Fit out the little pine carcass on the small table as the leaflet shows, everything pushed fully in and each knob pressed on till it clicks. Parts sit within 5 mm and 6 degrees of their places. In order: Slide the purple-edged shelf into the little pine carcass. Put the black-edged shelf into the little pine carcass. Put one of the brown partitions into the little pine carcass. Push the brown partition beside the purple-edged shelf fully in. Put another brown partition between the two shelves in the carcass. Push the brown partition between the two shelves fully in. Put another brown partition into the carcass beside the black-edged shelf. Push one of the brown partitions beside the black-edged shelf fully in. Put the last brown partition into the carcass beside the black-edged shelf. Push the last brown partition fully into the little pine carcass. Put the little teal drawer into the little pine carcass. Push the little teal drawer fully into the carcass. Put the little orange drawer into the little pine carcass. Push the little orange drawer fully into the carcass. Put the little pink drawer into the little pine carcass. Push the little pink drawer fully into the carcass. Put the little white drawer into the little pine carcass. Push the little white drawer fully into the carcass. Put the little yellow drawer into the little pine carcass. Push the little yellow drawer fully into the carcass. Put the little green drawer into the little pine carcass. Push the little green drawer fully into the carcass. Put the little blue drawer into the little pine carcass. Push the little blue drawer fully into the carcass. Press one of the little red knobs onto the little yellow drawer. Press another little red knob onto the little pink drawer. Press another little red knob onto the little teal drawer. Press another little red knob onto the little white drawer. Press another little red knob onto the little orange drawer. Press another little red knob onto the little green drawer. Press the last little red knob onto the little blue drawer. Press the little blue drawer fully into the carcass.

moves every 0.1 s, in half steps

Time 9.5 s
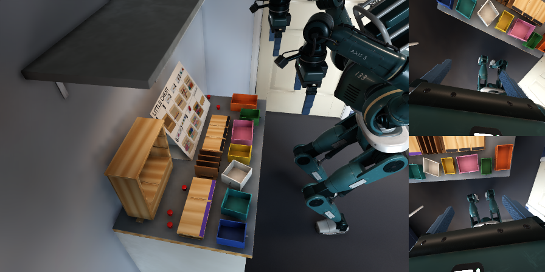C546 R561625491499600500506500600110e619596530 L566628409500600500505500600110e630601381

hold
R500496500 L500496500
R500482500e500482500 L500482500e500482500
R500466500e500464500 L500466500e500464500
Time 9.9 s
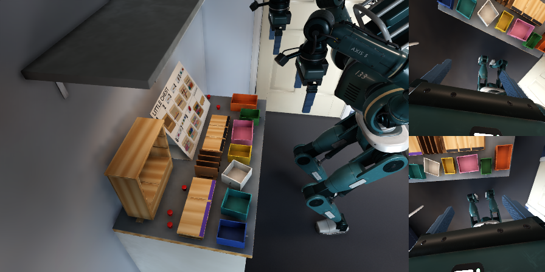C546 R561623491500600500506500600110e619595530 L566626409500600500504500600110e630600382

R500454500e500456500 L500454500e499456502
R500448500e497462495 L500448500e499456504
R500452500e498460496 L500452500e499456504
R500458500e500460500 L500458500e500458500
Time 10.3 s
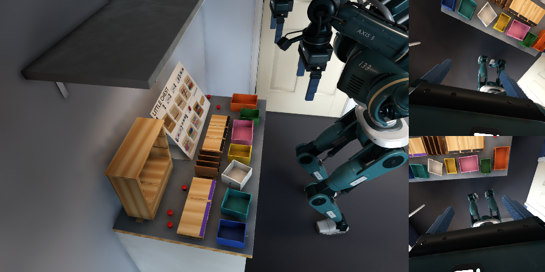C546 R561612491499600500506500600110e619586529 L566614409500600500505500600110e630590382

R500462500e502458501 L500462500e500460497
R500458500e500458500 L500458500e500458500
R500462500e500458503 L500462500e501460498
R500474500e502458507 L500474500e502464494
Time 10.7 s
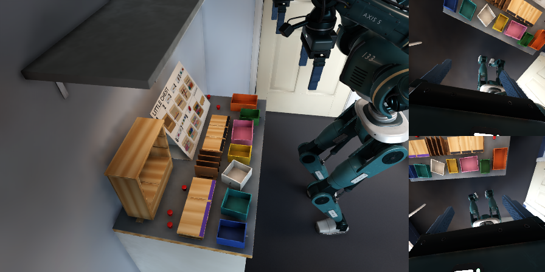C546 R561603491499600500506500600110e619577529 L566606409500600500505500600110e630581382

Re503474505
L500498500
hold
hold
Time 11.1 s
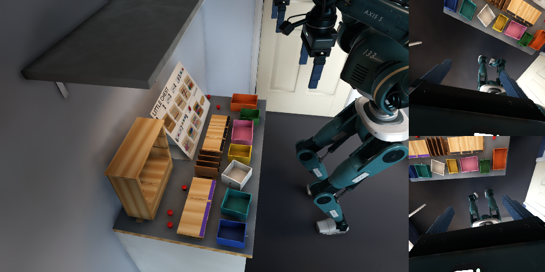C546 R561603491499600500506500600110e619573530 L566605409500600500505500600110e630579381

hold
hold
R498502499
R498508499500502497500
R496516499
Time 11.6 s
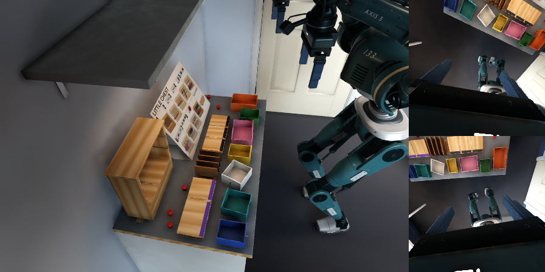C546 R561604491501600500507500600110e619574530 L566605409500600500505500600110e630579381

R494524498498504496500
R493532497499506494500e481512511
R492538494499506492500e474518513
R492546494498508490500e472520513
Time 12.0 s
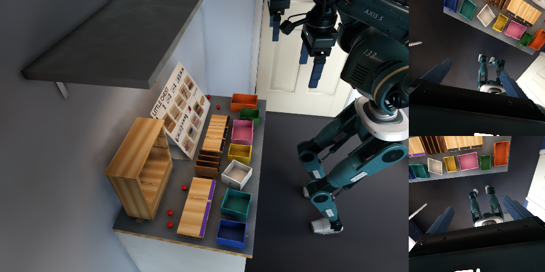C546 R559611490506600499511500599110e615576532 L566605409500600500505500600110e630578381

R493554492499510489500e470524515
R495562491499510489500e468528515
R494568488497512488500e465532518
R497572488497512488500e464536520
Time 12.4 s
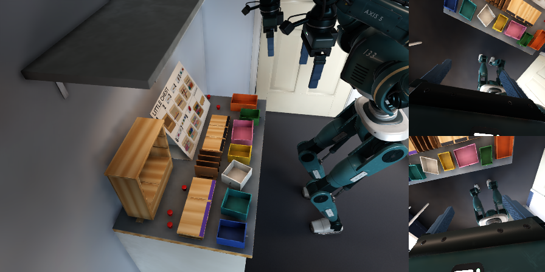C546 R558625487515599497519500598110e608582535 L566605409500600500505500600110e630578381

R503576484496512486500e463542521
R507580482497514485500e461548523
R511582480497516485500e460552524
R516584477494518485500e460558527
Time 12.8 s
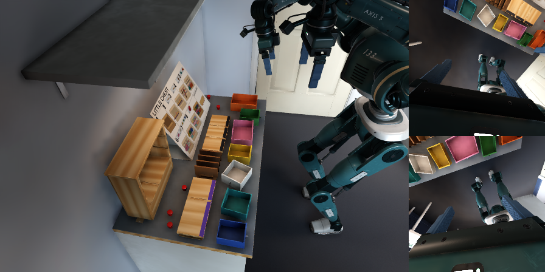C546 R560643483525597492530500595110e600592540 L566605409500600500505500600110e630578381

R520582475494518485500e462564528
R524580473493518484500e463570530
R528578471491522483500e467576532
R531572471490524484500e471582533
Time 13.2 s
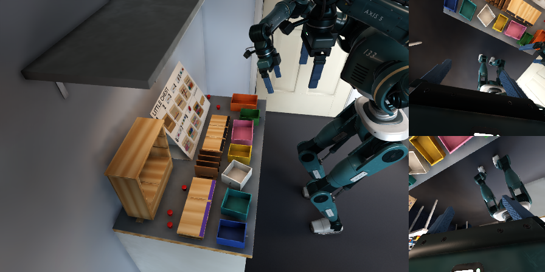C546 R564659478533593483543501591110e592608546 L566605409500600500505500600110e630578381

R535566469490524484500e477586532
R538562469488528483500e481594533
R538554469487532482500e488596537
R534544471485534480500e495598535
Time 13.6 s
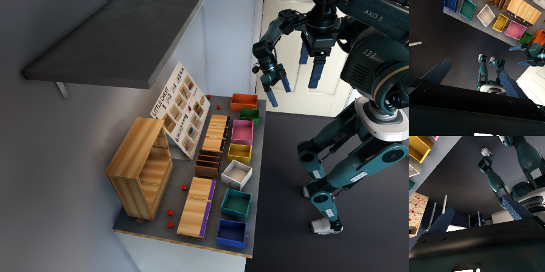C546 R573673470540585465563502577110e588627554 L566605409500600500505500600110e630578381

R532538472485536480500e502600535 Le500500500
R528530474483540479500e513600538
R525522479482542478500e521602537
R518516484482546475500e530602537
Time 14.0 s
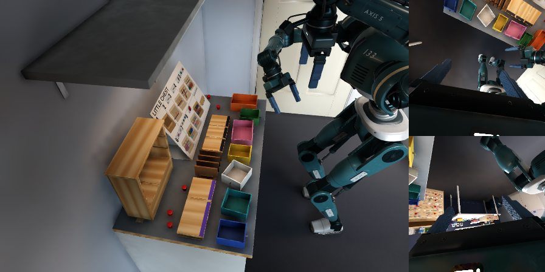C546 R579680465539573443584499555110e590649562 L566605409500600500505500600110e630578381

R512510484478550473500e538598536
R505502484474556469500e548596539
R498488478466562463500e556588539
R491476473460560460500e552566537
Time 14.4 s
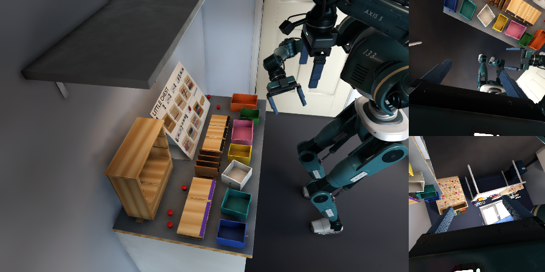C546 R579679461522548415597483516110e600670570 L566605409500600500505500600110e630578381

R487466472456552462500e542544531
R483462476457544468500e531528525
R478462483458540469500e524516522
R475464490460538470500e521512519
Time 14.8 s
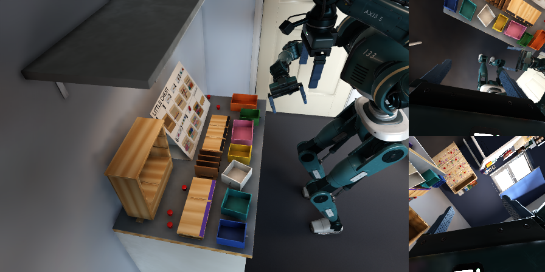C546 R575671456500516401592461493110e607676576 L566605409500600500505500600110e630579381

R471468497460536470500e520510516
R467472507461536472500e519510515
R461478517464538471500e516506515
R462484526465538470500
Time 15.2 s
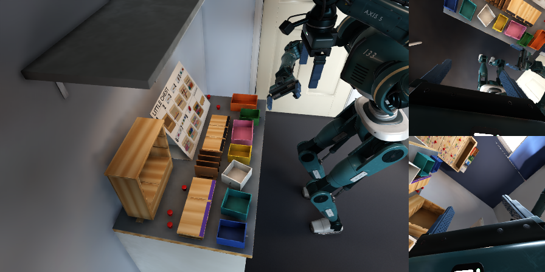C546 R568665458473491404577438484110e611678579 L566605409500600500505500600110e630578381

R461492536465538470500
R462498541467538471500
R463506550470538471500e516506512
R465510557473538473500e512500514
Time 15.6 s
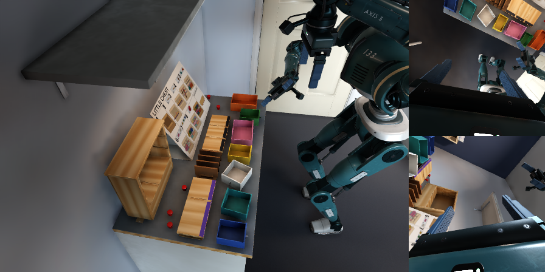C546 R560665468444479420556419482110e615679583 L566605409500600500505500600110e630578381

R467516561474538474500e513502513
R472524564474538474500e514504511
R476528565476536476500e514504511
R482530567479536478500e512502510
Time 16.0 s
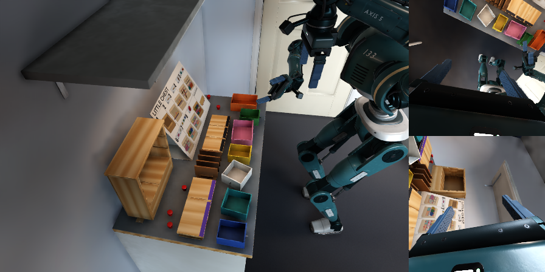C546 R555670480423479440537408485110e618680586 L566605409500600500505500600110e630579381

R487532567482534481500e512502510
R492534568484534482500e511502509
R495534567484534482500e511502509
R500534564485532483500e511502506
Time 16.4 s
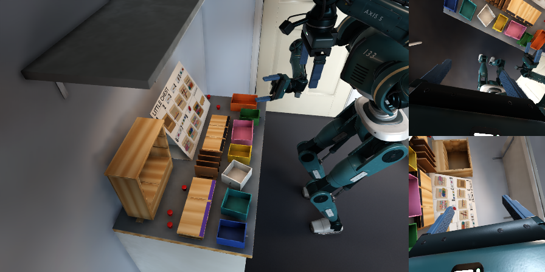C546 R553678497407485467519402491110e620680588 L566605409500600500505500600110e630579381

R504532562488530486500e509502507
R507532559490528487500e509502507
R509528553492526488500e508500506
R512526548493524489500e506500505
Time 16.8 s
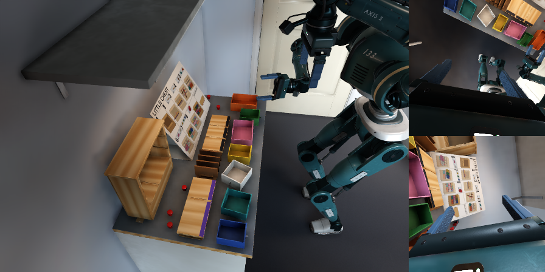C546 R555684509401493487508400496110e623680589 L566605409500600500505500600110e630578381

R512522543495522491500e506502505
R510520539495518493500e505502504
R511518534495516493500e505500504
R510514529497514495500e503500502
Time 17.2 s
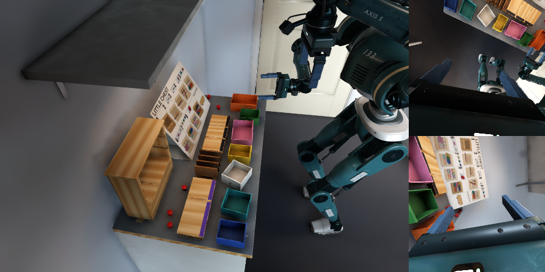C546 R557689517400498500502400499110e624680590 L566605409500600500505500600110e630579381

R508510522498510496500e503500502
R506508515500508497500e502500501
R504504511498506499500
R502502504
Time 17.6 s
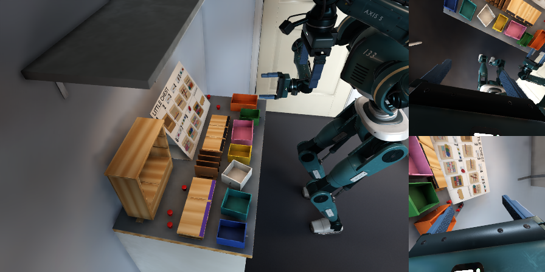C546 R558690520400500506500400500110e624680591 L566605409500600500505500600110e630578381

hold
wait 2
L500500497
L502498491500498503500
L504496485502494504500
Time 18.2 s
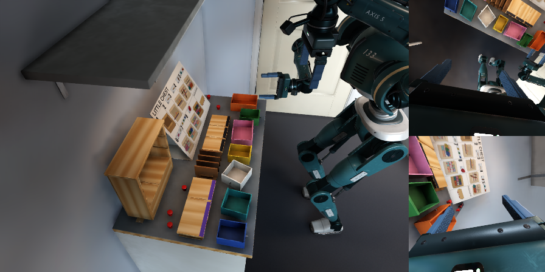C546 R558690521400500506500400500110e624680591 L567605408498600500503500600110e631579381

L507496478502492504500
L509494469502490507500
L512494463502488510500
L515494458504484511500
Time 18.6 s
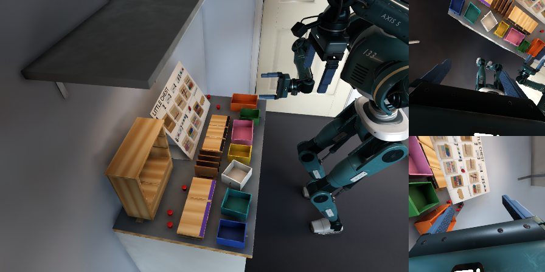C546 R558690520400500506500400500110e624680591 L569604401493600502495498600110e635580376

L517496453506482512500
L518498448507482513500
L520500447509482515500
L521506445510480516500e548536459
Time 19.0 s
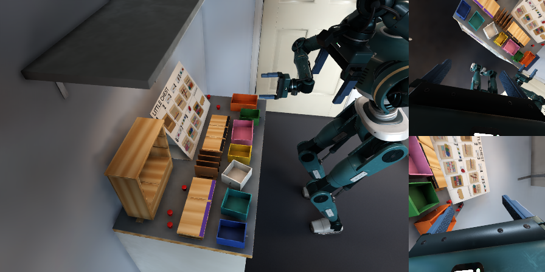C546 R558690520400500506500400500110e624680591 L573604390481598506482490598110e644586368

L521510445510480516500
L518514448512480517500
L516520454515480517500
L511524460516482518500e532568459
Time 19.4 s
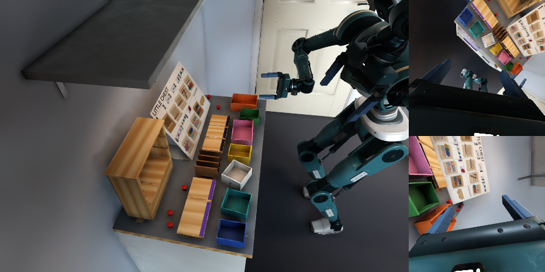C546 R558690520400500506500400500110e624680591 L577607379467594512469477592110e653598358

L505522471518488519500e526570464
L495518483518496525500e518574468
L483508496516508531500e512568476
L470492509512522540500e507560482
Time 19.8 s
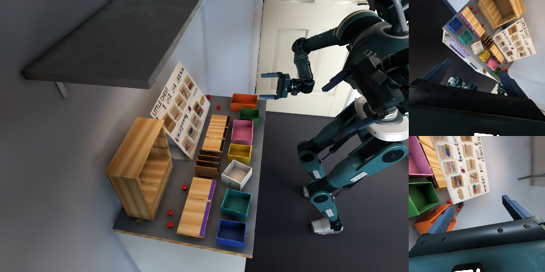C546 R558690520400500506500400500110e624680591 L575610376452585523474461588110e657614351

L462474518507532549500e501554486
L459462526502536555500e496548489
L457464532501538557500e485552490
L453474542504538552500e471558492
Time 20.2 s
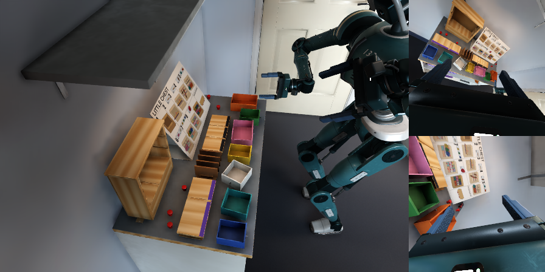C546 R558690521400500506500400500110e624680591 L565603382430557543519457588110e656625348

L447484560509538546500e451562497
Re500500500 L444492583510540542500e432562502
L448490604510540539500e416558509
L453478632506544541500e405544519
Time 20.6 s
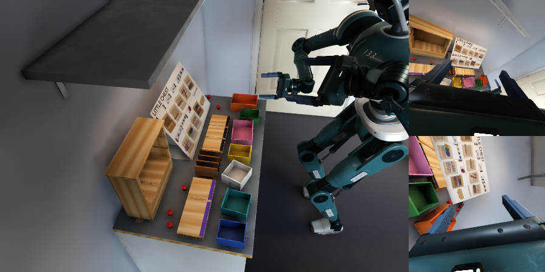C546 R558690520400500506500400500110e624680591 L554601402433531568557463573110e642638349

L459478647503544538500e403528528
L463490652497542533500e398512538
L456530641487536520500e397508548
L443580623475530503500e400512558
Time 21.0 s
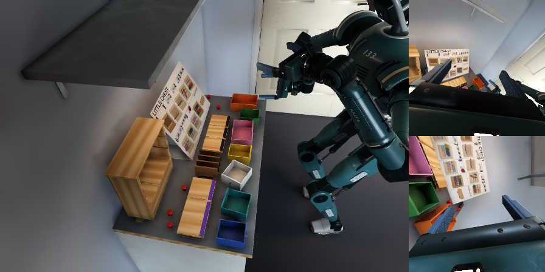C546 R558690520400500506500400500110e624680591 L544604435451525584582481554110e619642358

L435624604465526490500e412518562
L441648593457522486500
L454654589453522485500
L470652586451524484500
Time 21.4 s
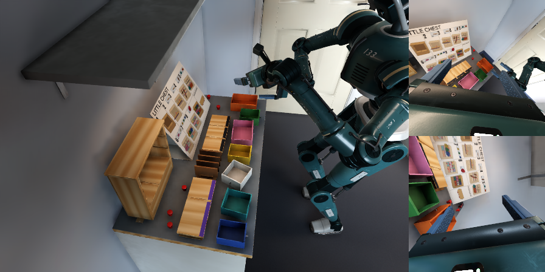C546 R558690520400500506500400500110e625680591 L534631453468552579589488544110e601645372

L483644582452524487500
L497632574452524490500
L506622566452526492500e452514582
L512610556453526495500
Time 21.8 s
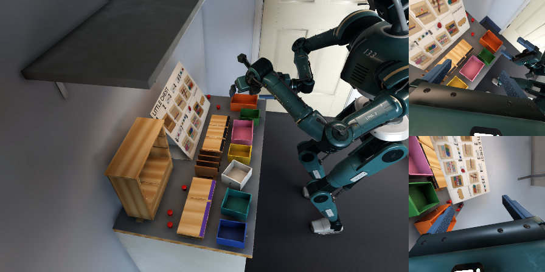C546 R558690520400500506500400500110e624680591 L533660470487579560595493529110e589648390

L515600548455524495500
L517584539458522497500
L519572533462522500500
L519562528464520500500e484506562
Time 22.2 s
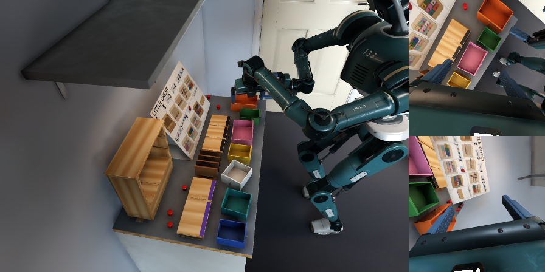C546 R558690520400500506500400500110e624680591 L537681480498595530599498511110e583648405

L517552521467518499500e488506557
L515544517472516500500e491504549
L513532513475514503500
L511526509479512501500
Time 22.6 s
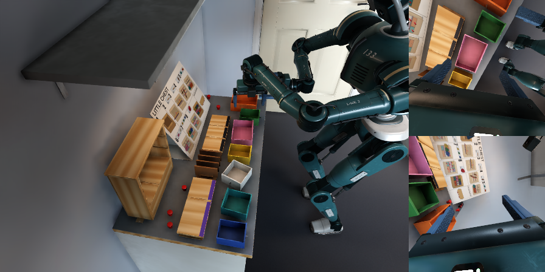C546 R558690520400500506500400500110e624680591 L540690483500600509600500499110e581649416

L509520507482510501500
L505514507486506502500
L505508504492504501500
L502504501
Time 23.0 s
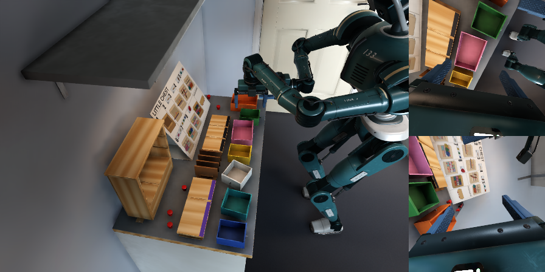C546 R558690520400500506500400500110e624680591 L541693484500600500600500494110e580648421

hold
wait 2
B500501500
B501503500
L500500500 B502505499
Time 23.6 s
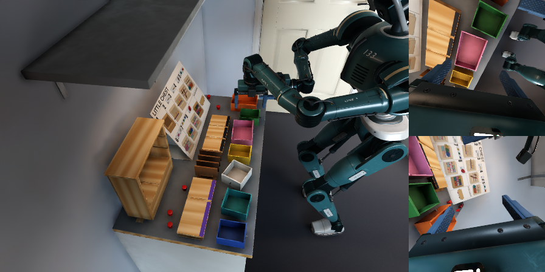C546 R558690520400500506500400500110e624680590 L541693483500600500600500494110e580648420

B503507498
B503510498
B504513498
B505515498
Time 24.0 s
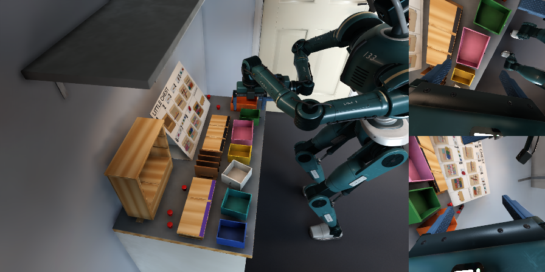C546 R557690516400500506500400500110e623680586 L539693480500600500600500494110e578648417

B506517497
B506520497
B507522496
B508524496
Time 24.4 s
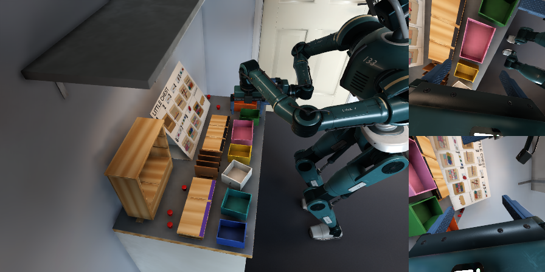C546 R554690508400500507500400500110e621680579 L536693472500600500600500493110e574648410

B509526496
B509527496
B510529495
B510531494
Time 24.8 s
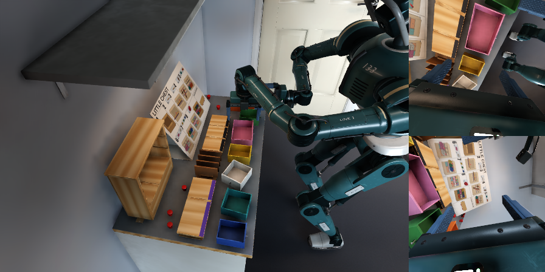C546 R549690498400500509500400500110e618680568 L531693462500600500600500491110e569648399

B511533494
B511534494
B512535494
B512536494
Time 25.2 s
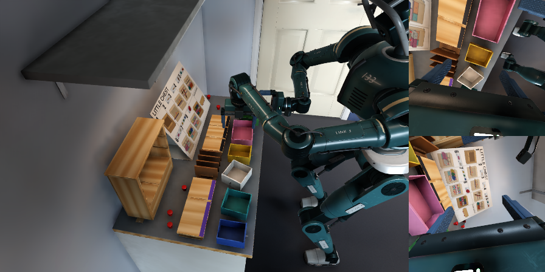C546 R544690487401500510500400500110e614680554 L525693452500600500599500490110e562648387

B513537494
B513538494
B513539494
B513540493
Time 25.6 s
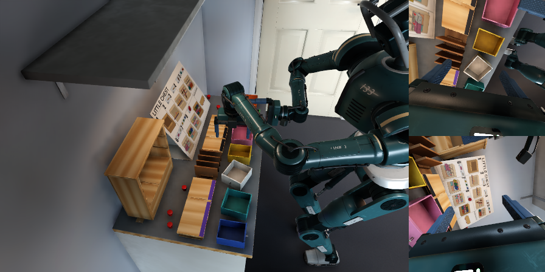C546 R537690472401500512500400500110e608680539 L517693437500600500599500488110e553648373

B513540493
B514540493
B514540494
B513540493
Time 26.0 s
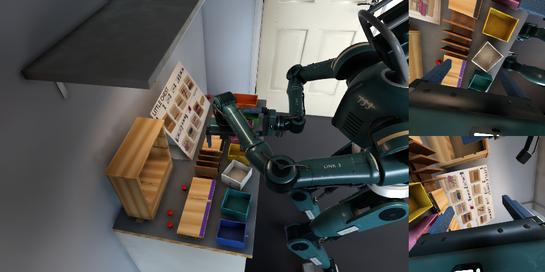C546 R531690459401500514500400500110e602680523 L510693425500600500599500486110e544648358

B513540493
B513540493
B513539494
B513538494
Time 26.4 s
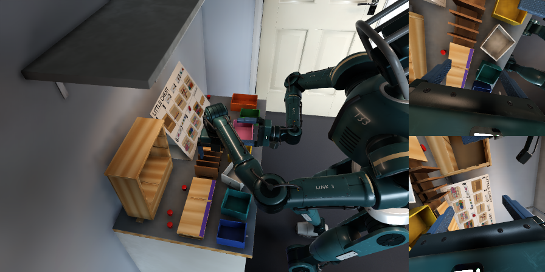C546 R522690443401500517500400500110e597680508 L501693409500600500599500484110e535648344

B513537494
B512536494
B512535494
B512534494
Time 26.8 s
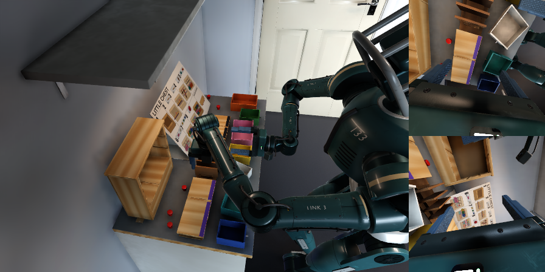C546 R516690432402500518500400500110e591680494 L495693399500600500598500482110e526648331

B511533494
B510531495
B510530495
B509528495
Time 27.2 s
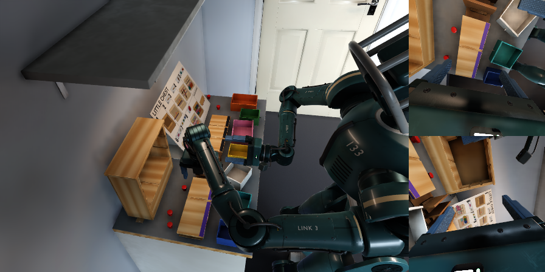C546 R510690421402500520500400500110e585680482 L488693388500600500598500480110e518648320

B508526495
B508524496
B508522497
B507520497
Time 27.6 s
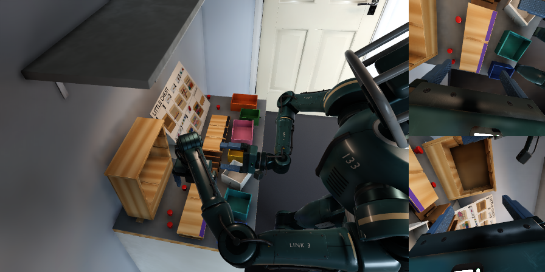C546 R505690412402500521500400500110e581680472 L482693379500600500598500479110e512648311

B506517497
B505515497
B504513498
B503511498
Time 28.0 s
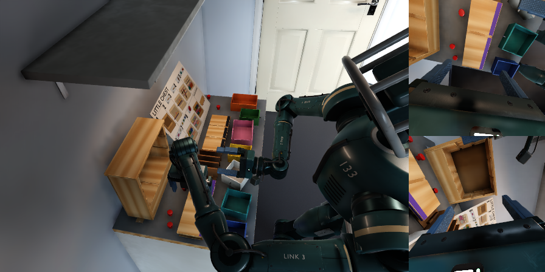C546 R502690407402500522500400500110e579680466 L479693374500600500598500478110e508648306

B503508499
B502506499
hold
hold
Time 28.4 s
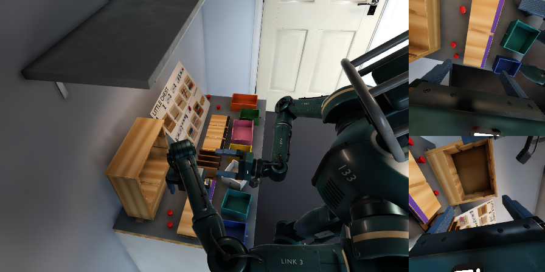C546 R501690405402500522500400500110e578680464 L478693373500600500598500478110e506648304

hold
hold
hold
L500516500
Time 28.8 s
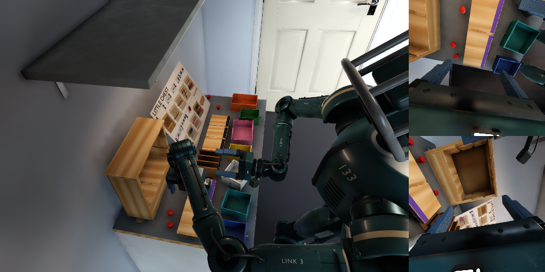C546 R501690406402500522500400500110e578680464 L478693373500600500598500478110e506648304

L500538500
L498562499
L496578499
L496580499
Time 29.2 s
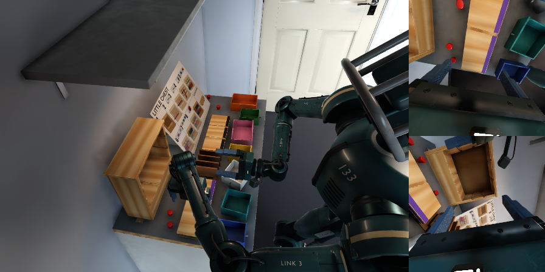C546 R501690406402500522500400500110e578680464 L477707373500600500598500478110e507654304

L498572499
L498554499
L500534500
L500516500
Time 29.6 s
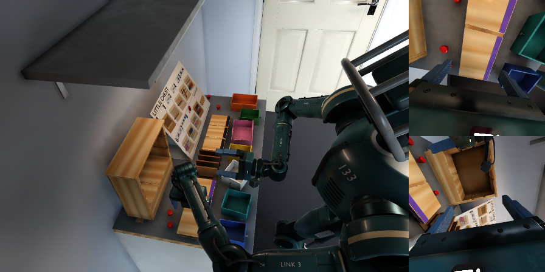C546 R501690406402500522500400500110e578680464 L477717372500600500598500478110e509660304

hold
hold
hold
L500512500
L501526498
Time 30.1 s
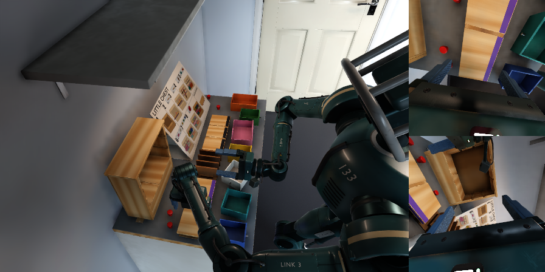C546 R501690406402500522500400500110e578680464 L477719372500600500598500478110e509661304

L504544498
L502554497500498500500
L501552498
L500544500e506512505
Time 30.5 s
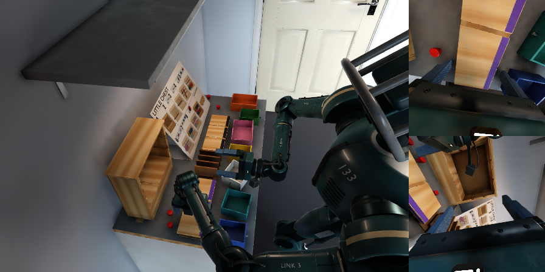C546 R501690406402500522500400500110e578680464 L478728372500600500598500479110e511666305

L500532500
L500522500
L500512500
hold
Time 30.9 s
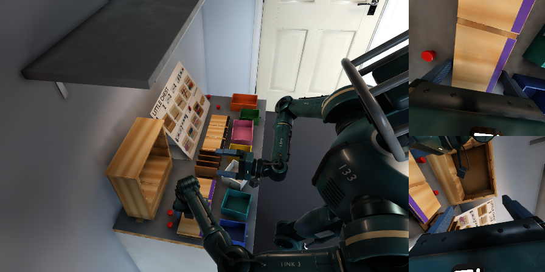C546 R501690406402500522500400500110e578680464 L478734372500600500598500478110e512667306

hold
R500500500500500500460 L500500500500500500460
R500500500500500500460 L500500500500500500460
R500500500500500500460 L500500500500500500460
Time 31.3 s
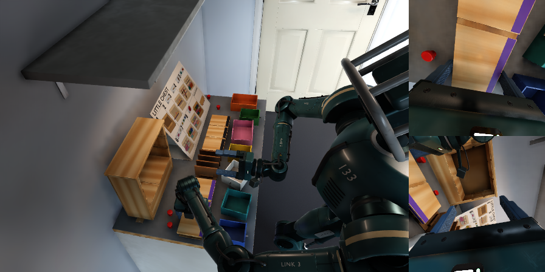C546 R501690406402500522500400500095e578680464 L478734372500600500598500478099e512667306

R500500500500500500460 L500500500500500500460
R500500500500500500460 L500500500500500500490
R500500500500500500460 L500500500500500500490
R500500500500500500466 L500500500500500500490
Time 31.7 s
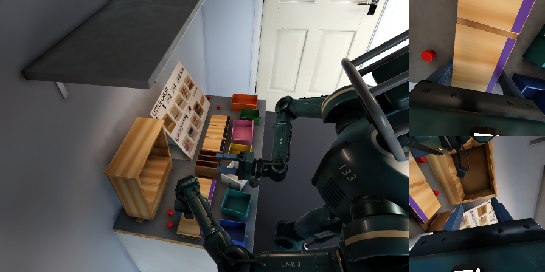C546 R501690406402500522500400500063e578680464 L478734372500600500598500478099e512667306

hold
hold
hold
L500496500
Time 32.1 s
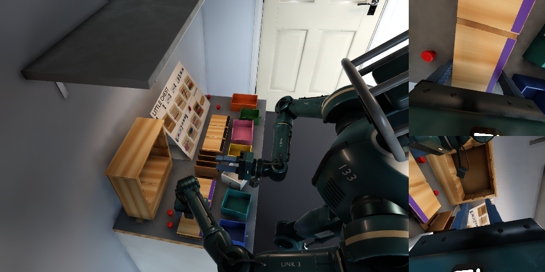C546 R501690406402500522500400500038e578680464 L478734372500600500598500478099e512667306

L500480500
L499460502
L498434503
L494414508
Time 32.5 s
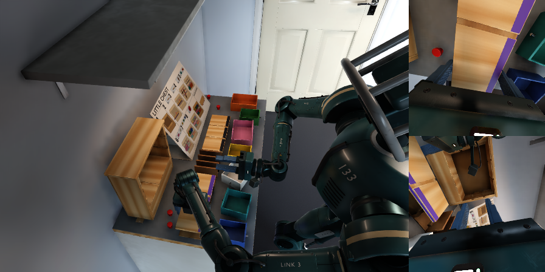C546 R501690406402500522500400500038e578680464 L478726372500600500598500478099e510664305

L479410527
L467416545500502500500
L465424557
R498502499 L469430557
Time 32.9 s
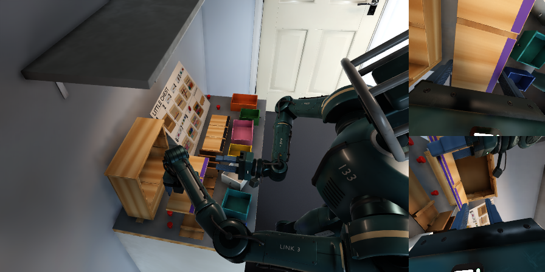C546 R501690406402500522500400500038e578680464 L471706382501600500598499478099e509653316

R483508492 L481446546
R467518484 L492464532
R446528475 L496482517
R431536471
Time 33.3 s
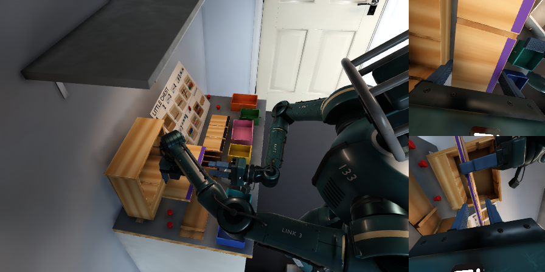C546 R492695402403499522501400500038e573682460 L469699388500600500598500478099e512647327

R428526481
R437512496e469494481
R452504505e476488491
R467502507
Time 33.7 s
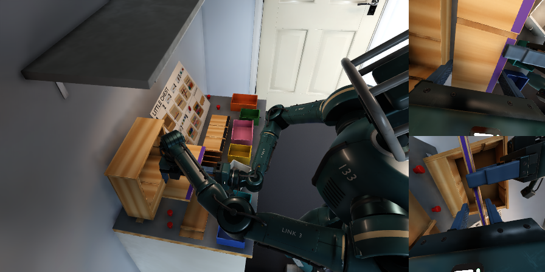C546 R479698401403499522501400500038e567683454 L469699388500600500598500478099e512647327

R483500505
hold
hold
R500500500
R500500500501500498462
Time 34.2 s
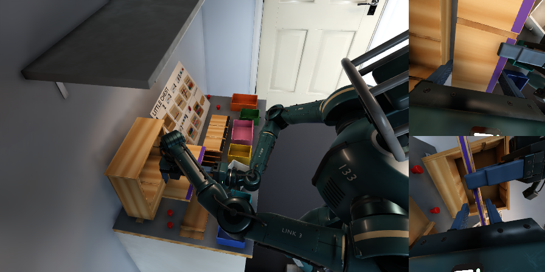C546 R478698401402500522500400500038e566682454 L469699388500600500598500478099e512647327

R500494500
R500488500
hold
R500498500
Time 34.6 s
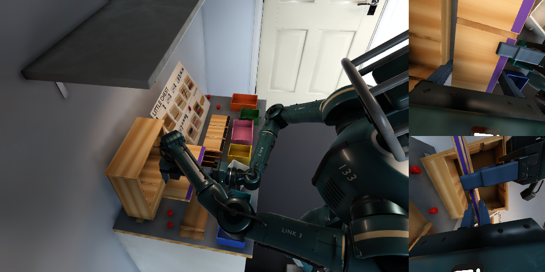C546 R478696401402500522500400500011e566682454 L469699388500600500598500478099e512647327

hold
hold
hold
L500500500500500500511
hold
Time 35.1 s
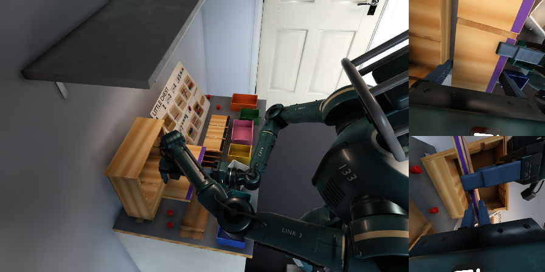C546 R478696401402500522500400500010e566682454 L469699388500600500598500478105e512647327

hold
hold
L498492496
L498476490
L497460485
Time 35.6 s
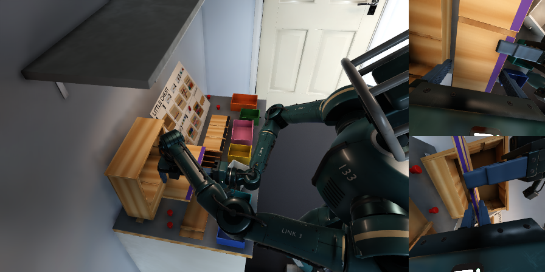C546 R478696401402500522499400500010e566682454 L468697387500600500598500478110e512646326

L497448482
R492502501 L497450482e491474480
R479508504 L498462486e493474484
R465512505 L498478490e496486492
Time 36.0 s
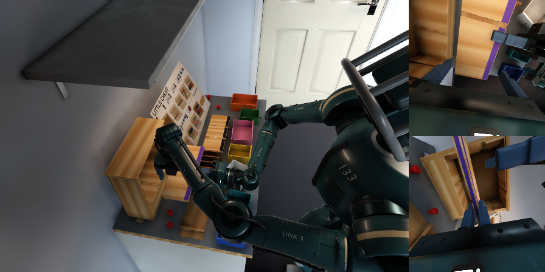C546 R477697401402500522500400500010e565682454 L468688384500600500598500478110e509641322

R454518507
R455516505
R466512504
R480506502
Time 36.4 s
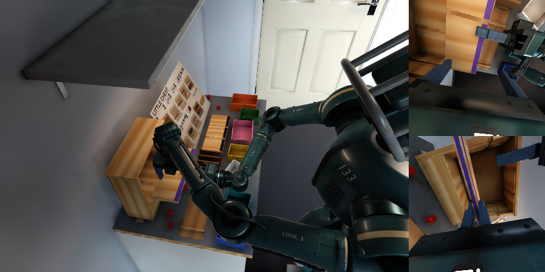C546 R467700403402500522500400500010e562682450 L468686383500600500598500478110e509640321

hold
R499500502
hold
hold
R490498502502498501500
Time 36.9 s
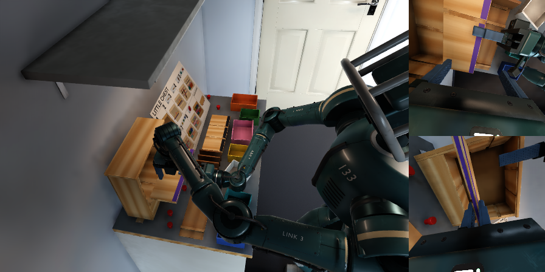C546 R466701403402500522500400500010e562682450 L468686383500600500598500478110e509640321

R482496503
R482498501
R489500501
R494502501
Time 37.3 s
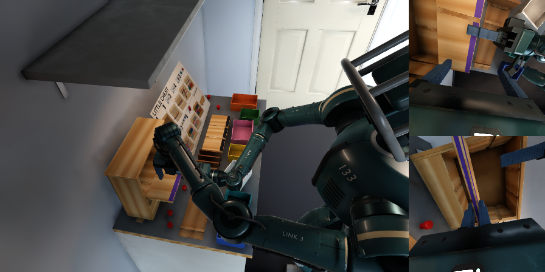C546 R462700404402500521500400499010e560682449 L468686383500600500598500478110e509640321

R497502500
R498504499
R498504499
R497502500
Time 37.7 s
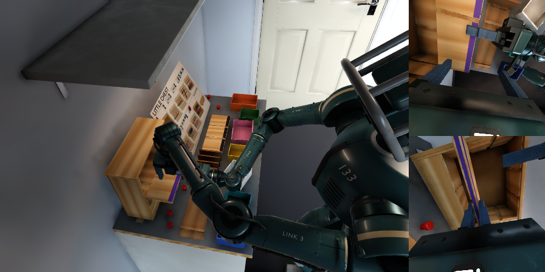C546 R462701403402500521500400499010e560682449 L468686383500600500598500478110e509640321

R493500502
hold
hold
hold
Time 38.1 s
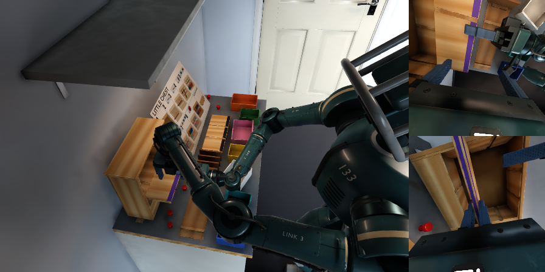C546 R461701404402499521500400499010e560682449 L468686383500600500598500478110e509640321

R490500502
R478498505e487490494
R465498508e482488491
R460498509e482490488
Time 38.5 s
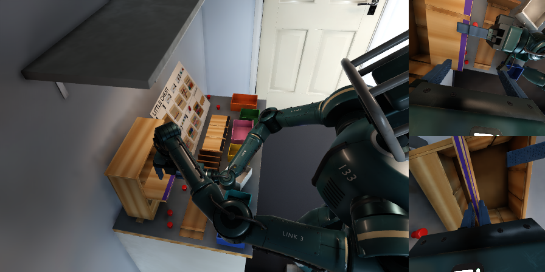C546 R455701405402500521500400499010e558680447 L468686383500600500598500478110e509640321

R457500509
R453498511
R451498510
R453500511
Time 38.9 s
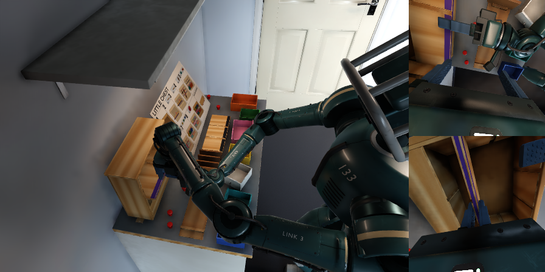C546 R446701407402500521500400499010e553679443 L468686383500600500598500478110e509640321

R460500509
R465498508
R473500504
R482500503
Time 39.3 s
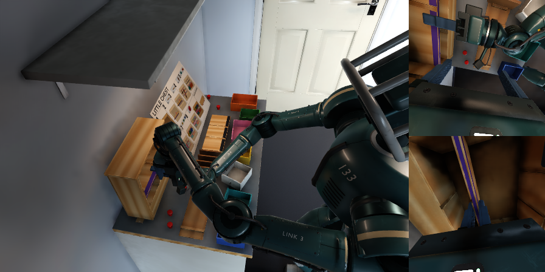C546 R438701409402500521500400499010e550678439 L468686383500600500598500478110e509640321

R492500501
hold
hold
R493498502500500500516
hold
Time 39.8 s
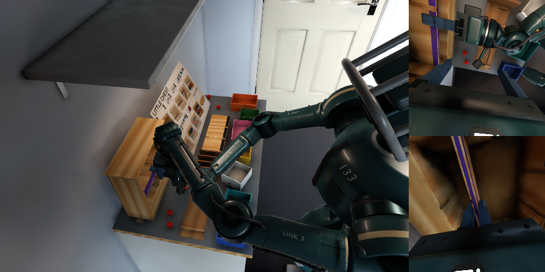C546 R438701409402500521500400499016e550678438 L468686383500600500598500478110e509640321

hold
hold
R511500499
R525502494
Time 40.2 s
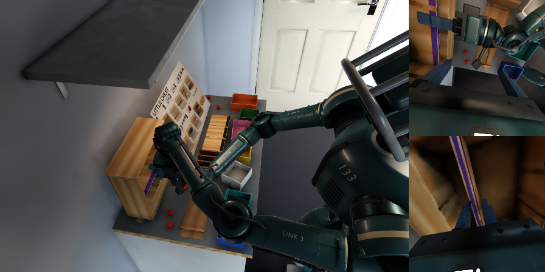C546 R438700409402500521500400499026e550678439 L468686383500600500598500478110e509640321

R539502493e517502524
R552500490e520502529
R552500490
R537502492
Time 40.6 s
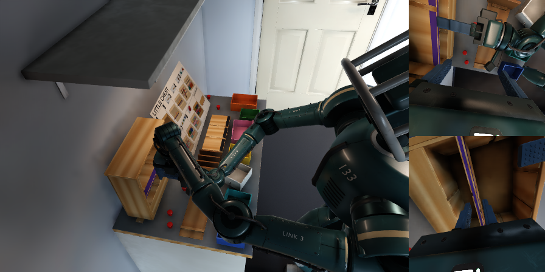C546 R448701407402500521500400499026e554679444 L468686383500600500598500478110e509640321

R521500493
hold
hold
hold
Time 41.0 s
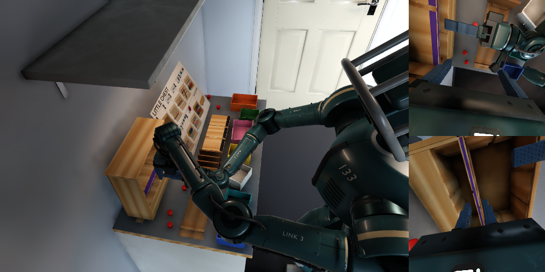C546 R451701406402500521500400499026e555679445 L468686383500600500598500478110e509640321

R510500513499500494540 L500500500500500500460
R520502529497500488540 L500500500502500501460
R531502548495500478540 L503500500501500506460
R541500558493500471540 L506502499501500511460
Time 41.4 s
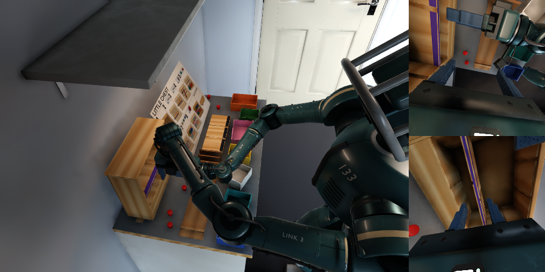C546 R455701412403510521490400501049e559677452 L468686383498600500598502478090e509641320

R547500566492500468540e539454572 L510504500503500518460
R551502571492500465540e542444572 L514504501507500526460
R554502574493500464539 L518504499508500532466
R555502575493500464500 L523506500508500535500
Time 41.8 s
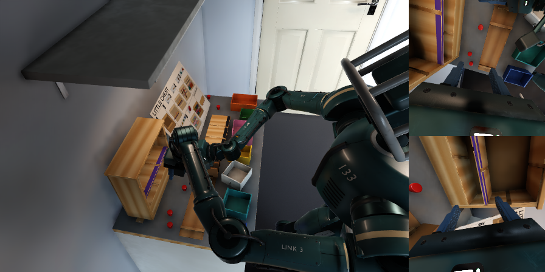C546 R466702427408535520466406507085e569666467 L471687383480598504595521478054e507644311

R552502575493500464500 L523504503508500537500
R551504574490500464500 L522504502508500537500
R551506574492500463500 L523504500510500536500
R550508576492500463500 L522504502510500536500
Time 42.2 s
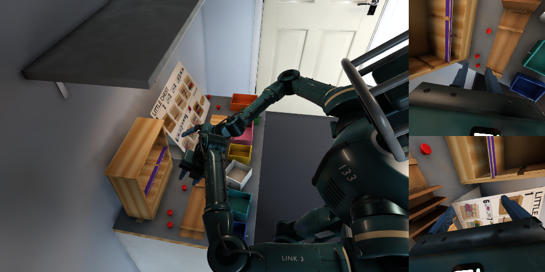C546 R477702443421559517442420512106e580655477 L476688384453588511585548481038e506646303

R547512576492500463500 L522504502508500537500
R546514577492502463500 L523502500507500536500
R544516573492502465500 L523502500507498536500
R542518575492500465500 L523502500508498537500
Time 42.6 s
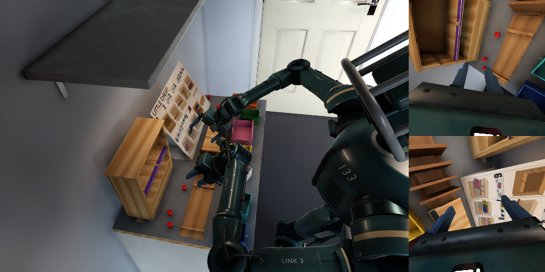C546 R486705458438577514425436517106e588647481 L480688384433573515571569484038e506649301

R538520577492500463500 L524500502508500537500
R537520578492500463500e499482502 L524500502508500537500e501506511
R537520573492500463500 L523500500507500536500
R537520576493500464500 L526498500507500536500
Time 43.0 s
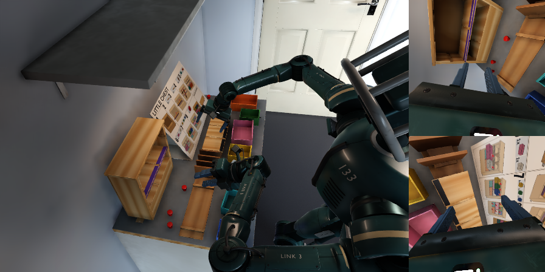C546 R495709475461592509411460520106e588644482 L485688384415550519549587489038e507651304

R536520577492500465500 L526500500508500537500
R535520574492500465500 L526500500510498536500
R533518567493500467500 L526498500510498536500
R528514558494500472500 L526498500508500535500
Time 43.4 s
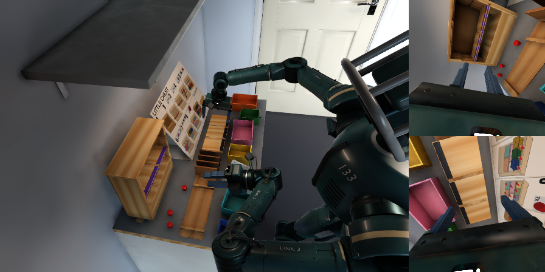C546 R503713491487599502403486522106e582645480 L491687384405523522523597495038e508655310

R520510542498500480500 L523498500505500529500
R513506526500500487500 L516498500504498521500
R506504512 L510498500503500515500e507502521
L507500501502500510500
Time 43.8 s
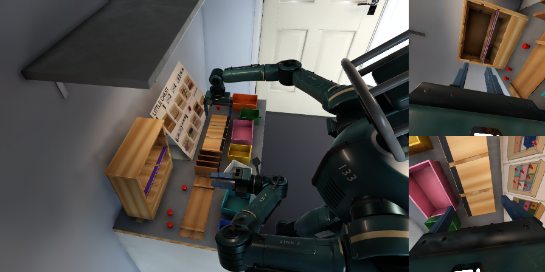C546 R507715499500600500402500522106e577646478 L496687384403502522502600500038e510657315

R500500503
hold
hold
hold
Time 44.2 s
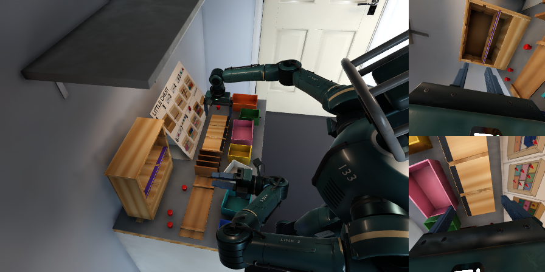C546 R507715499500600500402500522106e577646478 L496687384402500522500600500038e510657315

R500514500
R499528502
R499546504
R499554504
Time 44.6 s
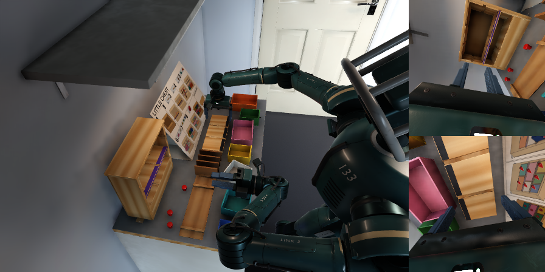C546 R507722500500600500402500522106e576649477 L496687384402500522500600500038e510657315

R500554503
R500546503
R500534500
R500524500
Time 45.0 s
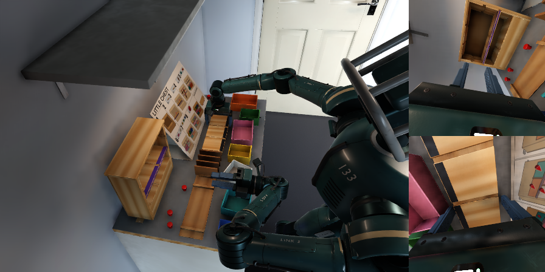C546 R507731500500600500402500522106e574653475 L496687384402500522500600500038e510657315

R500512500
hold
hold
hold
R500500500500498500460
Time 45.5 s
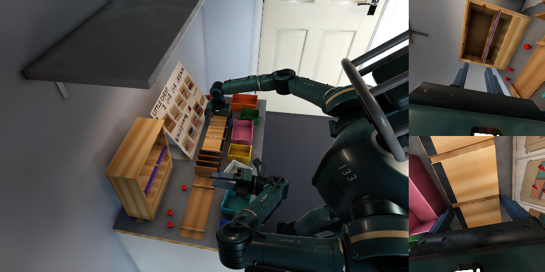C546 R507732500500600500402500522106e573654475 L496687384402500522500600500038e510657315

R500500500500498500460
R500500500500500500460
R500500500500500500490e494492501
R500490500500500500490
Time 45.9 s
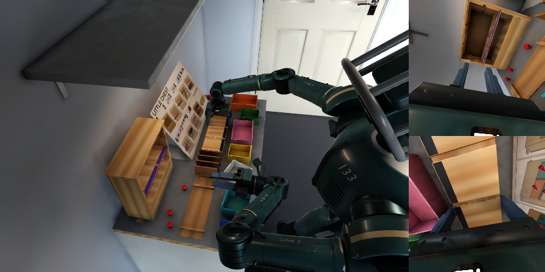C546 R507732500500600501402500521099e573653475 L496687384402500522500600500038e510657315

R500472500500500500490
R497446498
R495422491
R488420470
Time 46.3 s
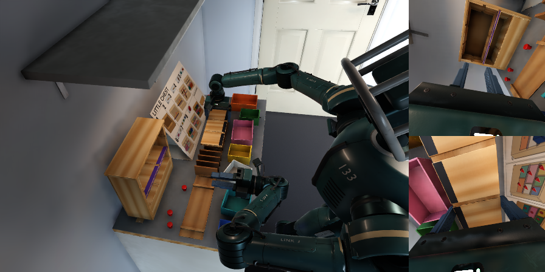C546 R506719499500600501402500521098e575648477 L496687384402500522500600500038e510657315

R476436440
R464452417
R458464408
R460468406e466486485
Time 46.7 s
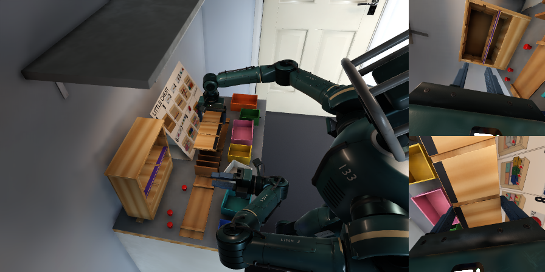C546 R498710481500600501402500521098e573645476 L496687384402500522500600500038e510657315

R461470405497502500500e463484483
R461468405
R461470405
R460468406
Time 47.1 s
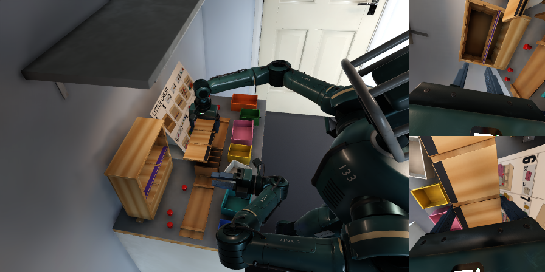C546 R491704463500600500403500522098e565642472 L496687384402500522500600500038e510657315

R461470405
R464470404
R465472403e451486458
R469474401e449484454
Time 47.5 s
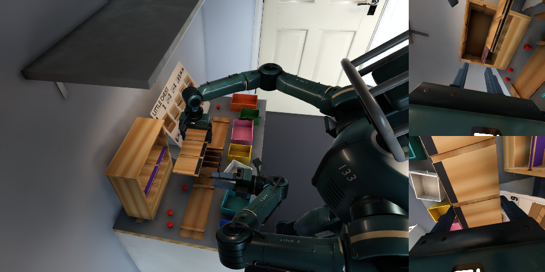C546 R482697442500600500403500522098e554640464 L496687384402500522500600500038e510657315

R472474401e452490451
R475476406e455490451
R478478413
R482482429 L494502508
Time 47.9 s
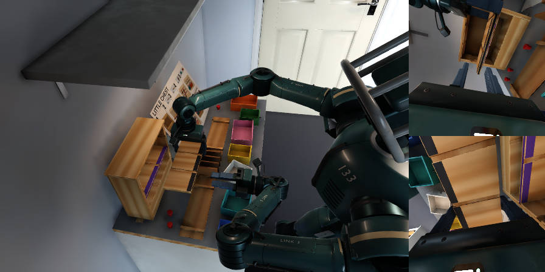C546 R476692420500600500402500522098e545638453 L496687384402500522500600500038e510658315

R488486452 L483504522
R493492474 L469508542
L455512559
R498498499 L448512556e510496529
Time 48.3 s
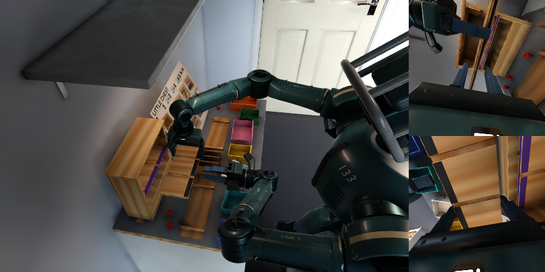C546 R475690415500600500403500522098e542637449 L488689394402500522500600500038e512658319

L443508539
L450502521
L460502512
R500500500 L475500506
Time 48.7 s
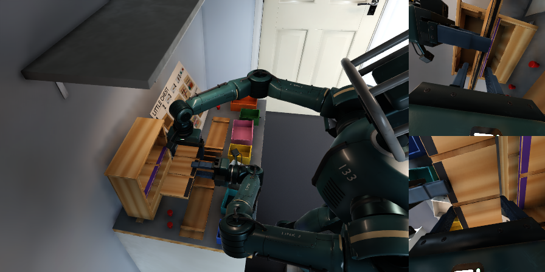C546 R475691415500600500402500522098e542637448 L478690399402500522500600500038e512657322

L489500501
hold
hold
hold
L500502500497500500462
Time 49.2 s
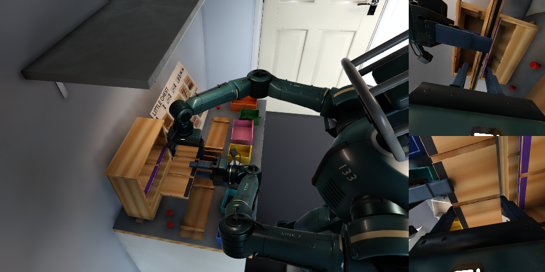C546 R475691415500600500402500522098e542637448 L477690399402500522500600500038e512657321

hold
L500502500
hold
hold
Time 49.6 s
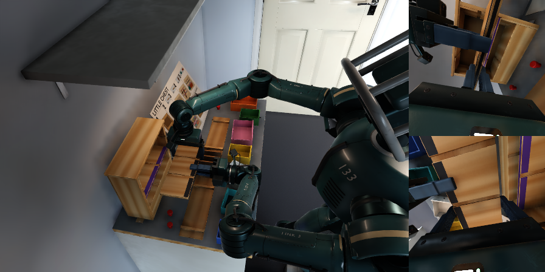C546 R475691415500600500402500522099e542637449 L477690399402500522500600499011e512657321

hold
hold
R500498500500500500511
hold
hold
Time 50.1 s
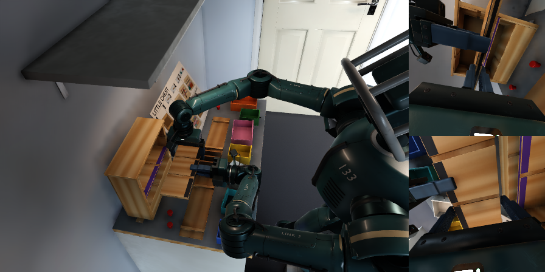C546 R475691415500600500402500522104e542637448 L477690399402500522500600499010e512657321

hold
R502494501
R502478504 L500498500499500502500
R502456510
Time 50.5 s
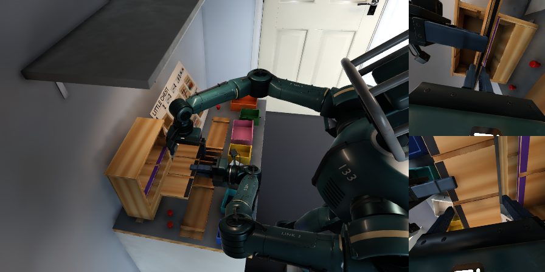C546 R475689415500600500402500522109e542636449 L477690399402500522500600499010e512657321

R503438515
R502430517 L494496501
R500432516 L480490502
R503444512 L463484504
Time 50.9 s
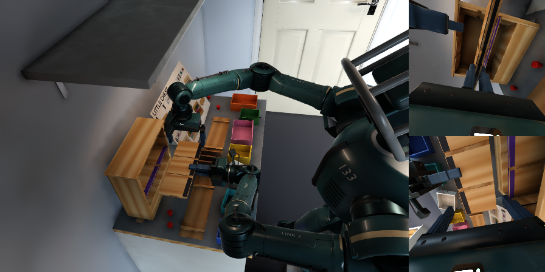C546 R475674419500600500403500522109e543630450 L475689399402500522500600498010e512657321

R502462507 L452480505502500501500e494482498
R501480506 L455480505502498501500e496484502
R499492502 L468484505e497488500
L482490503
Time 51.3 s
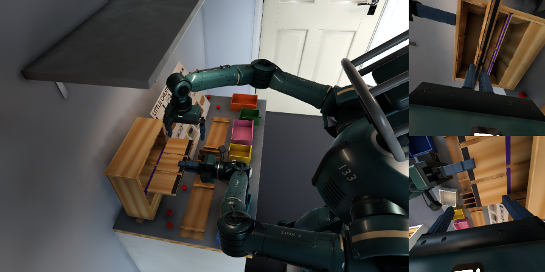C546 R475669420500600500402500522109e543627449 L467686400402500521499600499010e511654321

L492496501
L498500499502500501500
L500500500
hold
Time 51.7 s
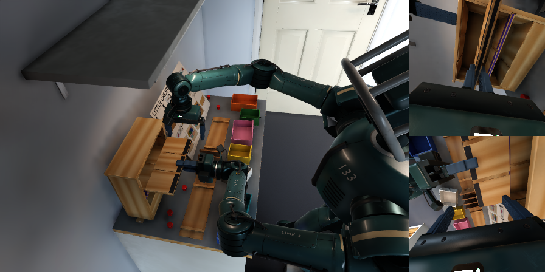C546 R475669420500600500402500522109e543627449 L465685400402499521499600499010e511654321

L498498503
L492498507
L490496510500502500500
L490496510
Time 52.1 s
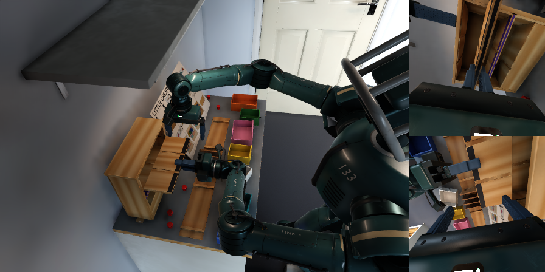C546 R475669420500600500402500522109e543627449 L464685401402499521499600499010e511653321

L491498505
L492500504
L493502502
L496502502
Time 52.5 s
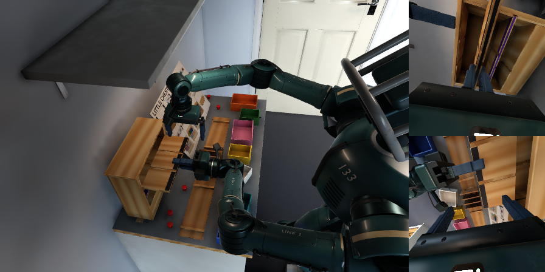C546 R475669420500600500402500522109e543627449 L462685402402500522499600499010e512654322

L497502500
L497502500
L497502500
L494500501
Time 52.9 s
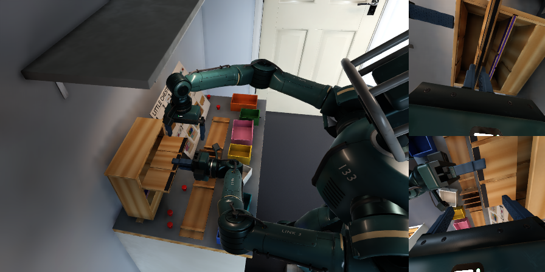C546 R475669420500600500402500522109e543627449 L461685403402499522499600499010e512654322

L494500501
hold
hold
hold
L488500503
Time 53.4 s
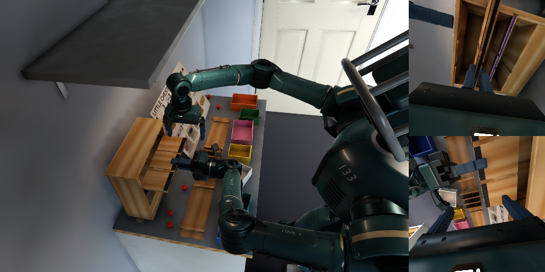C546 R475669420500600500402500522109e543627449 L461685403402499522499600499010e512654322

L475498506
L468498508
L463498508
L457498509e504496514
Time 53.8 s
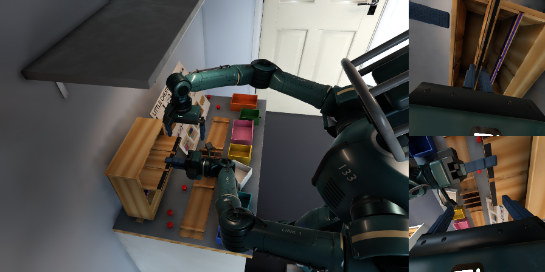C546 R475669420500600500402500522109e543627449 L454685404402500522499600499010e512654324

L453498511e506496518
L450498511e509500517
L453500511e511504519
L458500510
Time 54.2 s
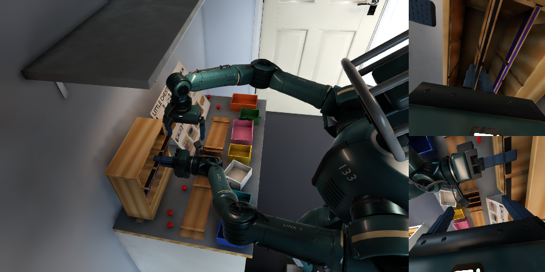C546 R475669420500600500402500522109e543627449 L445685406402500522499600499010e514654328

L465500508
L475498506
L483498505
L490498502
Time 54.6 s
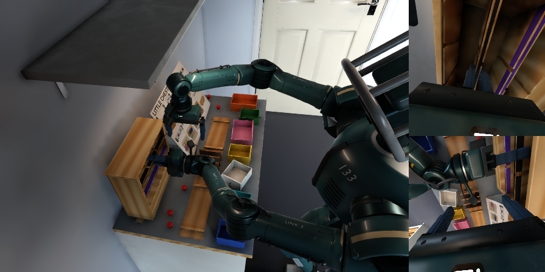C546 R476669420500600500402500522109e543627449 L438685408402500522499600499010e516656331

R499502502
hold
hold
R502506501499504502460 L490498500502500501516
R504512501498510503460
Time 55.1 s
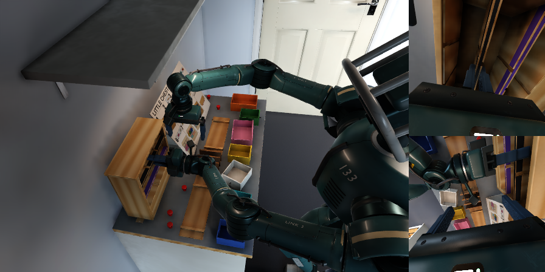C546 R476669420499600500403499523105e544628450 L438685408402499522499600499013e516656331

R510520500495518506460e517506527 L492500501
R514526498493524509460 L504502501
R518530499493528512460 L521500496
R518536499492532514460 L540500488
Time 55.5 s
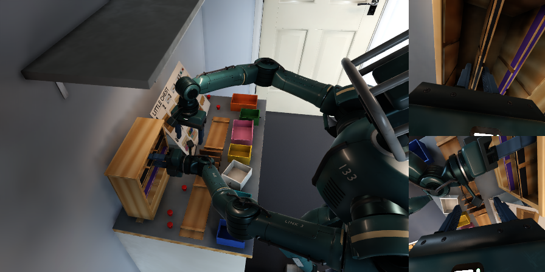C546 R479674420492600496408494539069e548631457 L439685408402499522499600500026e516655331

R518536499490534515460 L558498475502502494500
R520536501490534515461 L567500464507504488500e469480437
R521536499490534515500 L547500451512506479500e468478425
R520538501490534512500 L521498445515508471500e470476419
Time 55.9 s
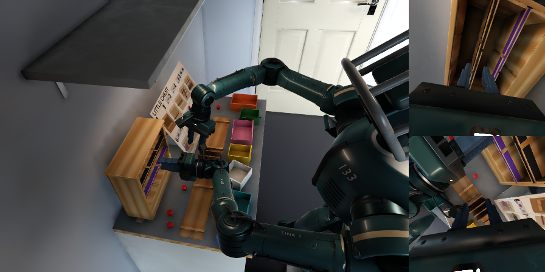C546 R483682420479597493423488562033e556636465 L451685400403507525508600504026e510652318

R520536501490532512500 L508496442519508469500e476478412
R520536501490532515500 L508496442519508469500e483480412
R522536502490534515500 L509496441519508467500
R519536502492534514500 L511496442519510467500
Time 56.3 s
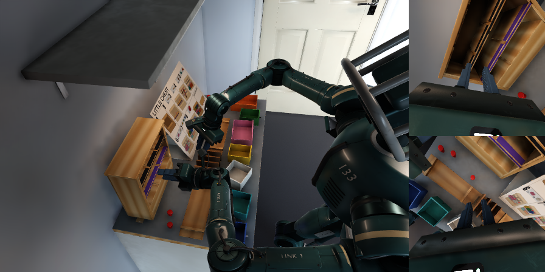C546 R487690420466594493442485580021e564641471 L453684388409525533532593517026e506647298

R519536502492534514500 L509498441519510467500
R520536503490534515500 L509498443519508469500
R520536503490534515500 L511496445519508469500
R520536503490534512500 L511496445518510468500e517474418
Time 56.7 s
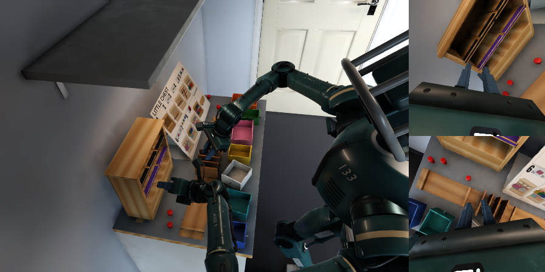C546 R491697420456590496463486592021e570646474 L455684377418539542552581526026e507645278

R522534502490534512500e521518509 L509494443518510468500
R522536502490534515500e519516508 L511496442519508467500
R522536505490534515500e520528503 L512496443519508467500
R522536505490534515500e517532501 L512494443518510468500
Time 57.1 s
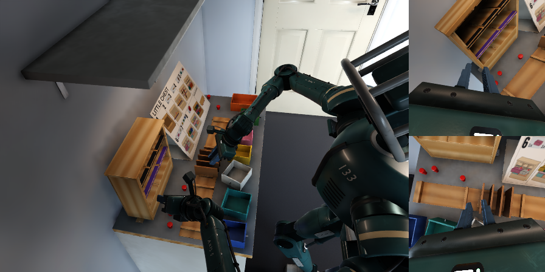C546 R496706421445584503492491599021e575651476 L457683363434552555574559533026e513639261

R520534503492532514500 L512494443518510468500
R520534503492532514500 L511494445519510467500
R515524504494524511500 L510494452518508471500
R510518503495516506500 L509494456514506476500
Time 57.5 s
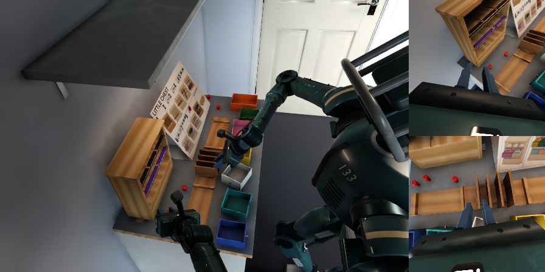C546 R500713422439578511514497599021e577657476 L460681351451557566587536534026e520632250

R506512502496512505500 L508494458514506476500e526490467
R506508499498508503500 L508494458514506476500e527518466
R506506499499506502500 L511494455516508474500e530544463
L511494458514508476500e528544468
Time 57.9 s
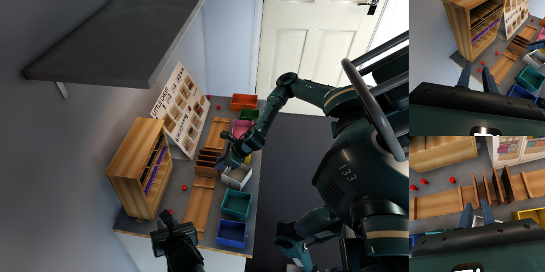C546 R502715422438577514521500598021e578659475 L462680341464557574593515533026e526634242

R500502500 L510492462513508477500
L508494473511506483500
L505496484506504489500
L503498493
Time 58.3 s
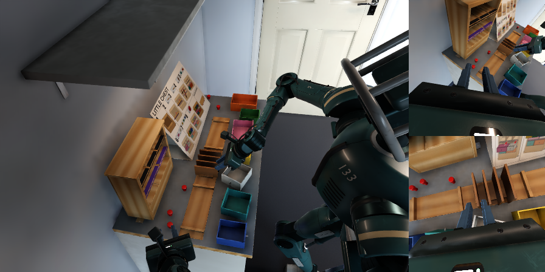C546 R502715422438577514522500598021e578659475 L463679335475555580596501530026e530639238

hold
hold
R503520500 L499500502500500500540
R502538501 L500500500500500500540
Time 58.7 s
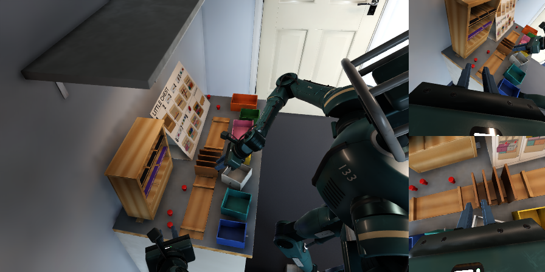C546 R502717422438577514522500598021e578660475 L463679334475555580596500529026e530639238

R489546504 L500500500500500500540
R478544505 L500500500500500500540
R476534504 L500500500500500500540
R480524502 L500500500500500500540
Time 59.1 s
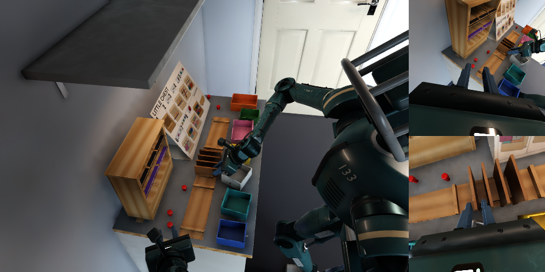C546 R499725423438577514522500598021e576664473 L463679334475555580596500529027e530639238

R490512502 L500500500500500500540
L500500500500500500540
R500500500 L500500500500500500540
L500500500500500500540
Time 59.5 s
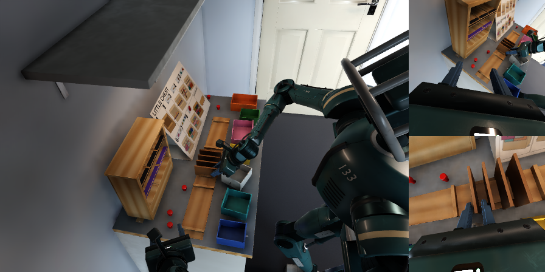C546 R497727423438577514522500598021e576665472 L463679334475555580596500529067e530639238

L500500500500500500540
L500500500500500500534
hold
hold
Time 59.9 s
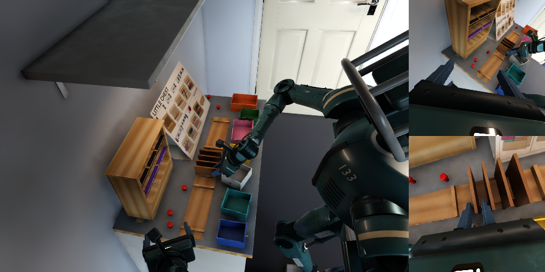C546 R497727423438577514522500598021e576665472 L463679334475555580596500529103e530639238

hold
R500500500502500501479
hold
R500500500
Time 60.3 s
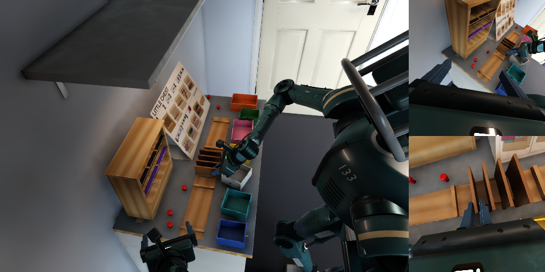C546 R497727423437577514522499598009e576665472 L463679334475555580596500529110e530639238

hold
hold
hold
R500498500
R500484500
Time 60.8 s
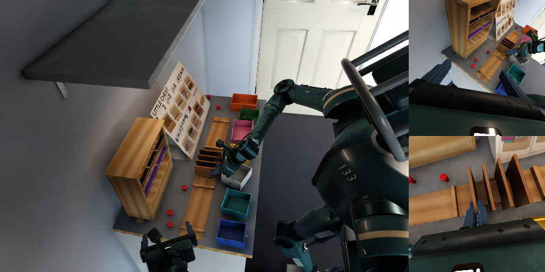C546 R497727423437577514522499598005e576665472 L463679334475555580596500529110e530639238

R500464500e498478509
R500440500
R495426496
R479436475499500502500
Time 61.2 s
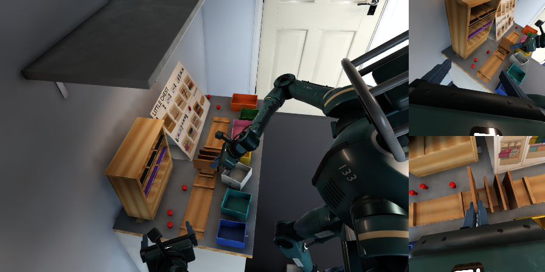C546 R496714422437576514522500598005e575660474 L464679334475555580596500529110e530639238

R459456449500500503500
R446478433502502504500e426508451
R439494426502500504500e424512442
R438500424501500506500e430518434
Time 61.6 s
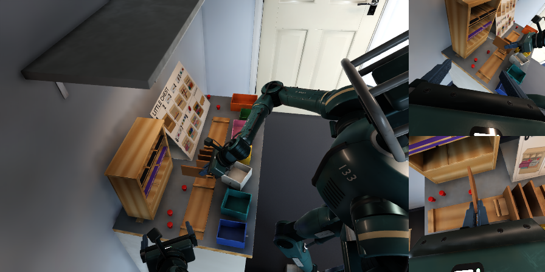C546 R484710408435575515522499598005e561661464 L463679334475555580596500529110e530639238

R435502428501500506500e437516432
R433502443501500506500e448510438
R432500463e459502449
R443498485e474496469
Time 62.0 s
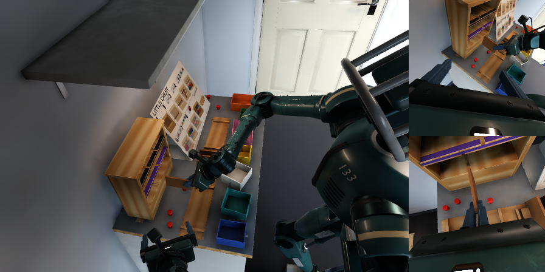C546 R469710397433573516522499597005e549663451 L463679334475555580596500529110e530639238

R459500500
R481500505
R495498503
hold
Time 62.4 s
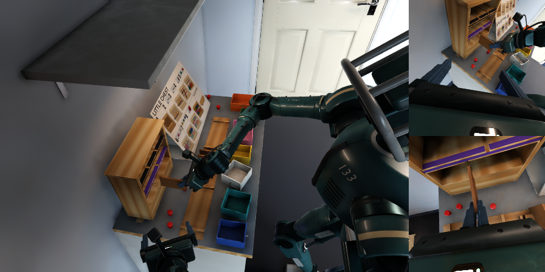C546 R466710397433573515522500598005e547662449 L464679334475555580596500529110e530639238

hold
R489502501502500501500
R480502502
R484502500500500503500
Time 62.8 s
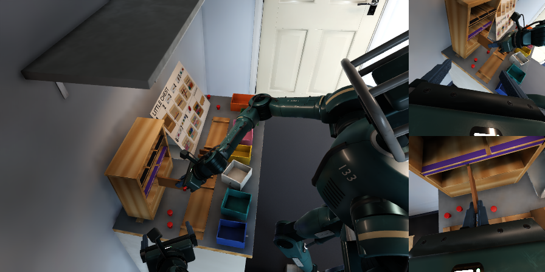C546 R463710398433572516522499598005e547662448 L463679334475555580596500529110e530639238

R493502499
R494502501500498497500
R490498502499498494500
R493498502
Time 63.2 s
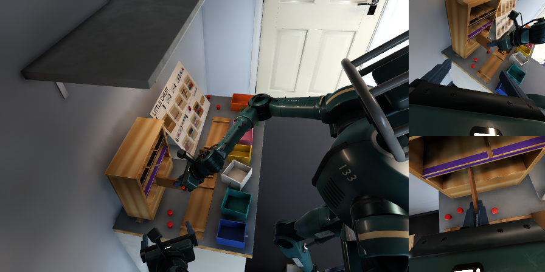C546 R461710398433573515521499598005e546662447 L464679334475555580596500529110e530639238

hold
R500500500
hold
R497500500
R489498501499502494500
R478494505499500492500
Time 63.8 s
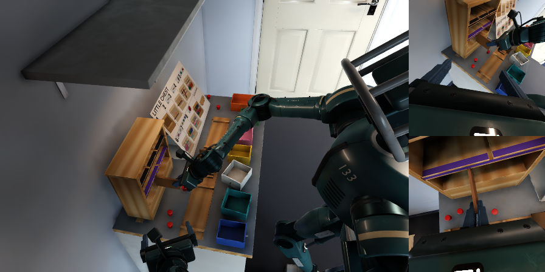C546 R460710398435574515522499598005e545662446 L464679334475555580596500529110e530639238

R465496508498500493500
R456498511
R450498511
R448500510e481486472
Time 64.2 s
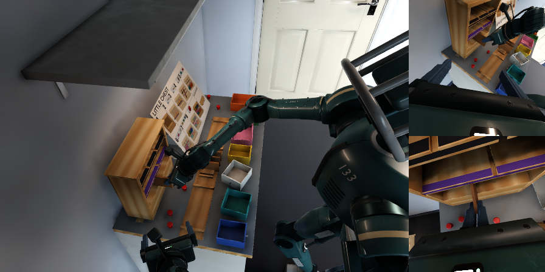C546 R451709400437576515522499598005e542660441 L464679334475555580596500529110e530639238

R457500509e484488475
R469500506
R483500505
hold
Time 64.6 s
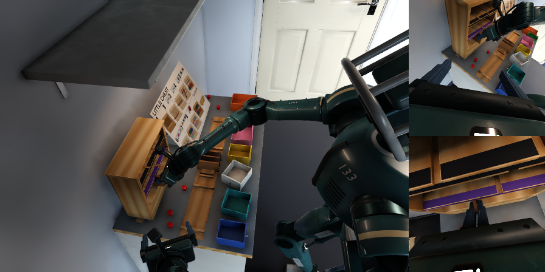C546 R444709402437576515522499598005e539658437 L463679334475555580596500529110e530639238

hold
hold
R500500500500500500516
hold
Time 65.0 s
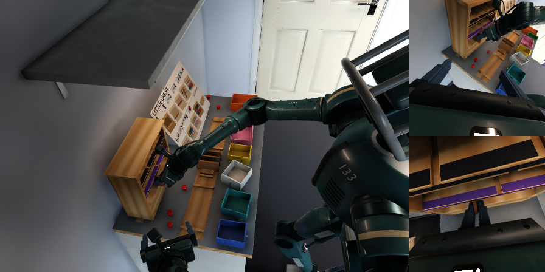C546 R444709402437576515522499598014e540658437 L463679334475555580596500529110e530639238

hold
hold
R510500498
R526500493
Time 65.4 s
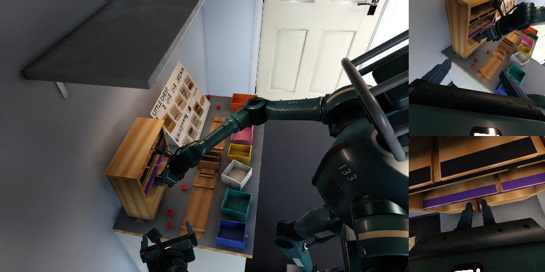C546 R445709401437576514522500598021e540659438 L463679334475555580596500529110e530639238

R537502499
R538504513
R521504519
R485502516
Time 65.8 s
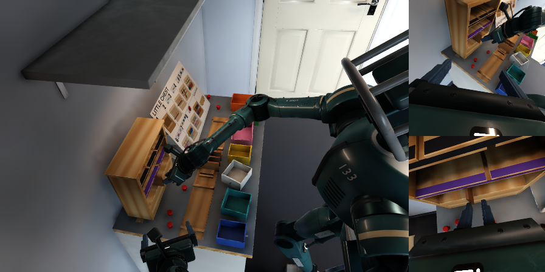C546 R452709403437576515522499598021e543660444 L464679335475555580596500529110e530639238

R466500511
R468500508
R481500505
hold
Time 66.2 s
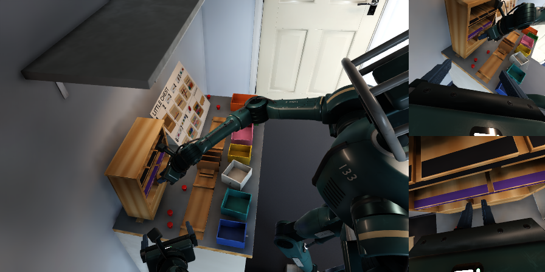C546 R446710405437577514522499598021e541659440 L464679334475555580596500529110e530639238

hold
hold
R514496498
R537492496e512496527
R568492495e524494547
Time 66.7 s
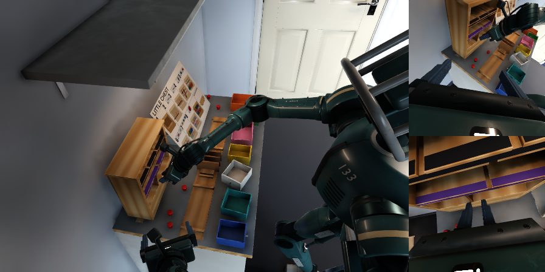C546 R448709405437576514522500598021e543659443 L463679334475555580596500529110e530639238

R586492502
R597502523
R597512545
R596516556
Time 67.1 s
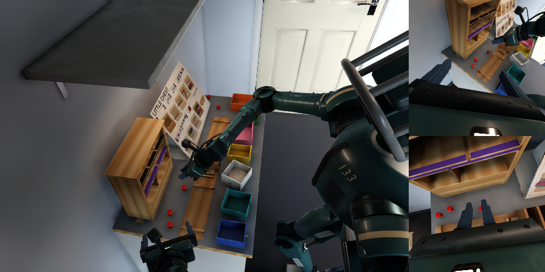C546 R469709409437576514522500598021e553660457 L463679334475555580596500529110e530639238

R595518558
R595518558e580496564
R593518559e583490559
R589518556e582488551
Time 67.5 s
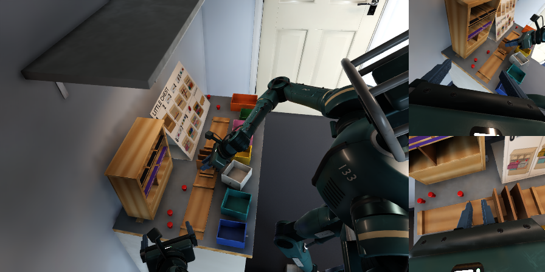C546 R490712421437576514522500598021e571659471 L463679334475555580596500529110e530639238

R579516548e577486541
R558512533
R537508522
R517504511
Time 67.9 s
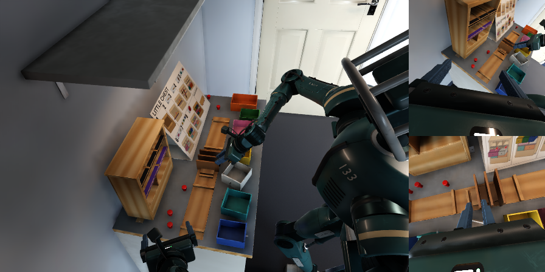C546 R503715429437576514522500598021e584657478 L464679334475555580596500529110e530639238

hold
R500500500
hold
R500504500
R501520498
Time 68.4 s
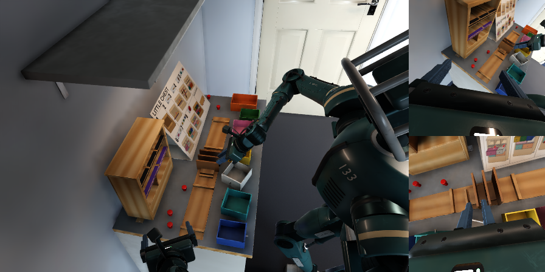C546 R503716430437576514522500598021e584657478 L464679334475555580596500529110e530639238

R501538498
R490544502
R478544505
R475536506
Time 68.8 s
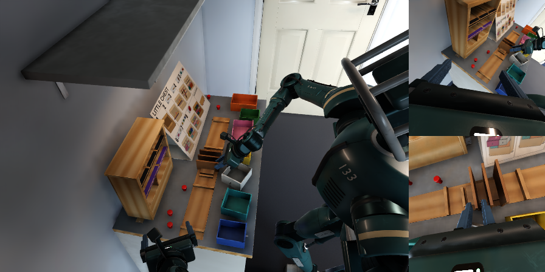C546 R500725430437576514522500598021e583661476 L463679334475555580596500529110e530639238

R481526505
R490512502
hold
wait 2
R499500502500500500479
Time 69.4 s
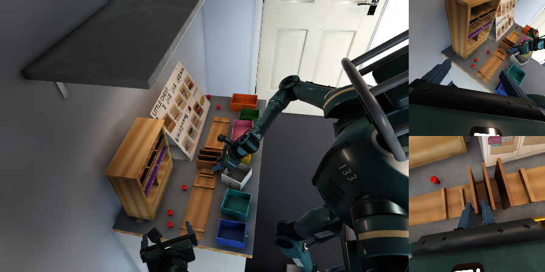C546 R499728430437576514522500598021e581663475 L463679334475555580596500529110e530639238

hold
R500500500
hold
hold
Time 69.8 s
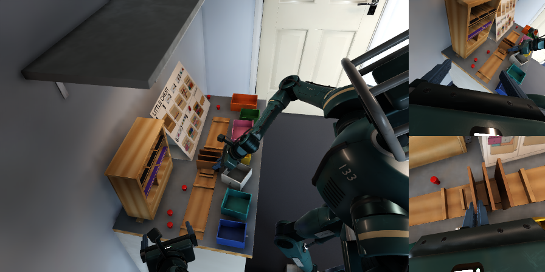C546 R499728431437576514522500598005e581663475 L463679334475555580596500529110e530639238

hold
R500490500
R500474500
R500452500e498474509
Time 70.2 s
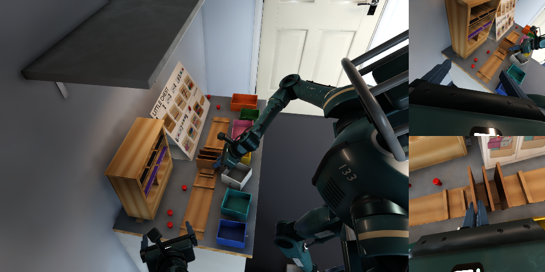C546 R499725431437576514522500598005e582662476 L463679334475555580596500529110e530639238

R498428499
R489420488
R471424469500500503500
R454436448502500504500
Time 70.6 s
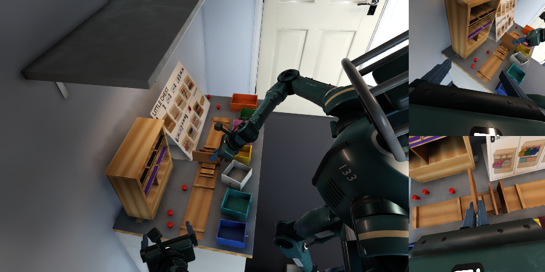C546 R496709428436576514522500598005e578656476 L464679334475555580596500529110e530639238

R445446438502500504500
R440454434501500506500e421494455
R438456433501500508500
R435460440502500507500
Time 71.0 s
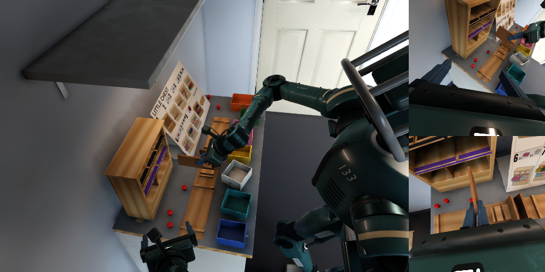C546 R481697412433573515522500598005e562655467 L463679334475555580596500529110e530639238

R428468458502500504500
R435480479500500503500
R450490496
R470498502
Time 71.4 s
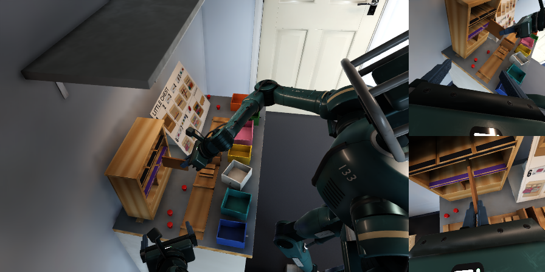C546 R469694408432572516522499598005e552655459 L463679334475555580596500529110e530639238

R488500503
hold
hold
hold
R490502502
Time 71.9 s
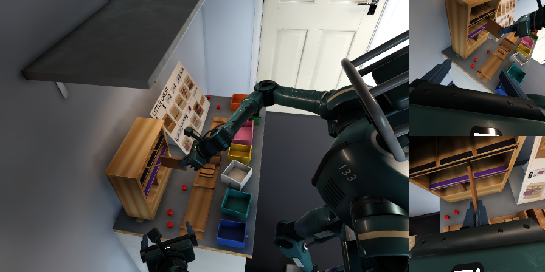C546 R468694408432571516522499598005e552655458 L463679334475555580596500529110e530639238

R481502505
R485504503
R493504502
R493500502498498499500
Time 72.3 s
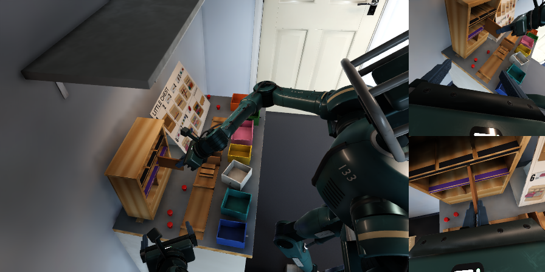C546 R465694409432571516522499598005e551655457 L463679334475555580596500529110e530639238

R490496502497498495500
hold
R497500500
Re497490500
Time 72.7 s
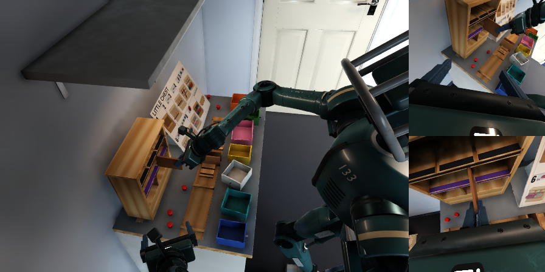C546 R464694409433573514521500598005e551654457 L463679334475555580596500529110e530639238

hold
hold
R489498501499500494500
R476496504499500492500
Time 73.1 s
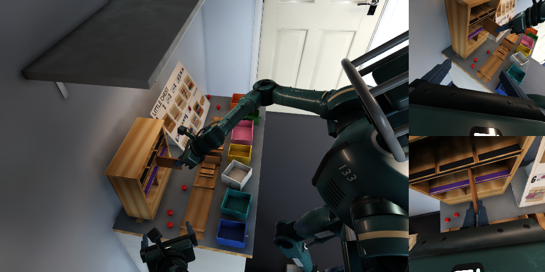C546 R463693409434574514521500598005e550653456 L464679334475555580596500529110e530639238

R464496507
R456498511500500497500
R450500511
R450500511
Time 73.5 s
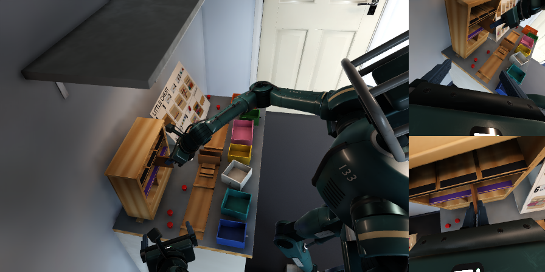C546 R454693411437576514521500598005e546651452 L464679334475555580596500529110e530639238

R457500509
R467500507
R482500503
hold
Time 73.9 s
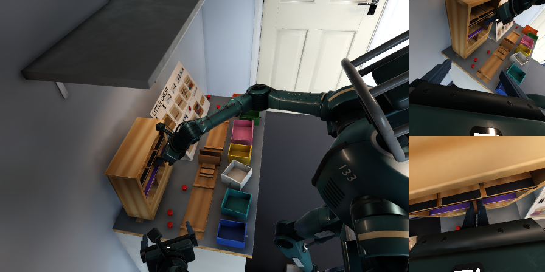C546 R446693413437576514522500598005e543651448 L463679334475555580596500529110e530639238

hold
R500500500500500500516
hold
hold
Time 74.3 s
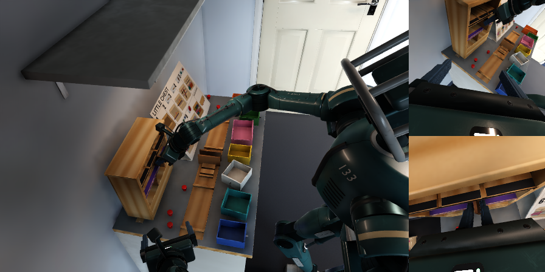C546 R446693413437576514522500598020e543651447 L463679334475555580596500529110e530639238

hold
R503500500
R518500497
R535500495
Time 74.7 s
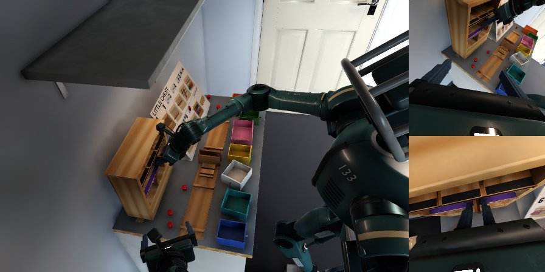C546 R447693413437576514522500598021e544651448 L463679334475555580596500529110e530639238

R542502505
R533504516
R502504520e507496511
R473502514e490492490
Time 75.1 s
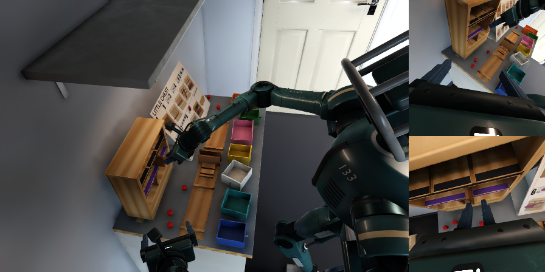C546 R454693414437576514522500598021e547652453 L464679335475555580596500529110e530639238

R465500508e484490482
R473500504e487494484
Re493498492
hold
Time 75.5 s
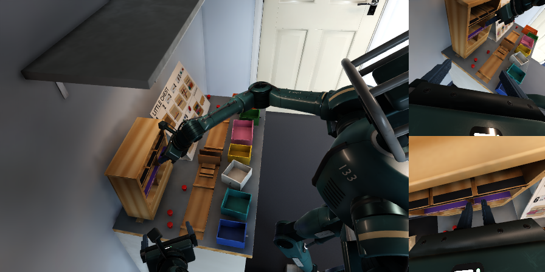C546 R448693416437576514521500598021e545651451 L464679334475555580596500529110e530639238

hold
hold
R511496499
R529492495
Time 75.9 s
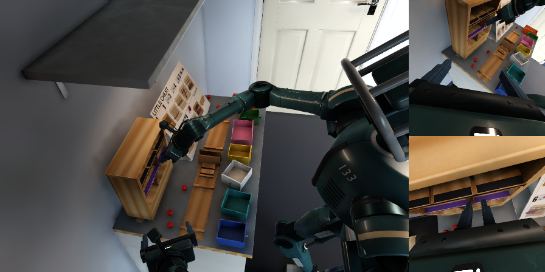C546 R450693416437576514521500598021e545651451 L463679334475555580596500529110e530639238

R556492494
R575496496
R584514511
R583532528
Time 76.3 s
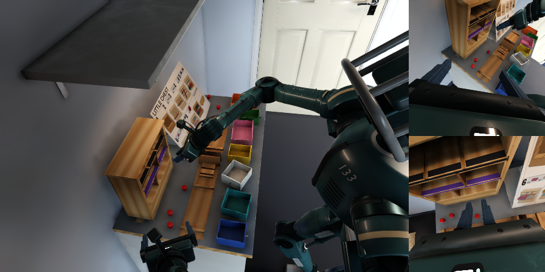C546 R464693416437576514522500598021e553652460 L463679334475555580596500529110e530639238

R584542539
R582544542e568508552
R579544542
R579546542
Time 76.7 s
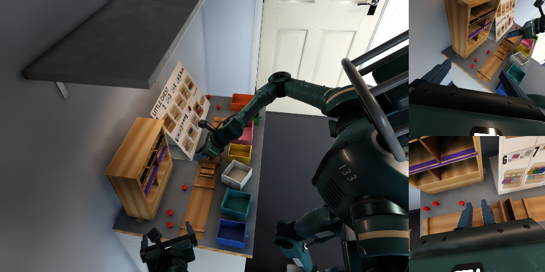C546 R484703426437576514521500598021e568655471 L463679334475555580596500529110e530639238

R579546542
R579544542
R571540539
R561534533
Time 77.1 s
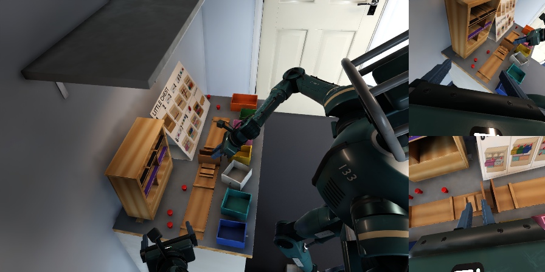C546 R500712434437576514521500598021e584656479 L464679334475555580596500529110e530639238

R542524524
R526516516
R514508508
hold
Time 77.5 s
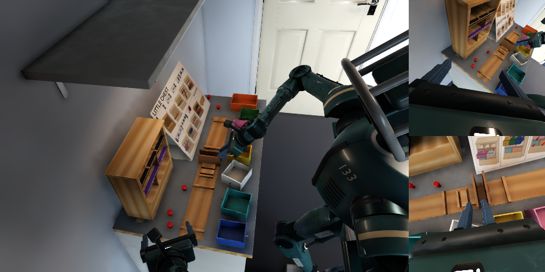C546 R505715437437576514522500598021e591655481 L463679334475555580596500529110e530639238

hold
hold
R501520498
R501540498
R490548500e483514492
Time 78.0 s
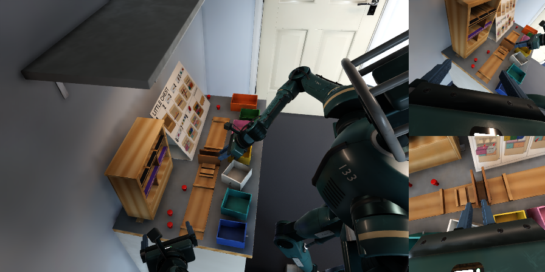C546 R505718437437576514521500598021e591657480 L464679334475555580596500529110e530639238

R476542504
R475534506
R482526503
R490514502
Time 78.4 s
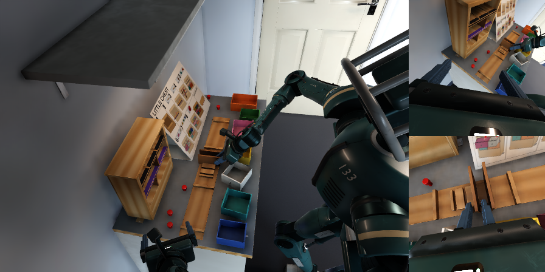C546 R501727438437576514522500598021e587660478 L463679334475555580596500529110e530639238

hold
hold
hold
R500498500500500500479
hold
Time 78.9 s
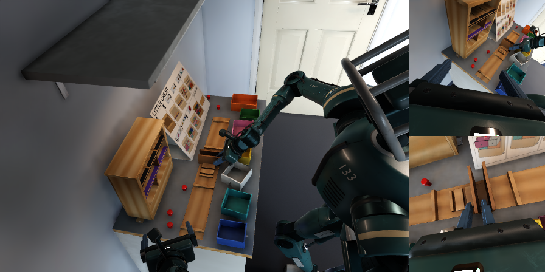C546 R500728438437576514521500598017e587660478 L463679334475555580596500529110e530639238

hold
hold
hold
hold
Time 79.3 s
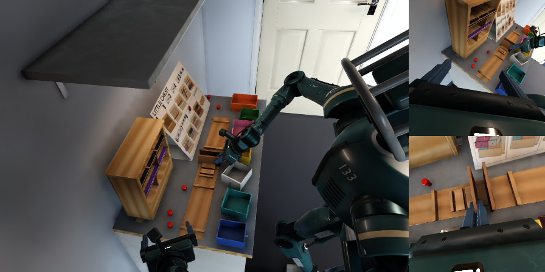C546 R500728438437576514521500598005e587660478 L463679334475555580596500529110e530639238

R499490502
R499472502
R498448499
R500424497
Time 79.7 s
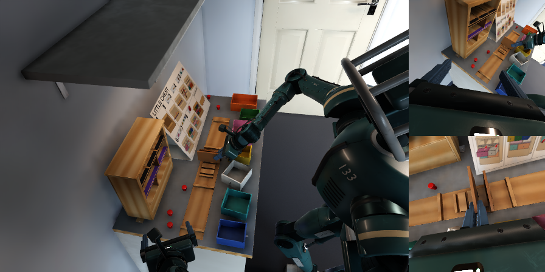C546 R500719438437576514521500598005e587657479 L463679334475555580596500529110e530639238

R491416483
R477420458
R463432437502500501500e434492480
R456440427502500504500e420494469
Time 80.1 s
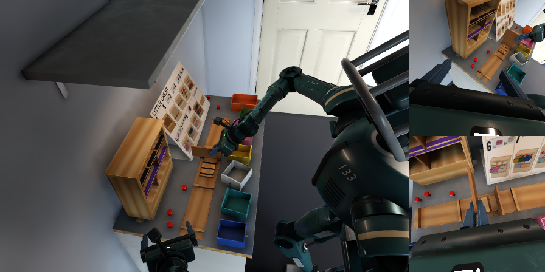C546 R495703428436576515522499598005e580654478 L463679334475555580596500529110e530639238

R454446423
R454446420499500504500
R457448419501500506500
R456448421
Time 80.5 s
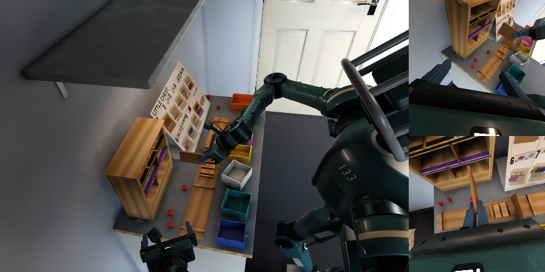C546 R485691411434574515522499598005e563653468 L463679334475555580596500529110e530639238

R454448420502500504500e425484440
R454446420501500506500e427478431
R451452430e439478436
R440458444500500503500
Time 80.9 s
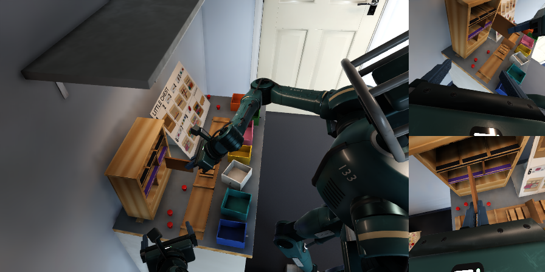C546 R474681395432572516522499598005e547650454 L463679334475555580596500529110e530639238

R438470466
R450486488
R469496503
R486500504
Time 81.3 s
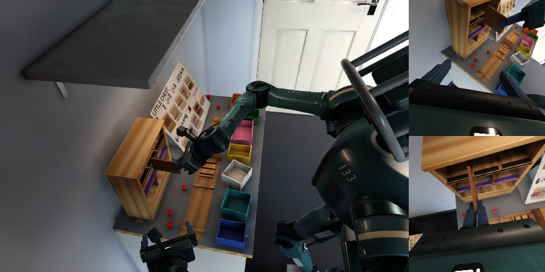C546 R465678393432572516522499598005e542647447 L463679334475555580596500529110e530639238

hold
hold
hold
R489498504
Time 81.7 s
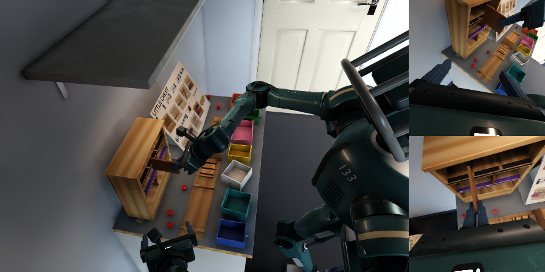C546 R464678393432571516522499598005e542648447 L463679334475555580596500529110e530639238

R479496507
R485500503
R493504499498500499500
R493502502
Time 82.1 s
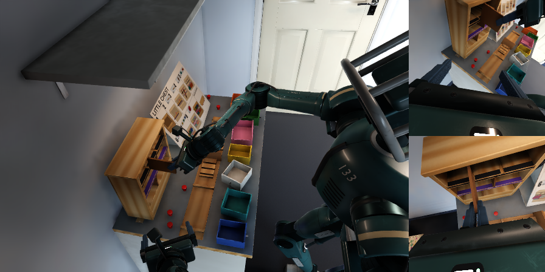C546 R461678393432572515522500598005e541648446 L464679334475555580596500529110e530639238

R490496502498500496500
hold
R497500500500500497500
hold
hold
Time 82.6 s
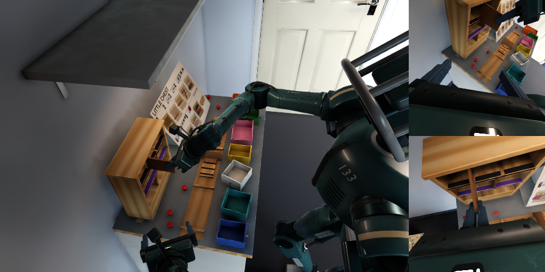C546 R460677394433573515522500598005e541647445 L464679334475555580596500529110e530639238

R488498503498500496500
R475496506499500492500
R463496508
R456498511500500497500
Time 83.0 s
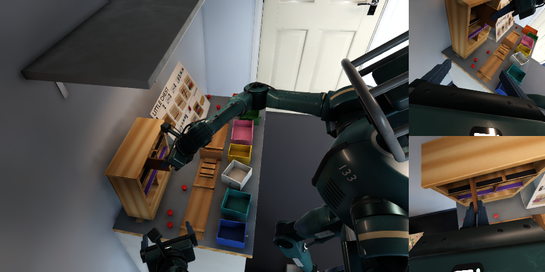C546 R455676395436576515522499598005e539646442 L464679334475555580596500529110e530639238

R450500511e488488477
R450500511
R457500509
R467500507
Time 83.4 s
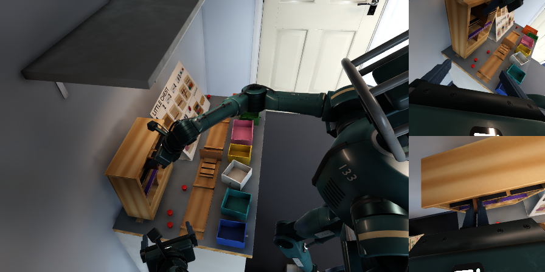C546 R444676397437576515522500598005e537644437 L463679334475555580596500529110e530639238

R482500503
hold
hold
hold
R500500500498500499516
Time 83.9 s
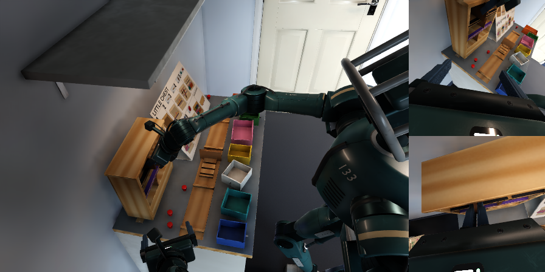C546 R443676397437576514522500598005e536644436 L463679334475555580596500529110e530639238

hold
hold
hold
R510500498
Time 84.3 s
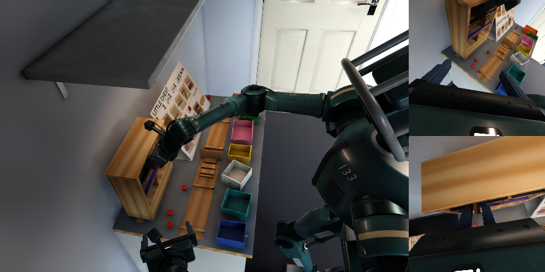C546 R443676397437576514522500598021e536644436 L463679334475555580596500529110e530639238

R528500494
R538502500502500501500
R540504514
R519506521
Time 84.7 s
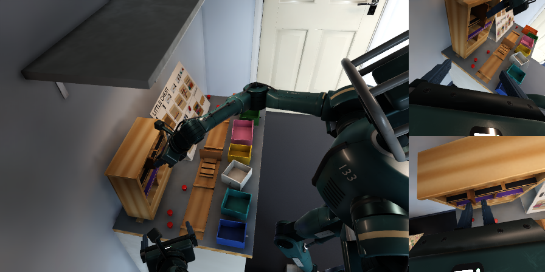C546 R451677399436576514522500598021e539645442 L464679334475555580596500529110e530639238

R485502516
R464500510
R468500505
R481500505
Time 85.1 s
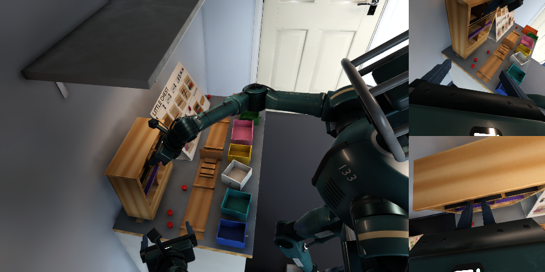C546 R445677401437576514522500598021e538645440 L463679334475555580596500529110e530639238

hold
hold
hold
R513496500
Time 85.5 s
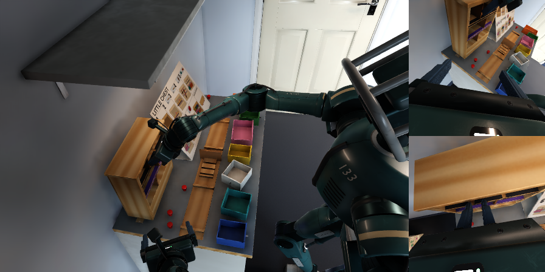C546 R445677401437576514521500598021e538645439 L464679334475555580596500529110e530639238

R531494497e508496519
R556496494e515496532
R574498500e525502546
R578518521e536514557
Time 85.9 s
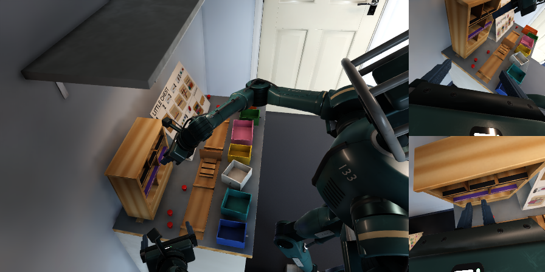C546 R458676400436576514522500598021e541645447 L463679334475555580596500529110e530639238

R572540545e549520567
R567552557e556524568
R565554560
R562552560
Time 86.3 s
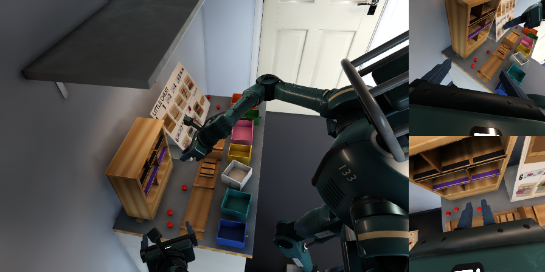C546 R473687412436576514522500598021e553650461 L463679334475555580596500529110e530639238

R562552560
R562552560
R562554560
R562552560
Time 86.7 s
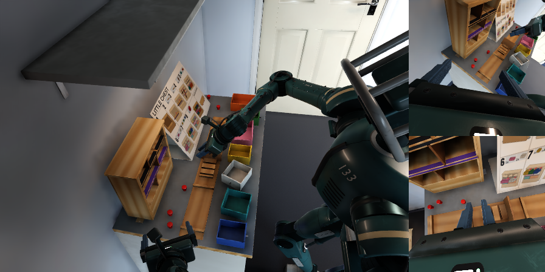C546 R485697424437576514522500598021e569654472 L463679334475555580596500529110e530639238

R562552560
R562552560e578492534
R561552559
R556548555
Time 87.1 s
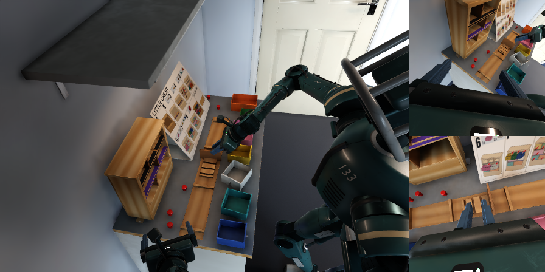C546 R500710438437576514522500598021e587654480 L463679334475555580596500529110e530639238

R551542546500500497500
R535530533
R522518520
R510508510
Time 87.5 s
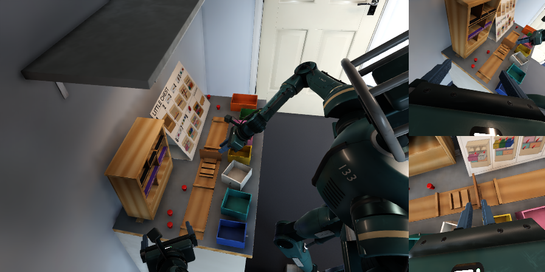C546 R506715444437577514522500598021e596652482 L463679334475555580596500529110e530639238

hold
hold
hold
R501520498
R500540500
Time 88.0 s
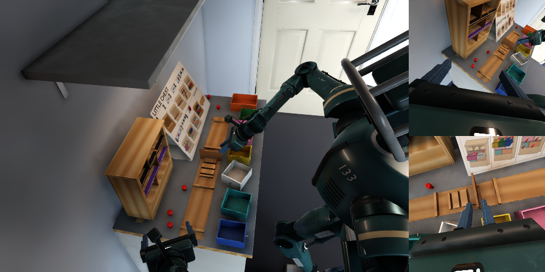C546 R507717445437577514522500598021e597653482 L464679334475555580596500529110e530639238

R489546504
R477544507
R475534503
R482526503
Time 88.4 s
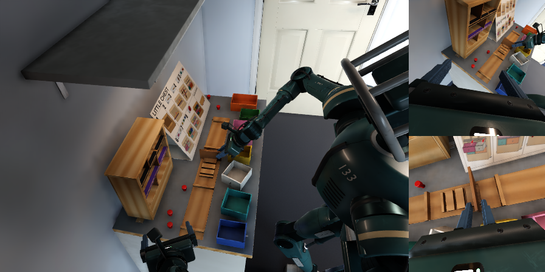C546 R503726445438577514522500598021e593657480 L463679334475555580596500529110e530639238

R490512502
hold
hold
hold
R499500502500500500479
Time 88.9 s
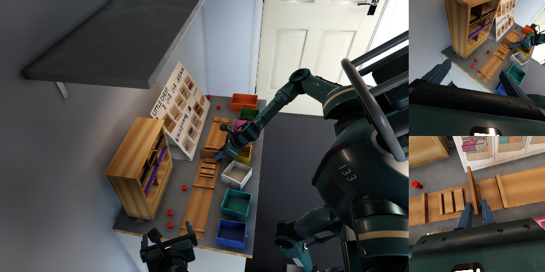C546 R502728446438577514522500598021e592658480 L463679334475555580596500529110e530639238

hold
R500500500
hold
hold
hold
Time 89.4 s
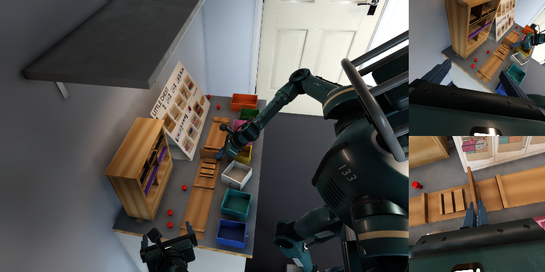C546 R502728446438577514522500598005e592658480 L463679334475555580596500529110e530639238

R500490500
R500470500
R498444499
R498422499
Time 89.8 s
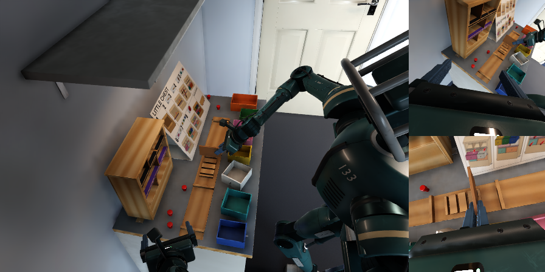C546 R502719446438577514522500598005e593656481 L463679334475555580596500529110e530639238

R488412486500500503500e495468506
R474414462
R461424443500500503500
R454432433502500504500
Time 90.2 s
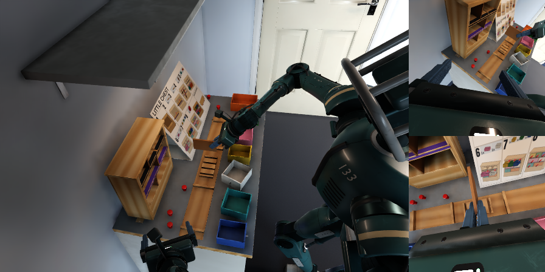C546 R497703439436576514522500598005e587652480 L463679334475555580596500529110e530639238

R451434430502500504500
R449434429502500504500
R451434427502500504500e416486461
R452434428501500506500
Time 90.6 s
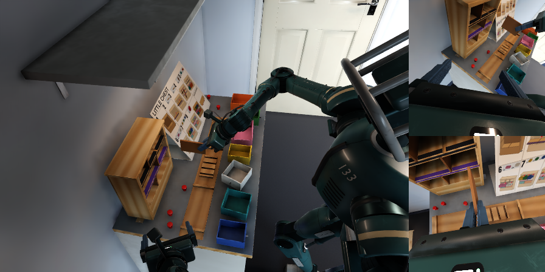C546 R485687421434573515522499598005e569651473 L463679334475555580596500529110e530639238

R446440436
R436450452500500503500
R438466471500500503500
R449482490
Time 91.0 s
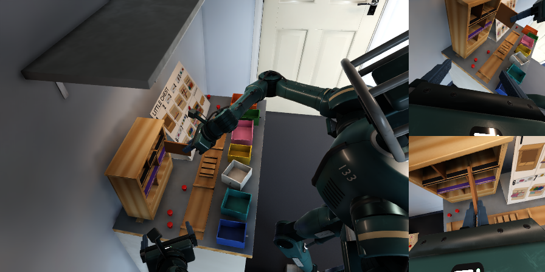C546 R472678412432572516522499598005e555648463 L463679334475555580596500529110e530639238

R468494502
R485500503
R497500500
hold
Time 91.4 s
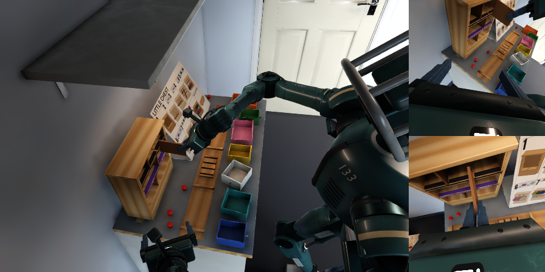C546 R469677413432572515522500598005e553648462 L463679334475555580596500529110e530639238

hold
hold
R488502503
R478504505
R481504505
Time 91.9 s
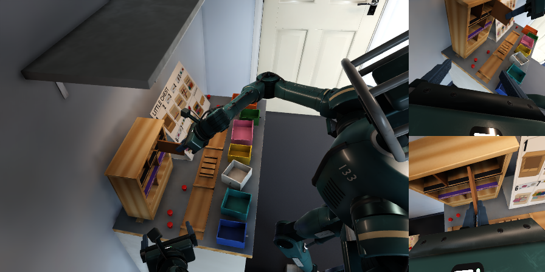C546 R466678413432572516522500598005e553648461 L463679334475555580596500529110e530639238

R490504502
R494500501500500497500
R492498501499500494500
R492498501498500496500e494490495
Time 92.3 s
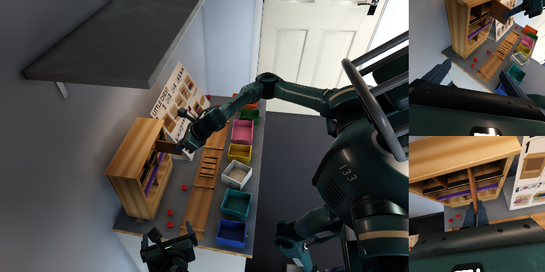C546 R464677414433573515522499598005e552648460 L464679334475555580596500529110e530639238

Re498494499
hold
hold
hold
hold
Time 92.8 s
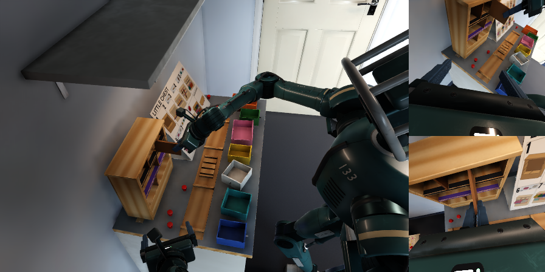C546 R464677414434573515522500598005e552647460 L463679334475555580596500529110e530639238

R489498504499500494500
R475496506499500492500
R463496508498500493500
R454498509498500496500
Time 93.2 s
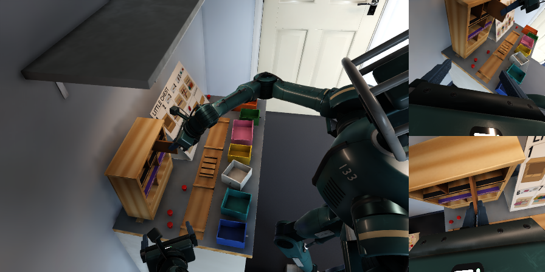C546 R459677415437576514522500598005e549646457 L464679334475555580596500529110e530639238

R450500511
R448502510
R457502509
R468502508
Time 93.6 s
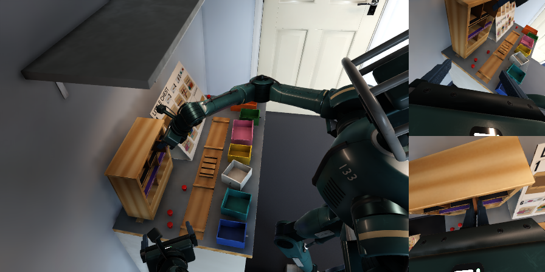C546 R450676417437577514522500598005e545645452 L464679334475555580596500529110e530639238

R483502505
R494502501
hold
hold
R500502500500500500516
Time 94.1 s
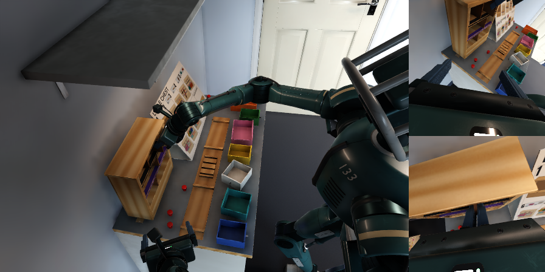C546 R447676418437577514522500598005e544645450 L464679334475555580596500529110e530639238

hold
hold
R500498500
R510498498
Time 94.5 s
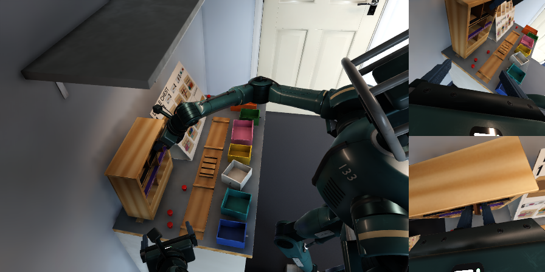C546 R447677418437577514522500598021e544645450 L463679334475555580596500529110e530639238

R528498494e512492520
R540500498502500501500e520496529
R544500509
R523502516
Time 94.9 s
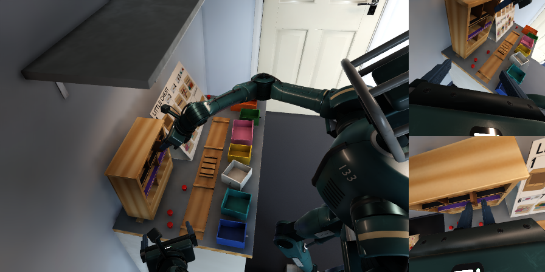C546 R454676418437576515522499598021e548645456 L463679334475555580596500529110e530639238

R488504518
R466502514
R467500507
R479498504
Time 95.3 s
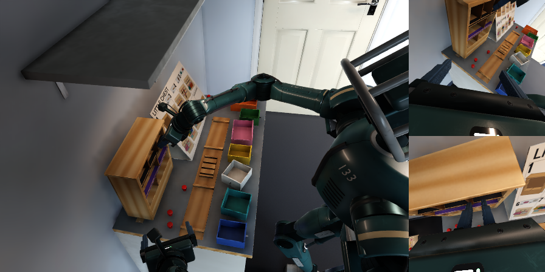C546 R450677421437576515522499598021e546645454 L463679334475555580596500529110e530639238

hold
hold
hold
R513496500
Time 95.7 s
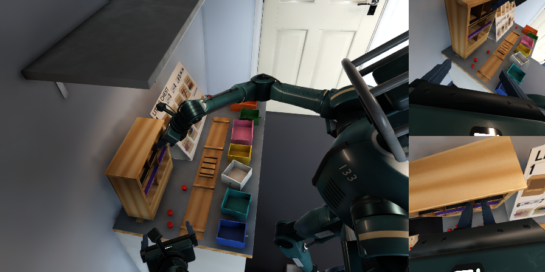C546 R450677420437577514521499598021e546645454 L464679334475555580596500529110e530639238

R533492493
R558494485500492500500
R569496478501482498500e536496542
R556504475501474498500
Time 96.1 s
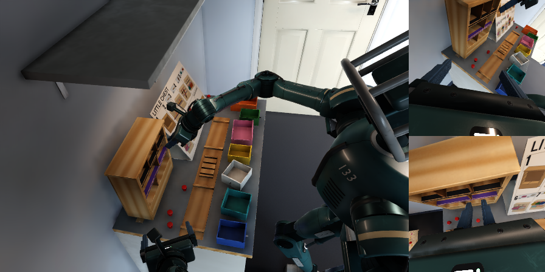C546 R460675418436576511515499599021e551645460 L463679334475555580596500529110e530639238

R533512475501466498500
R522518476501462496500
R517518478501462496500
R519518477501462498500
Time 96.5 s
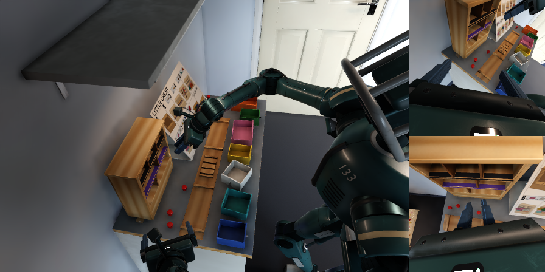C546 R466679412437578495489498599021e556646464 L463679334475555580596500529110e530639238

R517518478501462498500
R517518478501462496500
R519518479501462496500
R519518479501464498500
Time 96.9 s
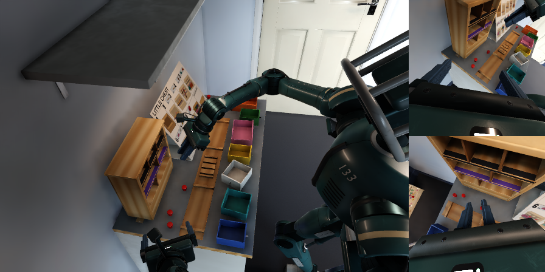C546 R470683408443579478461497592021e559648467 L463679334475555580596500529110e530639238

R520518478501462498500
R520518478500462497500
R521518481501462496500
R521516481502462497500
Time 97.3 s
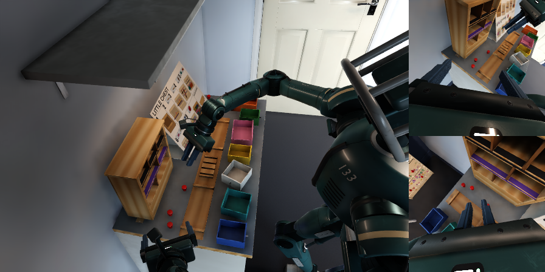C546 R474686403453580464437498578021e560650467 L463679334475555580596500529110e530639238

R519516479501462498500e497500498
R521518481501462498500e495500496
R521518481501464498500e495508493
R522518479501464498500
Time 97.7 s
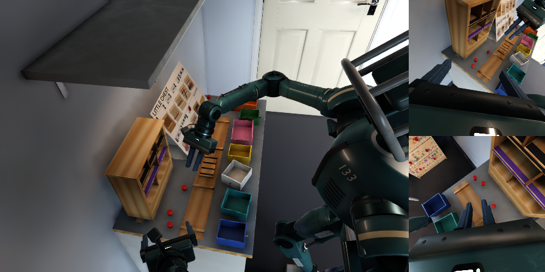C546 R479690399466581453418498557021e560651466 L463679334475555580596500529110e530639238

R523518480503462500500
R521516483503462500500
R522516482501462498500
R522518482501464498500
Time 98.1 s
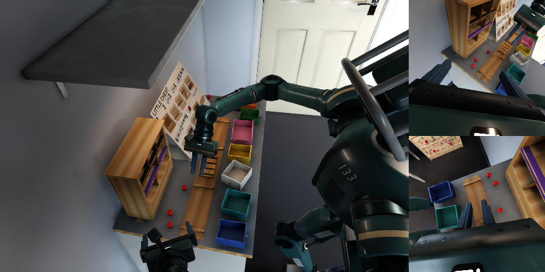C546 R484694395481582447405498531021e558654464 L463679334475555580596500529110e530639238

R521518483503462500500
R521518483503462500500
R521518483503462500500
R522518485503464500500
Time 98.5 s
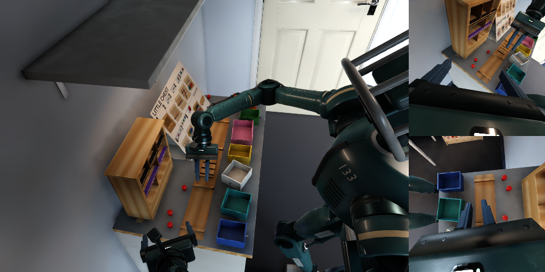C546 R488697391495583445400498507021e554656460 L463679334475555580596500529110e530639238

R522516485504464501500
R521516486504464501500
R520518485503462500500e481496479
R520518485502462501500e481496479
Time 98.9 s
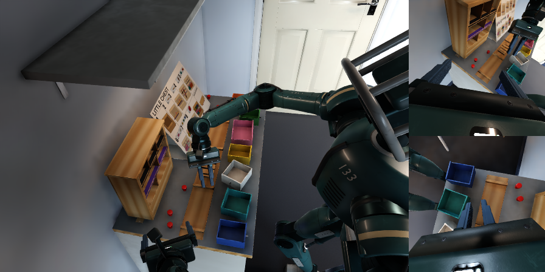C546 R493702388511585448403498475021e550656456 L463679334475555580596500529110e530639238

R520516485502462501500e483504476
R523516488504464501500
R521518486504464501500
R521518486502462501500
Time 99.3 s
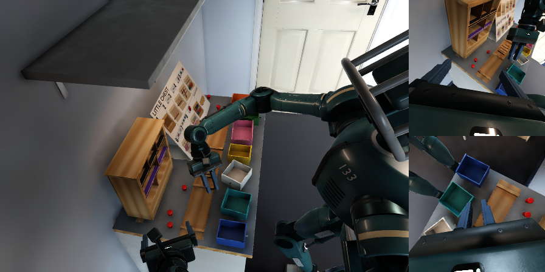C546 R497705385524586455414498449021e547657451 L464679334475555580596500529110e530639238

R520518488502462501500
R520518488503462502500
R520516488503464502500
R520518488503464500500
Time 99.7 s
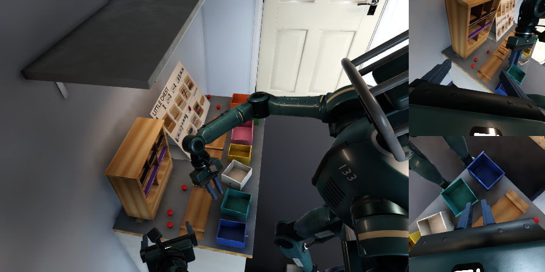C546 R502709382535587465432498427021e544659445 L463679334475555580596500529110e530639238

R520518488503462500500
R517516488503464502500
R516516490503466502500e486496476
R515512491502472501500e488494480
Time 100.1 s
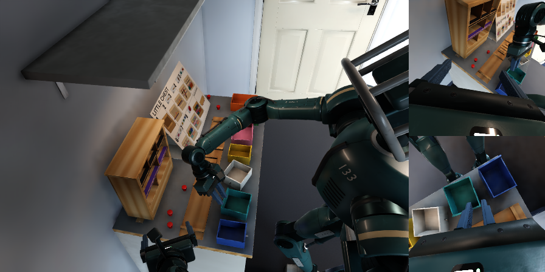C546 R506713379542588478454499411021e541659439 L463679334475555580596500529110e530639238

R511508493502480501500
R505506497502488501500
R504504498500492500500
R501502498
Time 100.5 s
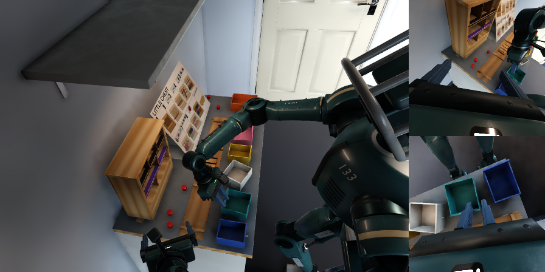C546 R507714378544588483465500406021e540659437 L463679334475555580596500529110e530639238

R501502498500498500500
R500500500
hold
hold
hold
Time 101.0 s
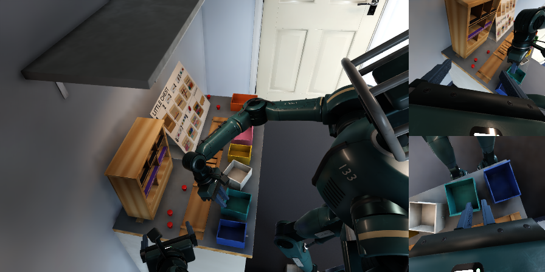C546 R508714378544588484466500406021e539659437 L463679334475555580596500529110e530639238

R507516498
R514534496
R514550496502498501500
R507554498
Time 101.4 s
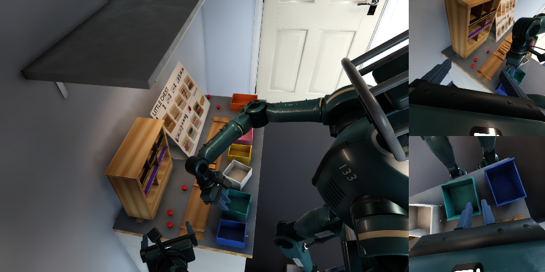C546 R509721378544589484466500406021e540662436 L464679334475555580596500529110e530639238

R504546498
R500532500
R500518500
hold
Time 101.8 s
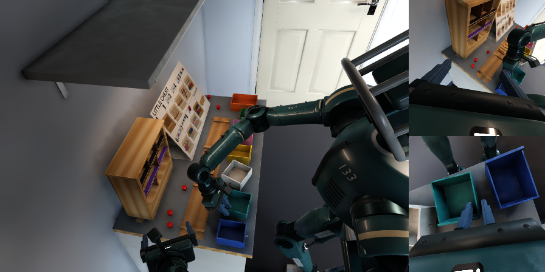C546 R510728378544589485467500406021e541666435 L463679334475555580596500529110e530639238

hold
hold
R498498499500500500493
hold
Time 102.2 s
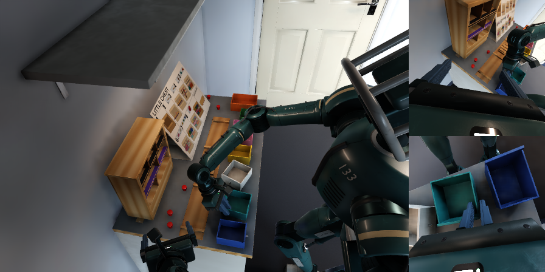C546 R510728377544589485467500406014e541666435 L463679334475555580596500529110e530639238

R500500500500500500494
hold
R500500500500500500497
R500500500
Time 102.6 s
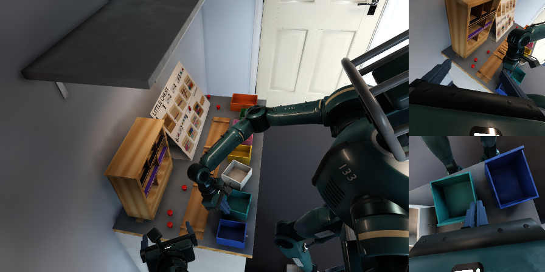C546 R510728378544589485467500406003e541666435 L463679334475555580596500529110e530639238

R500500500500500500497
hold
R500490500
R500470500500500500504
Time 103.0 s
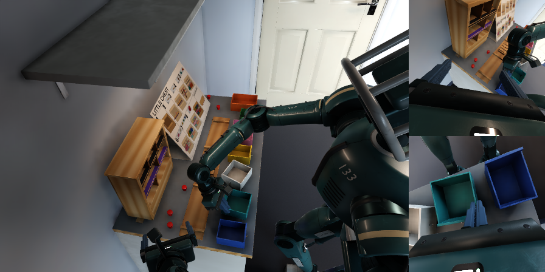C546 R510727377543589485467500406002e541665435 L463679334475555580596500529110e530639238

R500442500e493470515
R500416500e492456519
R496416502498510499500
R492438501498524499500
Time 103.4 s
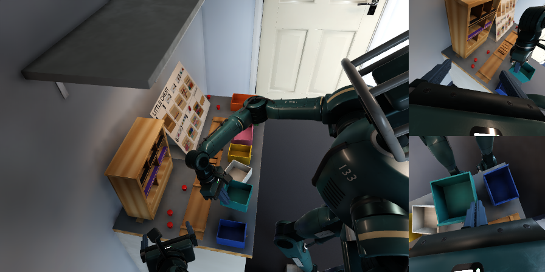C546 R509711378542589482461500408002e540658439 L464679334475555580596500529110e530639238

R488466503501534498500
R486486502501538498500
R486498502500538500500
R486502502498538499500
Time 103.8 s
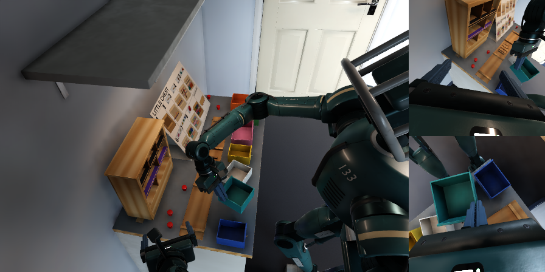C546 R506708378536589471437500422002e542657443 L463679334475555580596500529110e530639238

R483500505500538500500
R485500503500538500500
R485500503500538500500
R485500503500538500500e515500522
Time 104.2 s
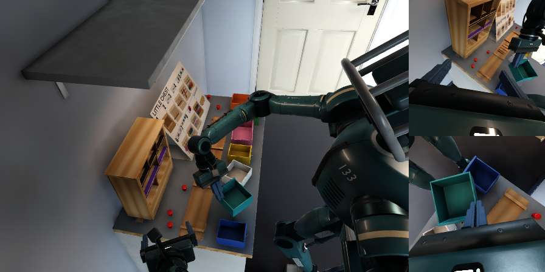C546 R503708379528589463420500441002e545659448 L463679334475555580596500529110e530639238

R483500505500538500500e515498522
R483500505500538500500e515498522
R485500503500538500500
R483500505500538500500
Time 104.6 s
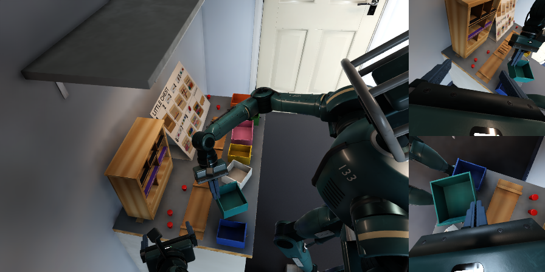C546 R499708380514589456405500470002e548658452 L463679334475555580596500529110e530639238

R483500505499538502500
R483500505499538502500
R483500505500538500500
R484500507500538500500
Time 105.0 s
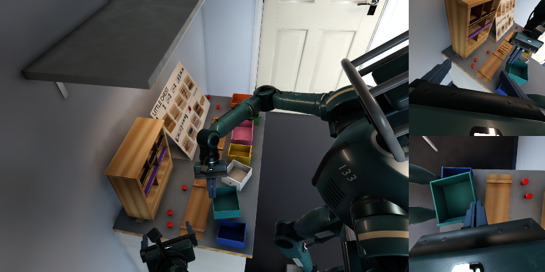C546 R496708381500589454400499499002e551659456 L463679334475555580596500529110e530639238

R484500507500538500500
R484500507500538500500
R484500507500538500500e507492511
R484500507500538500500
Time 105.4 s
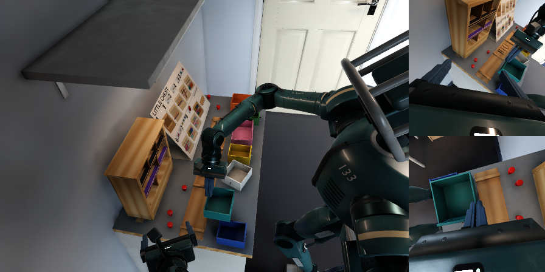C546 R493708382488589455403499524002e554659458 L463679334475555580596500529110e530639238

R484500507500538500500
R484500507498538499500
R484500507498538499500
R484500507500540500500
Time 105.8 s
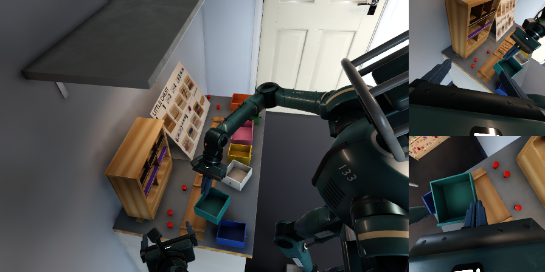C546 R489708384474588461416500554002e555658460 L463679334475555580596500529110e530639238

R485500509502538501500
R485500509500538500500
R485500509500538500500
R485500509500538500500
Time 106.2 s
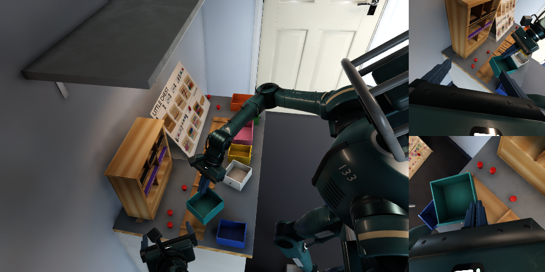C546 R485708386464588470435499576002e555659459 L463679334475555580596500529110e530639238

R486500512500538500500
R486500512500538500500
R486500512500540500500e490498490
R485498509500540500500
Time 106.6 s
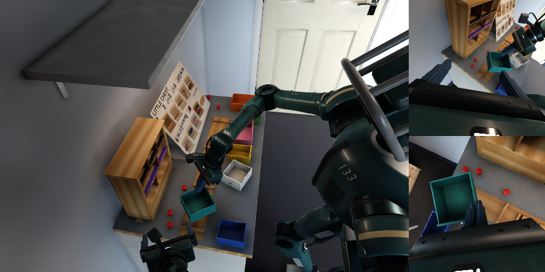C546 R482708389457588482460499591002e553659458 L463679334475555580596500529110e530639238

R485498509500538500500
R487500510500538500500
R488500511500538500500
R488500511500538500500
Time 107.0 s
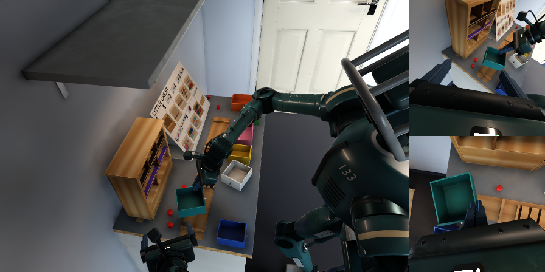C546 R479708391453588495487499599002e551660454 L463679334475555580596500529110e530639238

R483500512500538500500
R477500512500538500500
R462500516500536500500
R441500519502530501500e472492462
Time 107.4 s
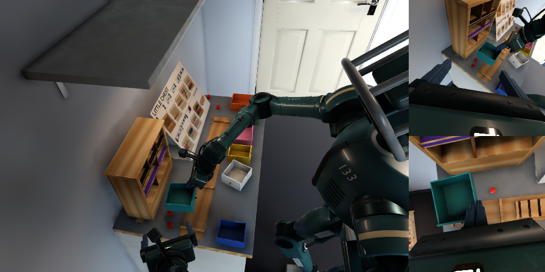C546 R474708393453588506512500599002e547661448 L464679334475555580596500529110e530639238

R437500518502520501500e472486465
R450500514500510500500
R470498509
R486498502
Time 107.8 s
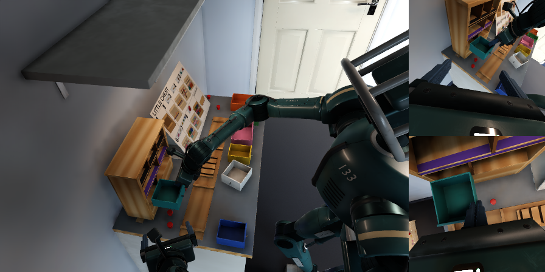C546 R463708397454588511522499598002e542659443 L463679334475555580596500529110e530639238

hold
R500500500
hold
R496498502
R486498502499500502500
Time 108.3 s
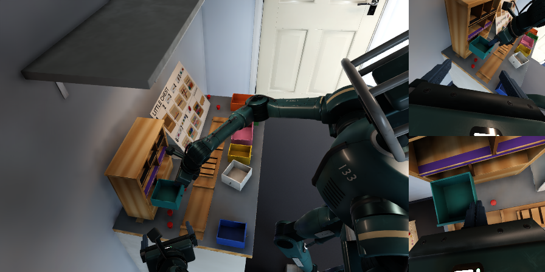C546 R462707397454588511522499598002e542659442 L463679334475555580596500529110e530639238

R480498502
R482500503
R488500503
hold
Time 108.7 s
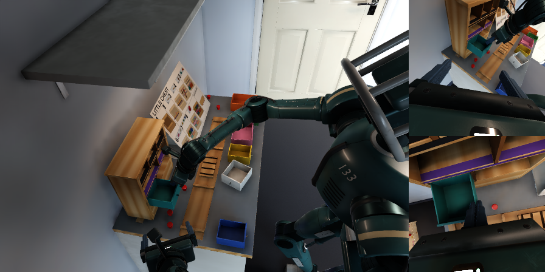C546 R459707397454588511522500598002e541659440 L463679334475555580596500529110e530639238

hold
hold
R485500503
R467502507
R454502509
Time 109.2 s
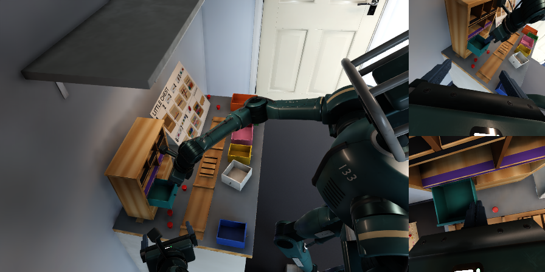C546 R456707398453588511522500598002e540659438 L464679334475555580596500529110e530639238

R450502511
R457500509
R468502505
R485502503
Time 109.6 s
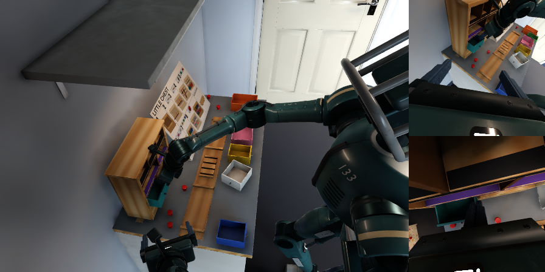C546 R446708400454588511522500598002e537657431 L463679334475555580596500529110e530639238

R496500502
hold
R500500500
R500500500500500500519
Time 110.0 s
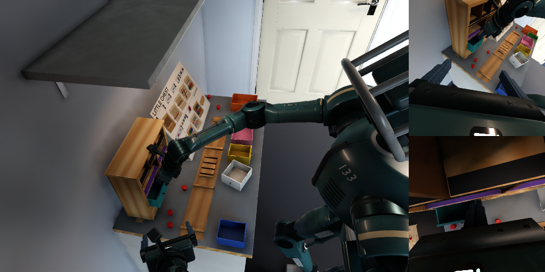C546 R446708400453588511522500598002e537657431 L463679334475555580596500529110e530639238

hold
hold
hold
R500498500
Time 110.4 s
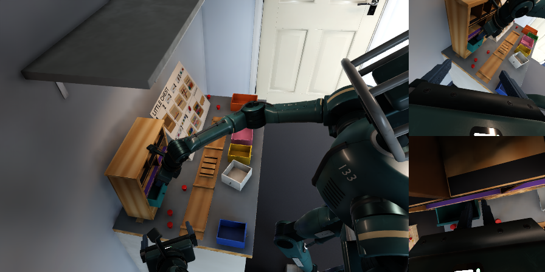C546 R445708400453588511522500598021e537657431 L463679334475555580596500529110e530639238

R507482498
R515464494
R535460485502500507500
R552470473504500514500e518498545
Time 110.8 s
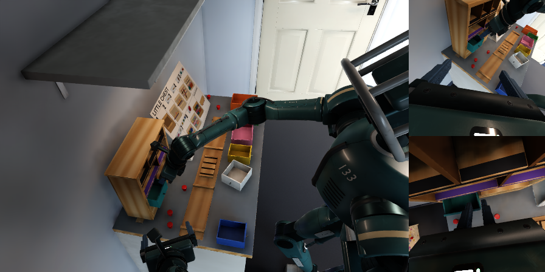C546 R451701398450586512522499598021e538656435 L463679334475555580596500529110e530639238

R552504460505500519500e516512531
R540534450505500522500
R508550455505500519500
R477546468503500515500
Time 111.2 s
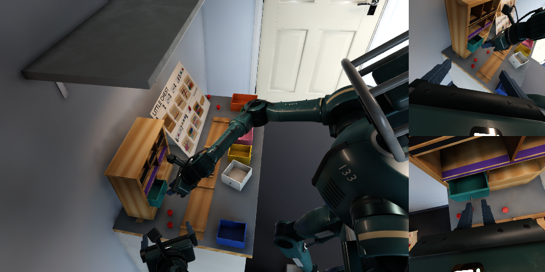C546 R456708388438577515522499598021e540661437 L464679334475555580596500529110e530639238

R459530488502500510500
R452512502501500506500
R451500510499500504500
R454498509
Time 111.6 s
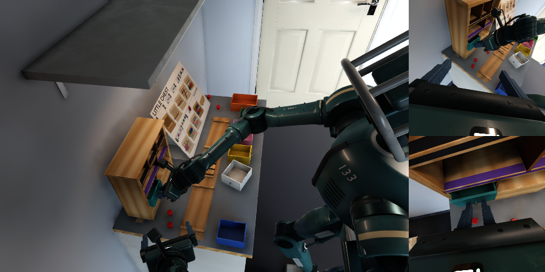C546 R447710388435574515522499598021e538663430 L463679334475555580596500529110e530639238

R464500507500500503500
R475500506
hold
hold
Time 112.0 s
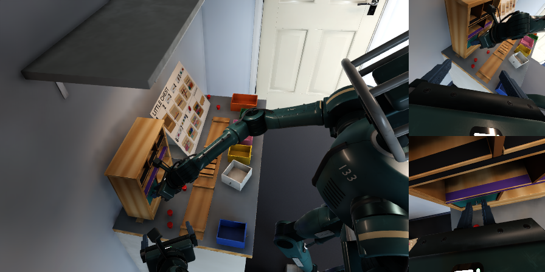C546 R442710389434574515522500598021e537662427 L464679334475555580596500529110e530639238

hold
R517498498501500498500
R538494494500500497500e507494529
R566492494498502496500
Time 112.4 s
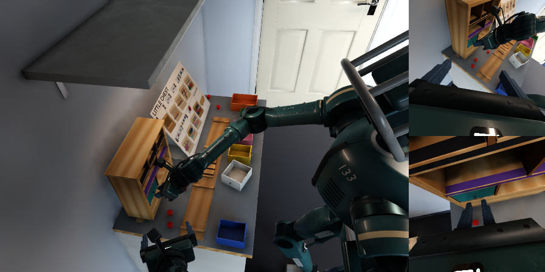C546 R447709389435575515522500598021e538662430 L463679334475555580596500529110e530639238

R586490505498506496500
R587494536497514495500
R577500570497524495500
R570502589498528496500e542502569
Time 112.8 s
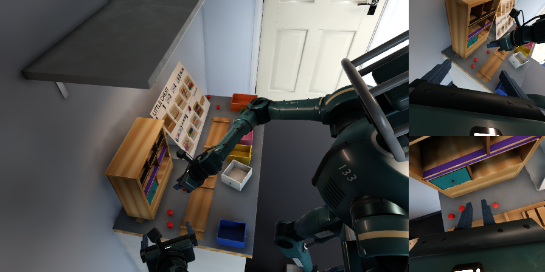C546 R465709398440577521534501594021e544663443 L463679334475555580596500529110e530639238

R566504597497530498500e546500570
R563504597497530498500e550500566
R565506598495530496500e554500564
R563504597495530496500e558496562
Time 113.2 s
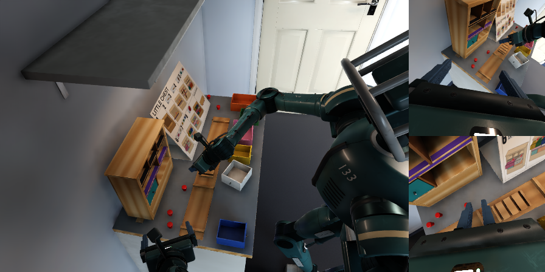C546 R479709419447579531553503584021e555663458 L463679334475555580596500529110e530639238

R563506597497530498500e559496555
R565504595497530498500e561492552
R566504594497530498500
R565504595498530496500
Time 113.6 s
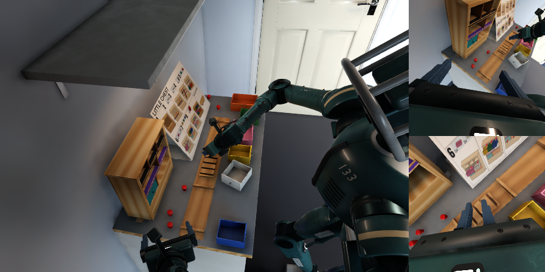C546 R493710439456580540571504570021e569662469 L463679334475555580596500529110e530639238

R565506595497530495500
R565504595495530496500
R566504594497528498500e569476535
R564504592497528498500e567470531
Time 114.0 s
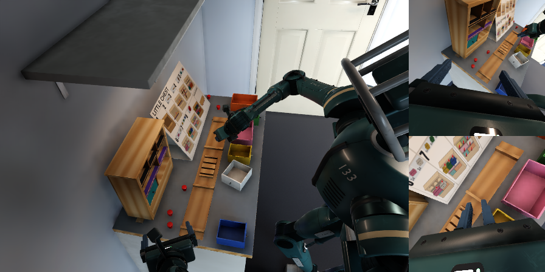C546 R506711458466582545583504556021e584658478 L464679334475555580596500529110e530639238

R563504591497530498500e566468527
R563504591497530498500
R566504594497530498500
R566504594497528498500
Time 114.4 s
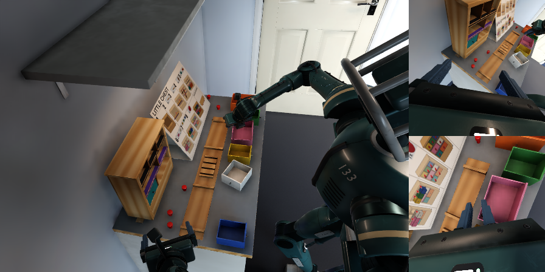C546 R522712480479584549594504533021e599651483 L463679334475555580596500529110e530639238

R564504590497528498500
R564502590497528498500
R564502592497530498500
R566504594495530496500
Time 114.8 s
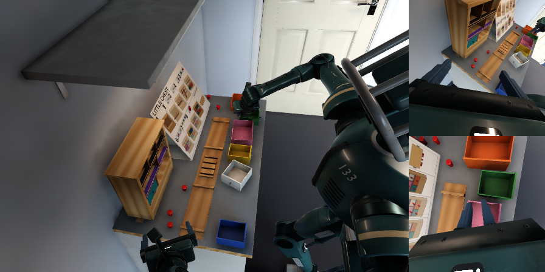C546 R536713500491586550599503512021e611645484 L464679334475555580596500529110e530639238

R566504591495528496500
R566502591497528498500
R564504590497528498500
R559504583497526498500
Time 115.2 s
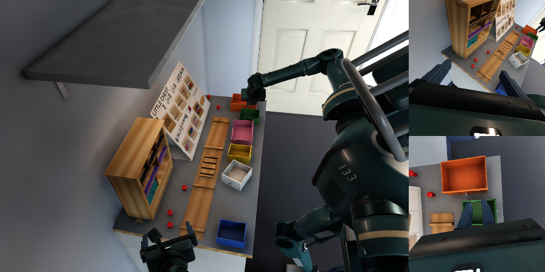C546 R550714520504588548600501490021e618640484 L464679334475555580596500529110e530639238

R552502572498524499500
R540502552498518499500
R525500533498512499500
R512500517
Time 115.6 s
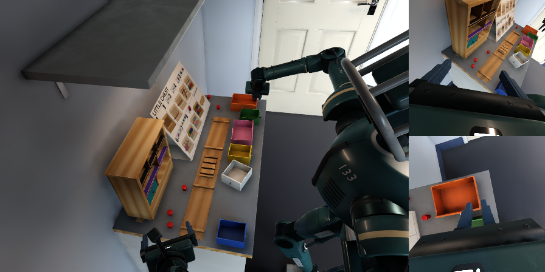C546 R558714530510588546598500478021e619639484 L463679334475555580596500529110e530639238

hold
hold
hold
R502516507
R503534515
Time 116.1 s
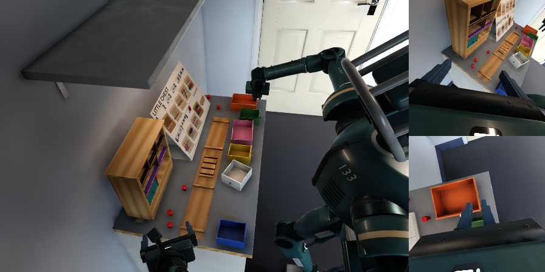C546 R558715531510588546598500478021e619640484 L463679334475555580596500529110e530639238

R502548514500498500500
R501554508
R502548504
R502536501
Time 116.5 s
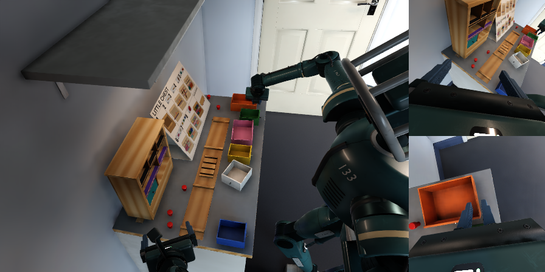C546 R558726533510588546598500479021e616644484 L463679334475555580596500529110e530639238

R500516500
R498504499
hold
hold
R500500500500500500493
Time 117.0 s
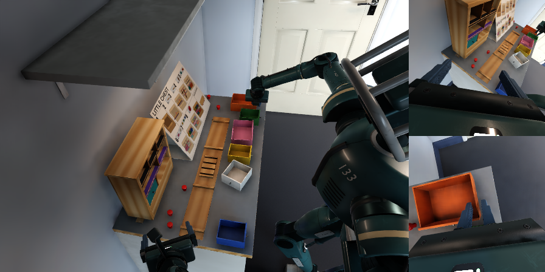C546 R558728533510588546598500479021e615644484 L463679334475555580596500529110e530639238

hold
R500500500500500500493
R500500500500500500495
hold
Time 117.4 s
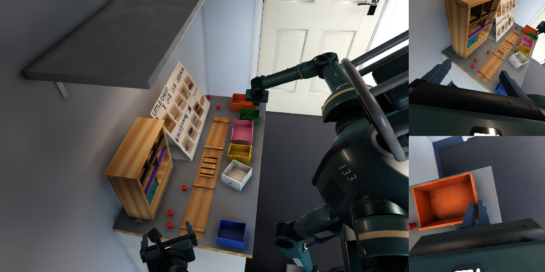C546 R558728533510588546598500479008e615644484 L463679334475555580596500529110e530639238

R500500500500500500497
hold
R500500500500500500497
hold
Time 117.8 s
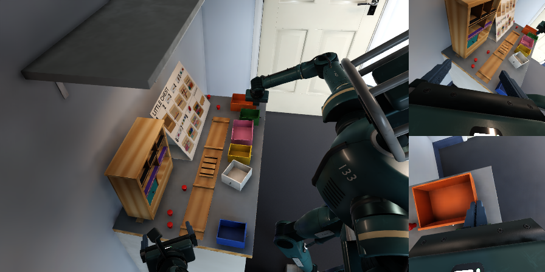C546 R558728533510588546598500479002e615644484 L463679334475555580596500529110e530639238

hold
R500498500500500500504
R500480500
R499458502
R500432500
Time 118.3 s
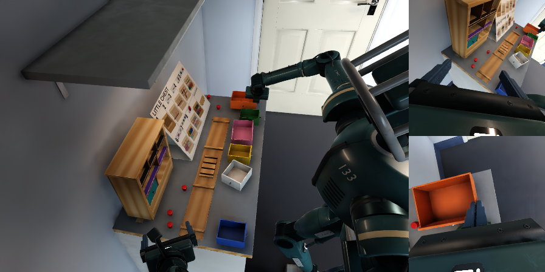C546 R558722533510588546598500479002e616643484 L463679334475555580596500529110e530639238

R497416495500498500500
R478426473500488500500
R460448448500476500500
R447472429501468498500
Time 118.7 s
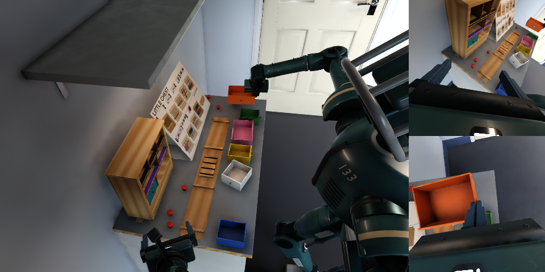C546 R552708525504588547600500492002e620638484 L463679334475555580596500529110e530639238

R440490418500464500500
R438502414500464500500
R436502413500462500500
R438500417500462500500
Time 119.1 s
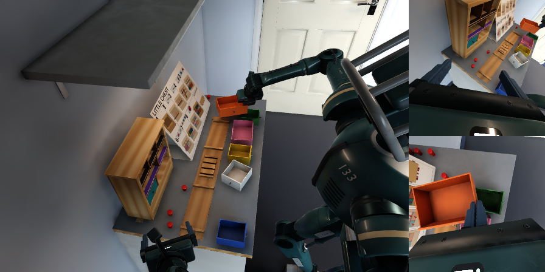C546 R541707509493588547599500516002e617640484 L463679334475555580596500529110e530639238

R438500414500462500500
R438500414500464500500e465518502
R436500413500464500500e460516502
R436498413499462502500
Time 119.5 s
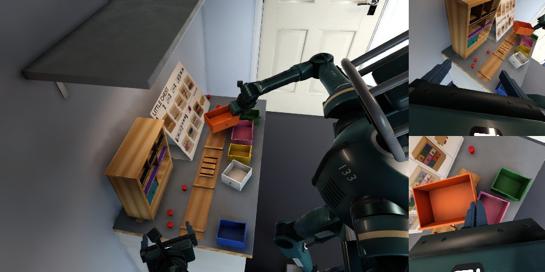C546 R525707488479588543589499546002e609645484 L463679334475555580596500529110e530639238

R439500413500462500500
R439498413500462500500
R436498413499464502500
R438498414499464502500
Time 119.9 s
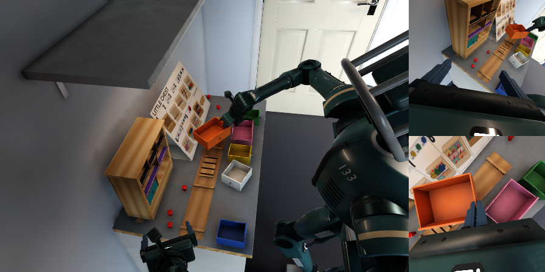C546 R513707472469588536575499566002e598650483 L463679334475555580596500529110e530639238

R439500410500462500500
R440500411500462500500
R440500411500462500500e438518478
R441500414500464500500e439514477
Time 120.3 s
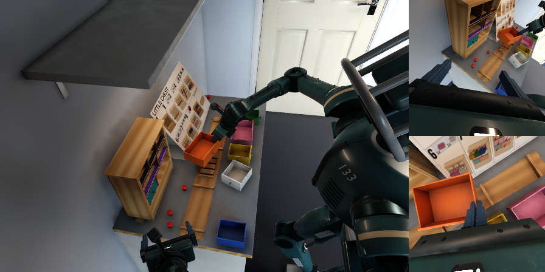C546 R498707450459588525550499586002e585655479 L463679334475555580596500529110e530639238

R439498413499464502500e436512472
R434498416499464502500e435514466
R429500423500466500500e433510462
R422500448500474500500
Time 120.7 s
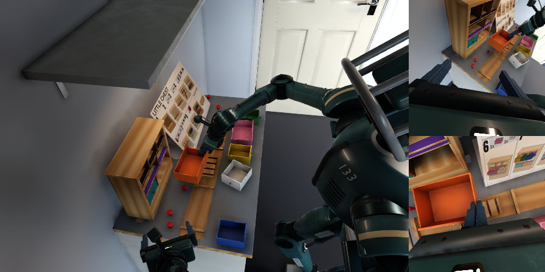C546 R483707433455588514526499596002e570658472 L463679334475555580596500529110e530639238

R419500476500484500500
R434498496499492502500
R458498505
R481498505
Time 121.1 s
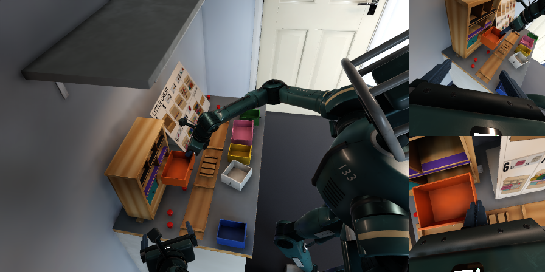C546 R471707432454588511521499598002e561659465 L463679334475555580596500529110e530639238

hold
hold
hold
hold
R490502502
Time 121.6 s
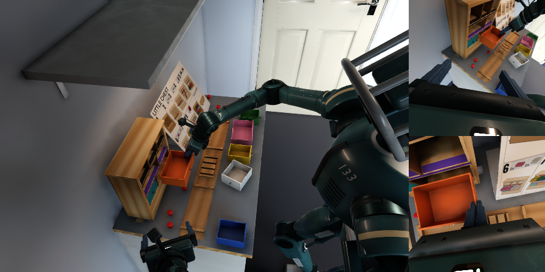C546 R471707432454588511521499598002e561659465 L463679334475555580596500529110e530639238

R482504503
R479502504
R482500503
hold
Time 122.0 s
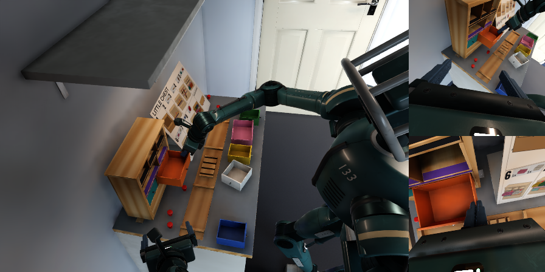C546 R467707433454588511521499598002e558659463 L463679334475555580596500529110e530639238

R497500500
hold
R500502500498500499500
hold
R500500500
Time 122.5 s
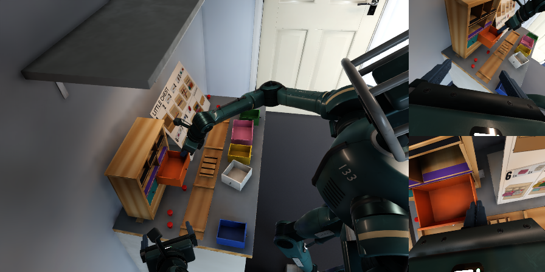C546 R466707432454588510521500598002e558659462 L463679334475555580596500529110e530639238

R499500502
R485500503
R468500508
R456500511
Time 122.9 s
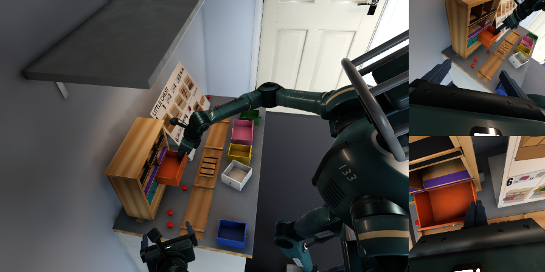C546 R462708434454588510521500598002e556659460 L463679334475555580596500529110e530639238

R451500510
R458502507
R469502506
R485502503
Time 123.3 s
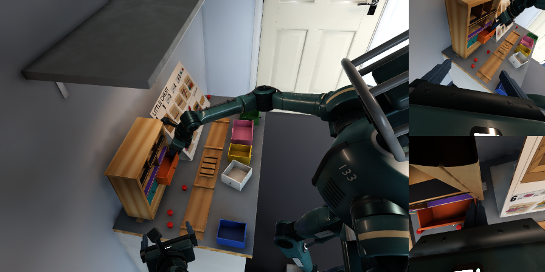C546 R454708435454588510521500598002e550658455 L463679334475555580596500529110e530639238

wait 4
R500502500
hold
hold
R500502500500500500519
hold
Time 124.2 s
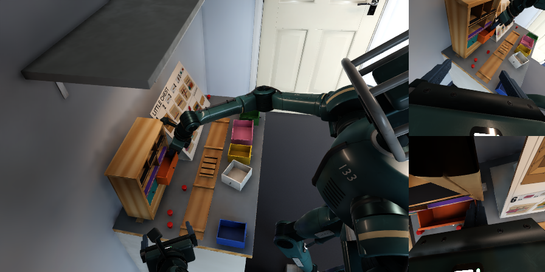C546 R454708435454588510521500598004e550658454 L464679334475555580596500529110e530639238

R500502500
hold
hold
hold
R503492500
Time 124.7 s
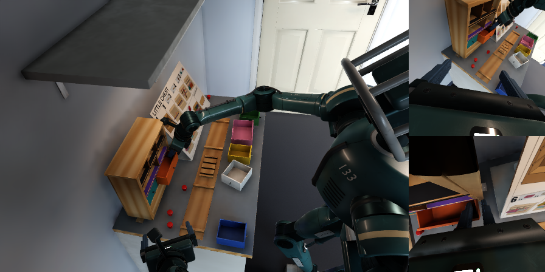C546 R454708435454588510521500598021e550659454 L463679334475555580596500529110e530639238

R507476498
R519462492500502503500e511482522
R535458482502500507500
R547474466503500512500
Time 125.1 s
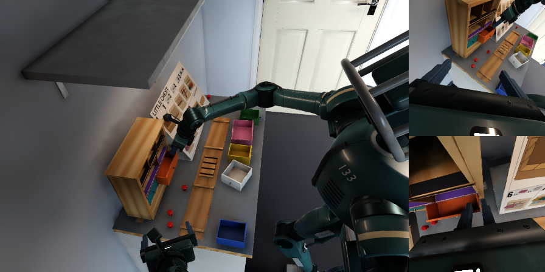C546 R458701433452587511522499598021e553656459 L463679334475555580596500529110e530639238

R556498450503500518500
R540526440505500519500
R511548435503500518500
R481550447502500514500
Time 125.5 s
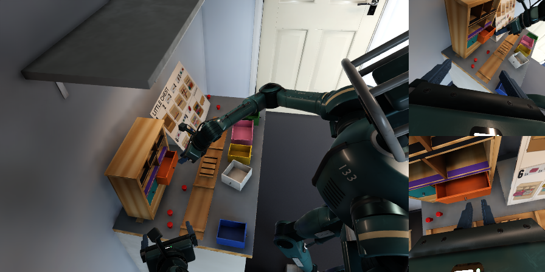C546 R466705421440579514522500598021e557662461 L464679334475555580596500529110e530639238

R465538467502500510500
R456516491502500507500
R455506502502500504500e479494478
R454500509502500504500
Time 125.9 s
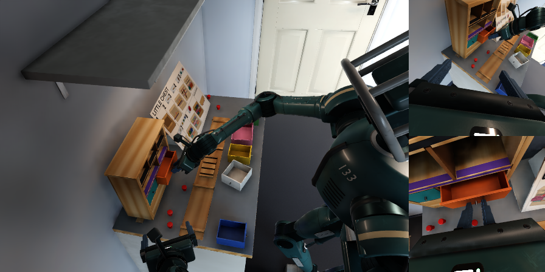C546 R458711417436575515522499598021e552665454 L463679334475555580596500529110e530639238

R458500510500500503500
R467500507
R473498504499500502500
R485498503
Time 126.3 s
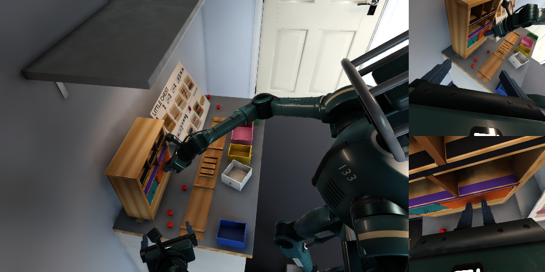C546 R449711419435574515522500598021e549664450 L463679334475555580596500529110e530639238

R493500502
hold
hold
hold
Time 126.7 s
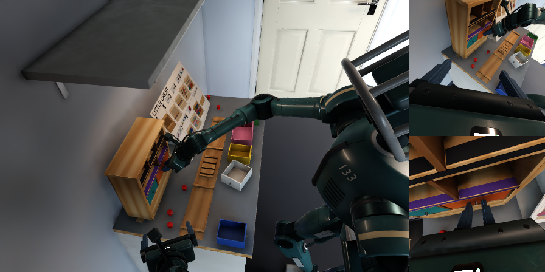C546 R449711419435574515522500598021e549664450 L464679334475555580596500529110e530639238

R515498497
R536494493501500498500
R562492490501500496500
R579490494499500494500
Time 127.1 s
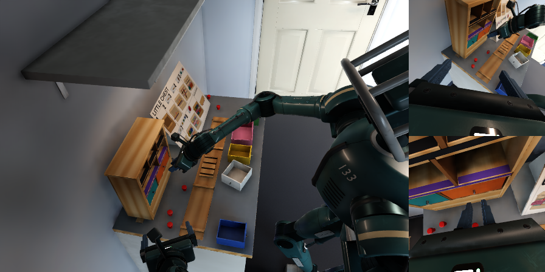C546 R456709418436575515522499598021e552664454 L463679334475555580596500529110e530639238

R591494511498500493500e550494556
R593500531498498493500e560488563
R591506547498498493500
R589508556499498492500
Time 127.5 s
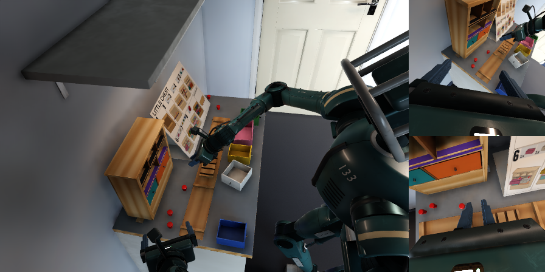C546 R478709425439578513521500598021e565663466 L463679334475555580596500529110e530639238

R586508559499498492500
R587510557499498492500
R586508559498498493500
R586508559498498493500
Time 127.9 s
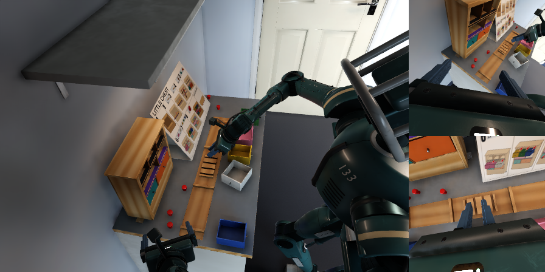C546 R497711437443581511519500598021e583659477 L463679334475555580596500529110e530639238

R586506559499500492500
R586506556499500492500
R586508556499498492500
R586508556498498493500
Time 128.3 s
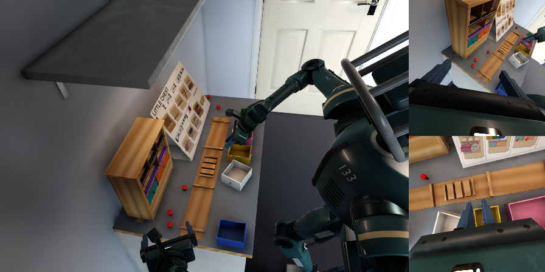C546 R516712450448585510518499598021e603650484 L463679334475555580596500529110e530639238

R587508557498498493500
R583508556499498492500
R574506552499498492500
R567506544498498493500
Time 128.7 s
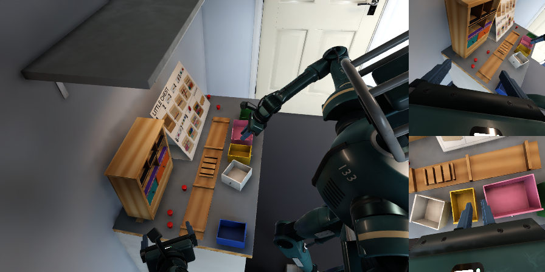C546 R533714461452587508517500599021e622638484 L463679334475555580596500529110e530639238

R549504532
R529504521500500497500
R514502511
hold
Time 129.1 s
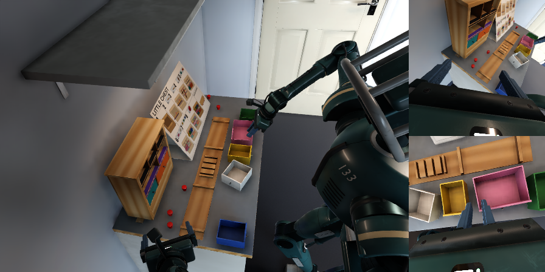C546 R539714465454588508516500599021e628632482 L463679334475555580596500529110e530639238

hold
hold
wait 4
R492516501
R486534502
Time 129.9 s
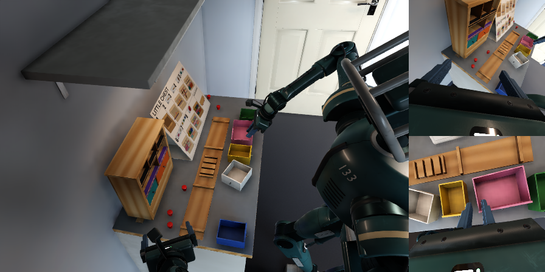C546 R538717465454588508516500599021e627633482 L464679334475555580596500529110e530639238

R489548501
R494552501
R497546500
R498534499
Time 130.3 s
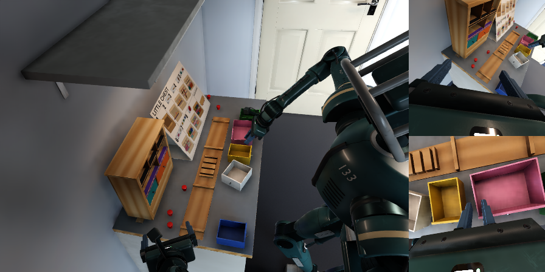C546 R537727465454588508516500599021e622638483 L463679334475555580596500529110e530639238

R500518500
hold
hold
hold
R500498500500500500493
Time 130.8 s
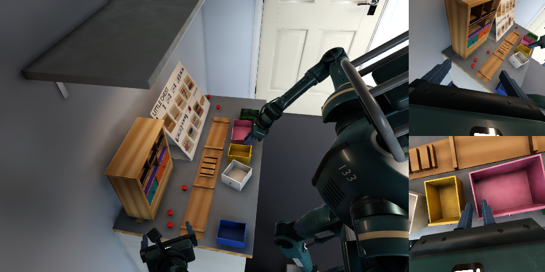C546 R537728465454588508516500599021e621640484 L463679334475555580596500529110e530639238

hold
R500500500500500500493
R500500500500500500495
R500500500500500500496
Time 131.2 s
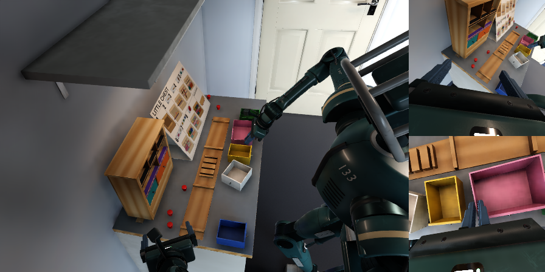C546 R537728465454588508516500599008e621639484 L463679334475555580596500529110e530639238

hold
R500500500500500500497
hold
hold
R500500500500500500504
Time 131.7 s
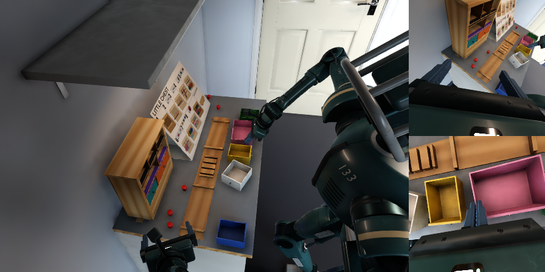C546 R537728465454588508516500599002e621639484 L463679334475555580596500529110e530639238

R500490500
R500472500
R500446500
R500422500
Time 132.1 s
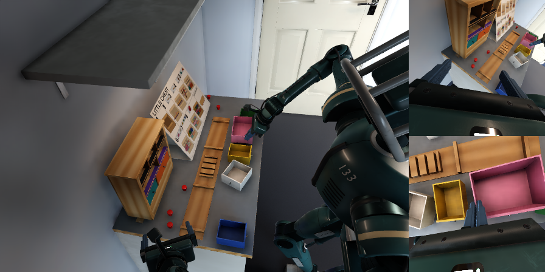C546 R537720465454588508516500599002e624637483 L463679334475555580596500529110e530639238

R488416486
R473428460
R456448437
R444470422
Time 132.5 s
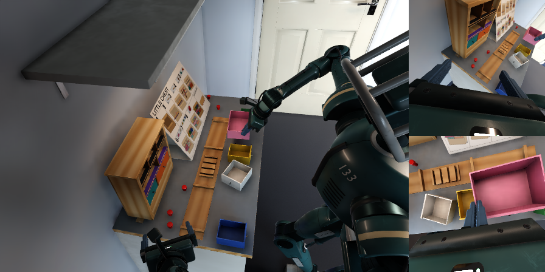C546 R530706455454588508516500599002e622637483 L464679334475555580596500529110e530639238

R439482416500502500500e404554508
R439486410e392550501
R439484413502502501500e388548490
R441486414
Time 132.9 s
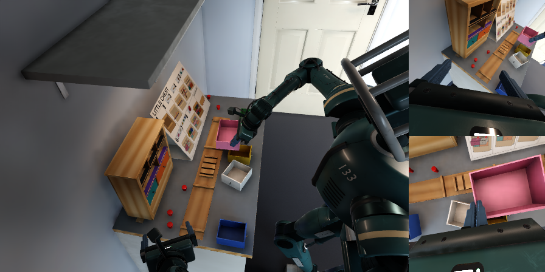C546 R517702437454588509518499598002e600648483 L463679334475555580596500529110e530639238

R439484413
R439484413
R440484411499502502500
R442486413e395518442
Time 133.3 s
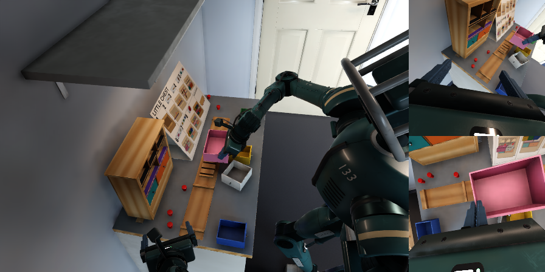C546 R504699418454588509519500598002e575657475 L463679334475555580596500529110e530639238

R439484413e400510436
R439484413500502500500e407506431
R442484413
R442484413
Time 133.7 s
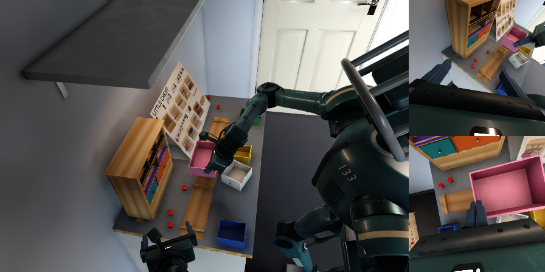C546 R490696399454588510520500598002e555658460 L463679334475555580596500529110e530639238

R441484414
R440484411502502501500
R438484417
R433486421e452480413
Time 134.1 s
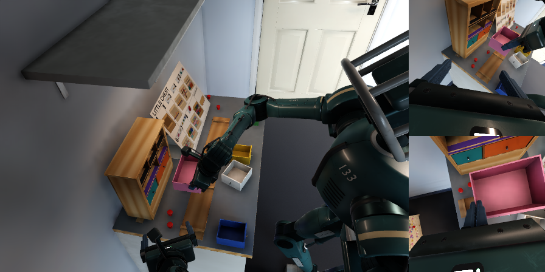C546 R477692380454588511521499598002e540657440 L463679334475555580596500529110e530639238

R425488440499500502500e461476420
R417492467e473478435
R423496490
R446498503
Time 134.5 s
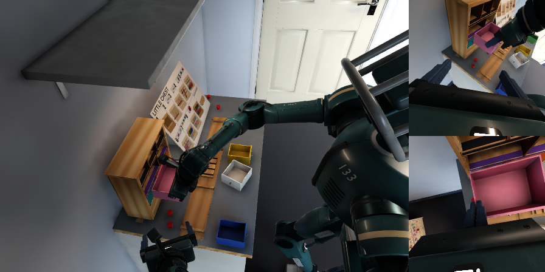C546 R461691374454588511522499598002e534652425 L463679334475555580596500529110e530639238

R469498506
hold
hold
hold
hold
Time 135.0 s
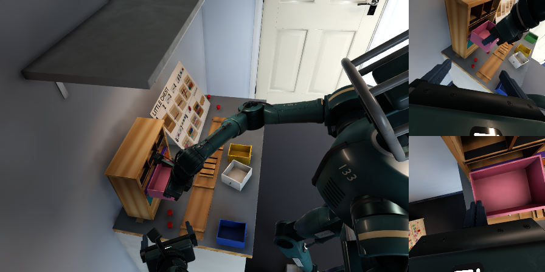C546 R458691374454588511521499598002e533652424 L463679334475555580596500529110e530639238

R489500504
R479498507
R479498507
R482500506
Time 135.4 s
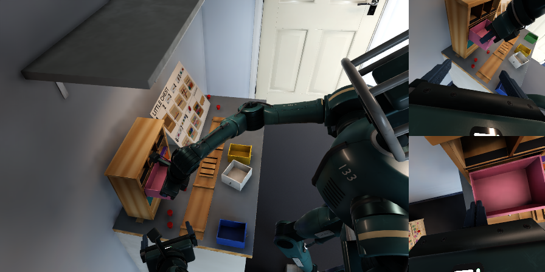C546 R455691375454588511521499598002e533651422 L463679334475555580596500529110e530639238

hold
R497498500
hold
hold
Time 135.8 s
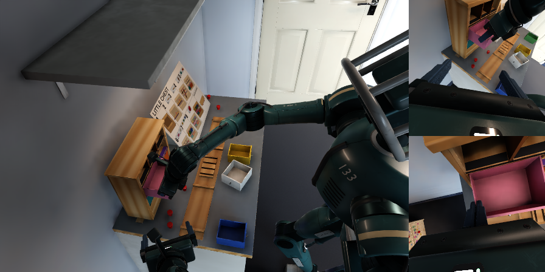C546 R454690376454588511521499598002e533651422 L463679334475555580596500529110e530639238

R483500502
R467502507
R454502509500502500500
R450502511
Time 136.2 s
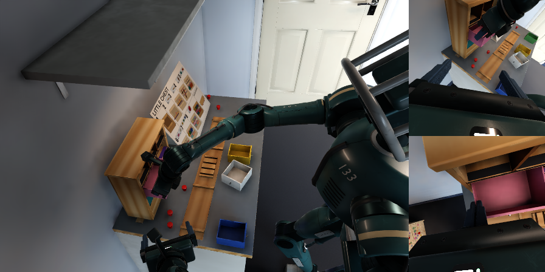C546 R447691377454588511522499598002e532650417 L463679334475555580596500529110e530639238

R458502510
R471502507
R485502503
hold
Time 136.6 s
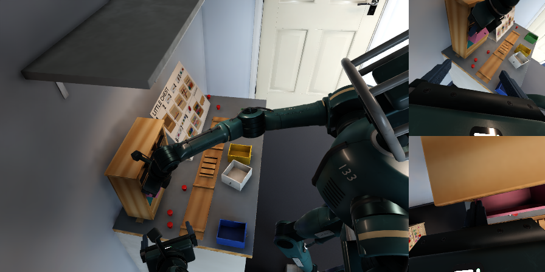C546 R441691379454588511522499598002e531647410 L463679334475555580596500529110e530639238

hold
hold
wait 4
R500502500500500500519
hold
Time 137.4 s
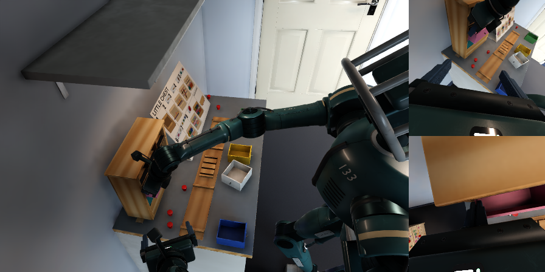C546 R441691378453588511522499598002e531648410 L464679334475555580596500529110e530639238

hold
hold
hold
hold
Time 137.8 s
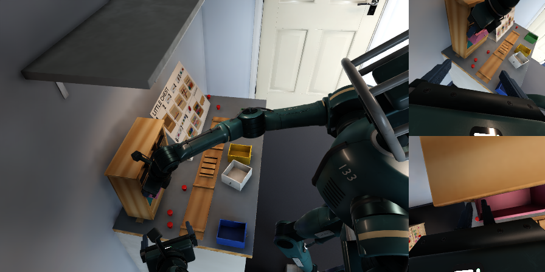C546 R441691379454588511522499598021e531648410 L463679334475555580596500529110e530639238

R503490500
R508476499
R520464501500500503500
R539460503501500506500
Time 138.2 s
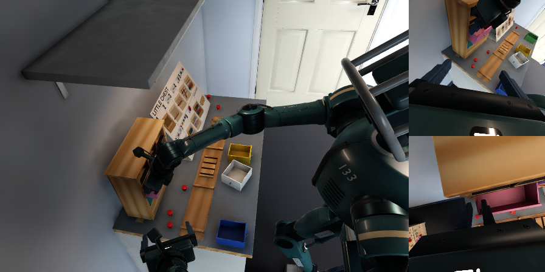C546 R444686378452587511522499598021e531647414 L463679334475555580596500529110e530639238

R557474512503500512500e512506581
R569498522503500518500
R564524536503500518500
R539548554505500517500
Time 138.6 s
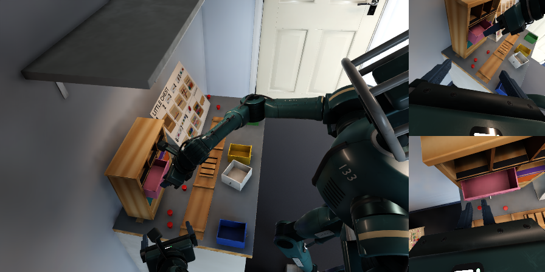C546 R457686384441580513522500598021e536651432 L464679334475555580596500529110e530639238

R509554559504500514500
R484540546502500510500
R468520528501500506500
R456508516502500504500
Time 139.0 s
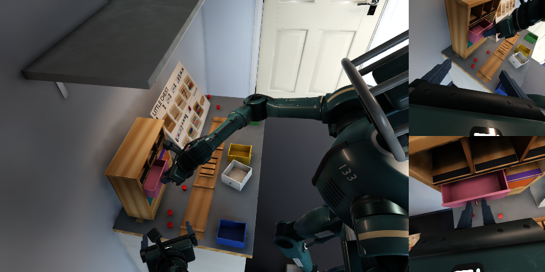C546 R453694393436575515522499598021e540656440 L464679334475555580596500529110e530639238

R456502511502500504500
R458500510
R464500507
R473500504499500502500
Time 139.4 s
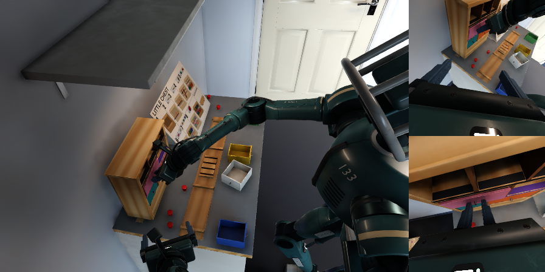C546 R444694395435574515522499598021e538656435 L463679334475555580596500529110e530639238

R482498503
hold
hold
hold
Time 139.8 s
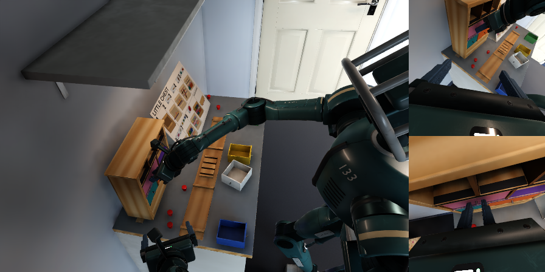C546 R443694395435574515522500598021e537656434 L464679334475555580596500529110e530639238

R517498498e503496512
R538496494501500498500e508494525
R566494491498504496500
R583494492497512495500
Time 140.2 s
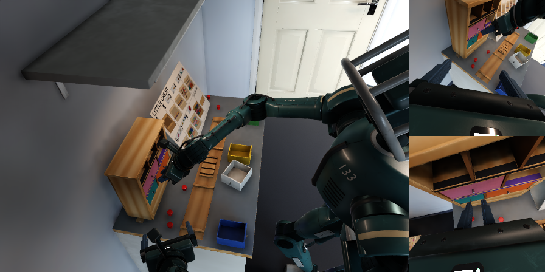C546 R453693394436575516524500597021e539655439 L463679334475555580596500529110e530639238

R573502502498524493500
R556508514499534494500
R542514521498538496500
R535516523497538495500
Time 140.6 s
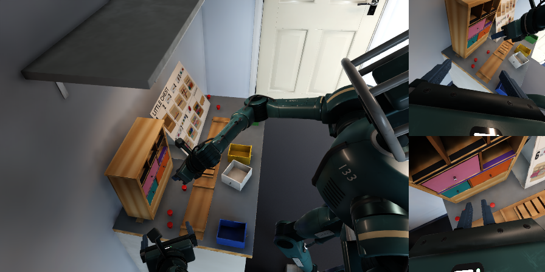C546 R465695397444578529547501588021e541658440 L463679334475555580596500529110e530639238

R532516523497538495500e498506493
R534516522498538496500
R532516521497538498500
R532516521497536498500
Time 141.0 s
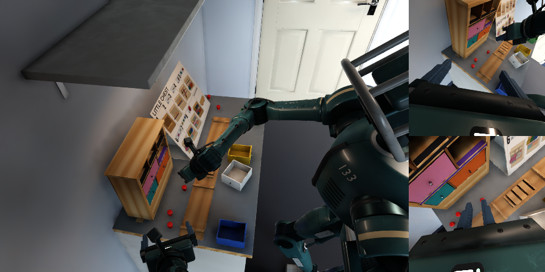C546 R472698402456580541570502571021e541660439 L464679334475555580596500529110e530639238

R532516523498536496500
R534514522498538496500
R533514519497538498500
R533516519497538498500e504510498
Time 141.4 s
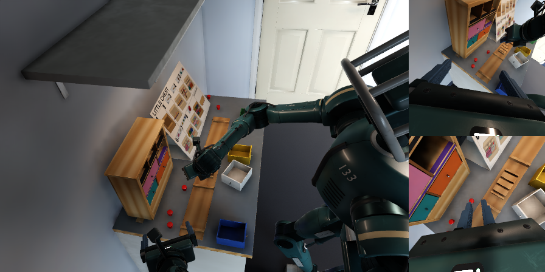C546 R479701406471582550587501549021e542664438 L463679334475555580596500529110e530639238

R534516522497538498500e502498504
R532514521497536498500e498484509
R533514519496536499500e497478513
R533514519496538499500e498482512
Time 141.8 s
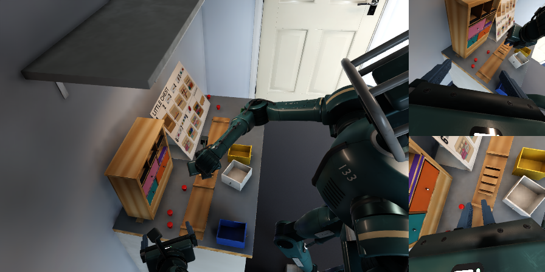C546 R487705411486584553597502523021e542662439 L463679334475555580596500529110e530639238

R533514519496538499500e498482512
R535516517496536499500e500482513
R532514518496536499500e500478516
R533514516496538499500e502476517
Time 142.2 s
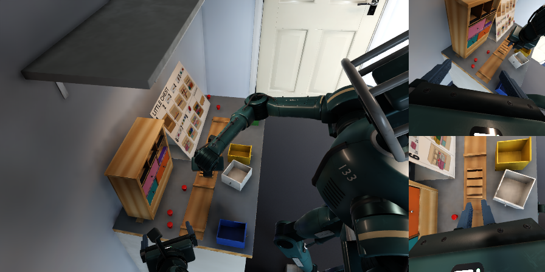C546 R494708414501585552600502495021e542657442 L464679334475555580596500529110e530639238

R533514516496538499500e502480514
R533516516496536499500e503482515
R533516516496536499500e505478519
R533514516497536500500e509488520
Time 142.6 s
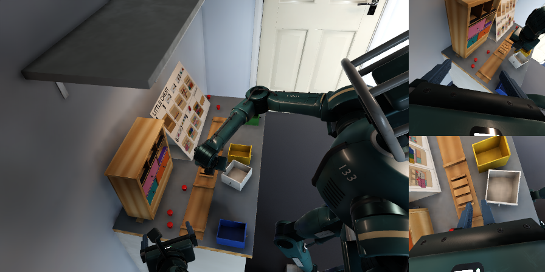C546 R501711418516587547594501467021e543653446 L463679334475555580596500529110e530639238

R532512515496536502500e514502521
R530514514494534501500
R522512510496528499500
R515508507498520499500
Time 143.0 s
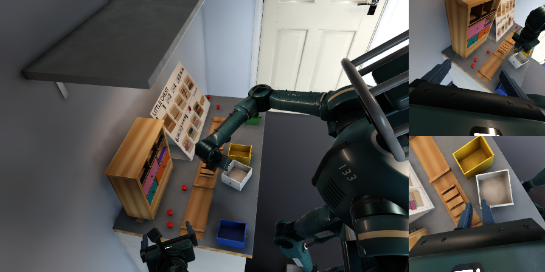C546 R507714421525588540585500448021e546654451 L464679335475555580596500529110e530639238

R509504505500512500500 L500500500
R507504503500508500500e509516505
R505502504
hold
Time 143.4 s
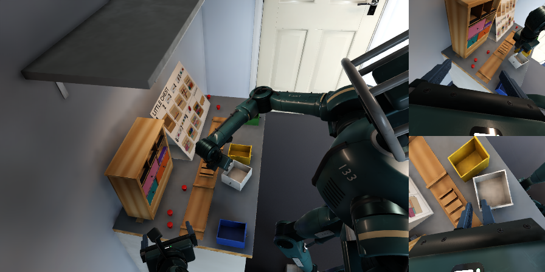C546 R509715421527588538581500442021e547657452 L464679335475555580596500529110e530639238

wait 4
R500498497
hold
hold
hold
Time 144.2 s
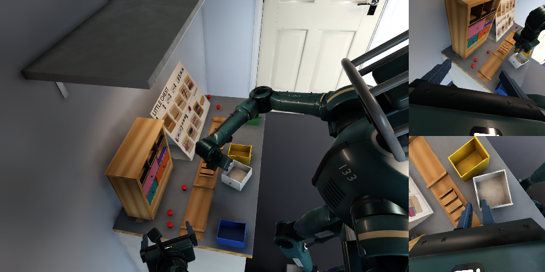C546 R508714421527588539581500442021e547657451 L464679335475555580596500529110e530639238

R503516505
R508534509499498502500
R510548510
R507554508
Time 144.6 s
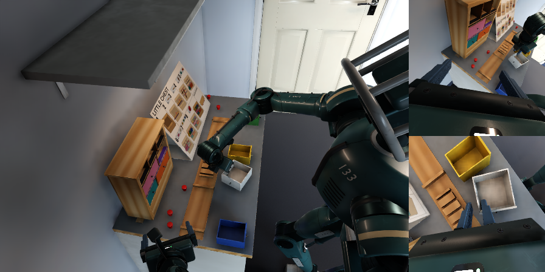C546 R510720423526589538582500443021e549660452 L464679335475555580596500529110e530639238

R502548504
R500534500
R500516500
R500506500
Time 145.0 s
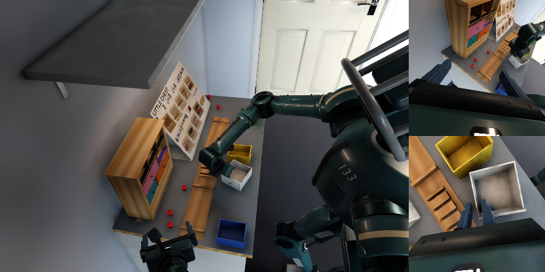C546 R510728423526588538582500443021e550663451 L463679335475555580596500529110e530639238

hold
hold
R500498500500500500493
hold
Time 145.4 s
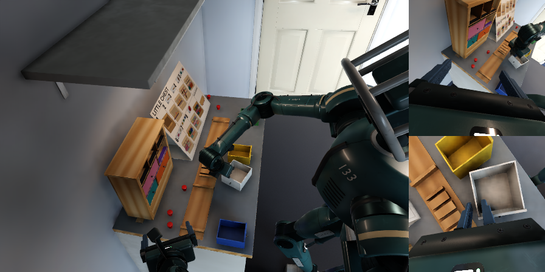C546 R510728423526589538582500443017e550663451 L463679335475555580596500529110e530639238

R500500500500500500493
R500500500500500500495
R500500500500500500496
hold
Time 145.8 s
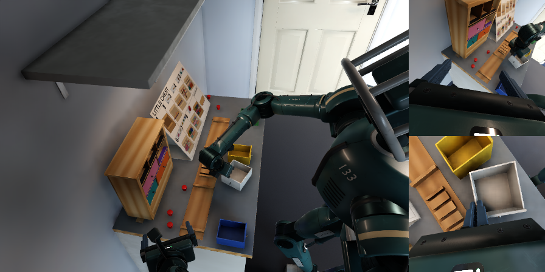C546 R510728423526589538582500443003e550663451 L464679335475555580596500529110e530639238

R500496500500500500497
R500480500
R500458500
R500432500500500500504
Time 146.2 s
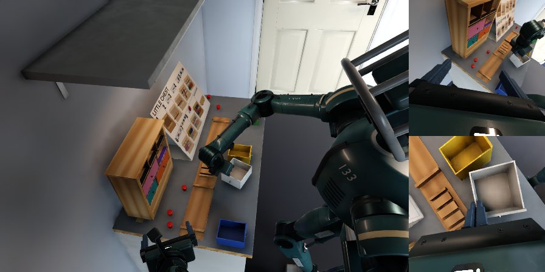C546 R510725423526589538582500443002e550661452 L463679335475555580596500529110e530639238

R497412500500498500500e494458513
R491420498500484500500e488446508
R484442495501470498500e484444500
R481466492501464498500e482446493
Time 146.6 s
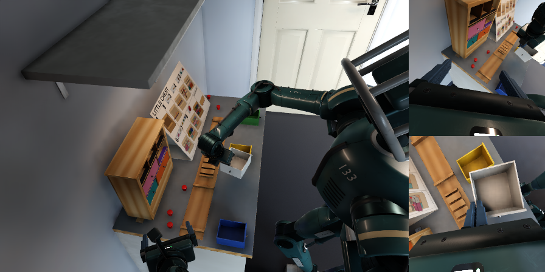C546 R508707423521588541588501453002e548651454 L464679335475555580596500529110e530639238

R479482491500464500500e485446493
R478488493500464500500e489452494
R478488493500462500500e492468494
R479490491500462500500e497482498
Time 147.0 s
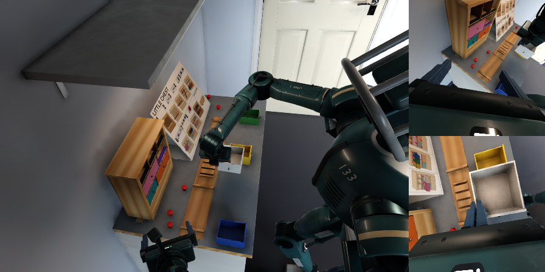C546 R503704421509588546598501479002e545641453 L464679334475555580596500529110e530639238

R479490491500462500500
R479488491500462500500
R478488490500462500500
R479488491500462500500
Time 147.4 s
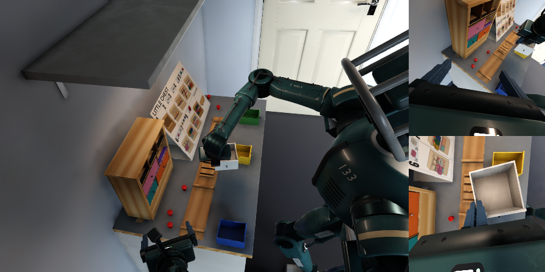C546 R499702419496588547600500508002e545639452 L464679335475555580596500529110e530639238

R479488491500462500500
R479488491500464500500
R479488488500462500500
R479490488500462500500e505486507
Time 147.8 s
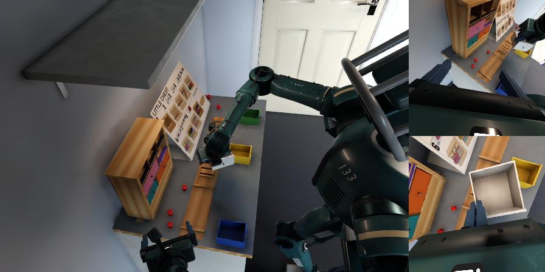C546 R494699417483588544593500536002e545637453 L463679335475555580596500529110e530639238

R479490488500462500500e505484507
R479488488500462500500e505486507
R479488488500462500500e508500512
R479488488500462500500
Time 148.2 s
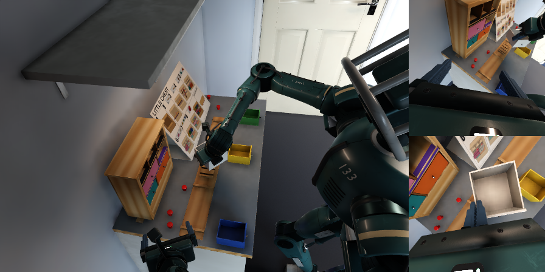C546 R490696414471588538579500561002e546635455 L463679334475555580596500529110e530638238

R480490489500464500500
R480488487499464502500
R480488487500462500500
R480488487500462500500
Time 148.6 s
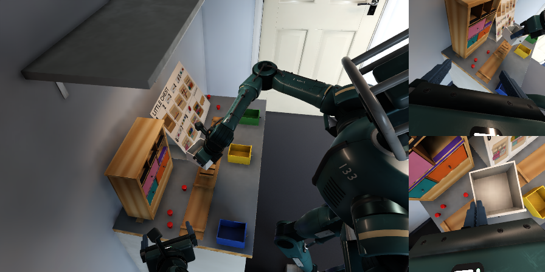C546 R485694411462588528559500581002e548634457 L464679334475555580596500529110e530638238

R479488488500462500500
R473488489500462500500
R463488491500464500500
R444490496499468502500e495494493
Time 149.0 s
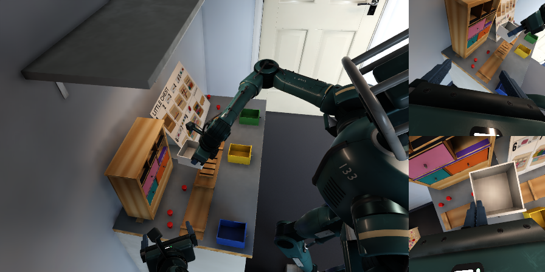C546 R479692409456588516533499594002e549633458 L464679335475555580596500529110e530638238

R432492502499474502500e488496486
R441494507500486500500
R458498507
R479500504
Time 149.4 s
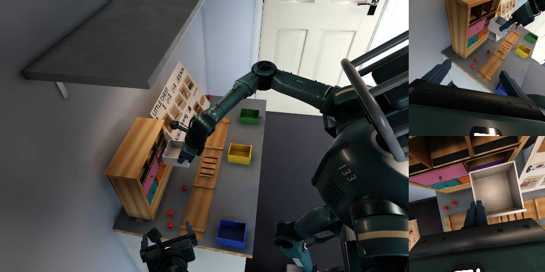C546 R467690410454588511522500598002e547633455 L463679335475555580596500529110e530639238

hold
R500500500
hold
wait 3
R500500503
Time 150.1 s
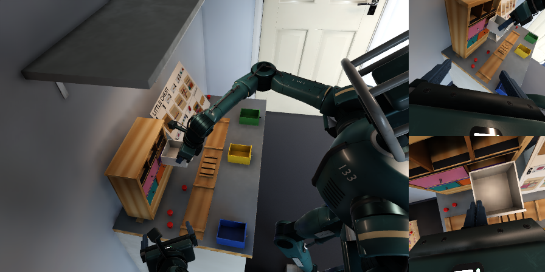C546 R466690410454588511522500598002e546633454 L463679334475555580596500529110e530639238

hold
hold
hold
R492500501
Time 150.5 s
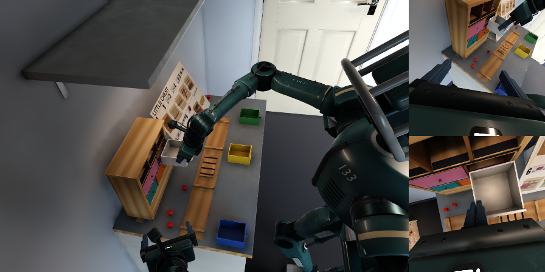C546 R466691411454588511522500598002e546633455 L463679335475555580596500529110e530639238

R483502502501500498500
R480502502
R483500502
R490498502
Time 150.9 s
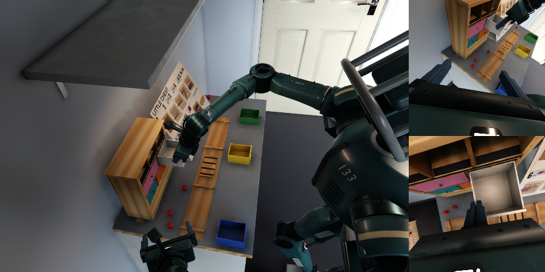C546 R462691411455588511522499598002e545634452 L463679334475555580596500529110e530639238

hold
R500500500
hold
R497500500
R483500505
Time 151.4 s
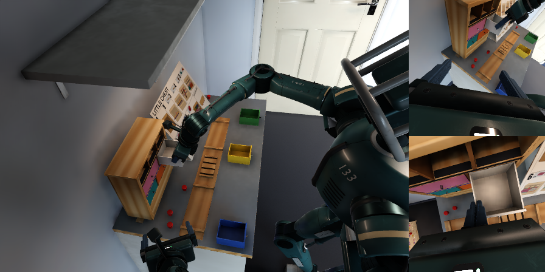C546 R462691411455588511522499598002e544634452 L463679335475555580596500529110e530639238

R468500508
R455502508
R450504508
R458504510
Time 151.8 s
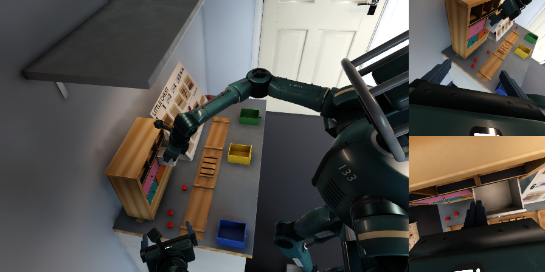C546 R454691413455589511522499598002e541636447 L464679335475555580596500529110e530639238

R471502507e488502480
R485502503e493498489
R494502501e498498496
Re500500500
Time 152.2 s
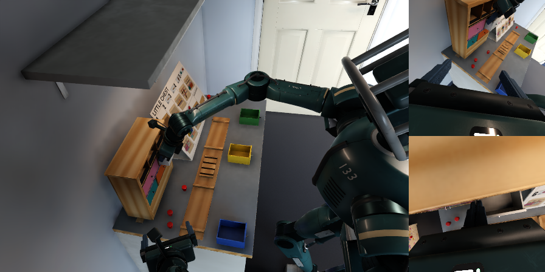C546 R449691414454588511522499598002e539636444 L464679334475555580596500529110e530638238

hold
R500502500500500500519
hold
hold
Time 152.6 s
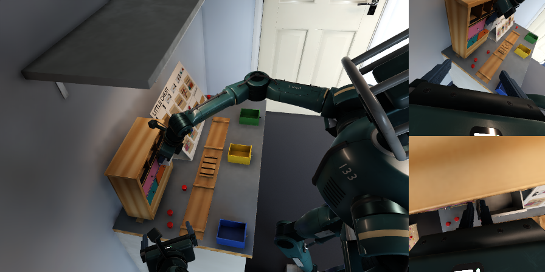C546 R449692414454588511522499598015e539636444 L463679335475555580596500529110e530638238

hold
R502496501
R506480499
R515464497
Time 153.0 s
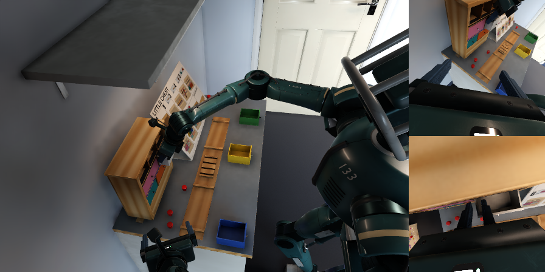C546 R449690414454588511522499598021e540635444 L463679335475555580596500529110e530638238

R538460497502500507500
R560470505503500515500
R566502520504500521500e553490571
R556532532504498524500e553508565
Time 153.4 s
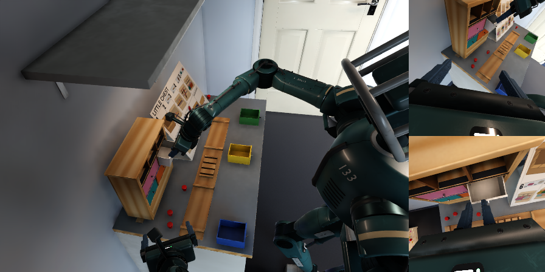C546 R462686416444582513522499598021e547631456 L464679335475555580596500529110e530639238

R527550537502498520500
R494548536502500514500
R469534529502500510500
R452510518502500507500
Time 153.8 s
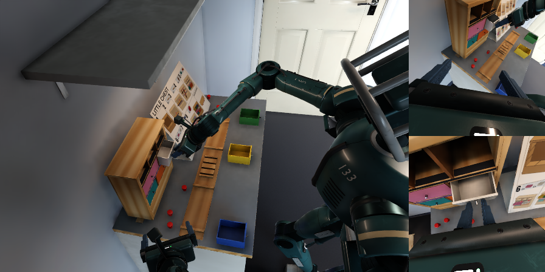C546 R459694423436575514521500598021e552637462 L463679335475555580596500529110e530639238

R450498511
R455498508500500503500
R465500508
R475500506
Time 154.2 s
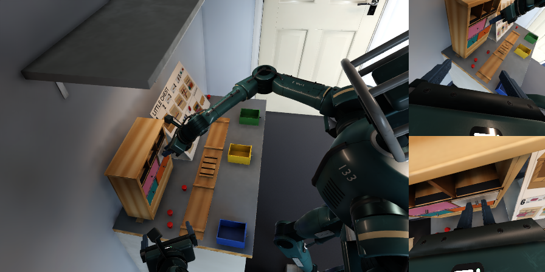C546 R451694425435574515522500598021e549639457 L463679335475555580596500529110e530639238

hold
R494498501
hold
hold
R515498497500500500500e505488509
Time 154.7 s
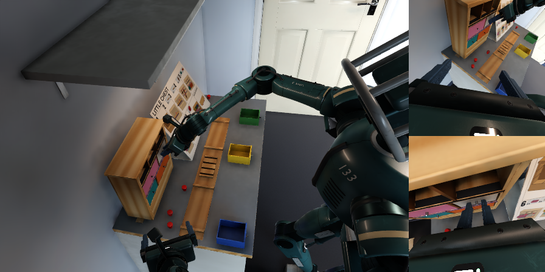C546 R450694425435574515522500598021e548639457 L464679335475555580596500529110e530639238

R536494493501500498500
R564492490501500496500
R585492493499500494500
R595504509498500493500
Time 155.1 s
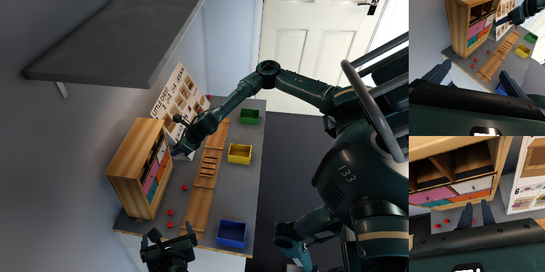C546 R462692423436576515521499598021e554636463 L463679334475555580596500529110e530639238

R598518525496500492500e560500553
R595526538498502490500e566502552
R595530545498502490500e572504550
R596534546499500492500e578504547
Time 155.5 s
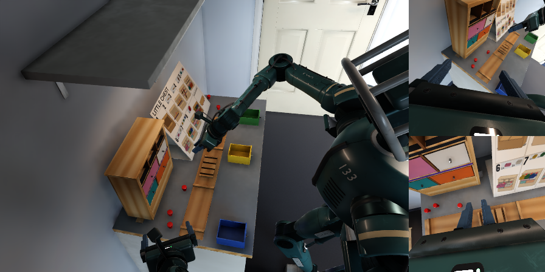C546 R483697430441580513522500597021e568637474 L464679334475555580596500529110e530639238

R593530547499500492500
R593530547498502490500
R596532546498502490500
R595532545499500492500
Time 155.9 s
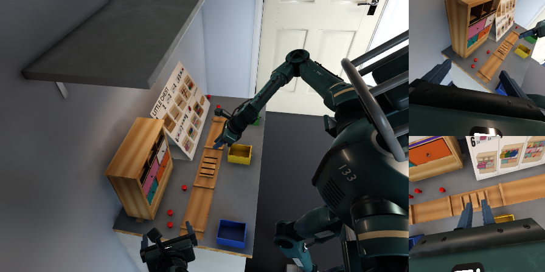C546 R501703439445583513523500597021e587638482 L463679334475555580596500529110e530639238

R592530545499500492500
R593530547498502493500
R592530545498502493500
R584528542499500492500
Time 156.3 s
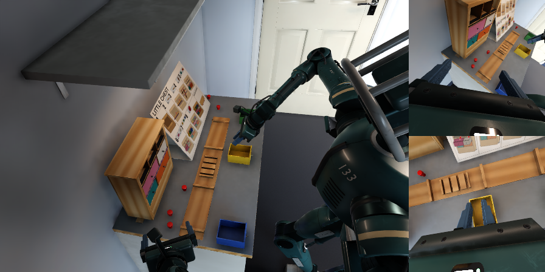C546 R524710450450586512523500597021e610639485 L464679335475555580596500529110e530639238

R574524536499500492500
R554518525
R535512517498502496500
R515506510
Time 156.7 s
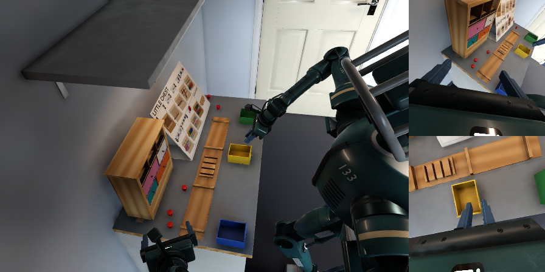C546 R536714455454588511523500597021e623639483 L464679335475555580596500529110e530639238

hold
hold
hold
R494516501500498500500
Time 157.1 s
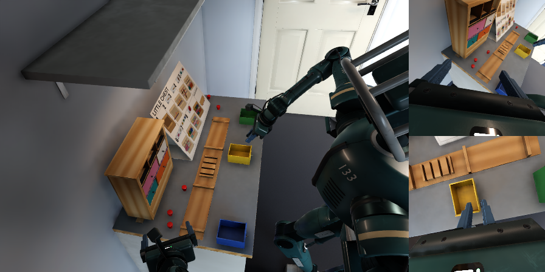C546 R537715456454588511524500597021e624639483 L464679335475555580596500529110e530639238

R489534501
R489550501
R492554501
R497546500
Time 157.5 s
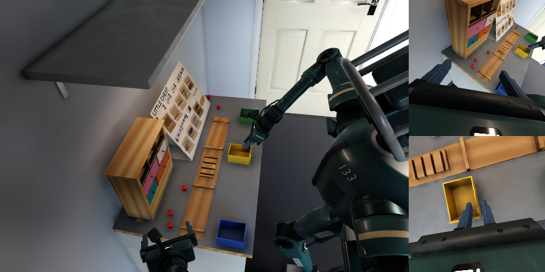C546 R535725457455588511523500597021e617640484 L463679335475555580596500529110e530639238

R500532500
R500516500
hold
hold
R500500500500500500493
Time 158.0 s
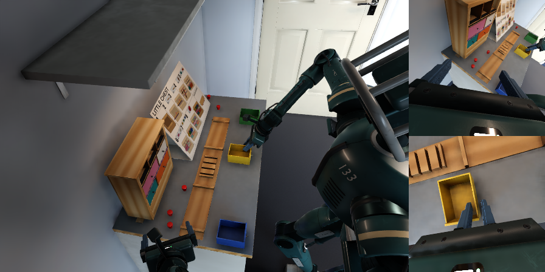C546 R535728457454588511523500597021e615641484 L464679335475555580596500529110e530639238

hold
hold
R501500498500500500495
hold
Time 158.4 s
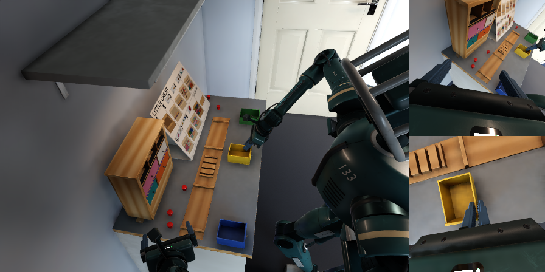C546 R535728457454588511523500597008e615641484 L463679335475555580596500529110e530639238

R500500500500500500497
hold
R500500500500500500497
hold
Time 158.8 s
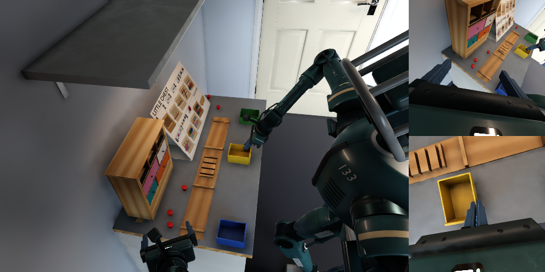C546 R535728457454588511523500597002e615641484 L463679335475555580596500529110e530639238

R500500500
R500496500500500500504
R500480500
R500458500
R499430502
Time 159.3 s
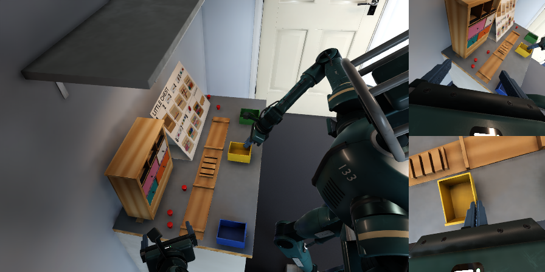C546 R535724457454588511523500597002e617640484 L463679335475555580596500529110e530639238

R495412496
R477414474
R458428451
R441444433e407492507 Le498500499
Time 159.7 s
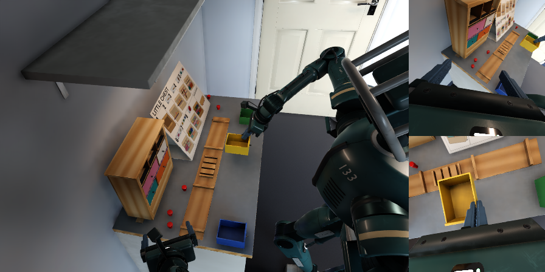C546 R530706451454588511523500597002e616639484 L464679335475555580596500529110e530639238

R435456425e385486506
R433462423e380486493
R432464422500498500500e380484481
R432462422e383482470
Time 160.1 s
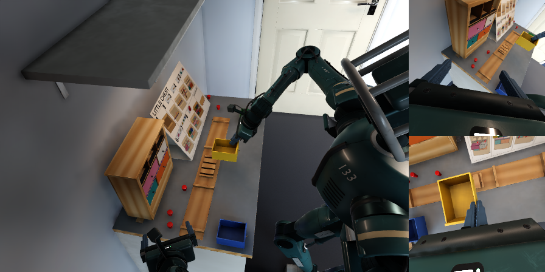C546 R518698437455588511523500597002e591635483 L463679335475555580596500529110e530639238

R433460421e388478461
R433462421
R432462422
R432462422
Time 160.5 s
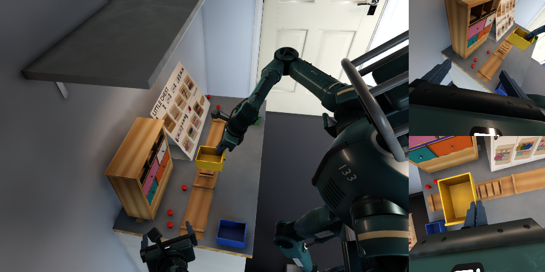C546 R501689418455588511523499597002e567631473 L463679335475555580596500529110e530639238

R433460421500498503500
R433462421e424476432
R432462422e431472427
R429462428
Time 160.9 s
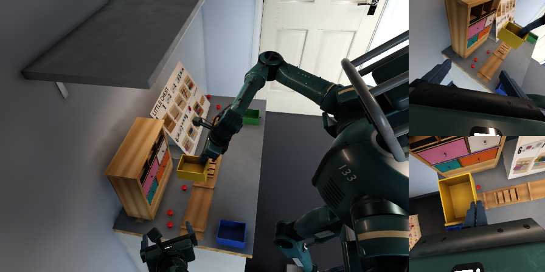C546 R488682403454588511522499598002e550626458 L463679335475555580596500529110e530639238

R424466434
R416476458
R413484481
R432494499
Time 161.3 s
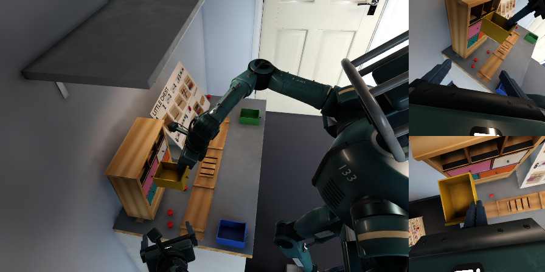C546 R468675391454588511522499598002e540625443 L463679334475555580596500529110e530639238

R457498506
R479500507
hold
R499500502
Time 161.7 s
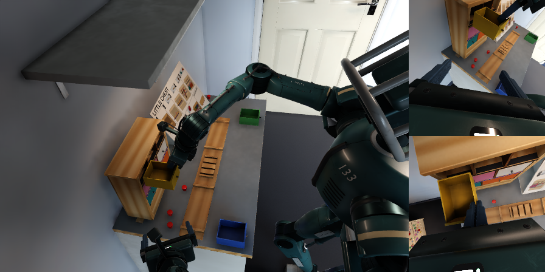C546 R462674392453588511522499598002e539626441 L464679335475555580596500529110e530639238

hold
R499500502
R490500502
R481500505498500499500
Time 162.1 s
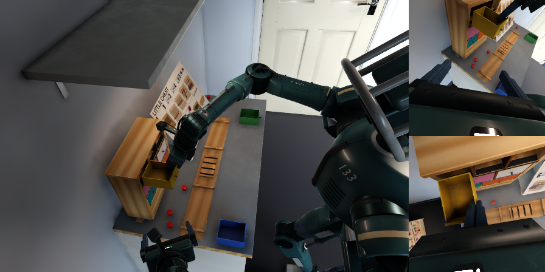C546 R461674392453588511522499598002e538626440 L464679335475555580596500529110e530639238

R478500505
R482500503
hold
R497500500
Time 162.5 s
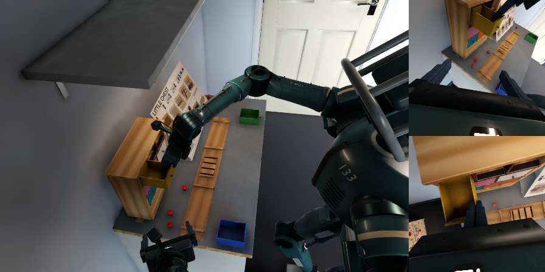C546 R458674393454588510522500598002e537627439 L463679334475555580596500529110e530639238

Re500490497
hold
hold
R485500503
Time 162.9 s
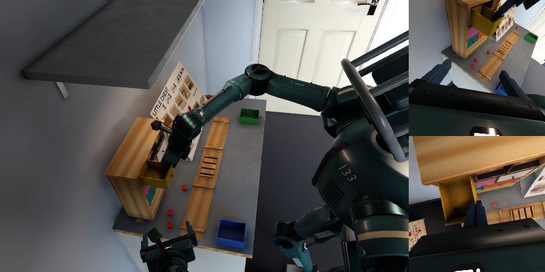C546 R457674393454588510522500598002e537626438 L464679335475555580596500529110e530639238

R468502508
R456502511
R450502511
R458502507
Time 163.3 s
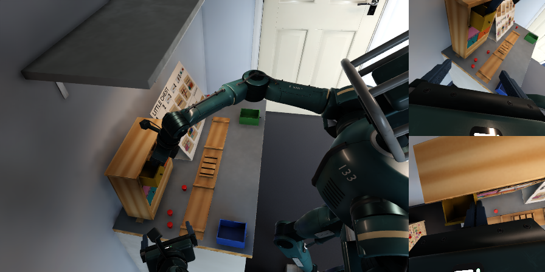C546 R448675395454588510522500598002e535628433 L463679335475555580596500529110e530639238

R469504506
R483502505
hold
hold
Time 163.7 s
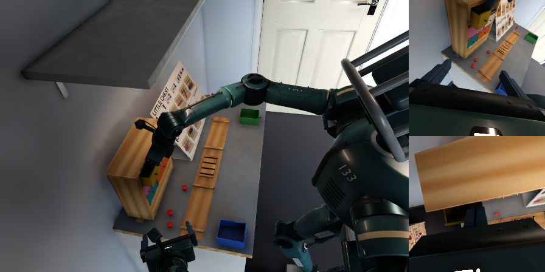C546 R445675396454588510522500598002e534629429 L464679335475555580596500529110e530639238

R500502500501500498519
hold
hold
hold
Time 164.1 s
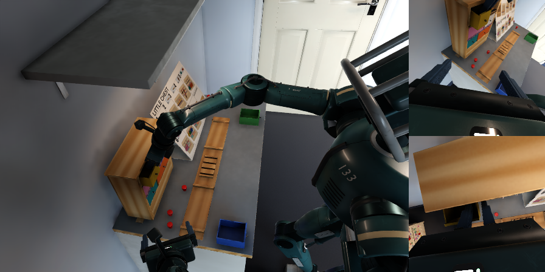C546 R444675396454588511522499598021e534629429 L463679334475555580596500529110e530639238

R501496498
R507480498
R515464494500500503500
R534460486501500508500
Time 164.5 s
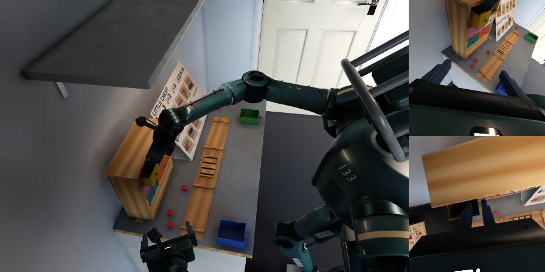C546 R447670395453588511522499598021e534627430 L463679334475555580596500529110e530639238

R553470476503500512500e520470542
R556500465505500519500
R544532458505500522500
R512550463504500521500
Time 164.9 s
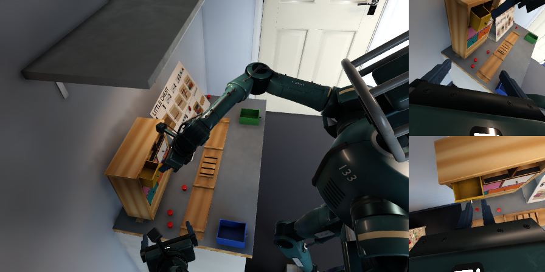C546 R457671388442580513522499598021e537624437 L464679335475555580596500529110e530639238

R478548477503500515500
R458530492502500510500
R451512504
R453502511500500503500
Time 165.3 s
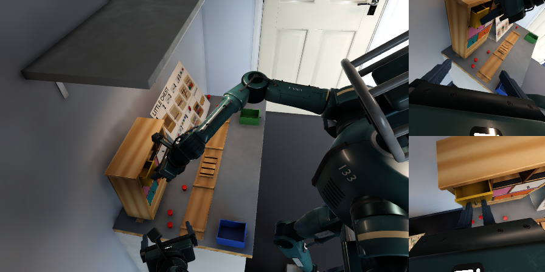C546 R448678386436575515522499598021e535629432 L464679335475555580596500529110e530639238

R457498509500500503500
R465498508500500503500
R476500504
R488500503
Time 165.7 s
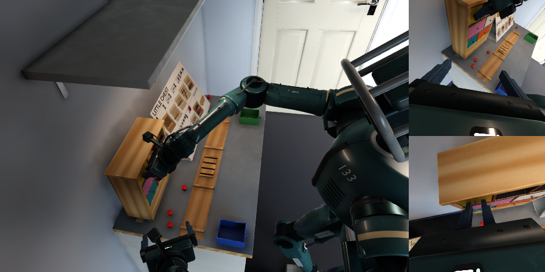C546 R442678387435574515522499598021e533631429 L464679335475555580596500529110e530639238

hold
hold
hold
R517498498500500500500e504488511
R541494494500500497500e510484526
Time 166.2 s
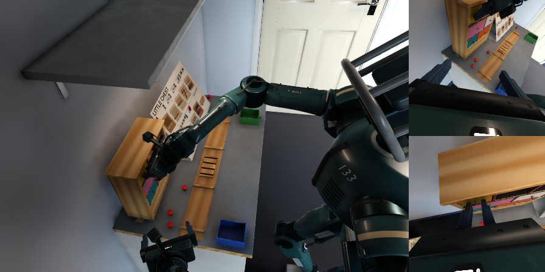C546 R443677387435574515522499598021e534630429 L463679334475555580596500529110e530639238

R567492493e514480537
R586492502498500496500e521476550
R586504533498500493500
R577514564
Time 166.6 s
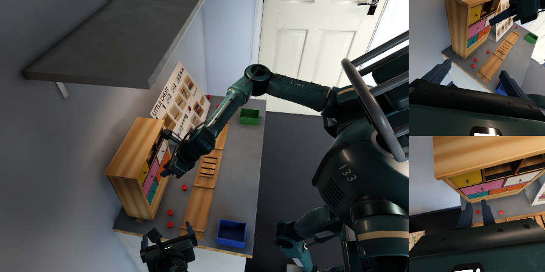C546 R459676389437576514521500598021e538626441 L464679334475555580596500529110e530639238

R570524582499500494500
R565526588499500494500
R564526590499500494500e565508582
R564526590499502494500e571504577
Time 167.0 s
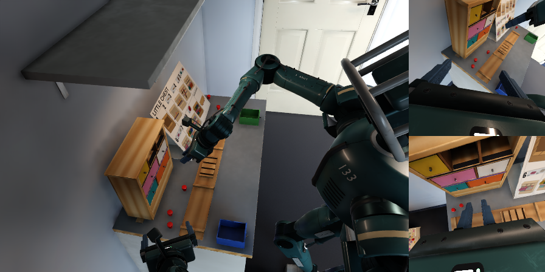C546 R472681405439578513521500598021e551628459 L463679335475555580596500529110e530639238

R564526590499502494500e576506571
R564526587e580510564
R564526587501500496500
R562526586499500494500
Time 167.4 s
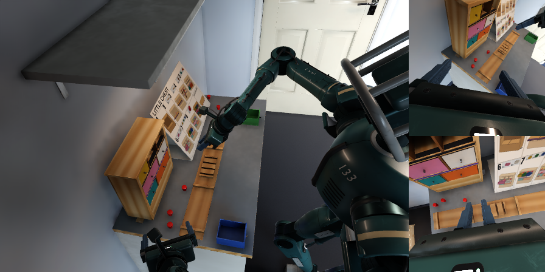C546 R486687424441580513522500598021e569630474 L463679335475555580596500529110e530639238

R561526587
R562524588498500496500
R564524587499500494500
R564526587
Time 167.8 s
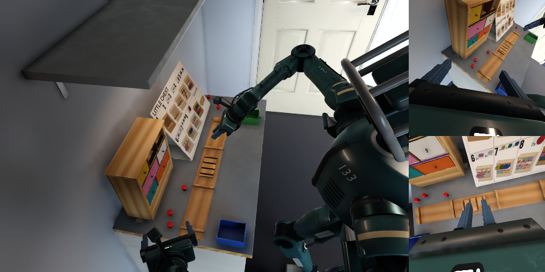C546 R502693445444582512522500598021e591634483 L464679335475555580596500529110e530639238

R564526587501500496500
R564526587499500494500
R562526588
R564526590498502496500
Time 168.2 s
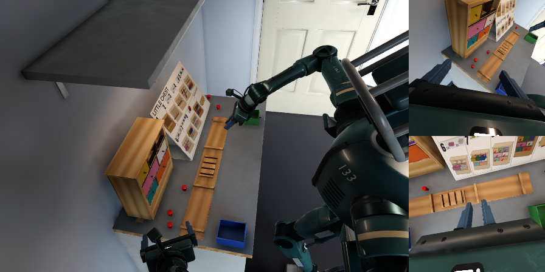C546 R516698464447584512522500598021e613637485 L463679334475555580596500529110e530639238

R564524587
R564524587501500496500
R562524586499500494500e565510480
R561524587
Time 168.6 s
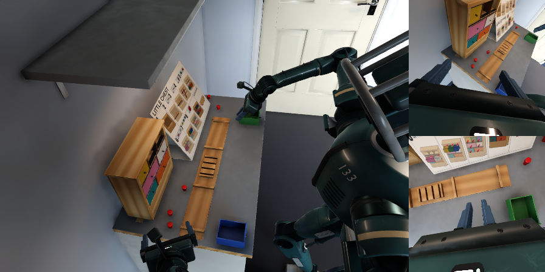C546 R530704483450586511522500598021e630639481 L464679334475555580596500529110e530639238

R562524588500500497500
R565526588499500494500
R564526587499500494500
R561524584e526508487
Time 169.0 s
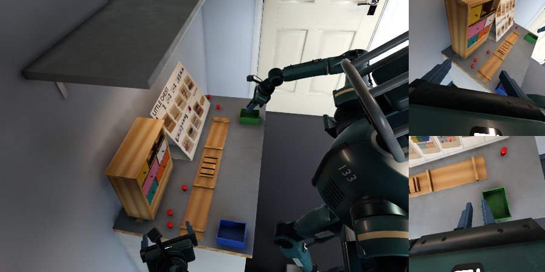C546 R544709502452587511522500598021e639639478 L464679334475555580596500529110e530639238

R557522579501500496500e517512491
R552520570
R540516552500500497500
R527510534
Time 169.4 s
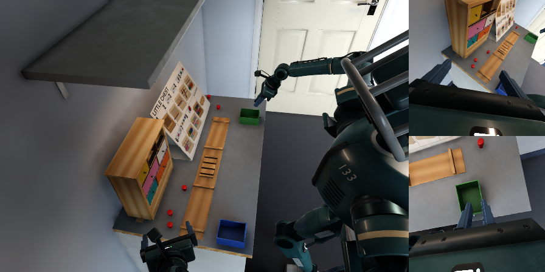C546 R554713516454588510522500598021e642641477 L464679335475555580596500529110e530639238

R510504516
hold
R500500500
hold
R500502500
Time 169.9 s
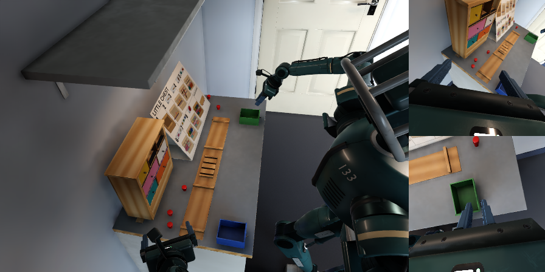C546 R556714519454588510522500598021e642641477 L463679335475555580596500529110e530639238

R493516499
R487534500
R488548503
R492554504
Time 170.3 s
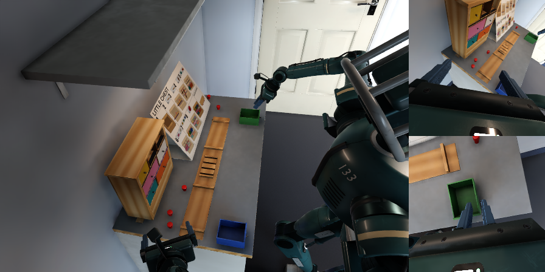C546 R554719519454588510522500598021e638641479 L463679335475555580596500529110e530639238

R496548502
R498534499
R501518498
hold
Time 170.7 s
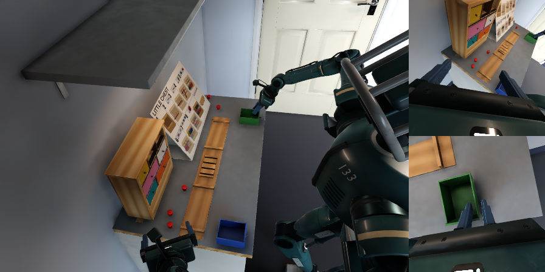C546 R554729519454588510522500598021e633640480 L463679335475555580596500529110e530639238

hold
hold
R500500500501500498493
hold
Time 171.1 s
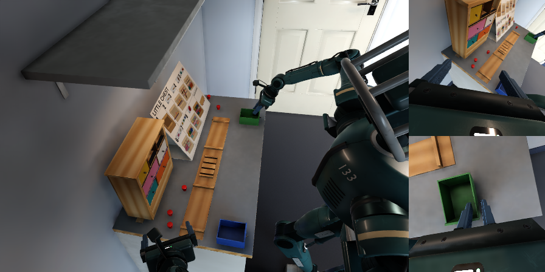C546 R554729519454588511522500598021e633640480 L463679335475555580596500529110e530639238

hold
hold
hold
hold
hold
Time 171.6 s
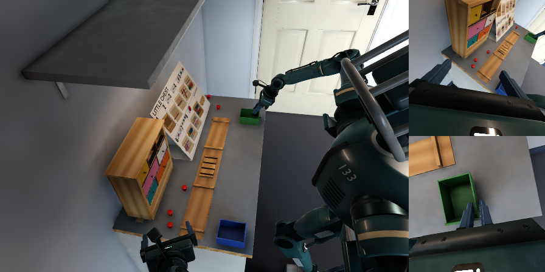C546 R554729519455588511522499598014e633640480 L464679335475555580596500529110e530639238

R500500500499500502495
hold
R500500500500500500497
hold
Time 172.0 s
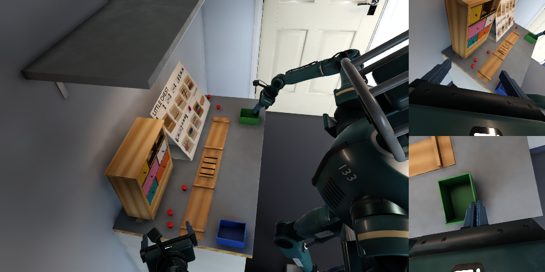C546 R554729519454588511522500598003e633640480 L464679335475555580596500529110e530639238

R500498500500500500497
hold
R500500500
R500490500500500500504
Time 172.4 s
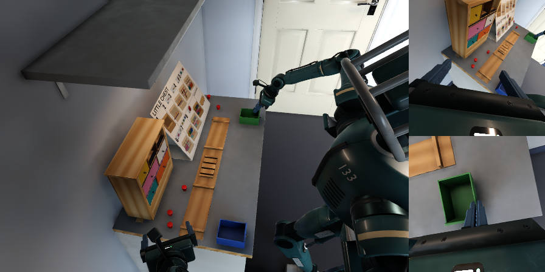C546 R554728519454588511522500598002e633640480 L464679335475555580596500529110e530639238

R500472500
R500448500
R498424499
R490416487
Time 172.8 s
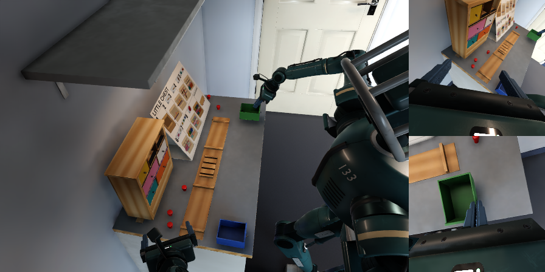C546 R554720519454588511522500598002e639640478 L463679335475555580596500529110e530639238

R475424464
R459442442
R450460424
R445472415
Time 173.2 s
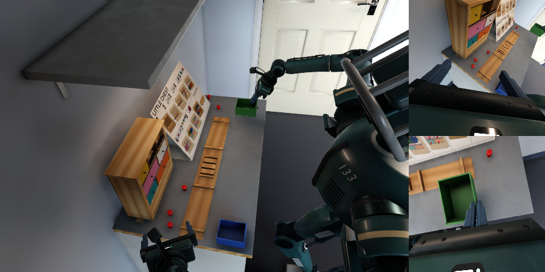C546 R547705510454588511522500597002e640639478 L464679335475555580596500529110e530639238

R443476414e474502510
R441474414e463504514
R442474415
R443474414
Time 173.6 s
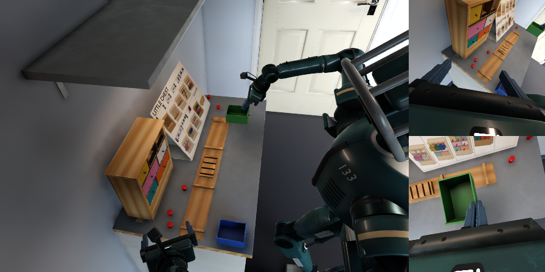C546 R533699489454588511522499597002e633639481 L464679335475555580596500529110e530639238

R443476414
R442476415
R443474414
R443474414
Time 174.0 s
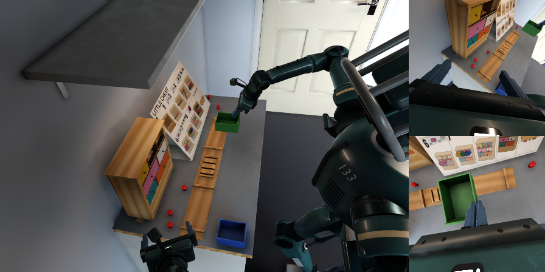C546 R521693470454588511522500597002e618637484 L463679335475555580596500529110e530639238

R442474415
R442474415e407482497
R443474414e404478492
R445474415e406476486
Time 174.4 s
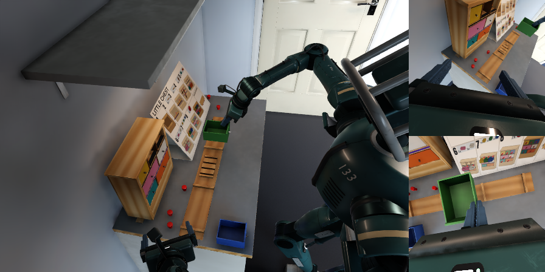C546 R508687452454588511522499597002e598633484 L463679335475555580596500529110e530639238

R445474415e401482477
R445474415e401484470
R443476414e405480462
R442474415
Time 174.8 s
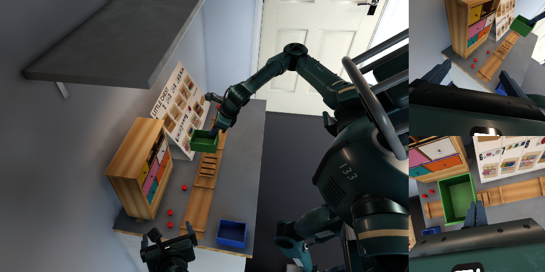C546 R496682433454588511522500597002e576629478 L464679335475555580596500529110e530639238

R444472417
R441472417
R436476423500498503500
R427482441e432484438
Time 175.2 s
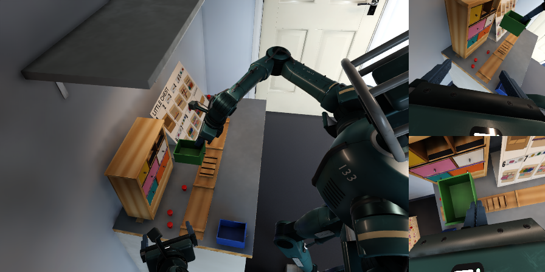C546 R483676415454588511522499598002e558626465 L463679335475555580596500529110e530639238

R420488469
R428492491
R448498502
R471498505
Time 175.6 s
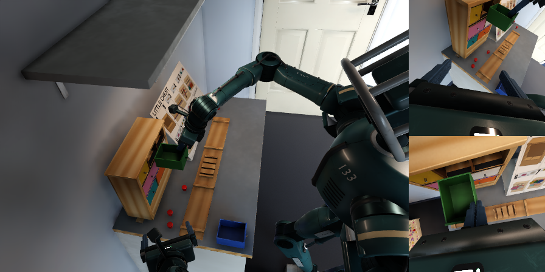C546 R468674411454588511522499598002e549625456 L463679335475555580596500529110e530639238

R489498504500500500500
R498500503
hold
hold
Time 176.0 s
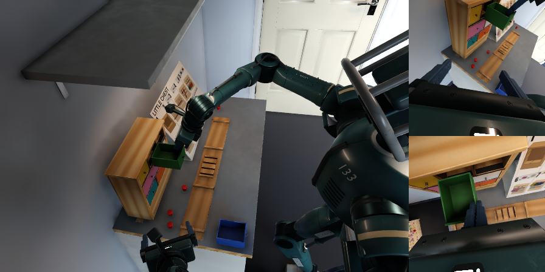C546 R466674412454588511522499598002e548625455 L463679335475555580596500529110e530639238

R490502502
R481504505
R479504504
R483502502
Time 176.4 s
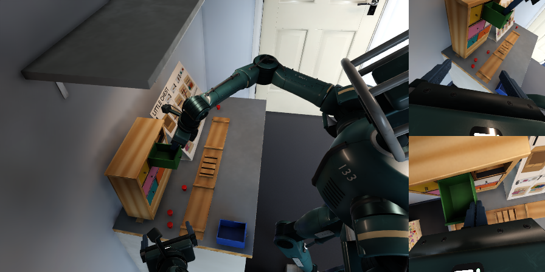C546 R463675413454588511522499598002e547626454 L463679335475555580596500529110e530639238

hold
hold
hold
R483500505
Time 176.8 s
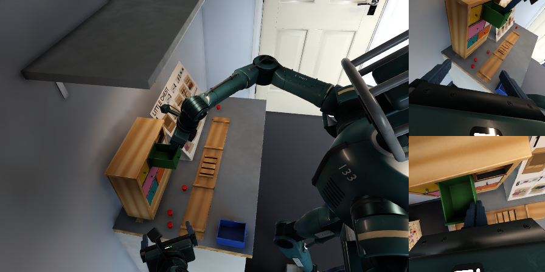C546 R462675413454588511522499598002e546626453 L464679335475555580596500529110e530639238

R465500508
R454502509
R451502510
R460502509
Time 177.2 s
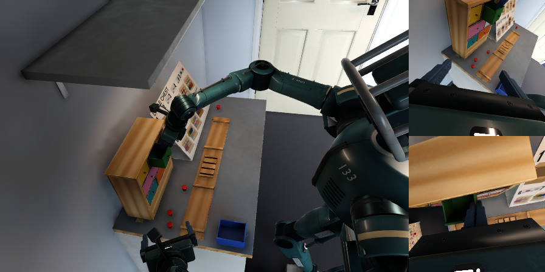C546 R452675415454588511522499598002e542628448 L463679335475555580596500529110e530639238

R471504507
R483504505
hold
hold
hold
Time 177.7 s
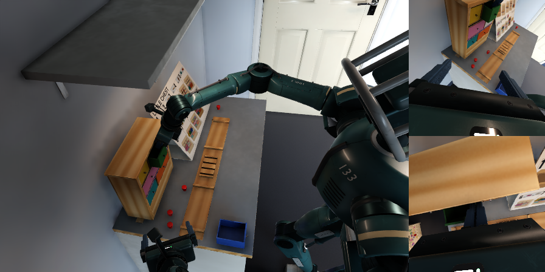C546 R449675416454588511522499598002e541629445 L464679335475555580596500529110e530639238

R500502500500500500519
hold
hold
R502500501
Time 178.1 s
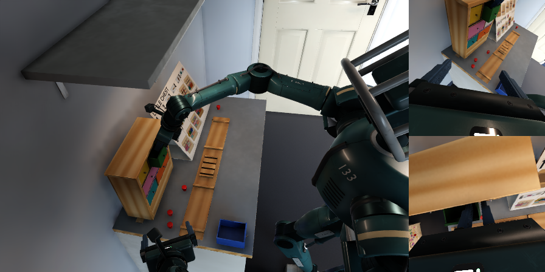C546 R449675416454588511521499598021e541629445 L463679335475555580596500529110e530639238

hold
hold
R503490500e500488500
R508472499e503478502
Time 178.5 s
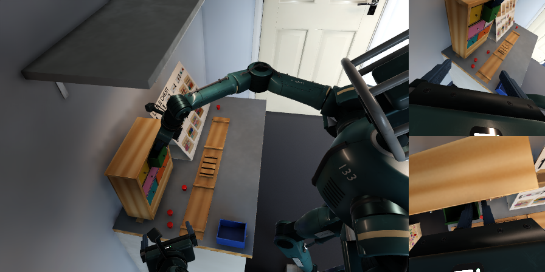C546 R450674416454588511522499598021e541628446 L463679335475555580596500529110e530639238

R523460490500500503500
R547462479502500510500
R556482468505500517500
R552518460505500522500
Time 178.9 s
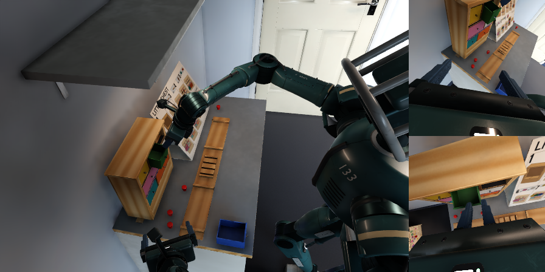C546 R459668410446583513522499598021e545624451 L464679335475555580596500529110e530639238

R525544459504500521500
R492552468502500517500
R467540484503500512500e482516478
R454518499502500507500
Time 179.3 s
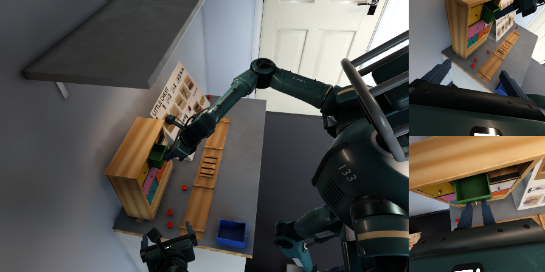C546 R458677405437576515522499598021e544628451 L463679335475555580596500529110e530639238

R450502508502500504500
R453500511500500503500
R460500509500500503500
R471500507
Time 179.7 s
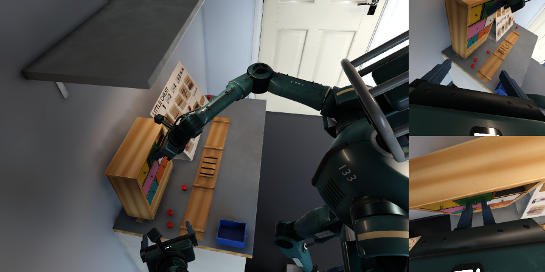C546 R448678407435574515522499598021e541630446 L463679335475555580596500529110e530639238

R482500503
hold
hold
hold
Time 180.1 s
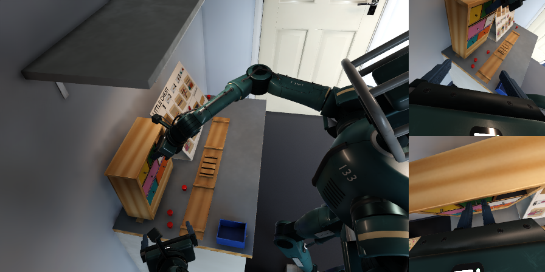C546 R446678407435574515522499598021e540630445 L464679334475555580596500529110e530639238

R515498497500500500500
R536494493498500499500
R562492486498500496500e519482528
R580496477499500494500e522482530
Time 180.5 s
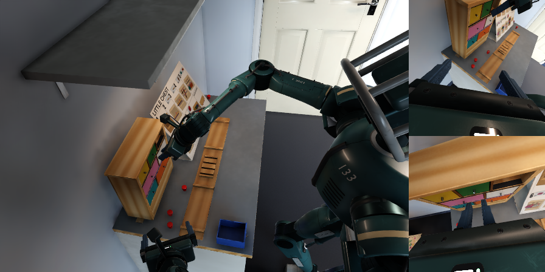C546 R456676405436576515522500598021e543628449 L463679335475555580596500529110e530639238

R587512468499500494500e517492524
R588532458499500492500e507504511
R583544451498500490500e498508499
R580550448498500490500
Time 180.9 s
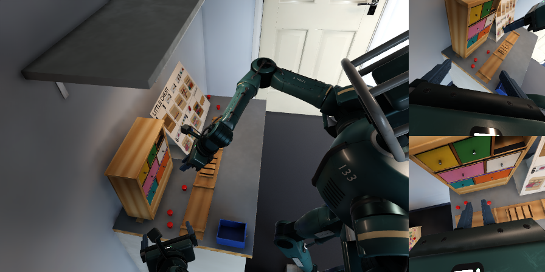C546 R474683395440579513522500598021e545628452 L463679335475555580596500529110e530639238

R578552447499500492500
R578552447499500492500
R579552446498500490500
R578552447498500490500e483524476
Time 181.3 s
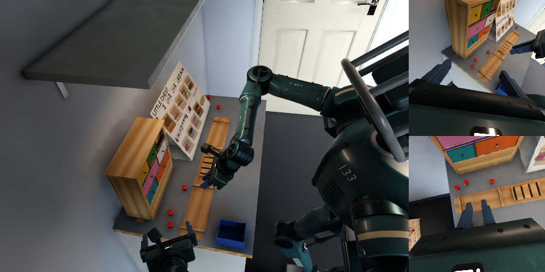C546 R489693385445582513522500598021e542633448 L464679335475555580596500529110e530639238

R577552449498500493500e479524468
R577550449498500493500e480530464
R578552447498500490500e480534458
R577552449498500490500
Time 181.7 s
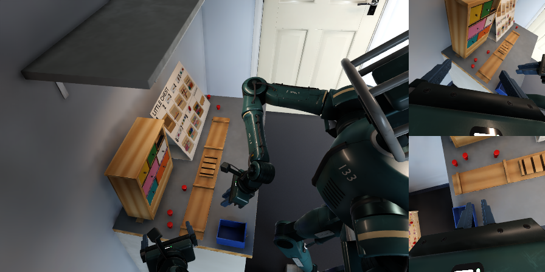C546 R506705374450586511522500598021e538640441 L464679335475555580596500529110e530639238

R572546452498500493500
R561540459499500494500
R544528471499500494500
R528518481
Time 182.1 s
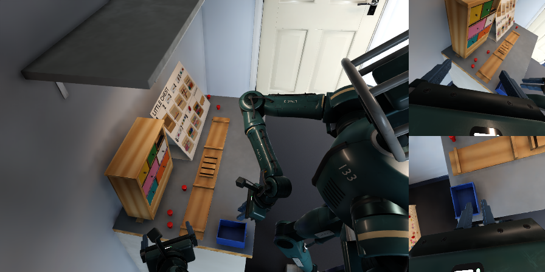C546 R519714365454588510522500598021e535648432 L463679334475555580596500529110e530639238

R513510490
hold
R500500500
hold
R499502502
R493516502
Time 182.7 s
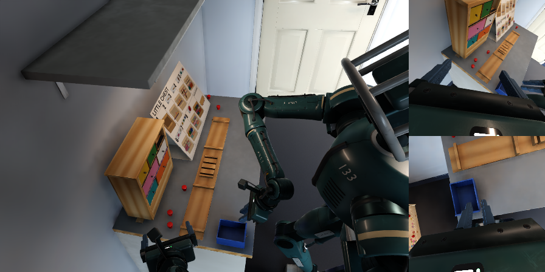C546 R520715364454588510522500598021e535649431 L464679335475555580596500529110e530639238

R489534501e501512498
R489548501e502520494
R492554501e503524493
R496546502
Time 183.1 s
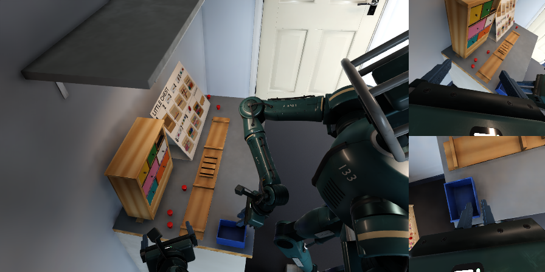C546 R518724364454588510522500598021e535653430 L463679335475555580596500529110e530639238

R500532500
R500518500
hold
hold
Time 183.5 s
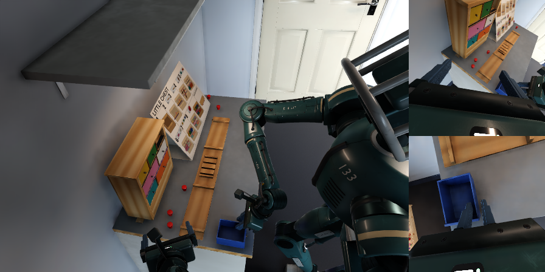C546 R518729365454588510522500598021e536656429 L463679335475555580596500529110e530639238

hold
R500498500501500498493
hold
R500500500500500500493
hold
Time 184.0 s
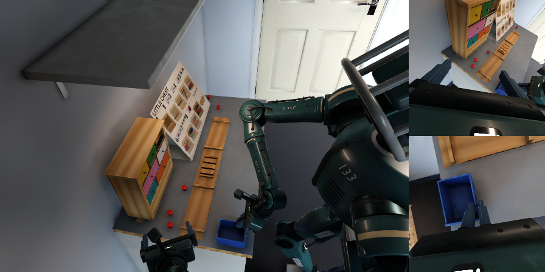C546 R518728365454588511522499598009e536656429 L463679334475555580596500529110e530639238

R500500500500500500497
R500500500
R500500500500500500497
hold
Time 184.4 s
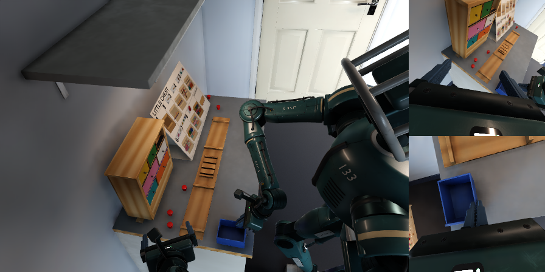C546 R518728365454588511522499598002e536656429 L464679335475555580596500529110e530639238

hold
R500500500500500500504
R500490500
R500472500
R500446500
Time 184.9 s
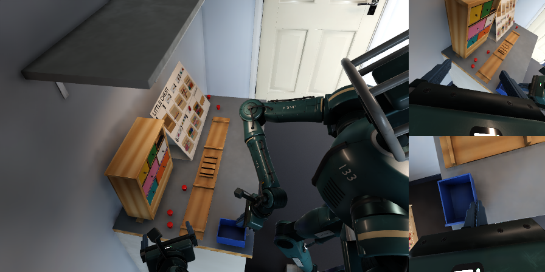C546 R518726365454588510521500598002e536654430 L463679335475555580596500529110e530639238

R500420500e493452509
R492410514e497442523
R480416538e509444546
R467432561e523450567
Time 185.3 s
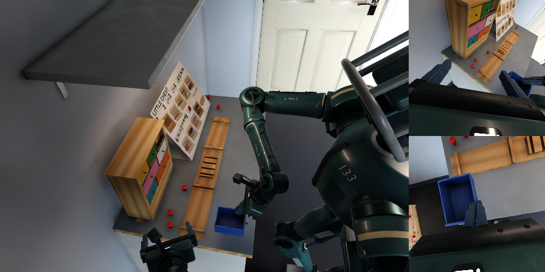C546 R516708368454588510522500598002e536643436 L464679334475555580596500529110e530639238

R459446577e534454579
R454454583e542462579
R454456586e550466578
R453454588e552466570
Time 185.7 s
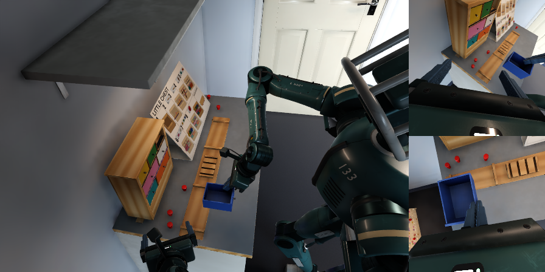C546 R507697386455588510522500598002e545635453 L463679334475555580596500529110e530639238

R454456586502500501500
R453454588
R454456586
R454454586
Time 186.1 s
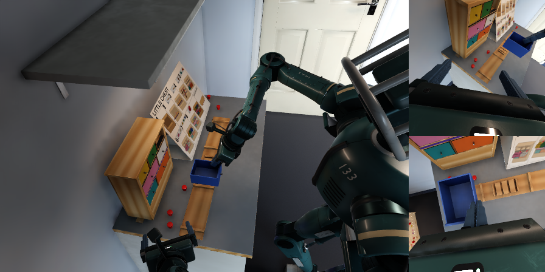C546 R498688402454588511521499598002e556630465 L464679334475555580596500529110e530639238

R454456586
R450456585
R444458583
R437468570e506490502
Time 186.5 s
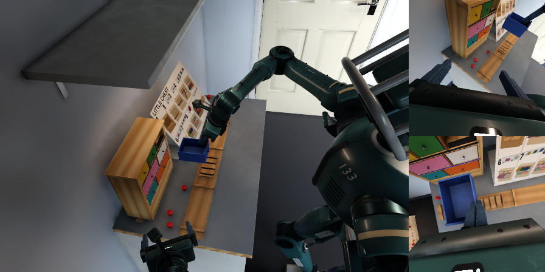C546 R488678421454588511521499598002e564627471 L464679335475555580596500529110e530639238

R426478554500502503500e484492488
R431488535e477494481
R449496518502500501500
R471500507
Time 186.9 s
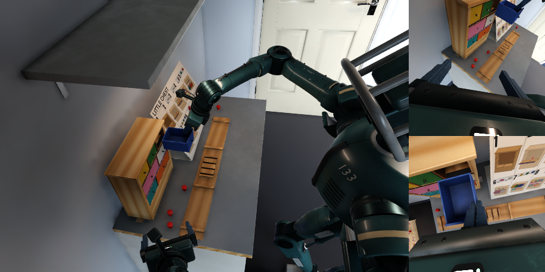C546 R472674432454588511522499598002e560626468 L463679335475555580596500529110e530639238

R487500500
hold
hold
hold
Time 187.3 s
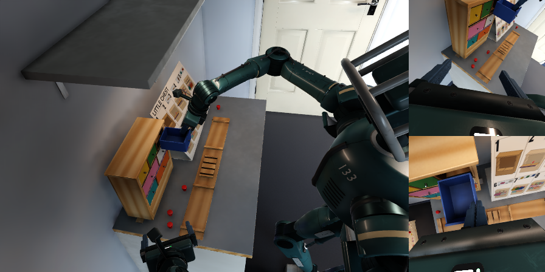C546 R471674432454588511522499598002e559626467 L464679335475555580596500529110e530639238

R492500501498500499500
R482502501
R479502501
R482500503
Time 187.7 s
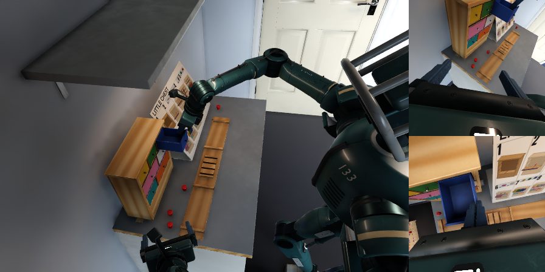C546 R467675432454588511522499598002e557627465 L463679334475555580596500529110e530639238

hold
hold
hold
R483500505
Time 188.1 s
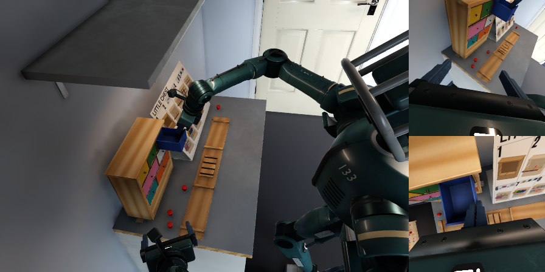C546 R466674433454588511522499598002e556627465 L464679335475555580596500529110e530639238

R465502508
R455502508
R454502509500500500500
R460502509
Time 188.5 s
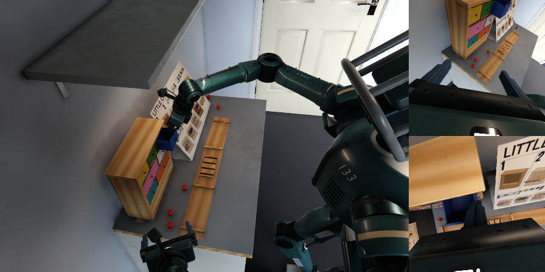C546 R458675435455588511522499598002e551628460 L463679334475555580596500529110e530639238

R469504506
R485502503
R496502502
hold
hold
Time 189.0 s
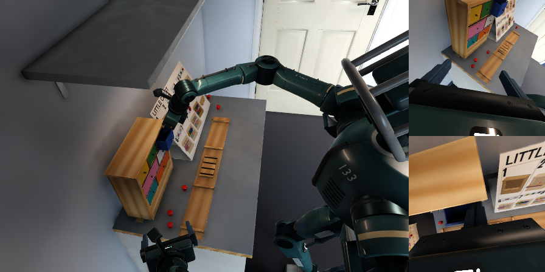C546 R454675435454588511522500598002e549629457 L464679334475555580596500529110e530639238

R500502500501500498519
hold
hold
hold
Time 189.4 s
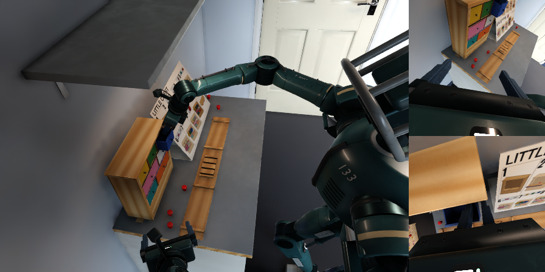C546 R454675436455589511522499598021e548629457 L463679335475555580596500529110e530639238

hold
hold
R503490500
R508472499
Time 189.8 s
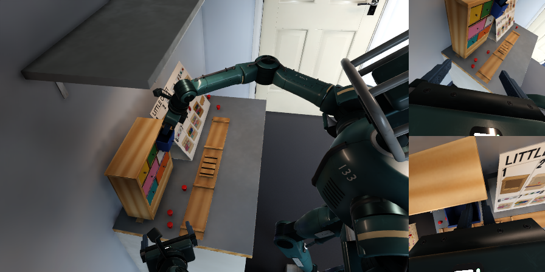C546 R454674435455589511522499598021e549628457 L463679335475555580596500529110e530639238

R525460492499500504500e521476519
R546460481501500511500e538474536
R557482471503500518500
R552520460505500522500
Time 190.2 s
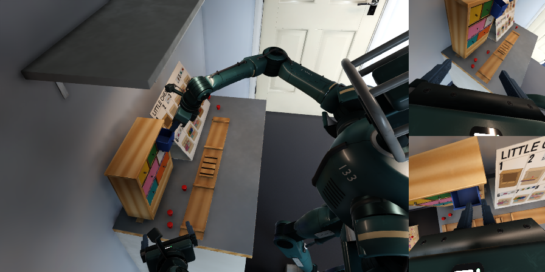C546 R464668430446583513522499598021e555624463 L464679335475555580596500529110e530639238

R527544460505500522500
R492550468503500518500
R467540484501500511500
R453520498499500507500
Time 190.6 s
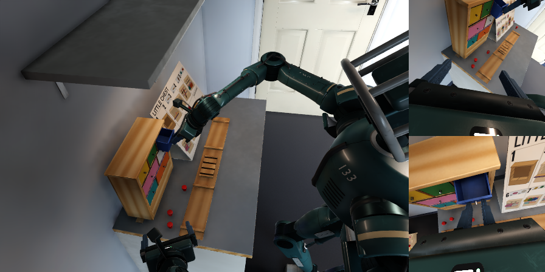C546 R461678425437576515522500598021e555630464 L463679334475555580596500529110e530639238

R450504508501500506500
R453500511e482498481
R461500510
R471498507
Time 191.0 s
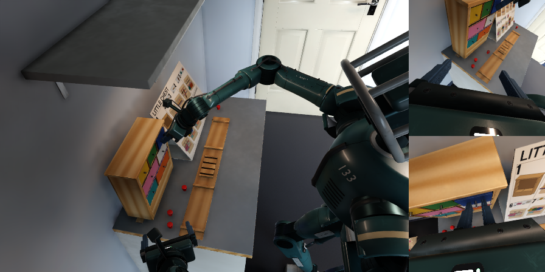C546 R452678427435575515522500598021e551630460 L463679334475555580596500529110e530639238

R482498503
hold
R496500502500500503500
hold
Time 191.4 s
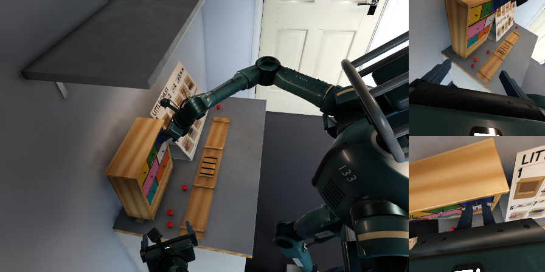C546 R451678427435574515522500598021e550631458 L464679334475555580596500529110e530639238

hold
R515498497501500498511
R537494492500500497500
R562494480498500496500
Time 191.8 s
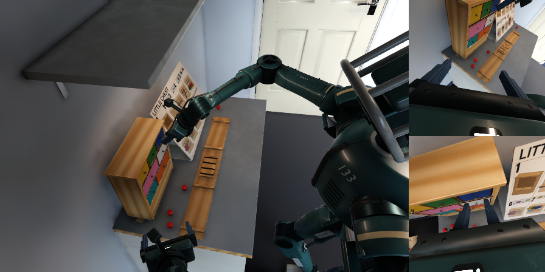C546 R456677426436575515522500598032e552630460 L463679334475555580596500529110e530639238

R573502466498498493500
R551530443499496489500e497500498
R519556425498494486500e468512469
R501572416498494486500e452520448
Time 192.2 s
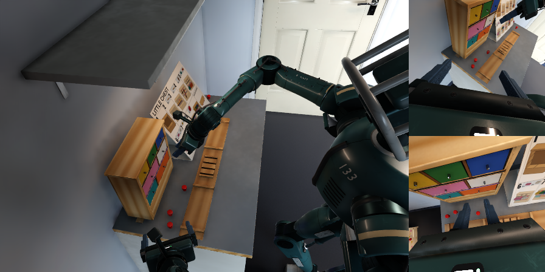C546 R464685413441580511518499598032e551631460 L464679334475555580596500529110e530639238

R494574418498494486500
R492570417497492488500
R492570417497492488500
R492572417499492489500
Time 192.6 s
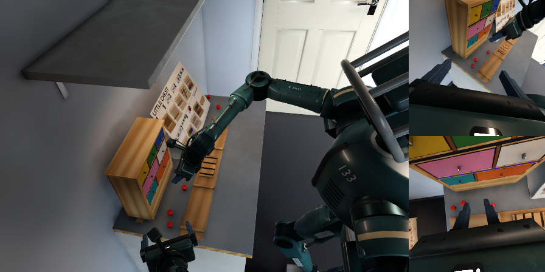C546 R462700395449586508513499599032e541638447 L464679335475555580596500529110e530640238

R492570417499492489500e465534428
R492570417497492488500e470532425
R493568420497494488500
R493564425499494489500
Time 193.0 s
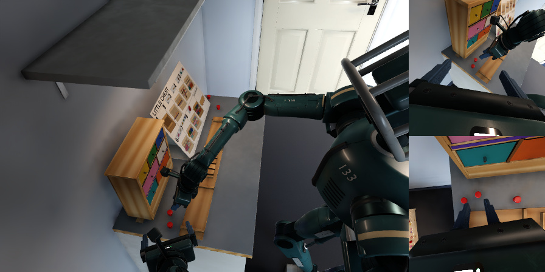C546 R461714379456590504509499600032e534646430 L464679335475555580596500529110e530639238

R493556433499494492500
R496540451498496493500
R498524470498498496500
R497512488498498499500
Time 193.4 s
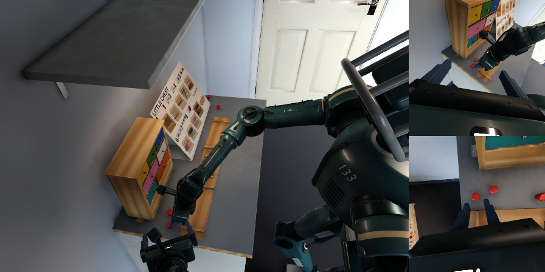C546 R460724368461592502505500600032e532653418 L464679335475555580596500529110e530639238

hold
hold
hold
R494512501
R489528501
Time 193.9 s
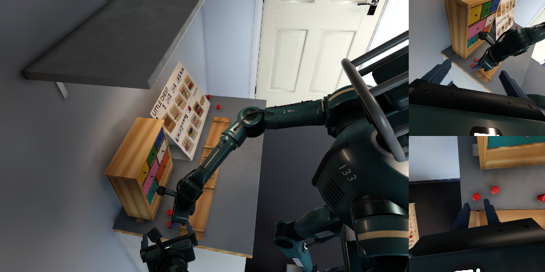C546 R459724368461592502505500600032e533654417 L464679335475555580596500529110e530639238

R484540500
R484540500
R489532501
R492520501
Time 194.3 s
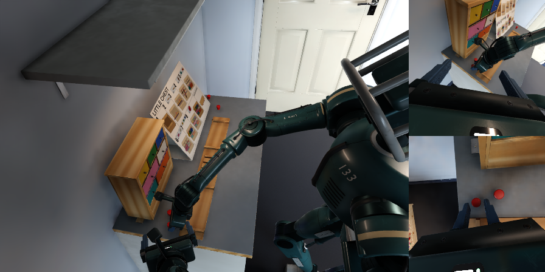C546 R456733368461592502505500600032e533659411 L463679334475555580596500529110e530639238

R496510499
hold
hold
R500498500500500500468
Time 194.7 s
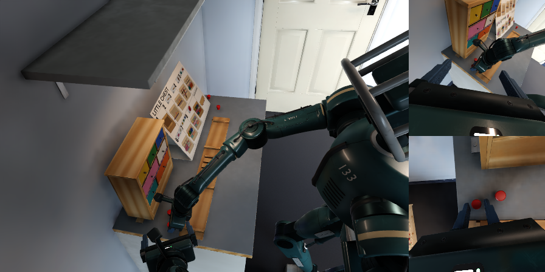C546 R455734368461592502505500600032e534660410 L463679335475555580596500529110e530639238

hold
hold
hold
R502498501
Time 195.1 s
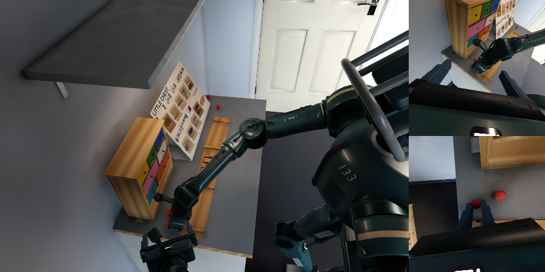C546 R455734368461592502505500600019e534660410 L463679335475555580596500529110e530639238

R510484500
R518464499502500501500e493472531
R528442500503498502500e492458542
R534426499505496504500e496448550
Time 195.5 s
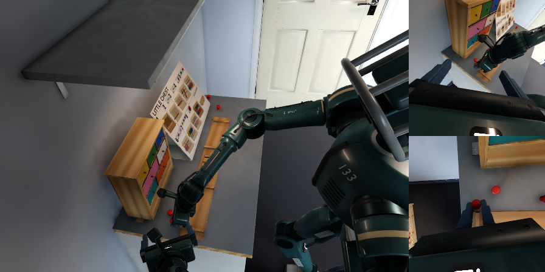C546 R460724368459591503504499600019e533654416 L463679334475555580596500529110e530639238

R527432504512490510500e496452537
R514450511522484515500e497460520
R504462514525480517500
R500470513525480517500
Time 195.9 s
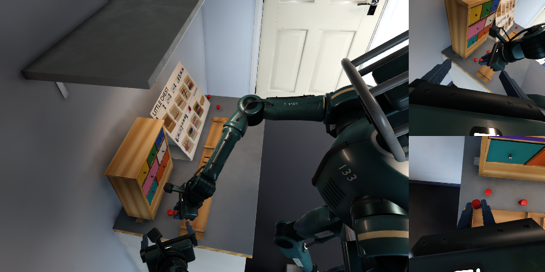C546 R463714370450586509494486599021e532645423 L464679334475555580596500529110e530639238

R500472513525480517500
R498472512523480519500
R498472512523480519500
R498470512525482520500
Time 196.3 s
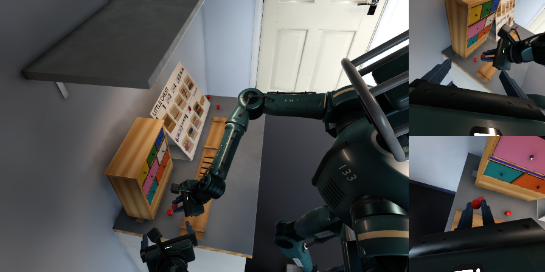C546 R463708372437576516483467593019e532640424 L464679335475555580596500529110e530639238

R500470513526482518500
R500470513525480517500
R500470510523480519500e502468504
R500470510525480520500e502468501
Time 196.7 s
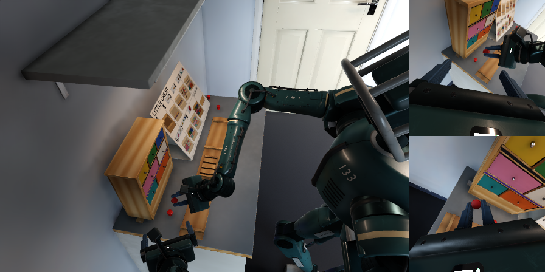C546 R463702375424563519476447581019e532634426 L463679335475555580596500529110e530639238

R501468508526480518500
R500468510523482519500
R500470510523482519500
R500470510523480519500
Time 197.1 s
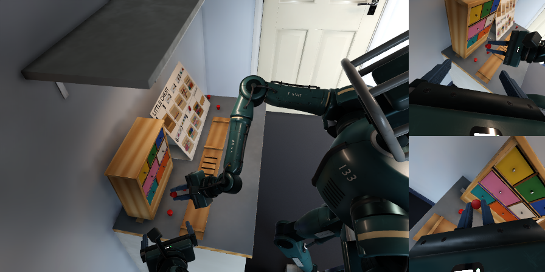C546 R463695377414548517474429566019e533629427 L463679335475555580596500529110e530639238

R501470508525480517500
R501468508523480519500
R501470508525480520500e506488515
R501470508525480520500e507500523
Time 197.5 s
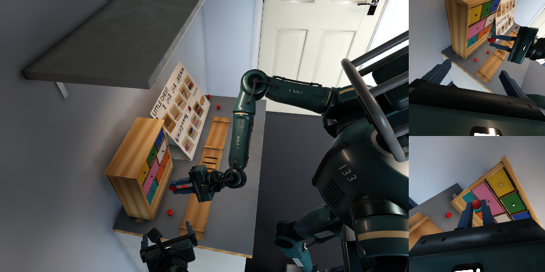C546 R463687379405530510477414545019e534625429 L464679334475555580596500529110e530639238

R502470507523480519500e509506530
R502470507523482519500e511506534
R502470507523480519500e512508536
R502470507523480519500e514506537
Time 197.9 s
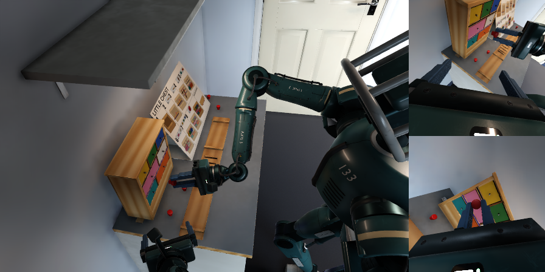C546 R464680380401516499484405525019e537626436 L463679334475555580596500529110e530639238

R499472507525480520500e514508534
R494472508525480520500e515510535
R476476511523480519500e517512537
R458482515522482517500e513520528
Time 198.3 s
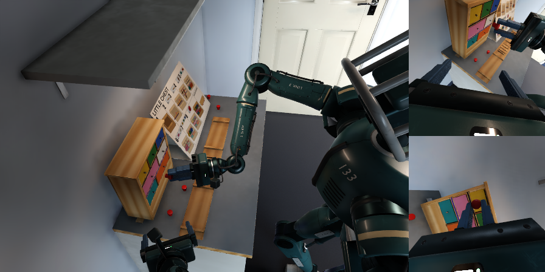C546 R460675382401503486496400506019e540628444 L464679335475555580596500529110e530639238

R441498517516488512500e508532519
R431508519508494506500e501536506
R445512515
R465508508
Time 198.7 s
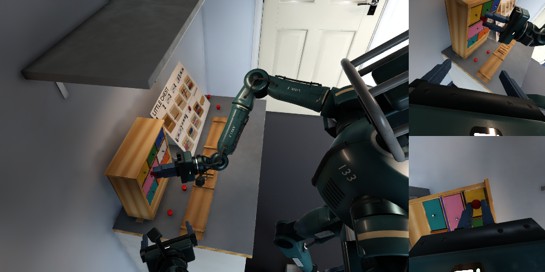C546 R448676386402500482500400500019e540635446 L463679335475555580596500529110e530639238

R485504503
R494500501500500500500
hold
hold
R492502504
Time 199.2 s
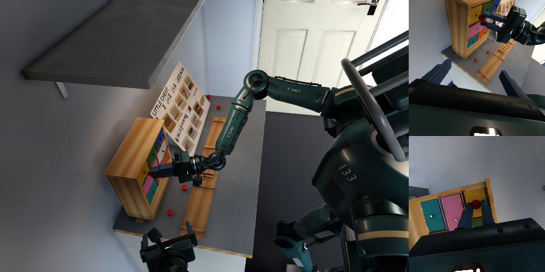C546 R447676386402500482500400500019e540635445 L463679335475555580596500529110e530639238

R482502506
R481502505
R483500505
R490500502
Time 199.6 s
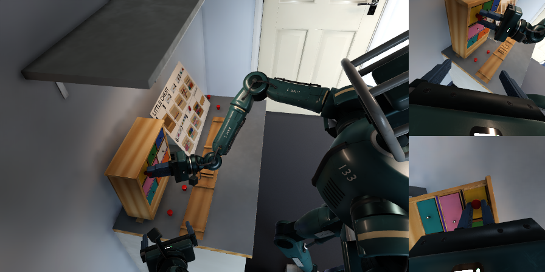C546 R443677387402500482500400500019e539636444 L463679334475555580596500529110e530639238

hold
R500500500502502501500
hold
R500500500500500500500
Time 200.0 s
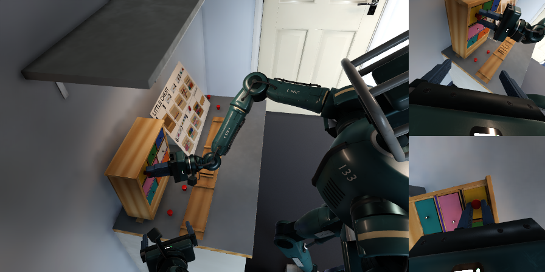C546 R443677387401500483501400499019e539637443 L464679335475555580596500529110e530639238

hold
hold
R493500502
R488500503
R483500505
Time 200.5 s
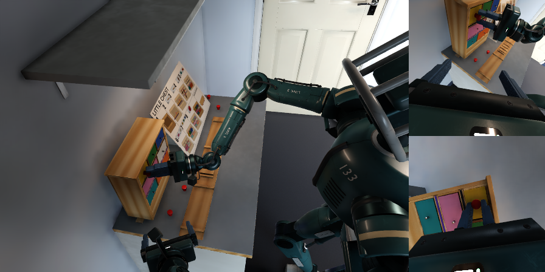C546 R443677387402500482500400499019e539637444 L464679335475555580596500529110e530639238

R479500507
R479500507
R481500505
R488500503
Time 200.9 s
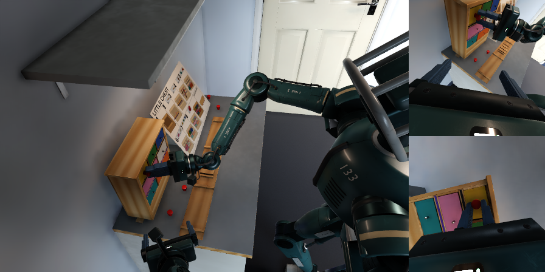C546 R442677387402500482501400499019e539637444 L464678335475555580596501529110e530639238

R494500501
R500500500
R507500498e497494500
Re500494497
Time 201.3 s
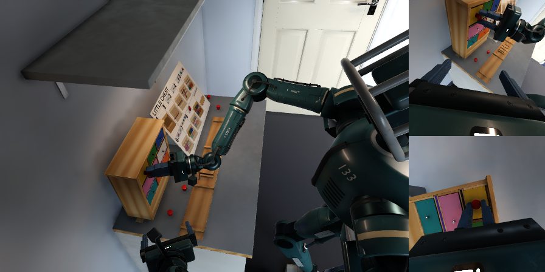C546 R443677387402500483501400499019e539637444 L463679334475555580596500529110e530639238

hold
hold
hold
R494500501
R490500502
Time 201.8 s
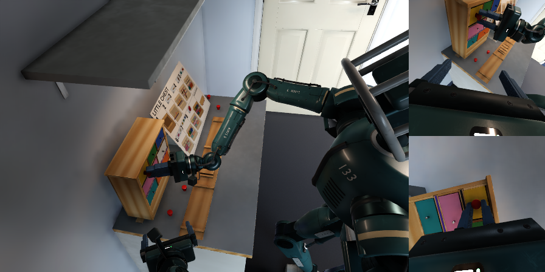C546 R442677387402500483500400499019e539636443 L464679335475555580596500529110e530639238

R493500502
hold
hold
R496500502500502500513
hold
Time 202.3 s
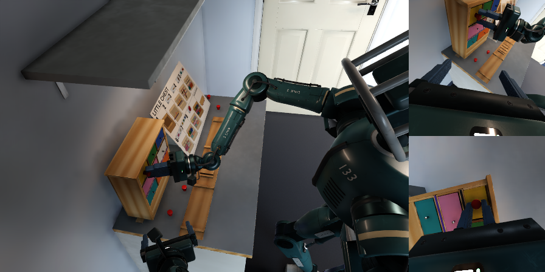C546 R442677387402500483500400499021e539637443 L464679335475555580596500529110e530639238

hold
hold
R512500497
R529500493
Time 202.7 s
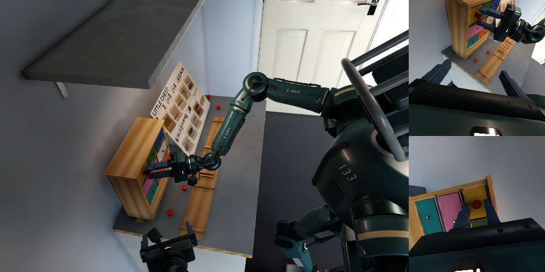C546 R444677387401500483500400499032e539637443 L463679335475555580596500529110e530639238

R546502491497502498500
R561508488492506494500e507494513 Le501500498
R553516488486512489500e501502506
R528524494480516487500e495514491
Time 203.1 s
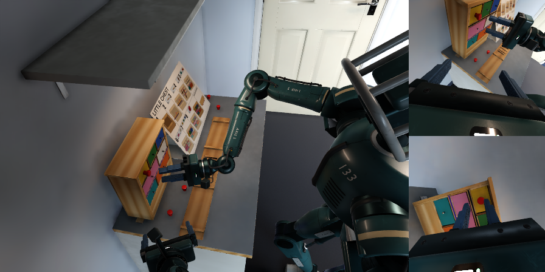C546 R454679385401504488496400505032e540636446 L464679335475555580596500529110e530639238

R506530499475520483500
R500532500475520480500
R500530500475520480500
R502530501475520480500
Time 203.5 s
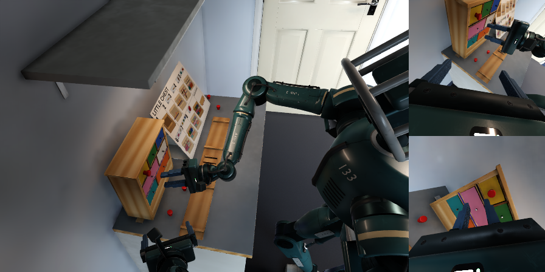C546 R455686385402518502483405528032e539640443 L464679334475555580596500529110e530639238

R500532500475520480500
R500532500475520483500
R501530498475520483500e494512485
R501530498477520481500
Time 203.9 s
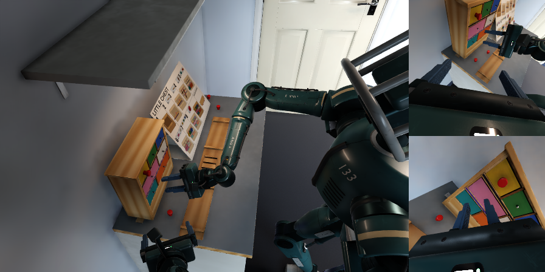C546 R455693385406533512476415548032e538644440 L463679335475555580596500529110e530639238

R501530498475520480500
R503532500475520480500
R504532498475520480500
R502530497475520483500
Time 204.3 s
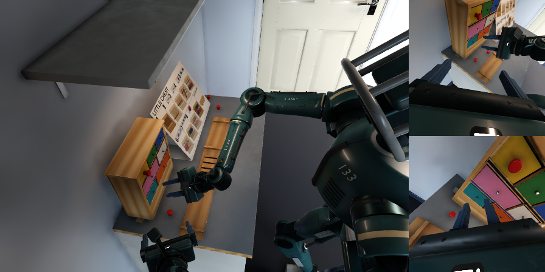C546 R455699384413547517474428564032e537648437 L464679335475555580596500529110e530639238

R502530497474520482500
R502530497475520480500
R502530497477520481500
R502530497477520481500e499510489
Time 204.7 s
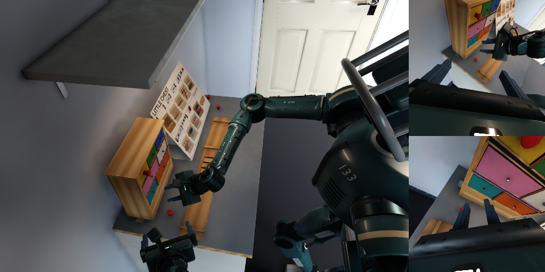C546 R456706384425564520477448582032e537652434 L463679334475555580596500529110e530639238

R505532497475520480500e499510489
R504530495474520482500
R504530495475520483500
R504530495475520480500
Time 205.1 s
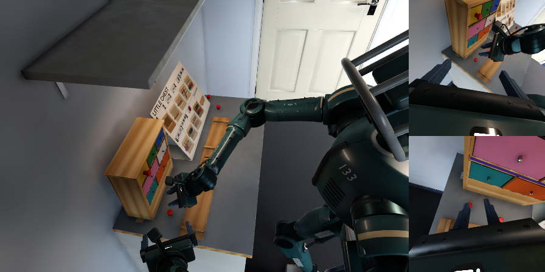C546 R457713383438577517484467593032e536655432 L463679334475555580596500529110e530639238

R505528494475520480500
R505530494474520482500
R503528493475518483500
R503528493477518481500
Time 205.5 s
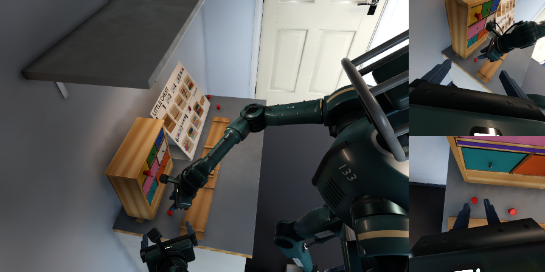C546 R458718382450586510494485599032e537659429 L464679335475555580596500529110e530639238

R502524494480518484500
R504518495484514488500
R502512497489508491500
R501508498492506494500
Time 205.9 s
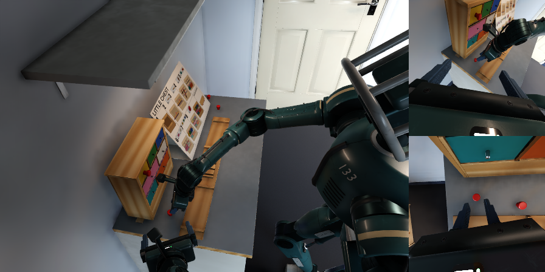C546 R458723380460592503504499600032e537662427 L464679335475555580596500529110e530639238

R500504500
R500502500
hold
hold
hold
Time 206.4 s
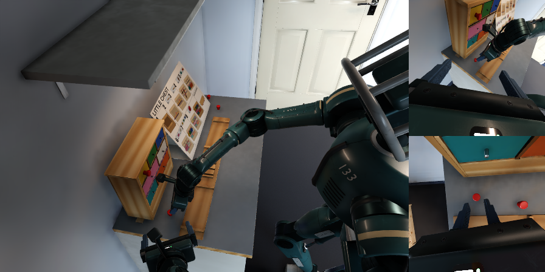C546 R458723380461592502505499600032e537662426 L464679335475555580596500529110e530639238

R496514499
R492530501
R486542502
R483542502
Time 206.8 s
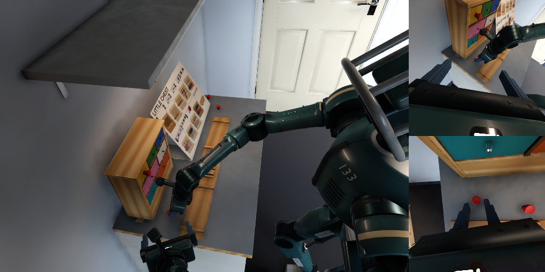C546 R456730381461592502505499600032e537664423 L464679335475555580596500529110e530639238

R487532500497500500500
R492520501
R496510499
hold
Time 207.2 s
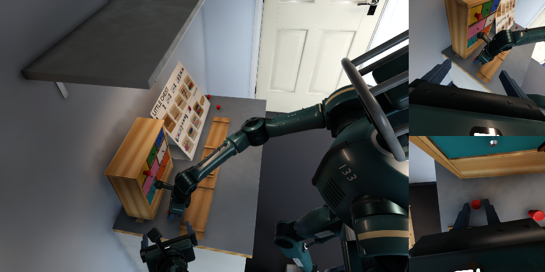C546 R454734381461592501505501600032e537667419 L464679335475555580596500529110e530639238

hold
hold
R502500501500500500468
hold
hold
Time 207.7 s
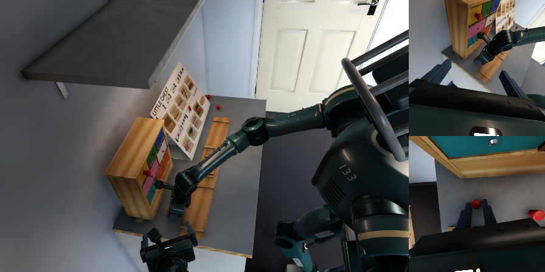C546 R454734381461592501505501600021e537667419 L463679335475555580596500529110e530639238

hold
hold
hold
R500490500
R504470498e495480516
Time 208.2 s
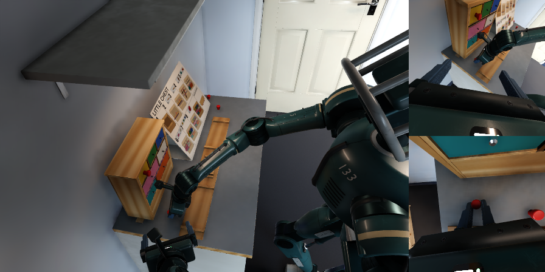C546 R454733381461592501505501600019e537666420 L463679335475555580596500529110e530639238

R510446498503498502500
R516424500509494505500
R515428504514490508500
R509450507519484515500
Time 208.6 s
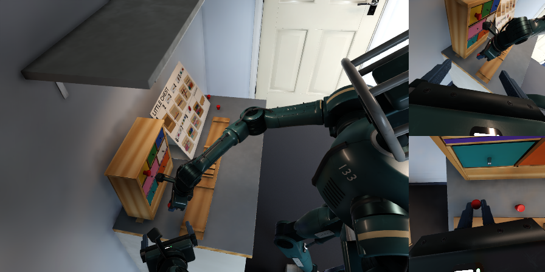C546 R457719381457590505501495600019e536660427 L464679335475555580596500529110e530639238

R507472511523480519500
R504478511526480518500
R504480511528480520500
R505482509527480521500
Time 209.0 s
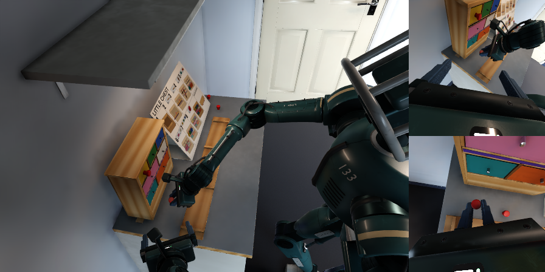C546 R458714383443581514488475596019e537657432 L464679335475555580596500529110e530639238

R504482511525480520500
R502480510526478518500e500480516
R504480508526478518500
R505478509525480520500
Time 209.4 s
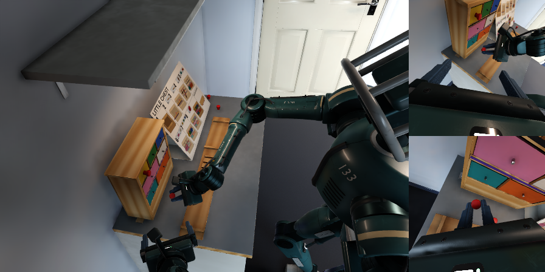C546 R459710385430569518478454586019e537653436 L463679334475555580596500529110e530639238

R507480508525480520500
R504480508525480520500
R505480507526480518500
R507480508526480518500
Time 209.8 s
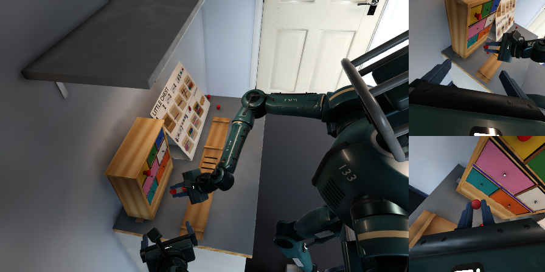C546 R461705386418554518474435572019e539651439 L463679335475555580596500529110e530639238

R507478508527478521500
R505478507527478521500
R506480505525480520500e504484514
R506480505525480520500e504482514
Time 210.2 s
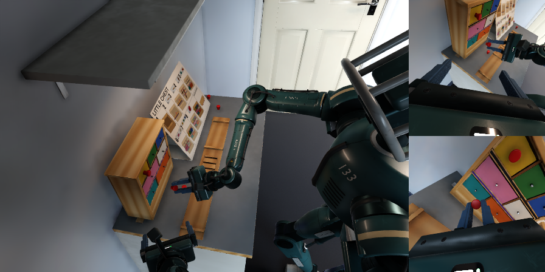C546 R462701388408537513475419553019e540649443 L464679335475555580596500529110e530639238

R506478505525480520500
R508480506526480518500
R509480505526478518500
R507478503525478520500
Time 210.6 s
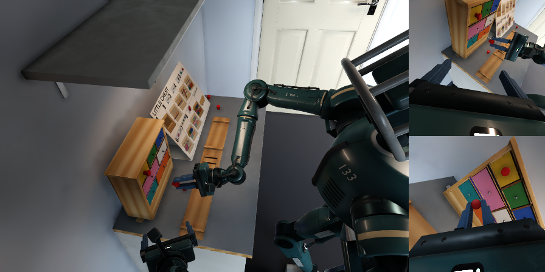C546 R464696389402522504481407532019e541646446 L463679334475555580596500529110e530639238

R507480503525480520500
R505482504525480520500e512498520
R495484506525480520500e515506522
R480486509525478520500e513506518
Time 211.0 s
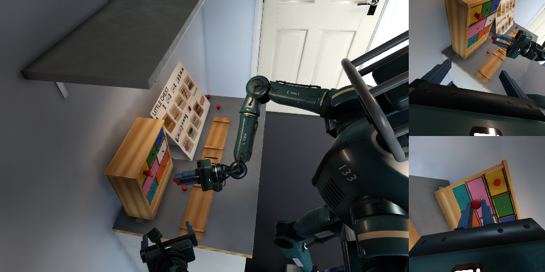C546 R465692390401509493490401514019e544645451 L464679334475555580596500529110e530639238

R458494515522482517500e510516510
R435508517514488511500e499522494
R432514517
R450510511502498501500
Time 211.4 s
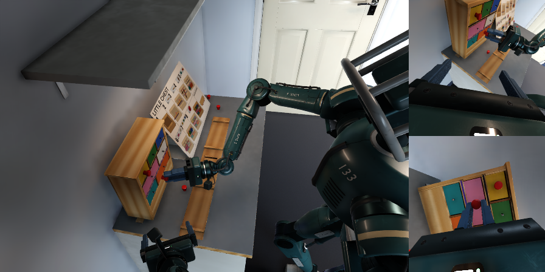C546 R453692393402500482500400500019e544648450 L463679335475555580596500529110e530639238

R472506506
hold
R497500500
hold
hold
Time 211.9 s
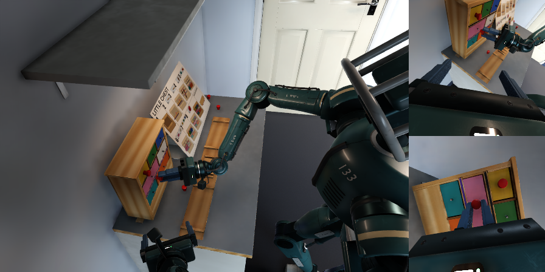C546 R449693394402500482501400499019e544649449 L463679335475555580596500529110e530639238

R490500502
R481500505
R478500505
R481500505
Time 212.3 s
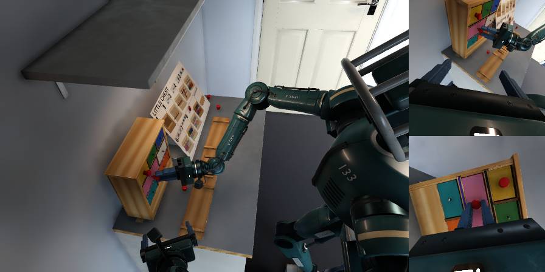C546 R446693395402500482501400499019e543650448 L463679334475555580596500529110e530639238

hold
R497500500
hold
hold
R494500501
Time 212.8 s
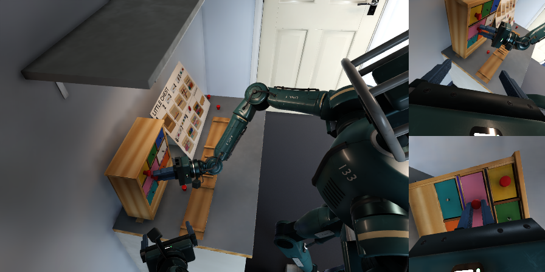C546 R444693395402500482500400499019e543650447 L464679335475555580596500529110e530639238

R488500503
R483500505
R479500507
hold
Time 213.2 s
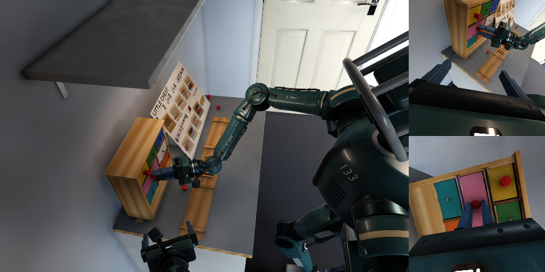C546 R444693395402500481501400499019e543651447 L464678335475555580596501529110e530639238

hold
R488500503
R496500502
R500500500e498492499
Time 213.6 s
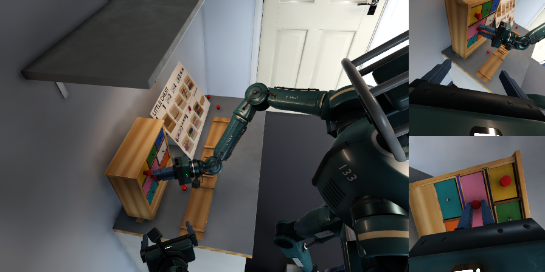C546 R444693395402500482500400499019e543651447 L463679334475555580596500529110e530639238

R506500499
R507500498
hold
hold
hold
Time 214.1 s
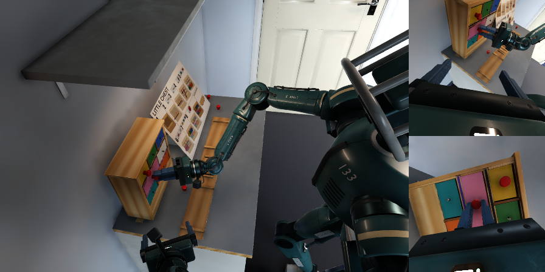C546 R445693395402500482500400499019e543650447 L463679334475555580596500529110e530639238

R494500501
R490500502
hold
R496500502
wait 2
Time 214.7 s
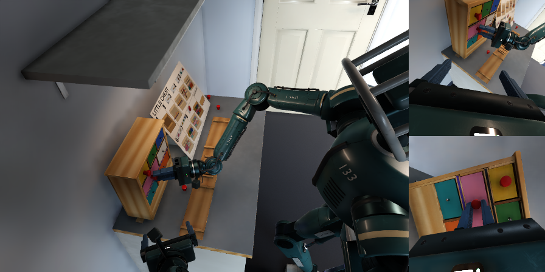C546 R444693395402500482500400499019e542650447 L464679334475555580596500529110e530639238

R496500502500500500513
hold
hold
hold
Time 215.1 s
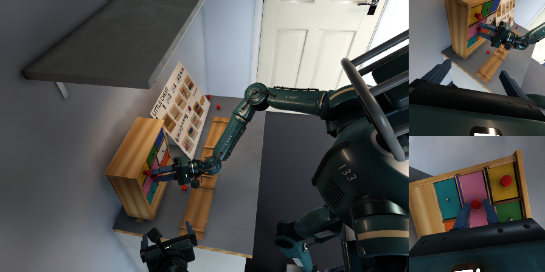C546 R443693395402500482500400499032e542650447 L463679335475555580596500529110e530639238

R512500497
R529500493
R547502492497502498500
R563504492492506494500e514492524
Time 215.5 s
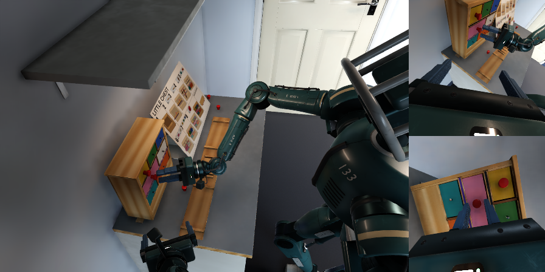C546 R449693394402500482500400500032e544650449 L463679335475555580596500529110e530639238

R557510497486512489500
R532516505480516484500
R514520511475518483500
R509520515475520483500
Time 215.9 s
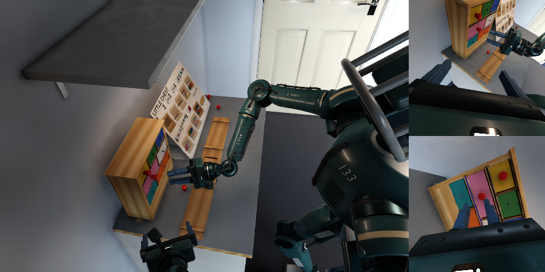C546 R458696395401509493490402515032e546651452 L463679335475555580596500529110e530639238

R507520513475522480500
R506520512475520480500
R507520511477520481500e498502496
R509520515475520480500e497500495
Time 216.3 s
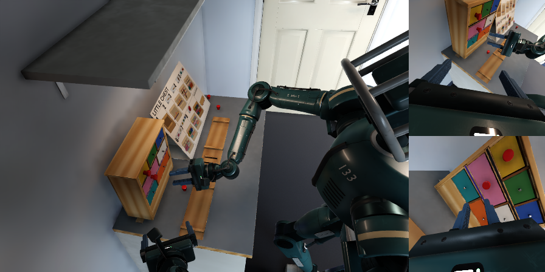C546 R459701398403523505480409535032e546652452 L464679335475555580596500529110e530639238

R508520512475520480500
R507520513477520481500
R508522512475520480500
R508520512475520480500
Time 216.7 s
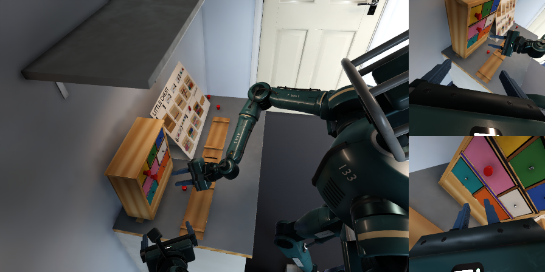C546 R461705400409539514474421555032e546653452 L463679334475555580596500529110e530639238

R510520510477520481500
R510520510477520481500
R510520510474522482500
R510520510474522482500
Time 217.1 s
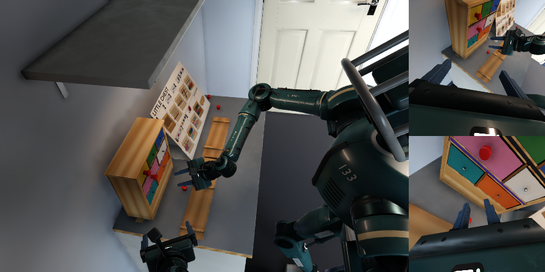C546 R463710403418554518474437573032e547655452 L463679335475555580596500529110e530639238

R510520510475520480500
R510520510475520480500e500496503
R509520507477520481500
R511518506477520481500
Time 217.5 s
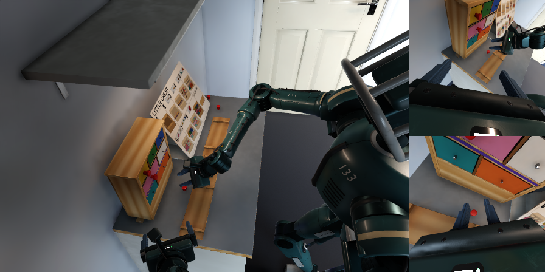C546 R465714405430569518479455587032e547655452 L463679335475555580596500529110e530639238

R512518507475520480500
R511520509475520480500
R511520506475518480500
R509518507475520483500
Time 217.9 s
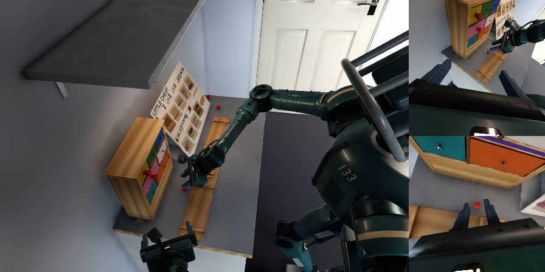C546 R467718406442580514486473595032e548656453 L464679335475555580596500529110e530639238

R509516507475520483500
R511518506477520481500
R509516505480516484500
R507512503484512488500
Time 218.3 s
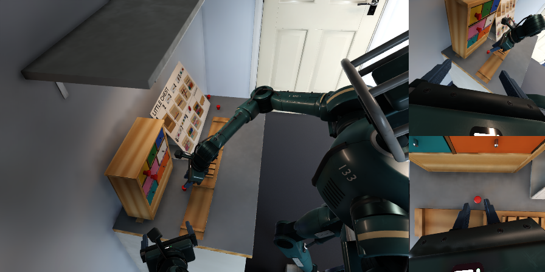C546 R470722408455589507499492600032e549658453 L464679335475555580596500529110e530639238

R505506504488510490500
R504504501492506494500
R503504500497504498500
R500502500498502499500
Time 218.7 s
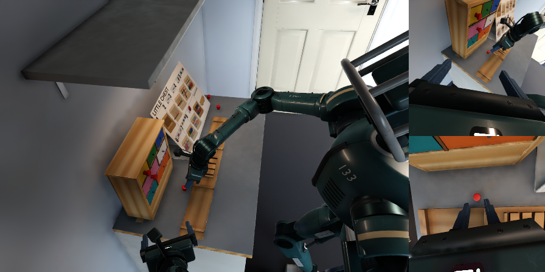C546 R471723408461592502505500600032e549659453 L463679335475555580596500529110e530639238

hold
hold
hold
R496514502
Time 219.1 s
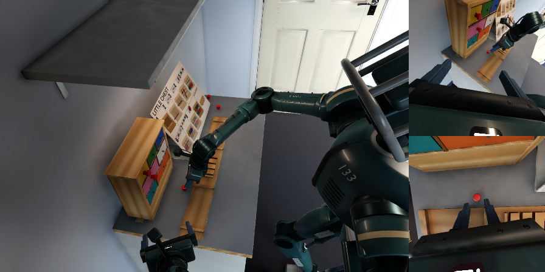C546 R470723408461592502505500600032e549659453 L464679335475555580596500529110e530639238

R492530501e496508489
R488542503e494512485
R484542500
R487536500
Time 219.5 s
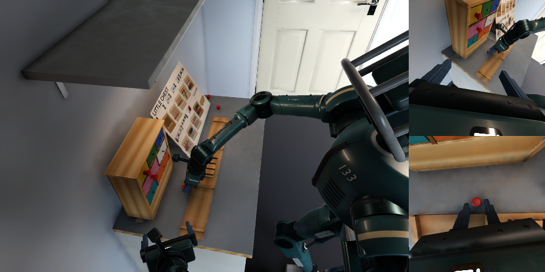C546 R468732408461592502505500600032e548662450 L463679335475555580596500529110e530639238

R492522501
R496510502
hold
R500500500
hold
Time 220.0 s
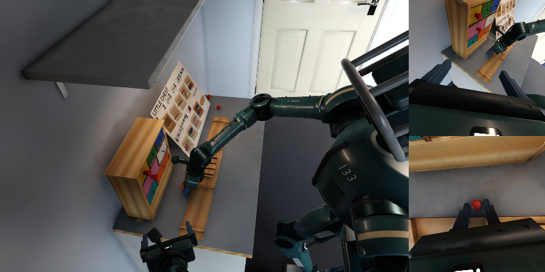C546 R467734408461592502505500600032e548663448 L463679335475555580596500529110e530639238

R500500500500500500468
hold
hold
hold
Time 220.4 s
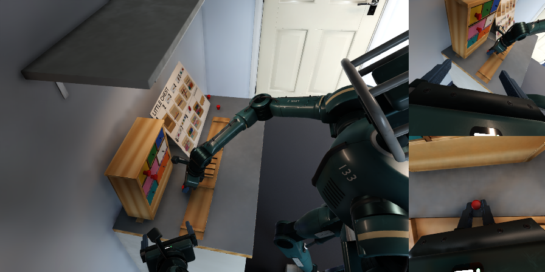C546 R467734408461592502505500600019e548663448 L463679335475555580596500529110e530639238

hold
hold
R503498500
R508484499
R517464498
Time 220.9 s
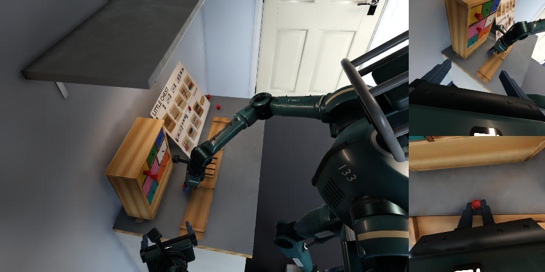C546 R468732408461592502505500600019e548663449 L463679335475555580596500529110e530639238

R528442497503498502500
R535430495506494505500
R523444490512488510500e507466523
R507466488522484515500e496478505
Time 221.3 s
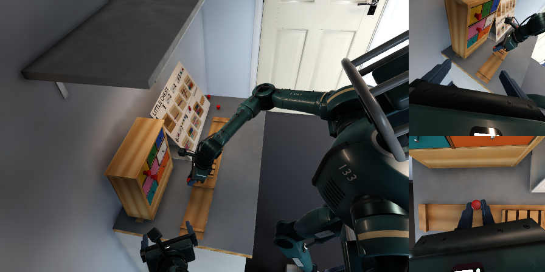C546 R474719407455589506499493600019e551657456 L464679335475555580596500529110e530639238

R497484488525480517500e494492495
R494492488523480519500e494494495
R493492489523480519500e492498491
R493492487525480520500e493500492
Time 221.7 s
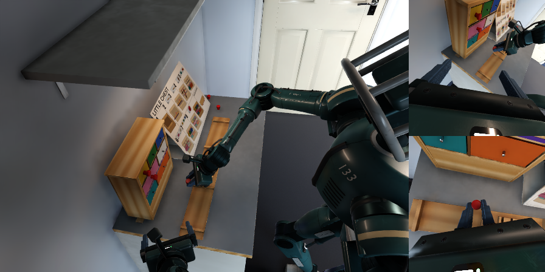C546 R472717404442580514487474596019e549656454 L464679335475555580596500529110e530639238

R493492487525480520500
R493490487525480520500
R493490487525480517500
R493490487523480519500
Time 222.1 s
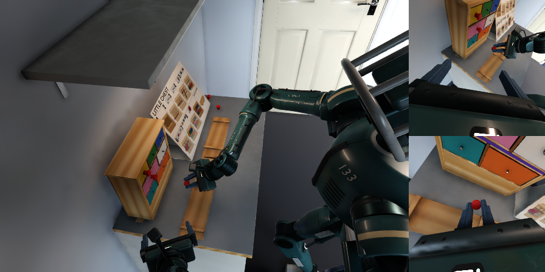C546 R471715401429568518478454586019e548656453 L464679335475555580596500529110e530639238

R493492487523480519500
R496492486525480520500
R494490485525480520500
R494490485523482519500
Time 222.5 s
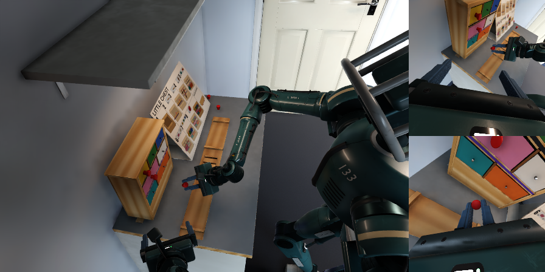C546 R470713399418555518474438574019e547656451 L464679335475555580596500529110e530639238

R494490485525482517500
R494490485525480517500e493496492
R494490485523480519500e493494492
R495490483523480519500
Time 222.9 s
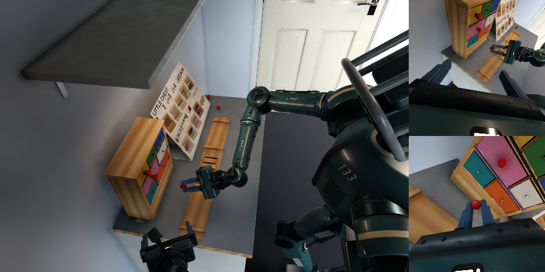C546 R468711395409538513474420555019e545656449 L464679334475555580596500529110e530639238

R495492483523480519500
R495492483525480520500
R497490482525480520500
R497490482523480519500
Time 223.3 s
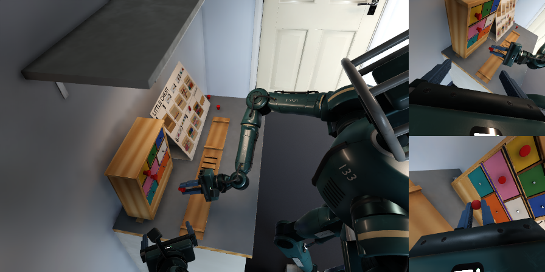C546 R467709391403523505480408535019e544656447 L463679334475555580596500529110e530639238

R495490483523480519500
R495492483525480517500e492492491
R494492482525480517500
R485492483523480519500e498504496
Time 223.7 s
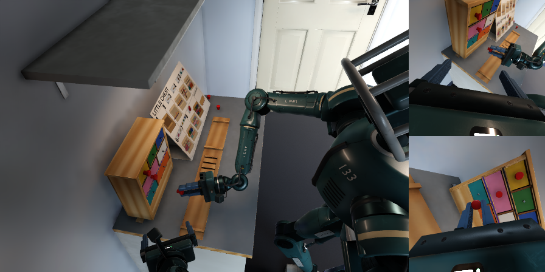C546 R466707387401510493489402515019e543655446 L463679334475555580596500529110e530639238

R470498489523480519500e502516497
R454504494522482517500
R438510501516488512500
R433516507508494506500
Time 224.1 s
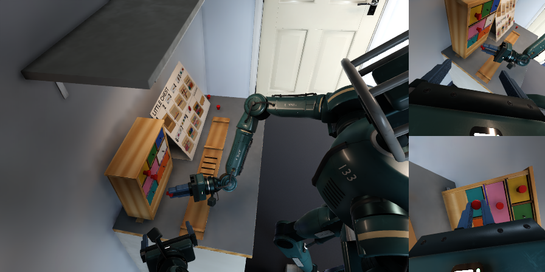C546 R455708386402500482500400500019e542658443 L464679335475555580596500529110e530639238

R444514509e499524482
R464508510e503520493
R483504505
hold
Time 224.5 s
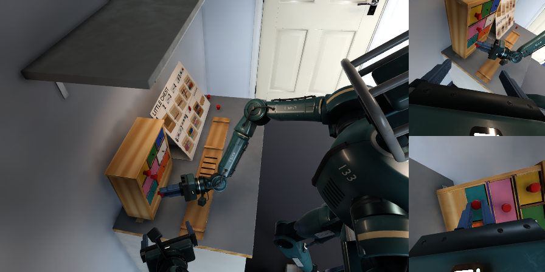C546 R448710388402500482500400500019e542662440 L464679335475555580596500529110e530639238

hold
hold
R488500506
R477500510502500501500
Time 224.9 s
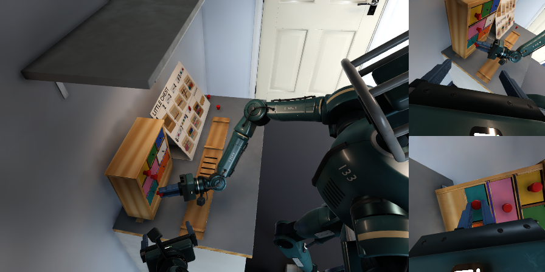C546 R447710388402500482500400500019e542662439 L464679335475555580596500529110e530639238

R477500507
R482500506
R490500502
hold
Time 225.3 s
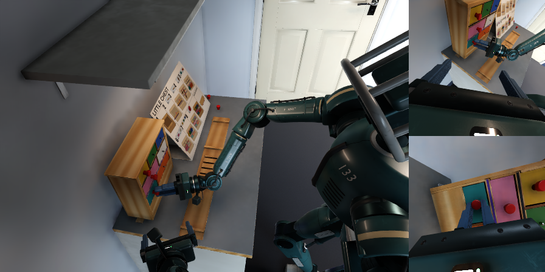C546 R443710389402499482501400499019e541663438 L463679335475555580596500529110e530639238

hold
R500500500
R499500502
R493500502
R489500501
R483500505
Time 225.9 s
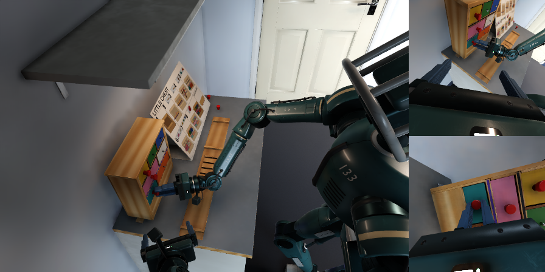C546 R443710389402499482501400499019e541663437 L464679335475555580596500529110e530639238

R479500507
hold
hold
R488500503
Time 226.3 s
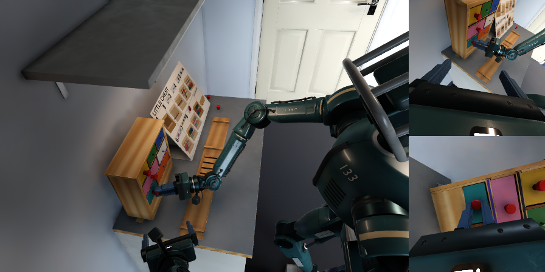C546 R443710389402499481501400499019e541663437 L464678335475555580596501529110e530639238

R494500501
R500500500
R507500498
hold
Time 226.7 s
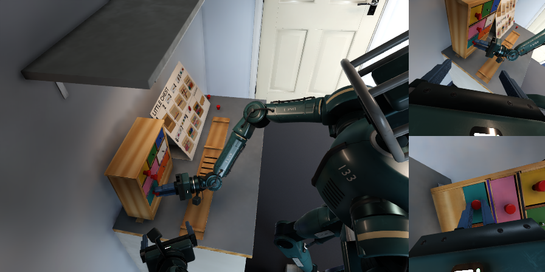C546 R443710389402499482501400499019e541663438 L463679334475555580596500529110e530639238

hold
hold
R494500501
R490500502
hold
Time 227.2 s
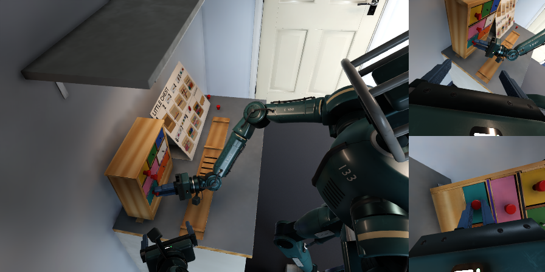C546 R443710389402499482501400499019e541663437 L464679335475555580596500529110e530639238

R496500502
hold
hold
R496500502500500500513
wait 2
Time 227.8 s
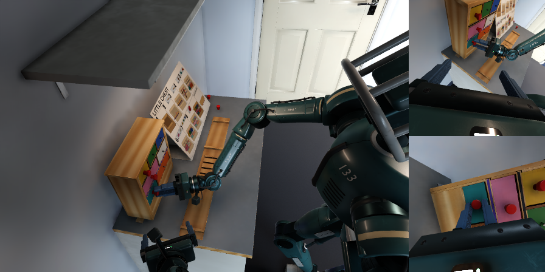C546 R442710389402500482501400499024e541664437 L464679335475555580596500529110e530639238

hold
R511498496
R529498493e503492512
R549500496497502498500e508490525
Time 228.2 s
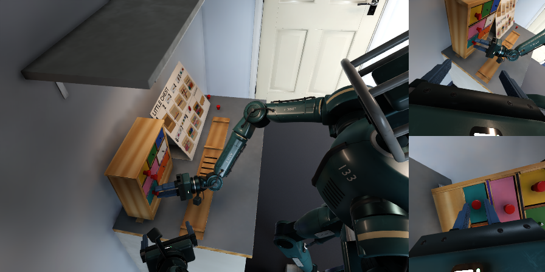C546 R445710389402500482501400499032e542663438 L463679335475555580596500529110e530639238

R569502504494506495500e517496537
R567506518488512490500e523496544
R547506537480516484500e523496542
R530506549475518483500e523494539
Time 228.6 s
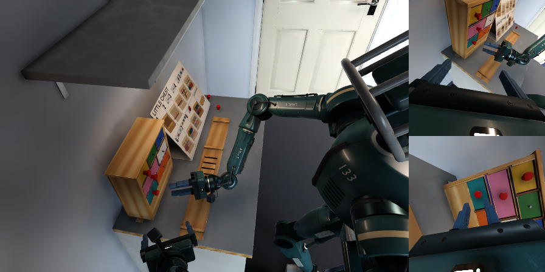C546 R458710393401506489493401509032e546661447 L464679335475555580596500529110e530639238

R524508553475520483500
R524508553475520480500
R523508554475520480500
R522508553477520481500
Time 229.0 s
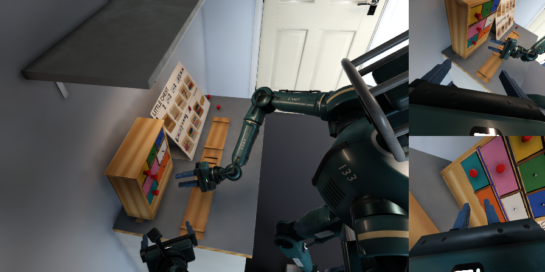C546 R463712404402519502482406529032e551660455 L464679335475555580596500529110e530639238

R523508552475522480500e522486530
R526508551474522482500e522482530
R526508551475520483500
R524508553477520481500
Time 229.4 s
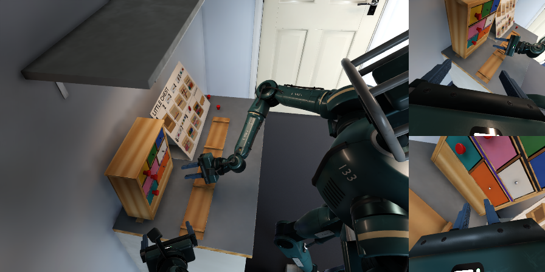C546 R469714415407534512476417550032e557657462 L464679334475555580596500529110e530639238

R524506553475520480500
R525506548475520480500
R527508550475520480500e527480527
R526508551477520481500e526476526
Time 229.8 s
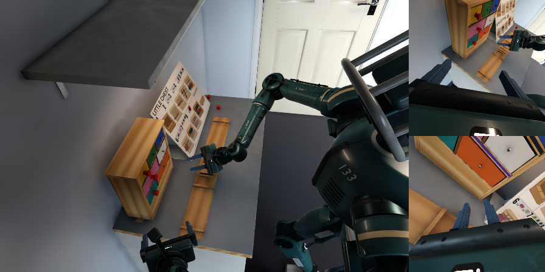C546 R474715427415550518474432568032e563654469 L464679335475555580596500529110e530639238

R527508550477520481500
R525510548475520480500
R525508548474520482500
R527506550475520483500
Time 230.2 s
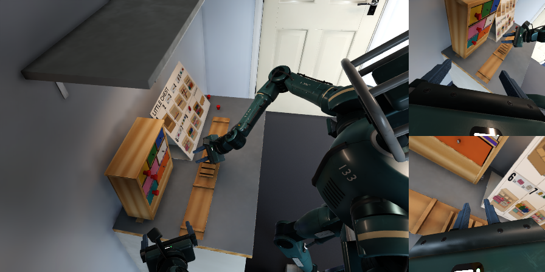C546 R480717437426565519477450583032e570649474 L464679335475555580596500529110e530639238

R528506548477520481500
R528508548475520480500
R527508550475520480500e524476514
R527506547475520480500
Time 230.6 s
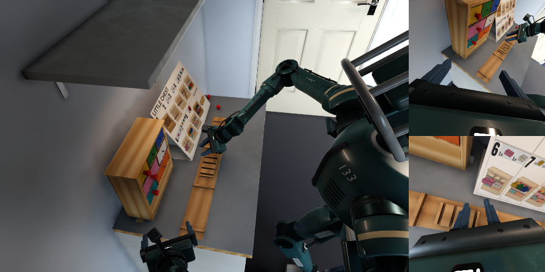C546 R486719448439578515485470594032e576645478 L464679335475555580596500529110e530639238

R528506545475520480500
R528506545477520481500
R528506545477520481500
R524504540478518483500
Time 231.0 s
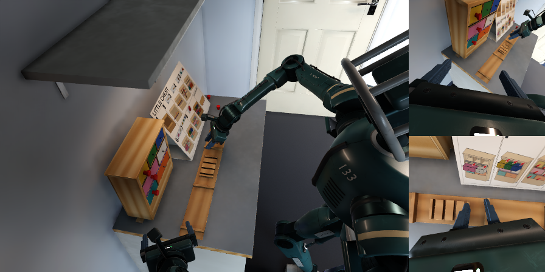C546 R492720456451587509495486599032e582642480 L464679334475555580596500529110e530639238

R519504531483514486500
R514502521488510490500
R510502516492506494500
R505502509495502496500
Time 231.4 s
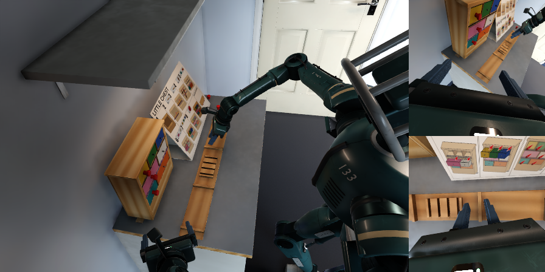C546 R495720463460592503504499600032e584642481 L463679335475555580596500529110e530639238

hold
hold
hold
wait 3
L500500497 B500499500
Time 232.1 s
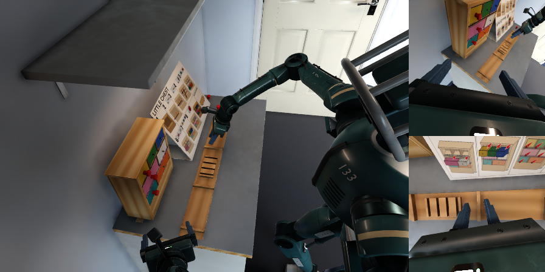C546 R496721464461592502504500600032e584642481 L464679335475555580596500529110e530639238

L499500494 B500497500
L498502493 B500496500
R500500500 L498500493 B500496500
L498500490 B500496500
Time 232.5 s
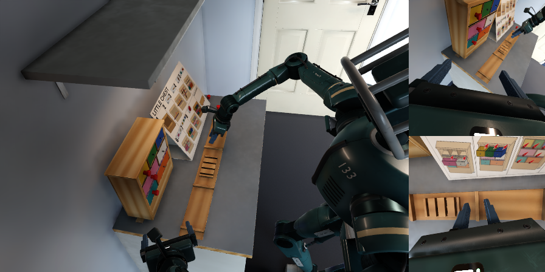C546 R496721465461592502504500600032e585642482 L463679335475555580596500529110e531639239

L497500488 B500495500
L497500488 B500494500
L497500488 B500493500
L496500486 B500492500
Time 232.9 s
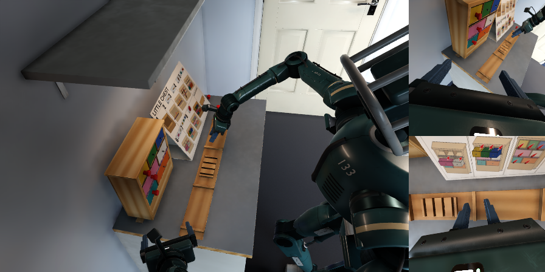C546 R497721467461592502504500600032e585642485 L463679334475555580596500529110e533640241

L495500483 B500491500
L497500482 B500490500
L496500479 B500490500
L495500478 B500489500
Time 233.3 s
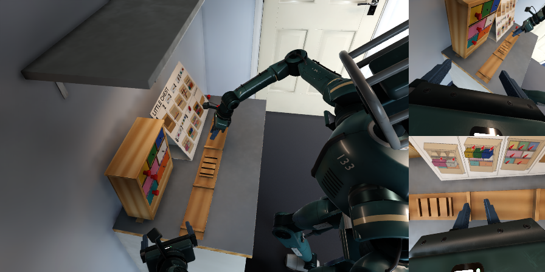C546 R498721471461592502504500600032e586642489 L464679334475555580596500529110e535640243

L495500478 B500488500
L495500478 B500488500
L494500475 B500487500
L494500472 B500486500
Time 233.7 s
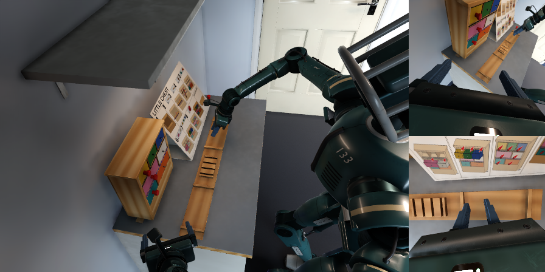C546 R499721477461592502504500600032e587642494 L464679334476555580596500529110e538641247

L493500474 B500486500
L494500472 B500486500
L494500469 B500485500
L494500469e508494493 B500485500
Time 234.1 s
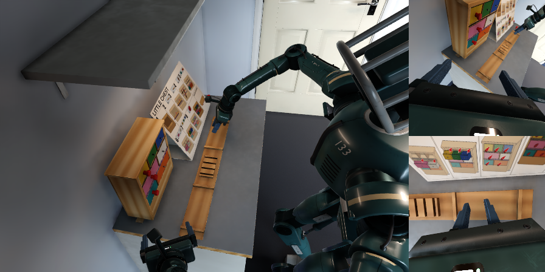C546 R500721483461592502504500600032e589642500 L464679334476555580596500529110e541641252

L493500471 B500484500
L491498470 B500484500
L492500468 B500484500
L493500467 B500483500
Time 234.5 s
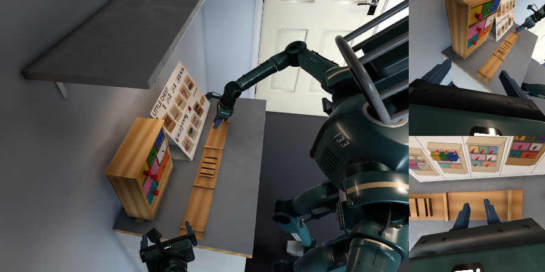C546 R502721490461592502504500600032e590642507 L463679334476555580596500529110e544640258

L492502465 B500483500
L492500468 B500483499
L492500468 B500483499
L492500468 B500483500
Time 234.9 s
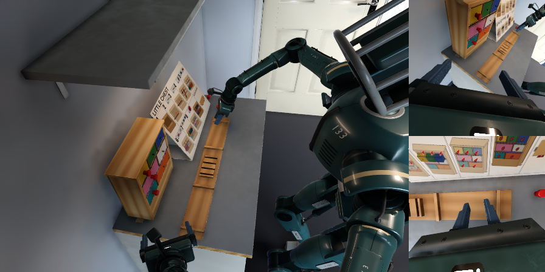C546 R504721497461592502504500600032e592642514 L463679334476555580596500529110e547641264

L492500465 B500482500
L492500465 B500482500
L492500465 B500483500
L491500467 B500483500
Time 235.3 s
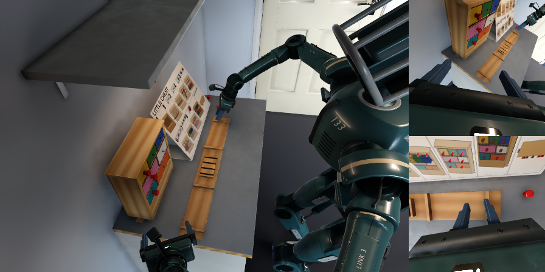C546 R505721505461592502504500600032e594642522 L464679334476555580596500529110e549641271

L492500465502498501500 B500483500
L494500469 B500483500
L492500468500500500500 B500483500
L492500468e496492502 B500483500
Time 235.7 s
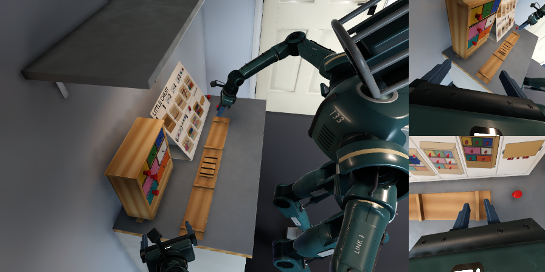C546 R507721512461592502504500600032e595642529 L464679334475554580596500530110e551641279

L492500468 B500484500
L494500469 B500485500
L494502469 B500485500
L493500471 B501485500
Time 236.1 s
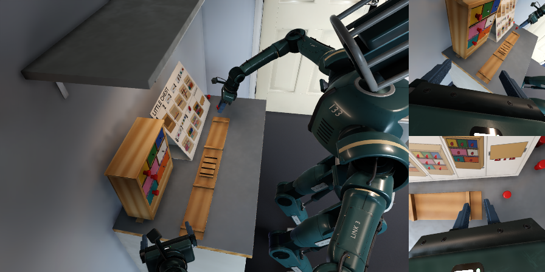C546 R508720518461592502504500600032e597642536 L464679334475554580596500529110e552641286

L493500474 B501485500
L493502474 B500485500
L493502474 B499486500
L494500475 B500487500
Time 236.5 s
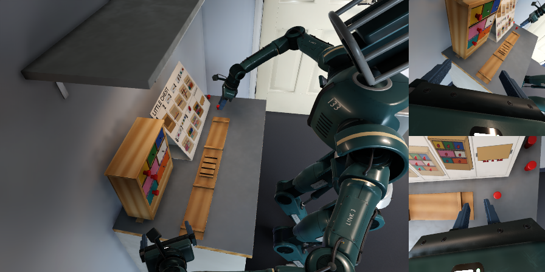C546 R510721525461592502504500600032e598642542 L464679335475555580596500529110e552641293

L494498475 B500488500
L493500477 B500489500
L496500479 B500489500
L497500482 B500490500
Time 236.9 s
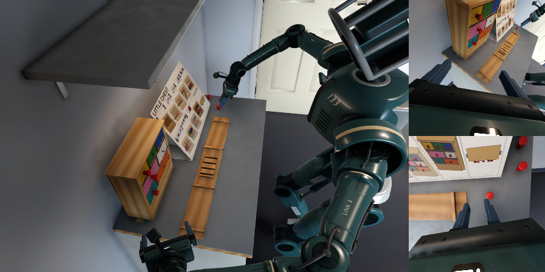C546 R511721529461592502504500600032e599642547 L464679334475555580596500529110e551642299

L494500482 B500490500
L494500482 B500491500
L497500485 B500492500
L498500486 B500493500
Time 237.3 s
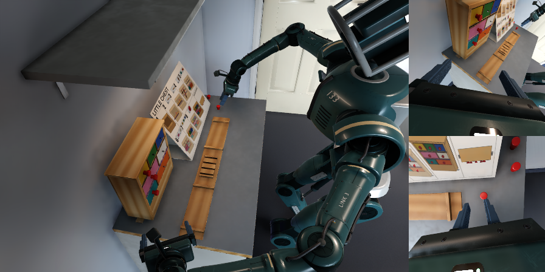C546 R512721534461592502504500600032e600642551 L464679335475555580596500529110e551642304

L497502488 B500493500
L496502489 B500494500
L498500490 B500495500
L499500492 B500496500
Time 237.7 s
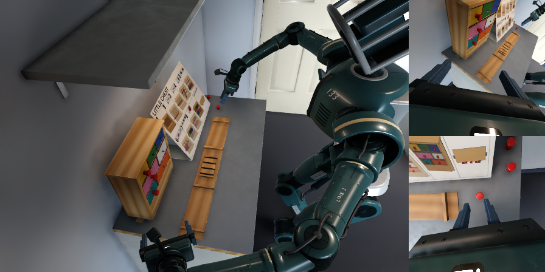C546 R512721536461592502504500600032e601642553 L464679335476555580596500529110e550642308

L498500493 B500497500
L498500496
B500499500
hold
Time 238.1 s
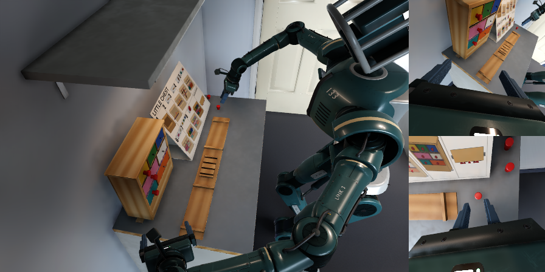C546 R513721537461592502504500600032e601642554 L464679334475555580596500529110e550642309

hold
hold
hold
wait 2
R500498500e502504501 L500498500e501504498
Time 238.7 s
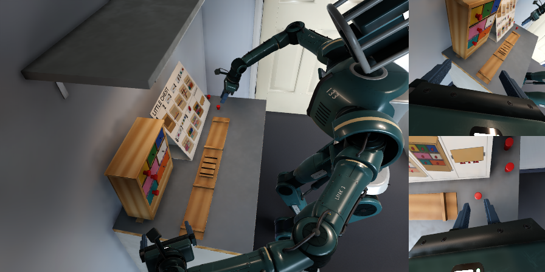C546 R513721537461592502504500600032e601642554 L464679335475555580596500529110e550642309

Re504510501 Le501510498
Re506514502 Le501514498
Re506514502 Le501514498
Re506520502 Le501518498
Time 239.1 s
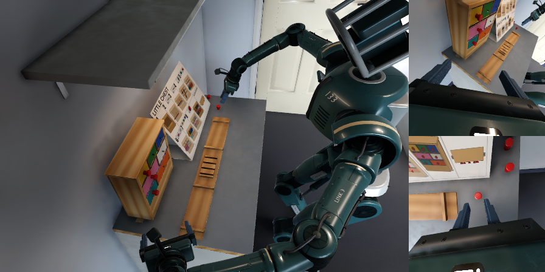C546 R513720537461592502504500600032e602645555 L464679335476555580596500529110e550645309

Re507522503 Le501520498
Re507526503 Le501524498
Re507528503 Le500526500
Re507528503 Le500528500
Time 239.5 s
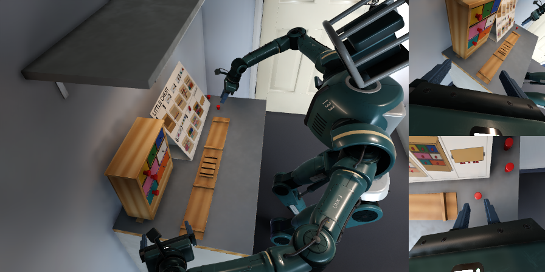C546 R513720537461592502504500600032e604650555 L464679335475555580596500530110e550650308

R500498500e506530502 L500498500e499528502
Re506532502 Le498530503
Re506532502 Le498530503
Re504530501 L500500500e496528505
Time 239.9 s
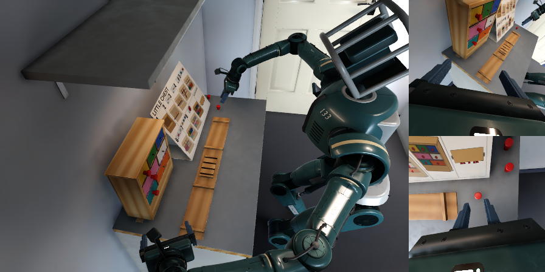C546 R513720537461592502505500600032e605657556 L463679335475555580595500530110e550656309

Re503530500 Le496526505
R500502500e503532500 Le495526506
Re503528500 L502500501e495522503
Re502524501 Le495520506
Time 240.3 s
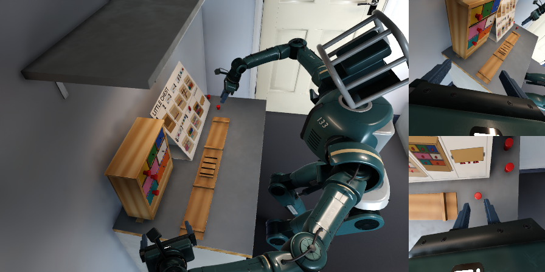C546 R513720537461592502504500600032e606663556 L464679335475554580595500530110e549662310

Re500522500 Le493518505
Re500520500 L500502500e493518505
Re500514500 L500500500e496514505
R500502500 Le498510503
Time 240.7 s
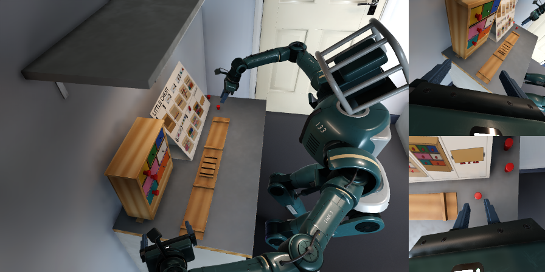C546 R513720537461592502505500600032e606668556 L464679335475554580595500530110e548665311

L500502500
hold
hold
hold
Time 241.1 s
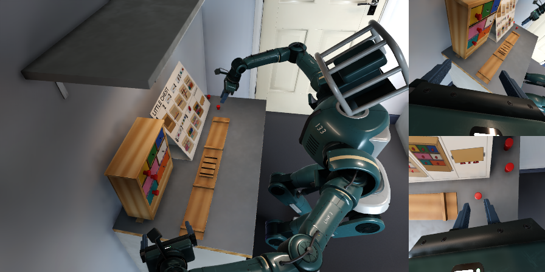C546 R513720537461592502505500600032e606668556 L464679335475554580595500530110e548666311

R495518503
R491538505
R485552506
R481556505
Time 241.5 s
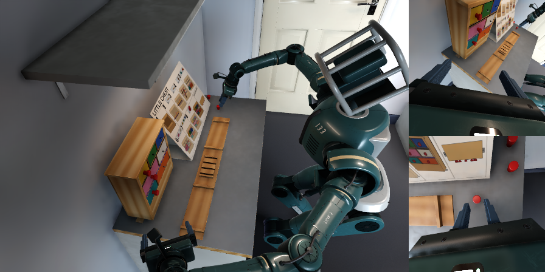C546 R511727538461592502504500600032e604670555 L464679335475554580595500530110e548666311

R483546502
R489532501
R494514501
hold
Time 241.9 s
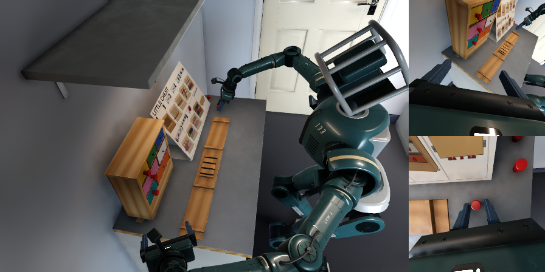C546 R508734538461592502504500600032e601672555 L464679335475554580595500530110e548666311

hold
hold
hold
R500500500500500500468
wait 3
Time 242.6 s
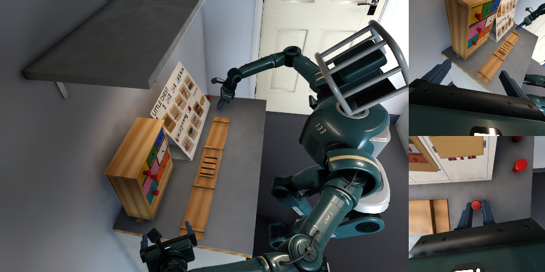C546 R508734538461592502504500600020e601672555 L464679335475554580595500530110e548666311

hold
hold
R501490498
R506472499
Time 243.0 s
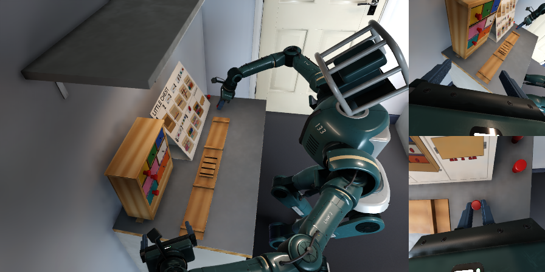C546 R508733538461592502504500600019e601672555 L464679335475554580595500530110e548666311

R508448493502500501500
R510428485505498504500
R503428467509492507500
R490452446518484512500
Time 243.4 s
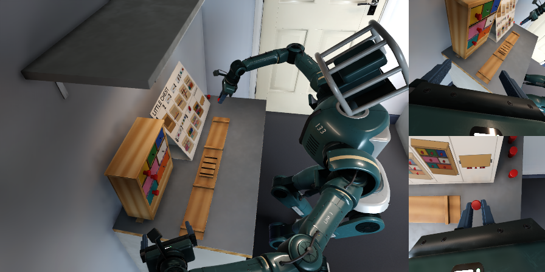C546 R510720534458591504502496600019e604669555 L464679335475554580595500530110e548666311

R477472433525480517500
R473480428525480520500e470484489
R473482428523480519500
R475482426523480519500
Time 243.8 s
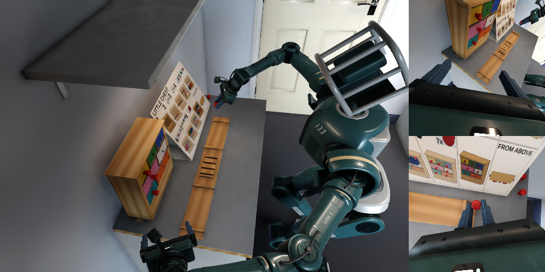C546 R504714517443581514487475596019e597666553 L464679335475554580595500530110e548666311

R476482427523480519500
R475480429525480520500
R473482428525480520500
R475482426523480519500e448490469
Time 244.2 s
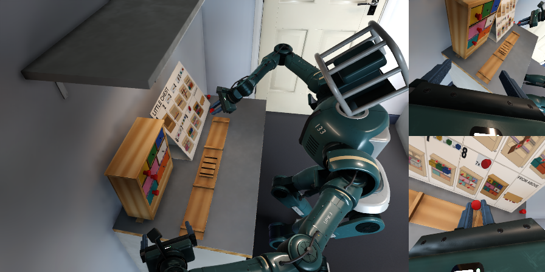C546 R499711503431570518480457588019e587665548 L464679335475554580595500530110e548666311

R475482426523480519500e448488466
R475480426525480520500e448492463
R476480424525480520500e447492458
R476480424525480517500
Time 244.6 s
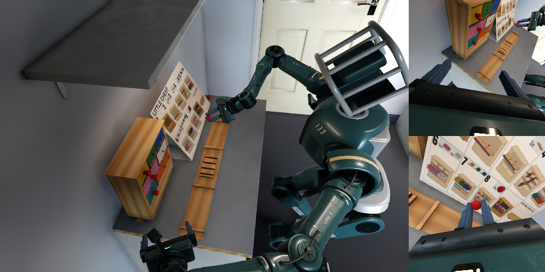C546 R493706487419556519475439575019e576663540 L464679335475554580595500530110e548666311

R476478424525480517500
R476480424525480520500
R477480423525480520500
R479480424523480519500e460488448
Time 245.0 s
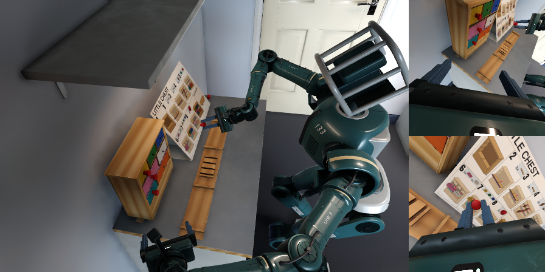C546 R487701468409539514475421555019e565662529 L464679335475554580595500530110e547666311

R479480424523480519500e463486444
R477480423523480519500e465490444
R477480423523480519500
R477480423525480520500
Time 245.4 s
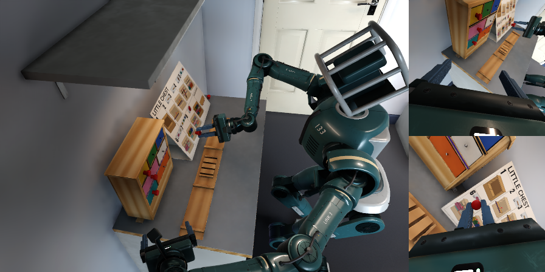C546 R482697451403523506480409536019e557659517 L464679335475554580595500530110e548666311

R479480424526480518500
R478480421525478517500e478490444
R478480421523478519500e481488444
R478482421525480520500e482492442
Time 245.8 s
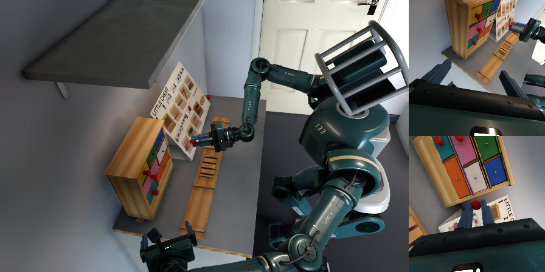C546 R477693434401509494490402515019e552658505 L464679335475554580595500530110e548666311

R466486427523480519500e485498445
R444490435522480517500e485508445
R430500457517486514500e490512458
R422510486511492506500
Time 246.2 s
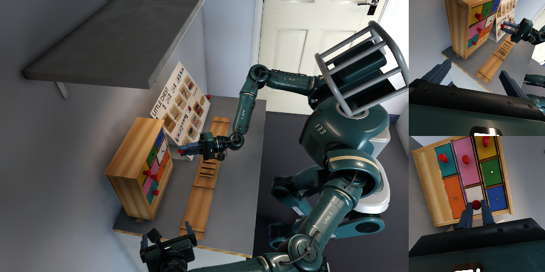C546 R467691423401500484500400501019e549659493 L464679335475554580595500530110e548666311

R432514505
R453512511
R474508507
R489504504
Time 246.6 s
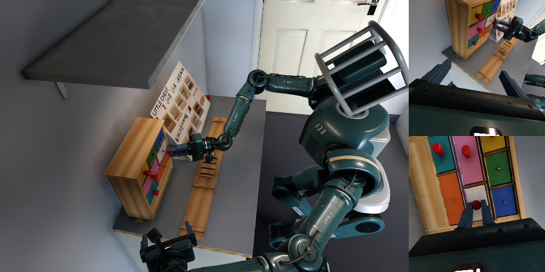C546 R455693424402500482500400499019e548663490 L464679335475554580595500530110e548666311

hold
hold
hold
R488498506
R480498509
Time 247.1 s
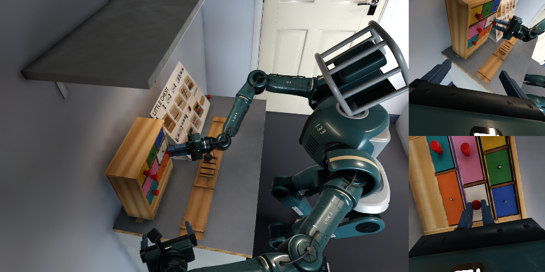C546 R454693424402500482500400499019e548664490 L464679335475554580595500530110e548666311

R478498508
R482500503
hold
R497500500
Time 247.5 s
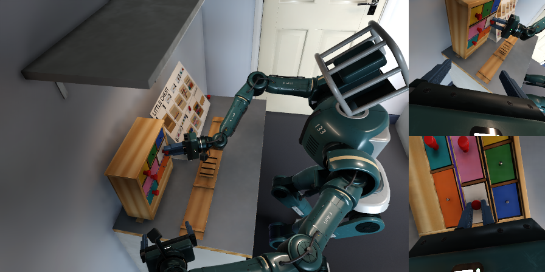C546 R451693425402500482500400499019e548665490 L464679335475554580595500530110e548666311

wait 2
R493500502
R488500503
R482502506e497500488
R479502507499502502500e499502489
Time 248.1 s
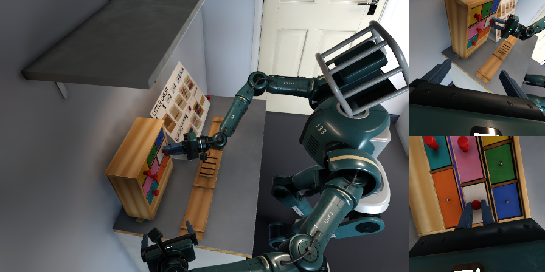C546 R450693425402500482500400499019e548665489 L464679335475554580595500530110e548666311

R479502507
hold
R486502504
R495502503
R502502501
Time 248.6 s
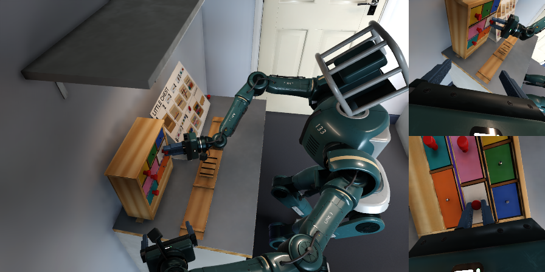C546 R450693425402499482501400500019e548665489 L464679335475554580595500530110e547666311

R506502499
R506502499
hold
hold
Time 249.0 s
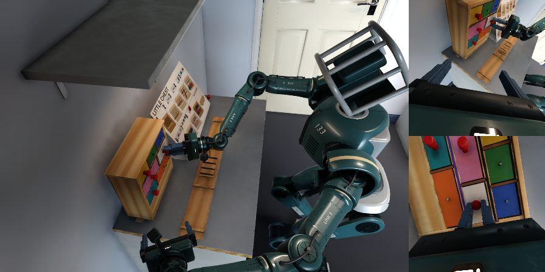C546 R451693425402499483501400499019e548665489 L464679335475554580595500530110e547666311

R496502502
R490502502500500500500
hold
hold
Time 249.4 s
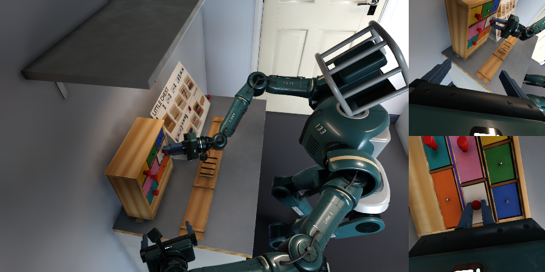C546 R450693425402499482501400500019e548665489 L464679335475554580595500530110e548666311

R496502502500502500513
hold
hold
hold
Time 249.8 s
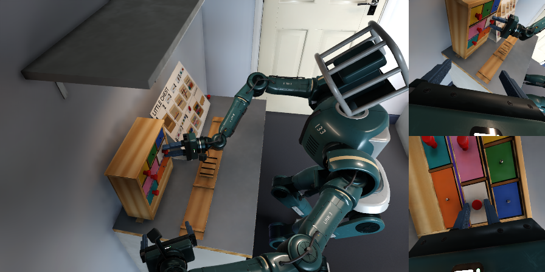C546 R450693426401499483501400500032e548665489 L464679335475554580595500530110e547666311

R503500500
R518500497
R538500494
R560500502497502498500e506480525
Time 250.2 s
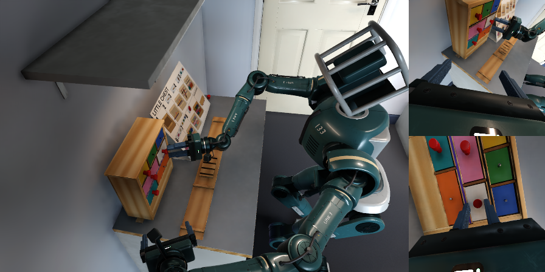C546 R456694425401499483501400500032e548665490 L464679335475554580595500530110e548666311

R572504516492506494500e508478535
R557512548484512488500e511486547
R533516577477518484500e513498557
R520520593475520483500e519500566
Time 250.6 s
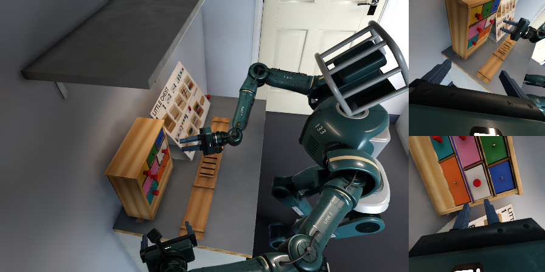C546 R466696437401507493492401513032e550661501 L464679335475554580595500530110e548666311

R517522593475520480500e522502566
R517520593475520480500e526500567
R519520592477520481500e528500564
R522520592477520481500e529504559
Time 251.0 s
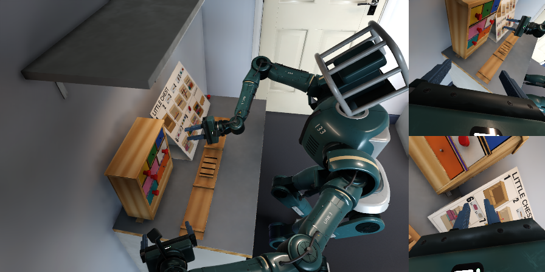C546 R471701457402521504482407533032e556662515 L464679335475554580595500530110e547666311

R520520590477520481500e534502560
R520522593475520480500e536504557
R520520590474520482500e539502554
R521520589475520483500e543500555
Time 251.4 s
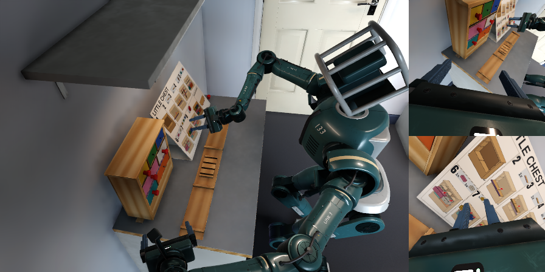C546 R475705474407535512476417551032e564662528 L464679335475554580595500530110e547666311

R523520590477520481500e546498552
R523520590477520481500
R521520589477520481500
R523520590475520480500
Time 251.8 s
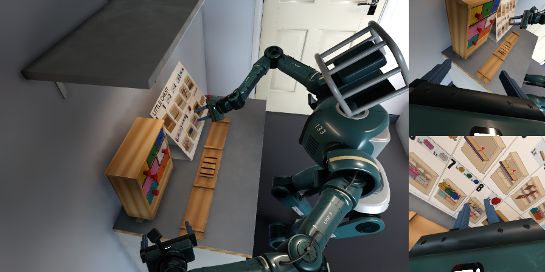C546 R481710496416552518475434571032e574663539 L464679335475554580595500530110e547666311

R524520588475520480500e550500540
R522520587477520481500e548494533
R524520588477520481500
R525520587477520481500
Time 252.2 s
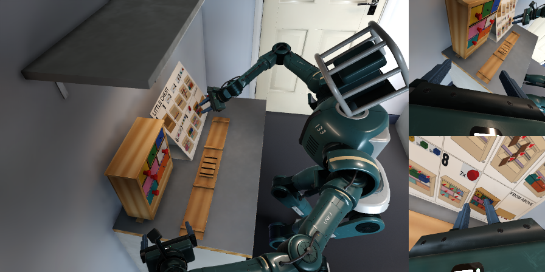C546 R486714516428566519478452585032e585663546 L464679335475554580595500530110e548666311

R522516587475520480500
R522518587475520480500
R524520586477520481500
R527520585477520481500e530502514
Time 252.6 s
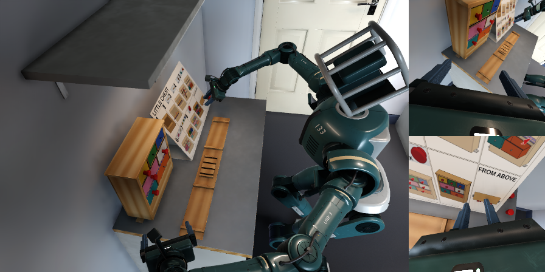C546 R491718534441579515486471595032e593665551 L464679335475554580595500530110e547666311

R525518584475520483500e522504510
R524518586474520482500e515506507
R523520583475518480500e503508502
R523518577478518483500
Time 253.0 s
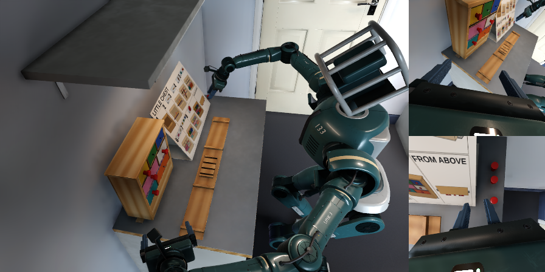C546 R496722553454589507498491600032e596666552 L464679335475554580595500530110e548666311

R520514565481516485500
R513508544488510490500
R509506527492506494500
R504504514
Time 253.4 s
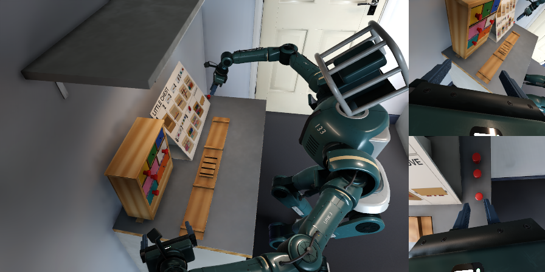C546 R499724562461592502505500600032e595667552 L464679335475554580595500530110e548666311

hold
hold
R493514505
R488528508
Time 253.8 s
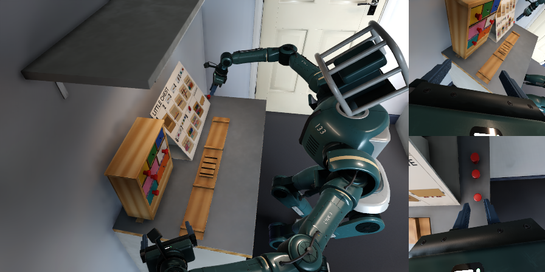C546 R499726562461592502505500600032e595668552 L464679335475554580595500530110e547666311

R484540507
R482540503
R486534502
R492522501
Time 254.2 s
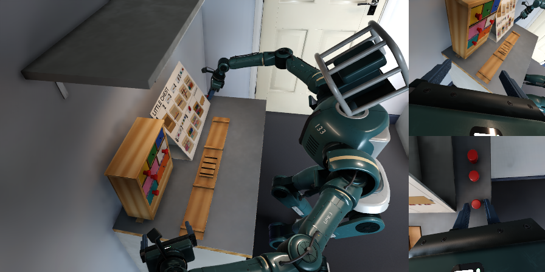C546 R495734563461592502505500600032e590672550 L464679335475554580595500530110e548666311

R496510502
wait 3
R500500500
R500500500501502498468
hold
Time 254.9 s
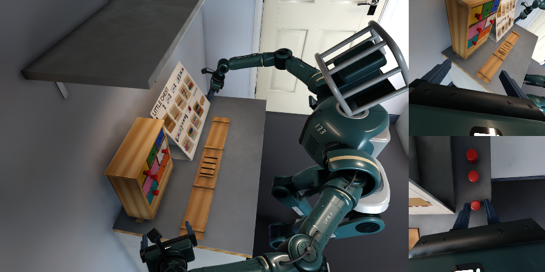C546 R495734563461592502505500600031e589672550 L464679335475554580595500530110e547666311

R498500499500500500500
hold
hold
hold
R506492499
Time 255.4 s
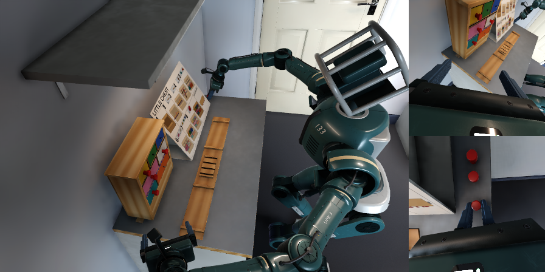C546 R495734563461592502505500600019e589672550 L464679335475554580595500530110e548666311

R514474498e515480507
R525450494
R536430488502498501500
R527434466508492506500
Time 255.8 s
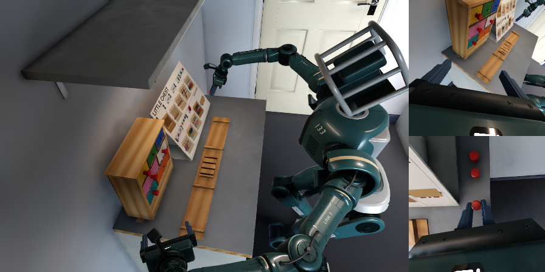C546 R500725562460592503505499600019e596667552 L464679335475554580595500530110e547666311

R503458436517486514500
R485480413523482516500
R480490407525480517500
R480490407525478520500e493492497
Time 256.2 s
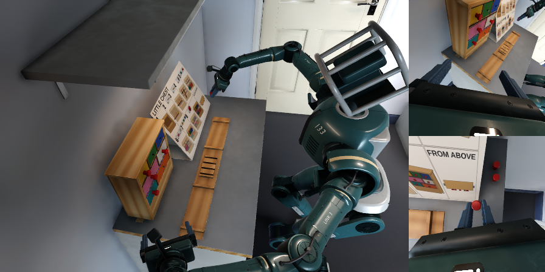C546 R499719548451587510495486599019e599665554 L464679335475554580595500530110e547666311

R480492407525478520500e485488493
R478492406523478519500
R477492407523480519500
R478492406523480519500
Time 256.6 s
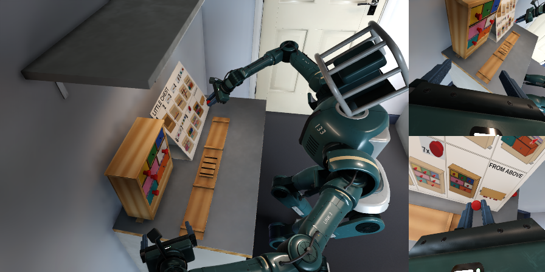C546 R494717527437576516483466592019e594664551 L464679335475554580595500530110e547666311

R478492406525480520500
R479492404525480520500e447494470
R479490404525480520500
R480488407525478520500
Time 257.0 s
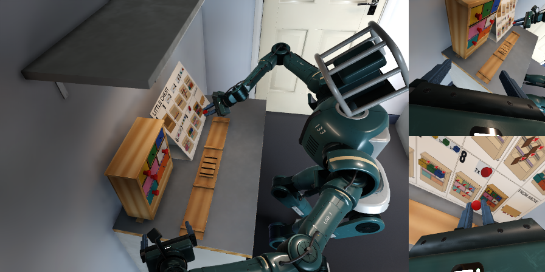C546 R489715504423560519476444579019e583663545 L464679335475554580595500530110e547667311

R481490405523478519500
R479492404523480519500e439502451
R479490404525480520500e437500442
R481490403525480520500
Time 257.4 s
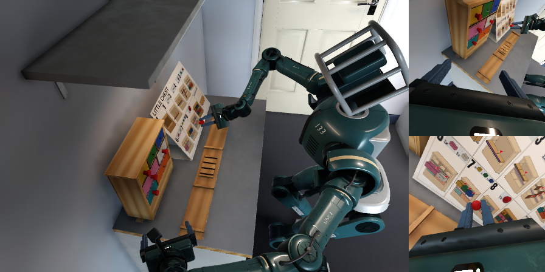C546 R485712483412545516474427563019e570664535 L464679335475554580595500530110e548666311

R481490403525480520500 L500500500
R481490403526480518500e448504433
R482490404526480518500e452500428
R482488401525480520500e456502427
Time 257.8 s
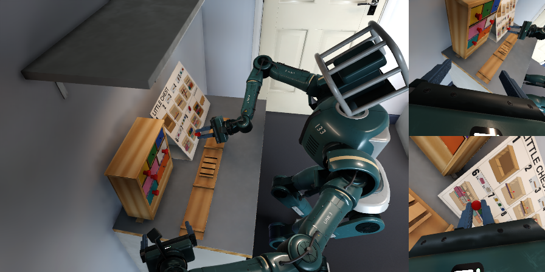C546 R480710462405529510478413543019e558665520 L464679335475554580595500530110e547666311

R482490401523478519500e462506426
R483492402523478519500e468506428
R485492401525480520500e472506429
R483490402525480520500e476504427
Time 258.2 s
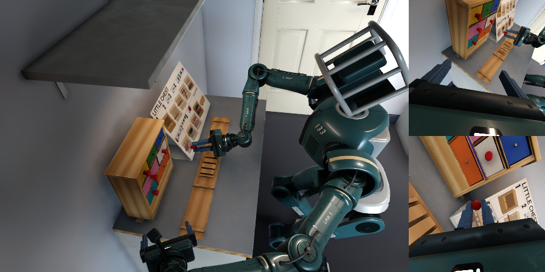C546 R477708443401516500485405526019e551666504 L464679335475554580595500530110e547666311

R482492401525480517500e480504425
R471496405525480517500e485508426
R451502417522480517500e489514430
R433508446517486514500
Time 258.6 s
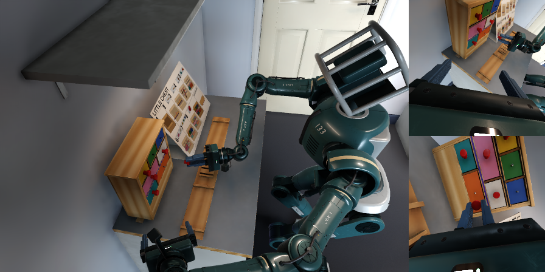C546 R469707420401502485498400504019e547668488 L464679335475554580595500530110e547666311

R423514482509492507500
R432514505e499540489 Le500502500
R453512511e500534497
R473508512e500520500
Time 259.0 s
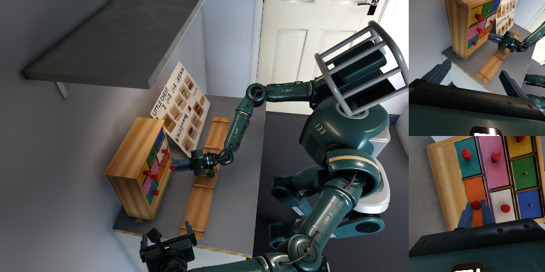C546 R455710418402499482501400499019e547676483 L464679335475554580595500530110e547667311

R488504506e502508504
hold
hold
hold
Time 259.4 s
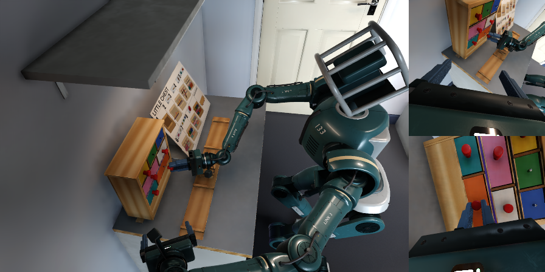C546 R454710418402499482501400499019e547677483 L464679335475554580595500530110e547667311

R489498504
R479496504
R478496505
R482498503
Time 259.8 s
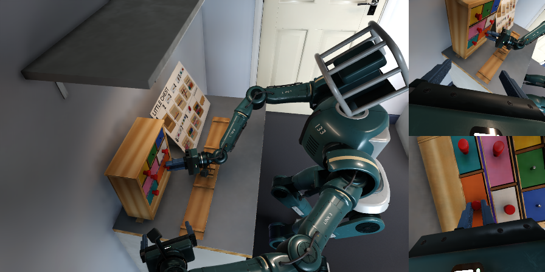C546 R450709419402499482501400499019e547678482 L464679335475554580595500530110e547667311

R490500502
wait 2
R493500502
R486500504501502498500
R481502505
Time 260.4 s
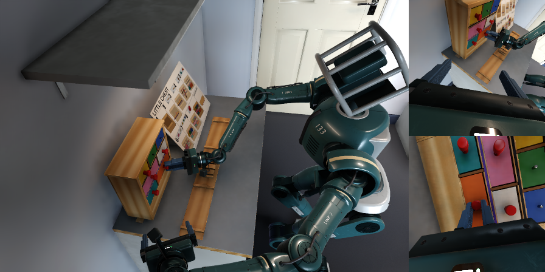C546 R449709419402499481501400499019e547678481 L464679335475554580595500530110e547667311

R477502507
hold
hold
R486500504
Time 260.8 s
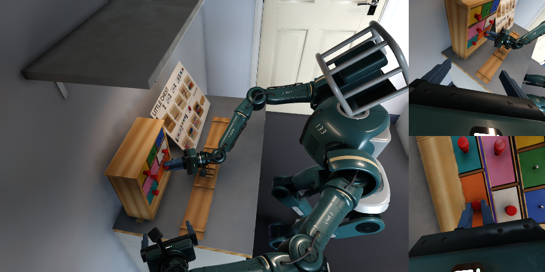C546 R449710419402500482500400499019e547678481 L464679335475554580595500530110e547667311

R492500504500502500500
R499500502
R504500501
hold
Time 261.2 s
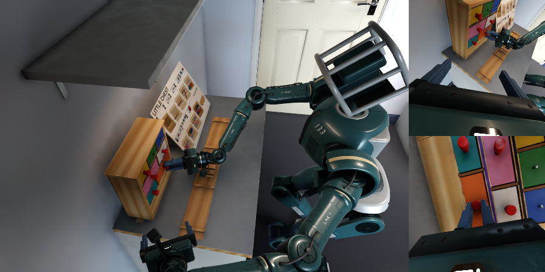C546 R449710420402500482500400499019e547678482 L464679335475554580595500530110e547667311

R504500498
hold
hold
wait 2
R494500501
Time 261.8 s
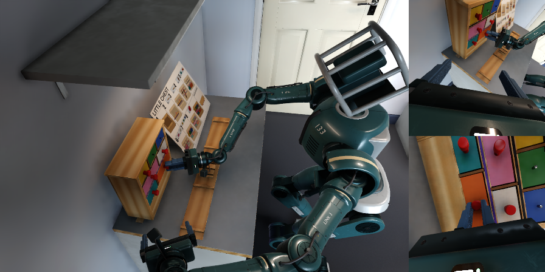C546 R450710419402500482500400499019e547678482 L464679335475554580595500530110e547667311

R490502502
R493502502
hold
hold
R495502503500502500513
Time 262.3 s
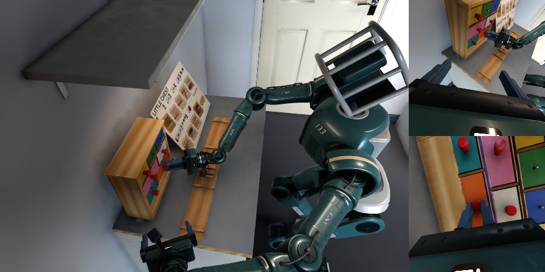C546 R449710419402500482501400499019e547679481 L464679335475554580595500530110e547667311

hold
hold
R500500500
R511502499e500490503
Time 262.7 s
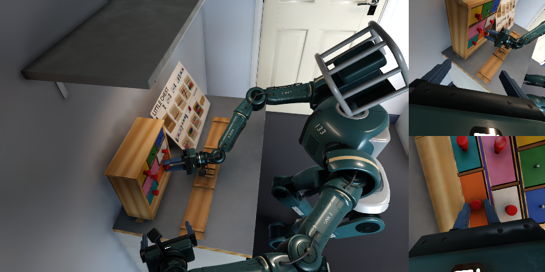C546 R448710420402499483501400499032e547679481 L464679335475554580595500530110e547667311

R531502494e500486510
R551500497497502498500e500482523
R571500511494504495500e500478541
R569500542488508490500e505480561 Le500496500
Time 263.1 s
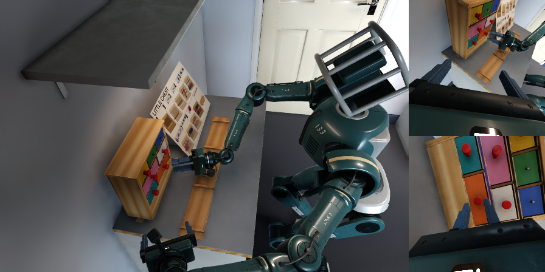C546 R459710420401501484499400501032e547675486 L464679335475554580595500530110e547667311

R552502580478514485500e509486579
R536504603473518483500e518488589 Le504494498
R532508610471518482500e524488591
R532508610472518480500
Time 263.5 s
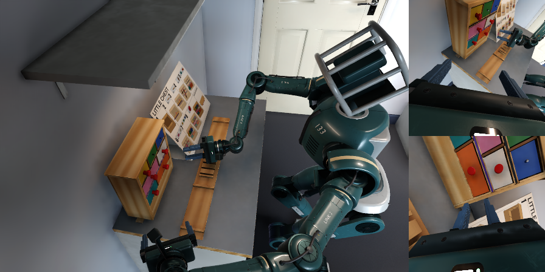C546 R469712439401511494488403520032e550672504 L464679335475554580595500530110e548666311

R531504612472518480500
R532504610472518480500e544492589
R532508610472518480500e551490587
R533506609471518482500e556490581
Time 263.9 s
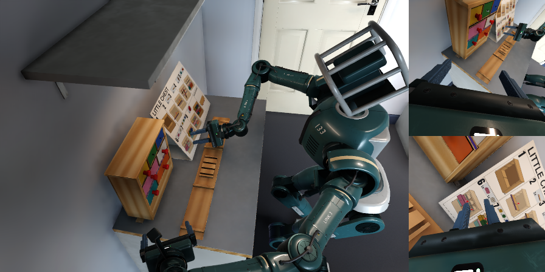C546 R476713463403526503478412542032e560670524 L464679335475554580596500530110e548666311

R533508609471518482500e563490578
R535506607472518480500e570490576
R535508607472518480500e573492569
R533508606472518480500e577488561
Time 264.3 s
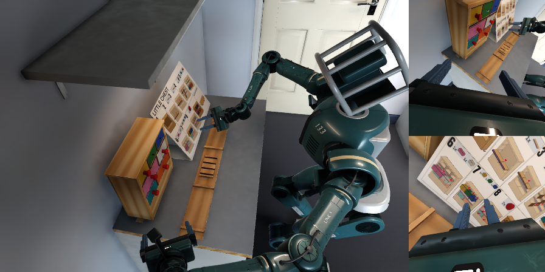C546 R484714487409540508473427563032e575668540 L464679335475554580595500530110e548666311

R533508606472516480500e582490558
R534506604472516480500e584494552
R536506606472518480500e580490541
R536510603474518482500e576492533
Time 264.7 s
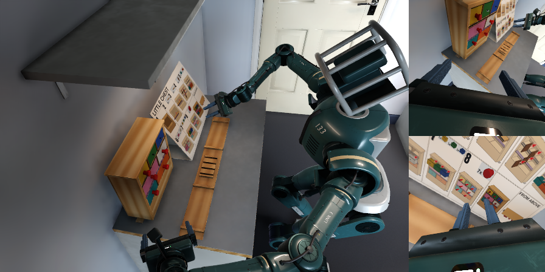C546 R492716510417555509473447580032e593666551 L464679335475554580595500530110e548666311

R536506603474518482500
R537506604472518480500
R534506604472518480500
R536506603472516480500
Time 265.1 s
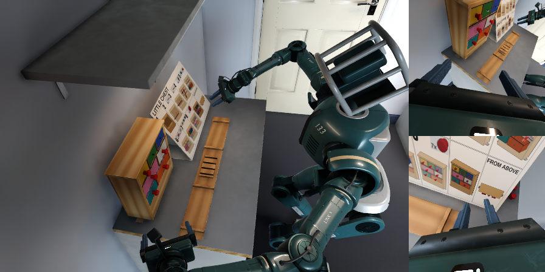C546 R499717532427568507479468592032e608666556 L464679335475554580595500530110e548666311

R537506601472516480500
R531506602472518480500
R522510600472518480500
R498516588477514481500e475494496
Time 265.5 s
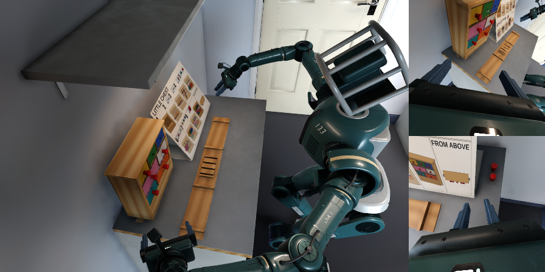C546 R506719554438578500488491599032e615668557 L464679335475554580595500530110e548666311

R460518566484510488500e436488487
R432520543491506493500
R422522524
R432518512
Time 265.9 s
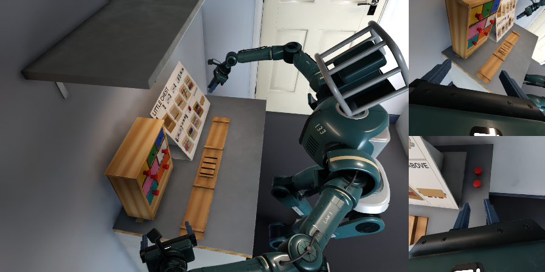C546 R494723565443582496492500600032e598667553 L464679335475554580595500530110e548666311

R448512504
R470508502
R487504500
hold
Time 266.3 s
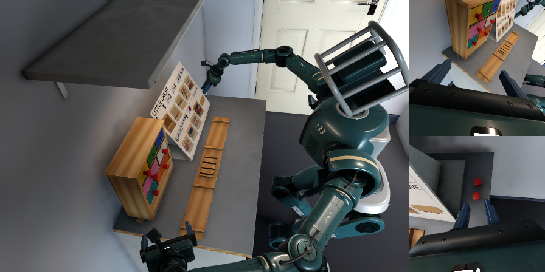C546 R487725566443582496493500600032e590669550 L464679335475554580595500530110e548666311

hold
hold
R493512499
R483526499
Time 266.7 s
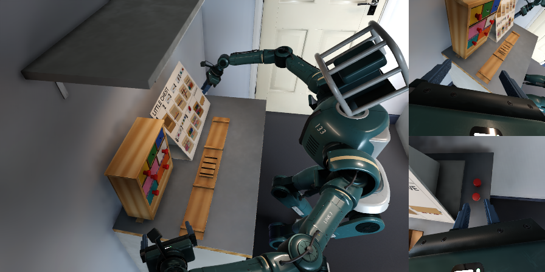C546 R486726566443582496493500600032e589669550 L464679335475554580595500530110e548666311

R474536497
R474536497
R481530498
R487518500
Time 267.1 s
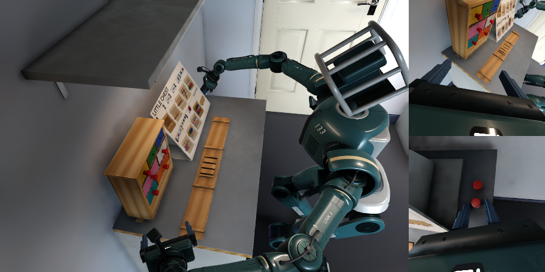C546 R481733566443582496493500600032e583674546 L464679335475554580595500530110e548666311

R494508501
R498502499
hold
hold
R500500500499500502468
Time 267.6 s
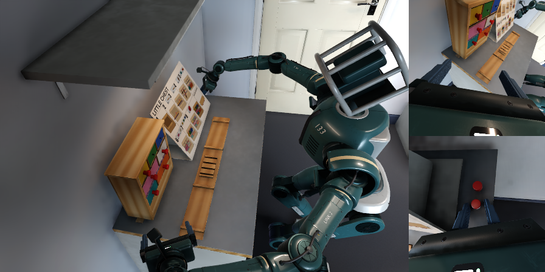C546 R481734566443582496493499600032e582675546 L464679335475554580595500530110e548666311

hold
hold
hold
hold
hold
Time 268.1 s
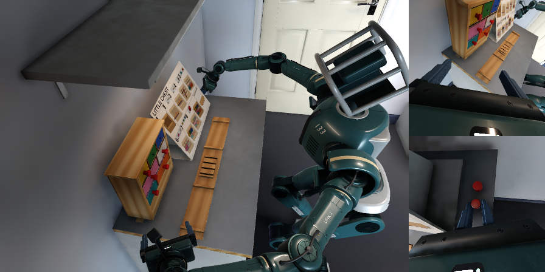C546 R481734566442582496493500600019e583675546 L464679335475554580595500530110e548666311

R507492501
R518476499e521476512 Le500502500
R536454500
R556434501
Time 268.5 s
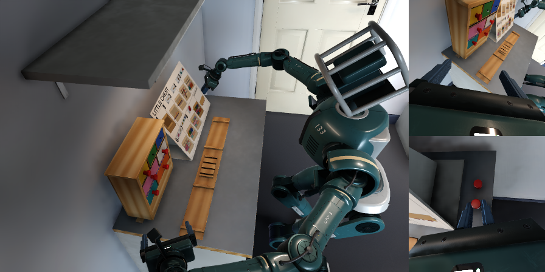C546 R485729566442582496493500600019e588670549 L464679335475554580595500530110e548666311

R577434497
R593448490
R589460469504496501500
R569464440512492507500
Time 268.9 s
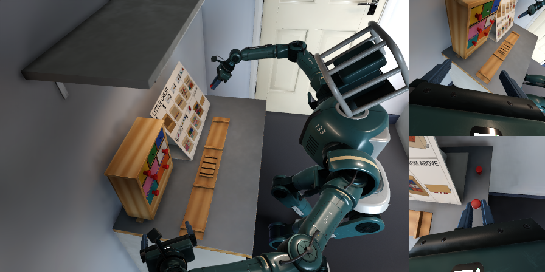C546 R503717563442581497492498600019e609666556 L464679335475554580595500530110e547666311

R533466417517486514500
R499468402521482519500e522492502
R478470396522480520500e490484497
R471472392525480520500
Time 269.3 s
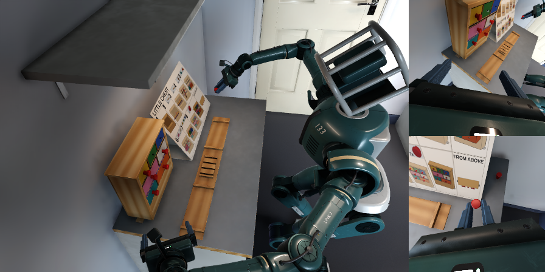C546 R505710543432573501482482597019e615665557 L464679335475554580595500530110e548666311

R471472392525480520500
R471470392524480522500
R471472395524480522500
R471472392524480522500e441480481
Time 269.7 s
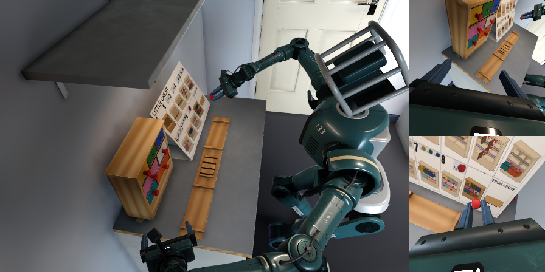C546 R499704522422563503473463589019e606662555 L464679335475554580595500530110e548666311

R471472392522482520500
R471470392524482522500
R471470392524480522500
R472470391524480522500e424482457
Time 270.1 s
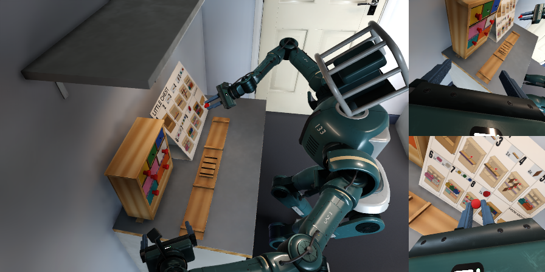C546 R492697496412548501469441574019e591659549 L464679335475554580595500530110e548666311

R474472392524480522500
R472470391524480522500
R473472393525482520500
R474470392525482520500e433484436
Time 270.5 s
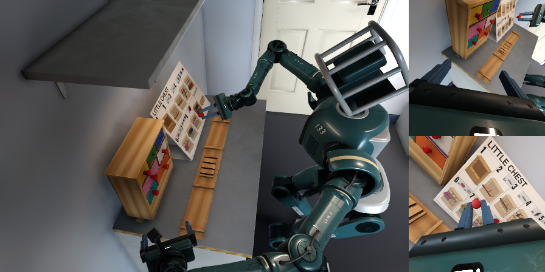C546 R486691472406534495470424557019e575656537 L464679335475554580595500530110e548666311

R475470390524480522500e438482430
R473470389524480522500e442484425
R475472390524480522500e447488422
R475472390524480522500e454488423
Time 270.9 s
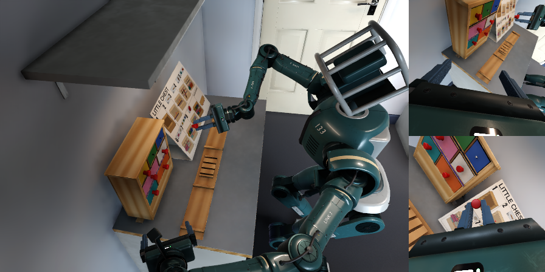C546 R480685448403520486476411538019e562652521 L464679335475554580595500530110e548666311

R475470390524480522500e460490419
R475470390524482522500e465490418
R477472392525482520500e471492418
R476472389525480520500e477492417
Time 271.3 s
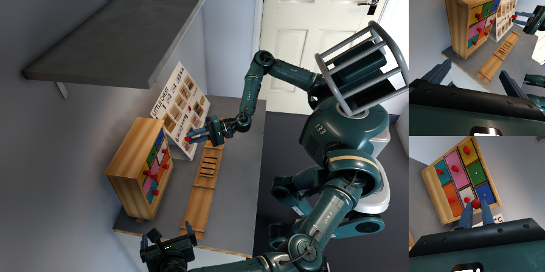C546 R474678424403509476487402517019e554650503 L464679335475554580595500530110e548666311

R466476398522480520500e480500420
R447482409522482520500e481510421
R429496438517486514500e484522433
R418508478509492507500
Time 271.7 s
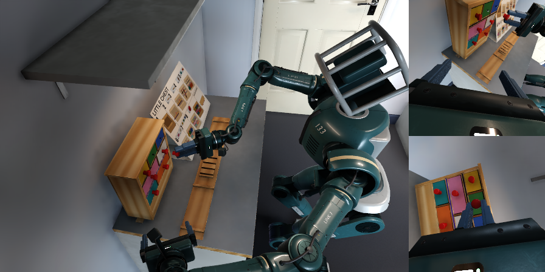C546 R463675405407500464499400501019e550652486 L464679335475554580595500530110e548666311

R427514505
R447512512
R471508510500500500500
R488504506
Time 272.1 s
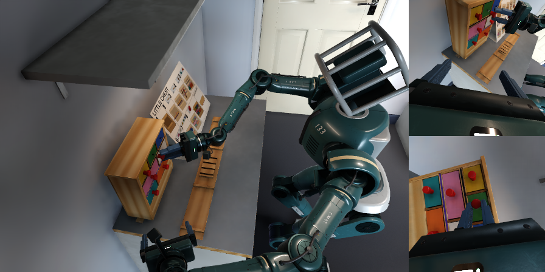C546 R452677405407500463501400499019e548658482 L464679335475554580595500530110e548666311

hold
hold
hold
R489498507
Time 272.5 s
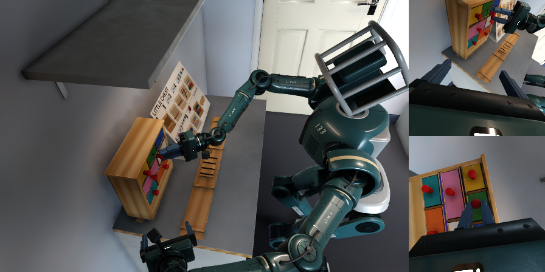C546 R451677406407500463501400499019e548658482 L464679335475554580595500530110e548666311

R480498512
R480500509
R483500505
R488498503
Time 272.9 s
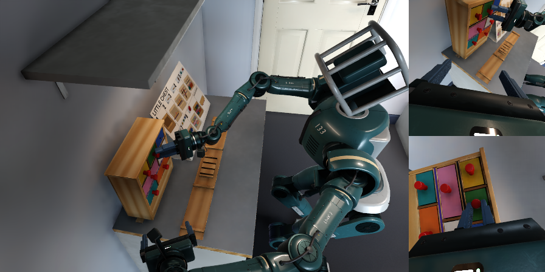C546 R447677407407500463501400499019e548660481 L464679335475554580595500530110e548666311

hold
R499500502
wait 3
R492500504
R486500504
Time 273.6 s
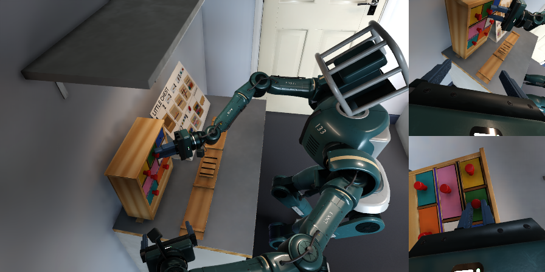C546 R447677407407500462501400499019e548660481 L464679335475554580595500530110e548666311

R481500505
R477502507
hold
hold
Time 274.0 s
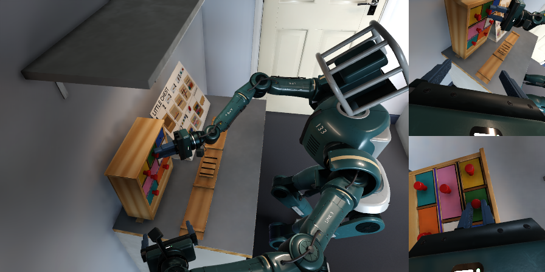C546 R447677407408500461501400499019e548661481 L464679335475554580595500530110e548666311

R485502506
R493502505e502490494
R499500502e502490497
R504500501e501492498
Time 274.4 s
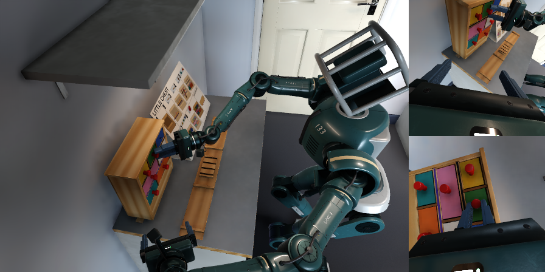C546 R447677407408500462501400499019e548660481 L464679334475554580595500530110e548666311

Re502496501
hold
hold
R501500498
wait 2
R502500497
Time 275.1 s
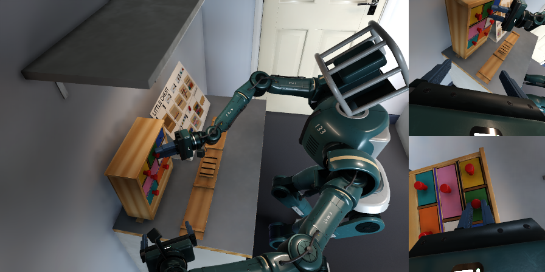C546 R447677407407500463501400499019e548659481 L464679335475554580595500530110e548666311

hold
hold
hold
R494500501
R489500501
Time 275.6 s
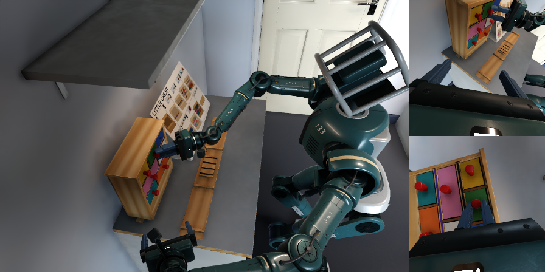C546 R447677407407500463501400499019e548660481 L464679335475554580595500530110e548666311

R492500501
R495500503500502500500
hold
hold
R495500503500502500513
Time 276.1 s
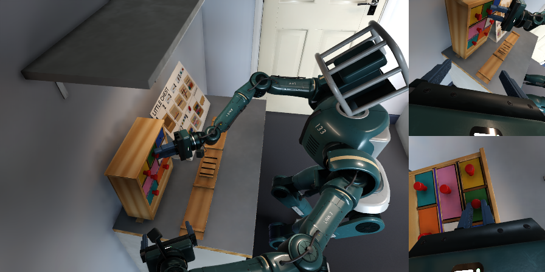C546 R447677407407500463501400499019e548660480 L464679335475554580595500530110e548666311

hold
hold
hold
R510500498
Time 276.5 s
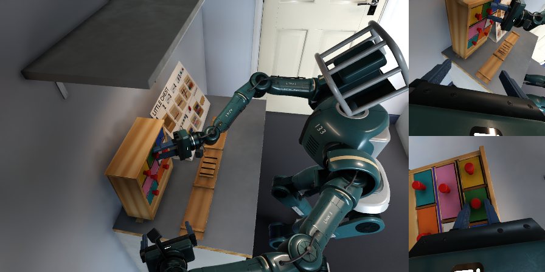C546 R446677407407500463501400499032e548660480 L464679335475554580595500530110e548666311

R529500493
R552500498498502499500
R571506511494504495500e509472546
R568514539488506490500e511476560
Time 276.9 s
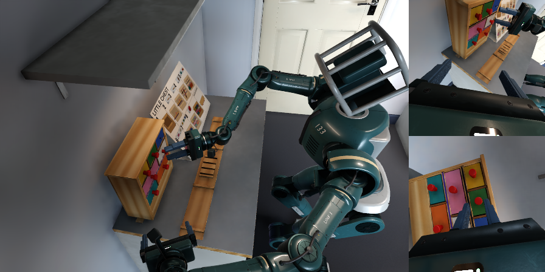C546 R459678408406501465498400502032e549656486 L464679335475554580595500530110e548666311

R551522577481512485500e513490577
R534526602477516481500e517500588
R530528606475516480500e521506589
R531528609474514482500e528506589
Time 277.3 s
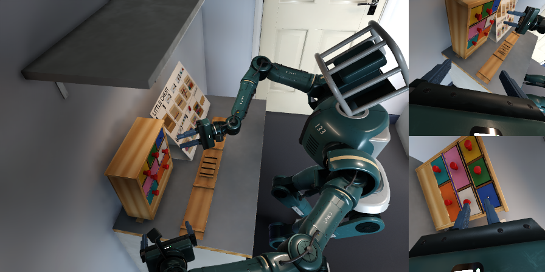C546 R467683429404509474486403520032e553655504 L464679335475554580595500530110e548666311

R531530609474516482500
R531530609475516480500
R531530609475516480500
R531530609475516480500e550510578
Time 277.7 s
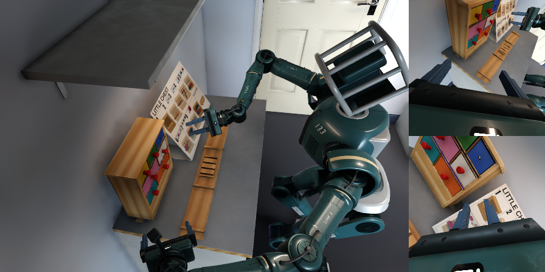C546 R474689453403518483476411540032e561658523 L464679335475554580595500530110e548666311

R532530607475516480500e555504572
R532530607475516480500
R532530607477516481500
R532530607477516481500e569508561
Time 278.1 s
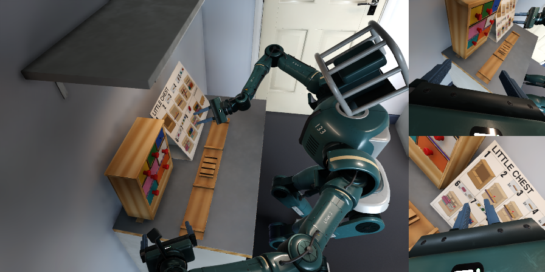C546 R481696476405530490470425559032e574661538 L464679335475554580595500530110e548666311

R532528605477516481500
R532528605475516480500
R534530604475514480500
R534528604477514481500e577506538
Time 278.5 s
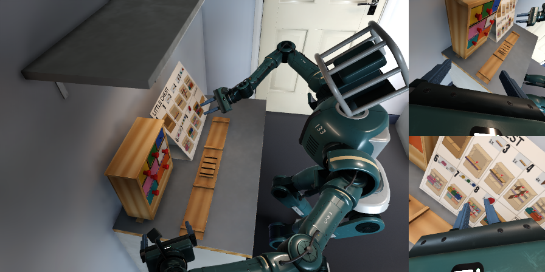C546 R489702499409542494468442575032e591663550 L464679335475554580595500530110e548666311

R533528603477516481500e572502529
R533530606475516480500e571500523
R533530603477516481500e569500519
R534528604477516481500e564504516
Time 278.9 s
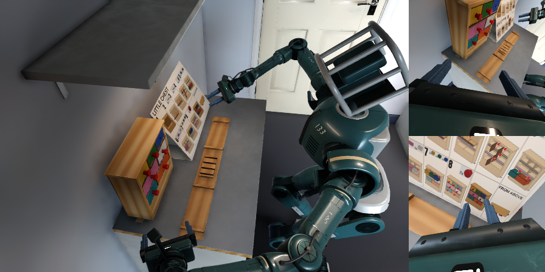C546 R496709521415553496471461587032e607663555 L464679335475554580595500530110e548666311

R536530603475516480500e558516513
R534530604475516480500e551518510
R534530602475514480500
R532528600477514481500
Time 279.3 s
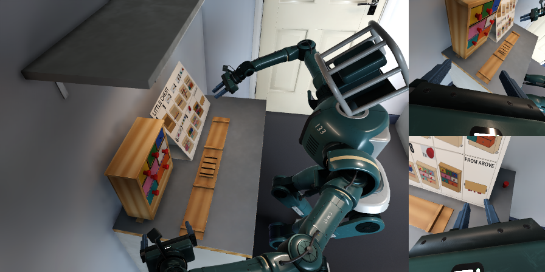C546 R503714541422563494476480595032e618666558 L464679335475554580595500530110e548666311

R528528599477514481500
R506530592478514483500
R470528576483510486500
R439526557490506490500
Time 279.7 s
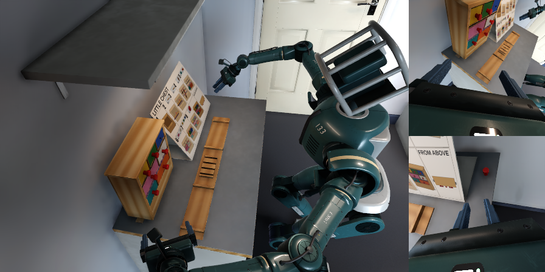C546 R504720561430571490484498599032e615668557 L464679335475554580595500530110e548666311

R421522534497504495500
R417518518e403504474
R416516512e403514468
R428512509e418520468
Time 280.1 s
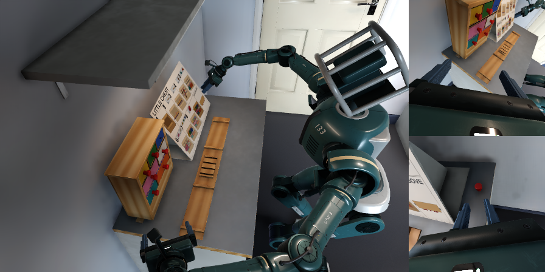C546 R484725568432572490486500599032e594670552 L464679335475554580595500530110e548666311

R449510506e440516473
R470506502
hold
R497500500499500502500
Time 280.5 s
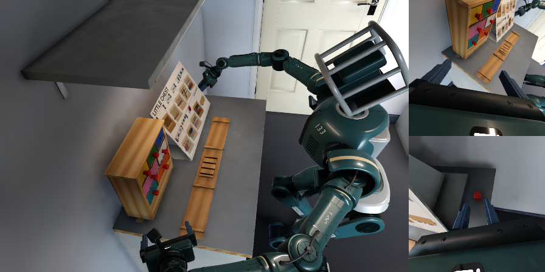C546 R479726568431572490486500599032e586672548 L464679335475554580595500530110e548666311

hold
hold
hold
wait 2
R498498503
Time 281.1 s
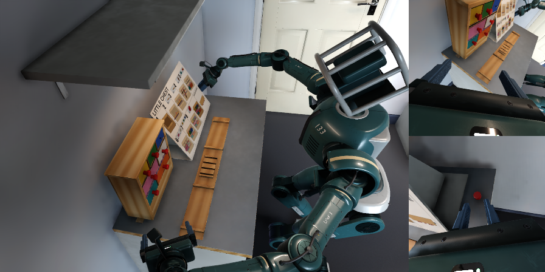C546 R479726568431572490486500599032e586673548 L464679335475554580595500530110e548666311

hold
hold
hold
R490512500
R478524498
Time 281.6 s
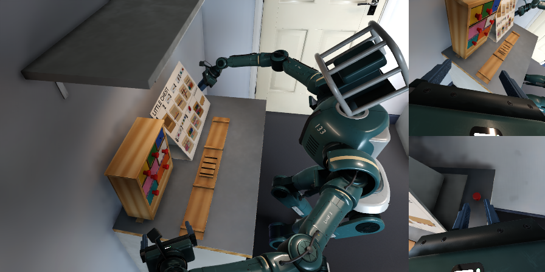C546 R478726569431572490486500599032e584673547 L464679335475554580595500530110e548666311

R470532496
R468532495
R475526496
R484518497
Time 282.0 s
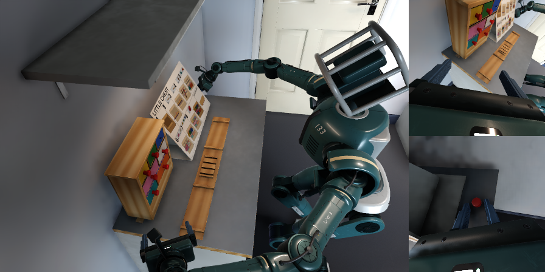C546 R471733568431572490486500599032e576679541 L464679335475554580595500530110e548666311

hold
R497502500
hold
hold
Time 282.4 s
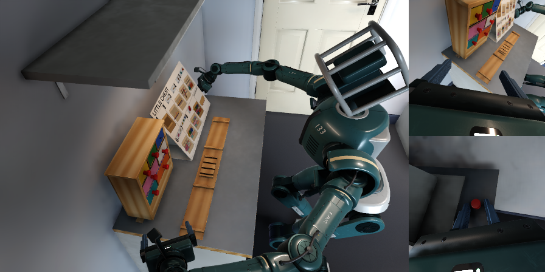C546 R471734568431572490486500599032e574681539 L464679335475554580595500530110e548666311

R500500500501500498468
hold
hold
hold
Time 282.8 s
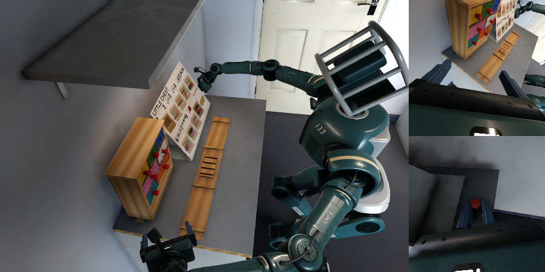C546 R471734568432572490486500599020e574680539 L464679335475554580595500530110e548666311

hold
hold
R503496500
R513484500
R529468503
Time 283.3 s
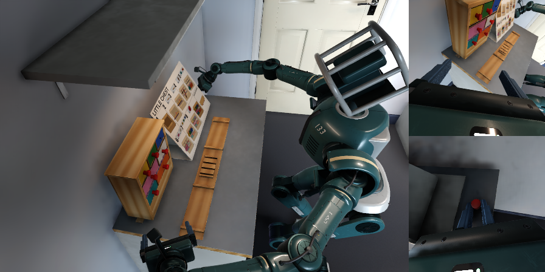C546 R472733568432572490486500599019e576679541 L464679335475554580595500530110e548666311

R553450504
R572440503e590444554
R589448494e605450551
R599464485e614466543
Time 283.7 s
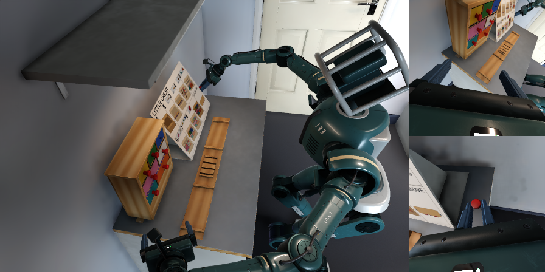C546 R486721568431572491486499599019e595668552 L464679335475554580595500530110e548666311

R605472474502498501500e621482535
R595472461505496504500e617498524
R564470436511490512500e590504513
R530466414519484518500
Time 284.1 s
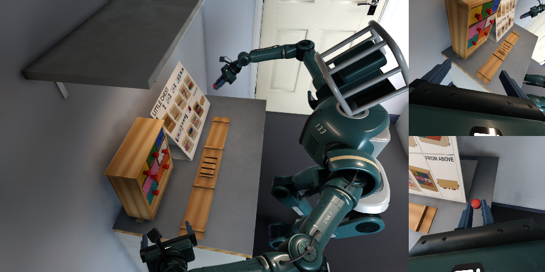C546 R505715559428569492483494598019e619667558 L464679335475554580595500530110e548666311

R499466405522480520500
R481468403524480522500
R473468402524480522500
R472468401525480523500
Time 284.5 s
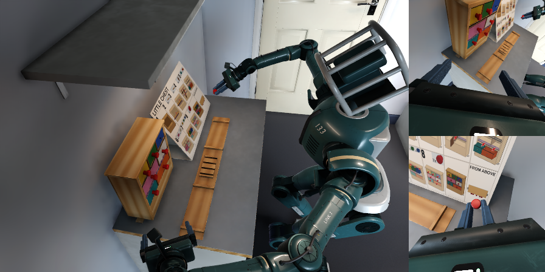C546 R503708537419558492472474592019e620666558 L464679335475554580595500530110e548666311

R472468403525482523500
R473470402524482524500e461488494
R473468402524480524500
R473468402524480522500
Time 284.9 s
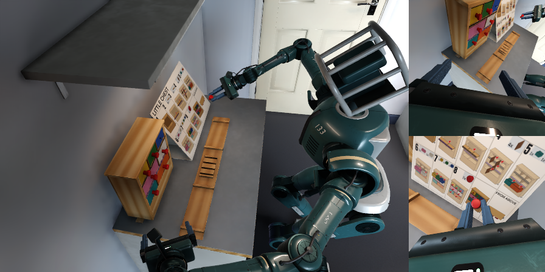C546 R497701516411545490466452581019e611664556 L464679335475554580595500530110e548666311

R473468402524480522500
R475468400524480524500
R475468400524482524500
R475468400525482523500e432494473
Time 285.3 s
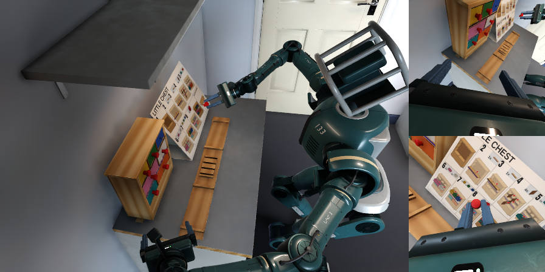C546 R492695497407534484465434567019e598664553 L464679335475554580595500530110e548666311

R475468403525480523500e434492470
R476468402524480524500e433492465
R476470402522482523500
R476468399524482522500
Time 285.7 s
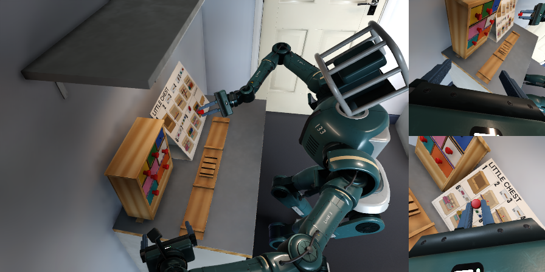C546 R486687473405520475470416546019e583662545 L464679335475554580595500530110e548666311

R476468402524482522500
R478470400525480523500e440488447
R479472401525480523500e446486446
R479470401524480524500e448484440
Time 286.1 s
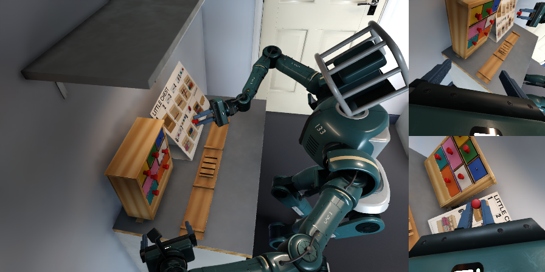C546 R481681451407510464480405525019e569660534 L464679335475554580595500530110e548666311

R479470398522480523500
R475472400524482522500
R459476411524482522500
R439484426521484519500
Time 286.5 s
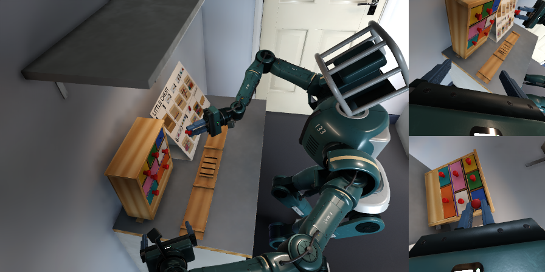C546 R475675432411503454493401508019e559658519 L464679335475554580595500530110e548666311

R423500462513490513500
R420512495e478532464
R437514511502498501500e486526479
R460510512
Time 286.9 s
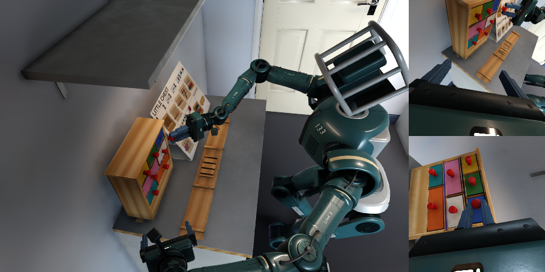C546 R460675425415500448501400499019e553663510 L464679335475554580595500530110e548666311

R481506508
hold
R499502502
hold
R498500503
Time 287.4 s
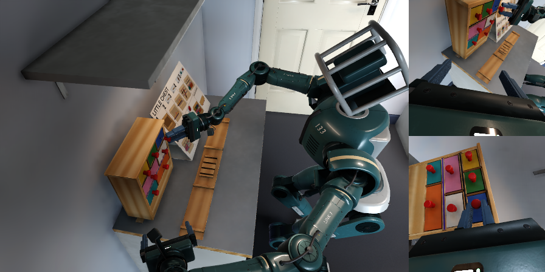C546 R456677426415500448501400499019e553665509 L464679335475554580595500530110e548666311

R489500504500502500500
R479502504
R478502502
R483500505
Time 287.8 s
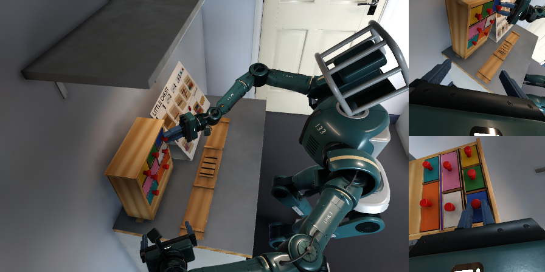C546 R453677427414500448501400499019e552666508 L464679335475554580595500530110e548666311

R492500504
R497500500
hold
hold
R492500504
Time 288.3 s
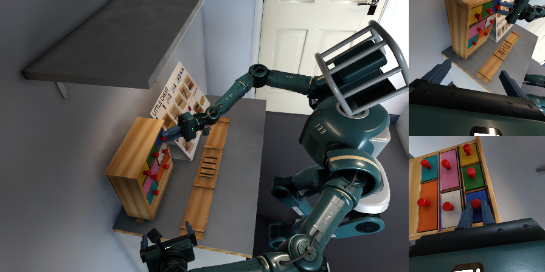C546 R451677427414500448501400499019e552667507 L464679335475554580595500530110e548666311

R486500504
R481500505
R477500507
hold
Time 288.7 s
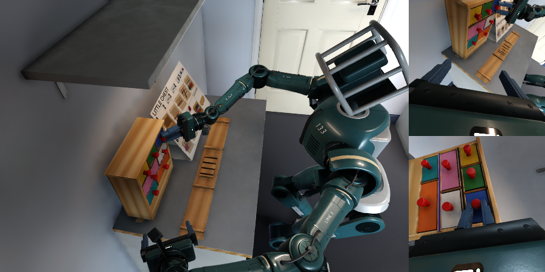C546 R451677427415500447500400499019e552668507 L464679335475554580595500530110e548666311

hold
R485500506
R493500505
R499500502
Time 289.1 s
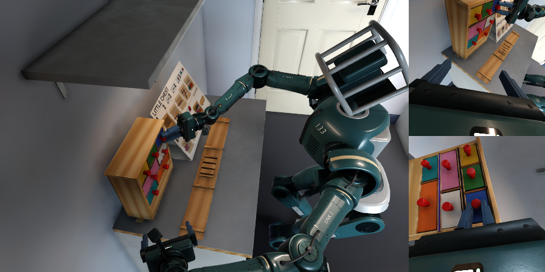C546 R451677427415500447501400499019e552667507 L464679335475554580595500530110e548666311

R504500501
R504500501
hold
hold
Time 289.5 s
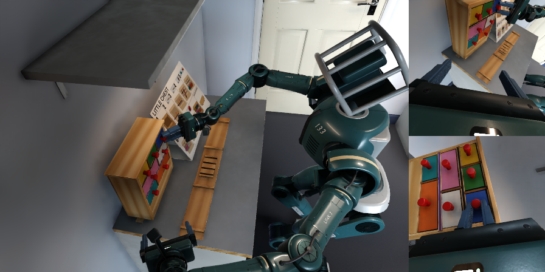C546 R452677427414500448501400499019e552667507 L464679335475554580595500530110e548666311

R496500502
R490500502
R492500504500502500500
hold
R493500502
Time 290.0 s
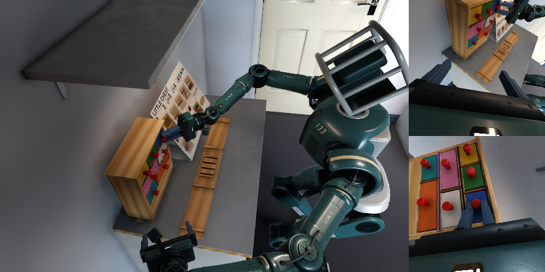C546 R451677427414500448501400499019e552667507 L464679335475554580595500530110e548666311

hold
R493500502500502500513
hold
hold
hold
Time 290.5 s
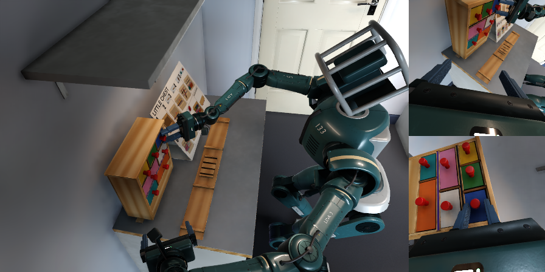C546 R451676427414500449501400499032e552667507 L464679335475554580595500530110e548666311

R501502498
R517502495
R540500491
R570496489e518468532
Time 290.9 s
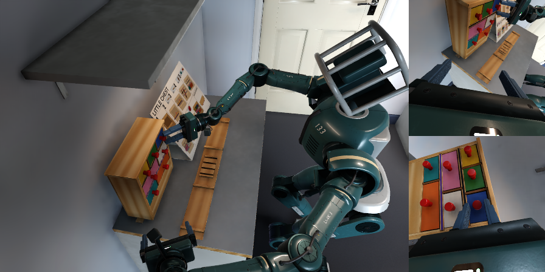C546 R455677426414500449500400499032e552665509 L464679335475554580595500530110e548666311

R590494493e523460539
R602488504e529462547
R602482517e537464556
R598482522e538468551
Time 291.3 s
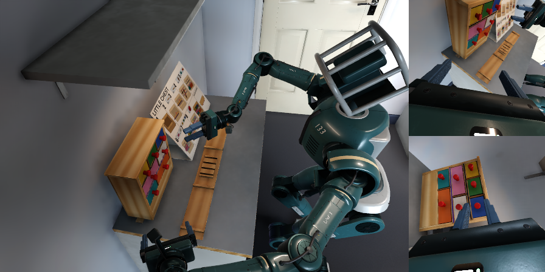C546 R476674427414500449500400499032e559657519 L464679335475554580595500530110e548666311

R586484520e536474544
R563488514e526482528
R541492510
R519496505
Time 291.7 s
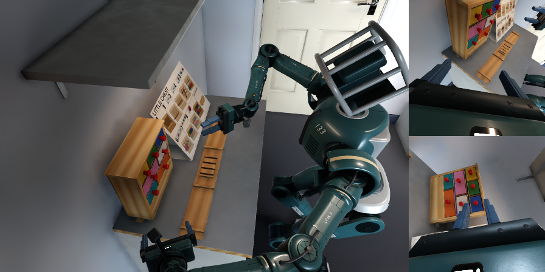C546 R490672431414500449500400499032e565653526 L464679335475554580595500530110e548666311

hold
hold
hold
hold
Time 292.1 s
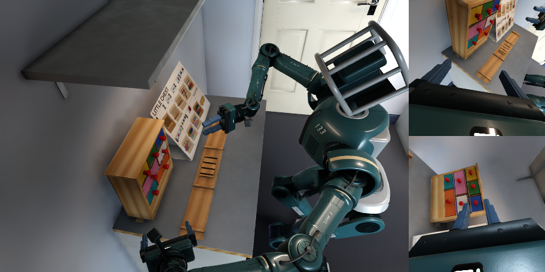C546 R491672431414500449500400499032e565653526 L464679335475554580595500530110e548666311

hold
hold
hold
hold
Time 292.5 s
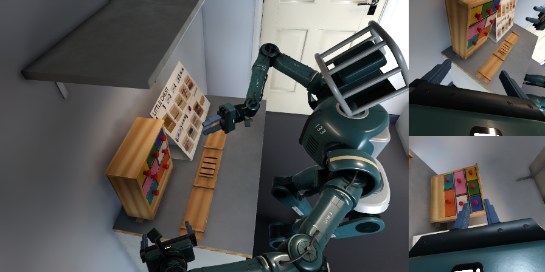C546 R491672431414500449500400499032e565653526 L464679335475554580595500530110e548666311

done
